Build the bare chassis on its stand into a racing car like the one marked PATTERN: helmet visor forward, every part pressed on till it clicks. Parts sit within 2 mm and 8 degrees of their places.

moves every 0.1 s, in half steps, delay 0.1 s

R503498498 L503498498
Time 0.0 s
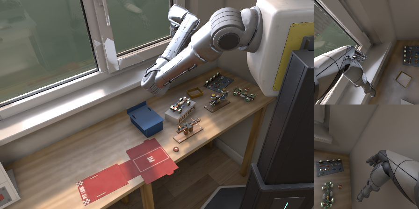C538 R635639560500600500499500600104t509490633i525612635m507613635r489613631e683651496 L523646560500600500501500400104t509510633i525388635m507387635r489387631e492644468

B498501503
B493504513
R499498496 L499496496 B486508525
B479511538
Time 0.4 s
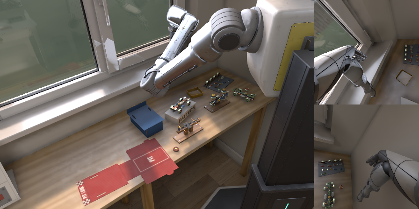C538 R632640560500600499496501600104t509490633i525612635m507613635r489613631e681651496 L520646556500600499504499400104t509510633i525388635m507387635r489387631e491644465

B473514549
B467517558
B463519566
B459520572
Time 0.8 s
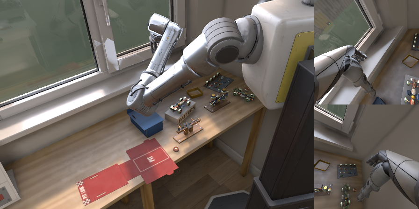C538 R603640547500600500481500598104t509490633i525612635m507613635r489613631e664652493 L493646527500600500519500402104t509510633i525388635m507387635r489387631e479644436

B457521577
B456521578
B456521578
B458521574
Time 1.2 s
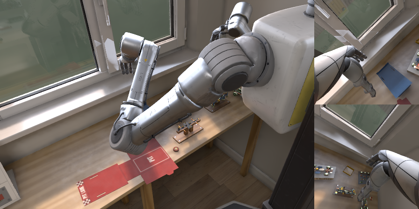C538 R565639523500600500459500591104t509490633i525612635m507613635r489613631e638651485 L463646478501600500541500409104t509510633i525388635m507387635r489387631e471644388

B461520569
B465517562
R505500504 B470515554
B477512543
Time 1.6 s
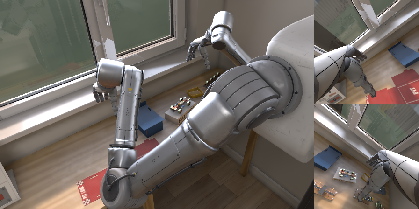C538 R538639495501600500442500581104t509490633i525612635m507613635r489613631e616651471 L446646431501600500558500419104t509510633i525388635m507387635r489387631e472644342

B483509532
B490506519
hold
hold
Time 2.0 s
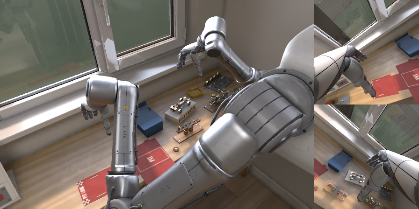C538 R529639482500600500435500576104t509490633i525612635m507613635r489613631e606651464 L442646411500600500565500424104t509510633i525388635m507387635r489387631e476644321

hold
hold
hold
hold
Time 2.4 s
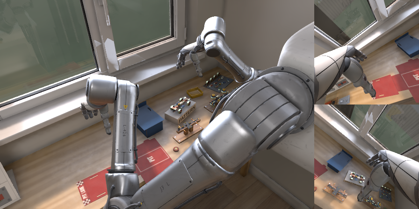C538 R529640483500600500436500576104t509490633i525612635m507613635r489613631e606651463 L442646412500600500565500424104t509510633i525388635m507387635r489387631e476644321

hold
hold
hold
hold
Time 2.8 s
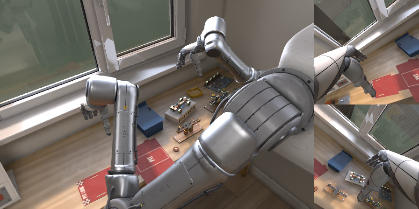C538 R529639483500600500436500576104t509490633i525612635m507613635r489613631e606651463 L442646411500600500565500424104t509510633i525388635m507387635r489387631e476644320

Re503496508
Re507492517
Re509488525
Re511486531
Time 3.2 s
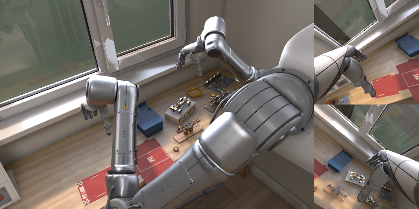C538 R529639482500600500436500576104t509490633i525612635m507613635r489613631e607651465 L442646411500600500565500424104t509510633i525388635m507387635r489387631e476644321

R503498501e511484536 L503496501
Re511484538
Re511484538
Re511482538 Le491508508
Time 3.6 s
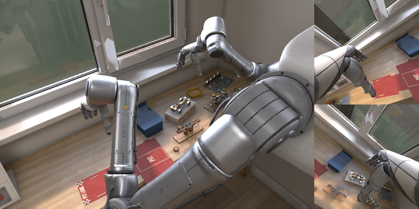C538 R528640483501600500436500576104t509490633i525612635m507613635r489613631e609648472 L442646412500600500565500424104t509510633i525388635m507387635r489387631e475645321

Re509482539 Le489510509
Re507482541 Le489512512
Re506482539 Le487512513
Re505482537 Le487514513
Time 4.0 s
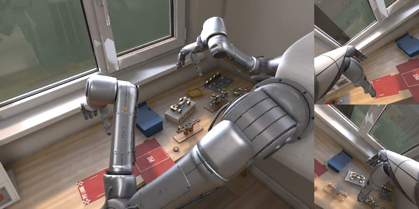C538 R529639483501600500436500576104t509490633i525612635m507613635r489613631e611644480 L442646411500600500565500424104t509510633i525388635m507387635r489387631e473647322

R504496499e504482536 Le487514513
Re503482537 Le485514514
Re501482535 Le484516515
Re499484532 Le483516518
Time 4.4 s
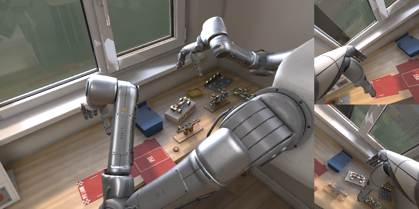C538 R529639483500600500436500577104t509490633i525612635m507613635r489613631e612640488 L442646411500600500564500424104t509510633i525388635m507387635r489387631e471650324

Re500486529 Le483516518
Re499486527 Le483516518
Re498488525 Le482518519
Re497488524 Le483518521
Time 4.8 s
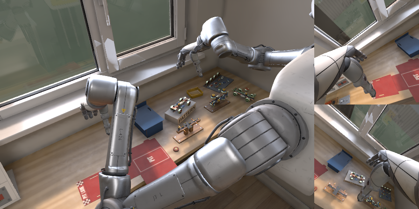C538 R529639483500600500436500577104t509490633i525612635m507613635r489613631e612637495 L442646412500600500565500424104t509510633i525388635m507387635r489387631e468654327

Re498488523 Le481516522
Re497490521 Le481516522
Re498492518 Le481516522
Re497492517 Le483516521
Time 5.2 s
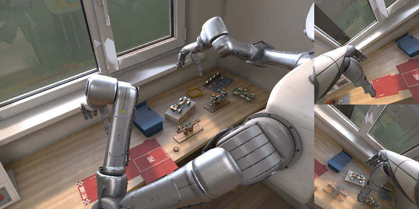C538 R529639483500600500436500576104t509490633i525612635m507613635r489613631e612635500 L442646411500600500565500424104t509510633i525388635m507387635r489387631e464658331

Re497494514 Le484516523
Re498494511 Le484514523
Re498494511 Le480506513
Re499496510 Le476500504
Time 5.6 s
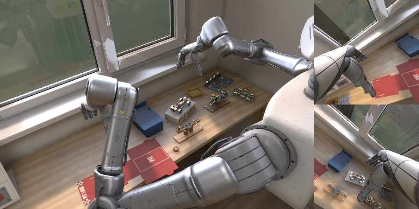C538 R529639483500600500436500577104t509490633i525612635m507613635r489613631e611633503 L442646412500600500564500424104t509510633i525388635m507387635r489387631e460662335

Re498498508 L503496498e475496498
Re497500507 Le476494497
Re496500505 Le479496497
Re498502504 Le481498500
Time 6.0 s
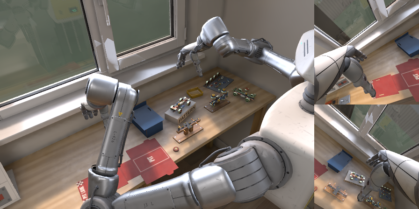C538 R529639483500600500436500576104t509490633i525612635m507613635r489613631e611633505 L443646411500600500565500424104t509510633i525388635m507387635r489387631e455661334

R503498501e498502504 Le483498499
Re497504502 Le484498501
Re496504501 Le487498502
Re497504499 Le488500500
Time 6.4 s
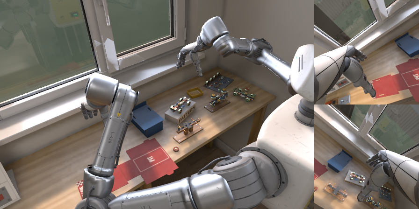C538 R529639483500600500436500576104t509490633i525612635m507613635r489613631e610633505 L443646411500600500564500424104t509510633i525388635m507387635r489387631e451661334

Re497504499 Le489500502
Re499506498 Le489500502
Re499506498 Le491500504
Re498508497 Le492500503
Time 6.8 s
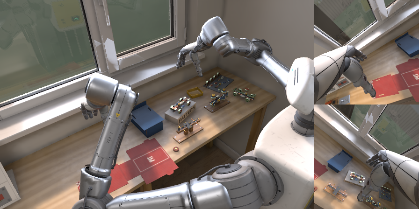C538 R529639483501600500436500576104t509490633i525612635m507613635r489613631e610633505 L442646411500600500564500424104t509510633i525388635m507387635r489387631e449660334

Re498508497 Le494500502
Re498506497 Le495502503
Re499508496 Le496504505
Re499510496 Le496504505
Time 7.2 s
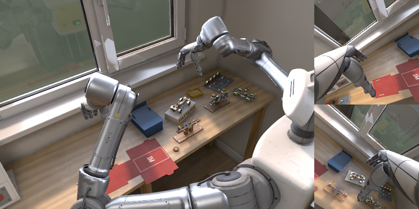C538 R529639483501600500436500576104t509490633i525612635m507613635r489613631e609634504 L442646411500600500564500424104t509510633i525388635m507387635r489387631e447660334

Re498510494 Le496504505
Re498510494 Le497504507
Re497510492 Le499506506
Re497510492 Le499504506
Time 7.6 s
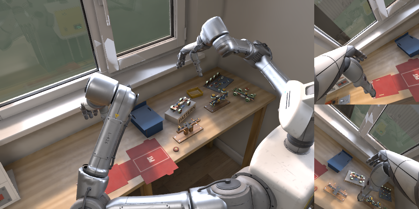C538 R529639483501600500436500576104t509490633i525612635m507613635r489613631e609636503 L442646411500600500564500424104t509510633i525388635m507387635r489387631e446661335

Re498510494 Le501504504
Re498508494 L502498499e499504503
Re499508496 Le501504502
Re499510496 Le501506504
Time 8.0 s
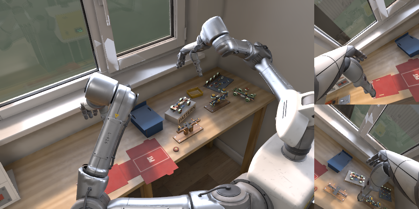C538 R529639483500600500436500576104t509490633i525612635m507613635r489613631e609637502 L442646411500600500564500424104t509510633i525388635m507387635r489387631e446661335

Re499508496 Le501504504
Re499508496 L504500499e502504503
Re499508496 Le502504503
R503502498
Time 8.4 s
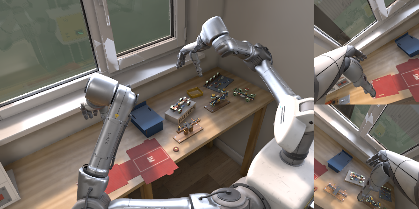C538 R529639483500600500436500576104t509490633i525612635m507613635r489613631e609638500 L442646411500600500564500423104t509510633i525388635m507387635r489387631e447661335

Re499508498 Le501504504
Re499506498 Le501504502
R503500501e499506498 Le502504503
Re499506498
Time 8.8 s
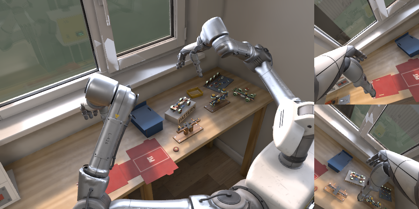C538 R529639482500600500436500576104t509490633i525612635m507613635r489613631e609639500 L442646411500600500564500424104t509510633i525388635m507387635r489387631e447662335

hold
hold
hold
hold
hold
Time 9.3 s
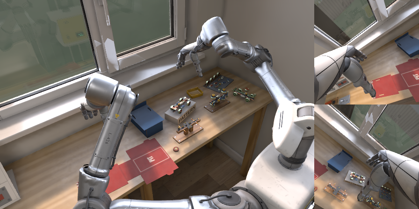C538 R529639483500600500436500576104t509490633i525612635m507613635r489613631e609639499 L442646411500600500564500424104t509510633i525388635m507387635r489387631e447662336

Ri498500500m499491500r500498500
Ri496500500m499468493r499474500
Ri493500500m499443471r499442481
Ri493500499m500448453r500436454
Rm502468454r501459445
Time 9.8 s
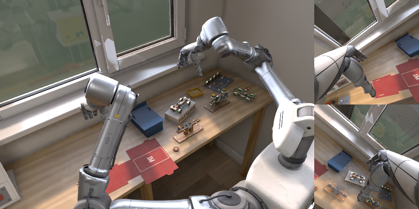C538 R529639483500600500436500576083t509490633i519612635m505567619r487570624e609639499 L442646411500600500564500424104t509510633i525388635m507387635r489387631e447662336

Rr502486462
Rr501498485
Rm500499497r501500493
R506498501t501504501i500501500
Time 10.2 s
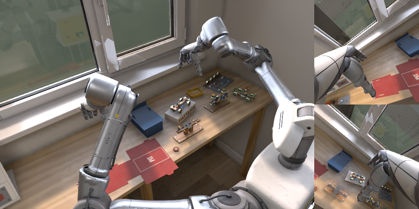C538 R529639483500600500436500576071t509490633i516608636m507547582r489543576e609639499 L442646411500600500564500424104t509510633i525388635m507387635r489387631e447662336

R510500508t501507501i500497500m500500499e513498501
R517502518500502500500t502510501i500494500e528494503
R529504533t502510500i500491500e551486505
R540506550500504500500t502510500i500490500e577478504
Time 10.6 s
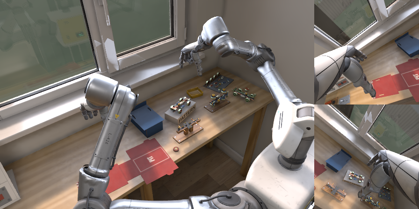C538 R530640485501600500436500577060t510499634i516603636m507547581r490544572e612638500 L442646411500600500564500424104t509510633i525388635m507387635r489387631e447662336

R555506569501508502500t502509497i500490496e598472500
R565508584499510503500t502510494i500490493e605478496
R575512597498512501500t503510491i500491490e597500498
R580514603500512500500t502510490i500491491e582518501
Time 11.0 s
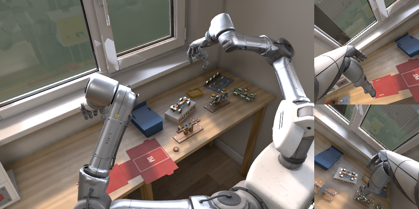C538 R542642501500600500441500581040t513512630i516589631m507547581r490544572e632633500 L443646411500600500564500424104t509510633i525388635m507387635r489387631e447662336

R579514606500514500500t502510493i500491494
R578514604501516502500t502509497
R578512604503518501500t501507499
R580512603502518499500t500503501
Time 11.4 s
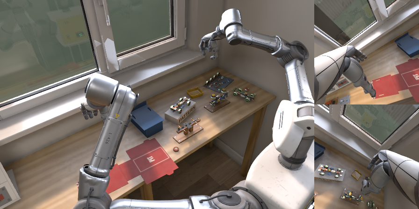C538 R558645524500600499450500586024t515523622i517579623m507547581r490544572e649637500 L443646412500600500564500424104t509510633i525388635m507387635r489387631e447662336

R580514603502518499500t499497503i501495499m500500499r500500499
R577514603502518499500t499493501i500499500r499500500e534512494
R578512604503520501500t499497499i500497501
R577512603503520501500t500501498
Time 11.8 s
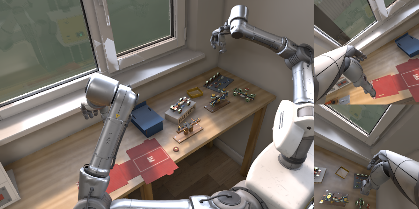C538 R575648547500600499462501592025t515521624i517576623m507547580r489544571e658641499 L443646412500600500564500424104t509510633i525388635m507387635r489387631e447662336

R577514603502518499500m500500501
R575514604502518499500t501505500r501500500
R576514605502518499500t500506499i501494498m500500499r501500499
R575518604503518501500t501513497i502487495m500500497r500500497
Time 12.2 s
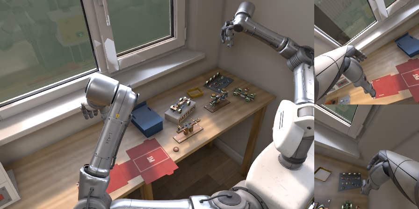C538 R591651570500600499474501597021t515524622i517575624m507547580r489544571e661644499 L443646412500600500564500424104t509510633i525388635m507387635r489387631e447662336

R570538595503518501500t500501500i500501500m499500500r500499500
R560564580504518499500m500500501r500500501
R541592555503516498500m500500502
R521614529502514499500
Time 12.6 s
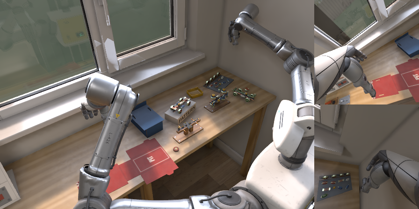C538 R606662589500600499487501599017t516527622i518574623m507547580r489543571e659648500 L443646412500600500564500424104t509510633i525388635m507387635r489387631e447662336

R507618510503512501500
R501610502503510501500e527536497
R499590496500506500500
R499566496500504500500
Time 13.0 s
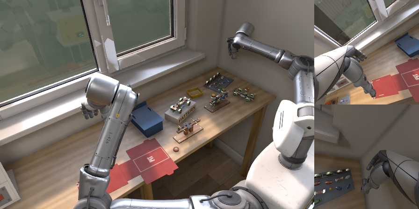C538 R607687592500600500495500600019t516526622i517575624m507547580r489544571e665657500 L443646412500600500564500424104t509510633i525388635m507387635r489387631e447662336

R498544497500504500500
R499526498
hold
R501500497
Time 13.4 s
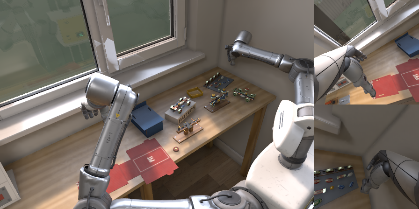C538 R607695592500600500497500600019t516526622i517575624m507547580r489544571e667660500 L443646412500600500564500424104t509510633i525388635m507387635r489387631e447662336

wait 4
R499496496
R499494496
hold
hold
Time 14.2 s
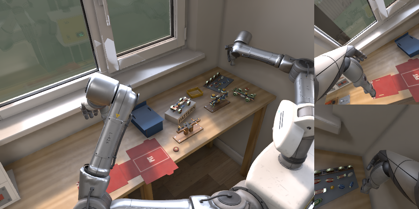C538 R607695592500600500497500600019t516526622i517575624m507547580r489544571e667660500 L443646412500600500564500424104t509510633i525388635m507387635r489387631e447662336

R501498497
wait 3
R499506496
R500518493
R502538492
R502554489
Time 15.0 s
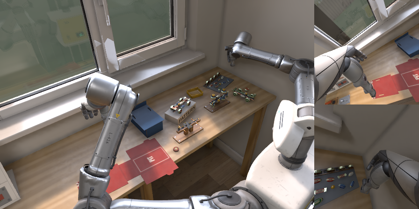C538 R607697591500600500497500600019t516526622i517575624m507547580r489544571e668661500 L443646412500600500564500424104t509510633i525388635m507387635r489387631e447662336

R501564487
R504560488
R503544491
R500526493
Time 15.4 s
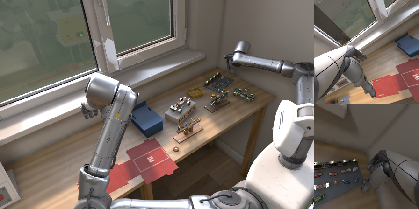C538 R607710589500600500497500600019t516526622i517575624m507547580r489544571e671665499 L443646412500600500564500424104t509510633i525388635m507387635r489387631e447662336

R499510496
hold
hold
R501498497
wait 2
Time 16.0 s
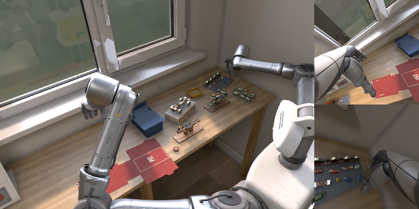C538 R607714589500600500497500600019t516526622i517575624m507547580r489544571e672666499 L443646412500600500564500424104t509510633i525388635m507387635r489387631e447662336

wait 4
R501508497
R500518500501498502500
R498530501500496500500
R499534498500496500500
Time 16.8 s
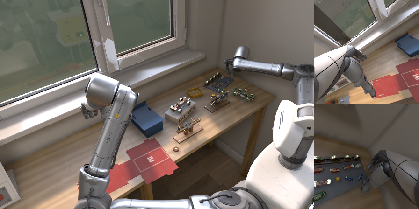C538 R607717589500600500496500600019t516526622i517575624m507547580r489544571e672667499 L443646412500600500564500424104t509510633i525388635m507387635r489387631e447662336

R499534498
R499528498
R501520497
R501512497
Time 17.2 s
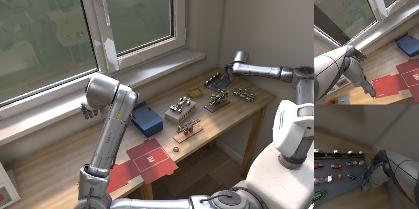C538 R607724589500600500495500600019t516526622i517575624m507547580r489544571e672670499 L443646412500600500564500424104t509510633i525388635m507387635r489387631e447662336

R501506497e497502502
R501502497e494498502
R501500497
hold
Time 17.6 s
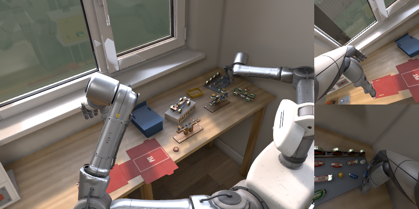C538 R607726589500600500495500600019t516526622i517575623m507547580r489544571e672670499 L443646411500600500564500424104t509510633i525388635m507387635r489387631e447662335

hold
Rt500502500i500499500
Rt501505500i500495500
hold
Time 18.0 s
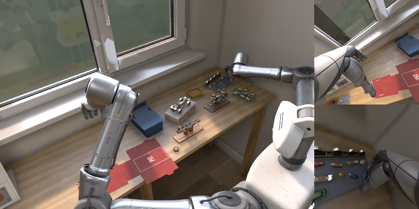C538 R607726589500600500495500600018t516527622i517575623m507547580r489544571e672670499 L443646412500600500564500424104t509510633i525388635m507387635r489387631e447662336

Rt501505500
Rt501505500i501496501
Rt501505500i501496501
Rt500502499i500499499
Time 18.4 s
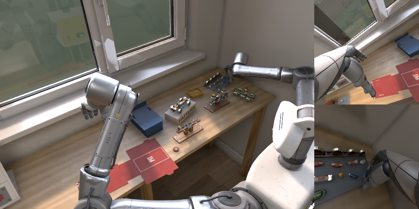C538 R607725589500600500495500600011t516531623i518571624m507547580r489544571e672670499 L443646412500600500564500424104t509510633i525388635m507387635r489387631e447662336

Rt500503498i500497498m500500498r500500498
Rm500500496r500500497
Rt501505499i501496499r500500497
Rm500500497r500500497
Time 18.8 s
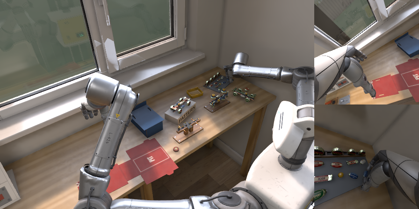C538 R607726589500600500495500600012t517531622i518571623m507547577r489544569e672670499 L443646412500600500564500424104t509510633i525388635m507387635r489387631e447662336

hold
Rm500500498r500501498
R499498498
R499490498
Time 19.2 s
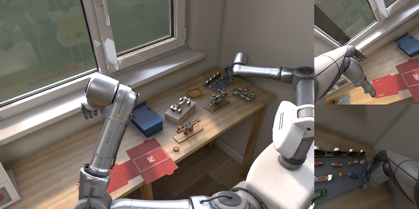C538 R607726589500600500495500600011t517532623i518571623m507547575r489544566e672670499 L443646412500600500564500424104t509510633i525388635m507387635r489387631e447662336

R501476497
R502454499
R501432497500504500500
R499408496500508500500
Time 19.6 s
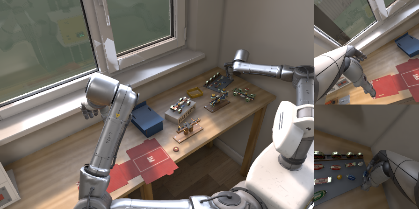C538 R607719589500600500495500600011t517532623i518571624m507547574r489545566e672669499 L443646412500600500564500424104t509510633i525388635m507387635r489387631e447662336

R497390492500512500500
R482384473500516500500e481458503
R463394448500518500500
R443426420501520497500
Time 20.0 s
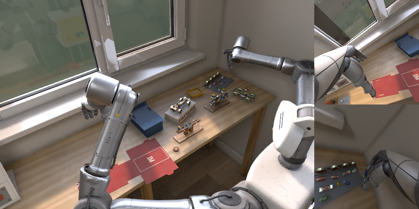C538 R604697585499600500505500600011t517532623i518571624m507547574r489545566e670661499 L443646412500600500564500424104t509510633i525388635m507387635r489387631e447662336

R427464400499524498500
R420488390499526498500
R419496388499526498500
R419498388497526499500e439498521
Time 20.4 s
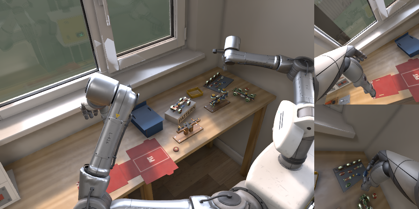C538 R590690565500600501523499597011t517532623i518571624m507547574r489545566e665658501 L443646412500600500564500424104t509510633i525388635m507387635r489387631e447662336

R418500389497526499500e430476517
R418500386497528499500e421452511
R418500386497528499500e414434504
R419498388497528499500e407424497
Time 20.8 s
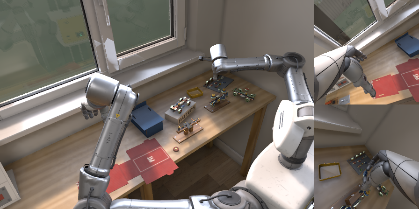C538 R573690541500600501542499591011t517532623i518571624m507547574r489545566e652653504 L443646412500600500564500424104t509510633i525388635m507387635r489387631e447662336

R419498388497528499500e396418487
R419500388497528499500e388412475
R421500387500528500500e382408463
R421498387500528500500e378404446
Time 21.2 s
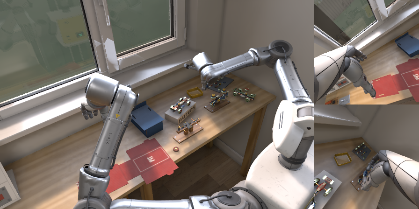C538 R556690518500600501560500580011t517532623i518571624m507547574r489545566e632636501 L443646412500600500564500424104t509510633i525388635m507387635r489387631e447662336

R421498387497526499500e375404429
R421498387497524499500e372408411
R423500390498522501500e375418398
R429504399498518501500e384436392
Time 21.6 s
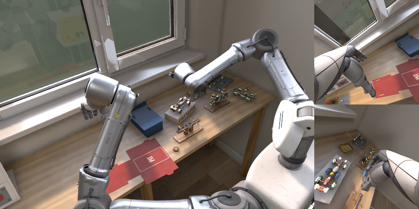C538 R539690494501600501574499568011t517532623i518571624m507547574r489545566e606615486 L442646411500600500564500424104t509510633i525388635m507387635r489387631e447662336

R437512407498516501500e395454394
R455528431498512501500e417480421
R471540457498508501500e440508460
R488538482498504501500
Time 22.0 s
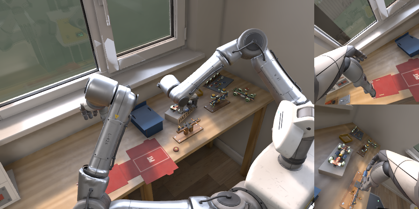C538 R526695476500600501581499559011t517532623i518571624m507547574r489545566e585604464 L442646411500600500564500424104t509510633i525388635m507387635r489387631e447662336

R499526496498502501500
R504512499
R503502498
hold
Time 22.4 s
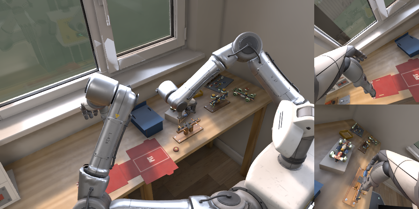C538 R525700475500600500582500558011t517532623i518571624m507547574r489545566e581607463 L442646412500600500564500424104t509510633i525388635m507387635r489387631e447662336

hold
hold
hold
R506500501
R507500503
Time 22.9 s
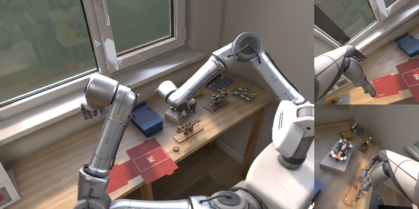C538 R525700475500600500581500558011t517532623i518571624m507547574r489545566e581607463 L442646411500600500564500424104t509510633i525388635m507387635r489387631e447662336

hold
hold
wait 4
R502502499
R502508499499502498500
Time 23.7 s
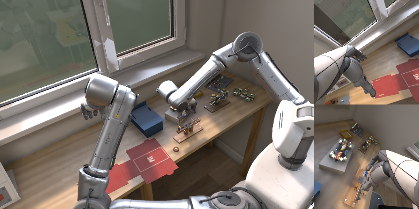C538 R525700475500600500581500558011t517532623i518571624m507547574r489545566e581607464 L442646411500600500564500424104t509510633i525388635m507387635r489387631e447662336

R502516499498502497500
R501522497497502495500
R502526496494500494500
R502526496494500494500
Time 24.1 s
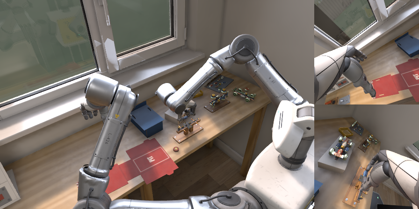C538 R525704475503600498582499557011t517532623i518571624m507547574r489545566e579609464 L442646411500600500564500424104t509510633i525388635m507387635r489387631e447662336

R501520497495500496500
R501512497
hold
R504500499500500500500
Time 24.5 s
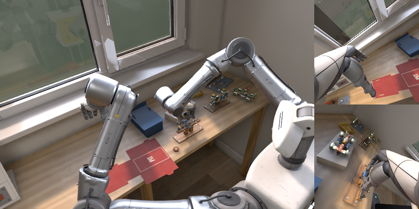C538 R525708474506600495582498557011t517532623i518571624m507547574r489545566e576613465 L442646411500600500564500424104t509510633i525388635m507387635r489387631e447662336

R503498501
R503498501
hold
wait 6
R503504501499500498500
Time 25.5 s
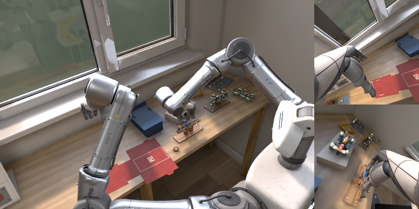C538 R525708474506600495582498557011t517532623i518571624m507547574r489545566e576613465 L442646411500600500564500424104t509510633i525388635m507387635r489387631e447662336

R503508501496500498500
R503508501
R502504499
R502504499
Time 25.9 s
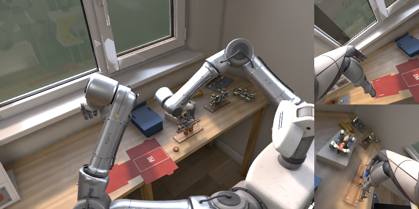C538 R525709474507599493582498557011t517532623i518571624m507547574r489545566e576614466 L442646411500600500564500424104t509510633i525388635m507387635r489387631e447662336

R502504499
hold
hold
hold
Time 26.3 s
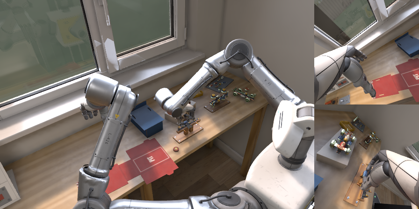C538 R525710474507599493582498557011t517532623i518571624m507547574r489545566e575615466 L442646411500600500564500424104t509510633i525388635m507387635r489387631e447662336

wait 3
Rt501502499i500498499
Rt500499500i500499500
Ri500501500
Rt500499500
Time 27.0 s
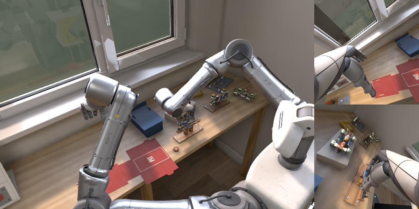C538 R525710474507599493582498557011t517532622i518571624m507547574r489545566e575615466 L442646411500600500564500424104t509510633i525388635m507387635r489387631e447662336

Rt500498500i500502500
Rt499494500i499505500m500500503r500499503
Rt499495500i499503500m500500504r500499504
Rm500500505r500499504
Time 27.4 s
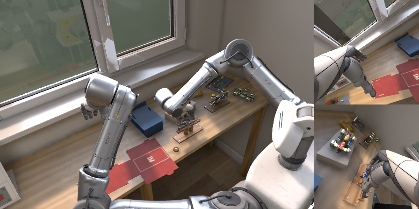C538 R525710474507599493582498557016t516528622i518575624m507547576r489544568e575615466 L442646411500600500564500424104t509510633i525388635m507387635r489387631e447662336

hold
Rm500500502r500500501
Rr500500501
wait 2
R504490499
R504478499t500502500i500498500
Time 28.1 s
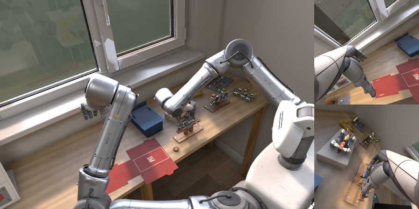C538 R525710474507599493582498557019t516526622i517575624m507547580r489543571e575615466 L442646411500600500564500424104t509510633i525388635m507387635r489387631e447662336

R504458502t501505500i501495500
R507440507500498500500t501506500i501495500e512464475
R521426525503494501500t501505500i501495500e529448471
R535422546504488502500t500503499i500497499e549452491
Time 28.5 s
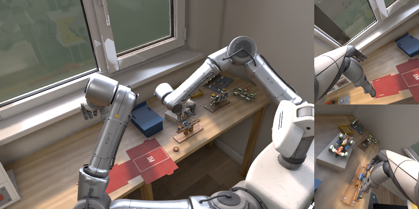C538 R525702475507599493582498558013t516530623i518572624m507547580r489543571e578610464 L442646412500600500564500424104t509510633i525388635m507387635r489387631e447662336

R554442575504484502500t501509497i501491496m500500498r500500498
R569468598505480504500t500502500i500499500m500500501r499500500
R576488608505476504500t500507498i501493498m500500499r500500499e594502563
R575496606505474504500t499497501i499503502m500500502r500500501
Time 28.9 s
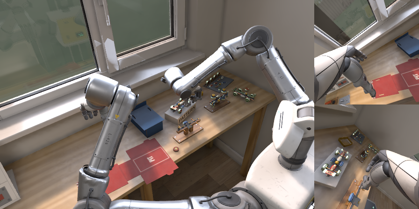C538 R535690490506600496575498566003t518537621i519565622m507547579r489543570e593601467 L442646411500600500564500424104t509510633i525388635m507387635r489387631e447662336

R576500605506474506500
R576500605505474508500
R577500607505472508500
R577500607504470507500e617550555
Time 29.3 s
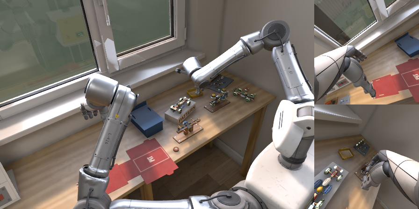C538 R551690513502600500561499580006t517534622i518568623m507547580r489543571e616604479 L442646411500600500564500424104t509510633i525388635m507387635r489387631e447662336

R577500607504470507500e623564553
R577502610505470508500e616562539
R577500610505470508500e610566529
R576498608505472508500e600562518
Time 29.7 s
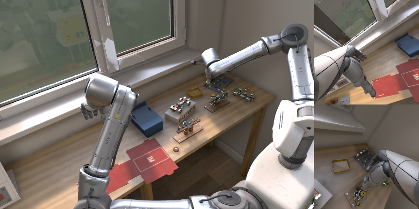C538 R566690537497600502542500591007t517534622i518568623m507547581r489543571e641614489 L443646412500600500564500424104t509510633i525388635m507387635r489387631e447662336

R577500610504472509500e585550509
R576502608504472509500e569540503
R575514606504474509500e552538502
R570532600503476508500
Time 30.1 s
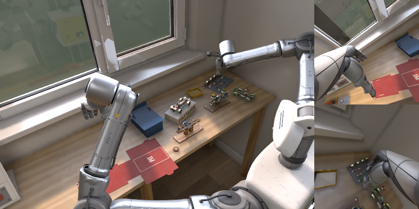C538 R582690560491600502522500598007t517534622i518568623m507547581r489543571e660625491 L443646412500600500564500424104t509510633i525388635m507387635r489387631e447662336

R553558577503480508500
R535580549503484505500
R517582522503488505500e508544516
R506568506502492503500e505542516
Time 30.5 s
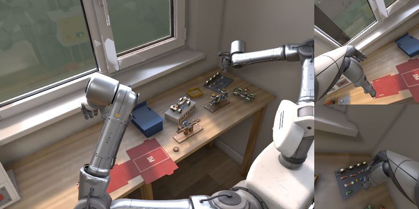C538 R593702577486599500506501600007t517534622i518568623m507547581r489543571e666634493 L443646412500600500564500424104t509510633i525388635m507387635r489387631e447662336

R502548499502496503500e498524511
R499530498501498502500e493512507
R499512498501498502500
R499502498
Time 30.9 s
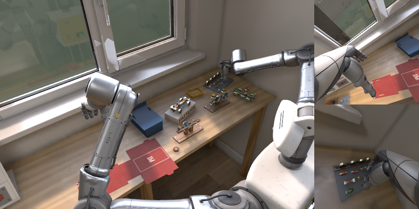C538 R594714578485599500502500600007t517534622i518568623m507547581r489543571e667639495 L443646412500600500564500424104t509510633i525388635m507387635r489387631e447662336

hold
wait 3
R499496496
R497496495
hold
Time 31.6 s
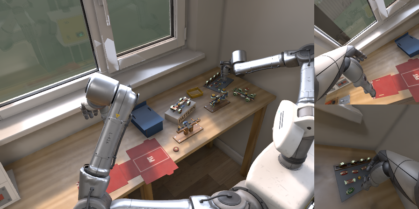C538 R594714578484599501502500600007t517534622i518568623m507547581r489543571e667639495 L443646412500600500564500424104t509510633i525388635m507387635r489387631e447662336

hold
hold
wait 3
R499508498
R496518498
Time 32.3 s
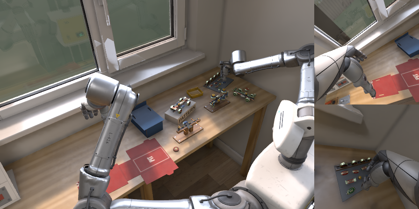C538 R593714577484599501502500600007t517534622i518568623m507547581r489543571e667639495 L443646412500600500564500424104t509510633i525388635m507387635r489387631e447662336

R494528499500502500500
R494532499
R496530498
R496526498
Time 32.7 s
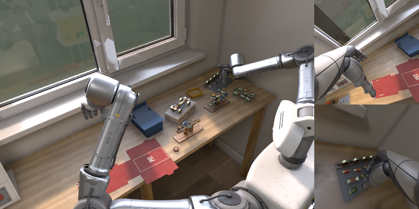C538 R592720577484599501503500600007t517534622i518568623m507547581r489543571e666642496 L443646412500600500564500424104t509510633i525388635m507387635r489387631e447662336

R496520498
R499512498
R502506499
R501502497
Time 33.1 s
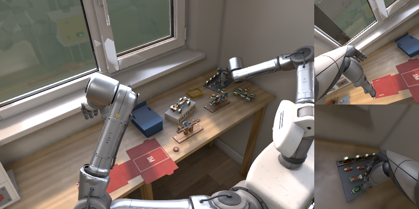C538 R591725577484599501503500600007t517534622i518568623m507547581r489543571e664644497 L443646412500600500564500424104t509510633i525388635m507387635r489387631e447662336

hold
hold
Rt500501500i500499500
Rt501504500i501495500
hold
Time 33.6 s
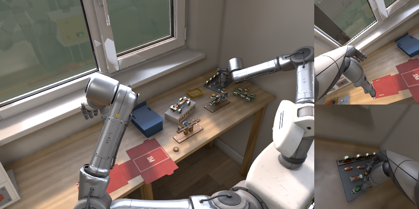C538 R591725577484599501503500600007t517534622i518567624m507547581r489543571e664644497 L443646412500600500564500424104t509510633i525388635m507387635r489387631e447662336

Rt501504500i501495500
Rt500504500i500495500
Rt501504500i500495500
Rt499500500i500499499
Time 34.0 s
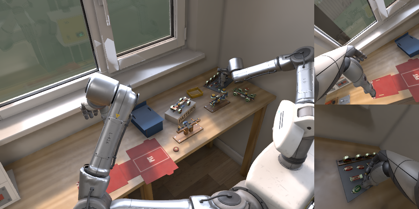C538 R591725577484599501503500600000t518539622i519562624m507547581r489543571e664644497 L443646412500600500564500424104t509510633i525388635m507387635r489387631e447662336

Rt500503499i501497498m500500498r500500499
Rt500504498i501496497m500500496r500500497
Rt500505498
Rt500505498i500496498m500500496r500500497
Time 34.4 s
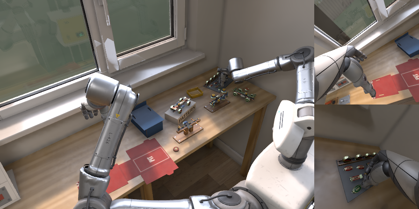C538 R591725577484599501503500600000t518539622i519561623m507547578r489543569e664644497 L443646412500600500564500424104t509510633i525388635m507387635r489387631e447662336

Rt500505499i500496499m500500497r500500497
Rt500503499i500498499m500500497r500500497
Rt500503499m500500497r500501497
R500490500i500498499m500501498
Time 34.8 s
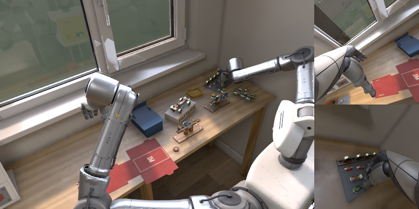C538 R591725577484599501503500600000t518539622i519561623m507547574r489544566e664644497 L443646412500600500564500424104t509510633i525388635m507387635r489387631e447662336

R500476500r500501500
R502454499500496500500
R501434497500488500500e505474489
R499412496500474500500e511466483
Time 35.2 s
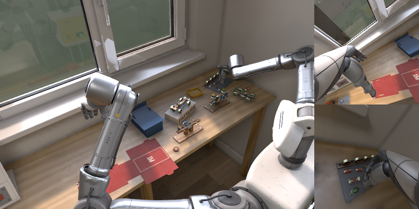C538 R591719578484599500500500600000t518539622i519562623m507548572r489545565e665642497 L443646412500600500564500424104t509510633i525388635m507387635r489387631e447662336

R498398494502460499500
R490396481500450500500
R476404463500442500500
R464428442500438500500t500503499i501497499
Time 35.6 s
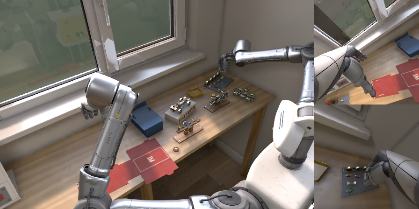C538 R589698575485599496470499595000t518539622i519562623m507548572r489545565e670636492 L443646412500600500564500424104t509510633i525388635m507387635r489387631e447662336

R454456427500436500500t500504499i501496499r500500499
R450478420500434500500t500505498m500500499r500501498
R449492419499432498500t500505498i500495498m500500498r500501497e486494504
R452500419499432498500t500506498m500500497e479496509
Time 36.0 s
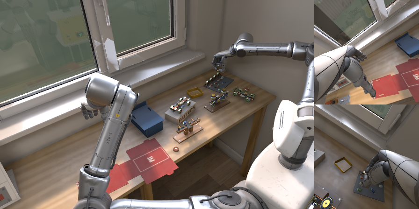C538 R580690560488599490430499571000t518539622i519561624m507548572r489545564e673634490 L443646412500600500564500424104t509510633i525388635m507387635r489387631e447662336

R450500420500432500500t500506498r500501498e474502515
R451500422498432501500t500506498m500501498r500501498e467508519
R452500424497430499500e457506521
R453502425499430498500
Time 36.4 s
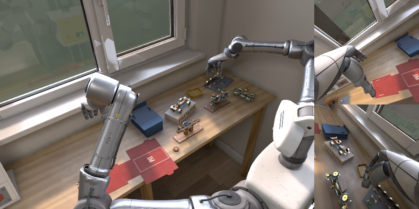C538 R570690543494599487404498528000t518539622i519561624m507548569r489547561e669634492 L443646412500600500564500424104t509510633i525388635m507387635r489387631e447662336

R453502425500430500500
R455502424498432501500
R455500424497432499500
R454502423497432499500e423508524
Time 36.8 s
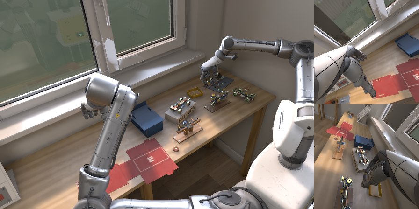C538 R560690528501599486402498478000t518539622i519561624m507549569r489547560e659636496 L443646412500600500564500424104t509510633i525388635m507387635r489387631e447662336

R455502424499432498500e418506520
R454500423499430498500t500506498m500500499e412508519
R454502423499432498500t500506498e408512517
R453502421499432498500t500506498e405512512
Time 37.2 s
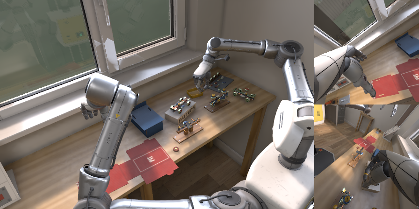C538 R551689512508599489426498433000t518539622i519561624m507549568r489547560e644637500 L443646412500600500564500424104t509510633i525388635m507387635r489387631e447662336

R452502419497432499500t500505498e402512507
R451500418497434499500t500506498i501495498e397508500
R448500414500436500500t500506498e396508494
R448500410500436500500t500506498e394508488
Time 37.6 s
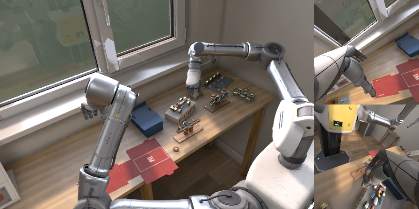C538 R540690495513599493467498406000t518539622i519561624m507549568r489547560e625638501 L443646412500600500564500424104t509510633i525388635m507387635r489387631e447662336

R448502410500438500500t500505498m500500501e393510482
R449512411500444500500t500506498e396514477
R453526418498450501500t500506498e405520476
R469540442497460499500t500506498e426528482
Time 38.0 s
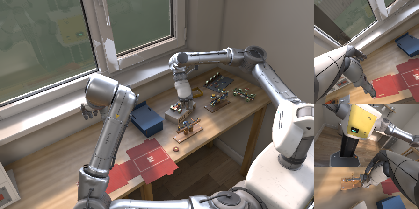C538 R529692476514599500510498401000t518539622i519561624m507549568r489547560e604639498 L442646411500600500564500424104t509510633i525388635m507387635r489387631e447662336

R482550466500472500500t500506498m500500499e447532489
R496542486500482500500t500506498e471526495
R502528496500490500500t499504498i500496498m499500500
Rt499503499i500497499m500499502r500499502
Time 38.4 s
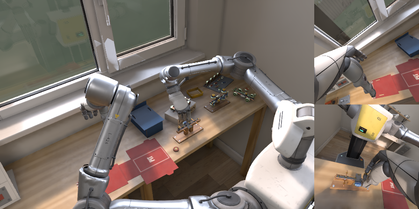C538 R525701469515599502530497405000t518539622i519562624m507549568r489547560e592644495 L442646412500600500564500424104t509510633i525388635m507387635r489387631e447662336

R502502499501498502500t499503499m500499504r500499503
Rt499503499m500499504r500499504
Rt499503499m500500503r500499503
Rt499503499m500500502
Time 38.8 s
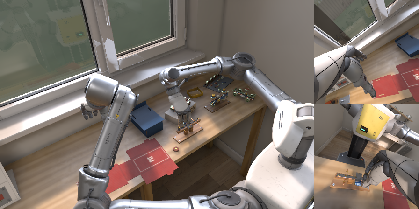C538 R525702469514599502531498405000t518539622i519561624m507547572r489545564e592645495 L442646411500600500564500424104t509510633i525388635m507387635r489387631e447662335

Rt499503499
R506500501t499503499
R507500503t499503499
Rt499503499
R504498499t499503499
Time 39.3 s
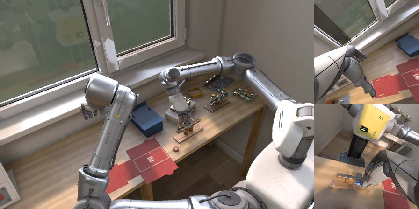C538 R525702470514599502531498405000t518539622i519561624m507547573r489545565e592645495 L442646411500600500564500424104t509510633i525388635m507387635r489387631e447662336

Rt499503499m500500501
Rt499503499
Rt499503499
Rt499503499
Rt499503499
Rt499503499
Rt499503499
Rt499503499
Rt499503499
R503502501t499503499
R503508501t499503499
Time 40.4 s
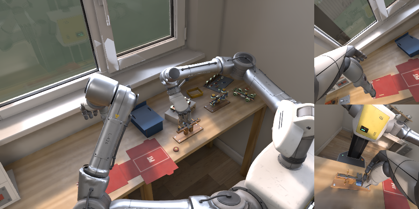C538 R526702470514599502531498405000t518539623i519561624m507547573r489545565e592645495 L442646411500600500564500424104t509510633i525388635m507387635r489387631e447662336

R503512501498500501500t499503499
R503514501t499503499
R503512501t499503499
R502508499t499503499
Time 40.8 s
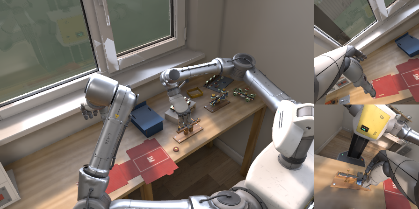C538 R525705470514599502531497405000t518539623i519561624m507547573r489545565e592647496 L442646411500600500564500424104t509510633i525388635m507387635r489387631e447662336

R502506499500500500500t499503499
R502506499t499503499
Rt499503499
Rt499503499
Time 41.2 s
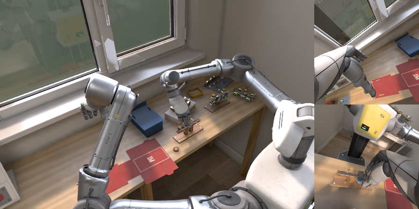C538 R525707470514599502531497405000t518539623i519561624m507547573r489545565e592648496 L442646411500600500564500424104t509510633i525388635m507387635r489387631e447662336

Rt499503499
Rt499503499
Rt499503499
Rt499503499
Rt499503499
Rt499503499
Rt499503499
Rt499503499
Rt499503499
Rt499503499
Rt499502499i500499499
Rt500500499i500499500
Rt500499500i500501500
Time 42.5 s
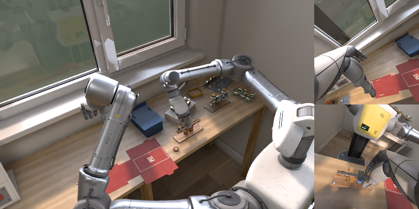C538 R525707470514599502531497405000t518539623i519561624m507547573r489545565e592648496 L442646411500600500564500424104t509510633i525388635m507387635r489387631e447662336

Ri500501500
Rt500498501i500502500
Rt499497500i499504500m500500502r500499502
Rt499495500i499506500r500499504
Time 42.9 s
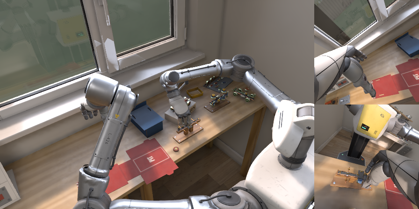C538 R525707470514599502531497405001t518538623i519563624m507547574r489545565e592648496 L442646411500600500564500424104t509510633i525388635m507387635r489387631e447662336

Rm500500502r500499505
Ri500502500m500500502
Rm500500502r500500502
Rm500500502r500500501
Rm500500502r500500501
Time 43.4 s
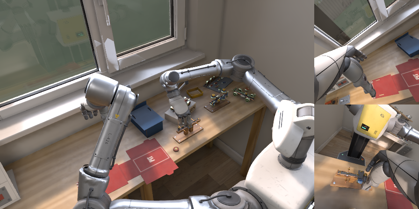C538 R525707470514599502531497405008t517533623i518568624m507547577r489544570e592648496 L442646411500600500564500424104t509510633i525388635m507387635r489387631e447662336

Rm499500502
Rm499500502
hold
R504494499m500500501
R504486499
R503470501500502500500t501504500i500496500
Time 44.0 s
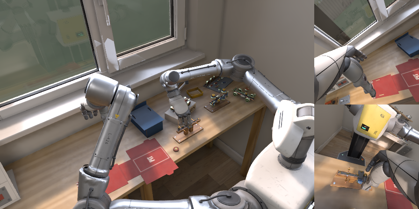C538 R525706470514599502531497405008t517533623i518568624m506547580r489544571e592648496 L442646411500600500564500424104t509510633i525388635m507387635r489387631e447662336

R505452504500506500500t501505500i500494500e503474493
R512440518500518500500t501506500e523468499
R525438538501534502500t501506500i501494500e547470510
R537450560499548503500t501505500i501494500e570476519
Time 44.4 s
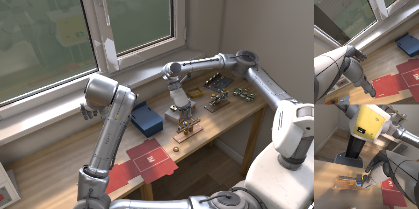C538 R527696472514599501522497402000t518538623i519563624m507547580r489544571e595643496 L442646411500600500564500424104t509510633i525388635m507387635r489387631e447662336

R545468576499558503500t501505500i501494500e582486523
R545484580499562503500t500501500i500498499e588494521
R545494576501564502500t501506498i501494497m500500499r500500499e592496516
R543496572501564502500t501513495i502488493m500500497r500500497e589496511
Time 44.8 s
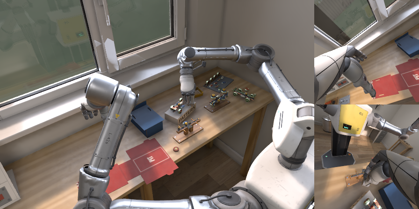C538 R535690488511599495479497402000t518543623i520558624m507547580r489544571e613639500 L443646412500600500564500424104t509510633i525388635m507387635r489387631e447662336

R542498571501564502500t502519491i503482489m500500496e587496505
R539500567502566503500t501513494i502487493r500500497e587496501
R539500563502566503500t501505498i501494497m500500497r500500497e580490495
R538498561503566501500t500499500i499500499m500500497r500500497
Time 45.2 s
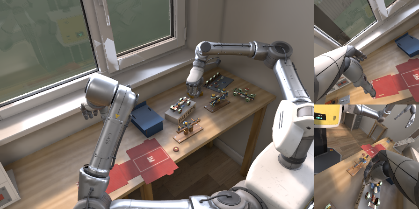C538 R543690503507599491435498424000t519546621i522556623m507547576r489544568e633637501 L443646411500600500564500424104t509510633i525388635m507387635r489387631e447662335

R537496560503566501500m500500497r500500497
R536498558504566502500m500500497r500501497
R536498558504566502500m500501499r500501499
R535498556503566501500e555482478
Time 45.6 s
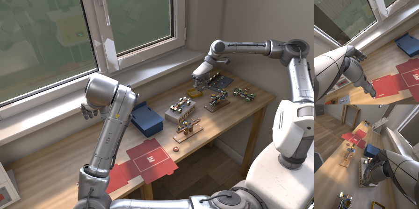C538 R550690516502600490407498464000t519544622i520557623m507547572r489544564e650635499 L443646412500600500564500424104t509510633i525388635m507387635r489387631e447662336

R533498555504566499500m500500501r500500501e547478476
R533498555504566499500r500500501e541482478
R532498556504566499500m500500501e533484481
R532498556504566499500
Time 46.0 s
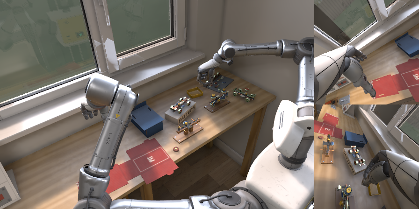C538 R557690529498600492401499512000t519544622i520557623m507547573r489545565e661631494 L443646411500600500564500424104t509510633i525388635m507387635r489387631e447662336

R531496554504568499500
R531498554503568498500t500502500
R531498554505566497500
R532498556505566497500t500502499
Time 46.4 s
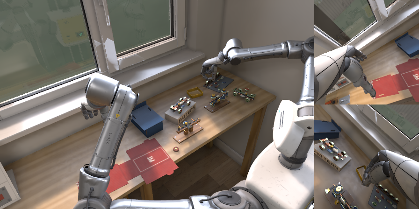C538 R564690541495600494419499558000t519544622i520557623m507547573r489545565e666629491 L443646412500600500564500424104t509510633i525388635m507387635r489387631e447662336

R533498557505568497500i500498499e482490502
R533498557502568496500
R531498558502566496500
R533498562502566496500
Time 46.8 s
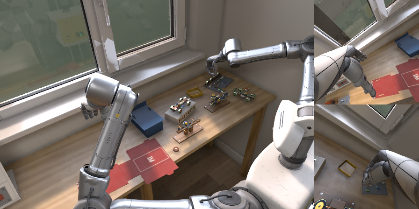C538 R571690554495600498456500590000t519544621i520558623m507547573r489545565e665628491 L443646412500600500564500424104t509510633i525388635m507387635r489387631e447662336

R534498563504568495500e447490513
R536500565501568494500i500497500e438490515
R536502565501566494500e430494517
R536516565501566494500
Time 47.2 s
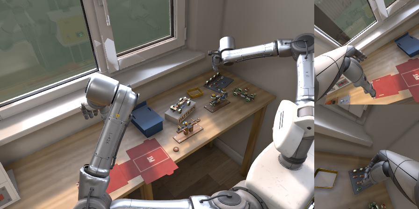C538 R578691568496600500504501600000t519544621i520557624m507547573r489545565e656626493 L443646412500600500564500424104t509510633i525388635m507387635r489387631e447662336

R534534563501566494500
R528554551501562494500
R519568533501556494500
R508572516501548497500
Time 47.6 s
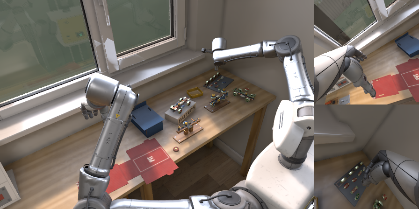C538 R585700580498600500548501588000t519544622i519557624m507547573r489545565e642629497 L443646412500600500564500424104t509510633i525388635m507387635r489387631e447662336

R503564505501538497500
R502548499501526497500e462542518
R501530497501516497500
R501518497
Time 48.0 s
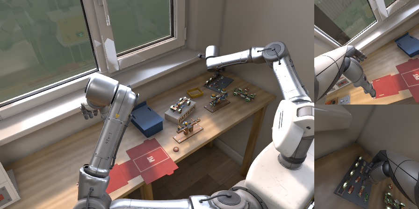C538 R586712582500600500569500573000t519544622i519557624m507547573r489545565e632637501 L443646412500600500564500424104t509510633i525388635m507387635r489387631e447662336

R501506497500502500500
hold
Rt501503500
hold
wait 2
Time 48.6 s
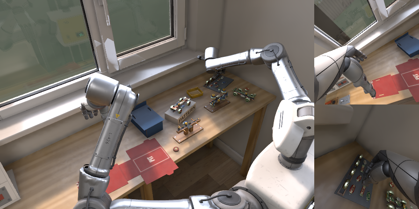C538 R585714582500600500570500571000t519544622i519557624m507547573r489545565e631639502 L443646412500600500564500424104t509510633i525388635m507387635r489387631e447662335

R501496497i501497498
hold
R501498497
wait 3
Rt500502499i500498499
hold
hold
R497508502
R494520506500502500500
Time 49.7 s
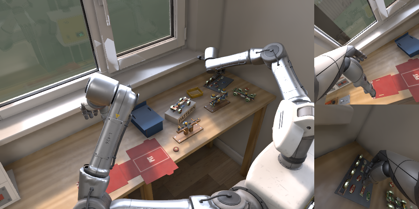C538 R585714582500600500570500571000t519544622i520557624m507547573r489545565e631639502 L443646412500600500564500424104t509510633i525388635m507387635r489387631e447662336

R491528508
R490530507
R492526505
R494522506501502502500
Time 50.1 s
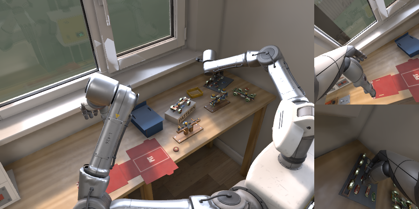C538 R583719583500600500571500571000t519544622i520557624m507547573r489545565e627643503 L443646412500600500564500424104t509510633i525388635m507387635r489387631e447662336

R495516503
R500516500
R502512499
R502508499
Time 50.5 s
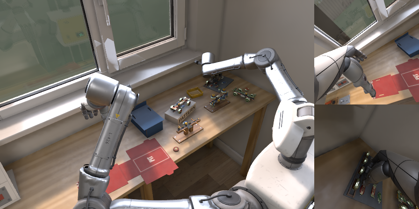C538 R582724585500600500571500570000t519544622i520557624m507547573r489545565e625646504 L443646412500600500564500424104t509510633i525388635m507387635r489387631e447662336

R502502496
R506498491
R511496488
R516498485e508490497
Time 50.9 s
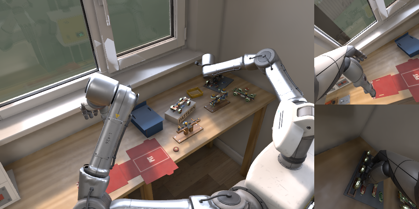C538 R583725584500600500571500570000t519544622i520557624m507547573r489545565e626647504 L443646412500600500564500424104t509510633i525388635m507387635r489387631e447662335

R518498483t500501499
R517498482
R515496486
R511498491t501505498i501495497m500500501r500500501
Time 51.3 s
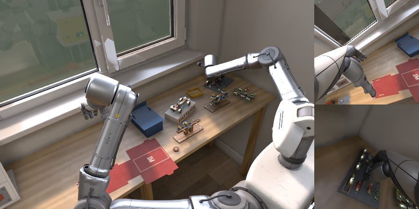C538 R586725581500600501571500570000t519544622i520557624m507547573r489545565e630644503 L443646412500600500564500424104t509510633i525388635m507387635r489387631e447662336

Rt502512495i502488493m500500501r500500501
R501498497t504519492i504482489m500500498r500501498
R501490497t504518492m500500497
R502480499
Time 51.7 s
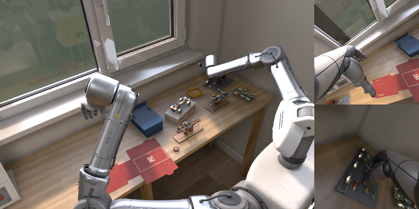C538 R587725580500600500571500570000t519546621i520556623m507547573r489545565e631643503 L443646412500600500564500424104t509510633i525388635m507387635r489387631e447662336

R502468499500496500500t501511495i503489493m500500501r500499501
R500462500500488500500t499498499i500502498m500500506r500498505
R499468498500472500500t498488501i499511501m500500505r500498507
R501480497500454500500t498487501i499512501r500499506
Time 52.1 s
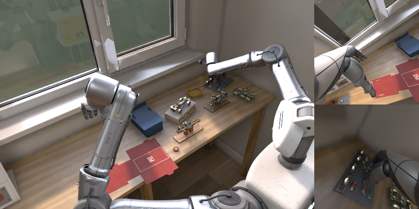C538 R587720580500600500568500573000t519545621i520557623m507547573r489544565e633641503 L443646412500600500564500424104t509510633i525388635m507387635r489387631e447662336

R503488498500442500500t498490501m500500502r500500504e552488492
R504490499500438500500m500500502
R503488498500436500500m500500504
R505490497501434502500
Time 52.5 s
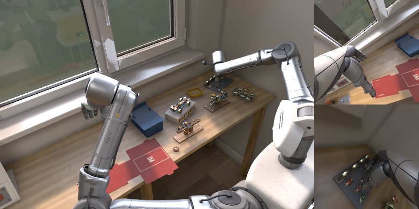C538 R587716580501600500535500594008t517533622i519568624m507547577r489543571e644638501 L443646412500600500564500424104t509510633i525388635m507387635r489387631e447662336

R505490497499434503500
R507492496499434503500t500501500i500499500e547502488
R506492494501432502500
R506492494501434502500
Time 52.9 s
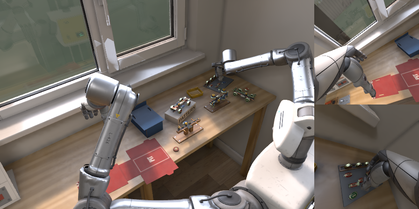C538 R587715580500600500488500599008t517533622i519569624m507547580r489544571e657639498 L443646412500600500564500424104t509510633i525388635m507387635r489387631e447662336

R508494495498440501500
R508496495498446501500
R506496494501454502500
R507496493501464502500
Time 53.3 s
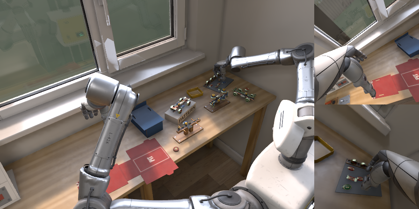C538 R589714579500600500446500584007t517534622i519568624m507547580r489544571e663639496 L443646412500600500564500424104t509510633i525388635m507387635r489387631e447662336

R507496496500476500500
R504498495500486500500
hold
R501498497
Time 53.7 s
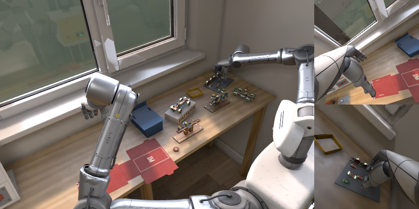C538 R590714578500600500430499572007t517534622i519568624m507547580r489544572e665641496 L443646412500600500564500424104t509510633i525388635m507387635r489387631e447662336

hold
hold
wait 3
R500508500500496500500
R501518502500492500500
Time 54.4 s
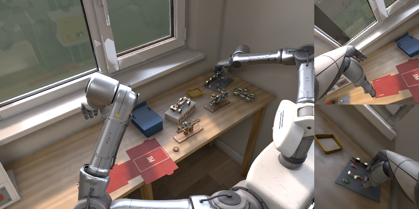C538 R590714578500600500430500571007t517534622i519568624m507547580r489544571e665641496 L443646412500600500564500424104t509510633i525388635m507387635r489387631e447662336

R501530502500490500500e483512511
R500536500500490500500e482514512
R500534500500494500500
R502528499
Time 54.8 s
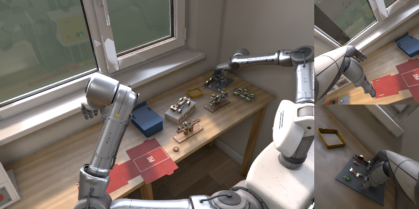C538 R590721579500600500425500566007t517534622i519568624m507547580r489544572e663643498 L443646412500600500564500424104t509510633i525388635m507387635r489387631e447662336

R501520497
R498512497
R501508497
R501504497
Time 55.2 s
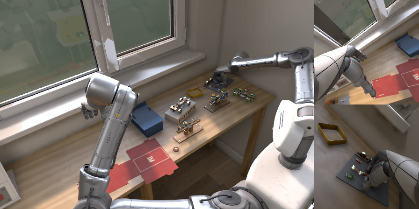C538 R589725579500600500425500566007t517534622i519568624m507547580r489544572e662645499 L443646412500600500564500424104t509510633i525388635m507387635r489387631e447662336

hold
Ri499500500
Rt500501500i499499500
Rt501504500i500496500
hold
Rt501504500i501496500
Rt501504500i501496500
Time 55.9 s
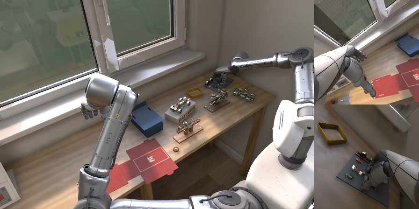C538 R589726579500600500425500566003t517537622i519565623m507547580r489544572e662645499 L443646412500600500564500424104t509510633i525388635m507387635r489387631e447662336

Rt500501500i500499500
Rt500503499i500497499m500500498r500500498
Rt500504498i500496498m500500496r500500497
Rt501505498i501495498r500500497
Rm500500497r500500497
Rt500505499m500500497r500500497
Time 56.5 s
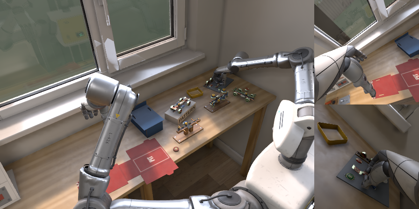C538 R589726579500600500425500566001t518538622i519564623m507547577r489544569e662645499 L443646412500600500564500424104t509510633i525388635m507387635r489387631e447662336

Rm500500497r500500497
Rt500504499m500500497r500500497
R501498497
R501492497m500500498r500501498
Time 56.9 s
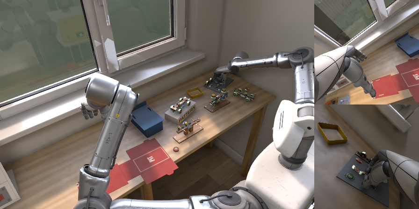C538 R590726579500600500425500566001t518539622i519564623m507547573r489544565e662645499 L443646412500600500564500424104t509510633i525388635m507387635r489387631e447662336

R502480499
R502458499
R501438497t500505498i500495498m500501498r500501498
R499416496498502501500e501472490
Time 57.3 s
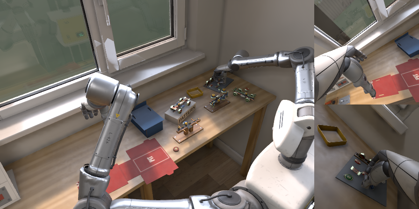C538 R590722579500600500425500566000t518539622i519563623m507547571r489545563e663644498 L443646412500600500564500424104t509510633i525388635m507387635r489387631e447662336

R498400494e500468488
R489388479498504501500m500500498r500501498e505466485
R479392457497504502500e511464481
R464418428497506502500e517466479
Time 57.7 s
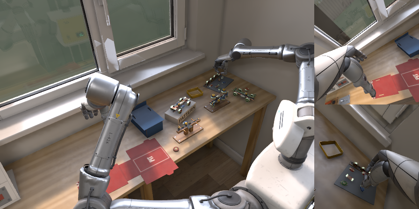C538 R589702577499600499426500567001t518539622i519563623m507548569r489546561e665638495 L443646412500600500564500424104t509510633i525388635m507387635r489387631e447662336

R452452402495506503500e520474480
R444480389495506503500
R441494385495506503500
R440500384494506506500
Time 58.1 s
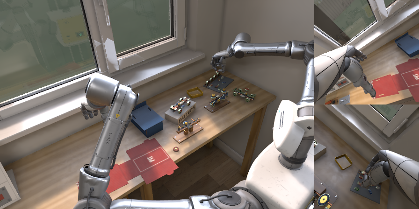C538 R579690558497600497429500571001t518539622i519563623m507548568r489546560e671632490 L443646411500600500564500424104t509510633i525388635m507387635r489387631e447662336

R440500384494508506500e497488495
R442500383493508504500e487484499
R440500384493506504500e478484503
R441500385493506504500e471484507
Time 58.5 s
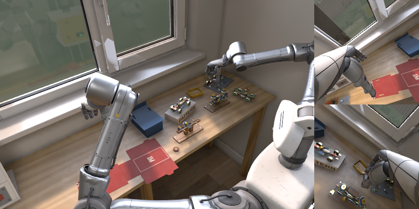C538 R566690534493600494434500575001t518539622i519563623m507548568r489546560e672630488 L443646412500600500564500424104t509510633i525388635m507387635r489387631e447662336

R443500384496506505500e462482508
R443500384496506505500
R441500385496506505500
R441500385493506504500
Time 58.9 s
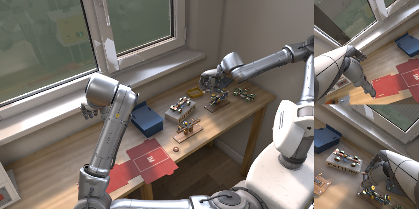C538 R554690509489599492437499578001t518539622i519563623m507548568r489546560e665626490 L443646412500600500564500424104t509510633i525388635m507387635r489387631e447662336

R444504389495506503500e423472510
R450522399495504503500e418478511
R460538417498504504500
R475552447
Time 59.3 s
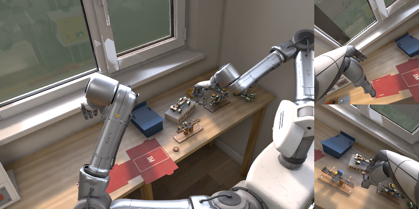C538 R542692486487599490441500581001t518539622i519563623m507548568r489546560e649621492 L442646411500600500564500424104t509510633i525388635m507387635r489387631e447662336

R488554474497502502500
R499544491
R503528498
R504512499
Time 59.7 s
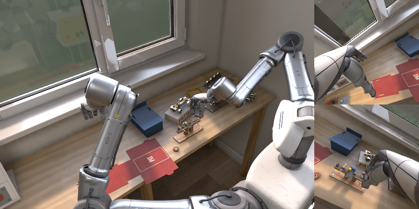C538 R538703478485598489442501582001t518539622i519563623m507548568r489546560e639625496 L442646412500600500564500424104t509510633i525388635m507387635r489387631e447662336

hold
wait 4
R503498501
hold
hold
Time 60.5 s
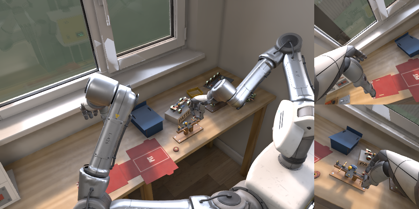C538 R538705478485598489442501582001t518539622i519563623m507548568r489546560e639626496 L442646411500600500564500424104t509510633i525388635m507387635r489387631e447662336

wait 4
R500506500502498499500
R499512498505496497500
R498514497504494495500
R498512497504496495500e478498500
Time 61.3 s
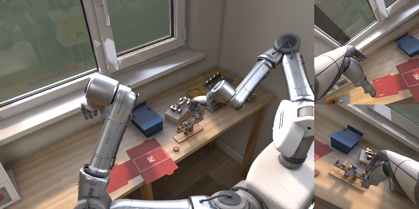C538 R538706478487599490441500580001t518539622i519563623m507548568r489546560e638627497 L443646411500600500564500424104t509510633i525388635m507387635r489387631e447662336

R499510498503498498500e483498499
R501508497
R502506499
R502506499
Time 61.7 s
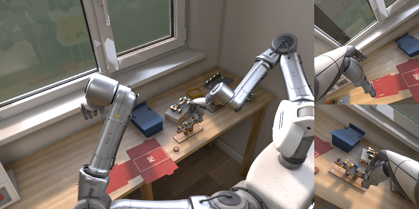C538 R537709478489599492439500580001t518539622i519563623m507548568r489546560e635627497 L442646411500600500564500424104t509510633i525388635m507387635r489387631e447662336

hold
hold
hold
hold
hold
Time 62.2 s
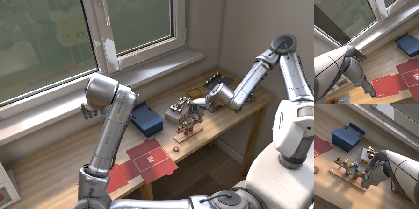C538 R537710478489599492439500580001t518539622i519563623m507548568r489546560e635627497 L443646411500600500564500424104t509510633i525388635m507387635r489387631e447662336

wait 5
Rt500503499i500498499
Rt500501500i500499500
Rt500499500i500501500
hold
Rt500498500i500502500
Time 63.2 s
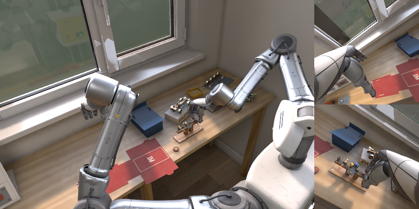C538 R537710478489599492439500580001t518538622i519563623m507548568r489546560e635627497 L443646411500600500564500424104t509510633i525388635m507387635r489387631e447662336

Rt500497500i500503500m500500502r500499502
Rm500499506r500499505
Rt500498500m500498508r500499506
Rt500498500m500499508r500499506
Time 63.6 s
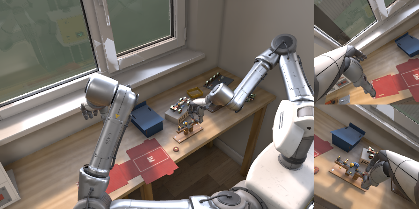C538 R537710478489599492439500580005t517536622i519566623m507548570r489545562e635627497 L442646411500600500564500424104t509510633i525388635m507387635r489387631e447662336

Rm499500506r500499506
Rr500499505
Rr500499503
Ri499500500m500500501
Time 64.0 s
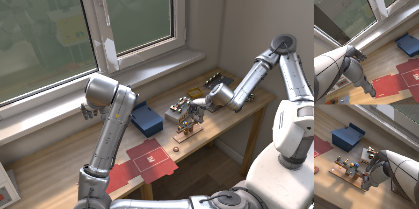C538 R537710478489599492439500580006t517534622i519567623m507547579r489544570e635627497 L442646411500600500564500424104t509510633i525388635m507387635r489387631e447662336

R503494498
R503488498
R498478497i500501500
R492466491
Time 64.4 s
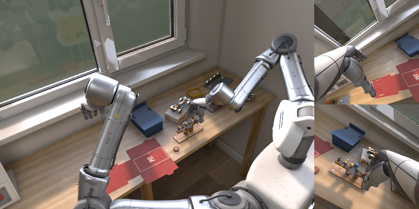C538 R537709478489599492439500580007t517534622i518567623m507546580r489543571e635627497 L442646411500600500564500424104t509510633i525388635m507387635r489387631e447662336

R482464483500508500500
R469470475498522501500
R462482472498528501500
R465492473498526501500e425476480
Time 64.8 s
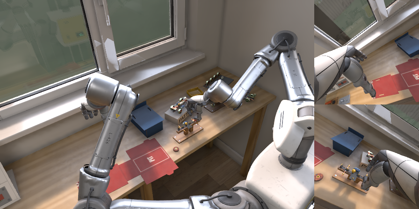C538 R533702475488599492445500584007t517534622i518568623m507547580r489543571e630622494 L443646411500600500564500424104t509510633i525388635m507387635r489387631e447662336

R474496479501520502500
R483496485501512502500
R492498491
hold
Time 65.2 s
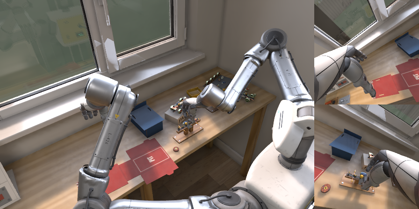C538 R527701470486599494459500591007t517534622i518568623m507547580r489543571e618618491 L442646411500600500564500424104t509510633i525388635m507387635r489387631e447662336

R502500499500500500500
hold
hold
hold
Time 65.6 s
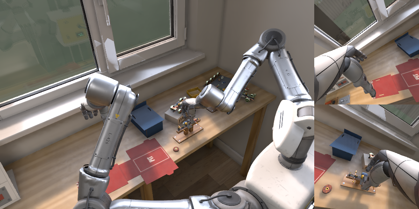C538 R526701470486599494459500591007t517534622i518568623m507547580r489543571e616618490 L442646411500600500564500424104t509510633i525388635m507387635r489387631e447662336

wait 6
R503506501
R502516499
R500522500
R500520500
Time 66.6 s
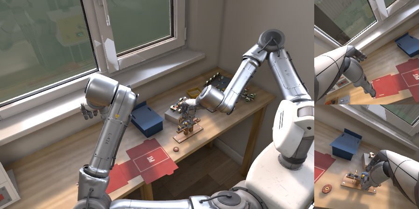C538 R526703470486599494459500591007t517534622i518568623m507547580r489543571e616619491 L442646411500600500564500424104t509510633i525388635m507387635r489387631e447662336

R502514499
R503510498
R503506501
R503504501
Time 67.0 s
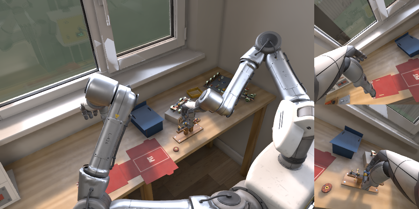C538 R526707470486599494459500591007t517534622i518568623m507547580r489543571e614621492 L442646411500600500564500424104t509510633i525388635m507387635r489387631e447662336

hold
hold
Rt500501500i500499500
Rt500504500i500496500
hold
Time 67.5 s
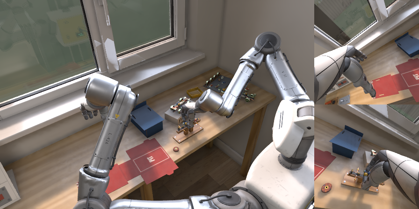C538 R526707470486599494459500591007t517534622i518568623m507547580r489543571e614622492 L442646411500600500564500424104t509510633i525388635m507387635r489387631e447662336

Rt501504500i501495500
Rt501504500i501495500
Rt501504500
Rt501504500i500495500
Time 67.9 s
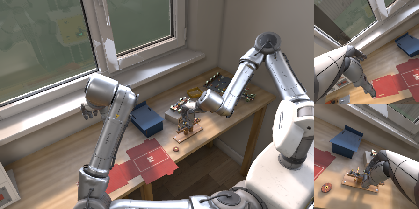C538 R526707470486599494459500591000t518539622i519563624m507547580r489543571e614622492 L442646411500600500564500424104t509510633i525388635m507387635r489387631e447662336

Rt500501500i500498499
Rt500503499i500496498m500500499r500500499
Rt500504498i501495497m500500497r500500497
Rt501506498i501494498m500500496
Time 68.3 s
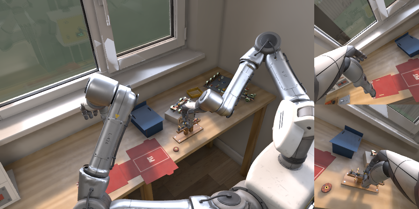C538 R526707470486599494459500591000t518540623i519562624m507547579r489543571e614622492 L442646411500600500564500424104t509510633i525388635m507387635r489387631e447662336

Rt501507497i501494497r500500497
Rm500500497r500500497
Rt501507498m500500497r500500497
Rt500507498m500500497r500500497
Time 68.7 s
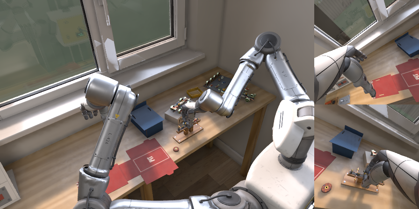C538 R526707470486599494459500591000t518540622i519562624m507547575r489544566e614622492 L442646411500600500564500424104t509510633i525388635m507387635r489387631e447662336

R502500499500502500500t500507498m500500497r500501497
R502500499501512502500
R502500499501522502500t500505498i501495498m500500498r500500498
R503500498501516502500t500502499i500498499m500500501r500499501
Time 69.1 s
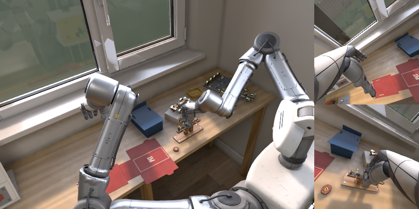C538 R526707470485599495464499593000t518540623i519562624m507547571r489544563e613621492 L443646411500600500564500424104t509510633i525388635m507387635r489387631e447662336

R502500499500506500500t500499500i500501500
hold
Rt500498500i500501500
Ri500501500
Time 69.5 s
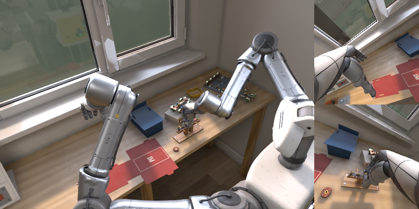C538 R526707470485599496469499595000t518539622i519563624m507547572r489543564e610621491 L442646411500600500564500424104t509510633i525388635m507387635r489387631e447662336

Rt499497500i499503500
R504498499t499495500i499506500m500500502r500500502
Ri499504500m500500505r500500505
Ri500502500m500500505r500500505
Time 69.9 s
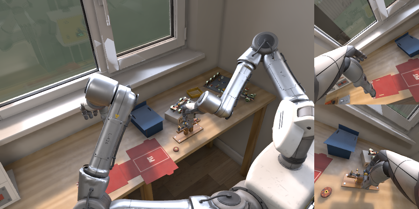C538 R526707470485599496469499595006t517535622i518567624m507547574r489543565e610621491 L442646411500600500564500424104t509510633i525388635m507387635r489387631e447662336

Rt500499500m500500505r500500504
Rr500500503
hold
Rm500501501
hold
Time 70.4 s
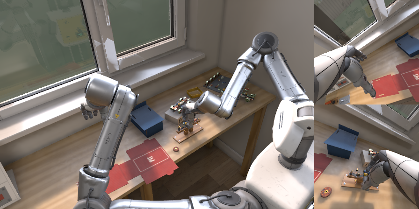C538 R526707470485599496469499595008t517533622i518568624m507547579r489543571e611621491 L442646411500600500564500424104t509510633i525388635m507387635r489387631e447662336

hold
R502490499
R503476501t500499500i500501500e507482488
R505456504500502500500t499495500i499505500
R510438512500506500500t499492500i499508500
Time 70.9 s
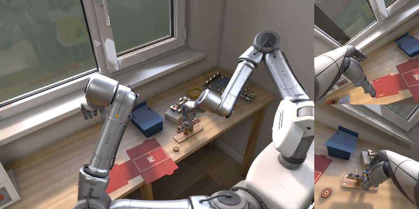C538 R526704470485599496469499595009t517533622i518569624m507547580r489543571e611619490 L442646411500600500564500424104t509510633i525388635m507387635r489387631e447662336

R526432540502512499500t499491500i499509500
R543438570501518497500t499493500
R559460593501524497500e573494505
R567484606499528496500e570506509
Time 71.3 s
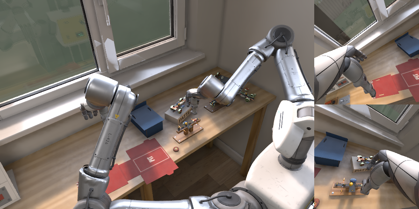C538 R532691480485599497479500598023t515524622i517578624m507547580r489543571e622613488 L442646411500600500564500424104t509510633i525388635m507387635r489387631e447662336

R569494613501532494500e560516511
R570498614501534494500e550518510
R570500614501536494500e540518510
R570500614501538494500e532518508
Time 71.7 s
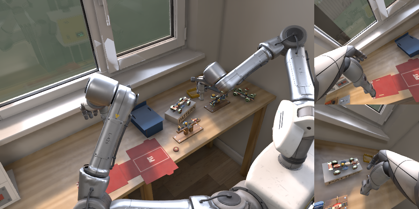C538 R546690505488599500503501600024t515523622i517578624m507547580r489543571e637615490 L442646412500600500564500424104t509510633i525388635m507387635r489387631e447662336

R569500613501540494500e522518507
R569500613502540492500e513516508
R569500613500540493500e504516509
R567500614501540494500e498516511
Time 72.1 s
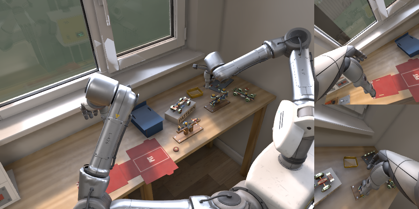C538 R561690529493600502531501595024t515522622i517578624m507547580r489543571e644619491 L443646411500600500564500424104t509510633i525388635m507387635r489387631e447662336

R569500615501540494500e492518513
R569500615501538494500e483520514
R569510613499536496500e475524516
R565526606499534496500
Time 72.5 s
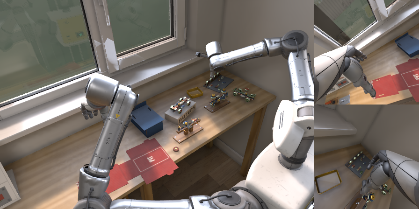C538 R575690554497600501556501583024t515522622i517578624m507547580r489543571e644622494 L443646412500600500564500424104t509510633i525388635m507387635r489387631e447662336

R550556584499530496500
R536582558502524496500
R517586530502518496500
R507574510502512499500e468532516
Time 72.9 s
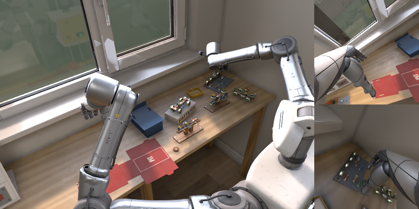C538 R585704570499600500572500569024t515523622i517579624m507547580r489543571e638630498 L443646412500600500564500424104t509510633i525388635m507387635r489387631e447662336

R500552500502508499500e473522510
R501530497
R501512497
hold
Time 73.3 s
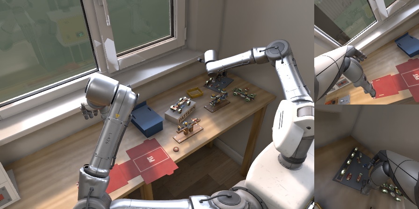C538 R585714571500600500575500566024t515522622i517579624m507547580r489543571e634635501 L443646412500600500564500424104t509510633i525388635m507387635r489387631e447662336

hold
hold
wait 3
R499510498500502500500
R499520498
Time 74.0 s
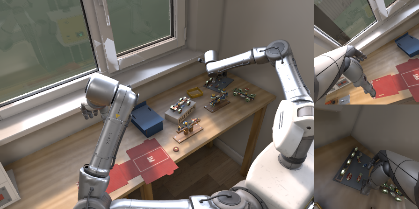C538 R585714571500600500575499566024t515522622i517579624m507547580r489543571e634635501 L443646412500600500564500424104t509510633i525388635m507387635r489387631e447662336

R500530500
R500534500
R502534499
R501530497
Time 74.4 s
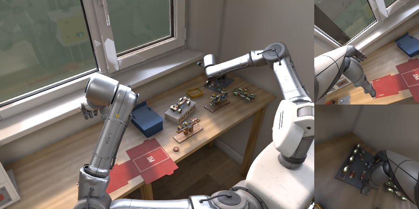C538 R585721571501600500576500565024t515522622i517579624m507547580r489543571e633639502 L443646412500600500564500424104t509510633i525388635m507387635r489387631e447662336

R501520497
R502514499
R502506499
R502502499
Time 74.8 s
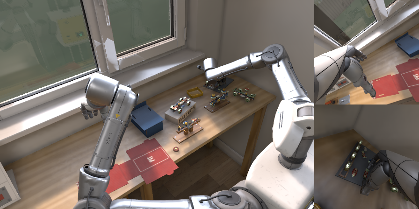C538 R585725571501600500576499565024t515522622i517578624m507547580r489543571e632641503 L443646412500600500564500424104t509510633i525388635m507387635r489387631e447662336

Rt501502500i500498500
Rt501506500i500495500
hold
Rt501505500i501495500
Rt500501499i500498499
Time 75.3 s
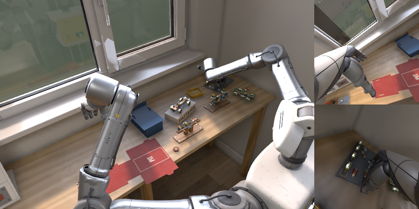C538 R585726571501600501576499565019t516526622i517576624m507547580r489543571e632641503 L443646412500600500564500424104t509510633i525388635m507387635r489387631e447662336

R501502497t500504499i501495499m500500498r500500498
Rt500507498i501492497m500500496r500500497
Rt500508498r500500497
Rt500508498i501492498m500500497r500500497
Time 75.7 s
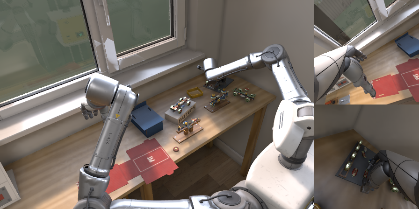C538 R585726571501600501576499565018t516527622i517575623m507547577r489543569e632641503 L443646412500600500564500424104t509510633i525388635m507387635r489387631e447662336

Rt500508498m500500497r500500497
Rt500508499m500500497r500500497
Rt500508499m500500497r500500497
Rt500508499m500500497r500501497
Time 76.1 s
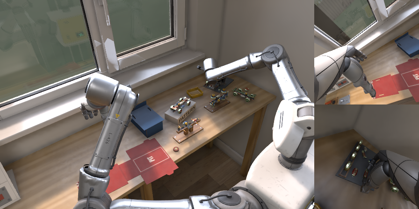C538 R585726571501600500576499565018t516527622i517575623m507547573r489543566e632641503 L443646412500600500564500424104t509510633i525388635m507387635r489387631e447662336

R502498499
R502490499t500507498m500500497r500501497
R502478499
R502456499e496480493
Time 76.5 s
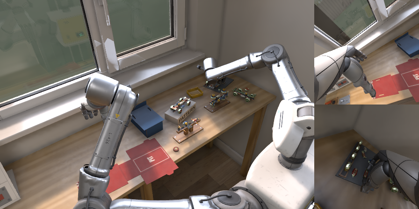C538 R585725571501600500576499565018t516527622i517575623m507547570r489544562e632641503 L443646412500600500564500424104t509510633i525388635m507387635r489387631e447662336

R501436497500496500500t500507499m500501498r500502499
R501412497500486500500
R500396493500478500500
R491388475500470500500e534450475
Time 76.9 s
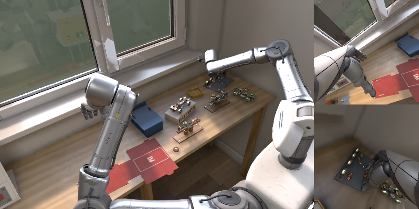C538 R585710571500600500571500570018t516527622i517575623m507548568r489546561e635635500 L443646412500600500564500424104t509510633i525388635m507387635r489387631e447662336

R479394449500464500500t500508498e536448471
R463424419500460500500e538460475
R453460399500456500500e535474480
R449486390500454500500e526482485
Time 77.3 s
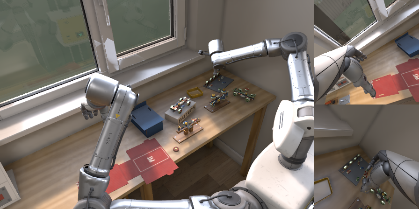C538 R579691558500600501550499587018t516527622i517575623m507548568r489546561e645625495 L443646411500600500564500424104t509510633i525388635m507387635r489387631e447662336

R449498385497452499500e521486489
R447500386497450499500e513488491
R447500386498450501500e507490493
R448502384498450501500e501492494
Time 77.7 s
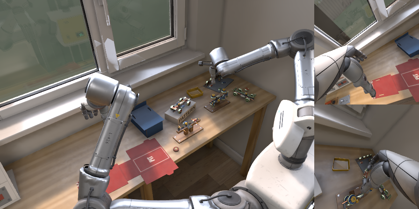C538 R568690534500600502516498599018t516527622i517575623m507548568r489546561e650621492 L443646412500600500564500424104t509510633i525388635m507387635r489387631e447662336

R448500384497450499500e492492496
R447500386496452501500e483490497
R446502385497454502500e477488498
R445502383498456501500e466486499
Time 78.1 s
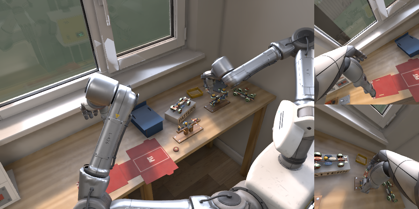C538 R556690510500600502480498598018t516527622i517575623m507548568r489546561e650619490 L443646412500600500564500424104t509510633i525388635m507387635r489387631e447662336

R448508384497456499500e457486500
R452526395497462499500e448496505
R459546412497468502500e446508512
R474562443497476502500
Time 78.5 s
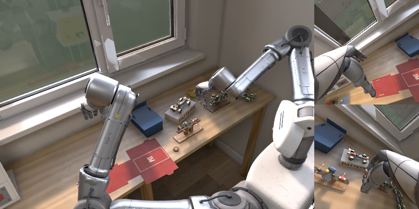C538 R546693487500600502452498588018t516527622i517575623m507548568r489546561e642616490 L442646411500600500564500424104t509510633i525388635m507387635r489387631e447662336

R489562472498484501500
R499550491498490501500
R501532497
R502514499498498501500
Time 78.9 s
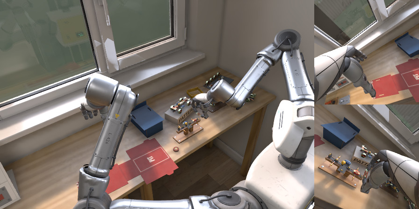C538 R543705481500600501443499582018t516527622i517575623m507548568r489546561e635621494 L442646412500600500564500424104t509510633i525388635m507387635r489387631e447662336

R502504499
hold
Rt500507498
Rt500507498
Rt500507499
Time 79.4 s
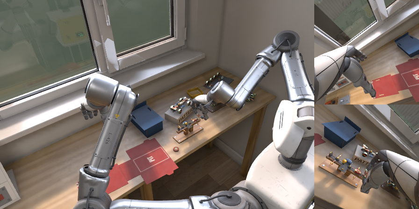C538 R543706481499600501442499582018t516527622i517575623m507548568r489546561e635622494 L442646411500600500564500424104t509510633i525388635m507387635r489387631e447662336

Rt500507499
Rt500507499
Rt500508498
Rt500508498
Rt500508498
Rt500508498
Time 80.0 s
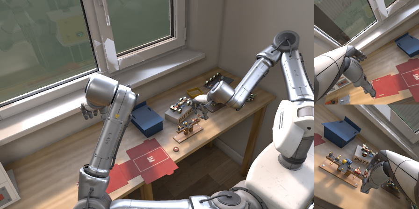C538 R543706481499600501442499582018t516527622i517575623m507548568r489546561e635622494 L442646411500600500564500424104t509510633i525388635m507387635r489387631e447662336

R502504499t500508498
R500510500t500508498
R500514500t500508499
R500512500497502499500t500507499
R500510500t500507499
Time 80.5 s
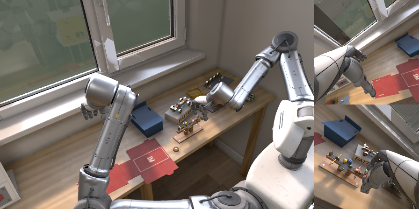C538 R542708481499600501442499582018t516527622i517575623m507548568r489546561e634624495 L442646411500600500564500424104t509510633i525388635m507387635r489387631e447662336

R501508502500500500500t500508498
R503506501t500508498
R503504498t500508498
R502502499t500508498
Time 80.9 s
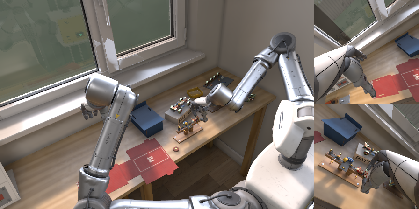C538 R542710482500600500443500582018t516527622i517575623m507548568r489546561e633625496 L442646411500600500564500424104t509510633i525388635m507387635r489387631e447662336

Rt500508498
Rt500507498
Rt500508498
Rt500508498
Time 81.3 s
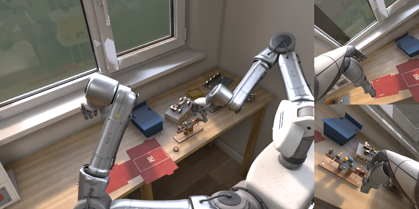C538 R542711482500600500443500582018t516527622i517575623m507548568r489546561e632625496 L442646411500600500564500424104t509510633i525388635m507387635r489387631e447662336

Rt500507499
Rt500507499
Rt500507499
Rt500508498
Rt500508498
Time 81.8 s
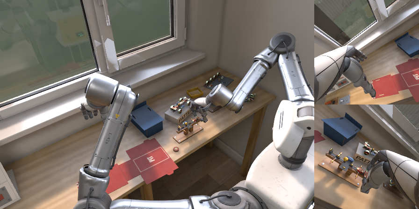C538 R542711482500600500443500582018t516527622i517575623m507548568r489546561e632625496 L442646411500600500564500424104t509510633i525388635m507387635r489387631e447662336

Rt500508498
Rt500506499i501494499
Rt500502500i500498500
Rt500499500i500501500
hold
Rt500499500
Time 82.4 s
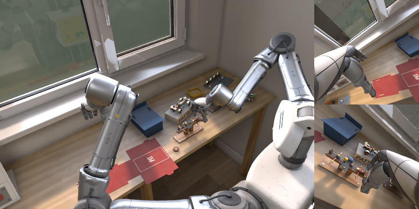C538 R542710482500600500443500582019t516526623i517576624m507548568r489546561e632625496 L442646411500600500564500424104t509510633i525388635m507387635r489387631e447662336

Rt500499500i500501500
Rt500497500i500503500
hold
Ri500501500m500499502r500499502
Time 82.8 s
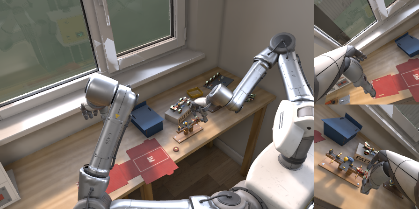C538 R542710482500600500443500582022t515525622i517577624m507548568r489546561e632625496 L442646411500600500564500424104t509510633i525388635m507387635r489387631e447662336

Rm500499506r500499505
Rr500497507
Rm500500507r500498507
Rm500500506r500499505
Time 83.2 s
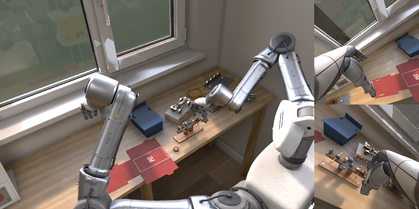C538 R542710482500600500443500582024t515523622i517578624m507547573r489545565e632625496 L442646411500600500564500424104t509510633i525388635m507387635r489387631e447662336

Rm500500506r500500503
Rr500500502
hold
R502490499
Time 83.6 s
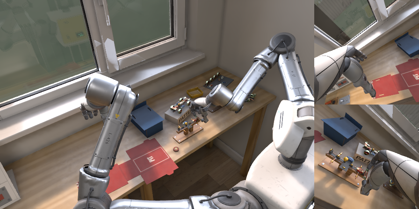C538 R542710482500600500443500582024t515523622i517578624m507547580r489544570e632625496 L442646411500600500564500424104t509510633i525388635m507387635r489387631e447662336

R502476499t500502500i500498500
R504454502500502500500i500498499e513472484
R507436507500504500500t501509498i501492497m500500498r500500498e523462477
R517422530500508500500t500502500i500498500m500500501r500500501e544466476
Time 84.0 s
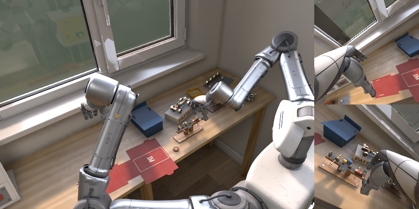C538 R542706482500600500443500582022t515524622i517577623m507547580r489543571e634622494 L442646412500600500564500424104t509510633i525388635m507387635r489387631e447662336

R533422557500514500500t500507499i501494499m500500499r500500499e561476479
R548446588500518500500t500498501i500503502m500500501r500500501e569498488
R557474609500522500500i500502501e565516498
R562492620502524499500r500500501e559526502
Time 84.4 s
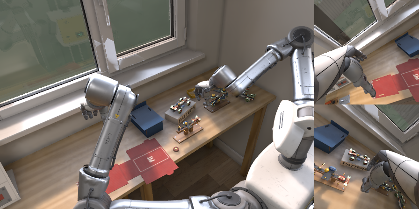C538 R548691493499600500451500587014t516529622i518572622m507547579r489543570e647617490 L442646411500600500564500424104t509510633i525388635m507387635r489387631e447662336

R563496621502526499500e547524503
R562500620502528499500e537524502
R562500620502530499500e527522504
R562500620503532501500e515518505
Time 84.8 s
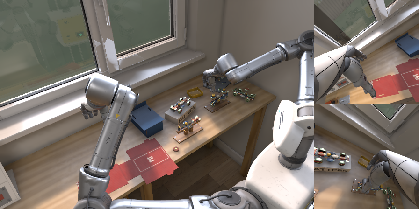C538 R561690519500600499468501595018t516527622i518575624m507547580r489543571e659623490 L443646412500600500564500424104t509510633i525388635m507387635r489387631e447662336

R562498620503532501500e506514506
R562500620502532499500e498514508
R562500620503532498500e489514512
R562500620503532498500e478512514
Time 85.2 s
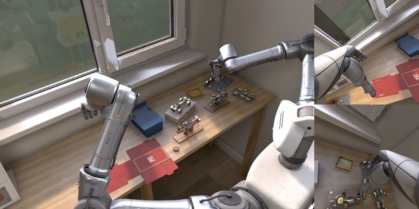C538 R574690545499600499491501600018t516527622i518575624m507547580r489543571e662626491 L443646412500600500564500424104t509510633i525388635m507387635r489387631e447662336

R562500620503532498500e470512517
R559498619503532501500e463514520
R560500621503530501500e455518522
R561510618503528498500e445526526
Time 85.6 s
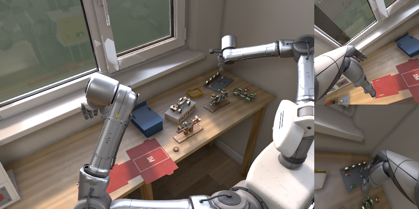C538 R587690571499600499514501599018t516527622i518575624m507547580r489543571e657628494 L443646412500600500564500424104t509510633i525388635m507387635r489387631e447662336

R556526611503526498500e439536531
R543556587503522498500e442546531
R530582560504518499500e451548527
R515586531504514499500
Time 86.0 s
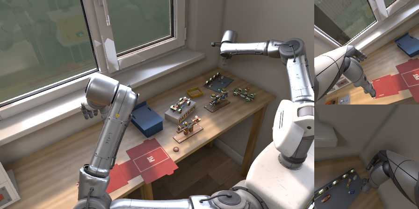C538 R598696594500600498532502595018t516527622i518575624m507547580r489543571e647635499 L443646412500600500564500424104t509510633i525388635m507387635r489387631e447662336

R505574508504510499500
R499552498502506499500
R498532497502504499500
R498514497
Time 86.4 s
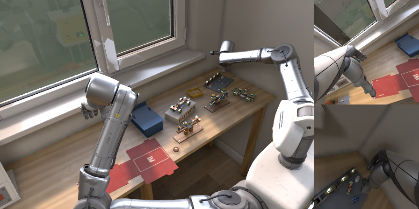C538 R600712598500600500540500592018t516527622i518575624m507547580r489543571e643642502 L443646412500600500564500424104t509510633i525388635m507387635r489387631e447662336

hold
R501498497
hold
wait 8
R499506498500498500500
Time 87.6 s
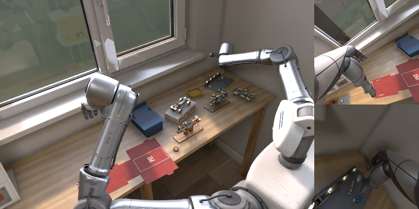C538 R600714598500600500540500591018t516527622i518575624m507547580r489543571e642643503 L443646412500600500564500424104t509510633i525388635m507387635r489387631e447662336

R499518498500496500500
R499530498500494500500
R499536498500494500500
R501534497
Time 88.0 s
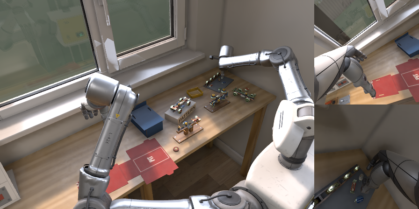C538 R600719598500600500537500593018t516527622i518575624m507547580r489543571e642645503 L443646412500600500564500424104t509510633i525388635m507387635r489387631e447662336

R501530497
R501520497
R501512497
R501506497
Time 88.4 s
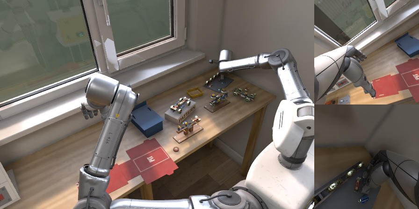C538 R599725598500600500537500593018t516527622i518575624m507547580r489543571e642648504 L443646412500600500564500424104t509510633i525388635m507387635r489387631e447662336

R501502497
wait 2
Rt501502500i500499500
Rt501505500i500495500
hold
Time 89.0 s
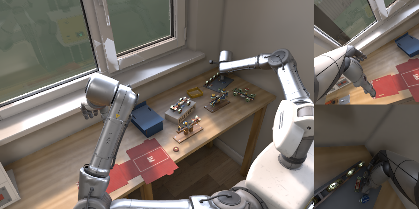C538 R599726598500600500537500593018t516527622i518575623m507547580r489543571e642649504 L443646412500600500564500424104t509510633i525388635m507387635r489387631e447662336

Rt501505500
Rt501505500i501496501
Rt500502500i500498501
Rt500503499i500497499m500500499r500500499
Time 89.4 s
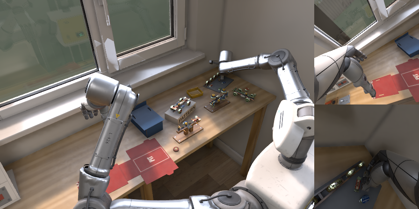C538 R599725598500600500537500593011t517532623i518571624m507547580r489543571e642649504 L443646412500600500564500424104t509510633i525388635m507387635r489387631e447662336

Rm500500497r500500497
Rt501505498i501495498m500500496
Rr500500497
Rm500500497r500501497
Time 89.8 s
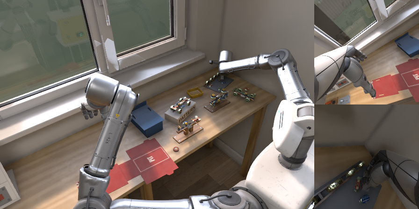C538 R599726598500600500537500593011t517532622i518571623m507547577r489544569e642649504 L443646412500600500564500424104t509510633i525388635m507387635r489387631e447662336

hold
hold
R502496499
R501492497
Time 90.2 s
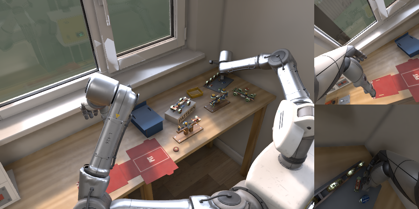C538 R599726598500600500537500593011t517532622i518571624m507547574r489545566e642649504 L443646412500600500564500424104t509510633i525388635m507387635r489387631e447662336

R499482496e492490498
R497474492
R490476478
R483484463
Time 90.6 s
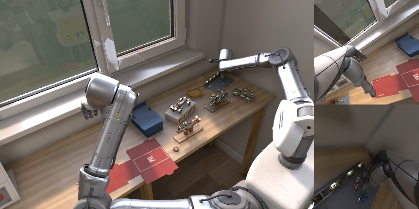C538 R599722597500600500537500593011t517532622i518571624m507547574r489545566e642646504 L443646412500600500564500424104t509510633i525388635m507387635r489387631e447662336

R478492455
R475496452
R473498448
R475498447e501486494
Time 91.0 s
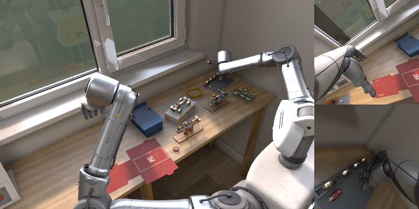C538 R594721588500600501537499593011t517532622i518571624m507547574r489545566e645643502 L443646412500600500564500424104t509510633i525388635m507387635r489387631e447662336

R476498449e497484495
R477498450
R476500453
R480504458
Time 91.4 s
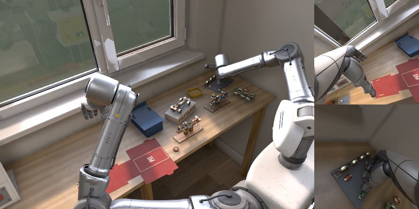C538 R589721577500600501537499593011t517532622i518571624m507547574r489545566e647639501 L443646412500600500564500424104t509510633i525388635m507387635r489387631e447662336

R486514471
R492520484
R498518494
R501510497t500503500i500496499
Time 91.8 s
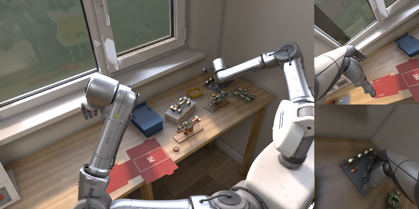C538 R586724572500600500537500593011t517532622i518571624m507547574r489545566e647640501 L443646412500600500564500424104t509510633i525388635m507387635r489387631e447662336

R502504499t500501500i500499500
Rt500499500i500501500
hold
Rt500499500i500502500
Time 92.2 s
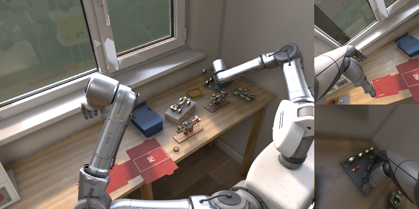C538 R586725572500600500537500593012t516531623i518571624m507547574r489545566e646641501 L443646412500600500564500424104t509510633i525388635m507387635r489387631e447662336

Rt500498500i500502500
Rt499496500i499504500
Ri499505500
Ri499505500
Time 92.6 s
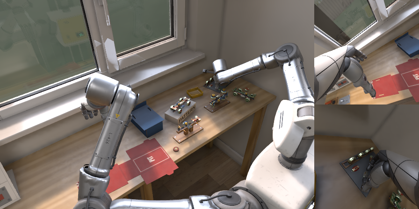C538 R586725572500600500537500593016t516529623i517574624m507547574r489545566e646641501 L443646412500600500564500424104t509510633i525388635m507387635r489387631e447662336

Ri500504500
R502496499
R502490499
R501480497t501502500i500499500m500500506r500499505
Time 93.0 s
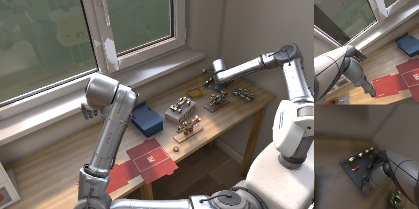C538 R586725572500600500537500593020t516527623i517579624m507547574r489545566e646641501 L443646412500600500564500424104t509510633i525388635m507387635r489387631e447662336

R501466497500496500500t501506500i500495500
R501460497500488500500i501491500e509482492
R501470497500472500500t501505500i501490500
R502482499500456500500t500504499i500497499m500500499
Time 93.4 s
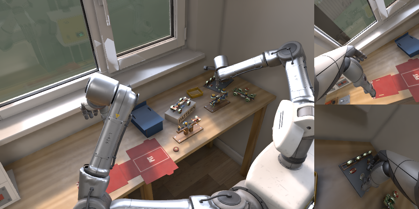C538 R586719572500600500530500595012t517532623i518573624m507547580r489543571e648638500 L443646412500600500564500424104t509510633i525388635m507387635r489387631e447662336

R503490501500444500500t500502500i500499500m499500500
R502492499501436502500i500498500
R501494497499434503500t500502499i500496499m500500499r500500499e543506489
R502492499499434503500t500499500i500499500m500500501r500500501
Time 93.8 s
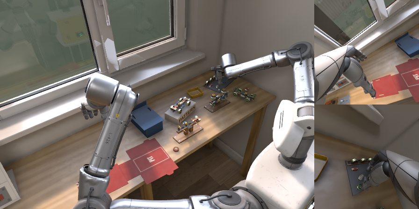C538 R586717572501600500489500599007t517534622i518569624m506547580r489544571e658638498 L443646412500600500564500424104t509510633i525388635m507387635r489387631e447662336

R502490499501434502500t500499500i500499500m500500501
R502492499500434500500r500500501
R503494498498434501500e502498499
R502492499498434501500
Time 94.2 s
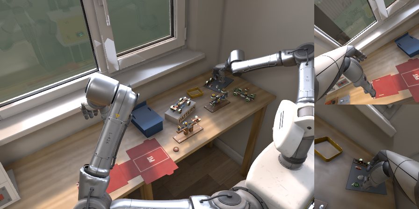C538 R586716572501600500443501582007t517534622i518568624m507547580r489543572e665639496 L443646412500600500564500424104t509510633i525388635m507387635r489387631e447662336

R502490499501438502500
R502492499500444500500
R502492499500454500500
R501494497500464500500
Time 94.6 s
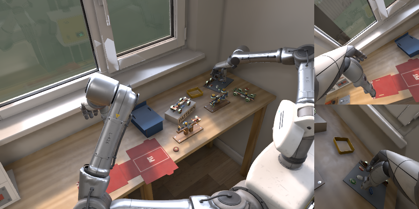C538 R586714573500600500414500551007t517534622i518568624m507547580r489543572e665641496 L443646412500600500564500424104t509510633i525388635m507387635r489387631e447662336

R502496496500476500500
R502496496500486500500
R501496497500494500500
R502496499500498500500
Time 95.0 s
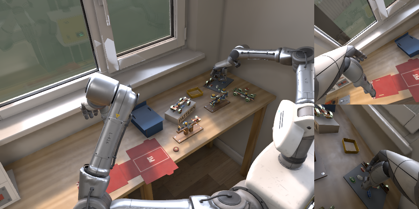C538 R586714572500600500407500537007t517534622i518568624m507547580r489543572e664644498 L443646412500600500564500424104t509510633i525388635m507387635r489387631e447662336

hold
hold
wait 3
R499508498
R498520497
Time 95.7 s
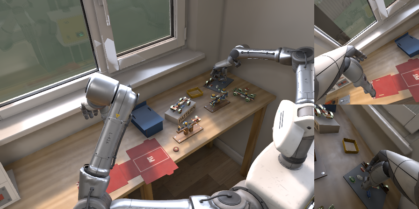C538 R586714573500600500407500537007t517534622i518568624m507547580r489543572e664645498 L443646412500600500564500424104t509510633i525388635m507387635r489387631e447662336

R498530497
R499534498500502500500e486508507
R499534498
R499528498
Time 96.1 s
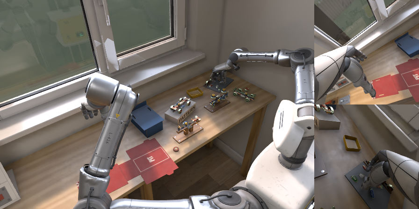C538 R586720573500600500407500537007t517534622i518568624m507547580r489543572e662646499 L443646412500600500564500424104t509510633i525388635m507387635r489387631e447662336

R501520497
R501514497
R501508497
hold
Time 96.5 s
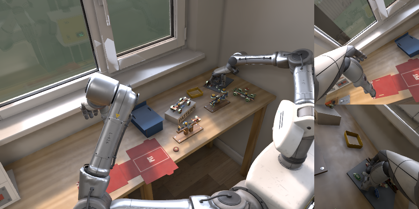C538 R586725573500600500407500537007t517534622i518568624m507547580r489543572e662648500 L443646412500600500564500424104t509510633i525388635m507387635r489387631e447662336

hold
Rt500502500i500499500
Rt501505500i501496500
hold
Rt501505500i500496501
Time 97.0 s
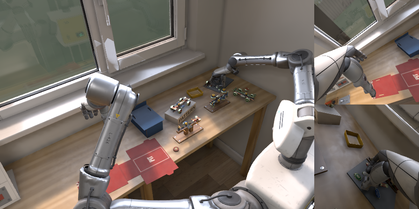C538 R586726573499600500407500537005t517535622i518567623m507547580r489543572e662648500 L443646412500600500564500424104t509510633i525388635m507387635r489387631e447662336

Rt501505500i500496501
Rt500502499i500499499r500500499
Rt500504498i500496497m500500497r500500497
R502502499i501496497
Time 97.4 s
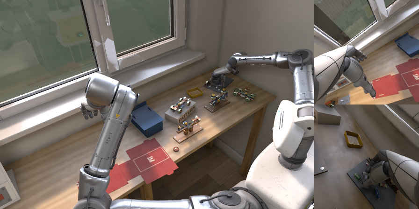C538 R586725572499600500407499537000t518539623i519565624m507547580r489544571e662648500 L443646411500600500564500424104t509510633i525388635m507387635r489387631e447662336

Rt500505499i501494498m500500496r500500497
Rt500505499i501495499m500500497r500500497
Rt500505499m500500497r500500497
Rt500505499m500500497r500500497
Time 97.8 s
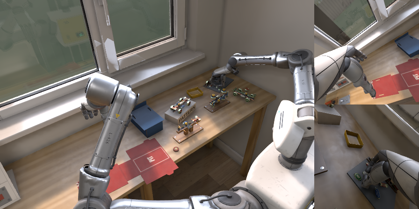C538 R586726573499600500407500537000t518540622i519564623m507547576r489544568e662648500 L443646412500600500564500424104t509510633i525388635m507387635r489387631e447662336

hold
Rt500505498m500500497r500501498
R502492499
R502480499
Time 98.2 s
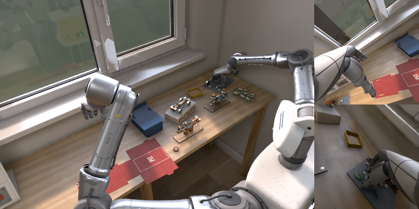C538 R586725573499600500407500537000t518540622i519564623m507547573r489544565e662648500 L443646412500600500564500424104t509510633i525388635m507387635r489387631e447662336

R501460497t500505498i501495498m500501499r500501499
R499438496500502500500t500505498i501494497m500501498r500501498
R501416497500504500500e499470491
R497400495498506501500t500505498m500501498r500501498e498464489
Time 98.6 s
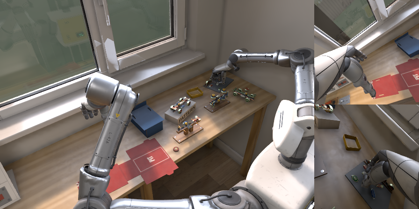C538 R586718573499600500407500538000t518540622i519564624m507548571r489545563e663646499 L443646412500600500564500424104t509510633i525388635m507387635r489387631e447662336

R489390479496510501500e503458483
R479392457496512501500e510456479
R462418427497514502500
R449452404497514502500
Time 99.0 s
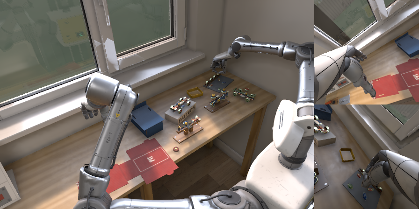C538 R583696568499600498410500544001t518539622i519564623m507549569r489546561e665637494 L443646412500600500564500424104t509510633i525388635m507387635r489387631e447662336

R440480391495516503500
R438494388493516504500e508480487
R437500386493518504500e499480491
R439498385493518504500e491484497
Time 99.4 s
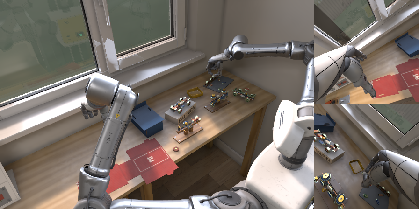C538 R571690546496600495416499554001t518539622i519564623m507549569r489546561e670631490 L443646412500600500564500424104t509510633i525388635m507387635r489387631e447662336

R439500385493518504500t500506498m500500499r500501499e483484499
R440498386493518504500e472482504
R440500386494518506500e462482508
R440500386494518506500
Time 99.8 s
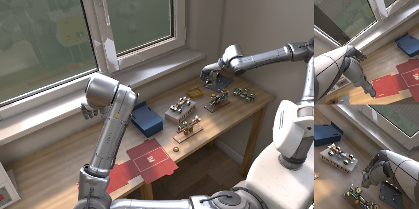C538 R558690522493599493424500565001t518540622i519564623m507549568r489547560e668628489 L443646412500600500564500424104t509510633i525388635m507387635r489387631e447662336

R440500386493518504500
R438498388493516504500t500506498
R438500388496514505500t500506498e416470507
R442504390496514505500t500506498e408468503
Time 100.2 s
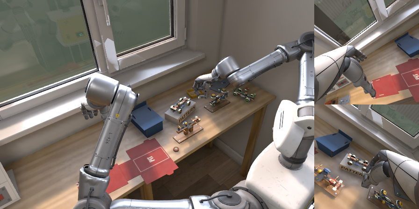C538 R545690498489599491433499574001t518540622i519564623m507549568r489547560e656623491 L443646412500600500564500424104t509510633i525388635m507387635r489387631e447662336

R447516398496512505500t500506498e405480505
R457534416498510504500t500506498e407496508
R472548447497508502500t500506498
R487554473t500506498
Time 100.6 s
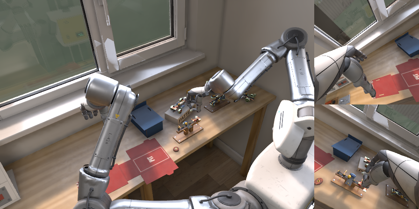C538 R533694477485598491440499580001t518540622i519564623m507549568r489547560e637619492 L442646411500600500564500424104t509510633i525388635m507387635r489387631e447662336

R498542489498502501500t500506498
R502526496t500506498
R503512501t500506498
Rt500506498
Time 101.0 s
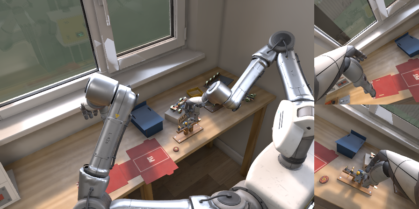C538 R531703473484598490442499582001t518540622i519564623m507549568r489547560e630623495 L442646412500600500564500424104t509510633i525388635m507387635r489387631e447662336

Rt500506498
Rt500506498
Rt500506498
Rt500506498
R504498499t500506498
R506498501t500506498
Rt500506498
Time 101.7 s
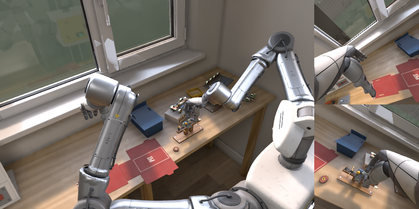C538 R531704473484598490442499582001t518540623i519564623m507549568r489547560e630624495 L442646411500600500564500424104t509510633i525388635m507387635r489387631e447662336

Rt500506498
Rt500506498
Rt500506498
Rt500506498
Rt500506498
Rt500506498
Rt500506498
Rt500506498
Rt500506498
Rt500506498
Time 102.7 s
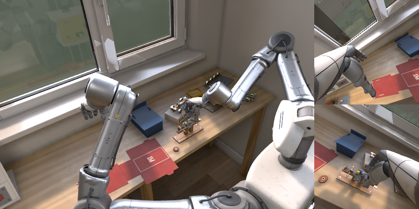C538 R531704473484598490442499582001t518540623i519564623m507549568r489547560e630624495 L442646411500600500564500424104t509510633i525388635m507387635r489387631e447662336

R500502500502504499500t500506498
R499508498506510491500t500506498
R498512497509514485500t500506498
R497512495509516485500t499506498e436476480
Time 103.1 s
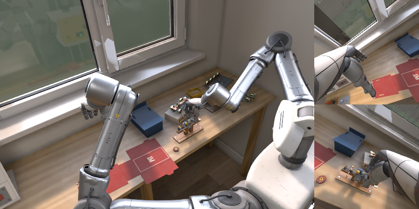C538 R531705473488599493446500584000t518540623i519564623m507549568r489547560e627623495 L443646412500600500564500424104t509510633i525388635m507387635r489387631e447662336

R497510495509514485500t499506498
R498508497509514485500t499506498
R499506498508512487500t499506498
R502506499t499506498
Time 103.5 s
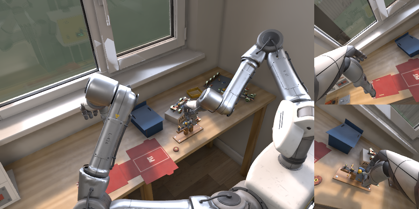C538 R531708473499600500455500590000t518540623i519564623m507549568r489547560e615618490 L442646411500600500564500424104t509510633i525388635m507387635r489387631e447662336

R502504499t499506498
Rt499506498
Rt499506498
Rt499506498
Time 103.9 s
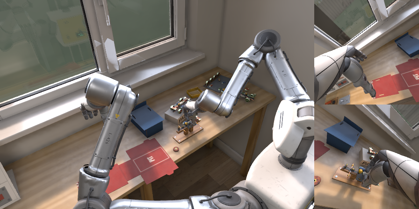C538 R530708473500600501457499590000t518540623i519564623m507549568r489547560e611618489 L443646411500600500564500424104t509510633i525388635m507387635r489387631e447662336

Rt499506498
Rt499506498
Rt499506498
Rt499506498
Rt499506498
Rt499506498
Rt499506498
Rt499506498
Rt499503499i500497499
Rt500500501i500499500
Rt500499500i500501500
hold
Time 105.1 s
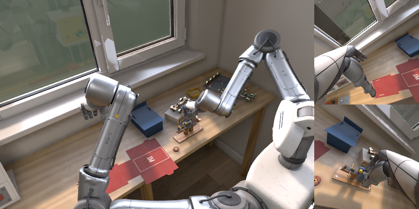C538 R530708473500600501457499590001t518539623i519564623m507549568r489547560e611618489 L442646411500600500564500424104t509510633i525388635m507387635r489387631e447662336

Rt500498500i500502500
Rt500498500i500502500
Rt499495500i499503500m500499505r500498504
Rm500498508r500499505
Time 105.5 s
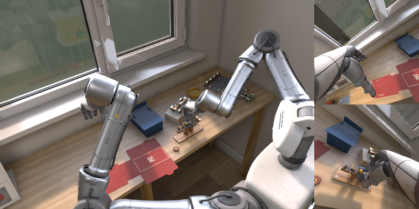C538 R530709473501600501457499590004t517538623i519566623m507549568r489547560e611618489 L442646411500600500564500424104t509510633i525388635m507387635r489387631e447662336

Ri500501500m500498508r500499506
Rm500500506r500499506
Ri500499500m500500502
Rm500500502r500498504
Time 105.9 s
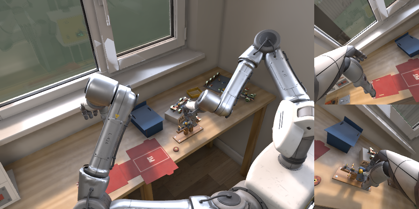C538 R530709473501600501457499590007t517534623i519568623m507547577r489545568e611618489 L442646411500600500564500424104t509510633i525388635m507387635r489387631e447662336

Rm500500502
Rr500499502
Rm500501502
R503494501
R504484499m500500501
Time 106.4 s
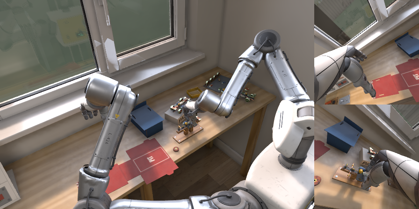C538 R530709473501600501457499590007t517534623i518568624m507547579r489543571e611618489 L442646411500600500564500424104t509510633i525388635m507387635r489387631e447662336

R504468502t500497499i500503500
R505448504500502500500t499494499i499506500
R513434523500508500500t499493500i499507500
R525428548500516500500t499495500i499505500e553470487
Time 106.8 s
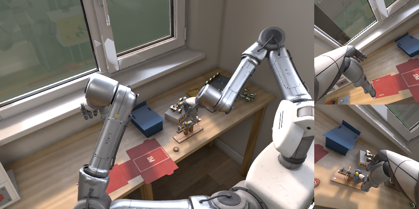C538 R531700474500600501458499591013t516530622i518571624m507547580r489543571e614614488 L442646411500600500564500424104t509510633i525388635m507387635r489387631e447662336

R539440577500522500500e563482494
R550466601500526500500e563502509
R555488617500532500500e556518516
R557496620500536500500e546522515
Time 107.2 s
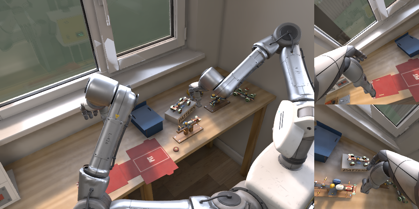C538 R539690492500600500473500596018t516526622i517575624m507547580r489543571e628611487 L443646411500600500564500424104t509510633i525388635m507387635r489387631e447662336

R556498619502538499500e536522515
R556500619502538499500e526520514
R555500617503540501500e518520512
R555500617503542501500e508520512
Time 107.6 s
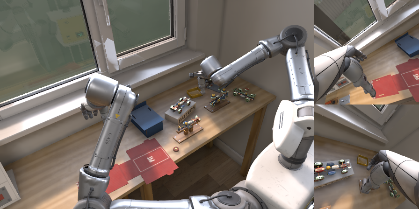C538 R551690518501600499501501600018t516526622i517575624m507547580r489543571e637615490 L442646411500600500564500424104t509510633i525388635m507387635r489387631e447662336

R555500617503542501500e499520513
R555500617502542499500e492520513
R556500619502540499500e484522515
R555498617503540501500e477522515
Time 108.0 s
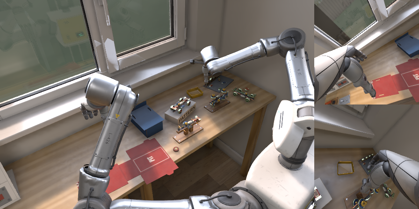C538 R562690543500600499531501595018t516526622i517575624m507547580r489543571e639619492 L443646412500600500564500424104t509510633i525388635m507387635r489387631e447662336

R555506617504538499500e467528519
R553520614503536498500e459536522
R546544599503532498500e454546525
R532572570504528499500e455554527
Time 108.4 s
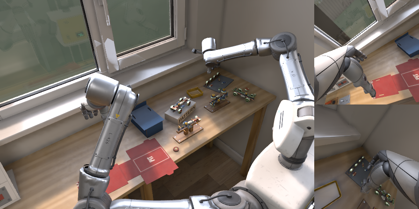C538 R573693568500600499556501583018t516526622i517575624m507547580r489543571e634625496 L443646412500600500564500424104t509510633i525388635m507387635r489387631e447662336

R519586540504522499500e462552522
R508580516503516501500e469544518
R501560502503510501500
R501538497503506501500
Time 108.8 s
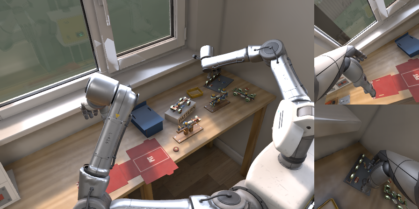C538 R577710576500600499568500574018t516526622i517575624m507547580r489543571e627634500 L443646412500600500564500424104t509510633i525388635m507387635r489387631e447662336

R501520497
R501506497500500500500
hold
hold
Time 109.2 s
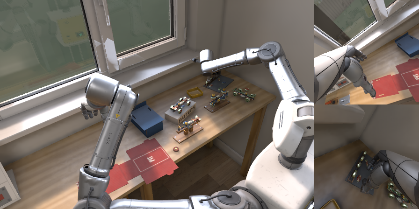C538 R577714575500600500569500572018t516526622i517575624m507547580r489543571e626637501 L443646412500600500564500424104t509510633i525388635m507387635r489387631e447662335

R500498500
hold
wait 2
R502498496
hold
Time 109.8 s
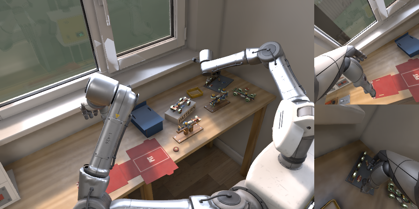C538 R577714576500600500569500573018t516526622i517575624m507547580r489543571e626637501 L443646412500600500564500424104t509510633i525388635m507387635r489387631e447662335

R501498497
hold
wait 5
R502508499500502500500
R501520497
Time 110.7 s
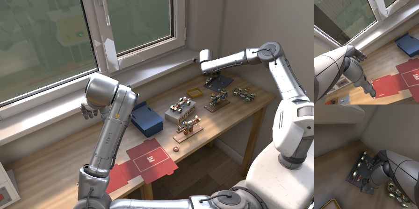C538 R577714575500600500569500572018t516526622i517575624m507547580r489543571e626637501 L443646412500600500564500424104t509510633i525388635m507387635r489387631e447662336

R499530498500502500500
R500534500
R502534499
R502530499
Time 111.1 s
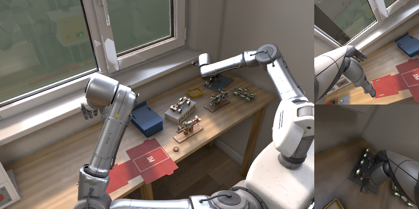C538 R576721575500600500570500572018t516526622i517575624m507547580r489543571e625640502 L443646412500600500564500424104t509510633i525388635m507387635r489387631e447662335

R503522498
R502514499
R501506497e486504500
R501502497
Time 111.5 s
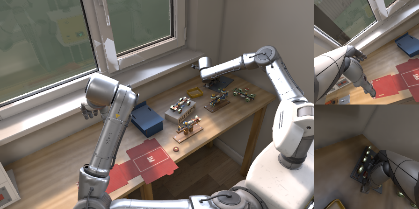C538 R576726576500600500570500572018t516526622i517575623m507547580r489543571e624643503 L443646412500600500564500424104t509510633i525388635m507387635r489387631e447662335

hold
hold
Rt500504500i500497500
Rt501505500i501496500
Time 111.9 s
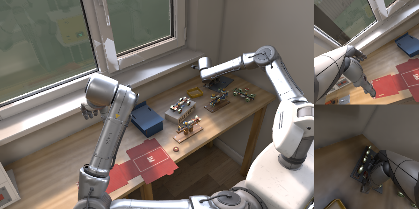C538 R576726575500600500570500572018t516526622i517575623m507547580r489543571e624642503 L443646412500600500564500424104t509510633i525388635m507387635r489387631e447662336

Rt501505500i501496500
Rt501505500i501496500
R502500499t501505500i500496501
Rt500501500i500499501
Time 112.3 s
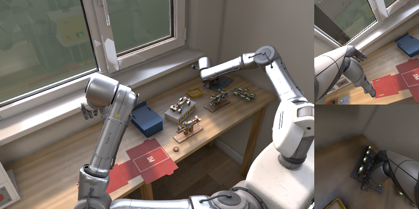C538 R576726575500600500570500572011t517532622i518572623m507547580r489543571e624642503 L443646412500600500564500424104t509510633i525388635m507387635r489387631e447662336

Rt500503499i500498499m500500499r500500499
Rm500500497r500500497
Rt500505499i500496499m500500496
Rr500500497
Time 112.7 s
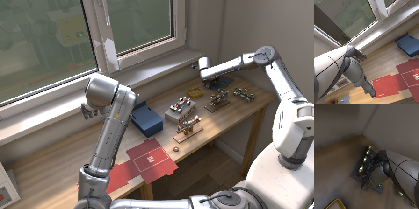C538 R576726575500600500570500572011t517532622i518572623m507547578r489543569e624642503 L443646411500600500564500424104t509510633i525388635m507387635r489387631e447662336

Rm500500497r500501497
hold
hold
R502498499
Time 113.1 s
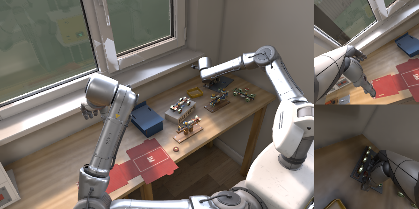C538 R576726575500600500570500572011t517532623i518571624m507547575r489544566e624642503 L443646411500600500564500424104t509510633i525388635m507387635r489387631e447662336

R502492499
R503482498
R511474498
R526478495
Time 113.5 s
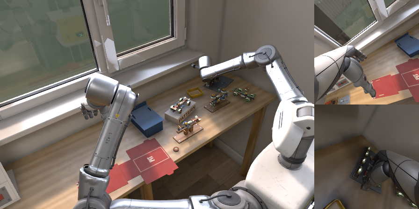C538 R576723575500600500570500572011t517532623i518572624m507547574r489544566e624642503 L443646412500600500564500424104t509510633i525388635m507387635r489387631e447662336

R540486495
R547494495
R547502495
R533514495
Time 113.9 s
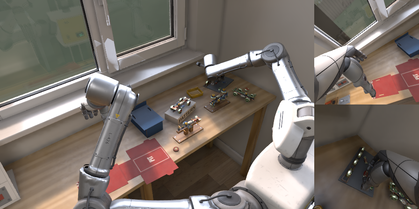C538 R584721575500600500570500572011t517532623i518572624m507547574r489544566e631639502 L443646412500600500564500424104t509510633i525388635m507387635r489387631e447662336

R517520496
R506516498
R502510499t500503499i501497499m500500499
Rt500501500i500499500m500500499
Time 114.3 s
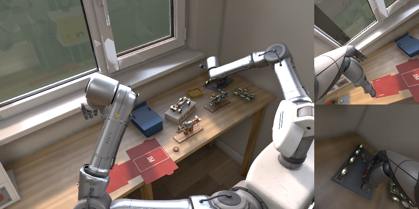C538 R588725574500600500570500572011t517532623i518572624m507547574r489544566e635640502 L443646412500600500564500424104t509510633i525388635m507387635r489387631e447662336

R502500499t500499500i500501500m500500501
Rm500500501
Rt500498500i500502500
hold
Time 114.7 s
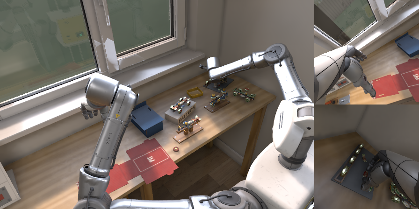C538 R588725574500600500570500572012t516532623i518572624m507547575r489544566e635641502 L443646412500600500564500424104t509510633i525388635m507387635r489387631e447662336

Rt499496500i499504500
Rt499494500i499506500m500500501r500500502
Rt499496500i499506500m500500503r500499503
Rm500500504r500499504
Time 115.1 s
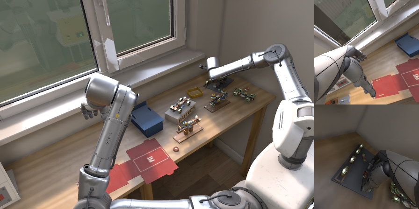C538 R588725574500600500570500572019t516527623i517576624m507547575r489544567e635641502 L443646412500600500564500424104t509510633i525388635m507387635r489387631e447662336

Rt500500499m500500504
R501490497r500500502
R501480497t500503500i500499500m500500502e493490497
R502468499500498500500t501505500i501494500r500500501e498484494
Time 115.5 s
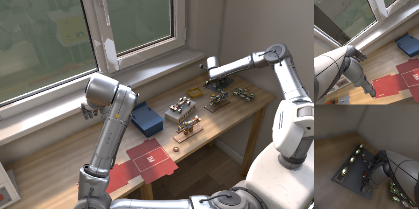C538 R588724574500600500570500572020t516526622i517579624m507547580r489543570e635640502 L443646412500600500564500424104t509510633i525388635m507387635r489387631e447662336

R502460499500490500500i501491500e508484495
R502468499500472500500t501505500e527488494
R501484497500454500500t501504500i501495500e548504497
R503492498500444500500t500502499i500498499e564514496
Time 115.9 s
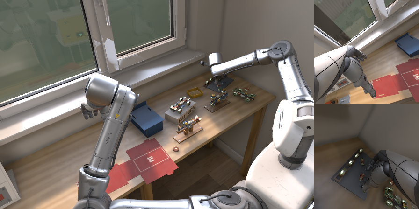C538 R588718574500600500559500581011t517532622i518571624m507547580r489543571e638636501 L443646411500600500564500424104t509510633i525388635m507387635r489387631e447662335

R504492499501438502500t500503499i500496499m500500497r500500498
R502490499501434502500t500501500i500499500m500501500r500500501
R501492497500432500500t500503500i500497499m500500499r500500499
R502492499498434501500m500500498r500501498
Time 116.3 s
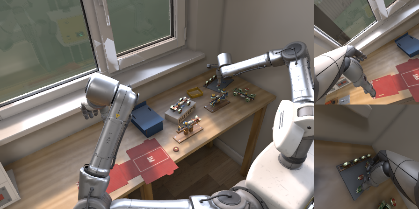C538 R588717574501600500517500599007t517535622i518568623m507547579r489543571e653638499 L443646412500600500564500424104t509510633i525388635m507387635r489387631e447662336

R502492499499434503500t500499500i500499500m500500501r500500501e544504488
R503492498499434503500r500500501e536502489
R503492498501434502500e527500490
R502490499501438502500
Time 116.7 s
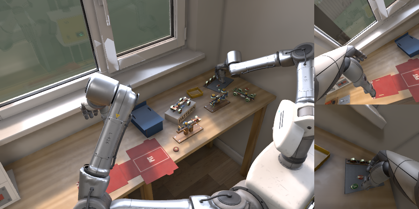C538 R588716574501600500468500595006t517534622i518567623m507547580r489544571e663639496 L443646412500600500564500424104t509510633i525388635m507387635r489387631e447662336

R500490500499446503500
R502492499499456503500
R503494501500466500500
R504494499500476500500
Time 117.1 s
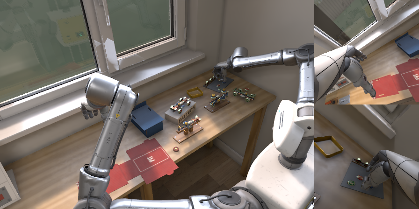C538 R588714575500600500436500577007t517534622i518568623m507547580r489544571e666639495 L443646412500600500564500424104t509510633i525388635m507387635r489387631e447662336

R503496498500484500500
hold
R501498497
hold
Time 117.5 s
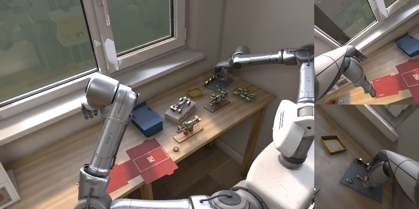C538 R588714575500600500429500570007t517534622i518568623m507547580r489544571e666640495 L443646412500600500564500424104t509510633i525388635m507387635r489387631e447662336

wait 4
R499508498
R499520498
R500530500500502500500
R500536500
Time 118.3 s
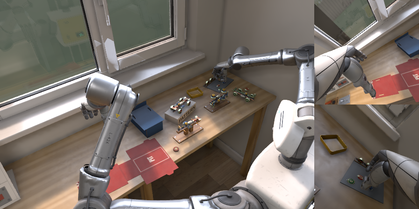C538 R588716575500600500429500570007t517534622i518568623m507547580r489544571e666641496 L443646412500600500564500424104t509510633i525388635m507387635r489387631e447662336

R499534498
R501528497e486506507
R501520497
R501512497
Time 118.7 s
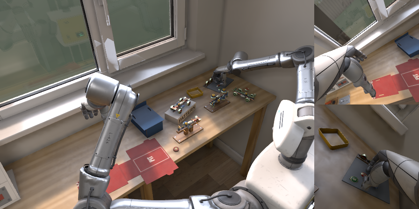C538 R588724575500600500429500571007t517534622i518568623m507547580r489544571e664643497 L443646412500600500564500424104t509510633i525388635m507387635r489387631e447662336

R501508497
hold
R501500497
Rt500501500i500499500
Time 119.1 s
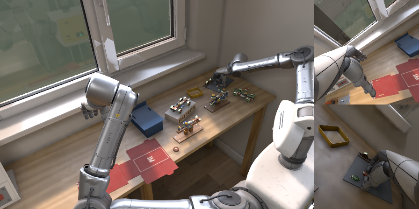C538 R588726575500600500429500571007t517534622i518567623m507547580r489544571e664643497 L443646412500600500564500424104t509510633i525388635m507387635r489387631e447662336

Rt501504501i501496501
hold
Rt501504500i501496500
Rt501506500i500495500
Rt501503499i500498499
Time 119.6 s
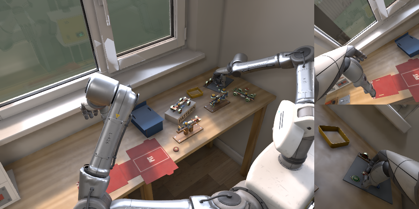C538 R588726575500600500429500571002t517537623i519564624m507547580r489544571e664643497 L443646412500600500564500424104t509510633i525388635m507387635r489387631e447662336

Rt500505498i500495498m500500497r500500498
Rr500500497
Rt501506498i501494498m500500496r500500497
Rm500500497r500500497
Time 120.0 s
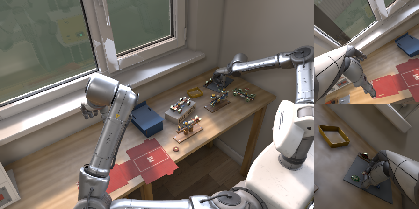C538 R588726575500600500429500571001t518538622i519564623m507547578r489544569e664643497 L443646412500600500564500424104t509510633i525388635m507387635r489387631e447662336

hold
Rm500500497r500500497
hold
R502500499t500506499m500500497r500501497
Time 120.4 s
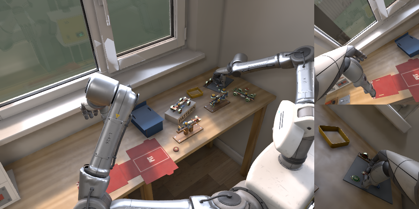C538 R588725575500600500429500571001t518539622i519564624m507547574r489544566e664643497 L443646412500600500564500424104t509510633i525388635m507387635r489387631e447662336

R502492499
R502482499
R502460499t500506498m500501498r500501499
R501438497
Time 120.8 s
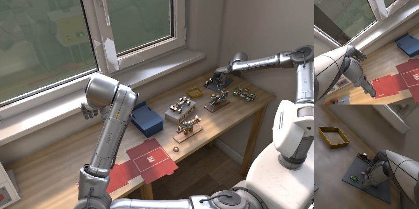C538 R588723575500600500429500571000t518539623i519563624m507547572r489545563e664643497 L443646412500600500564500424104t509510633i525388635m507387635r489387631e447662336

R501416497500502500500t500506497i501494497m500501497r500501498
R498400494498502501500e502470489
R489390479497502502500e503466486
R474390457498502504500t500506497m500500499r499501499e505462482
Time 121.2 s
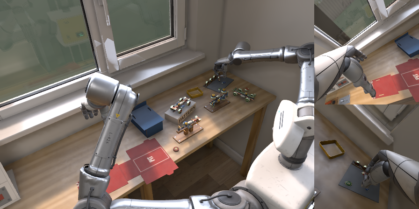C538 R588705574499600499430500572001t518539623i519563624m507548569r489546561e667638495 L443646412500600500564500424104t509510633i525388635m507387635r489387631e447662336

R458420429497504502500t500506498
R444452408497504502500
R435480394497504502500
R434494388495504503500t500507498
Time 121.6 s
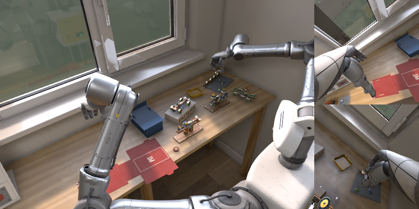C538 R578690558497600498432499573001t518539623i519563624m507548568r488547561e670632490 L443646412500600500564500424104t509510633i525388635m507387635r489387631e447662336

R434498388496504505500t500507498e489486498
R435500390496504505500t500507497e481482500
R432500389494504506500t500506497e472482504
R432500389494504506500t500506497
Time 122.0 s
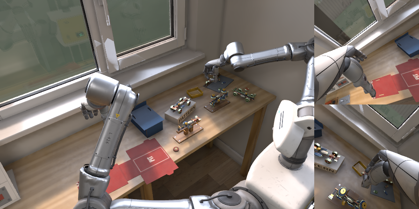C538 R564690535494600496435499576001t518539623i519563624m507548568r488547561e669629489 L443646412500600500564500424104t509510633i525388635m507387635r489387631e447662336

R435500390496504505500t500506498
R435498390495504503500t500506498
R435500390493504504500t500507498e437476510
R435500390496504505500t500507498e428472507
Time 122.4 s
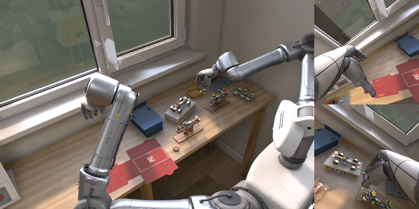C538 R549690511490599493437499578001t518539623i519563624m507548568r488547561e661625491 L443646412500600500564500424104t509510633i525388635m507387635r489387631e447662336

R435498390496504505500t500507498e420474505
R433498391496504505500t500506497e413474502
R433500391496504505500t500506497e403474499
R436504391496504505500t500506497e399476495
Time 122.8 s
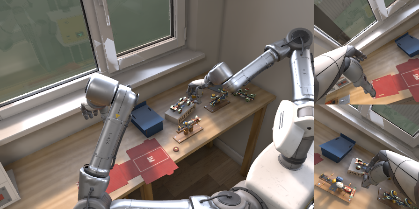C538 R535690488487599492440499580001t518539623i519563624m507548568r488547561e645619492 L443646411500600500564500424104t509510633i525388635m507387635r489387631e447662336

R442516401t500506498e400486494
R452534416497502502500t500506498e405502498
R470548448t500506498e428518507
R487552473t500507498e451530513
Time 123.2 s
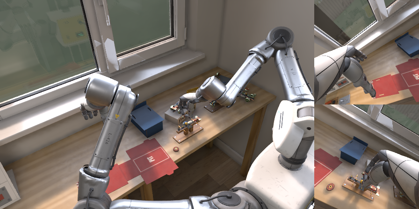C538 R523695468485598490442499581001t518539623i519563624m507548568r488547561e624616490 L442646411500600500564500424104t509510633i525388635m507387635r489387631e447662336

R499542491499500503500t500507498e475528514
R503526498t500507498
R503510501t500506497
R502502499t500506497
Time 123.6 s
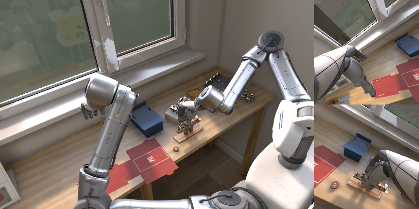C538 R522703466484598490442499582001t518539623i519563624m507548568r488547561e617620492 L442646412500600500564500424104t509510633i525388635m507387635r489387631e447662336

Rt500506497
Rt500506498
Rt500506498
Rt500506498
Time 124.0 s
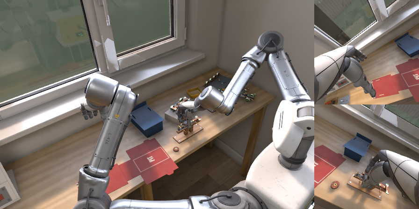C538 R521704466484598490442499582001t518539622i519563624m507548568r488547561e617621492 L442646411500600500564500424104t509510633i525388635m507387635r489387631e447662336

R504498502t500507498
Rt500507498
Rt500507498
Rt500506497
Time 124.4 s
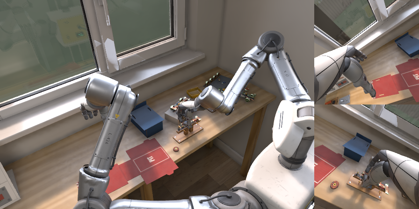C538 R522704466484598490442499582001t518539623i519563624m507548568r488547561e617621492 L442646411500600500564500424104t509510633i525388635m507387635r489387631e447662336

Rt500506497
Rt500506497
Rt500506498
Rt499506498
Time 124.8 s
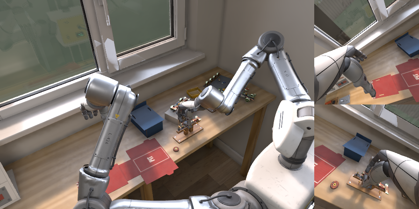C538 R522704466484598490442499582001t518539622i519563624m507548568r488547561e617621492 L442646411500600500564500424104t509510633i525388635m507387635r489387631e447662336

Rt499506498
Rt499507498
Rt499507498
Rt499507498
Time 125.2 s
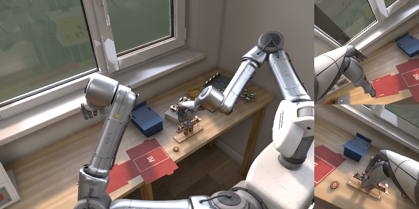C538 R522704466484598490442499582001t518539623i519563624m507548568r488547561e617621492 L442646411500600500564500424104t509510633i525388635m507387635r489387631e447662336

Rt499506497
R502502499t499506497
R502508499501502497500t499506497
R499512498501504494500t499506498
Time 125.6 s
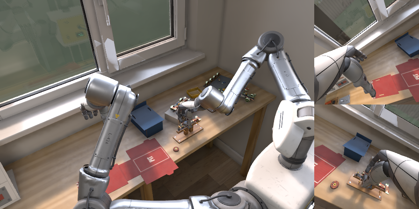C538 R522704466484598490442499582001t518539622i519563624m507548568r488547561e617621492 L442646411500600500564500424104t509510633i525388635m507387635r489387631e447662336

R497512499503504493500t499507498
R499510498t499507498
R502508499t499507498
R503508501t499506497
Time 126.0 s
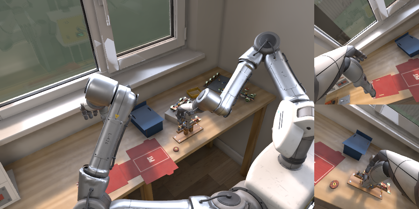C538 R521707466488599492444500583001t518539623i519563624m507548568r488547561e613621492 L442646411500600500564500424104t509510633i525388635m507387635r489387631e447662336

R503506501t499506497
Rt499506497
R502500499t499506498
Rt499506498
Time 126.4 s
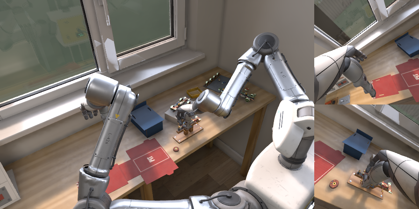C538 R521708466488599492444500583001t518539622i519563624m507548568r488547561e612622492 L442646411500600500564500424104t509510633i525388635m507387635r489387631e447662336

Rt499506498
Rt499506498
Rt499506498
Rt499506498
Rt499506498
Rt499506498
Rt499506498
Rt499506498
Rt499506498
Rt499503499i500497499
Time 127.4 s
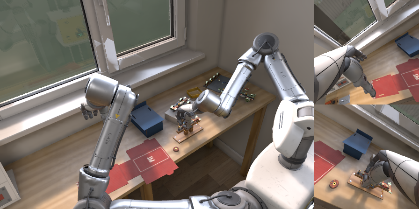C538 R521708466488599491444500583001t518539623i519563624m507548568r488547561e612622492 L442646411500600500564500424104t509510633i525388635m507387635r489387631e447662336

Rt500500499i500499500
Rt500499500i500501500
Rt500499500
Rt500498500i500502500
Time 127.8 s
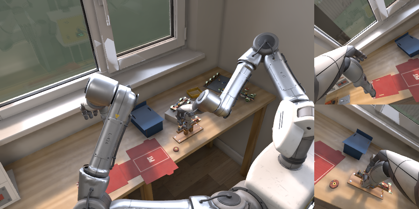C538 R521708466488599492444500583002t518538622i519563624m507548568r488547561e612622492 L442646411500600500564500424104t509510633i525388635m507387635r489387631e447662336

Rt500497500i500502500m500500501r500499501
Rt499496500i499503500m500499506r500498505
Rm500498508r500499506
Rm500498508r501499506
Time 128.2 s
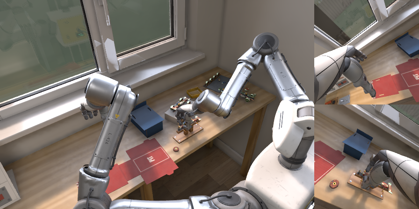C538 R521708466488599492444500583006t517535622i518566624m507548571r489545563e612622492 L442646411500600500564500424104t509510633i525388635m507387635r489387631e447662336

Rm500500506r501499505
Rm500500502r501498504
Rm500500502r500499503
Rm499501502
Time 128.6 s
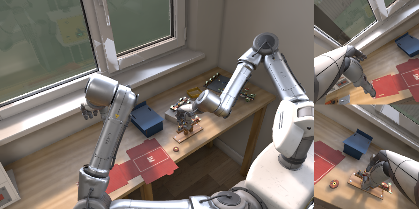C538 R521708466488599492444500583007t517534622i518567624m507546578r490543570e612622492 L442646411500600500564500424104t509510633i525388635m507387635r489387631e447662336

hold
hold
R504490499m500500501
R504476499t500499500i500501500
R505454504502502499500t499495500i499505500
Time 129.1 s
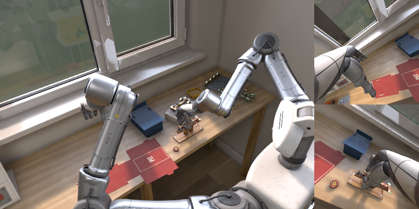C538 R521707466488599491444500583007t517534622i518568624m507547580r489544571e612622492 L442646411500600500564500424104t509510633i525388635m507387635r489387631e447662336

R509438511502506499500t499492500i499507500
R526430533502514499500e545458480
R545434561501522497500e564466484
R562456586501530497500t500499500e572486496
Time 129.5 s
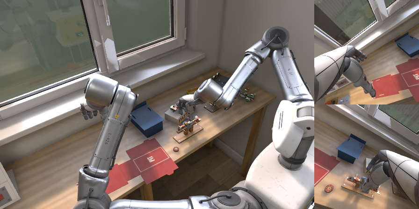C538 R524694471488599493450500587018t516527622i517574624m507547580r489544571e619615489 L442646411500600500564500424104t509510633i525388635m507387635r489387631e447662336

R572480603501536497500e568502505
R576494608501542497500e560510508
R575500606502544496500e550512508
R575502604502546496500e539512505
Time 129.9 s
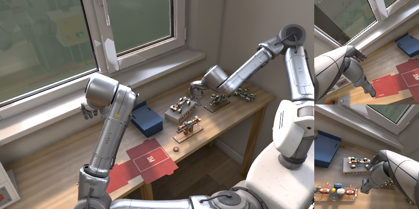C538 R539690493488599496475501597018t516526622i517575624m507547580r489544571e635614489 L443646412500600500564500424104t509510633i525388635m507387635r489387631e447662336

R574500605501548494500e531512504
R574500605501552494500e522512505
R574500605503552493500e513512506
R572498603503552493500e506510506
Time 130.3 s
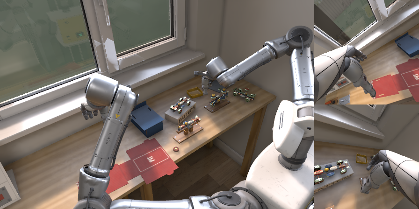C538 R554690516490600500511501599018t516526622i517575624m507547580r489544571e643616490 L443646411500600500564500424104t509510633i525388635m507387635r489387631e447662336

R572500603501552494500e498512508
R571500604501552494500e492512510
R571500604501552494500e486514512
R571500604499552496500e480516513
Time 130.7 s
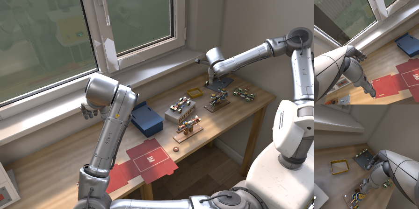C538 R569690538494600502547501588018t516526622i517575624m507547580r489544571e645618491 L443646412500600500564500424104t509510633i525388635m507387635r489387631e447662336

R574500605499552496500e472518516
R574500605499550496500e464522519
R575502606499548496500e457528521
R573512608501544494500e449538524
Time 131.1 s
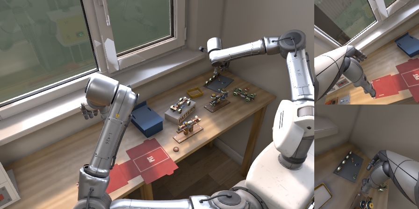C538 R584690560497600501576502565018t516526622i517575624m507547580r489544571e642622494 L443646412500600500564500424104t509510633i525388635m507387635r489387631e447662336

R569526601502542496500e442550528
R554558579501538497500e442562531
R538582554501532497500e443568530
R521586529501524497500
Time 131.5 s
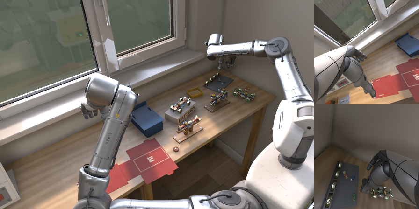C538 R597699579499600500592501540018t516526622i517575624m507547580r489544571e632631499 L443646412500600500564500424104t509510633i525388635m507387635r489387631e447662336

R508574509501516497500
R503550501503510498500
R501530497
R501514497500502500500
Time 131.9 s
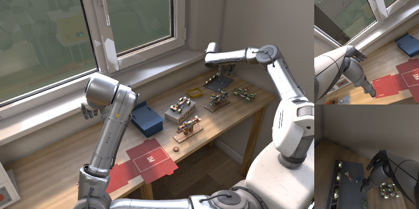C538 R599713582500600500595500530018t516526622i517575624m507547580r489544571e626641503 L443646412500600500564500424104t509510633i525388635m507387635r489387631e447662335

hold
hold
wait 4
R501496497
hold
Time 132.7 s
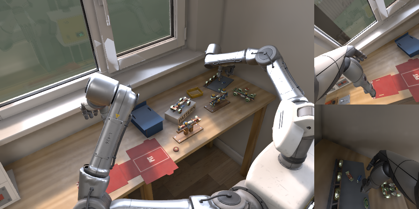C538 R599714582500600500596500529018t516526622i517575624m507547580r489544571e625642503 L443646412500600500564500424104t509510633i525388635m507387635r489387631e447662335

hold
hold
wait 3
R501508497502504499500
R501520497502508499500
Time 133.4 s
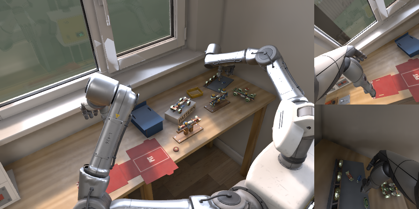C538 R599714582500600500596500529018t516526622i517575624m507547580r489544571e625642503 L443646412500600500564500424104t509510633i525388635m507387635r489387631e447662336

R502530499500510500500
R502536499500510500500
R500534500
R501530497
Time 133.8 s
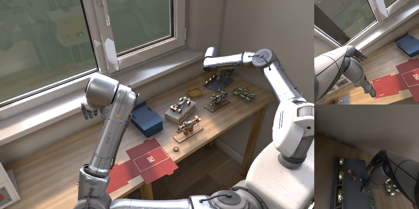C538 R599721582501600500597499522018t516526622i517575624m507547580r489544571e623646504 L443646412500600500564500424104t509510633i525388635m507387635r489387631e447662336

R501520497e487514502
R502514496e487510502
R501506497
hold
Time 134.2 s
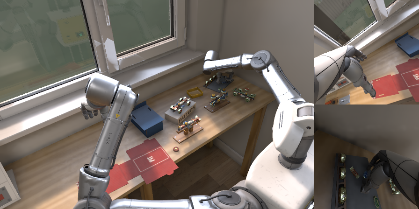C538 R599725582501600500597499522018t516526622i517575624m507547580r489544571e621649504 L443646412500600500564500424104t509510633i525388635m507387635r489387631e447662336

R502502499t500502500i500498500
Rt501505500i501495500
Rt501505500
Rt501505500i501495500
Rt501505500i500495500
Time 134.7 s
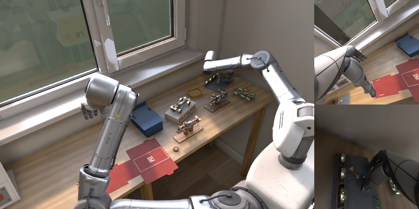C538 R599726582501600500597499522013t516530622i518572624m507547580r489544571e621649504 L443646411500600500564500424104t509510633i525388635m507387635r489387631e447662336

R501500497t500502500i500495500
Rt500503499i500497499m500500499
Rm500500497r500500498
Rm500500496r500500497
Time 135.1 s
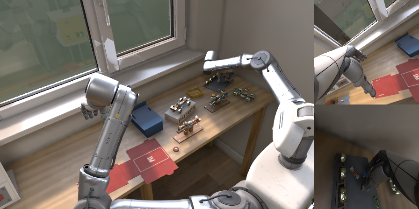C538 R599725582501600500597499522011t516531623i518570624m507547580r489544571e621649504 L443646412500600500564500424104t509510633i525388635m507387635r489387631e447662336

Rr500500497
Rm500500497r500500497
hold
hold
R502492499
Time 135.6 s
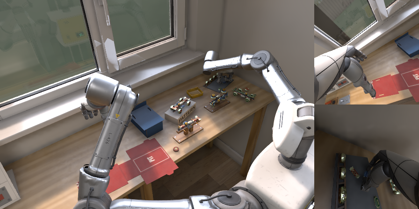C538 R598726582501600500597499522011t516531622i518571624m507547575r489544567e621649504 L443646412500600500564500424104t509510633i525388635m507387635r489387631e447662336

R502478499t500503499m500500499r500501499
R501456497
R502434496
R502410496501498502500
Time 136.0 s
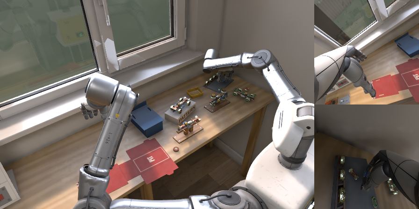C538 R598721582501600500597499522011t516531622i518571624m507547574r489544566e622647504 L443646412500600500564500424104t509510633i525388635m507387635r489387631e447662336

R499394491498496501500e499454484
R487386473498494501500e501442480
R469392449500492500500e508436476
R453426418500492500500e515440476
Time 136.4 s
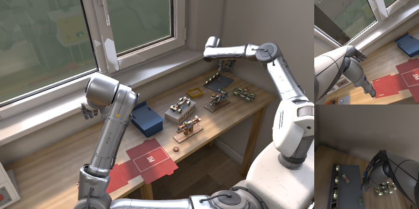C538 R597700580500600500597500525011t516531622i518571624m507547574r489545565e625636501 L443646412500600500564500424104t509510633i525388635m507387635r489387631e447662335

R441462395499492498500e513452477
R434486385499490498500e506460480
R431498385500490500500e495466482
R432500382498490501500e486470483
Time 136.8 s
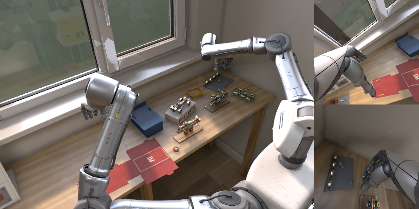C538 R585690560500600501595499532011t516531622i518571624m507547574r489545565e629624495 L443646411500600500564500424104t509510633i525388635m507387635r489387631e447662336

R432500382497490499500e476474482
R432500382497490499500e465476483
R432502382496490501500e459476481
R431502380496488501500e446468473
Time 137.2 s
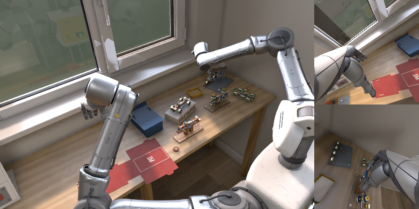C538 R571690536500600502592499539011t516531622i518571624m507547574r489545565e626617491 L443646411500600500564500424104t509510633i525388635m507387635r489387631e447662336

R432500382498488501500e434458462
R430500383498490501500e430464460
R432500382498490501500e424464450
R432502382497490499500e418464441
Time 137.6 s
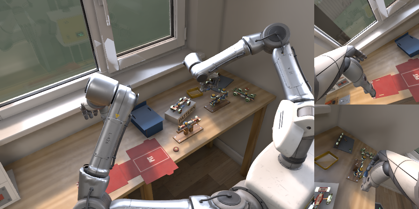C538 R556690511500600502589499547011t516531622i518571624m507547574r489545565e615608483 L442646411500600500564500424104t509510633i525388635m507387635r489387631e447662336

R432500382497490499500e417468439
R432502382497490502500e414470427
R434508385498492501500e417480428
R442526397498494501500e422502446
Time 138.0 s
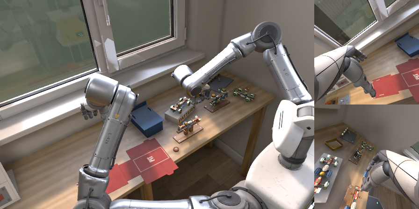C538 R542690486500600502585499553011t516531622i518571624m507547574r489545565e598600469 L442646411500600500564500424104t509510633i525388635m507387635r489387631e447662336

R450546413498494501500e425512456
R468560444496494501500e435514459
R487562473e449512466
R499548491498498501500t499503499e466512481
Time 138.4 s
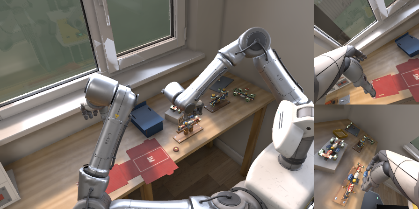C538 R531698468500600502582499557011t516531622i518571624m507547574r489545565e583600457 L442646411500600500564500424104t509510633i525388635m507387635r489387631e447662336

R501528497t499503499e480508492
R502512499t499503499
Rt499503499
Rt499503499
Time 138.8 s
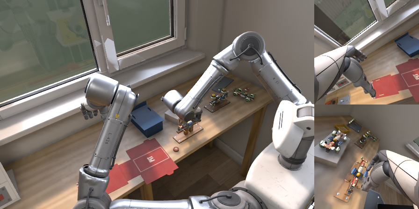C538 R530706467500600501582499558011t516531622i518571624m507547574r489545565e579601454 L442646411500600500564500424104t509510633i525388635m507387635r489387631e447662336

Rt499503499
Rt499503499
Rt499503499
R504500499t499503499
Rt499503499
R503500501t499503499
Rt499503499
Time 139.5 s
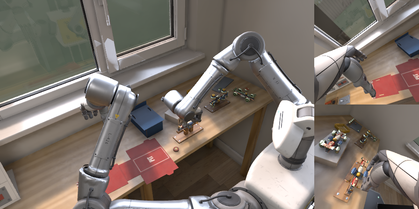C538 R531706467500600501582499558011t516531622i518571624m507547574r489545565e579601454 L442646411500600500564500424104t509510633i525388635m507387635r489387631e447662336

Rt499503499
Rt499503499
Rt499503499
Rt499503499
Rt499503499
Rt499503499
Rt499503499
Rt499503499
Rt499503499
R503502501t499503499
R503508501500498500500t499503499
R500512500502498499500t499503499
R499514498502498499500t499503499
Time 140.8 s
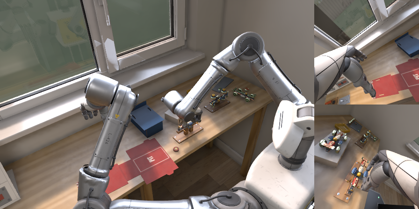C538 R531707467500600501581499558011t516531622i518571624m507547574r489545565e578602454 L442646411500600500564500424104t509510633i525388635m507387635r489387631e447662336

R500512500502498499500t499503499
R502508499t499503499
R503506501t499503499e489506495
R503506501t499503499e491504494
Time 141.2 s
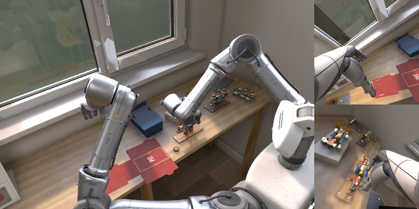C538 R530710467501600502581498559011t516531622i518571624m507547574r489545565e576604454 L442646411500600500564500424104t509510633i525388635m507387635r489387631e447662336

Rt499503499e493504497
Rt499503499
Rt499503499
R503500498t499503499
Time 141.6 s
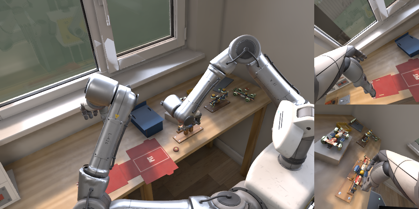C538 R530711467501600502581498559011t516531622i518571624m507547574r489545565e575604453 L442646411500600500564500424104t509510633i525388635m507387635r489387631e447662336

Rt499503499
Rt499503499
R503498501t499503499i501496498
Rt499503499
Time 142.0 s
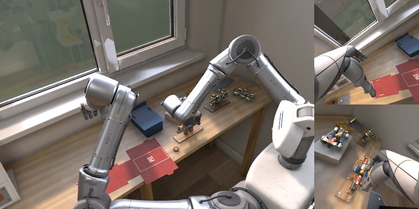C538 R530711467501600502581498559011t517531622i518571624m507547574r489545565e575604453 L442646411500600500564500424104t509510633i525388635m507387635r489387631e447662336

Rt499503500i501496499
Rt499503499
Rt499503499
Rt499503499
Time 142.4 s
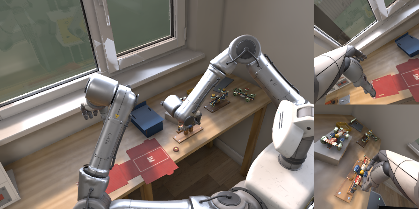C538 R530711467501600502581498559011t516531623i518571624m507547574r489545565e575604453 L442646411500600500564500424104t509510633i525388635m507387635r489387631e447662336

Rt499502499i500498499
Rt500500501i500500499
Rt500499500i500501500
hold
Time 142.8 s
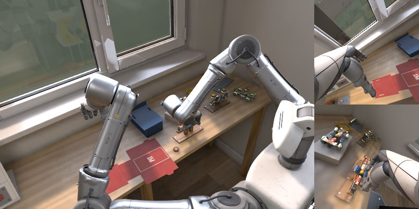C538 R530711467501600502581498559012t516531623i518571623m507547574r489545565e575604453 L442646411500600500564500424104t509510633i525388635m507387635r489387631e447662336

Rt500498500i500502501
Rt499495500i499504500m500500503r500499502
Rm500500504r500499504
Rm500500505r500499505
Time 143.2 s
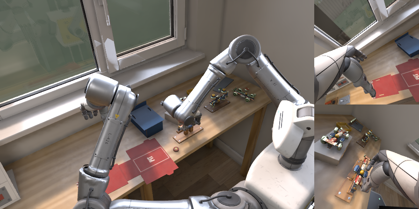C538 R530711467501600502581498559016t516528623i518574624m507547575r489544566e575604453 L442646411500600500564500424104t509510633i525388635m507387635r489387631e447662336

Rt500499500
Rm500500502r500500502
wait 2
R503490501
R503478501t500503500i500498500
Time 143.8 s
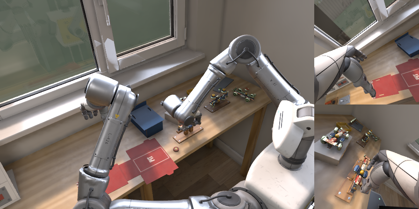C538 R530711467501600502581498559019t516526623i517575624m507547580r489543571e575604453 L442646411500600500564500424104t509510633i525388635m507387635r489387631e447662336

R503458501500498500500t501506500i501495500
R506442506500494500500
R515428523500486500500t501506500i501495500
R528424546500480500500t501506500i500495500
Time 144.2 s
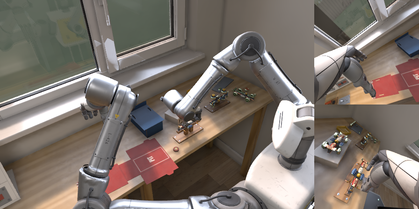C538 R530703468501600502579498561012t516531623i518571624m507547580r489543571e580600452 L442646411500600500564500424104t509510633i525388635m507387635r489387631e447662336

R542442575500472500500t501506500i500495500
R554466596500466500500t501506500i500495500
R560486609500462500500t501506500i501495500e591498558
R560496609500458500500t501506500i501495500e593506558
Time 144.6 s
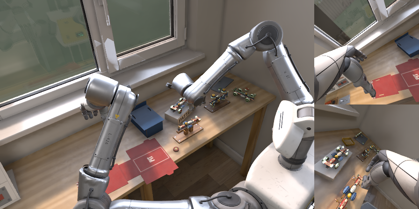C538 R538690482501600502566498575003t517537623i518566624m507547580r489543571e597594460 L442646411500600500564500424104t509510633i525388635m507387635r489387631e447662336

R559500607500454500500t501506500i501495500e608530580
R559500605501452502500t501505500i500495500e626562601
R560502606501452502500i500495500e634576594
R559502607501452502500i500495500e629578573
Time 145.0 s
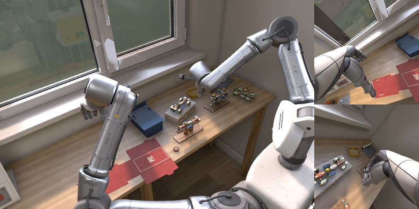C538 R549690505501600501538499593000t519544623i519561624m507547580r489543571e621600477 L442646411500600500564500424104t509510633i525388635m507387635r489387631e447662336

R557500606501450502500t501504498i501497498
R556500604501448502500t501510496i502491495m500500498r500500498e615570537
R556500604501448502500t501505498i501496498m500500496r500500497e606570526
R556500604501448502500t500503499i500497499r500500497
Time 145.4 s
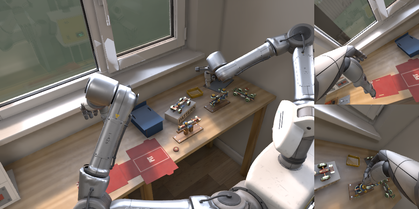C538 R561690528500600500502500600000t519546622i520558624m507547579r489543571e647615488 L443646411500600500564500424104t509510633i525388635m507387635r489387631e447662336

R556500604501448502500t500503499m500500497r500500497
R556498604501450502500t500502499m500500497r500500497
R557498606501450502500i501497498m500501498r500501498e537530502
R556498607501450502500e516524506
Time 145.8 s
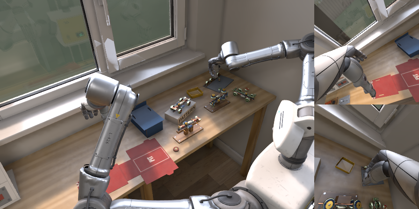C538 R573690550501600500465501594000t519546622i519558624m507547575r489544567e664626490 L443646412500600500564500424104t509510633i525388635m507387635r489387631e447662336

R557498609501452502500e494522513
R557502609501456502500i500498499e477526523
R555514605501458502500e460538534
R550534599503460501500e445554543
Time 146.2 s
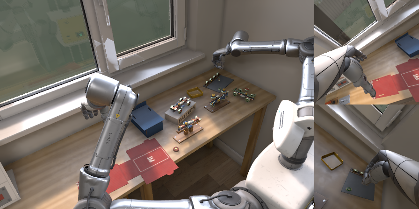C538 R585691574500600499434501575000t519546622i520558624m507548574r489544566e664631492 L443646412500600500564500424104t509510633i525388635m507387635r489387631e447662336

R538562573503464501500e448566541
R524580544503470501500e456566536
R513578520503478501500e470554524
R506564506503484501500
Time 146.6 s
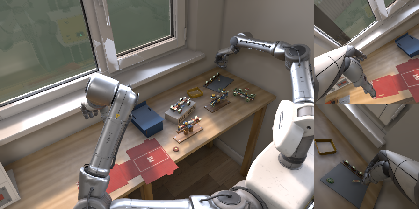C538 R593703590500600499417500556000t519546622i519559624m507548574r489544566e655643500 L443646412500600500564500424104t509510633i525388635m507387635r489387631e447662336

R501542497502490499500
R501524497
R501510497500498500500t500502499
hold
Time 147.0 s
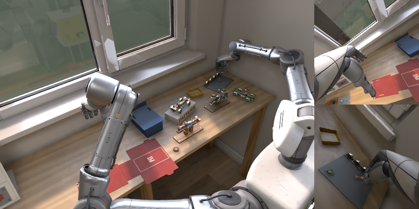C538 R594714591500600500413500549000t519546622i519559624m507548574r489544566e653649503 L443646412500600500564500424104t509510633i525388635m507387635r489387631e447662336

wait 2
Ri500498499
R499496496
hold
R499496496
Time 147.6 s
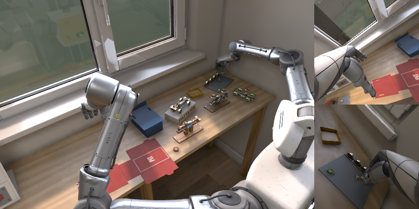C538 R593714591500600499412500548000t519546622i519559624m507548574r489544566e653650503 L443646412500600500564500424104t509510633i525388635m507387635r489387631e447662336

hold
hold
Ri501499499
hold
hold
Ri500498499
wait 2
R498506494
R495516489
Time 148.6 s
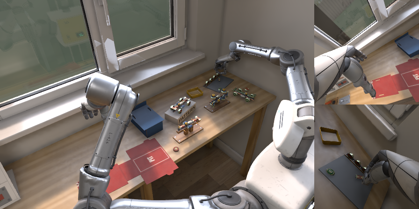C538 R593714591500600500412500548000t519546622i520559624m507548574r489544566e653649503 L443646412500600500564500424104t509510633i525388635m507387635r489387631e447662336

R497524488
R497526488
R497520492
R499516496
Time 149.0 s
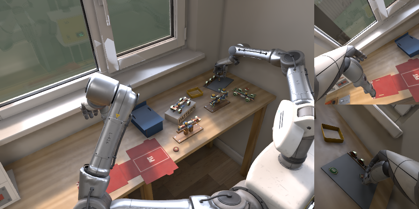C538 R592720589500600499412500548000t519546622i520559624m507548574r489544566e654651503 L443646412500600500564500424104t509510633i525388635m507387635r489387631e447662336

R499514498
R501514497
R501510497
R501506497
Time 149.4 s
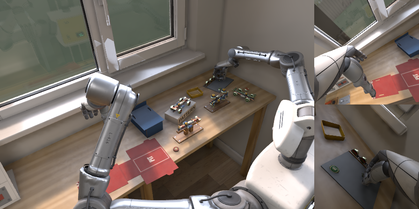C538 R592723589500600499412500548000t519546622i520559624m507548574r489544566e654652503 L443646412500600500564500424104t509510633i525388635m507387635r489387631e447662336

R499502496
R499498491
R498496487
R498496482e502488496
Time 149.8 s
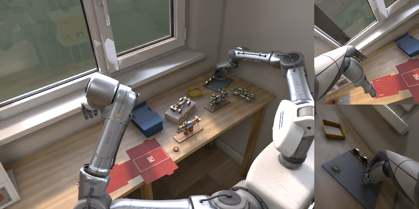C538 R592724588500600499412500548000t519546622i520559624m507548574r489544566e655653503 L443646412500600500564500424104t509510633i525388635m507387635r489387631e447662336

R497498481
R498498482
R500498486
R501496490i500497499
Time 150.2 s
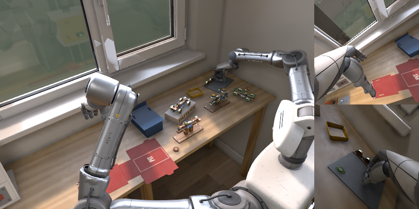C538 R592724585500600500412500548000t519546622i520559624m507548574r489544566e657650502 L443646412500600500564500424104t509510633i525388635m507387635r489387631e447662336

hold
hold
R501488497
R501478497i501498499
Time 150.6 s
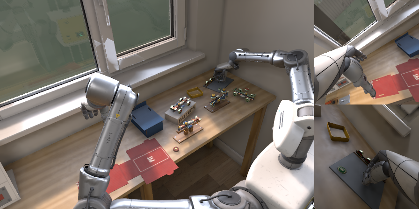C538 R592724584500600500412500548000t519546622i519559624m507548574r489544566e658649501 L443646412500600500564500424104t509510633i525388635m507387635r489387631e447662336

R502466499502506499500t499496500i500504500m500500502r500500501
R500462500502516499500t497484500i498514500r500499504
R499470498500536500500t496477500i497520500m500500502r500499505
R501482497500552500500m500500502e494452487
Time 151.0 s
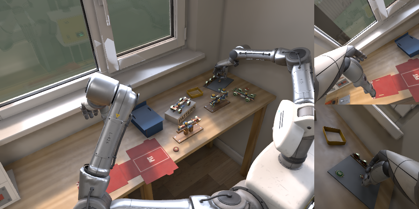C538 R592717584500600500417500556004t517537622i519567624m507548575r489544568e659646500 L443646412500600500564500424104t509510633i525388635m507387635r489387631e447662336

R501488497500562500500i499509500m500499505r500500502
R501490497503566501500r500500501e487464492
R501492497503568501500e496492498
R502494499500570500500e497516507
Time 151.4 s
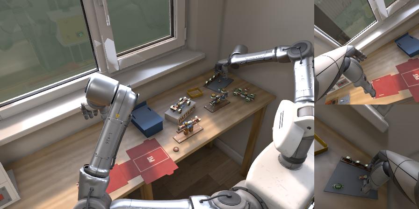C538 R592715584500600500450500587024t515522622i517580624m507547580r489543571e658636497 L443646412500600500564500424104t509510633i525388635m507387635r489387631e447662336

R501492502500568500500i500499500
R501492502502562499500
R501492502502552499500e473514513
R503496501500542500500
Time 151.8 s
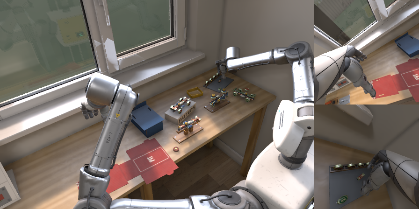C538 R592714585500600500495500600024t515522622i517579624m507547580r489543571e656638498 L443646412500600500564500424104t509510633i525388635m507387635r489387631e447662336

R506500501500528500500
R503498501500518500500
hold
hold
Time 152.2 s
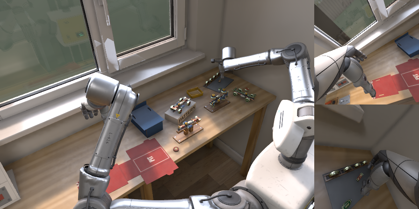C538 R593714586500600500515500599024t515522622i517579624m507547580r489543571e653640500 L443646412500600500564500424104t509510633i525388635m507387635r489387631e447662336

hold
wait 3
R502508499500512500500
R500520500500524500500
R500530500502526499500
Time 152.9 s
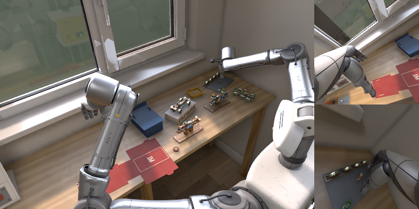C538 R593714586500600500518500598024t515522622i517579624m507547580r489543571e652640500 L443646412500600500564500424104t509510633i525388635m507387635r489387631e447662336

R500534500502524499500
R502534499500516500500
R499530498
R501522497
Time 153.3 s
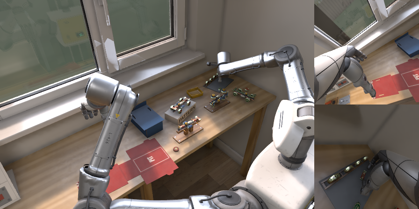C538 R592722586500600500534500594024t515522622i517579624m507547580r489543571e647643502 L443646412500600500564500424104t509510633i525388635m507387635r489387631e447662336

R501514497e488504503
R501506497
hold
hold
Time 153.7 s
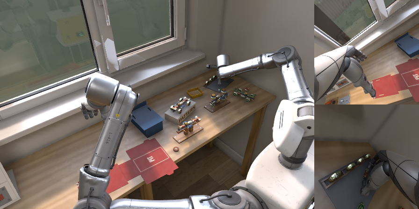C538 R592725586500600500535500594024t515522622i517579624m507547580r489543571e646644503 L443646412500600500564500424104t509510633i525388635m507387635r489387631e447662336

Rt500502500i500498500
Rt501505500i501495500
hold
Rt501505500i501495500
Rt500501500i500499500
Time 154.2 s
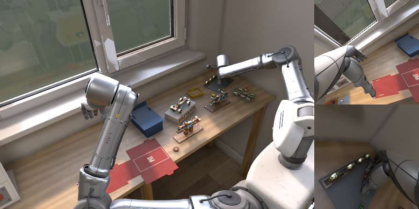C538 R592726586500600500534500594019t516526622i517576623m507547580r489543571e646644503 L443646412500600500564500424104t509510633i525388635m507387635r489387631e447662336

Rt500503499i500496499m500500498r500500499
Rt500506499i501493498m500500496r500500497
Rt500507498i501492497
R502500499t500508498i501492498m500500496r500500497
Rt500508498m500500497r500500497
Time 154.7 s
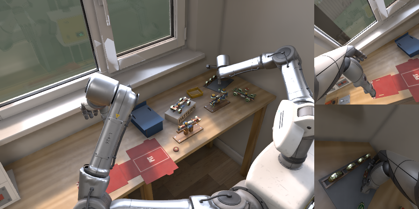C538 R592726586500600500534500594018t516527622i517575623m507547577r489543569e646644503 L443646412500600500564500424104t509510633i525388635m507387635r489387631e447662336

Rt500508499m500500497r500500497
Rt500508498m500500497r500500497
hold
R501498497t500508498m500500497r500501497
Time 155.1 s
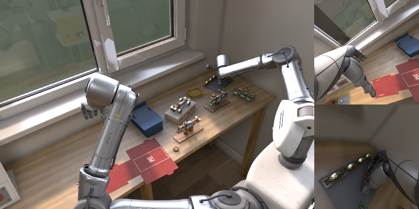C538 R592726586500600500534500594017t516527622i517574623m507547573r489544565e646644503 L443646412500600500564500424104t509510633i525388635m507387635r489387631e447662336

R501490497
R502480499t500508499m500500497r500501497
R502458499
R501438497500498500500
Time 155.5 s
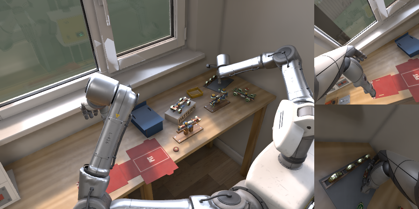C538 R592724586500600500534500594017t516527622i517575623m507547570r489545562e646643502 L443646412500600500564500424104t509510633i525388635m507387635r489387631e447662336

R501414497500494500500t500507498m500501499r500502499
R498398494500490500500e507462486
R487388477500488500500e508454480
R476392456500484500500e512454478
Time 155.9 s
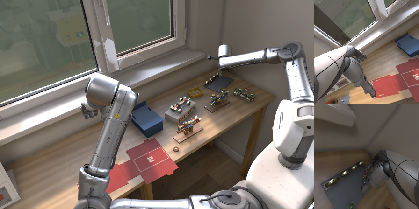C538 R592707586500600500530500595018t516527622i517575623m507547568r489546560e649637500 L443646412500600500564500424104t509510633i525388635m507387635r489387631e447662335

R456422426500482500500t500507499m500501499
R442454404500480500500t500507499
R434482392499478498500t500507499
R431494387499478498500t500507498e497482492
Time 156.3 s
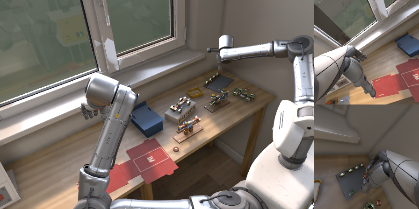C538 R584691572500600501518499598018t516527622i517575623m507548568r489547560e654629495 L443646411500600500564500424104t509510633i525388635m507387635r489387631e447662336

R431500387497476499500t500508498e490480492
R430500386498474501500t500508498e485482495
R431500387498474501500t500507499e479484497
R433500386498474501500t500507499e473484499
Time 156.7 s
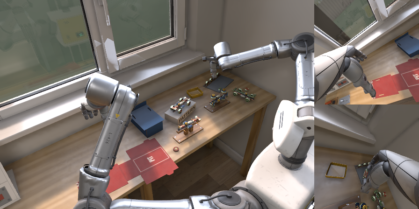C538 R569690548500600501500499600018t516527622i517575623m507549567r489547560e654625493 L443646412500600500564500424104t509510633i525388635m507387635r489387631e447662336

R433502386497474499500t500507499e464484500
R430502386497474499500t500508498e457482500
R430500386498474501500t500508498e451482499
R431500387498474501500t500508498e446480497
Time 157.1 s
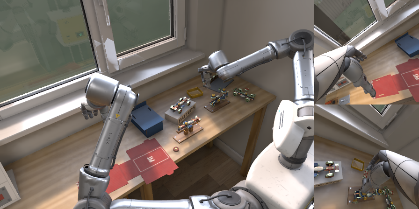C538 R555690524500600501482499598018t516527622i517574623m507549567r489547560e648621492 L443646412500600500564500424104t509510633i525388635m507387635r489387631e447662336

R433500386497474499500t500508498e437480496
R433500386497476499500t500508498e431480493
R431500387498476501500t500508498e424480490
R431500387498478501500t500507499e419480486
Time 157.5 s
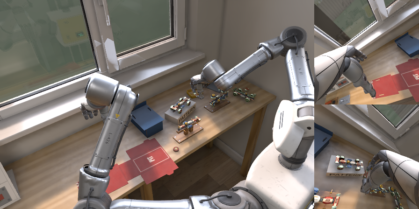C538 R540690501501600501464499593018t516527622i517575623m507549567r489547560e636616491 L443646411500600500564500424104t509510633i525388635m507387635r489387631e447662336

R434500388498480501500t500507499e416482481
R435502390498480501500t500507499e414484478
R440512398498482501500t500508498e412492479
R448526414498486501500t500508498e417502483
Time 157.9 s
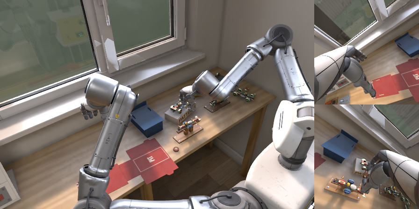C538 R525690477500600501450499587018t516527622i517574623m507549567r489547560e618611486 L442646411500600500564500424104t509510633i525388635m507387635r489387631e447662336

R466542441498490501500t500508498
R484548468498494501500t500508498
R496540486498496501500t500508498
R501526497t500508498
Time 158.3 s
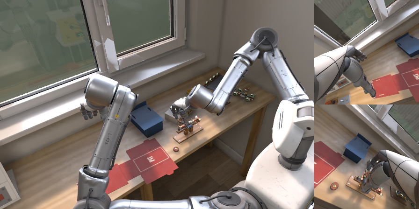C538 R517698463501600501443499582018t516527622i517574623m507549567r489547560e604613484 L442646411500600500564500424104t509510633i525388635m507387635r489387631e447662336

R503512501498498501500t500507499
Rt500507499
Rt500507499
Rt500508498
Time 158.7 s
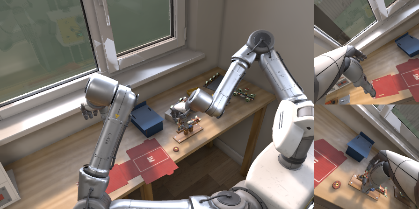C538 R517702463500600500442500581018t516527622i517574623m507549567r489547560e602616485 L442646411500600500564500424104t509510633i525388635m507387635r489387631e447662336

Rt500508498
Rt500508498
R504500499t500508498
R506500501t499508498
Rt499508498
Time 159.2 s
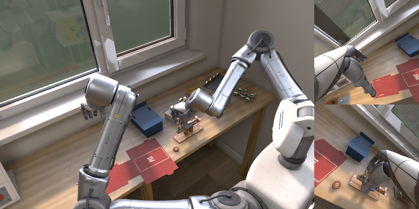C538 R517702463500600500442500581018t516527622i517574623m507549567r489547560e602616485 L442646411500600500564500424104t509510633i525388635m507387635r489387631e447662336

Rt499507499
Rt499507499
Rt499508498
Rt499508498
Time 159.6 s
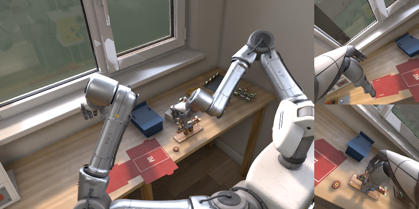C538 R517702463500600500442500581018t516527622i517574623m507549567r489547560e603616485 L442646411500600500564500424104t509510633i525388635m507387635r489387631e447662336

Rt499508498
Rt499508498
Rt499508498
Rt499508498
Rt499508498
Rt499508499
R503502501t499508499
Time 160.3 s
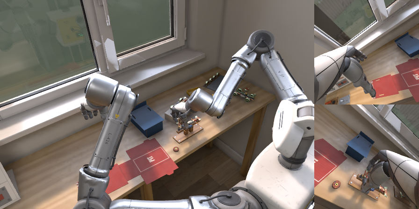C538 R517702463500600500442500581018t516527622i517574623m507549567r489547560e603616485 L442646411500600500564500424104t509510633i525388635m507387635r489387631e447662336

R501508502t499508498
R501512502501502502500t499508498
R498512501t499508498
R500510500t499507498
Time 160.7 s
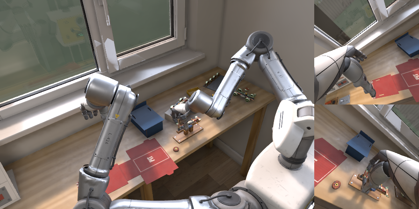C538 R517704463500600500443499582018t516527622i517575623m507549567r489547560e602617486 L442646411500600500564500424104t509510633i525388635m507387635r489387631e447662336

R503508501t499507498
R503506501t499507498
R503506501t499508498
Rt499508499
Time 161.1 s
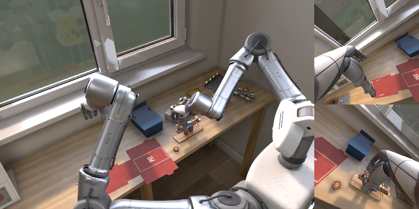C538 R516706463500600501443499582018t516527622i517574623m507549567r489547560e601619486 L442646411500600500564500424104t509510633i525388635m507387635r489387631e447662336

Rt499508499
Rt499507498
Rt499508498
Rt499508498
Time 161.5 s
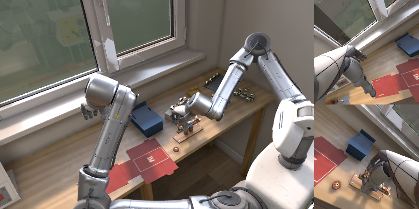C538 R516707463500600501443499582018t516527622i517574623m507549567r489547560e601619487 L442646411500600500564500424104t509510633i525388635m507387635r489387631e447662336

R502500499t499508498
Rt499507498
Rt499507498
Rt499507498
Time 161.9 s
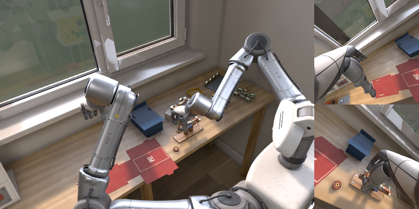C538 R516707463500600501443499582018t516527622i517574623m507549567r489547560e600619487 L442646411500600500564500424104t509510633i525388635m507387635r489387631e447662336

Rt499508499
Rt499508499
Rt499508499
Rt500504499i501496499
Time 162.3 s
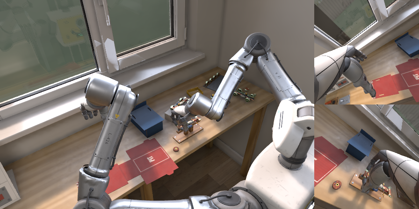C538 R516707463500600501443499582018t516527622i517574623m507549567r489547560e600619487 L442646411500600500564500424104t509510633i525388635m507387635r489387631e447662336

Rt500500499i500499500
Rt500499499i500501500
hold
Rt500499500i500501500
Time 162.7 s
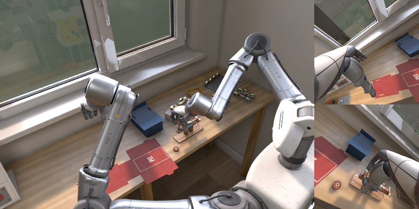C538 R516707463500600501443499582021t516525622i517576624m507549567r489547560e600619487 L442646411500600500564500424104t509510633i525388635m507387635r489387631e447662336

Rt500499500i500501500
Rt500497500i500503499
hold
Ri500501500m500499504r500499503
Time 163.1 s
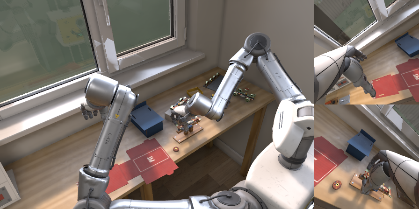C538 R516707463500600501443499582023t515524622i517578623m507549567r489547560e600619487 L442646411500600500564500424104t509510633i525388635m507387635r489387631e447662336

Rm500498507r500499506
Rm500498508
Rm500499508r500499506
Rm500500506r500498505
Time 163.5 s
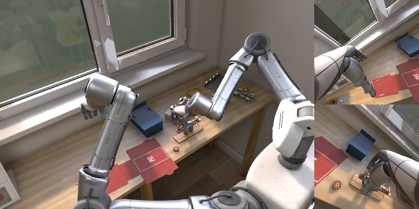C538 R516707463500600501443499582024t515522622i517578623m507546575r489546566e600619487 L442646411500600500564500424104t509510633i525388635m507387635r489387631e447662336

Rr500498504
hold
R504494499r500500501
R504488499r500500501
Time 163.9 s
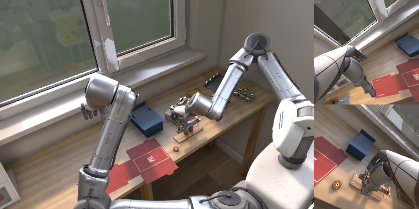C538 R516707463500600501443499582024t515522622i517578623m507547580r489543571e600619487 L442646411500600500564500424104t509510633i525388635m507387635r489387631e447662336

R509480503500502500500t500503500i500497500
R519474511t501507500i500493500e525484498
R528474517496508505500t502510500i501490500e538486504
R536482522492520513500t501504500i501495500
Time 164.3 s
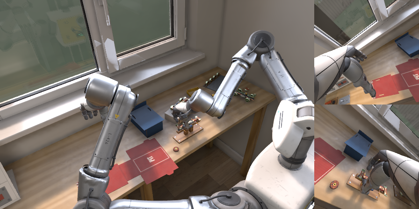C538 R519703465499600500444499583018t516526622i517574623m507547580r489543571e604617486 L442646411500600500564500424104t509510633i525388635m507387635r489387631e447662336

R536492522491526515500t501504500i501496500
R533498517493524514500t500501500
R525498512495518511500t500507498i501493497m500500499r500500498
R517498508497512507500t500501500i500499500m500500501r499500500
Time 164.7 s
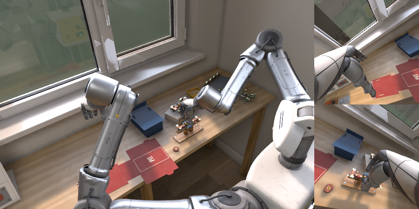C538 R525701469488599495459500591010t517531622i519568623m507547580r489543571e613617489 L442646412500600500564500424104t509510633i525388635m507387635r489387631e447662336

R511500505498506504500t500502500i500498499r499500500
R507500503t500507499i501492498m500500498r500500498
Rt500499501i500500501m500501500r501500501
Rt500499501i499503502
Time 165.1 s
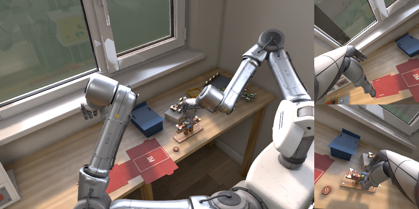C538 R526701470485599494462500593001t518537621i519562621m507547579r489543570e616618491 L442646411500600500564500424104t509510633i525388635m507387635r489387631e447662336

Rr500500502
hold
Ri500501500
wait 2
R502506499
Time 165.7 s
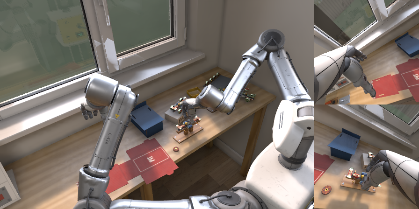C538 R526701470486599494462500593007t517534622i518568624m507547580r489543572e616618491 L442646411500600500564500424104t509510633i525388635m507387635r489387631e447662336

R500514500
R500520500
R500520500
R502516499
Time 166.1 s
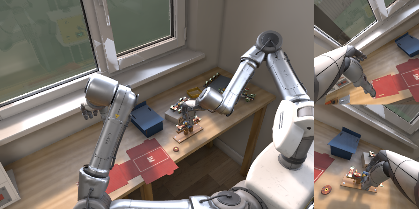C538 R526705470486599494462500593007t517534622i518568624m507547580r489543572e614620491 L442646411500600500564500424104t509510633i525388635m507387635r489387631e447662336

R503510501
R503506501
R503504501
R502502499
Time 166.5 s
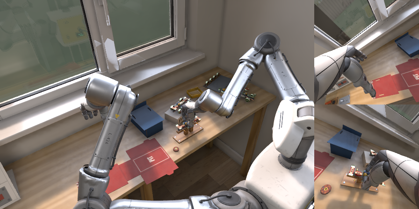C538 R526707470486599494462500593007t517534622i518568624m507547580r489543572e613622492 L442646411500600500564500424104t509510633i525388635m507387635r489387631e447662336

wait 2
Rt500502500i500498500
Rt501505500i501495500
hold
Rt501505500i501495500
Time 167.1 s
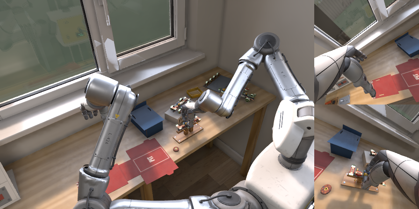C538 R526707470486599494462500593005t517536622i519566624m507547580r489543572e613622493 L442646411500600500564500424104t509510633i525388635m507387635r489387631e447662336

Rt501505500i500495500
Rt501505500i500495500
Rt500501500i500498499
Rt501504498i501496497m500500498r500500498
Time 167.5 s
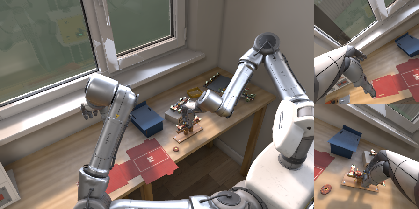C538 R526707470486599494462500593000t518540623i519562625m507547580r489543572e613622493 L442646411500600500564500424104t509510633i525388635m507387635r489387631e447662336

Rt500506497i501494496m500500496r500500497
Rt501508497i501493497r500500497
Rt501508497m500500497r500500497
Rt501508497m500500497r500500497
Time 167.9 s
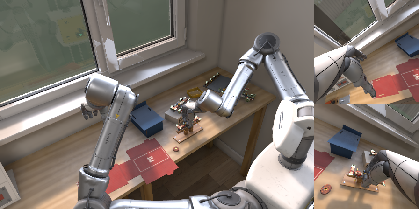C538 R526707470486599494462500593000t518539623i519561624m507548577r489543569e613622493 L442646411500600500564500424104t509510633i525388635m507387635r489387631e447662336

Rt501508497m500500497r500500497
Rt501508497m500500497r500500497
R502498499501508502500t501508497m500500497r500501497
R502498499501518502500e479492490
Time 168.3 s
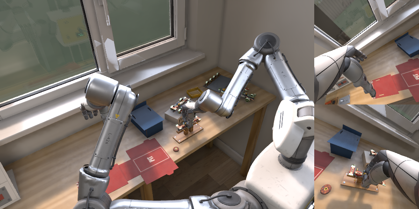C538 R526707470486599494462500593000t518540623i519561624m507548573r489543565e613622493 L442646411500600500564500424104t509510633i525388635m507387635r489387631e447662336

R503500498500520500500t500508497m500500497r500501497
R503498498500520500500t500506498i501495498
Rt500502499i500498499m499500500r500499500
Rt500499500i500501500m500500502r500499502
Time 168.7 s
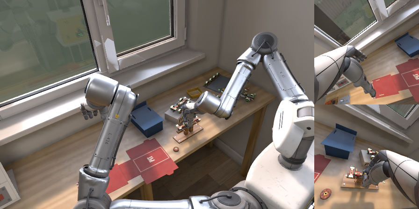C538 R526707470484599497475499597000t518540623i519561624m507548570r489545562e609621490 L442646411500600500564500424104t509510633i525388635m507387635r489387631e447662336

hold
Rt500499500i500501500
Rt500498500i500501500
Rt499496500i499504500
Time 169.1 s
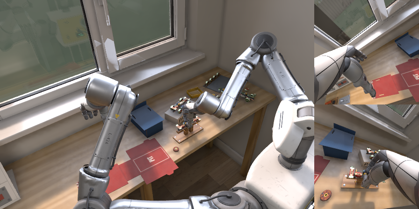C538 R526707470484599497476499597000t518539623i519563624m507548572r489544564e609620490 L442646411500600500564500424104t509510633i525388635m507387635r489387631e447662336

R502500499500502500500t499495500i499506500m500500503r500500502
Rm500499505r500500505
Ri500502500m499500506r500500506
R503498501m499500505
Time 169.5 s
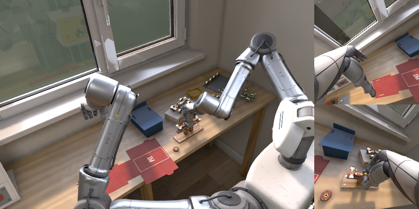C538 R526707470485599497477499597007t517534623i518568624m507547575r489543567e608621490 L442646411500600500564500424104t509510633i525388635m507387635r489387631e447662336

Rr500500503
Rm500500502
hold
Rm500500501
R503496501
R503488501
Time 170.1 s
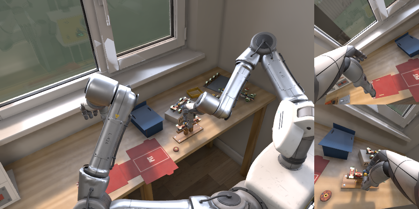C538 R526707470485599497477499597008t517534623i518568624m507547580r489543571e608621490 L442646411500600500564500424104t509510633i525388635m507387635r489387631e447662336

R506480501500498500500t500503499i500497499
R519470511500494500500t501506500i500494500
R537466524500488500500
R552474533500472500500t501505500i501495500e600504518
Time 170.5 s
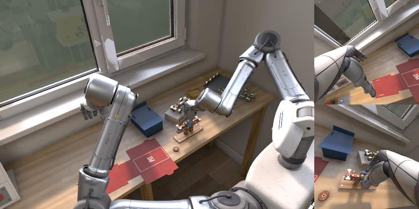C538 R528703472485599497474499597003t517537622i518565624m507547580r489543571e612619490 L442646411501600500564500424104t509510633i525388635m507387635r489387631e447662336

R559484538500460500500t501506500i501494500e621518521
R555492536500458500500t501506500i501494500e615528518
R546496530500466500500t501505500i501494500e596528511
R533498521498478501500t501505498i501494497e567520504
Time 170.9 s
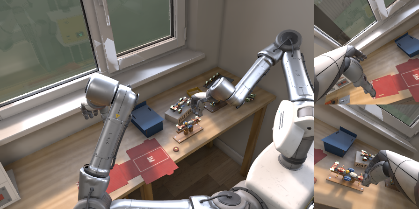C538 R539700479486599493449499586000t518544623i519559625m507547580r489543571e635622494 L443646412500600500564500424104t509510633i525388635m507387635r489387631e447662336

R523500513498488501500t502518492i503482489m500500498r500500498
R513498506500494500500t503524487i505477484m500500496r500500497
R506498501t502517492i503483490r500500497
Rt502510496i502490494m500500497r500500497
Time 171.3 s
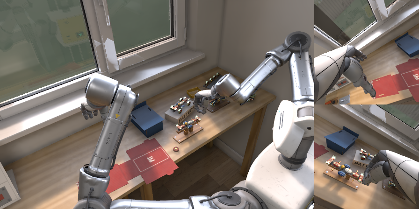C538 R543700482487599491442500582000t519547622i520556623m507547577r489544569e646624494 L443646411500600500564500424104t509510633i525388635m507387635r489387631e447662336

Rt501503499i501496498m500500497r500500497
Rt500500499i500500499m500500497r500500497
Rt500500499m500500497r500501497
Rm500501497
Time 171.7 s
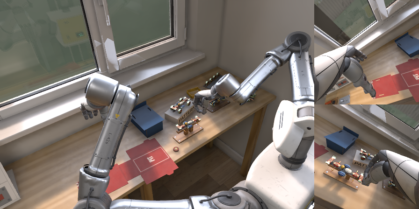C538 R543700482487599491442500582000t519545622i520557624m507547573r489544565e646624494 L442646412500600500564500424104t509510633i525388635m507387635r489387631e447662336

R501500497m500501499r500501499
Rm500500501
Rr500500501
hold
hold
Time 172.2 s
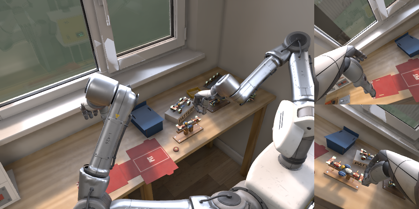C538 R543700481487599491442500582000t519545621i520558623m507547573r489545565e646624494 L443646411500600500564500424104t509510633i525388635m507387635r489387631e447662336

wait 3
R502506499m500500501
R500516500
R500530500i500498499e482502505
R500540500e479500504
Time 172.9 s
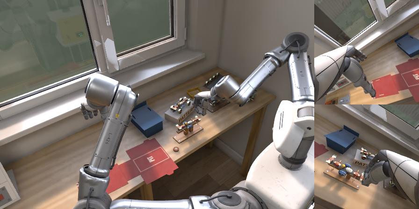C538 R543702481487599491442500582000t519545621i520558623m507547574r489545565e645625495 L443646411500600500564500424104t509510633i525388635m507387635r489387631e447662336

R499534498e480506506
R502524499e487510506
R502518499t500502500
R502520499
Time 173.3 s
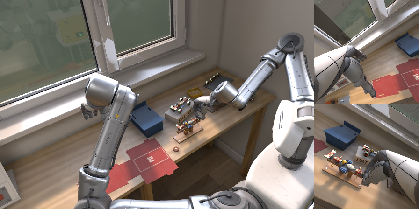C538 R542709482487599491442500582000t519544621i520558623m507547574r489545565e642626496 L442646411500600500564500424104t509510633i525388635m507387635r489387631e447662336

R503522498t502509497i502491496r500500501
R502530499t505524488i505478485
R503530501t508536477i508468472m500500498r500501499
R503532501t508538475i507467470m500500497r500501497
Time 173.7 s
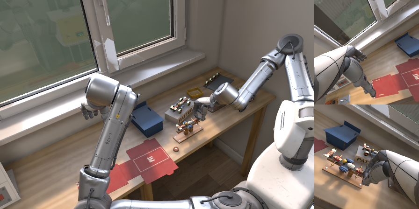C538 R542710481486599492442499582000t519546620i521555622m507547574r489545566e641628497 L443646411500600500564500424104t509510633i525388635m507387635r489387631e447662336

R501532502i508468471m500500497
R501530502t508537476i508468472m500500497r500501497
R501522502t506538476i508467472m500501497
R501510502t505538476r500501498
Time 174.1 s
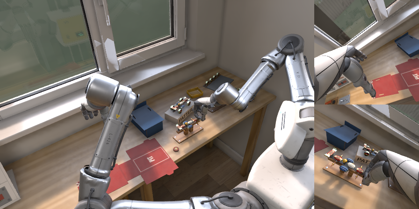C538 R543710481486599492442499581000t519547620i520555621m507547570r489546562e641628497 L443646411500600500564500424104t509510633i525388635m507387635r489387631e447662336

R501502502t499497503i499501503m500500511r500497510
R501494502t499498501i499500501
R502488499t501516493i503484491m500499508r500498507
R499484496t504532480i507472476m500500498r500501498
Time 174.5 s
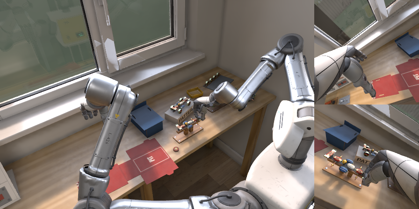C538 R542710482487599491442500582000t519544622i519557623m507547579r489543570e642627496 L442646412500600500564500424104t509510633i525388635m507387635r489387631e447662336

R487482487t506538473i509466468r500500497e478482493
R475486480t506537474i509467469r500500497e462480494
R479498483t506536475m500500497r500500497
R489508490t505536475m500500497
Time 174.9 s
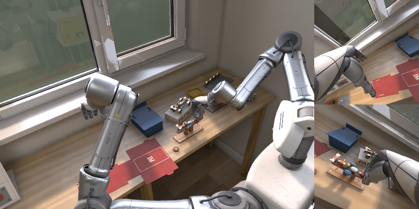C538 R539707479487599491442500582000t519548621i520557622m507547575r489544567e638624495 L442646411500600500564500424104t509510633i525388635m507387635r489387631e447662336

R498518497t505535475m500500497r500501497
R502522499t505535475m500500497r500501497
R502524499t507530480i508469475m500500497r500501497
R502532499t508533477i509466472m500500497r500501497
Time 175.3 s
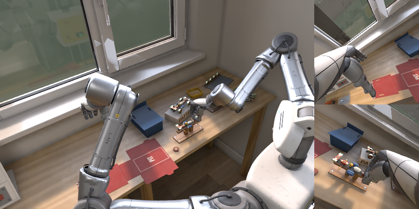C538 R538710478487599492442499582000t520549620i520558621m507547571r489545563e635625496 L443646411500600500564500424104t509510633i525388635m507387635r489387631e447662336

R502534499t505534477m500500497
R503534501t505534478m500501498r500501498
R503534501t504534478i508466474r500501499
Rt504534479m500502499
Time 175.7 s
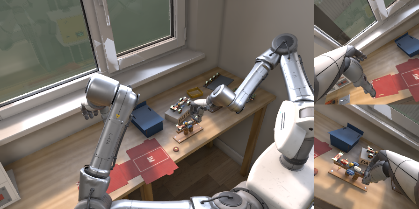C538 R538710478486599492442498582000t520548619i520558620m507548568r489546560e635627497 L443646411500600500564500424104t509510633i525388635m507387635r489387631e447662336

Rt505534479i508466475
R503532501t505534479
R502522499t505534479
R502508499t505534479
R502498499t505534478
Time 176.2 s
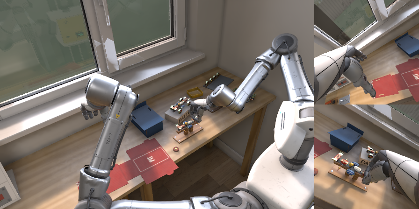C538 R538710478486599492442499582000t520549619i520558620m507549567r489546560e635627497 L443646411500600500564500424104t509510633i525388635m507387635r489387631e447662336

R502490499t505534477
R502486499t505533477i509465473e501486494
R501482497t505533477i509464472
R493482490t505533476
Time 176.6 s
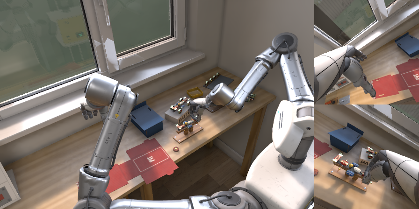C538 R537709478487599491442500582000t520550620i520559621m507549567r489546560e635625496 L442646412500600500564500424104t509510633i525388635m507387635r489387631e447662336

R480484484t505533476
R472492480t505533476
R471500478t505533476
R483506485t505533476
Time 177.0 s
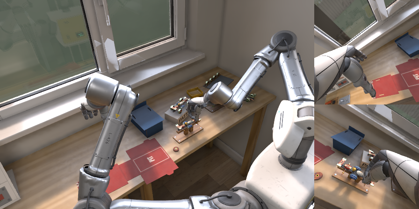C538 R534706475487599491442500582000t520550620i520559621m507549567r489546560e631622494 L442646411500600500564500424104t509510633i525388635m507387635r489387631e447662336

R493510493t507528480i508468476m500501498r500501498
R501516497t505523485i506472481m500501497
R502520499t504518488i505477485r500501498
R503524501t503513492i504482490m500501497r500501498e488514508
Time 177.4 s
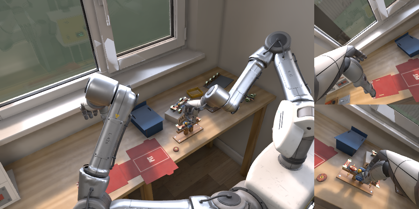C538 R531708473487599491442500582000t520549620i520558621m507550566r489547558e626623495 L442646411500600500564500424104t509510633i525388635m507387635r489387631e447662336

R504532499t506526484i507473480m500500501r500501500e487516509
R504534499t507533478i508468474m500499502r500500501
R504534499m500499503r500500502
hold
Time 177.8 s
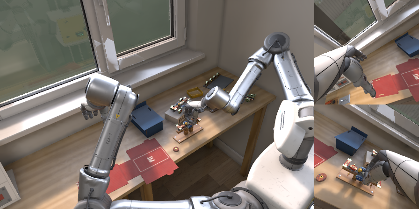C538 R531709473486599492442498582000t519547619i520557620m507550565r489547558e625624495 L443646411500600500564500424104t509510633i525388635m507387635r489387631e447662336

Rt507533480i508467476
hold
R503532501t507533480m500500501
R503520501t505534479i508466475
R504508499t505534479
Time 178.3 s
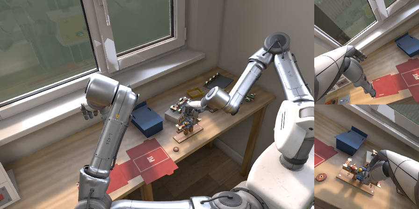C538 R531709473486599492442498582000t520548618i520558619m507549567r489547559e625624495 L443646411500600500564500424104t509510633i525388635m507387635r489387631e447662336

R504498499t505534479
R503492501t504534478
R503490501t505533477i509465473
R503492498t505533476
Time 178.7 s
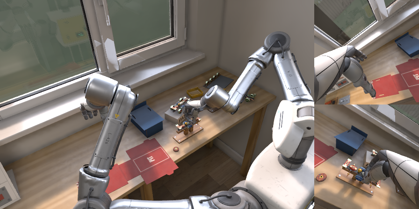C538 R531708474487599491442500582000t520550620i520559621m507549568r489547559e626623495 L442646412500600500564500424104t509510633i525388635m507387635r489387631e447662336

Rt505533476i509464471
Rt505533476
Rt505533476
R503494501t505533476
R502488499t505533476
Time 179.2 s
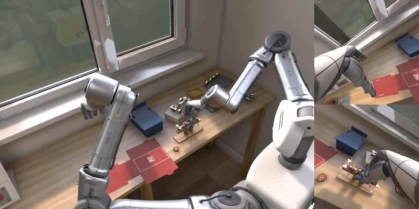C538 R531708473487599491442500582000t520550620i520559621m507549568r489547559e626623494 L442646411500600500564500424104t509510633i525388635m507387635r489387631e447662336

R497482495t507530478i508466474m500500499
R489478490t506525482i507470478m500501497r499501498
R483486485t505520486i506474483
R479498483t504515490i505479488m500501497r500501498
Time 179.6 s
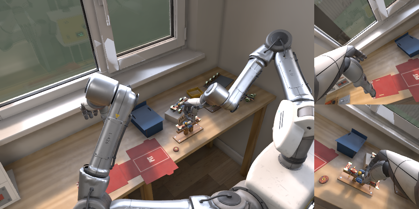C538 R529704472487599491442500582000t520550620i520559621m507550566r489548559e626620493 L443646411500600500564500424104t509510633i525388635m507387635r489387631e447662336

R485506488t502510494i503486492m500501497r500501498e472498494
R494510494t501505497i502492496r500501498
R501512497t500500499i501499499
R502516499t499495501i500503501m500500501r500501500
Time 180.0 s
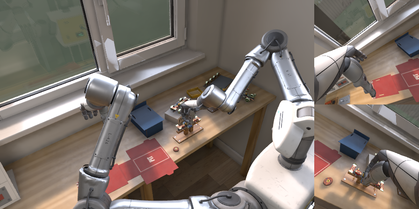C538 R526705470487599491442500582000t519546620i520557621m507550563r489547557e621620492 L442646411500600500564500424104t509510633i525388635m507387635r489387631e447662336

R503518501m500499505r500499503
R503520501i499504502m500498507r500499505
R504522499t501504500i501498501m500498508r500498506
R503522501t500502501i500500502m500498507r500498506
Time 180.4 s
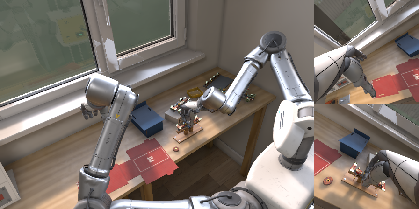C538 R526707470486599492442499582000t519543619i521557619m507548569r489546561e620622493 L443646411500600500564500424104t509510633i525388635m507387635r489387631e447662336

R503522501t501503502i500499503m500499505r500498505
R503520501i499499503m499500504
R503512501t500504502i499498503r500500502
R503504501m500500502r500500502
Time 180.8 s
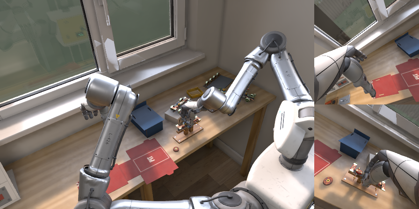C538 R526707470486599492442499582000t519543620i521556620m507547575r489544567e620622493 L443646411500600500564500424104t509510633i525388635m507387635r489387631e447662336

R504498499t501505500i500498501
R504492499t501505500
R502490499
R501486497t501505499i500496499
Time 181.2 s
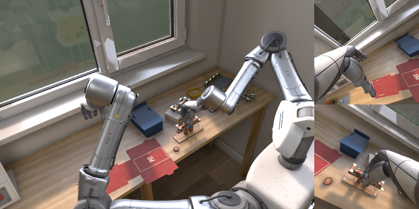C538 R526706470487599491442500582000t519544622i520557623m507547576r489544568e620621493 L442646412500600500564500424104t509510633i525388635m507387635r489387631e447662336

R492486491t501506498i500495498
R483490485t501507497i501493497r500500499
R480502484t501508497e467496493
R484512487t501508497i502492496m500500499e469502496
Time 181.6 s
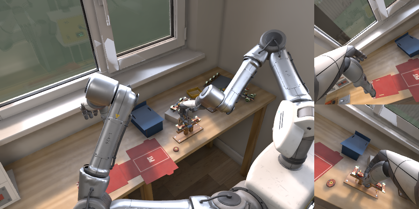C538 R523704468487599491442500582000t519545622i520556623m507547576r489544568e618619491 L442646411500600500564500424104t509510633i525388635m507387635r489387631e447662336

R492516491t501509497
R499514498t500503499i500497499m500500497r500500497
R503516501t500501499i499499499m500500497
R504520499r500501497
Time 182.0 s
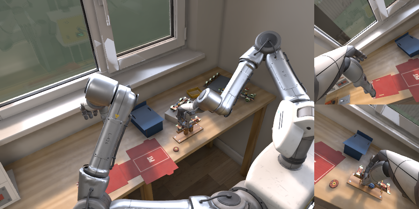C538 R521707467487599491442500582000t519545622i520557623m507547575r489544566e614620491 L442646411500600500564500424104t509510633i525388635m507387635r489387631e447662336

R503526498t502508496i502492496r500501500
R503534498t502512495i502488494m500500501
R503536501t503513496
R503536501i500488496
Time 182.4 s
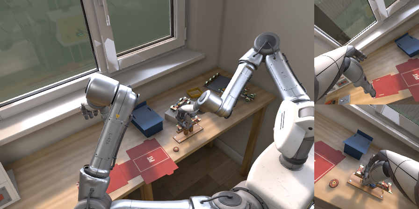C538 R521709466486599492442498582000t519545619i524555620m507547573r489545565e613622492 L443646411500600500564500424104t509510633i525388635m507387635r489387631e447662336

Rt501514498
Rt501515497i498488496
Rt501516496i501487495
R506532501t502517496
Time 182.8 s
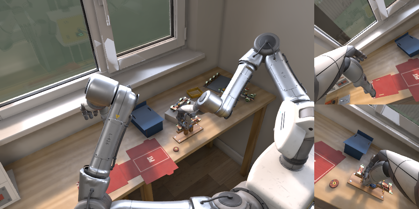C538 R521709466486599492442498581000t519545619i521554620m507547574r489545565e613623493 L443646411500600500564500424104t509510633i525388635m507387635r489387631e447662336

R504522499t502517496i502486494m500500499
R504508499t501518495i502485493
R504498499t502519494e499492496
R504490499t502519493i503484491e503488493
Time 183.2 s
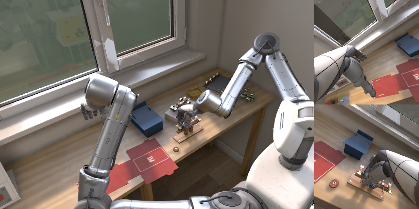C538 R521708466487599491442499582000t519545620i521555621m507547573r489545565e613622492 L442646411500600500564500424104t509510633i525388635m507387635r489387631e447662336

R504484499t502520492i503483490e504488495
R501478497t502521490i503481487r500500499
R488480489t502521490i504480487m500501499
R475486480t502522489i504479486
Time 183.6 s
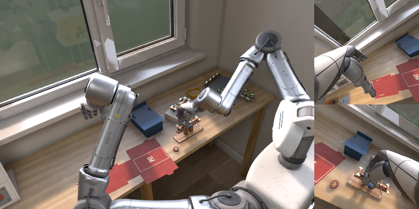C538 R521705466487599491442500582000t519546621i520556623m507547573r489545565e614619491 L442646411500600500564500424104t509510633i525388635m507387635r489387631e447662336

R476496482t502522488
R488508489t503523488i505478485
R498516497t504520489i504480486m500500497r500501498
R502520499t503514493i503486491r500501497
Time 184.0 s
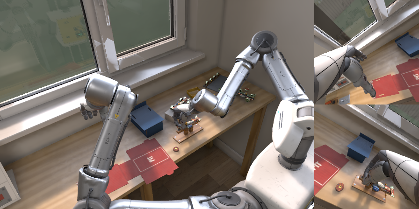C538 R516706463487599491442500582000t519546621i520555623m507548572r489545564e608619489 L442646411500600500564500424104t509510633i525388635m507387635r489387631e447662336

R504522499t502508496i502492495m500500497
R504528499t505521489i505480486m500501497r500501497
R503532501t505525486i505478483m500500499r500500499e486516504
R503532501t505526487i505477483m500500501r500500501
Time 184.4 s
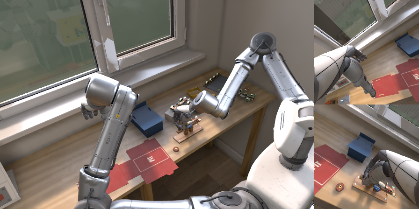C538 R516707463486599492442498582000t519546620i520555621m507549568r489546560e607620490 L443646411500600500564500424104t509510633i525388635m507387635r489387631e447662336

Rt506526486i506477483
R503530501t506527486i506476483
R503522501i506475482
R504510499t504530485
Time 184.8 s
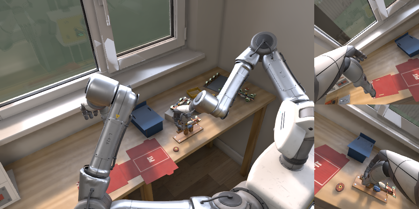C538 R516707463486599492442499581000t519545620i520555621m507548569r489546562e607620490 L443646411500600500564500424104t509510633i525388635m507387635r489387631e447662336

R504502499t504530484i506474481
R503496498t504531483i506473479
R503494498t504531482
Rt504532481i507472477
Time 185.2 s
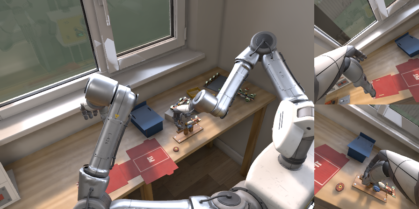C538 R516706463487599491442500582000t519546621i520555622m507548569r489546562e608619489 L442646412500600500564500424104t509510633i525388635m507387635r489387631e447662336

Rt504532480i507471476
Rt504532480
Rt504533479i507470475r500500499
R503500501t505533479m500500499
Rt505534478i508469474
R504500502t507531480i507471476m500501498r500501499
Rt506526484i506475480m500501497r500501497
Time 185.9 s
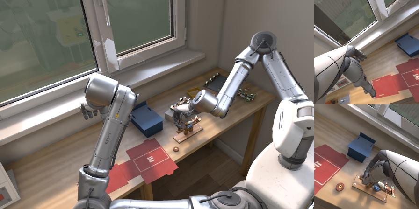C538 R516706463487599491442500582000t519547621i520555622m507548569r489546561e608619489 L442646411500600500564500424104t509510633i525388635m507387635r489387631e447662336

Rt505521488i505480485
Rt503515492i504485490m500501497r500501498
Rt502510495i503491494m500501497r500501498
Rt501504498i502497497r500501498
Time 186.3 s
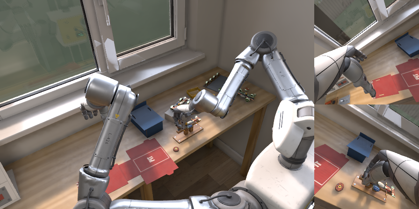C538 R516706463487599491442500582000t519545620i520555622m507550565r489547558e608619489 L442646411500600500564500424104t509510633i525388635m507387635r489387631e447662336

R502494499t500498500i499503500m500501498
R506490501t499495501i495505501m499500500r500501500
R511486505t498490501i497508501m499499505r500498505
R518486510t498486502i498514502m500498510r500497507
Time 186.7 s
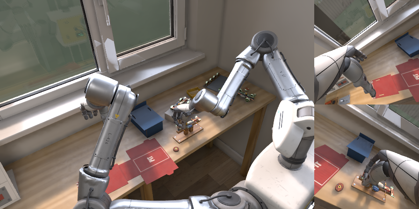C538 R517705463487599491442500582000t518543621i521559622m507550564r489547558e609619489 L442646411500600500564500424104t509510633i525388635m507387635r489387631e447662336

R526492518t498487501i498513501m500498511r500497511
R534498523t499493501i498508501r500499506
R539500527i499502500m500500507r500499506e545502511
R538502525t500501500i499499500m500499506r500499504
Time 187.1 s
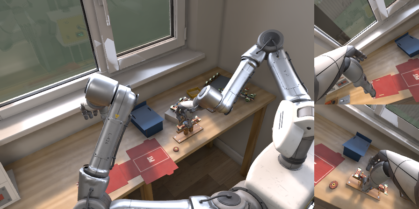C538 R522704467487599491442500582014t516530622i519572624m507548575r489544568e615619491 L442646411500600500564500424104t509510633i525388635m507387635r489387631e447662336

R532510520
R520518513i499498500
R510522508t500501500
R503518501t500501500i500499500
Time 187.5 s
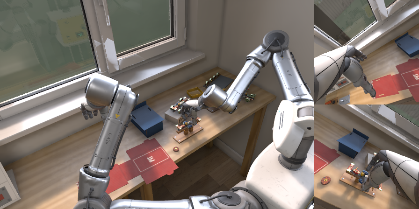C538 R528706472487599491442500582012t516530622i518571624m507547580r489543571e622621493 L443646411500600500564500424104t509510633i525388635m507387635r489387631e447662336

R503514498i500499500
R502506499t500501500
R503504501
R503504501
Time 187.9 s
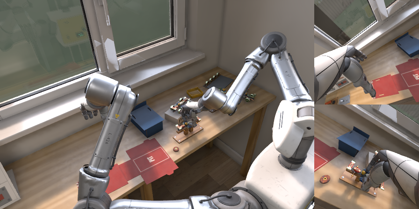C538 R528709472487599491442500582011t517531622i518570624m507547580r489543571e622623494 L442646411500600500564500424104t509510633i525388635m507387635r489387631e447662336

R503504501
R502506499t500501500
R503510498
R503512498
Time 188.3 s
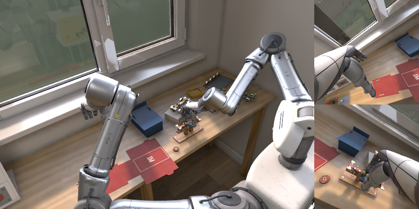C538 R527709472487599492442499582010t517532622i518570623m507547580r489543571e621623494 L443646411500600500564500424104t509510633i525388635m507387635r489387631e447662336

Ri500499501
hold
Rt500500501
hold
R503514501496500498500
R503520501495500496500
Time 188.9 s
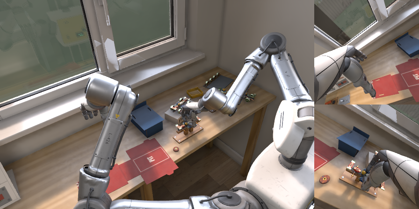C538 R527710472487599492442499582010t517532622i518570623m507547580r489543571e621624495 L443646411500600500564500424104t509510633i525388635m507387635r489387631e447662336

R503528501494498494500i500499502
R504534499494498494500
R503538498494500494500t500501502
R505540497495500496500
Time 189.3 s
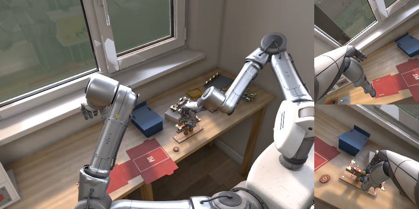C538 R527710472489599489442502581008t517533621i518568621m507547580r489543571e621624495 L443646411500600500564500424104t509510633i525388635m507387635r489387631e447662336

Ri499501504
R507540496t499498504i499502506
hold
Rt499497504
R506540494499500498500i499503506e483518507
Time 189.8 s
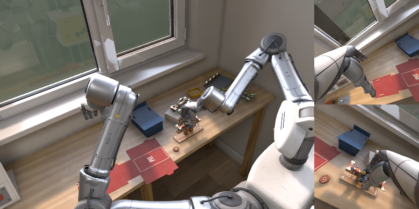C538 R527710472488599488442503581007t517534621i519567621m507547580r489543571e621624495 L443646411500600500564500424104t509510633i525388635m507387635r489387631e447662336

R507540493503502501500i498504507
R507540493507502503500t499496504
R507540493509502503500i498505507
R507540493507502503500t499495504i498506506
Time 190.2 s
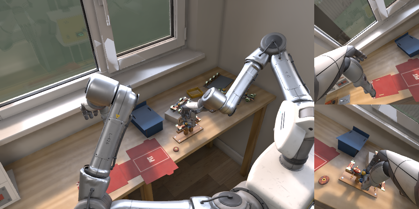C538 R527710472486599492443498582006t517534622i518567623m507547580r489543571e621624495 L443646411500600500564500424104t509510633i525388635m507387635r489387631e447662336

hold
Ri498506505
Rt498493504
R505538497t498492504i498507504
R505530497494500494500
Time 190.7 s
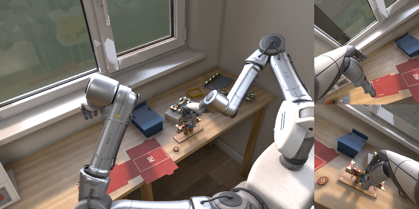C538 R527710472483598496443493582006t517535622i518568624m507547580r489543571e620625495 L443646411500600500564500424104t509510633i525388635m507387635r489387631e447662336

R505520497491500494500t498491504
R505510497491500494500t498490504i498508504
R505504497494500494500
R505500497t498490503
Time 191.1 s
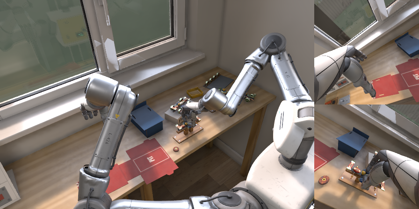C538 R527709472486599492442498582007t517534623i518568625m507547580r489543571e621624495 L442646411500600500564500424104t509510633i525388635m507387635r489387631e447662336

R503500498
R504504499t499494501
R503508501t499497500i499504500
R503510501t500498500i499503500
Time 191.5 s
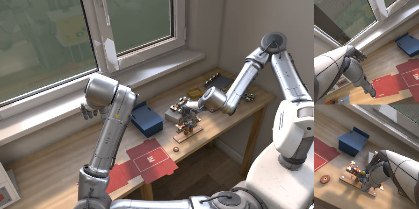C538 R528709471487599491442500582015t516528625i517572627m507547581r489543571e622623494 L442646411500600500564500424104t509510633i525388635m507387635r489387631e447662336

R503512501t500499500i499503500
R503516501t500501499i499502500
R503516501i499501500
Rt501503500
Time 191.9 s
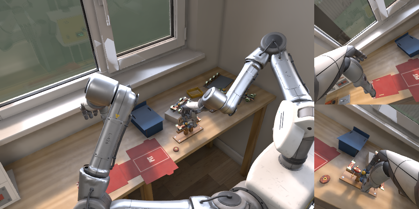C538 R528709471487599492442499582016t516527623i517572625m507547581r489543571e621624495 L443646411500600500564500424104t509510633i525388635m507387635r489387631e447662336

R503514501t501503500i500499500
Rt501505500
Ri500498500
R503510501t501506500i500497500e496502501
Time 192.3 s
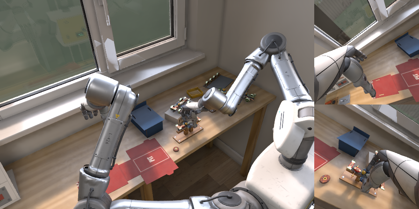C538 R528709471487599492442499582016t516528623i517573624m507547581r489543571e621624495 L443646411500600500564500424104t509510633i525388635m507387635r489387631e447662336

R503502501t501506500e499496498
R504494499t501505500i500496500e501494497
R503484498
R503470498t500499500
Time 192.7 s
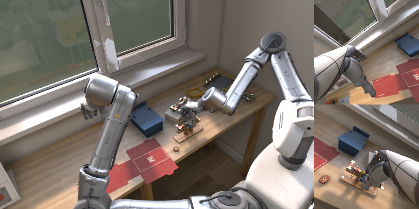C538 R528709472487599491442500582008t517534622i518570624m507547580r489543571e621623494 L442646412500600500564500424104t509510633i525388635m507387635r489387631e447662336

R502456499i500500499
R502454499i500501500
R502464499t500499500i500501500
R503480501t500499500
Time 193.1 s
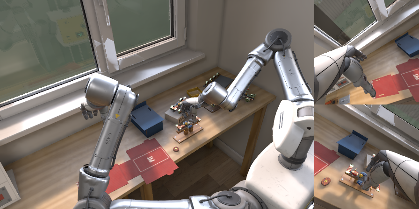C538 R528701471487599491442500582008t517533622i518569624m507547580r489543571e624618492 L442646411500600500564500424104t509510633i525388635m507387635r489387631e447662336

R503492501
hold
hold
hold
hold
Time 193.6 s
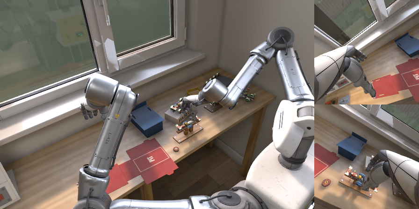C538 R528699471487599491442500582009t517533622i518570624m507547580r489543571e625617491 L442646411500600500564500424104t509510633i525388635m507387635r489387631e447662336

hold
R511500505
R519500511e520502501
R536500522e539506505
R550502529e558512508
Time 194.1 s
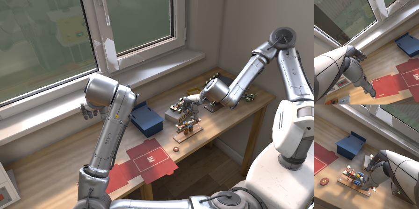C538 R530699473487599491442500582009t517533622i518570624m507547580r489543571e627617491 L442646411500600500564500424104t509510633i525388635m507387635r489387631e447662336

R557504532e566516509
R555504533e564518506
R540502524
R524500515
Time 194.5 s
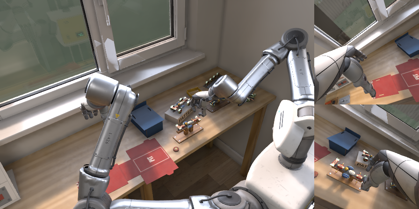C538 R541700480487599491442500582009t517533622i518570624m507547581r489543571e641620492 L443646411500600500564500424104t509510633i525388635m507387635r489387631e447662336

R512500507
hold
hold
hold
hold
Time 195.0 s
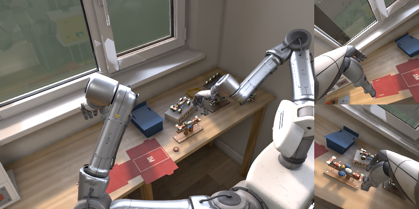C538 R543700482487599491442500582009t517533622i518570624m507547581r489543571e645621493 L443646411500600500564500424104t509510633i525388635m507387635r489387631e447662336

hold
R502496499
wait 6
Rt500499501i500502502
Rt498492507i498511508
Rt495478512i497527512
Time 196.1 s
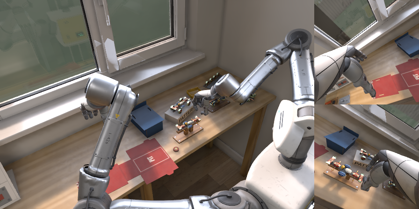C538 R543700482487599491442500582011t517532623i518571625m507547581r489543571e645621492 L443646411500600500564500424104t509510633i525388635m507387635r489387631e447662336

Rt493465510i498533509
Rt494467504i500527503
Ri501516498
Rt498490498i501507498
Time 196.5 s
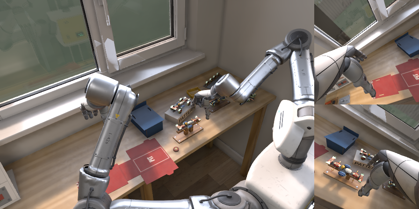C538 R543700482487599491442500582064t510496635i516607636m507547581r489543571e645621492 L443646411500600500564500424104t509510633i525388635m507387635r489387631e447662336

hold
hold
R502488499500498500500t501504500i500497500
R501476497500494500500t501508500i500494500
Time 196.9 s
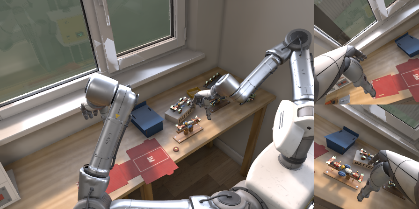C538 R543700482487599491442500582072t509490633i516610635m507547581r489543571e645621492 L442646411500600500564500424104t509510633i525388635m507387635r489387631e447662336

R502456499500486500500t502511500i500491500
R503438501502478499500t502511500i500493499
R507418503503466498500t502510500i500493499e543474471
R514406510503454498500t502510501i500492500e553476468
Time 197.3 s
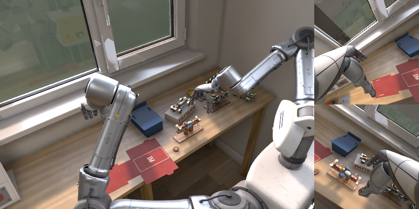C538 R543689482489599490432500573053t511503634i516599635m507547581r489543571e650618490 L443646411500600500564500424104t509510633i525388635m507387635r489387631e447662336

R532410527503446498500t502511500i500490500
R550426544505440497500t502511500i500489500
R564454558505436497500t502510500i500489500
R573478564505436497500t502509500i500489500
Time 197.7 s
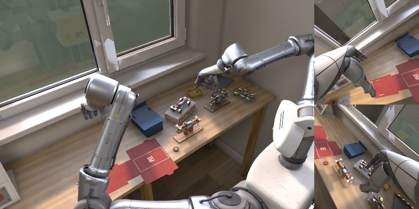C538 R551672489495599490408500540035t513516634i516587635m507547581r489543571e664616484 L443646411500600500564500424104t509510633i525388635m507387635r489387631e447662336

R574494566508436497500t501508500i500490500
R575498563508434497500t501506500i500495500
R575500563506432498500t499496500i500499500
R576500565506434498500t500504499i501491498m500500498r500501499e499518510
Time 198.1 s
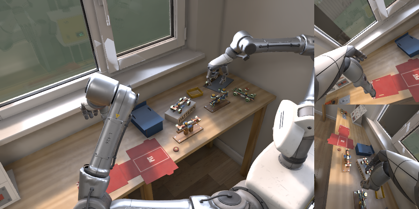C538 R567670503500600494400499494021t514525634i516577635m507547580r489543571e675625484 L443646412500600500564500424104t509510633i525388635m507387635r489387631e447662336

R577502567507436500500t500499500i500499500m500501500r500501500e489512512
R580502567506436501500e482512517
R580502567504442499500t500509499i500493499m500500499r500500499
R579502565503448498500t500500501i499500500m500500501r500499500
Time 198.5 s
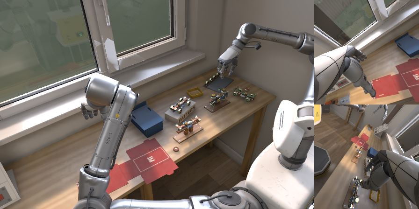C538 R583671518498600498414498450021t514524634i517575635m507547580r489544571e675629486 L443646412500600500564500424104t509510633i525388635m507387635r489387631e447662336

R569502558503460498500t500502500i500498500m499500500
R554502546503470498500t499497501i499505501m500500501r500500501
R539502530502482496500
R524502518501490494500
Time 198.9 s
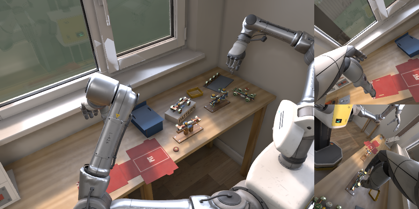C538 R596671530497600500430498429018t515526634i516574635m507547580r489543571e672631489 L443646412500600500564500424104t509510633i525388635m507387635r489387631e447662336

R512500507i500501500
R503500501501498497500
hold
hold
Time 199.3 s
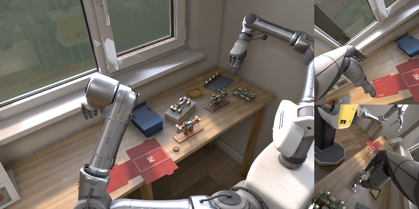C538 R598671531499600500432499426019t514526635i516575635m507547580r489544571e671632490 L443646412500600500564500424104t509510633i525388635m507387635r489387631e447662336

hold
B507500500
B518499499
B530498498
B539498497
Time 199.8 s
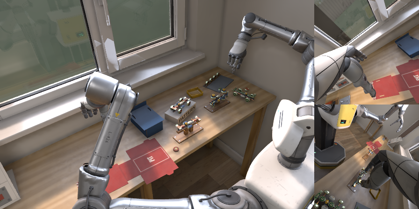C538 R597670533499600501432500426019t514526635i516575635m507547580r489544571e668632493 L441645413500600500564500423104t509510633i525388635m507387635r489387631e445662339

B546498497
B550497497
B549497497
R505496497 B544497497
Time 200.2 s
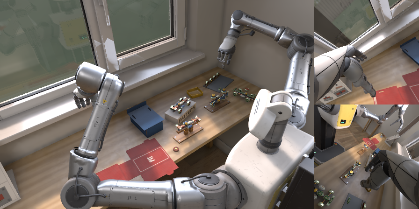C538 R586671549499600500432500427019t514526635i516575635m507547580r489544571e658632507 L430646431500600500564500423104t509510633i525388635m507387635r489387631e434662355

B536498498
B526499499
B514500499
hold
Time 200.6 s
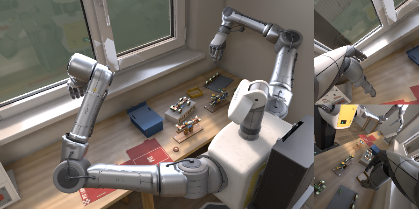C538 R578671562499600500431499427019t514526635i516575635m507547580r489544571e650632519 L421646445500600500563499422104t509510633i525388635m507387635r489387631e424662368

hold
hold
hold
hold
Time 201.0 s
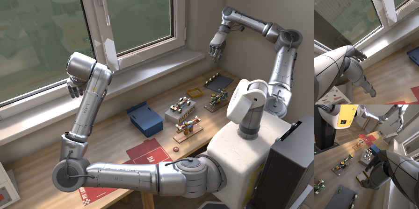C538 R578670562499600500431500428019t514526635i516575635m507547580r489544571e650632520 L421645445500600500563500422104t509510633i525388635m507387635r489387631e423662369

hold
hold
L502498496
R501504497 L501504497
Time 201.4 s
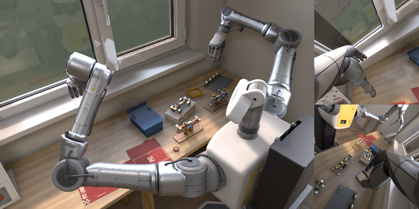C538 R578671563499600500431500428019t514526635i516575635m507547580r489544571e649632520 L420646446500600500563500422104t509510633i525388635m507387635r489387631e423662370

R499516498e493518504 L499518498e501520504
R499532498e493534504 L499532498e501536504
R502546499e495544503 L502546499e498546501
R502548499e497544502 L502548499e499546498
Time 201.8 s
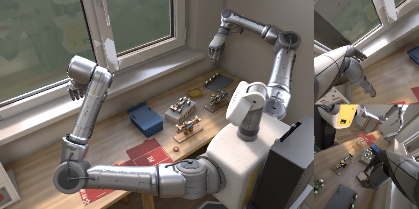C538 R578675563499600500431500428019t514526635i516575635m507547580r489544571e649635520 L420650446500600500563500422104t509510633i525388635m507387635r489387631e423666369

R502544496e497544502 L502546496e500546500
R501538497e495542503 L502540496e501544504
R501536497e495540503 L501536497e501540504
R501536497e495538503 L500536500e501538504
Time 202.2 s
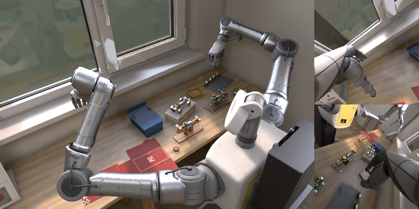C538 R578685563499600500431500428019t514526635i516575635m507547580r489544571e650645520 L420660446500600500563500422104t509510633i525388635m507387635r489387631e423676369

R501532497e494538502 L501532497e501536504
R501520497e491532501 L501520497e501528509
R501506497 L501506497
hold
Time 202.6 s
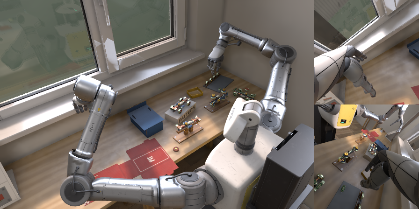C538 R578692563499600500431499428019t514526635i516575635m507547580r489544571e649653520 L420667446500600500563500422104t509510633i525388635m507387635r489387631e423683369

hold
hold
hold
R497500507
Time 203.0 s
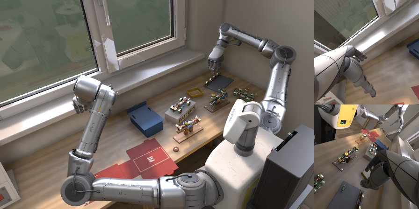C538 R578692563499600500431499428019t514526635i516575635m507547580r489544571e649653520 L420667446500600500563500422104t509510633i525388635m507387635r489387631e423683370

R492500520
R484502537
R476510551
R473534561
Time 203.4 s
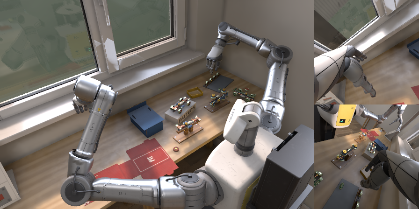C538 R576692567499600500431499428019t514526635i516575635m507547580r489544571e645653522 L420667446500600500563500422104t509510633i525388635m507387635r489387631e423683370

R474560558
R484570537e460526524
R494566516e485518510
R501548502
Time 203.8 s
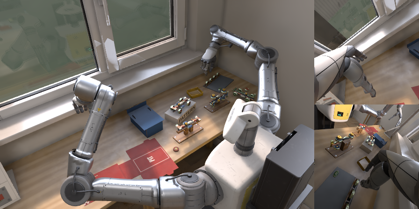C538 R571703579499600499431499428019t514526635i516575635m507547580r489544571e633657528 L420667446500600500563500422104t509510633i525388635m507387635r489387631e423683370

R502528499503500501500
R502512499
R501504497
hold
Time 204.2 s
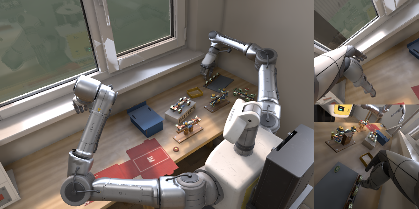C538 R571711580499600501431500428019t514526635i516575635m507547580r489544571e634659529 L420667446500600500563500422104t509510633i525388635m507387635r489387631e423683369

hold
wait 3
R501506497500498500500
R499516498
R499524498499496498500
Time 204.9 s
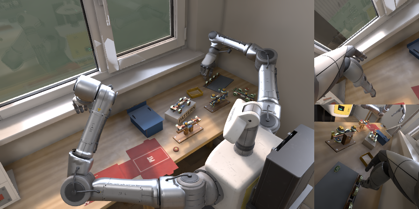C538 R571711579499600501431500427019t514526635i516575635m507547580r489544571e634660529 L420667446500600500563500422104t509510633i525388635m507387635r489387631e423683370

R499528498
R501528497
R501522497
R501514497
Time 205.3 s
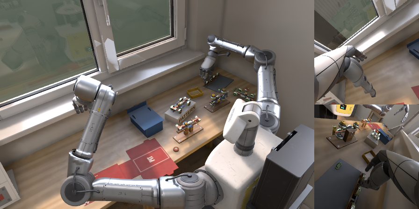C538 R570718579500600500433500426019t514526635i516575635m507547580r489544571e633662530 L420667446500600500563500422104t509510633i525388635m507387635r489387631e423683370

R501510497
R501508497
hold
R502500499
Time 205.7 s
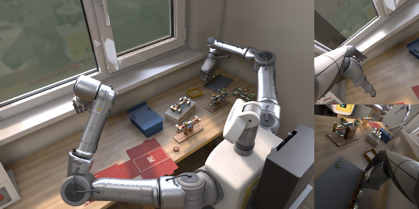C538 R570721579500600500433500426019t514526635i516575635m507547580r489544571e634663530 L420667446500600500563500422104t509510633i525388635m507387635r489387631e423683370

Rt501503500i500499500
Rt501506500i500495500
Rt501506500
Rt501506500i500495500
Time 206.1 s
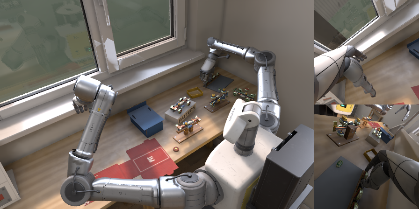C538 R570721579500600500433500426016t515528635i516574635m507547580r489544571e634663530 L420667446500600500563500422104t509510633i525388635m507387635r489387631e423683370

Rt500503499i500497499
Rt501508498i501492498m500500498r500500498
Rt501512496i502488496m500500496r500500497
Rt501513496i502487496r500500497
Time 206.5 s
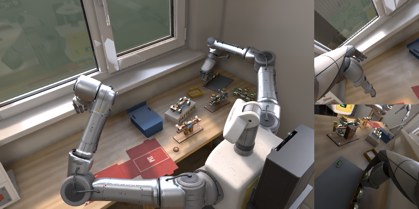C538 R570721579500600500433500426013t515530634i516572635m507547579r489544570e634663530 L420667446500600500563500422104t509510633i525388635m507387635r489387631e423683370

Rt501514496m500500497r500500497
Rt501514497m500500497r500500497
Rt501514497m500500497r500500497
Rt501514497m500500497r500501497
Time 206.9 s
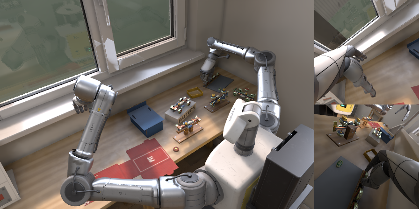C538 R570721579500600500433500426012t515531634i517571635m507547575r489544566e634663530 L420667446500600500563500422104t509510633i525388635m507387635r489387631e423683370

Rt501513496m500500497r500501497
R501496497t501513496m500500497r500501497
R501490497t501513496m500500497r500501497
R501478497t501513497m500500497
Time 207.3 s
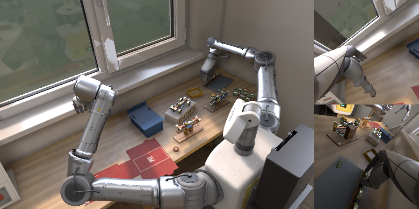C538 R570721579500600500433500426012t515531634i517571635m507547571r489545563e634663530 L420667446500600500563500422104t509510633i525388635m507387635r489387631e423683370

R501460497t501513497m500501498r500501498
R501442497t501513497m500501498r500501499e483478497
R501420497498502501500t501513497e479472497
R497402492495502503500t501513496m500501499e478472495
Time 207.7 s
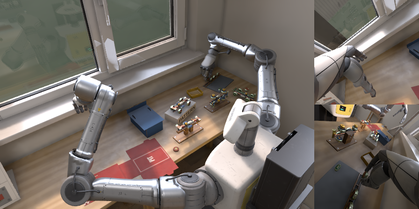C538 R570711579500600500433500426013t515531634i517571635m507548568r489546561e633661530 L420667446500600500563500422104t509510633i525388635m507387635r489387631e423683370

R490394473493504504500t501513496e491468489
R479400447493506504500t501514496e508466483
R468430415493506507500t501513497e537472476
R460462395491506508500t501513497
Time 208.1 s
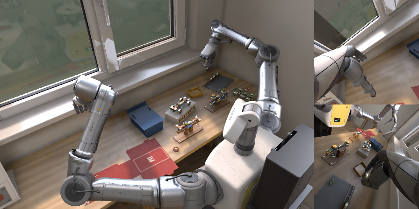C538 R567690571496600496430494429013t515531634i517571635m507549567r489546560e633653527 L420667446500600500563500422104t509510633i525388635m507387635r489387631e423683370

R456486385489508509500t501513497
R454496382488508510500t501513497
R453500380488508510500t501513497e542498480
R453500380488508510500t501513497e533494481
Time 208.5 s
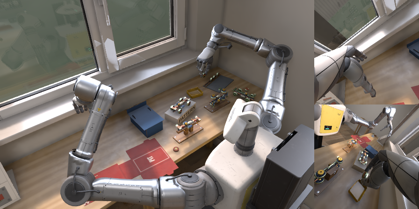C538 R557687547490599489427485433013t515531634i517571635m507549567r489546560e645651521 L420667446500600500563500422104t509510633i525388635m507387635r489387631e423683370

R453500380488508510500t501513496e528498484
R453500380489508512500t501514496e523500487
R454500382489508512500t501514496e517496489
R454500379490508511500t501513497e509494492
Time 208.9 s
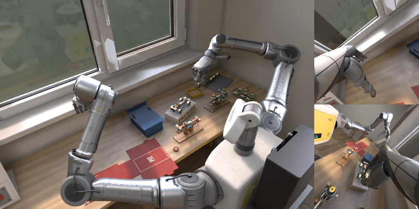C538 R547687522482597483425476439013t515531634i517571635m507549567r489546561e652650517 L420667446500600500563500422104t509510633i525388635m507387635r489387631e423683370

R454502379490508511500t501513497e501492494
R454506382490506511500t501513497
R459520393492504510500t501513497
R465536410494504509500t501513496
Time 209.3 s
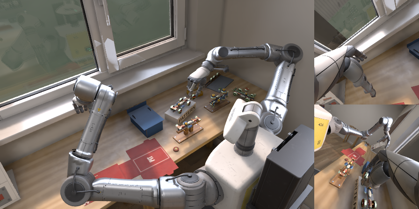C538 R537688497476595478424467444013t515531634i517571635m507549567r489546560e653648516 L420667445500600500563500422104t509510633i525388635m507387635r489387631e423683370

R478548440494504506500t501513496
R489552469t501513496
R497544488498502504500t501513497
R501528494t501513497
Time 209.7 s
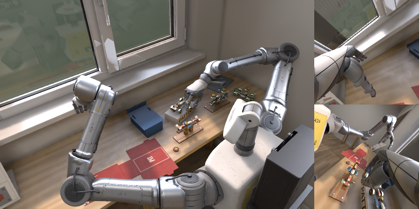C538 R532698486472593476423464447013t515531634i517571635m507549567r489546561e650648517 L420667446500600500563500422104t509510633i525388635m507387635r489387631e423683370

R503512498t501513497
Rt501513497
Rt501513497
Rt501513497
Rt501513496
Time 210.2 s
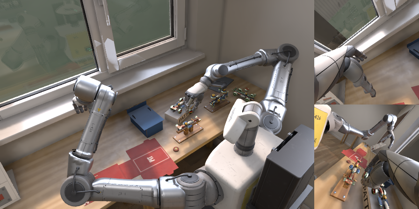C538 R532701486471593476424463447013t515531634i517571635m507549567r489546561e650649518 L420667446500600500563500422104t509510633i525388635m507387635r489387631e423683370

Rt501513496
Rt501513496
Rt500513497
Rt500513497
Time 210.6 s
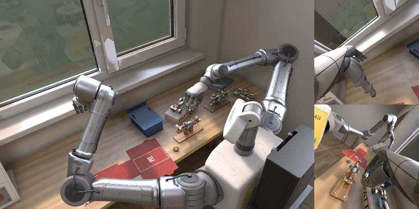C538 R532701486471593476424463447013t515531634i517571635m507549567r489546561e650649518 L420667446500600500563500422104t509510633i525388635m507387635r489387631e423683370

Rt500513497
Rt500513497
R502500499t500513497
R500508500t500513496
R500520500499498498500t500514496
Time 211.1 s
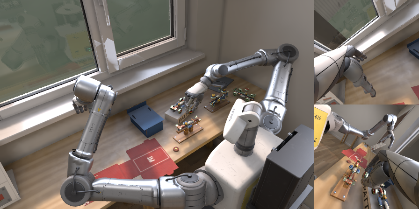C538 R532701486471593476424463447013t515531634i517571635m507549567r489546560e650649518 L420667446500600500563500422104t509510633i525388635m507387635r489387631e423683370

R501530502497498499500t500514496
R501532502497498499500t500513497
R502530499t500513497
R502524499t500513497
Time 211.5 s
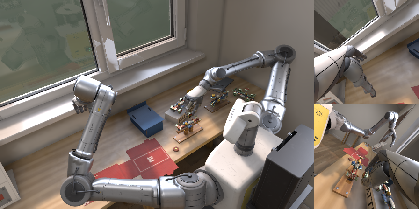C538 R532707486472593474424462447013t515531634i517571635m507549567r489546561e648651520 L420667446500600500563500422104t509510633i525388635m507387635r489387631e423683370

R502516499t500513496
R502510499t500513496
R502504496t500513496
R504500495t500513497
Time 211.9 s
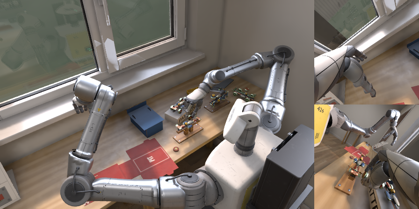C538 R532711486472593474424462447013t515531634i517571635m507549567r489546561e647653521 L420667446500600500563500422104t509510633i525388635m507387635r489387631e423683370

R506498494t500513497
R506498494t500513497
R506500494t500514496
R504500492t500513496
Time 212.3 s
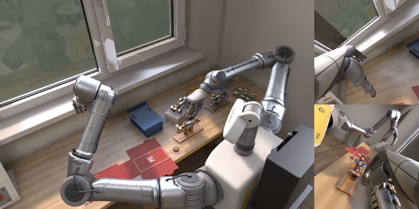C538 R533711485472593474424463447013t515531634i517571635m507549567r489546560e648653521 L420667446500600500563500422104t509510633i525388635m507387635r489387631e423683370

R504498492t500513496
R506498494t500513497
R506498494t500514497
R504498495t500513497
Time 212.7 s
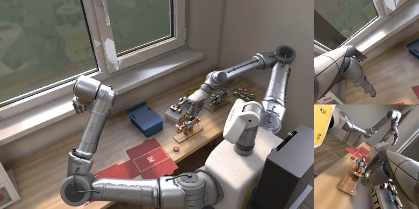C538 R534711484472593474424463447013t515531634i517571635m507549567r489546561e649653520 L420667446500600500563500422104t509510633i525388635m507387635r489387631e423683370

Rt500514496
Rt500514496
Rt500514496
Rt500513496
Rt500513496
Rt500513496
Rt500513497
Rt500513497
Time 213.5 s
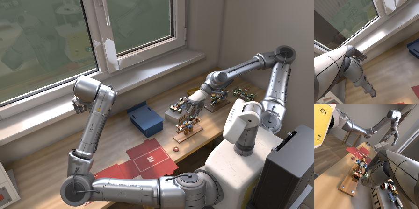C538 R534711484472593474424463447013t515531634i517571635m507549567r489546561e649653520 L420667446500600500563500422104t509510633i525388635m507387635r489387631e423683370

Rt500513497
Rt500514496
Rt500514496
Rt500510498i501491498
Rt500503499i500497499
Rt500499500i500501500
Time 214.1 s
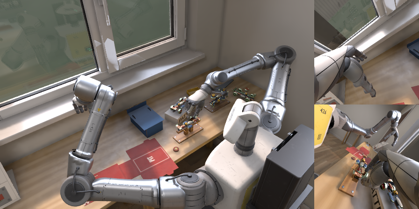C538 R534711484472593474424463447013t515531634i517571635m507549567r489546561e649653520 L420667446500600500563500422104t509510633i525388635m507387635r489387631e423683370

hold
Rt500499500i500501500
hold
Rt499497500i500502500
hold
Rt500498500
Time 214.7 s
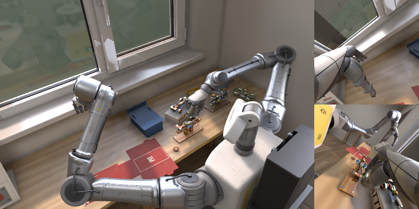C538 R534711484472593474424463447017t515528634i516573635m507549567r489546561e649653520 L420667446500600500563500422104t509510633i525388635m507387635r489387631e423683370

Rt500498500m500499505r500498505
Ri500501500m500498508r500497507
R498498504498498497500m500499509r500497507
R494498509497498492500m499499507r500499506
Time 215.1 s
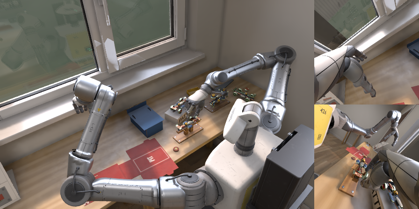C538 R534711484472593474424463447020t514526634i516575635m507548572r489544565e649653520 L420667446500600500563500422104t509510633i525388635m507387635r489387631e423683370

R490498511496496491500m499500502
R490496514496496491500t500502500m500500503r500501503
R492496513496496491500t501505500i500496500
R492496510497496492500r500500501
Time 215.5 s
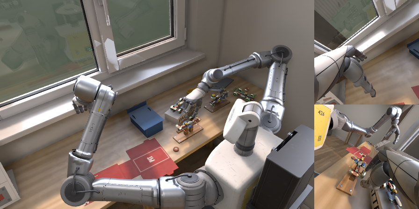C538 R532711486479593471423466446020t514525634i516576635m507547578r489543570e645653522 L420667446500600500563500422104t509510633i525388635m507387635r489387631e423683370

R493498504501498487500t501504500e473500510
R496498501505500482500t501504500i500496500
R498498497507500478500i500496500
R497498495507498478500t501503500i500496500
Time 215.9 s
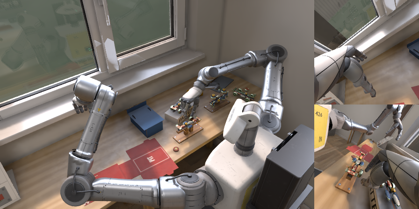C538 R531710488489595471421474445012t515531634i517572635m507547580r489543571e640652524 L420667446500600500563500422104t509510633i525388635m507387635r489387631e423683370

R496498498509498477500t501503500i500496500
R496500498508500476500t500504500i500496500
R498500497507500478500i500496500
R498498497507500481500t500503500i500496500
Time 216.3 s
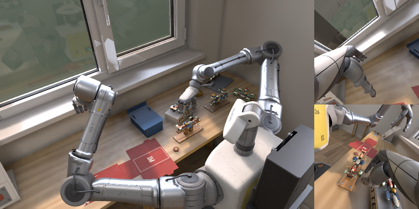C538 R531711487506597476418491443006t516535634i517567635m507547580r489543571e631647524 L420667446500600500563500422104t509510633i525388635m507387635r489387631e423683370

R501498494504500488500t501504500i501496500
R504500492i501496500
R510498489t501504500i501496500
R511498488t500504500i500496500
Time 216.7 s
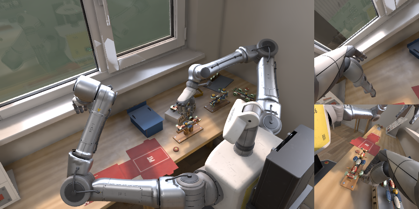C538 R531711487515597479418500443000t517539634i517562635m507547580r489543571e627644523 L420667445500600500563500422104t509510633i525388635m507387635r489387631e423683370

R512498485i500495500
R514500481500498500500t501505500i501494500
R516500480t501506499i501494499
Rt501505498i501494498e498494497
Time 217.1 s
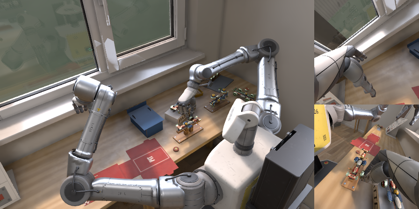C538 R531710486514597480418500443000t517539635i517561637m507547580r489543571e628644523 L420667446500600500563500422104t509510633i525388635m507387635r489387631e423683369

R514502481t501511497i502488496m500500499r500500498
Rt502516495i503483494m500500496r500500497
Rt502517495i503482494r500500497
R513504484t502517494m500500497r500500497
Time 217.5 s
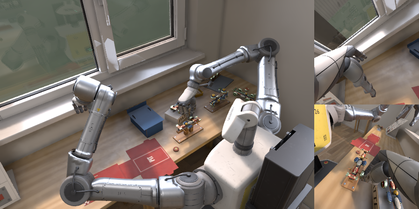C538 R531710486513597480418500443000t517540635i517559636m507547578r489543570e629642522 L420667446500600500563500422104t509510633i525388635m507387635r489387631e423683369

R510504489t502516494m500500497r500500497
R504504495t502516495i503484494m500500497
R501504502t500507497i501492497m500500499r500500499
R499502506t498494500i499508500m500500504r500500503
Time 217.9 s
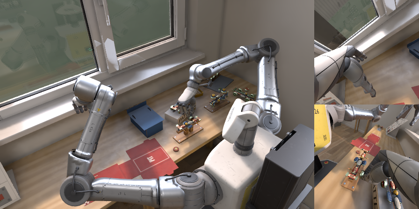C538 R531710486514597480418500442000t517543634i518555636m507547574r489543566e628643523 L420667445500600500563500422104t509510633i525388635m507387635r489387631e423683369

R497500507t497485500i498518500m499500506r500500505
R496500508t497484500i498518500m499500506
Rt498489500m500500502
Rm500500501
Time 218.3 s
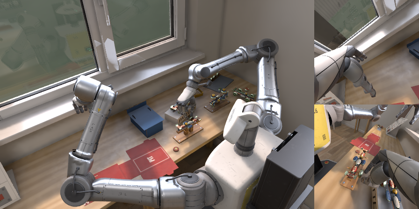C538 R531710487515597479418500442010t515532634i517569635m507547579r489543570e627644523 L420667445500600500563500422104t509510633i525388635m507387635r489387631e423683369

hold
hold
R500490500
R498480504t500499500i500501500
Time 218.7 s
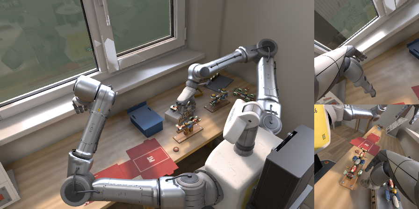C538 R530710488515597479418500442017t515527634i516574635m507547580r489543571e626644523 L420667445500600500563500422104t509510633i525388635m507387635r489387631e423683370

R498460504
R502442503e503484491
R512426518501498502500e513484487
R522422541504496502500e524492489
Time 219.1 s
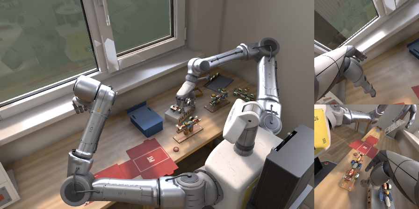C538 R530701489514597480418500442018t515527634i516575635m507547580r489543571e627642522 L420667446500600500563500422104t509510633i525388635m507387635r489387631e423683370

R538442573504496502500e533508495
R551468600505496504500e539520501
R559488615507494503500e537528505
R562496617507494503500e529526505
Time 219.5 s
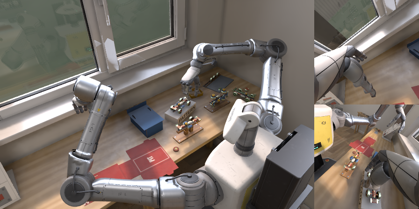C538 R538690506512598483420499440018t515526634i516575635m507547580r489543571e635643520 L420667446500600500563500422104t509510633i525388635m507387635r489387631e423683370

R561500615508492504500e522524505
R560500616508492504500e514522507
R561502618509492503500e505520508
R561502618509494503500e499518510
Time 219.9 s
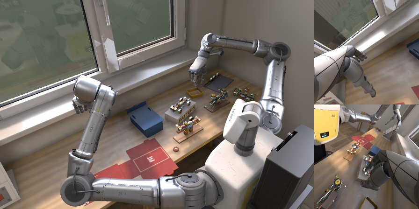C538 R550690531508599488423499436018t515526634i516575635m507547580r489543571e642648521 L420667446500600500563500422104t509510633i525388635m507387635r489387631e423683370

R561502615509494503500e492518513
R560500616508492504500e479514516
R559500615508492504500e469514518
R559502615509492503500e458516523
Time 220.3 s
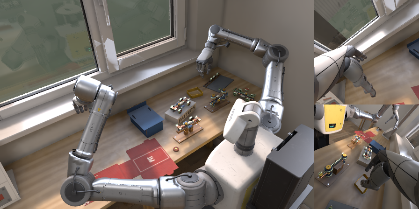C538 R563690557504600493427498432018t515526634i516575635m507547580r489543571e641652523 L420667446500600500563500422104t509510633i525388635m507387635r489387631e423683369

R559510615509494503500e447518525
R555522610507494503500e435524528
R547550589507494503500e444530527
R533574562506496501500
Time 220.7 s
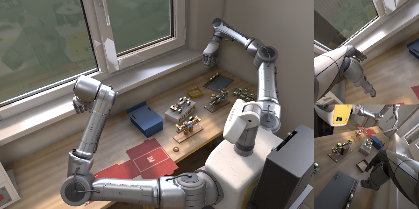C538 R574693581500600498430498428018t515526634i516575635m507547580r489543571e632655528 L420667446500600500563500422104t509510633i525388635m507387635r489387631e423683370

R520576535504498499500
R509566513504498499500
R503546501
R501528497
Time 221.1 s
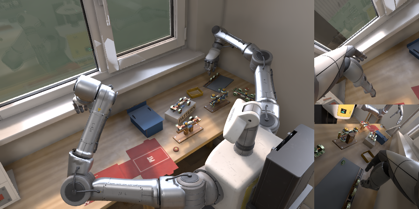C538 R578708588499600500431499427018t515526634i516575635m507547580r489543571e629662531 L420667446500600500563500422104t509510633i525388635m507387635r489387631e423683369

R501512497503500501500
hold
hold
hold
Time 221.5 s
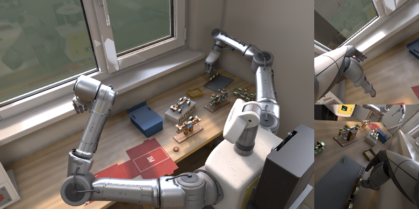C538 R578711588499600501432500427018t515526634i516575635m507547580r489543571e631664531 L420667446500600500563500422104t509510633i525388635m507387635r489387631e423683369

hold
hold
R498498497
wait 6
R506506501
R508514504
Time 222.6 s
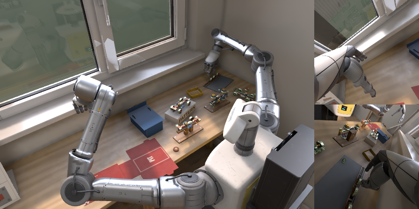C538 R578711587499600501431500427018t515526634i516575635m507547580r489543571e631664531 L420667446500600500563500422104t509510633i525388635m507387635r489387631e423683370

R509524506
R508528504
R506526501501502502500e496506505
R502520499e497504502
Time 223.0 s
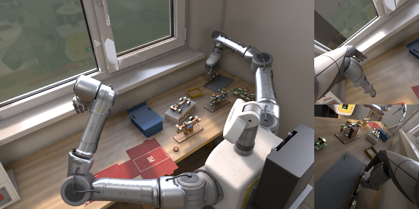C538 R579716589499600501431500427018t515527634i516575635m507547580r489543571e631666532 L420667446500600500563500422104t509510633i525388635m507387635r489387631e423683370

R501516497
R501512497
R499506498500500500500
R501502497
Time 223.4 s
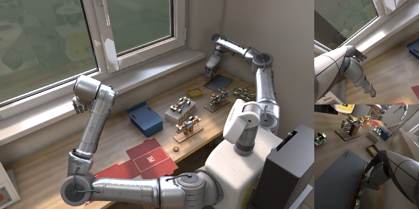C538 R579720589499600501431500428018t515527634i516575635m507547580r489543571e632667532 L420667446500600500563500422104t509510633i525388635m507387635r489387631e423683370

R501500497
R502500499t500499500
Rt500501500i500499500
Rt501504500i500495500
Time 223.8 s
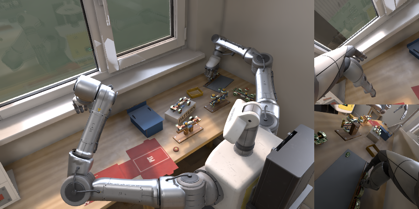C538 R579721589499600501431500428018t515527634i516575635m507547580r489543571e631667532 L420667446500600500563500422104t509510633i525388635m507387635r489387631e423683370

hold
Ri500495500
Rt500501500i500497499
Rt500506499i501493498m500500498r500500499
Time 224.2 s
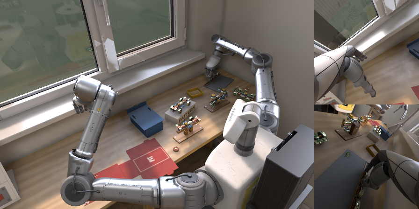C538 R579721589499600501431500428014t515529634i516572636m507547580r489543571e631667532 L420667446500600500563500422104t509510633i525388635m507387635r489387631e423683370

Rt501511497i502489497m500500496r500500497
Rt501513497i502489497
Rt501514497i501488497m500500497r500500497
Rt501513497m500500497r500500497
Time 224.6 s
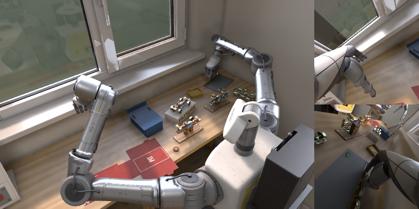C538 R579721589499600501431500428013t515530634i517571635m507547577r489543569e631667532 L420667446500600500563500422104t509510633i525388635m507387635r489387631e423683370

Rt501512497m500500497r500500497
Rt501512497m500500497r500501497
Rt501512497m500500497r500501497
R501496497t501512497m500500497r500501497
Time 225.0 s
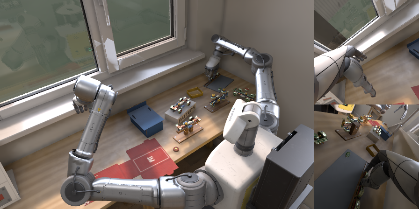C538 R579721589499600501431500428012t515530634i516571635m507547573r489544565e631667532 L420667446500600500563500422104t509510633i525388635m507387635r489387631e423683370

R501488497t501512497m500500497r500501497
R501478497t501512497m500500497
R501462497500504500500t500512497m500501497r500501498
R501448497502512499500t500512497r500501499
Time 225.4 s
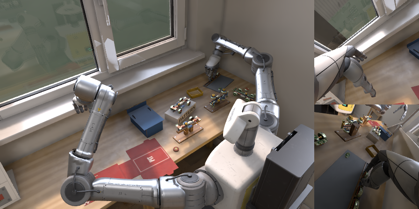C538 R579719589499600501431500428012t515530634i516571635m507547570r489545561e631667532 L420667446500600500563500422104t509510633i525388635m507387635r489387631e423683370

R499440496502528496500t500512497
R498438494502544496500t500512497
R496438493503558493500t500512497e543464474
R495442492503564493500t500512497e547462469
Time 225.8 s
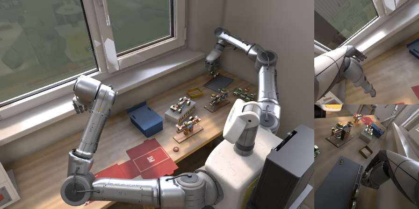C538 R579707589501600502418502443013t515530634i516571635m507548568r489546560e636662529 L420667446500600500563500422104t509510633i525388635m507387635r489387631e423683370

R490446488503566493500t500512497e546466468
R486452483503566493500t500512497
R480460477500566493500t500512497
R478466474498566494500t500512497
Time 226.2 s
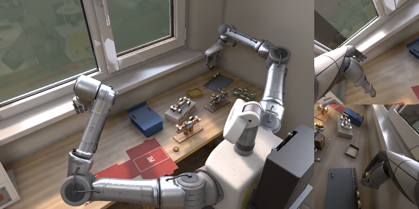C538 R577696587509600502401509487013t515530634i516571635m507548568r489546560e647654522 L420667446500600500563500422104t509510633i525388635m507387635r489387631e423683370

R474474472498566494500t500512497
R473480470498566494500t500512497
R474486467497566495500t500512497e506480487
R475490469497566495500t500512497
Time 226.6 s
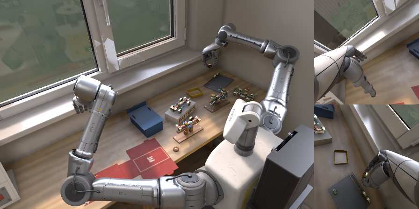C538 R572691581513599495407514535013t515530634i516571635m507548568r489546560e652651518 L420667446500600500563500422104t509510633i525388635m507387635r489387631e423683370

R475494469494566494500t500512497
R475498469494568494500t500512497
R475500469493568497500t500512497
R474498467493566497500t499512497
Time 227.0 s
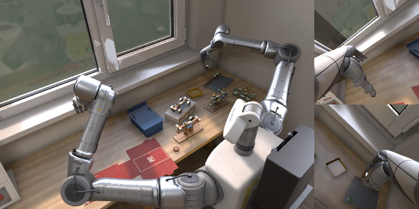C538 R567690574512598485436520574013t515530634i516571635m507548568r489546560e651647516 L420667446500600500563500422104t509510633i525388635m507387635r489387631e423683370

R475498469493566497500t499512497e463472503
R475498469492566498500t499512497
R475498466493566500500t499512497
R475498466493566500500t499512497
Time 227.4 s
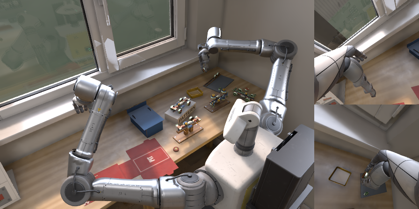C538 R561690568504597475479525594013t515530634i516571635m507548568r489546560e646642516 L420667446500600500563500422104t509510633i525388635m507387635r489387631e423683370

R474498464491566501500t499512497
R473498463492566503500t499512497e451470499
R472498461492566503500t499512497e452468496
R470498458493566504500t499512497e452472496
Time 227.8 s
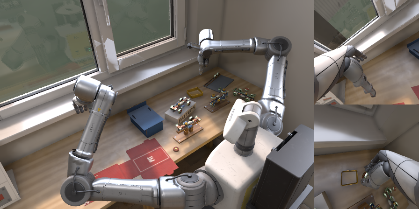C538 R555690560489595471525530592013t515530634i516571635m507548568r489546560e638637516 L420667446500600500563500422104t509510633i525388635m507387635r489387631e423683370

R470500458495562503500t499512497e455476496
R471498459495554503500t499512497e457478497
R475498462495544503500t499512497e463480495
R478498467497534502500t499512497
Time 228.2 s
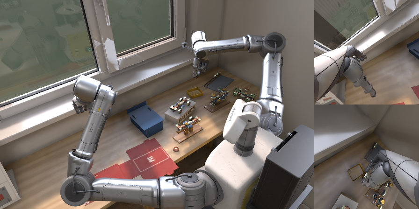C538 R547690551475594476562535570013t515530634i516571635m507548568r489546560e629632515 L420667446500600500563500422104t509510633i525388635m507387635r489387631e423683370

R485498477498524501500t499512497
R490498485499514503500t499512497
Rt499512497
R501498497498500501500t499512497
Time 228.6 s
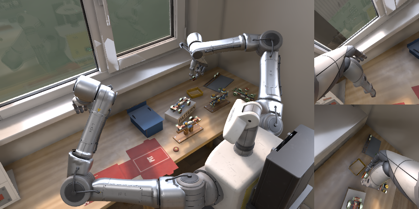C538 R543690546469593480574537557013t515530634i516571635m507548568r489546560e625629514 L420667445500600500563500422104t509510633i525388635m507387635r489387631e423683370

Rt499512497
Rt499512497
Rt498512497
Rt498512497
Rt498512497
R503500501t498512497
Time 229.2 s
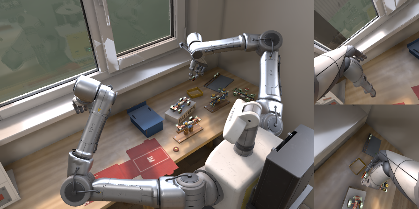C538 R543690546468593480574538556013t515530634i516571635m507548568r489546560e625629514 L420667446500600500563500422104t509510633i525388635m507387635r489387631e423683370

Rt498512497
Rt498512497
Rt498512497
Rt498512497
Rt498512497 B498502500
Rt498512497 B492507499
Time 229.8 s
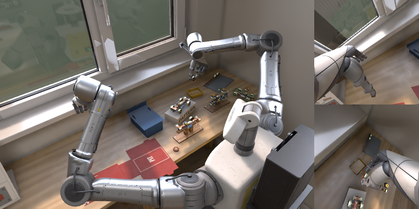C538 R543690546468593480574538556013t515530634i516571635m507548568r489546560e625629514 L420667445500600500563500422104t509510633i525388635m507387635r489387631e423683370

Rt498512497 B483515499
Rt498512497 B474523498
Rt498512497 B467530498
Rt498512497 B461535497
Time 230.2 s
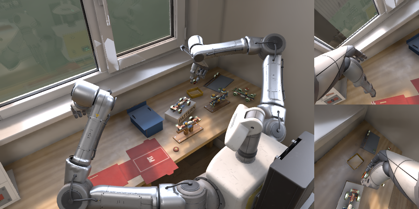C538 R544690536468593480574538556013t515530634i516571635m507548568r489546560e625629505 L420667435500600500563500422104t509510633i525388635m507387635r489387631e423683361

Rt498512497 B456539497
Rt498512497 B452543496
Rt498512497 B450544496
Rt498512497 B450544496
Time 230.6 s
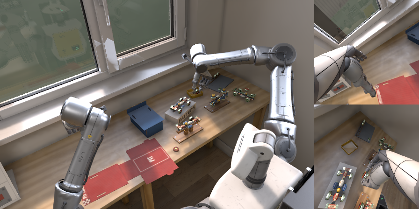C538 R544690510468593480574538555013t515530634i516571635m507548568r489546560e625629480 L419667411500600500562500422104t509510633i525388635m507387635r489387631e421683338

Rt498512497 B452542497
Rt498512497 B456540497
Rt498512497 B460535497
Rt498512497 B466530498
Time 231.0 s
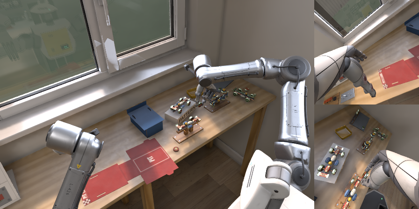C538 R544690483468593481575537555013t515530634i516571635m507548568r489546560e625629452 L418667385500600500561500421104t509510633i525388635m507387635r489387631e420683313

Rt497512497i502488497 B474523499
Rt497512497 B483516499
Rt497512497 B492507499
Rt497512497
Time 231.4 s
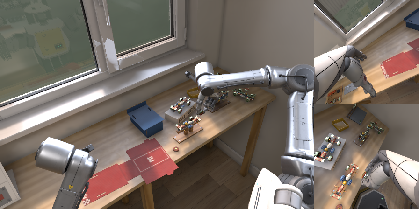C538 R543689470468593481575537554013t515530634i516571635m507548568r489546560e624629436 L417667373500600500561500421104t509510633i525388635m507387635r489387631e419683298

Rt497512497
Rt497512497
Rt497512497
Rt497512497
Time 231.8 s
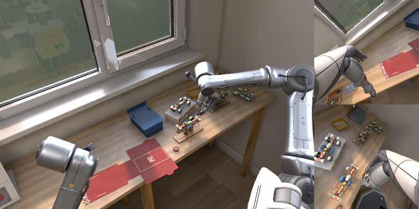C538 R544690471468593481575538554013t515530634i516571635m507548568r489546560e624629435 L418667374500600500561500421104t509510633i525388635m507387635r489387631e419683297

Rt497512497
Rt497512497
Rt497512496
Rt497512496
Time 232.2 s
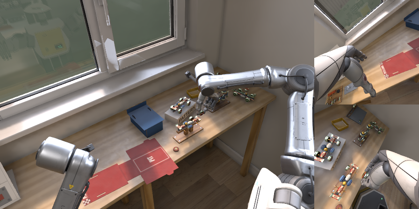C538 R543690470468593481575538554013t515530634i516571635m507548568r489546560e624629435 L417667373500600500561500421104t509510633i525388635m507387635r489387631e419683297

Rt497512497
R502506499t497512497
R502514499t497512497
R502530499t497513497
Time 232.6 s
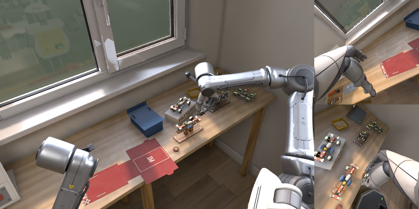C538 R543691470468593481575538554013t515530634i516570635m507548568r489546560e624629436 L418667373500600500561500421104t509510633i525388635m507387635r489387631e419683297

R502544499t497513497
R500542500t497513497
R500530500t497513497
R502514499500502500500t497513497
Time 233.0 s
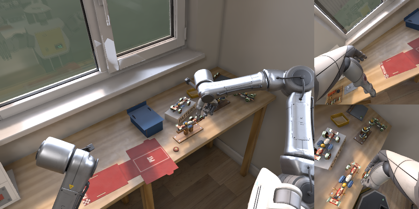C538 R543699471468593480575537554013t515530634i516571635m507548568r489546560e624632438 L418667373500600500561500421104t509510633i525388635m507387635r489387631e419683297

R503504498t497513496
Rt497513496
Rt497513496
Rt497512497
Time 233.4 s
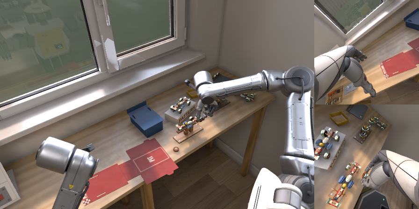C538 R543700470468593481576537554013t515530634i516571635m507548568r489546560e624632438 L418667373500600500561500421104t509510633i525388635m507387635r489387631e419683297

Rt497512497
Rt497512497
Rt497512497
Rt497512497
Rt497512497
Rt497513497
Rt497513497
R502506499t497513497
R500516500t497512496
R500526500t497512496
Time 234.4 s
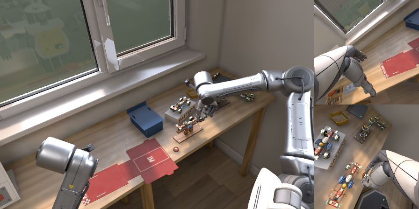C538 R543701471468593481576537554013t515530634i516571635m507548568r489546560e624633438 L418667373500600500561500421104t509510633i525388635m507387635r489387631e419683297

R500534500502500499500t497512496
R502532499t497512497
R502528499t496512497
R502518499t496512497
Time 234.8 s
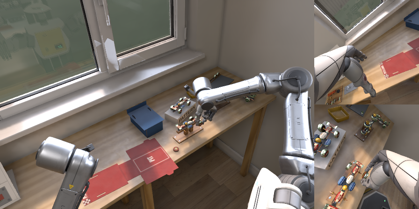C538 R543708471469593481576536554013t515530634i516571635m507548568r489546560e623635440 L417667373500600500561500421104t509510633i525388635m507387635r489387631e419683297

R502510499t496513497e494500502
R500504500t496513497e493498500
R498502501t496513497e491500501
R499500503t496513497
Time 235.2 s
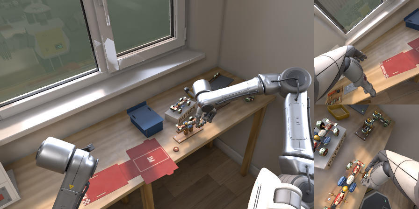C538 R543711471468593481576537554013t515530634i516571635m507548568r489546560e623635440 L418667373500600500561500421104t509510633i525388635m507387635r489387631e419683297

R499498506t496513496
R499498506t496513496
R498498504t496513496
R498498504t496512497
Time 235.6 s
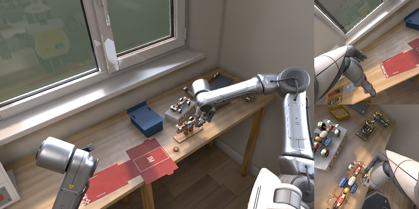C538 R542711472468593481576537554013t515530634i516571635m507548568r489546560e622635440 L418667373500600500561500421104t509510633i525388635m507387635r489387631e419683297

R498498504t496512497
R498500504t496512497
Rt496513497i502488497
R500498500t496513497
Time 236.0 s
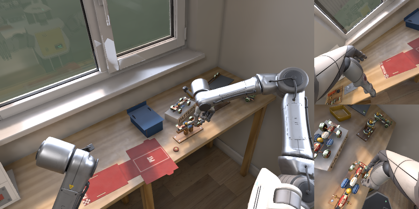C538 R541711473468593481576537554013t515530634i516571635m507548568r489546560e621635441 L418667373500600500561500421104t509510633i525388635m507387635r489387631e419683297

R500498500t496513496
Rt496513496
Rt496512496
Rt496512497
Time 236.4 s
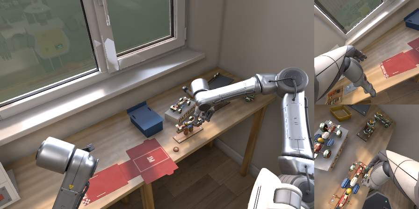C538 R541711473468593481576537554013t515530634i517571635m507548568r489546560e620635441 L418667373500600500561500421104t509510633i525388635m507387635r489387631e419683297

Rt496512497
Rt496512497
Rt496513497
Rt496513497
Rt496513497
Rt496512496
Rt497511497i502489497
Rt499505499i501495499
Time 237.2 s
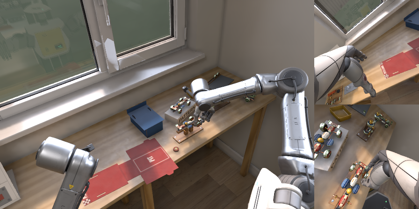C538 R541711473468593481576537554013t515530634i517571635m507548568r489546560e620635441 L418667373500600500561500421104t509510633i525388635m507387635r489387631e419683297

Rt500500501i500501500
Rt500499500
Ri500501500
Rt500499500
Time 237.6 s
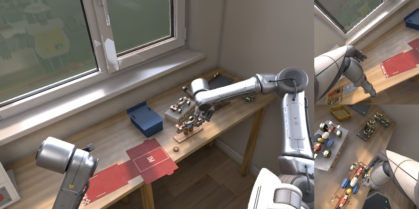C538 R541711473468593481576537554015t515529635i517572636m507548568r489546560e620635441 L418667373500600500561500421104t509510633i525388635m507387635r489387631e419683297

Rt500498500i500502500
Rt499496500i500504500
Rt500497500i500503500m500500501
Rm500499506r500498505
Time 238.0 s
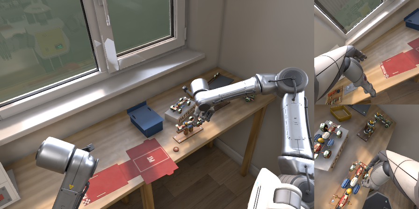C538 R541711473468593481576537554018t515527634i517574636m507548568r489546560e620635441 L418667373500600500561500421104t509510633i525388635m507387635r489387631e419683297

Rr500497507
R504498495503500501500m500500506r500498508
R508498490508502502500m500500506r500499506
R512498485512504504500i499500500m500500506
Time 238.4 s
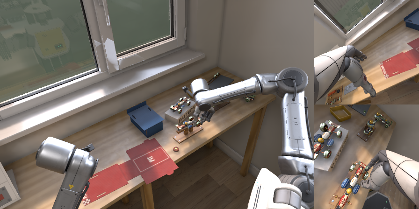C538 R541711473468593482576536554021t514525634i517576636m507547574r489543567e621635441 L417667373500600500561500421104t509510633i525388635m507387635r489387631e419683297

R514498481515504505500t500502500i499499500m500500505r500500503
R512498482514504503500t501505500i500495500
R509498485513504501500t501506500i500494500
R505498489513502498500t501505500i500494500
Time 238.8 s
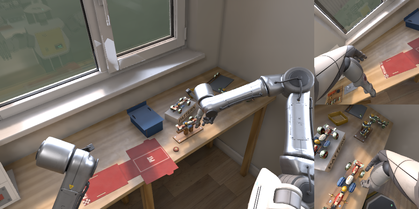C538 R543711470466594492577533555018t515527634i516575636m507547580r489543571e625634439 L418667373500600500561500421104t509510633i525388635m507387635r489387631e419683297

R503498493516502492500t501505500i500494500
R499498496517502486500t501504500i501494500
R498498497519502485500t501504500i501494500
R498498494519502485500t501504500i501494500
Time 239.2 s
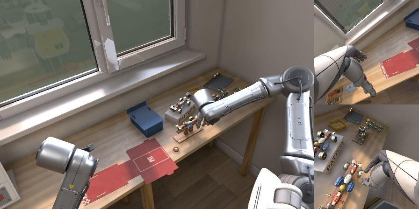C538 R544711469471595504579522557008t516533634i517567636m507547580r489543572e623633438 L418667373500600500561500421104t509510633i525388635m507387635r489387631e419683297

R498498494519502485500t500504500i500494500e458482494
R499500496517500486500t500504500i500494500
R498500497517500486500t501504500i501493500
R497500499513502491500t501504500
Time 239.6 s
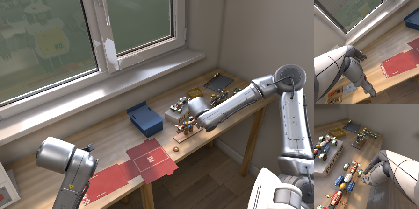C538 R544711469481597517581506559000t516538634i517560636m507547580r489543572e615629437 L417667373500600500561500421104t509510633i525388635m507387635r489387631e419683297

R497500502t501505500
R497498507t501504500
R495498511t501505500
R493498514t500504499i500496499r500500499
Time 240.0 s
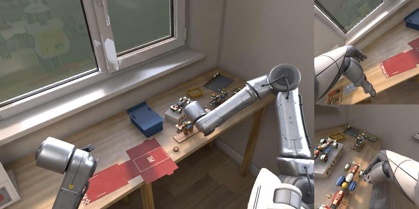C538 R543711470485596523582499558000t517542635i518556636m507547580r489543572e611629437 L417667373500600500561500421104t509510633i525388635m507387635r489387631e419683297

R489498517t501509497i501491497m500500498r500500497
R489500519t502514495i503486495m500500496
Rt502515495r500500497
R489498517t502515495m500500497r500500497
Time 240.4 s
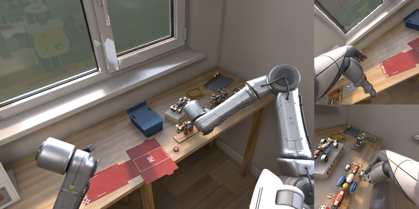C538 R543711470486596522582499558000t517542635i518555636m507548578r489543569e609629437 L418667373500600500561500421104t509510633i525388635m507387635r489387631e419683297

Rt502514495i502487495m500500497r500500497
Rt501513496i501488496m500500497r500500497
Rt502514495i502487495m500500497r500501497
R493498512t501513495i502488495m500500497r500501497
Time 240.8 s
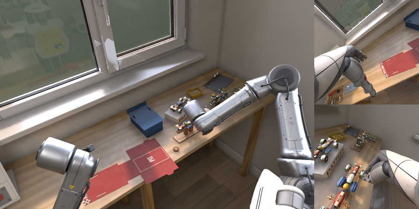C538 R543711470486597522582499558000t517543635i518555635m507548574r489543566e609629438 L418667373500600500561500421104t509510633i525388635m507387635r489387631e419683298

R496498505t501506499i501497499m500500497
R499498498t500503499i500501500m500500499r501500500
R503498493t499495500i499510502m500499504r500499504
R506498491t498487499i498520501m500499508r500499506
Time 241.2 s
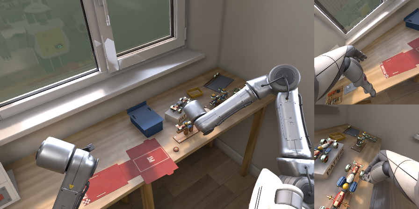C538 R543711470485596522582499558000t517542635i518554635m507548571r489544563e610629437 L417667373500600500561500421104t509510633i525388635m507387635r489387631e419683298

R508498490t498486499i498520500m500499508r500499506
Rt498489500i498516498m500500505r500500505
R504498495t499495500i499506499
Ri500501500
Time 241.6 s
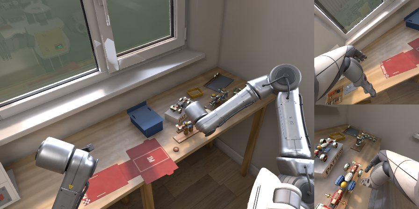C538 R544711469485596523581499558015t515529634i516573636m507546579r489543570e611629437 L417667373500600500561500421104t509510633i525388635m507387635r489387631e418683297

R502498499
hold
R503494498
R506486494
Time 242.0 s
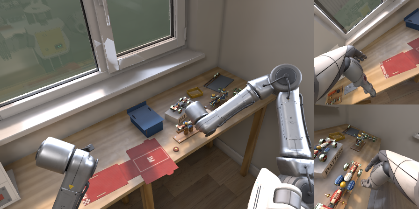C538 R544711469485596523581499558017t515527634i516574636m507547580r489543572e611629437 L417667373500600500561500421104t509510633i525388635m507387635r489387631e419683297

R506470494500496500500t500499500i500501500e508486487
R505454497499490498500
R506446501497476499500
R509444503497460499500
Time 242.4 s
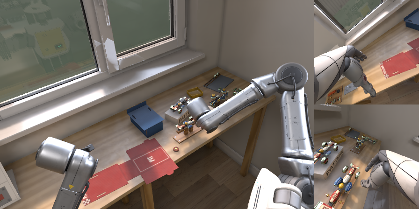C538 R544704468484596522578499562018t515527634i516575636m507547580r489543572e614626435 L417667373500600500561500421104t509510633i525388635m507387635r489387631e419683297

R520452513496446498500
R530460521495436496500
R535472525495434496500
R536480526496434498500e601548494
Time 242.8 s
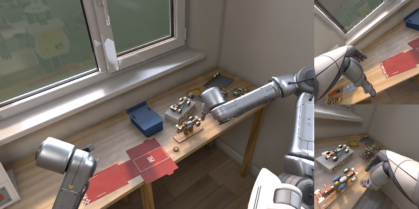C538 R548694471480597510546500589018t515527634i516575636m507547580r489543572e632630433 L418667373500600500561500421104t509510633i525388635m507387635r489387631e419683297

R536488526498434497500e593550489
R536492526499432496500e583554488
R535496525499432496500e571552487
R533496524498434494500
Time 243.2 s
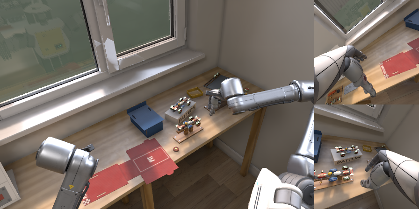C538 R556692476481598498499502600018t515527634i516575636m507547580r489543572e653641432 L418667373500600500561500421104t509510633i525388635m507387635r489387631e419683297

R531498522498434494500
R531498522499434496500
R531498522502432496500
R530498521502432496500
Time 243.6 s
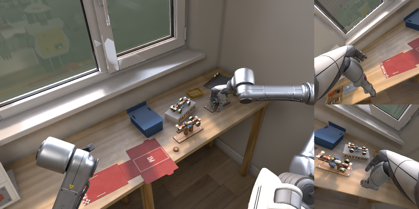C538 R563692481488599489452504587018t515527634i516575636m507547580r489543572e663649429 L418667373500600500561500421104t509510633i525388635m507387635r489387631e419683297

R529498519503434493500
R529498519504434495500
R529496519504432495500e482490509
R532498520504432495500e474486515
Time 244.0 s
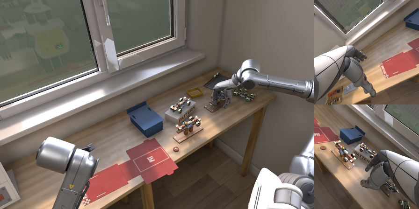C538 R569692486497599488416504554018t515527634i516575636m507547580r489543572e665652429 L418667373500600500561500421104t509510633i525388635m507387635r489387631e419683297

R532496520507432496500e469486518
R532498520505432497500
R532498520505432497500
R533498521505432497500
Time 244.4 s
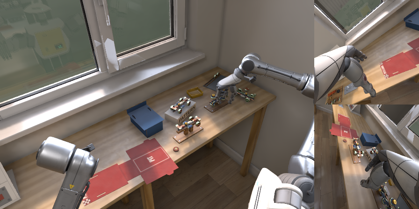C538 R576692490505600492400505507018t515527634i516575636m507547580r489543572e660650432 L418667373500600500561500421104t509510633i525388635m507387635r489387631e419683297

R536500522508434497500
R539500522508434497500
R541498523506436498500e448496530
R541498523504440499500e447496528
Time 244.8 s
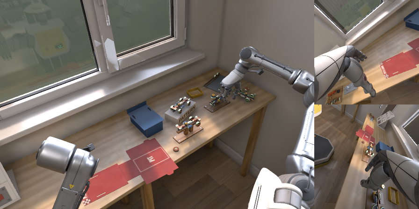C538 R584692496507600501409507460018t515527634i516575636m507547580r489543572e652650438 L418667373500600500561500421104t509510633i525388635m507387635r489387631e419683297

R538498521503450498500
R534500519503462498500
R526500514503474498500
R517498508503482498500
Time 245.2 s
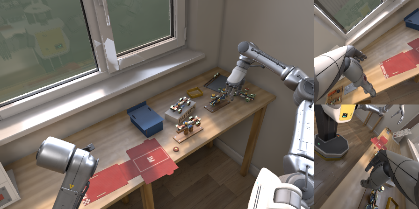C538 R592692501505600505427507432018t515527634i516575636m507547580r489543572e643650442 L418667373500600500561500421104t509510633i525388635m507387635r489387631e419683297

R509498503
hold
R501498497499500498500
hold
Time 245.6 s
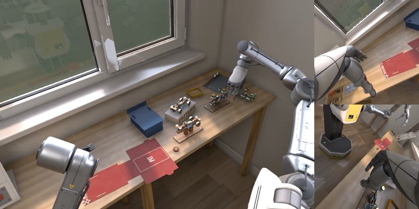C538 R593692502505600507431508428018t515527634i516575636m507547580r489543572e642650443 L418667373500600500561500421104t509510633i525388635m507387635r489387631e419683297

R501498497
B503497500
B510492501
B518484502
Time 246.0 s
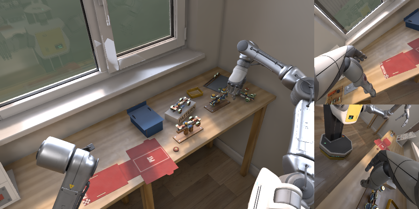C538 R593691503506600506431509428018t515527634i516575636m507547580r489543572e641650444 L418667374500600500561500421104t509510633i525388635m507387635r489387631e419683298

B527476502
B535469502
B541464503
B545460504
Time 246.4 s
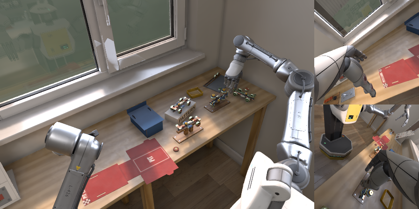C538 R593692520506600506432509428018t515527634i516575636m507547580r489543572e641650459 L418667390500600500561500421104t509510633i525388635m507387635r489387631e420683311

B548457504
B549456504
B550456504
B548458503
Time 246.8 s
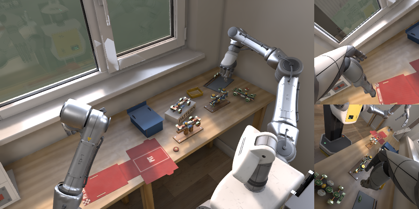C538 R592692548505600506432508427018t515527634i516575636m507547580r489543572e642650486 L419667416500600500562500422104t509510633i525388635m507387635r489387631e422683336

B544461503
B539466503
B533471503
B525478502
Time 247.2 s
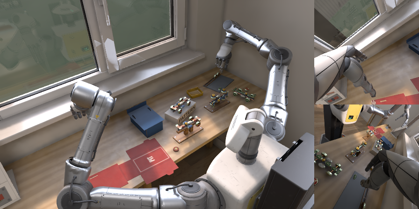C538 R592692572505600506433508426018t515527634i516575636m507547580r489543572e642650512 L420667439500600500563500422104t509510633i525388635m507387635r489387631e423683360

B516485501
B507493500
hold
hold
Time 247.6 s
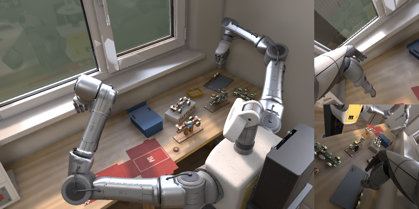C538 R592692580505600506433508426018t515527634i516575636m507547580r489543572e642650523 L421667446500600500563500423104t509510633i525388635m507387635r489387631e424683370

hold
hold
hold
hold
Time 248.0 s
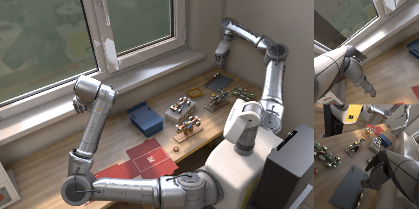C538 R592692580505600506433508426018t515527634i516575636m507547580r489543572e642650523 L420667446500600500563500423104t509510633i525388635m507387635r489387631e424683370

hold
R498500501500506500500t501503500i500497500
R497504507500516500500t501505500i500494500
R496510512498530501500t500502500i500498500
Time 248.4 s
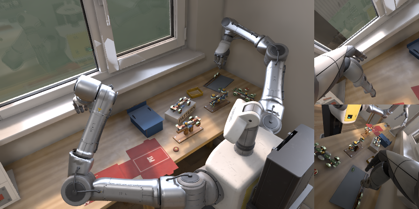C538 R591692580506600506431508428016t515528634i517574636m507547580r489543572e642650523 L420667446500600500563500423104t509510633i525388635m507387635r489387631e424683370

R494512516499544503500t501508498i501491498m500500499r500500499
R493512519499558503500t500501500i500498500m500501500r500500499
R493512519499568503500t500505499i500494499e537500483
R493512519501574504500t501513497i502487496m500500498r500500498e545500478
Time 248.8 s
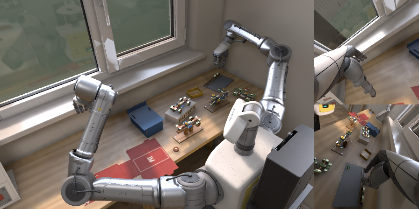C538 R590695585507600502410507457008t516533633i517568635m507547579r489543571e646652522 L420667446500600500563500423104t509510633i525388635m507387635r489387631e424683370

R494512520502578506500t500499500i500502500m500500501r500500501e550504474
R497512521502578506500t499495501i499506501r500500501e549506473
R499512520502578506500e546506475
R500512522503578505500t499496501
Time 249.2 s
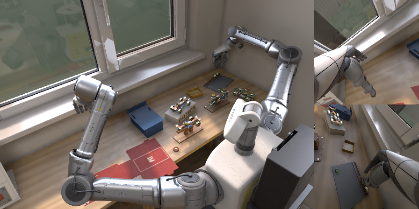C538 R589699589504600499401504512008t516534633i517568635m507547580r489543571e656652516 L420667446500600500563500423104t509510633i525388635m507387635r489387631e424683370

R500512526504576507500
R506514534506568506500
R512520544505556504500
R519530550504534502500
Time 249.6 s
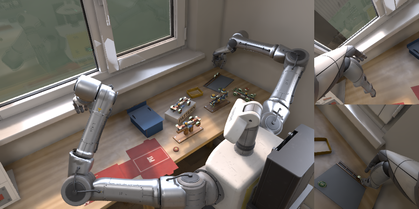C538 R590702596501600499420501560011t515531634i517570635m507547581r489543571e663654512 L420667446500600500563500423104t509510633i525388635m507387635r489387631e424683370

R521536546
R514532529502502499500e480498513
R507524510
R502510499
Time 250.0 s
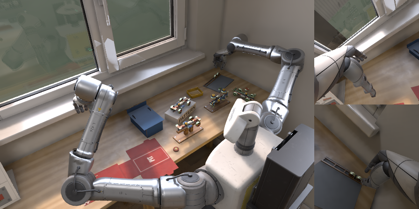C538 R593710605500600499427501568011t515531634i517570635m507547581r489543571e660654515 L420667446500600500563500423104t509510633i525388635m507387635r489387631e424683370

hold
hold
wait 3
R498496497
hold
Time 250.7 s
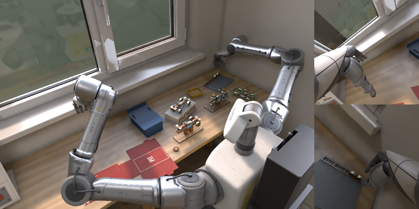C538 R593711605500600500427500568011t515531634i517570635m507547581r489543571e660655515 L420667446500600500563500423104t509510633i525388635m507387635r489387631e424683370

hold
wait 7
R501504497
R499512496
R501520497
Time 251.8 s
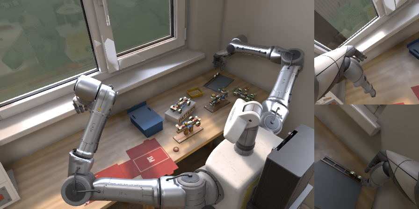C538 R593711605500600500427500568011t515531634i517570635m507547581r489543571e660655515 L420667446500600500563500423104t509510633i525388635m507387635r489387631e424683370

R501524497
R501522497
R501518497
R501514497
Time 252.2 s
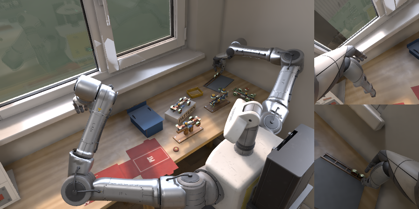C538 R593716604500600500427500568011t515531634i517570635m507547581r489543571e660656515 L420667446500600500563500423104t509510633i525388635m507387635r489387631e424683370

R501510497
R501506497
R501502497
hold
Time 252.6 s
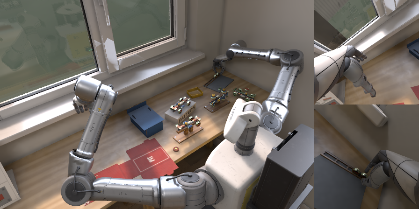C538 R593719604500600500427500568011t515531634i517570635m507547581r489543571e660656516 L420667446500600500563500423104t509510633i525388635m507387635r489387631e424683370

R501498497t500501500
Rt501505500i500497500
hold
Ri500496500
Rt500504500i500496500
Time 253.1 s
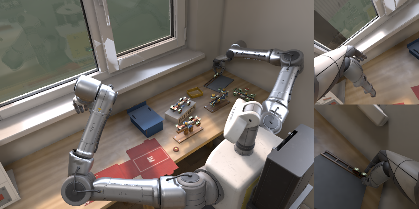C538 R593719604500600500427500568006t516535634i517568635m507547581r489543571e660656516 L420667446500600500563500423104t509510633i525388635m507387635r489387631e424683370

Ri500496500
Rt500503500i500496500
Rt501504500i501496500
Rt500500499i500499500
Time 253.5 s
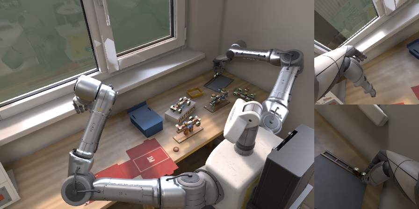C538 R593719604500600500427500568001t516538634i517564635m507547581r489543571e660656516 L420667446500600500563500423104t509510633i525388635m507387635r489387631e424683370

Rt500504498i500496498m500500499r500500499
Rt500508497i501492497m500500496r500500497
Rt500508498
Rt500508498m500500496r500500497
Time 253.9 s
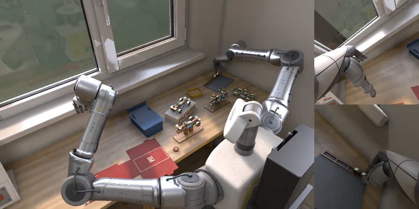C538 R593719604500600500427500568000t517539634i517562635m507547579r489543570e660656516 L420667446500600500563500423104t509510633i525388635m507387635r489387631e424683370

Rt500507498m500500497r500500497
Rt500507498m500500497r500500497
Rt500507498m500500497r500500497
hold
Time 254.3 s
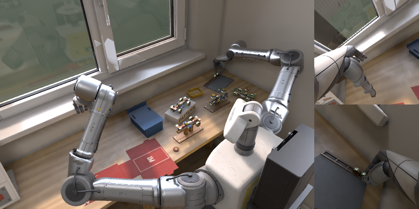C538 R593719604500600500427500568000t517539634i517562635m507548575r489543566e660656516 L420667446500600500563500423104t509510633i525388635m507387635r489387631e424683370

Rt500507498m500500497r500501497
R501492497
R501486497t500507498m500500497r500501497
R499476498
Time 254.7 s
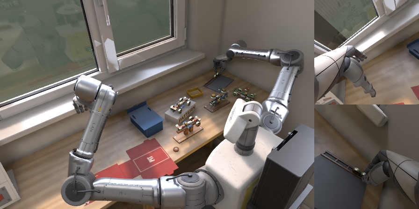C538 R593719604500600500427500568000t517539634i517562635m507548571r489544563e660656515 L420667446500600500563500423104t509510633i525388635m507387635r489387631e424683370

R498466497t500507498m500500497r500501498
R492460488
R484460479e497486495
R471472467e498486494
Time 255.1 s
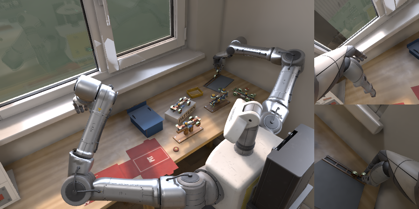C538 R592712603500600500427500568000t517539634i517562635m507548568r489545560e661656515 L420667446500600500563500423104t509510633i525388635m507387635r489387631e424683370

R461488456
R458498451
R457500452
R459504455
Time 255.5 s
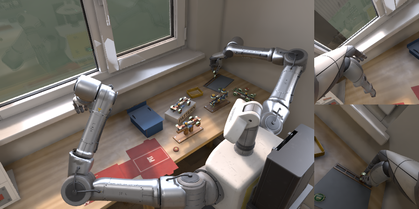C538 R584710594500600500427500568000t517539634i517562635m507548568r489545560e662654513 L420667446500600500563500423104t509510633i525388635m507387635r489387631e424683370

R465512461
R481522474
R492528488
R499524496
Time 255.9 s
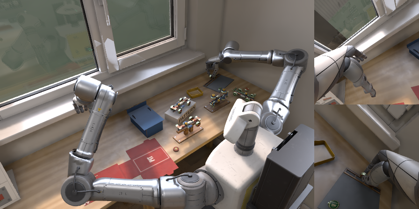C538 R578713588501600500427500568000t517539634i517562635m507548568r489545560e663654513 L420667446500600500563500423104t509510633i525388635m507387635r489387631e424683370

R501514497
R502504499
hold
hold
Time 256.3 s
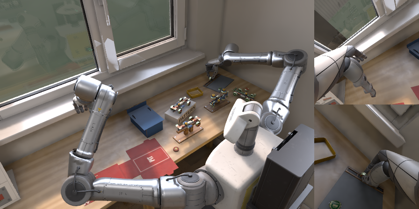C538 R578716588500600500427500568000t517539634i517562635m507548568r489545560e663655513 L420667446500600500563500423104t509510633i525388635m507387635r489387631e424683370

hold
R502504499
R502508499
R502510499
R501508497
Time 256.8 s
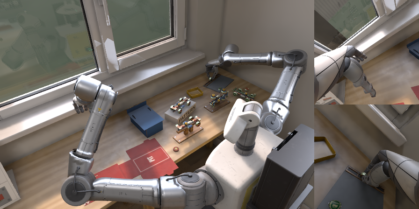C538 R578718588500600500427500568000t517539634i517562635m507548568r489545560e663655513 L420667446500600500563500423104t509510633i525388635m507387635r489387631e424683370

R501504497
R501502497
hold
Rt500505499i501495499m500501500r500501500
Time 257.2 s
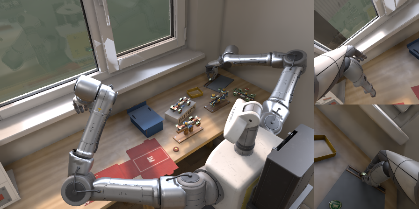C538 R578719588500600500427500568000t517539634i517562635m507548568r489545560e663656513 L420667446500600500563500423104t509510633i525388635m507387635r489387631e424683370

Rt500502500i500498500m500501500
Rt500499500i500501500m500499500r500499500
Rm500499500r500499500
Rt500499499i500501499
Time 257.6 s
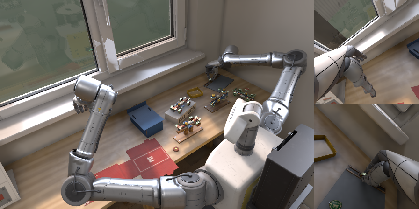C538 R578719588500600500427500568001t517538634i517563635m508548568r489546560e663656513 L420667446500600500563500423104t509510633i525388635m507387635r489387631e424683370

Rt500499500
Rt499497500i499503500
Rt499496500i499504500
Rt499496500m500500502r500499503
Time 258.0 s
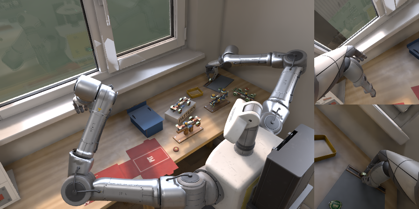C538 R578719588500600500427500568004t516536634i517565635m508547568r489545560e663656513 L420667446500600500563500423104t509510633i525388635m507387635r489387631e424683370

Ri500503500m499500505r500499506
Rt500498500r500499506
Rm499500508r500499506
Rr500499505
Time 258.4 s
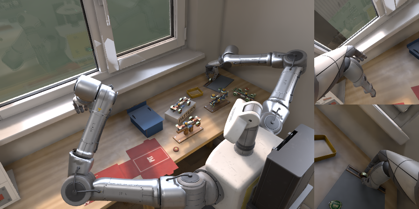C538 R578719588500600500427500568009t516533634i517569635m507547573r489544566e663656513 L420667446500600500563500423104t509510633i525388635m507387635r489387631e424683370

Rm500500506r500500504
hold
Rm500500502
R501488497
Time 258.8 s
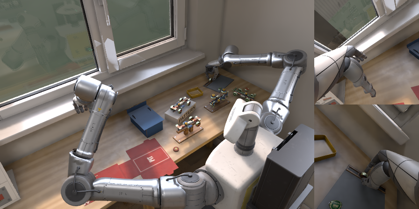C538 R578719588500600500427500568010t516532634i517569635m507547579r489544571e663656513 L420667446500600500563500423104t509510633i525388635m507387635r489387631e424683370

R501476497500498500500t499496500i499503500m500500501
R503470501500484500500t499493500i500507500
R504472502499468498500t499492500i500508500
R506476506498452497500i500506500
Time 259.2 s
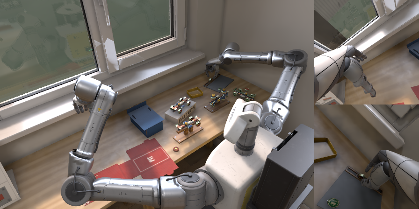C538 R578715588500600500421500562016t515528634i517574635m507547580r489544571e663655513 L420667446500600500563500423104t509510633i525388635m507387635r489387631e424683370

R507478507499442496500
R507482507499436496500
R509486506499434496500
R510490508499432496500
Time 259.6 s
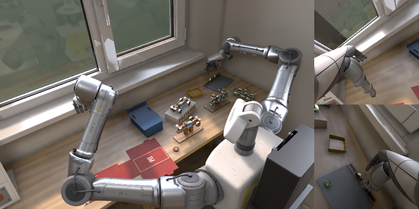C538 R580711590503600500403503523022t514524634i517578635m507547580r489544571e657655517 L420667446500600500563500423104t509510633i525388635m507387635r489387631e424683370

R511492510501432497500
R514496510499434496500e427508538
R515498512499434496500e420512538
R515498512501434494500e415516539
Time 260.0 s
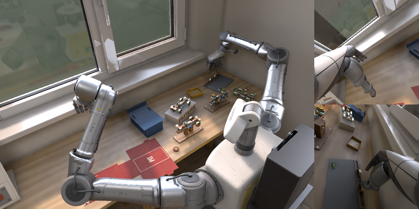C538 R582710592504600503403505475022t514524634i517578635m507547580r489544571e646656524 L420667446500600500563500423104t509510633i525388635m507387635r489387631e424683370

R515500512501436494500e415520534
R515500509502444496500e422520530
R514502507502454496500e429518523
R512502507502470496500
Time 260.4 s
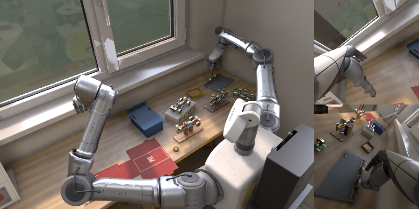C538 R585710595503600506424507436022t514524634i517578635m507547580r489544571e631659530 L420667446500600500563500423104t509510633i525388635m507387635r489387631e424683370

R508500504501482494500
hold
R503498498501496497500
hold
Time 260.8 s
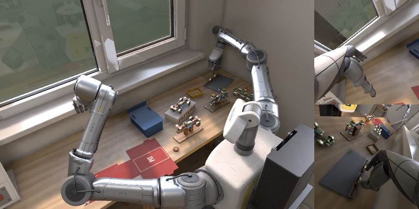C538 R586710597504600507432508427022t514524634i517578635m507547580r489544571e624661532 L420667446500600500563500423104t509510633i525388635m507387635r489387631e424683370

hold
R501498497500502500500
hold
hold
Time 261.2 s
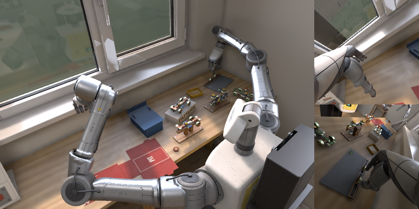C538 R586710597504600507432508427022t514524634i517578635m507547580r489544571e623661532 L420667446500600500563500423104t509510633i525388635m507387635r489387631e424683370

R502508499
R503516501499498498500
R503524501
R501528502
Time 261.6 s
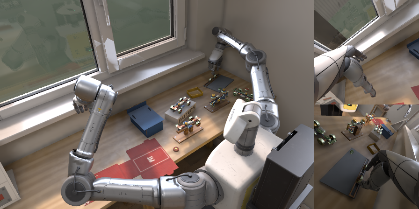C538 R586713597505600507433508426022t514524634i517578635m507547580r489544571e623662533 L420667446500600500563500423104t509510633i525388635m507387635r489387631e424683370

R503526501
R502522499
R501516497
R501510497
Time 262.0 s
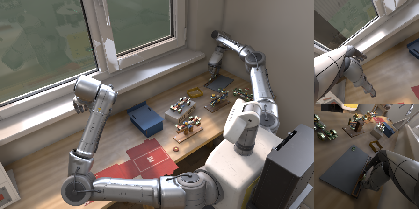C538 R587719598505600507433508426022t514524634i517578635m507547580r489544571e623665534 L420667446500600500563500423104t509510633i525388635m507387635r489387631e424683370

R502506496
R501504497
hold
hold
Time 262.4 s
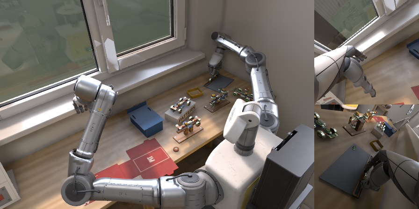C538 R587720598505600507433508426022t514524634i517578635m507547580r489544571e624666534 L420667446500600500563500423104t509510633i525388635m507387635r489387631e424683370

hold
R502498496t501503500i500498500
Rt501504500i500496500
R501498497
Rt500503500i499496500
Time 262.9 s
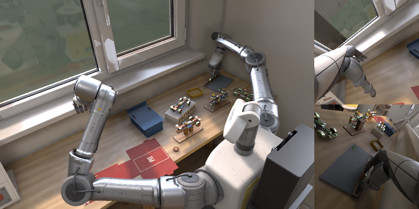C538 R587720598505600507433508426018t515527634i517576635m507547580r489544571e624666534 L420667446500600500563500423104t509510633i525388635m507387635r489387631e424683370

Rt500503500i499496500
hold
Rt500503500i500496500
Rt500499500i501499500
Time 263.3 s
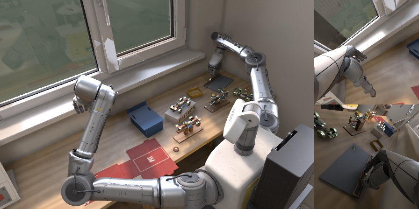C538 R587720598505600507433508426014t515529634i516573635m507547580r489544571e624666534 L420667446500600500563500423104t509510633i525388635m507387635r489387631e424683370

Rt500504499i501494499m500500499r500500499
Rt501509498i502490497m500500496r500500497
Rt501512497i501488497
Rt501512497m500500496r500500497
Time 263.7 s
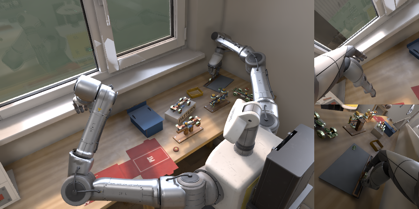C538 R587720598505600507433508426013t515530634i517570635m507547578r489544569e624666534 L420667446500600500563500423104t509510633i525388635m507387635r489387631e424683370

Rt501513497m500500497r500500497
Rt501512497m500500497r500500497
Rt501512497i502489497m500500497r500500497
hold
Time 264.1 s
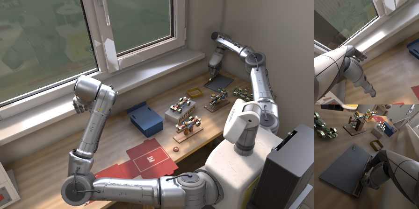C538 R587720598505600507433508426012t515530634i516570635m507547574r489544565e624666534 L420667446500600500563500423104t509510633i525388635m507387635r489387631e424683370

Rt501512497m500500497r500501497
hold
Rt501512497m500500497r500501497
R502500496
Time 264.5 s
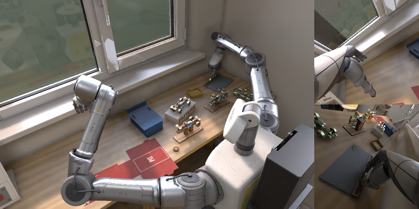C538 R587720598505600507433508426012t515530634i517570635m507547571r489545562e624666534 L420667446500600500563500423104t509510633i525388635m507387635r489387631e424683370

Rt501512497m500501498r500501498
R502498496499500498500
hold
hold
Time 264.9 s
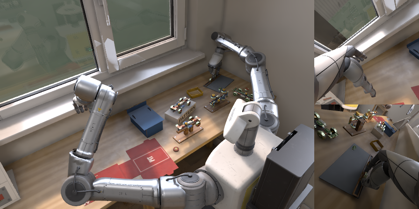C538 R587720598506600506433509426012t515530634i517570635m507548568r489546560e624666534 L420667446500600500563500423104t509510633i525388635m507387635r489387631e424683370

hold
hold
hold
hold
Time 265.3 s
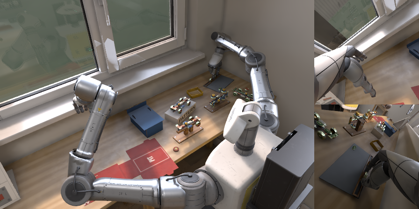C538 R587720597506600506433509426012t515530634i517570635m507548568r489546560e623666534 L420667446500600500563500423104t509510633i525388635m507387635r489387631e424683370

hold
hold
R501498497
R501490497
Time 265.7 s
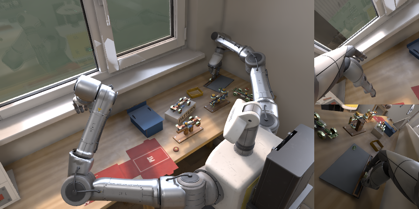C538 R587720598506600506433509426012t515530634i517570635m507548568r489546560e623666534 L420667446500600500563500423104t509510633i525388635m507387635r489387631e424683370

R501478497
R499458496502500499500
R499438496503500498500e478474495
R498416494507502493500e476460489
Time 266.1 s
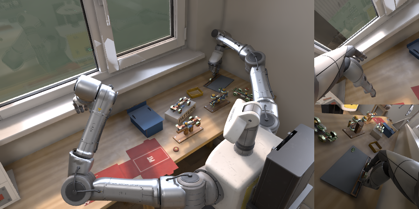C538 R587714598506600507433509426012t515530634i517570635m507548568r489546560e623665534 L420667446500600500563500423104t509510633i525388635m507387635r489387631e424683370

R492400488511502488500e482452483
R480394465515504486500e511438473
R466400441517504482500
R452432412518504481500
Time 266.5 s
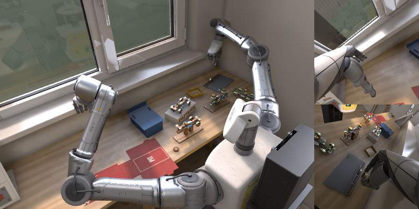C538 R584694593515598515433522429012t515530634i517570635m507548568r489546560e623653529 L420667446500600500563500423104t509510633i525388635m507387635r489387631e424683370

R438466395520506480500
R433492386519506478500e535462470
R429500384517506479500e510462475
R429502384516506480500e491466482
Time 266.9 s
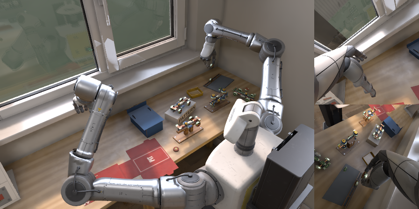C538 R572687572532590529436543437012t515530634i517570635m507548568r489546560e634643521 L420667446500600500563500423104t509510633i525388635m507387635r489387631e424683370

R430502383514508481500e474468486
R431502385511508483500e460464486
R431502385507508486500e448462486
R431502385507508488500e439462487
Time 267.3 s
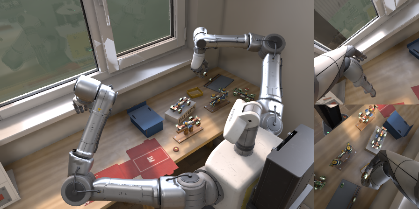C538 R558687548546581537440558446012t515530634i517570635m507548568r489546560e631635517 L420667446500600500563500423104t509510633i525388635m507387635r489387631e424683370

R433502386503508491500e434464483
R433500386499506496500e433466482
R431500387497506499500e432468480
R434500388494508502500e432470477
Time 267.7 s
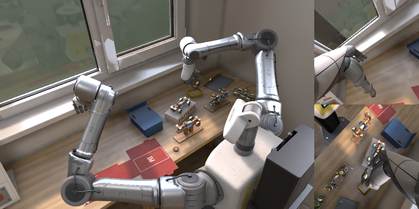C538 R544687524552577537441564451012t515530634i517570635m507548568r489546560e618626513 L420667446500600500563500423104t509510633i525388635m507387635r489387631e424683370

R434500388493508504500e434474476
R434498388493508507500e436478475
R434498388491508508500e438480474
R435500390489506509500e436482472
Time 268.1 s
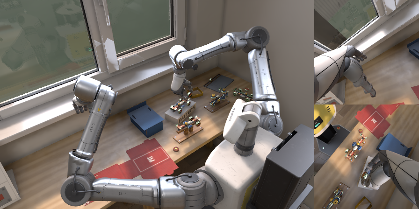C538 R530687500552579532437561453012t515530634i517570635m507548568r489546560e605620507 L420667446500600500563500423104t509510633i525388635m507387635r489387631e424683370

R436504391489506509500e437484470
R441516400489506509500e439490473
R450530413491504508500e444498480
R466544441493504507500e457506492
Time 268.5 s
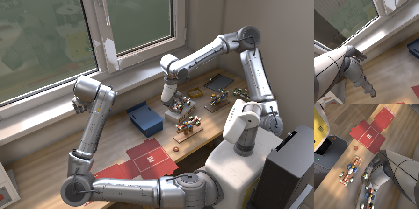C538 R517690477549583525432555452012t515530634i517570635m507548568r489546560e592616500 L420667445500600500563500423104t509510633i525388635m507387635r489387631e424683370

R482552469494504506500e472512504
R495544489e482512509
R501528497495500503500e491510508
R502512499e496506508
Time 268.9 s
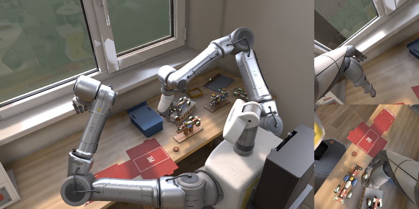C538 R513699471548585522429552452012t515530634i517570635m507548568r489546560e585616498 L420667446500600500563500423104t509510633i525388635m507387635r489387631e424683370

Re496504505
hold
hold
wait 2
R502500503
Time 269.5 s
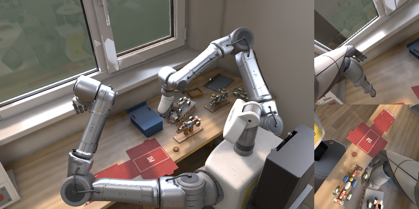C538 R513700471547586521429551451012t515530634i517570635m507548568r489546560e585617499 L420667445500600500563500423104t509510633i525388635m507387635r489387631e424683370

Rt504512497i501489497m500501499r500501500
R504498502t504512497 L503498501
Rt504512497
Rt503512497
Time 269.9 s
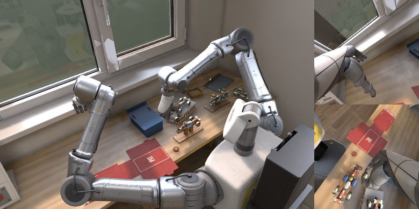C538 R513700472547586521429551451013t515531634i516570635m507549568r489547560e585617499 L420667446500600500563500423104t509510633i525388635m507387635r489387631e424683370

Rt504512497
Rt504512497
Rt504512497
Rt504512497
Rt504512497
Rt504512497
Rt504512497
R503500501t504512497
R504510502501500502500t504512497
R505520504503498501500t504512497
R504528507503498501500t504512497
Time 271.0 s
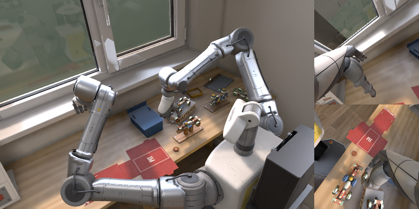C538 R513702472546586521429551451013t515531634i516570635m507549567r489547560e585617500 L420667446500600500563500423104t509510633i525388635m507387635r489387631e424683370

R504534507t504512497
R504532502t504512497
R503526501t504512497
R503516501t504512497
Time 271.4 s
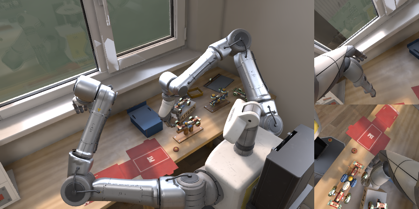C538 R513709473546586523429551451013t515531634i516570635m507549567r489547560e584619501 L420667446500600500563500423104t509510633i525388635m507387635r489387631e424683370

R503510501t504512497
R503504498t504512497
R504500495t504512497
R506498494t504512497
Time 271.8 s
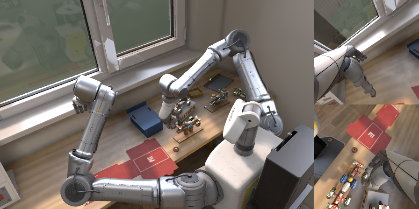C538 R513711473546586523429551451013t515531634i516570635m507549567r489547560e583620502 L420667446500600500563500423104t509510633i525388635m507387635r489387631e424683370

R507498493t504512497e498496494
R508500495t504512497
R507500496t504512497
R506498494t504512497
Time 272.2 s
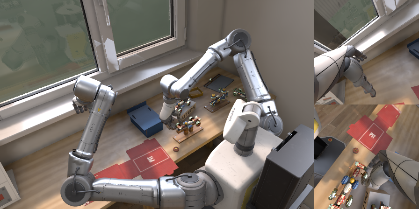C538 R514711472546586523429551451013t515531634i516570635m507549567r489547560e583619501 L420667446500600500563500423104t509510633i525388635m507387635r489387631e424683370

R507498493t504512497
R506498494t504512497
R505498497t504512497
R503498498t504512497
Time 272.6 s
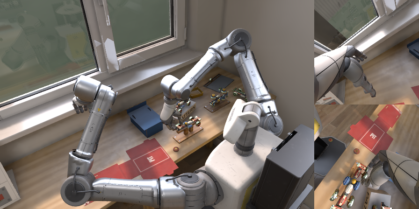C538 R515711471546586523429551451013t515531634i516570635m507549567r489547560e583619500 L420667446500600500563500423104t509510633i525388635m507387635r489387631e424683370

Rt504512497
Rt504512497
Rt504512497
Rt504512497
Rt504512497
Rt504512497
Rt504512497
Rt504512497
Rt504512497
Rt504512497
Rt503509498i501492498
Rt501503499i500497499
Rt500499500i500501500
hold
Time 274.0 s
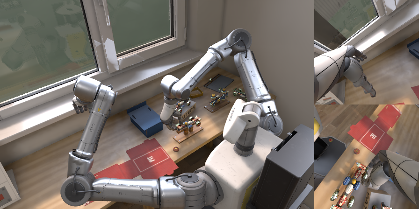C538 R515711471546586523429551451014t515530634i516571635m507549567r489547560e584618500 L420667446500600500563500423104t509510633i525388635m507387635r489387631e424683370

Rt500499500i500501500
Ri500501500
Rt499497500i500503500
hold
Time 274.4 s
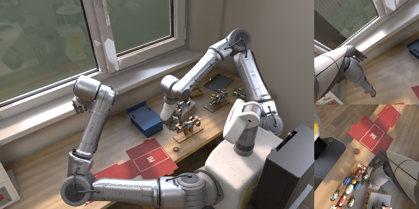C538 R515711471546586523429551451016t515528634i516573635m507549567r489547560e584618500 L420667446500600500563500423104t509510633i525388635m507387635r489387631e424683370

Rt500498500
Rm500499504r500498504
Ri500501500m500499506r500497507
R501500504496500501500t500499500m500499506r500498508
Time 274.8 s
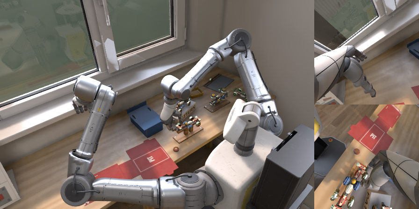C538 R515711471546586523429551451019t515526634i516575635m507548569r489545562e584618500 L420667446500600500563500423104t509510633i525388635m507387635r489387631e424683370

R498502511490502499500m500500507r500499506
R495504518486502500500m500500503r500500504
R495504518483504499500t500501500i500499500m500499506r500499503
R494502516484504498500t500504500i500495500r500500502
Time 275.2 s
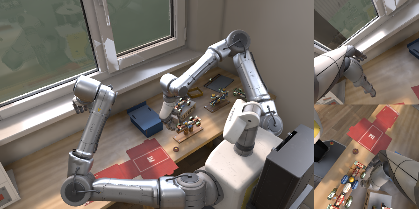C538 R514712473547587515429547448020t514525634i516576635m507548576r489544570e584622504 L420667446500600500563500423104t509510633i525388635m507387635r489387631e424683370

R496500512486502500500
R500498507484502508500i500495500
R506498506481504515500t500503500i500495500e534522530
R508498504479504519500i500495500e544524534
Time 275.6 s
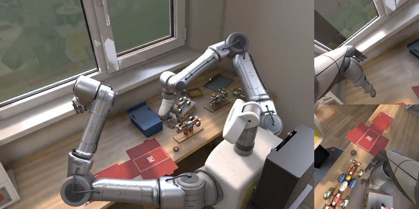C538 R513712475544590503426538444013t515529634i516571635m507546580r489544571e586627510 L420667446500600500563500423104t509510633i525388635m507387635r489387631e424683370

R508498504477504523500t500503500i500495500e546532537
R506498506477504523500t501503500i501495500
R508498504475504521500i501495500
R507498503477504520500t501503500i501495500e543556544
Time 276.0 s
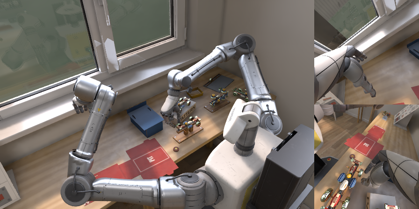C538 R513712475530595487420517442007t516532634i517565636m507547580r489544571e596633518 L420667446500600500563500423104t509510633i525388635m507387635r489387631e424683370

R507500503479504519500t500503500i500495500
R507500500486502512500t500503500i500495500e526542528
R507500496t500503501i500495500
R508498490t501503501i501495500
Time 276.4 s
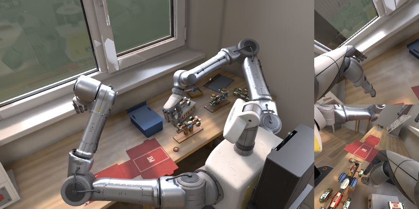C538 R514712475519595475418501442001t516536634i517559636m507547580r489544571e605643525 L420667446500600500563500423104t509510633i525388635m507387635r489387631e424683370

R510498486t501504500
R513498484t501506500
R515498483t501507499
R514496481t501507499
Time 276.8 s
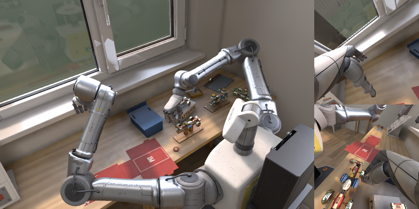C538 R514712474519595475418501442000t516537635i518558636m507547580r489544571e606643525 L420667446501600500563499423104t509510633i525388635m507387635r489387631e424683370

R514498481t501507499
Rt501509497i501491497m500500499r500500499
Rt501514496i502486496m500500497r500500497
Rt502518494i503483494m500500496
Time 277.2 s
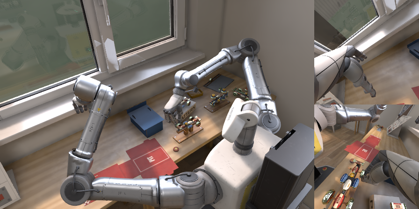C538 R514712474519595475418501442000t516538635i517558636m507547580r489544571e606642525 L420667446500600500563500423104t509510633i525388635m507387635r489387631e424683370

Rt502517494r500500497
R510500489t502517494m500500497r500500497
R507500496t501514496i502488496m500500497
R503500501t500507498i501495498m500500499r500500499
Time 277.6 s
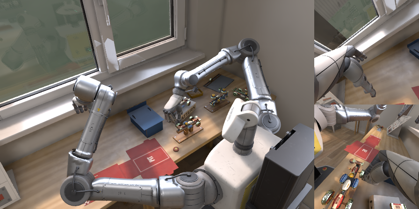C538 R514712474519595475418501442000t517542634i518554635m507547575r489544567e606642525 L420667446500600500563500423104t509510633i525388635m507387635r489387631e424683369

R499502506t499494499i499509500m500500503r500500503
R497502507t498486500i498519501m499500506r500500505
R496500508t497485500i498519500
Ri499513500
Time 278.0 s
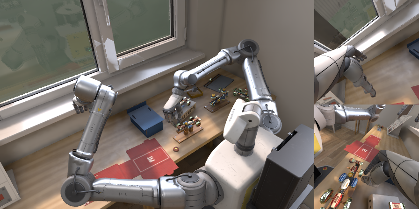C538 R514712475519595475418501442005t516535634i517566636m507547579r489544570e605644526 L420667445500600500563500423104t509510633i525388635m507387635r489387631e424683369

hold
hold
hold
R501490502
R501478504t500499500i500501500e499494496
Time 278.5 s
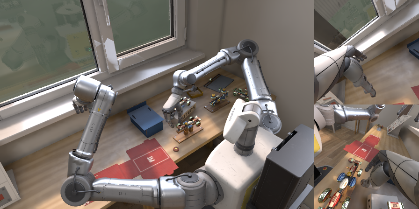C538 R513712475520595475418501442017t515527634i517574635m506547580r489544571e605644526 L420667446500600500563500423104t509510633i525388635m507387635r489387631e424683370

R501458504e503486491
R501438504501500502500e508496497
R512420518502498503500e521504503
R526414540504498502500
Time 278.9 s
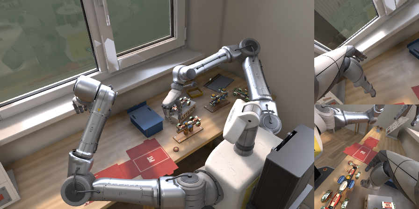C538 R513704476519595475418501442018t515527634i517575635m506547580r489544571e606642525 L420667446500600500563500423104t509510633i525388635m507387635r489387631e424683370

R547436572504496502500
R562464598505494504500e563522509
R570486614505494504500e567526507
R571496616507494503500e561528505
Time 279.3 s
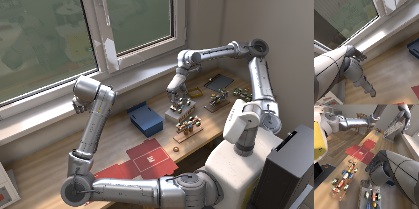C538 R521690491517596478420501440018t515526634i517575635m506547580r489544571e618644526 L420667446500600500563500423104t509510633i525388635m507387635r489387631e424683370

R573500615508494504500e554528505
R573500615508494504500e547526503
R571500616508494504500e539524501
R571500616509492506500e530522502
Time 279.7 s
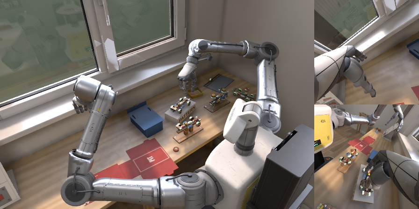C538 R535690516513598483422500437018t515526634i517575635m506547580r489544571e631650526 L420667446500600500563500423104t509510633i525388635m507387635r489387631e424683370

R571500616509492506500e523518502
R572500613511492505500e514516503
R572500613509494503500e504516507
R570500614508494504500e494516509
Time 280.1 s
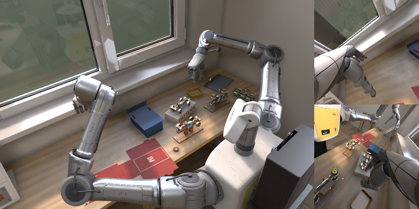C538 R550690541509599489426499433018t515526634i517575635m506547580r489544571e638654526 L420667446500600500563500423104t509510633i525388635m507387635r489387631e424683370

R571502616509494506500e486516512
R571504616509494503500e470516517
R570506614508494504500e457514519
R567518609508494504500e446516523
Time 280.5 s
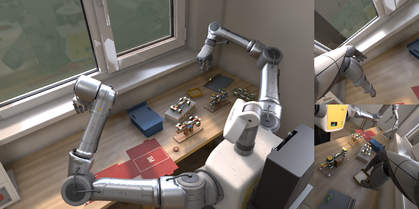C538 R565690566504600494428499430018t515526634i517575635m506547580r489544571e636657528 L420667446500600500563500423104t509510633i525388635m507387635r489387631e424683370

R555544591507494503500
R541570566506496501500
R525578538506498501500
R513570516506498501500
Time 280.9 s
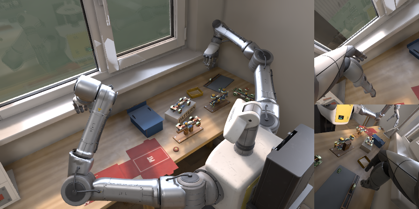C538 R576699585500600497431498428018t515526634i517575635m506547580r489544571e628663532 L420667446500600500563500423104t509510633i525388635m507387635r489387631e424683370

R504548502
R501528497
R499512496
R501504497
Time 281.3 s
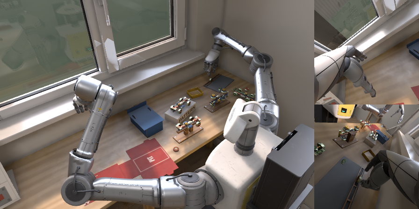C538 R578710588500600499432499427018t515526634i517575635m506547580r489544571e631668533 L420667446500600500563500423104t509510633i525388635m507387635r489387631e424683370

hold
hold
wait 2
R499498496
hold
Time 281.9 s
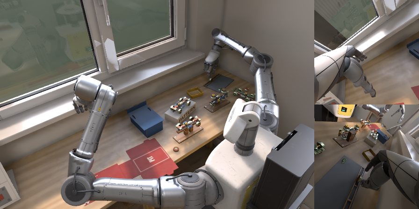C538 R578711588500600500432500427018t515526634i517575635m506547580r489544571e631668533 L420667446500600500563500423104t509510633i525388635m507387635r489387631e424683370

R499496496
hold
hold
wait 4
R502508499500498500500
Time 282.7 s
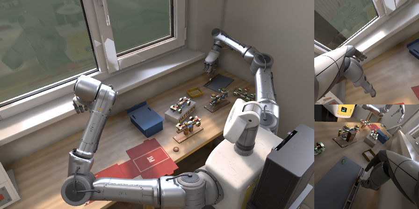C538 R577711587500600500432500427018t515526634i517575635m506547580r489544571e631668533 L420667446500600500563500423104t509510633i525388635m507387635r489387631e424683370

R503516498e492502503
R503524498500498500500
R503528498
R502528499500498500500
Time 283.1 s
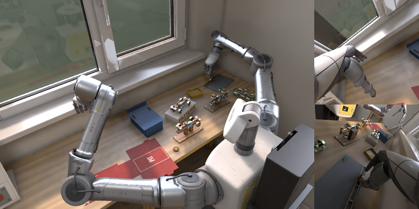C538 R578715587500600499433500426018t515526634i517575635m506547580r489544571e631668533 L420667446500600500563500423104t509510633i525388635m507387635r489387631e424683370

R501522497
R501516497
R501512497
R501506497
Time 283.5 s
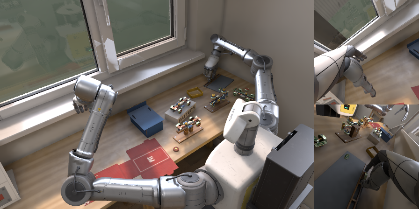C538 R578720588500600499433500426018t515526634i517575635m506547580r489544571e632671533 L420667446500600500563500423104t509510633i525388635m507387635r489387631e424683370

R501502497
hold
Rt500501500i499499500
R501498497t501505500i500496500
hold
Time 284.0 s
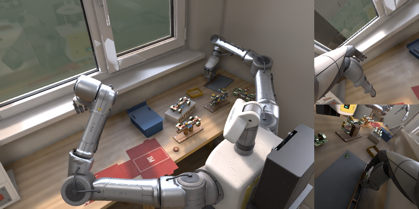C538 R578721588500600499433500426018t515526634i517575635m506547580r489544571e632671534 L420667446500600500563500423104t509510633i525388635m507387635r489387631e424683370

Ri500495500
Rt500501500i500498500
Rt500505498i500493498m500500499r500500499
Rt501511497i501489497m501500496r500500497
Rt501513497i502488497
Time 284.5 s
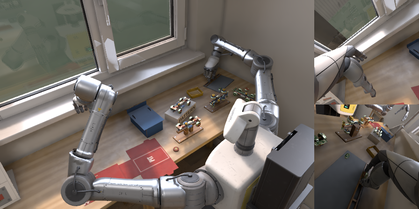C538 R578721587500600499433500426014t515529634i517572636m506547580r489544571e632671534 L420667446500600500563500423104t509510633i525388635m507387635r489387631e424683370

Rt501513497i502488497m500500496r500500497
Rt501512497m500500497r500500497
Rt501512497m500500497r500500497
Rt501512497m500500497r500500497
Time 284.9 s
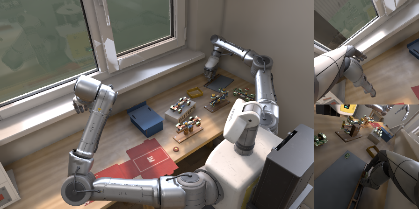C538 R578721588500600499433500426012t515531634i517571635m507547575r489544567e632671534 L420667446500600500563500423104t509510633i525388635m507387635r489387631e424683370

Rt501512497m500500497r500501497
R501496497t501512497m500500497r500501497
R501488497t501512497m500500497r500501497
R501478497502502499500t501512497m500501497
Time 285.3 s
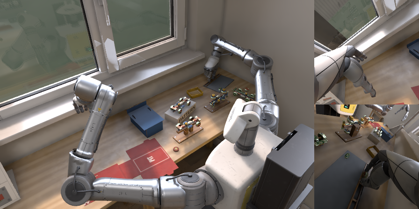C538 R578721588500600499433500426012t515531634i517571635m507547571r489545563e632671534 L420667446500600500563500423104t509510633i525388635m507387635r489387631e424683370

R501458497502506499500t501512497r500501498
R501442497502514499500t501512497
R499430496502530496500t501512497m500501499r500502499e511466488
R497424495504546492500t501512497e526458478
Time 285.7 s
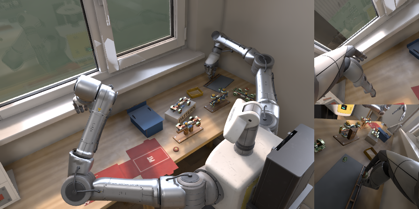C538 R578713588501600500430501429013t515531634i517571635m507548568r489546561e633668533 L420667446500600500563500423104t509510633i525388635m507387635r489387631e424683370

R491424489504558492500t501512497
R485428484504564492500t501512497
R476440475502566492500t501512497
R469452468500568493500t501512497
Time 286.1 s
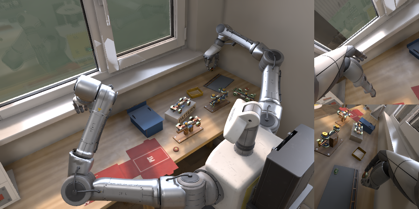C538 R576698586507600501408507462013t515531634i517571635m507549568r489547560e641660527 L420667446500600500563500423104t509510633i525388635m507387635r489387631e424683370

R464466464501568494500t501512497
R462476460501568497500t501512497e532480476
R461488459499570498500t501512497e528482477
R463494458498570501500t501512497
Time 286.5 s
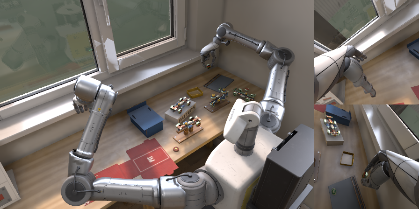C538 R569690579512599497401513511013t515531634i517571635m507549568r489547560e650655521 L420667446500600500563500423104t509510633i525388635m507387635r489387631e424683370

R463498458501568504500t501512497
R464498459502568506500t501512497
R464498459504570509500t501512497
R465498458507570510500t501512497
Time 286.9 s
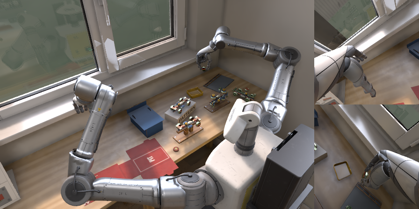C538 R561690570508599491419511558013t515531634i517571635m507549568r489547560e654653518 L420667446500600500563500423104t509510633i525388635m507387635r489387631e424683370

R465498458508568509500t501512497
R465498458513568508500t501512497e471480507
R464498459515568509500t501512497
R464498456519566507500t501512497
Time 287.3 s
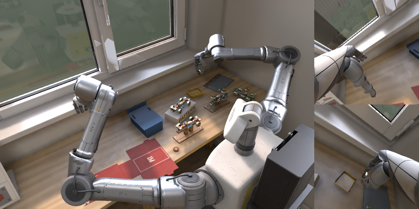C538 R553689562498600497458502591013t515531634i517571635m507549568r489547560e652651518 L420667446500600500563500423104t509510633i525388635m507387635r489387631e424683370

R461500456520566506500t501512497
R459498455523566502500t501512497e393460520
R458500454525566498500t501512497e372452512
R455500450526564495500t501512497e351434492
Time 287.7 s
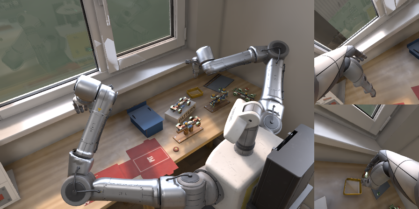C538 R545689553495599514505486599013t515531634i517571635m507549568r489547560e636645522 L420667446500600500563500423104t509510633i525388635m507387635r489387631e424683370

R453502450525564491500t501512497e333416464
R453500450525564486500t501512497e320412437
R450498449523560485500t501512497e317424414
R451498451521554484500t501512497e325442402
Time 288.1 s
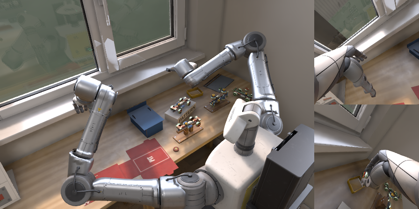C538 R536690544511594532547466582013t515531634i517571635m507549568r489547560e603628515 L420667446500600500563500423104t509510633i525388635m507387635r489387631e424683370

R458498458516546487500t501512497e351466409
R465498465512536490500t501512497e384488425
R476500475507522493500t501512497e419500450
R486500483504512495500t501512497e449504466
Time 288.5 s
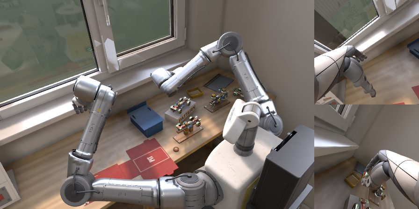C538 R527689535532587537567452556013t515531634i517571635m507549568r489547560e573620496 L420667445500600500563500423104t509510633i525388635m507387635r489387631e424683370

R496500491501506497500t501512497e473504484
Rt501512497
Rt501512497
Rt501512497
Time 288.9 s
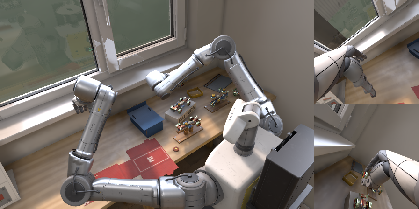C538 R525689533537586536569449551013t515531634i517571635m507549568r489547560e567619491 L420667446500600500563500423104t509510633i525388635m507387635r489387631e424683370

Rt501512497
Rt501512497
R504498502t501512497
R505498504t501512497
Rt501512497
Rt501512497
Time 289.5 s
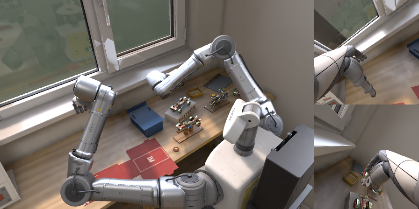C538 R525689533536586536569449552013t515531634i517571635m507549568r489547560e567620491 L420667446500600500563500423104t509510633i525388635m507387635r489387631e424683370

Rt501512497
Rt501512497
Rt501512497 B498502500
Rt501512497 B492507499
Rt501512497 B484515498
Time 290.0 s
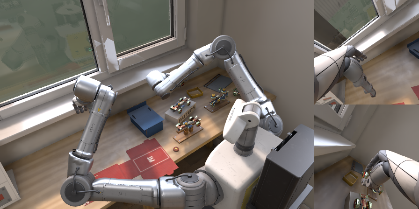C538 R525690533536586536569449552013t515531634i517571635m507549568r489547560e567620491 L420667445500600500563500423104t509510633i525388635m507387635r489387631e424683369

B476523497
B469530497
B462536496
B457541496
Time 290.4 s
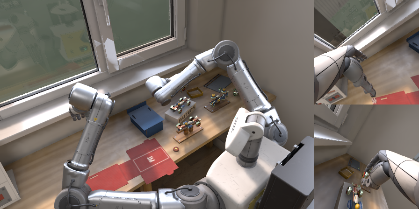C538 R525689518537586536569449551013t515531634i517571635m507549568r489547560e567619478 L419667431500600500563500422104t509510633i525388635m507387635r489387631e422683357

B454544495
B452546495
B452546495
B453545495
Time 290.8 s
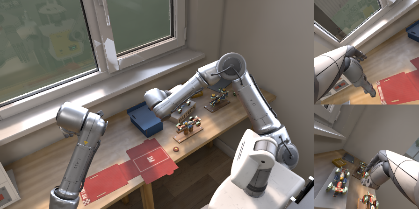C538 R525689491537586535570449550013t515531634i517571635m507549568r489547560e566619452 L418667406500600500561500421104t509510633i525388635m507387635r489387631e420683333

B457542495
B461538496
B466532497
B473526497
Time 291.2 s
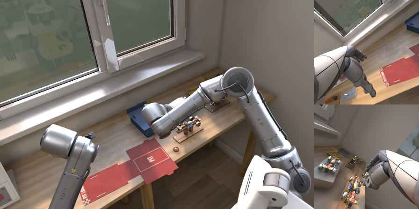C538 R524689467538586535571449549013t515531634i517571635m507549568r489547560e565620426 L416667383500600500560500420104t509510633i525388635m507387635r489387631e417683310

R506500501 B481518498
B489510499
hold
hold
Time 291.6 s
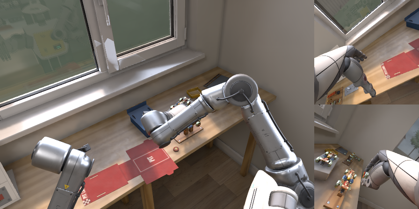C538 R524689457538586535571449549013t515531634i517571635m507549568r489547560e564620414 L415667374500600500560500420104t509510633i525388635m507387635r489387631e416683299

hold
hold
hold
hold
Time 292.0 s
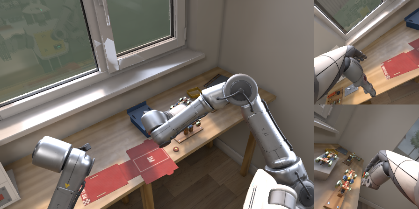C538 R524690457538586535571449549013t515531634i517571635m507549568r489547560e564620414 L415667374500600500560500420104t509510633i525388635m507387635r489387631e416683298

hold
R504508499e491504497
R506520498e485502491
R506534498e477502487
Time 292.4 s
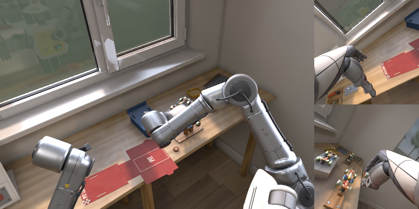C538 R524691457538586534571449549013t515531634i517571635m507549568r489547560e564619413 L415667374500600500560500420104t509510633i525388635m507387635r489387631e416683298

R507546500501500502500e470504484
R507540500e473506484
R506526498e480506487
R506512498
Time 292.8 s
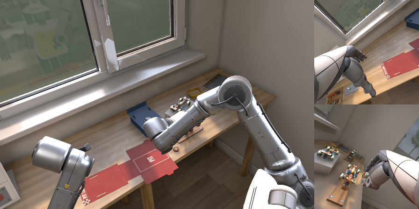C538 R525699457538586535571449548013t515531634i517571635m507549568r489547560e559620410 L415667374500600500560500420104t509510633i525388635m507387635r489387631e416683298

hold
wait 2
R502498499
hold
hold
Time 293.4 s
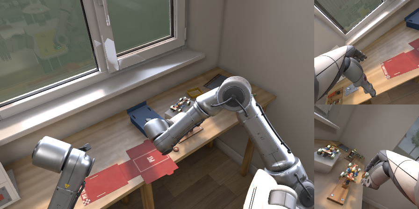C538 R525700457537586535571449548013t515531634i517571635m507549568r489547560e558620409 L415667374500600500560500420104t509510633i525388635m507387635r489387631e416683298

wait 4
R503508501
R501520502
R502532503
R502536503
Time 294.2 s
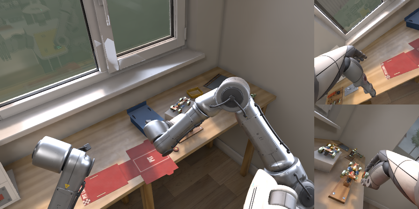C538 R525703457538586535571449548013t515531634i517571635m507549568r489547560e557621410 L415667374500600500560500420104t509510633i525388635m507387635r489387631e416683298

R501532502
R502526499
R503516498
R503508501
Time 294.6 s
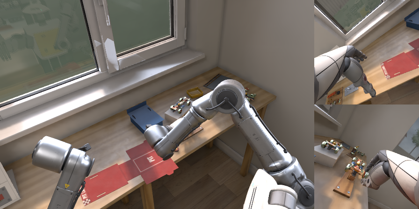C538 R525710458538586535571449548013t515531634i517571635m507549568r489547560e555624412 L415667374500600500560500420104t509510633i525388635m507387635r489387631e416683298

R501504502
R499502503
R499500503
R501498504
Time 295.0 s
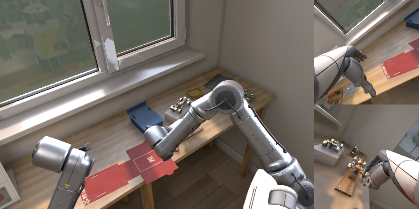C538 R524711458538586535571449548013t515531634i517571635m507549568r489547560e554625412 L415667374500600500560500420104t509510633i525388635m507387635r489387631e416683298

R499498506
R499498506
R499500506
R499500506
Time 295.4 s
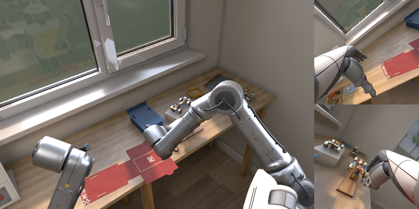C538 R524711459538586535571449548013t515530634i517571635m507549568r489547560e554626413 L415667374500600500560500420104t509510633i525388635m507387635r489387631e416683298

R499498506
hold
hold
R503498501500500500500
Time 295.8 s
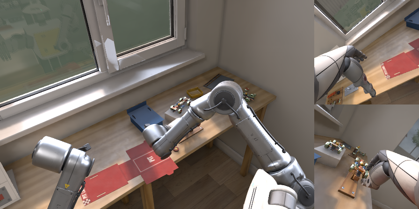C538 R523711460538586535571449548013t515530634i517571635m507549568r489547560e553626413 L415667374500600500560500420104t509510633i525388635m507387635r489387631e416683298

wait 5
Rt501506499i501494499
Rt500501500i500499500
Rt500499500i500501500
hold
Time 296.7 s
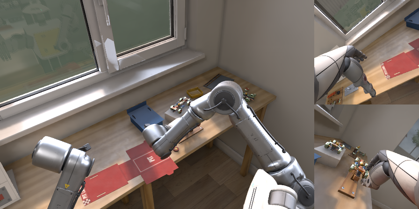C538 R523711460538586535571449548014t515530634i517571636m507549568r489547560e553626413 L415667374500600500560500420104t509510633i525388635m507387635r489387631e416683298

R503500501t500499500i500502500
Ri500502500
Rt499497499i500505500
Ri500505500
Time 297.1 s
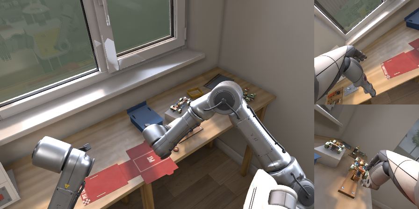C538 R523711460538586535571449548016t515528634i517572635m507549568r489547560e553626413 L415667374500600500560500420104t509510633i525388635m507387635r489387631e416683298

Rt500499500i500506501
hold
R505498497501498502500i500506501
R510498493501496504500i500507501
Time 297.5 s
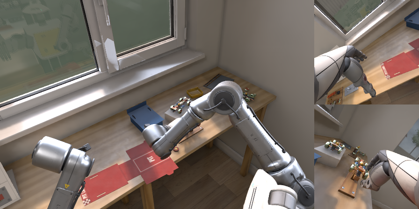C538 R523711460538586535571449548019t515526634i517573635m507549568r489547560e553626413 L415667374500600500560500420104t509510633i525388635m507387635r489387631e416683298

R512496490501496509500
R513496487500494512500
R513496484499494510500t500503500i499496500m500498513r500496511
R513496487501496509500t501505500i499494499
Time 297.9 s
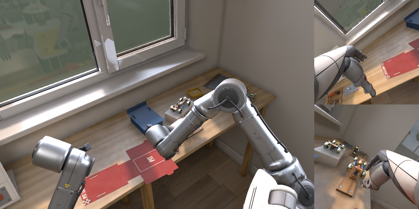C538 R524711458532587537572453551021t515526634i517579636m507549568r489547560e557623412 L415667374500600500560500420104t509510633i525388635m507387635r489387631e416683298

R511498491499496513500i500494499
R508498497493498522500t501504500i500494500
R508496502489498527500t500503500
R509496503487500528500i500496500
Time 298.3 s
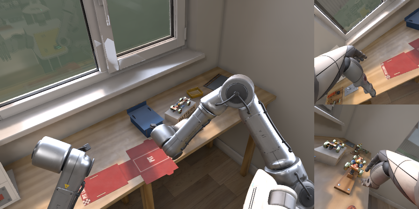C538 R526711457521591536575461553012t515531634i516573635m507546580r489543571e563620413 L415667374500600500560500420104t509510633i525388635m507387635r489387631e416683298

R509498503488500529500t500503500i500494500
R508498502488498529500t500503500i500494500
R508498502488498529500t500504500i500495500e560492518
R508498502488498529500t501504500i501494500
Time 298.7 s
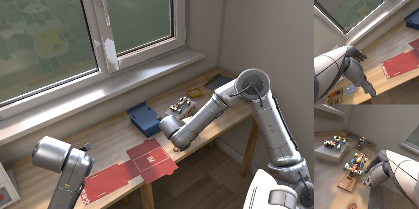C538 R526711457501596527581483557006t516534634i516567636m507547581r489543571e577617418 L415667374500600500560500420104t509510633i525388635m507387635r489387631e416683298

R507498503491498523500t501504500i501494500e540494507
R503498505t501504500i501494500
R497498507t501504500i501494499
R493500512i501495499
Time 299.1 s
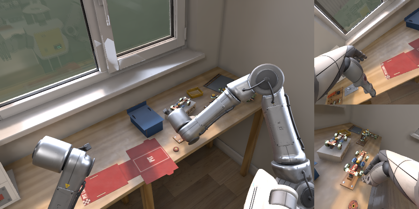C538 R526711457486597521581499558000t517539634i518560636m507547581r489543571e586615419 L415667374500600500560500420104t509510633i525388635m507387635r489387631e416683298

R493500514t500504500
R491498515t501504500
R489500519t501506500
Rt501504499
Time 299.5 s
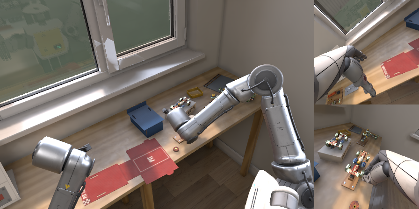C538 R526710458487597521581499558000t517540635i518558636m507547581r489543571e585616420 L416667374500600500560500420104t509510633i525388635m507387635r489387631e416683298

R490502518t501509497i501491497m500500498r500500499
R490500518t502515495i503486495m500500496r500500497
Rt502516495i503484495
Rt502516495m500500496r500500497
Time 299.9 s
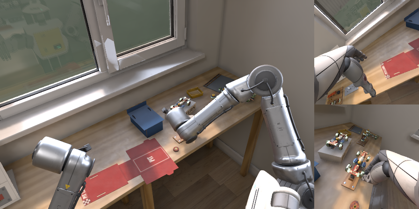C538 R526711458487597520581499558000t517541635i518558636m507547579r489543570e585616420 L416667374500600500560500420104t509510633i525388635m507387635r489387631e416683299

R493500514t502515495m500500497r500500497
R497500507t502516495m500500497r500500497
R500500500t501513496i502488496
R504500495t499501498i500500499m500500502r500500502
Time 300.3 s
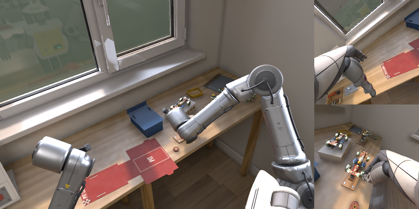C538 R526711458487597521581499558000t517543635i518556636m507547574r489543566e585616420 L415667374500600500560500420104t509510633i525388635m507387635r489387631e416683299

R507498493t498488500i499514500m500500505r500500505
R507498493t497484500i498519500m500500506r500500506e498496494
R507498493e496496493
hold
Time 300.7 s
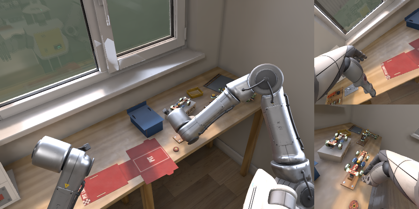C538 R526711457486597521581499558004t516535634i517564636m507547578r489543570e586615419 L415667374500600500560500420104t509510633i525388635m507387635r489387631e415683298

hold
hold
hold
R503492498
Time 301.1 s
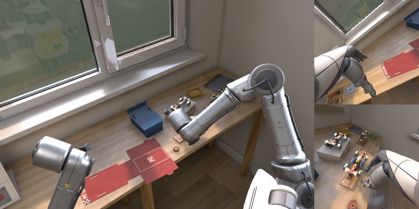C538 R527711457486597521581499558017t515527634i516574636m507547580r489543571e586614419 L415667374500600500560500420104t509510633i525388635m507387635r489387631e416683298

R506482494
R506464494498498501500t499496500i500504500
R505448497497494499500t499493500i500507500
R503430501494482494500t498490500i500510500
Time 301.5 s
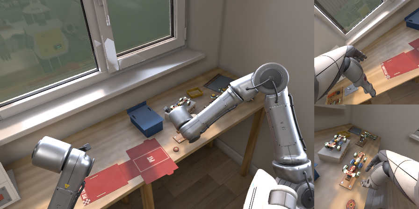C538 R527705456486597520581499559019t514526634i516576636m507547580r489543571e588613418 L415667374500600500560500420104t509510633i525388635m507387635r489387631e416683298

R503420501489470490500t498489500i500511500
R505414497487458487500e559498507
R509416492486450485500e565508515
R517424482488452486500e560504508
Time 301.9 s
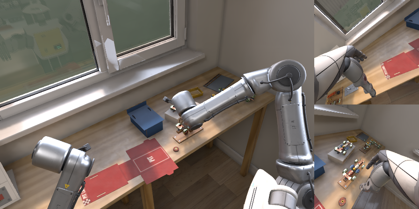C538 R528688455490599509563499577037t513514635i516588636m507547580r489543571e599611417 L415667374500600500560500420104t509510633i525388635m507387635r489387631e416683298

R524440470491458487500
R527462461492466488500
R529482460495476492500
R522494469497486495500
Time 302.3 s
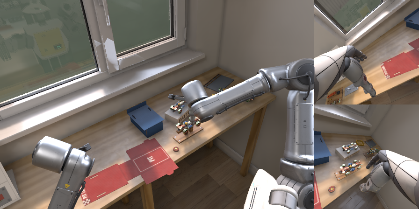C538 R533678448498600501538500592038t512514634i516588636m507547580r489543571e611611416 L415667374500600500560500420104t509510633i525388635m507387635r489387631e416683298

R514498481498492497500
R508500490
hold
hold
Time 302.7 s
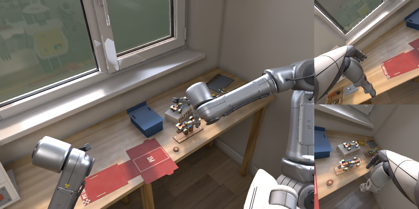C538 R535677444500600500533500594038t512514634i516588636m507547580r489543571e615611416 L415667374500600500560500420104t509510633i525388635m507387635r489387631e416683298

R503498501
hold
hold
hold
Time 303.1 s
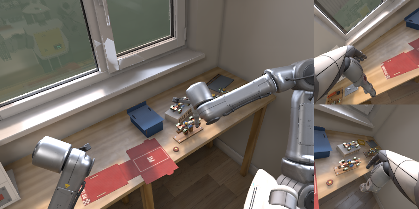C538 R535677445500600500534500594038t512514634i516588636m507547580r489543571e615611416 L415667374500600500560500420104t509510633i525388635m507387635r489387631e416683298

hold
hold
hold
hold
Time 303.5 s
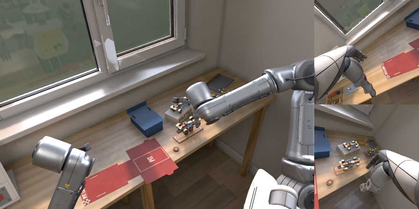C538 R535677445500600500534500594038t512514634i516588636m507547580r489543571e615611416 L415667374500600500560500420104t509510633i525388635m507387635r489387631e416683298

done
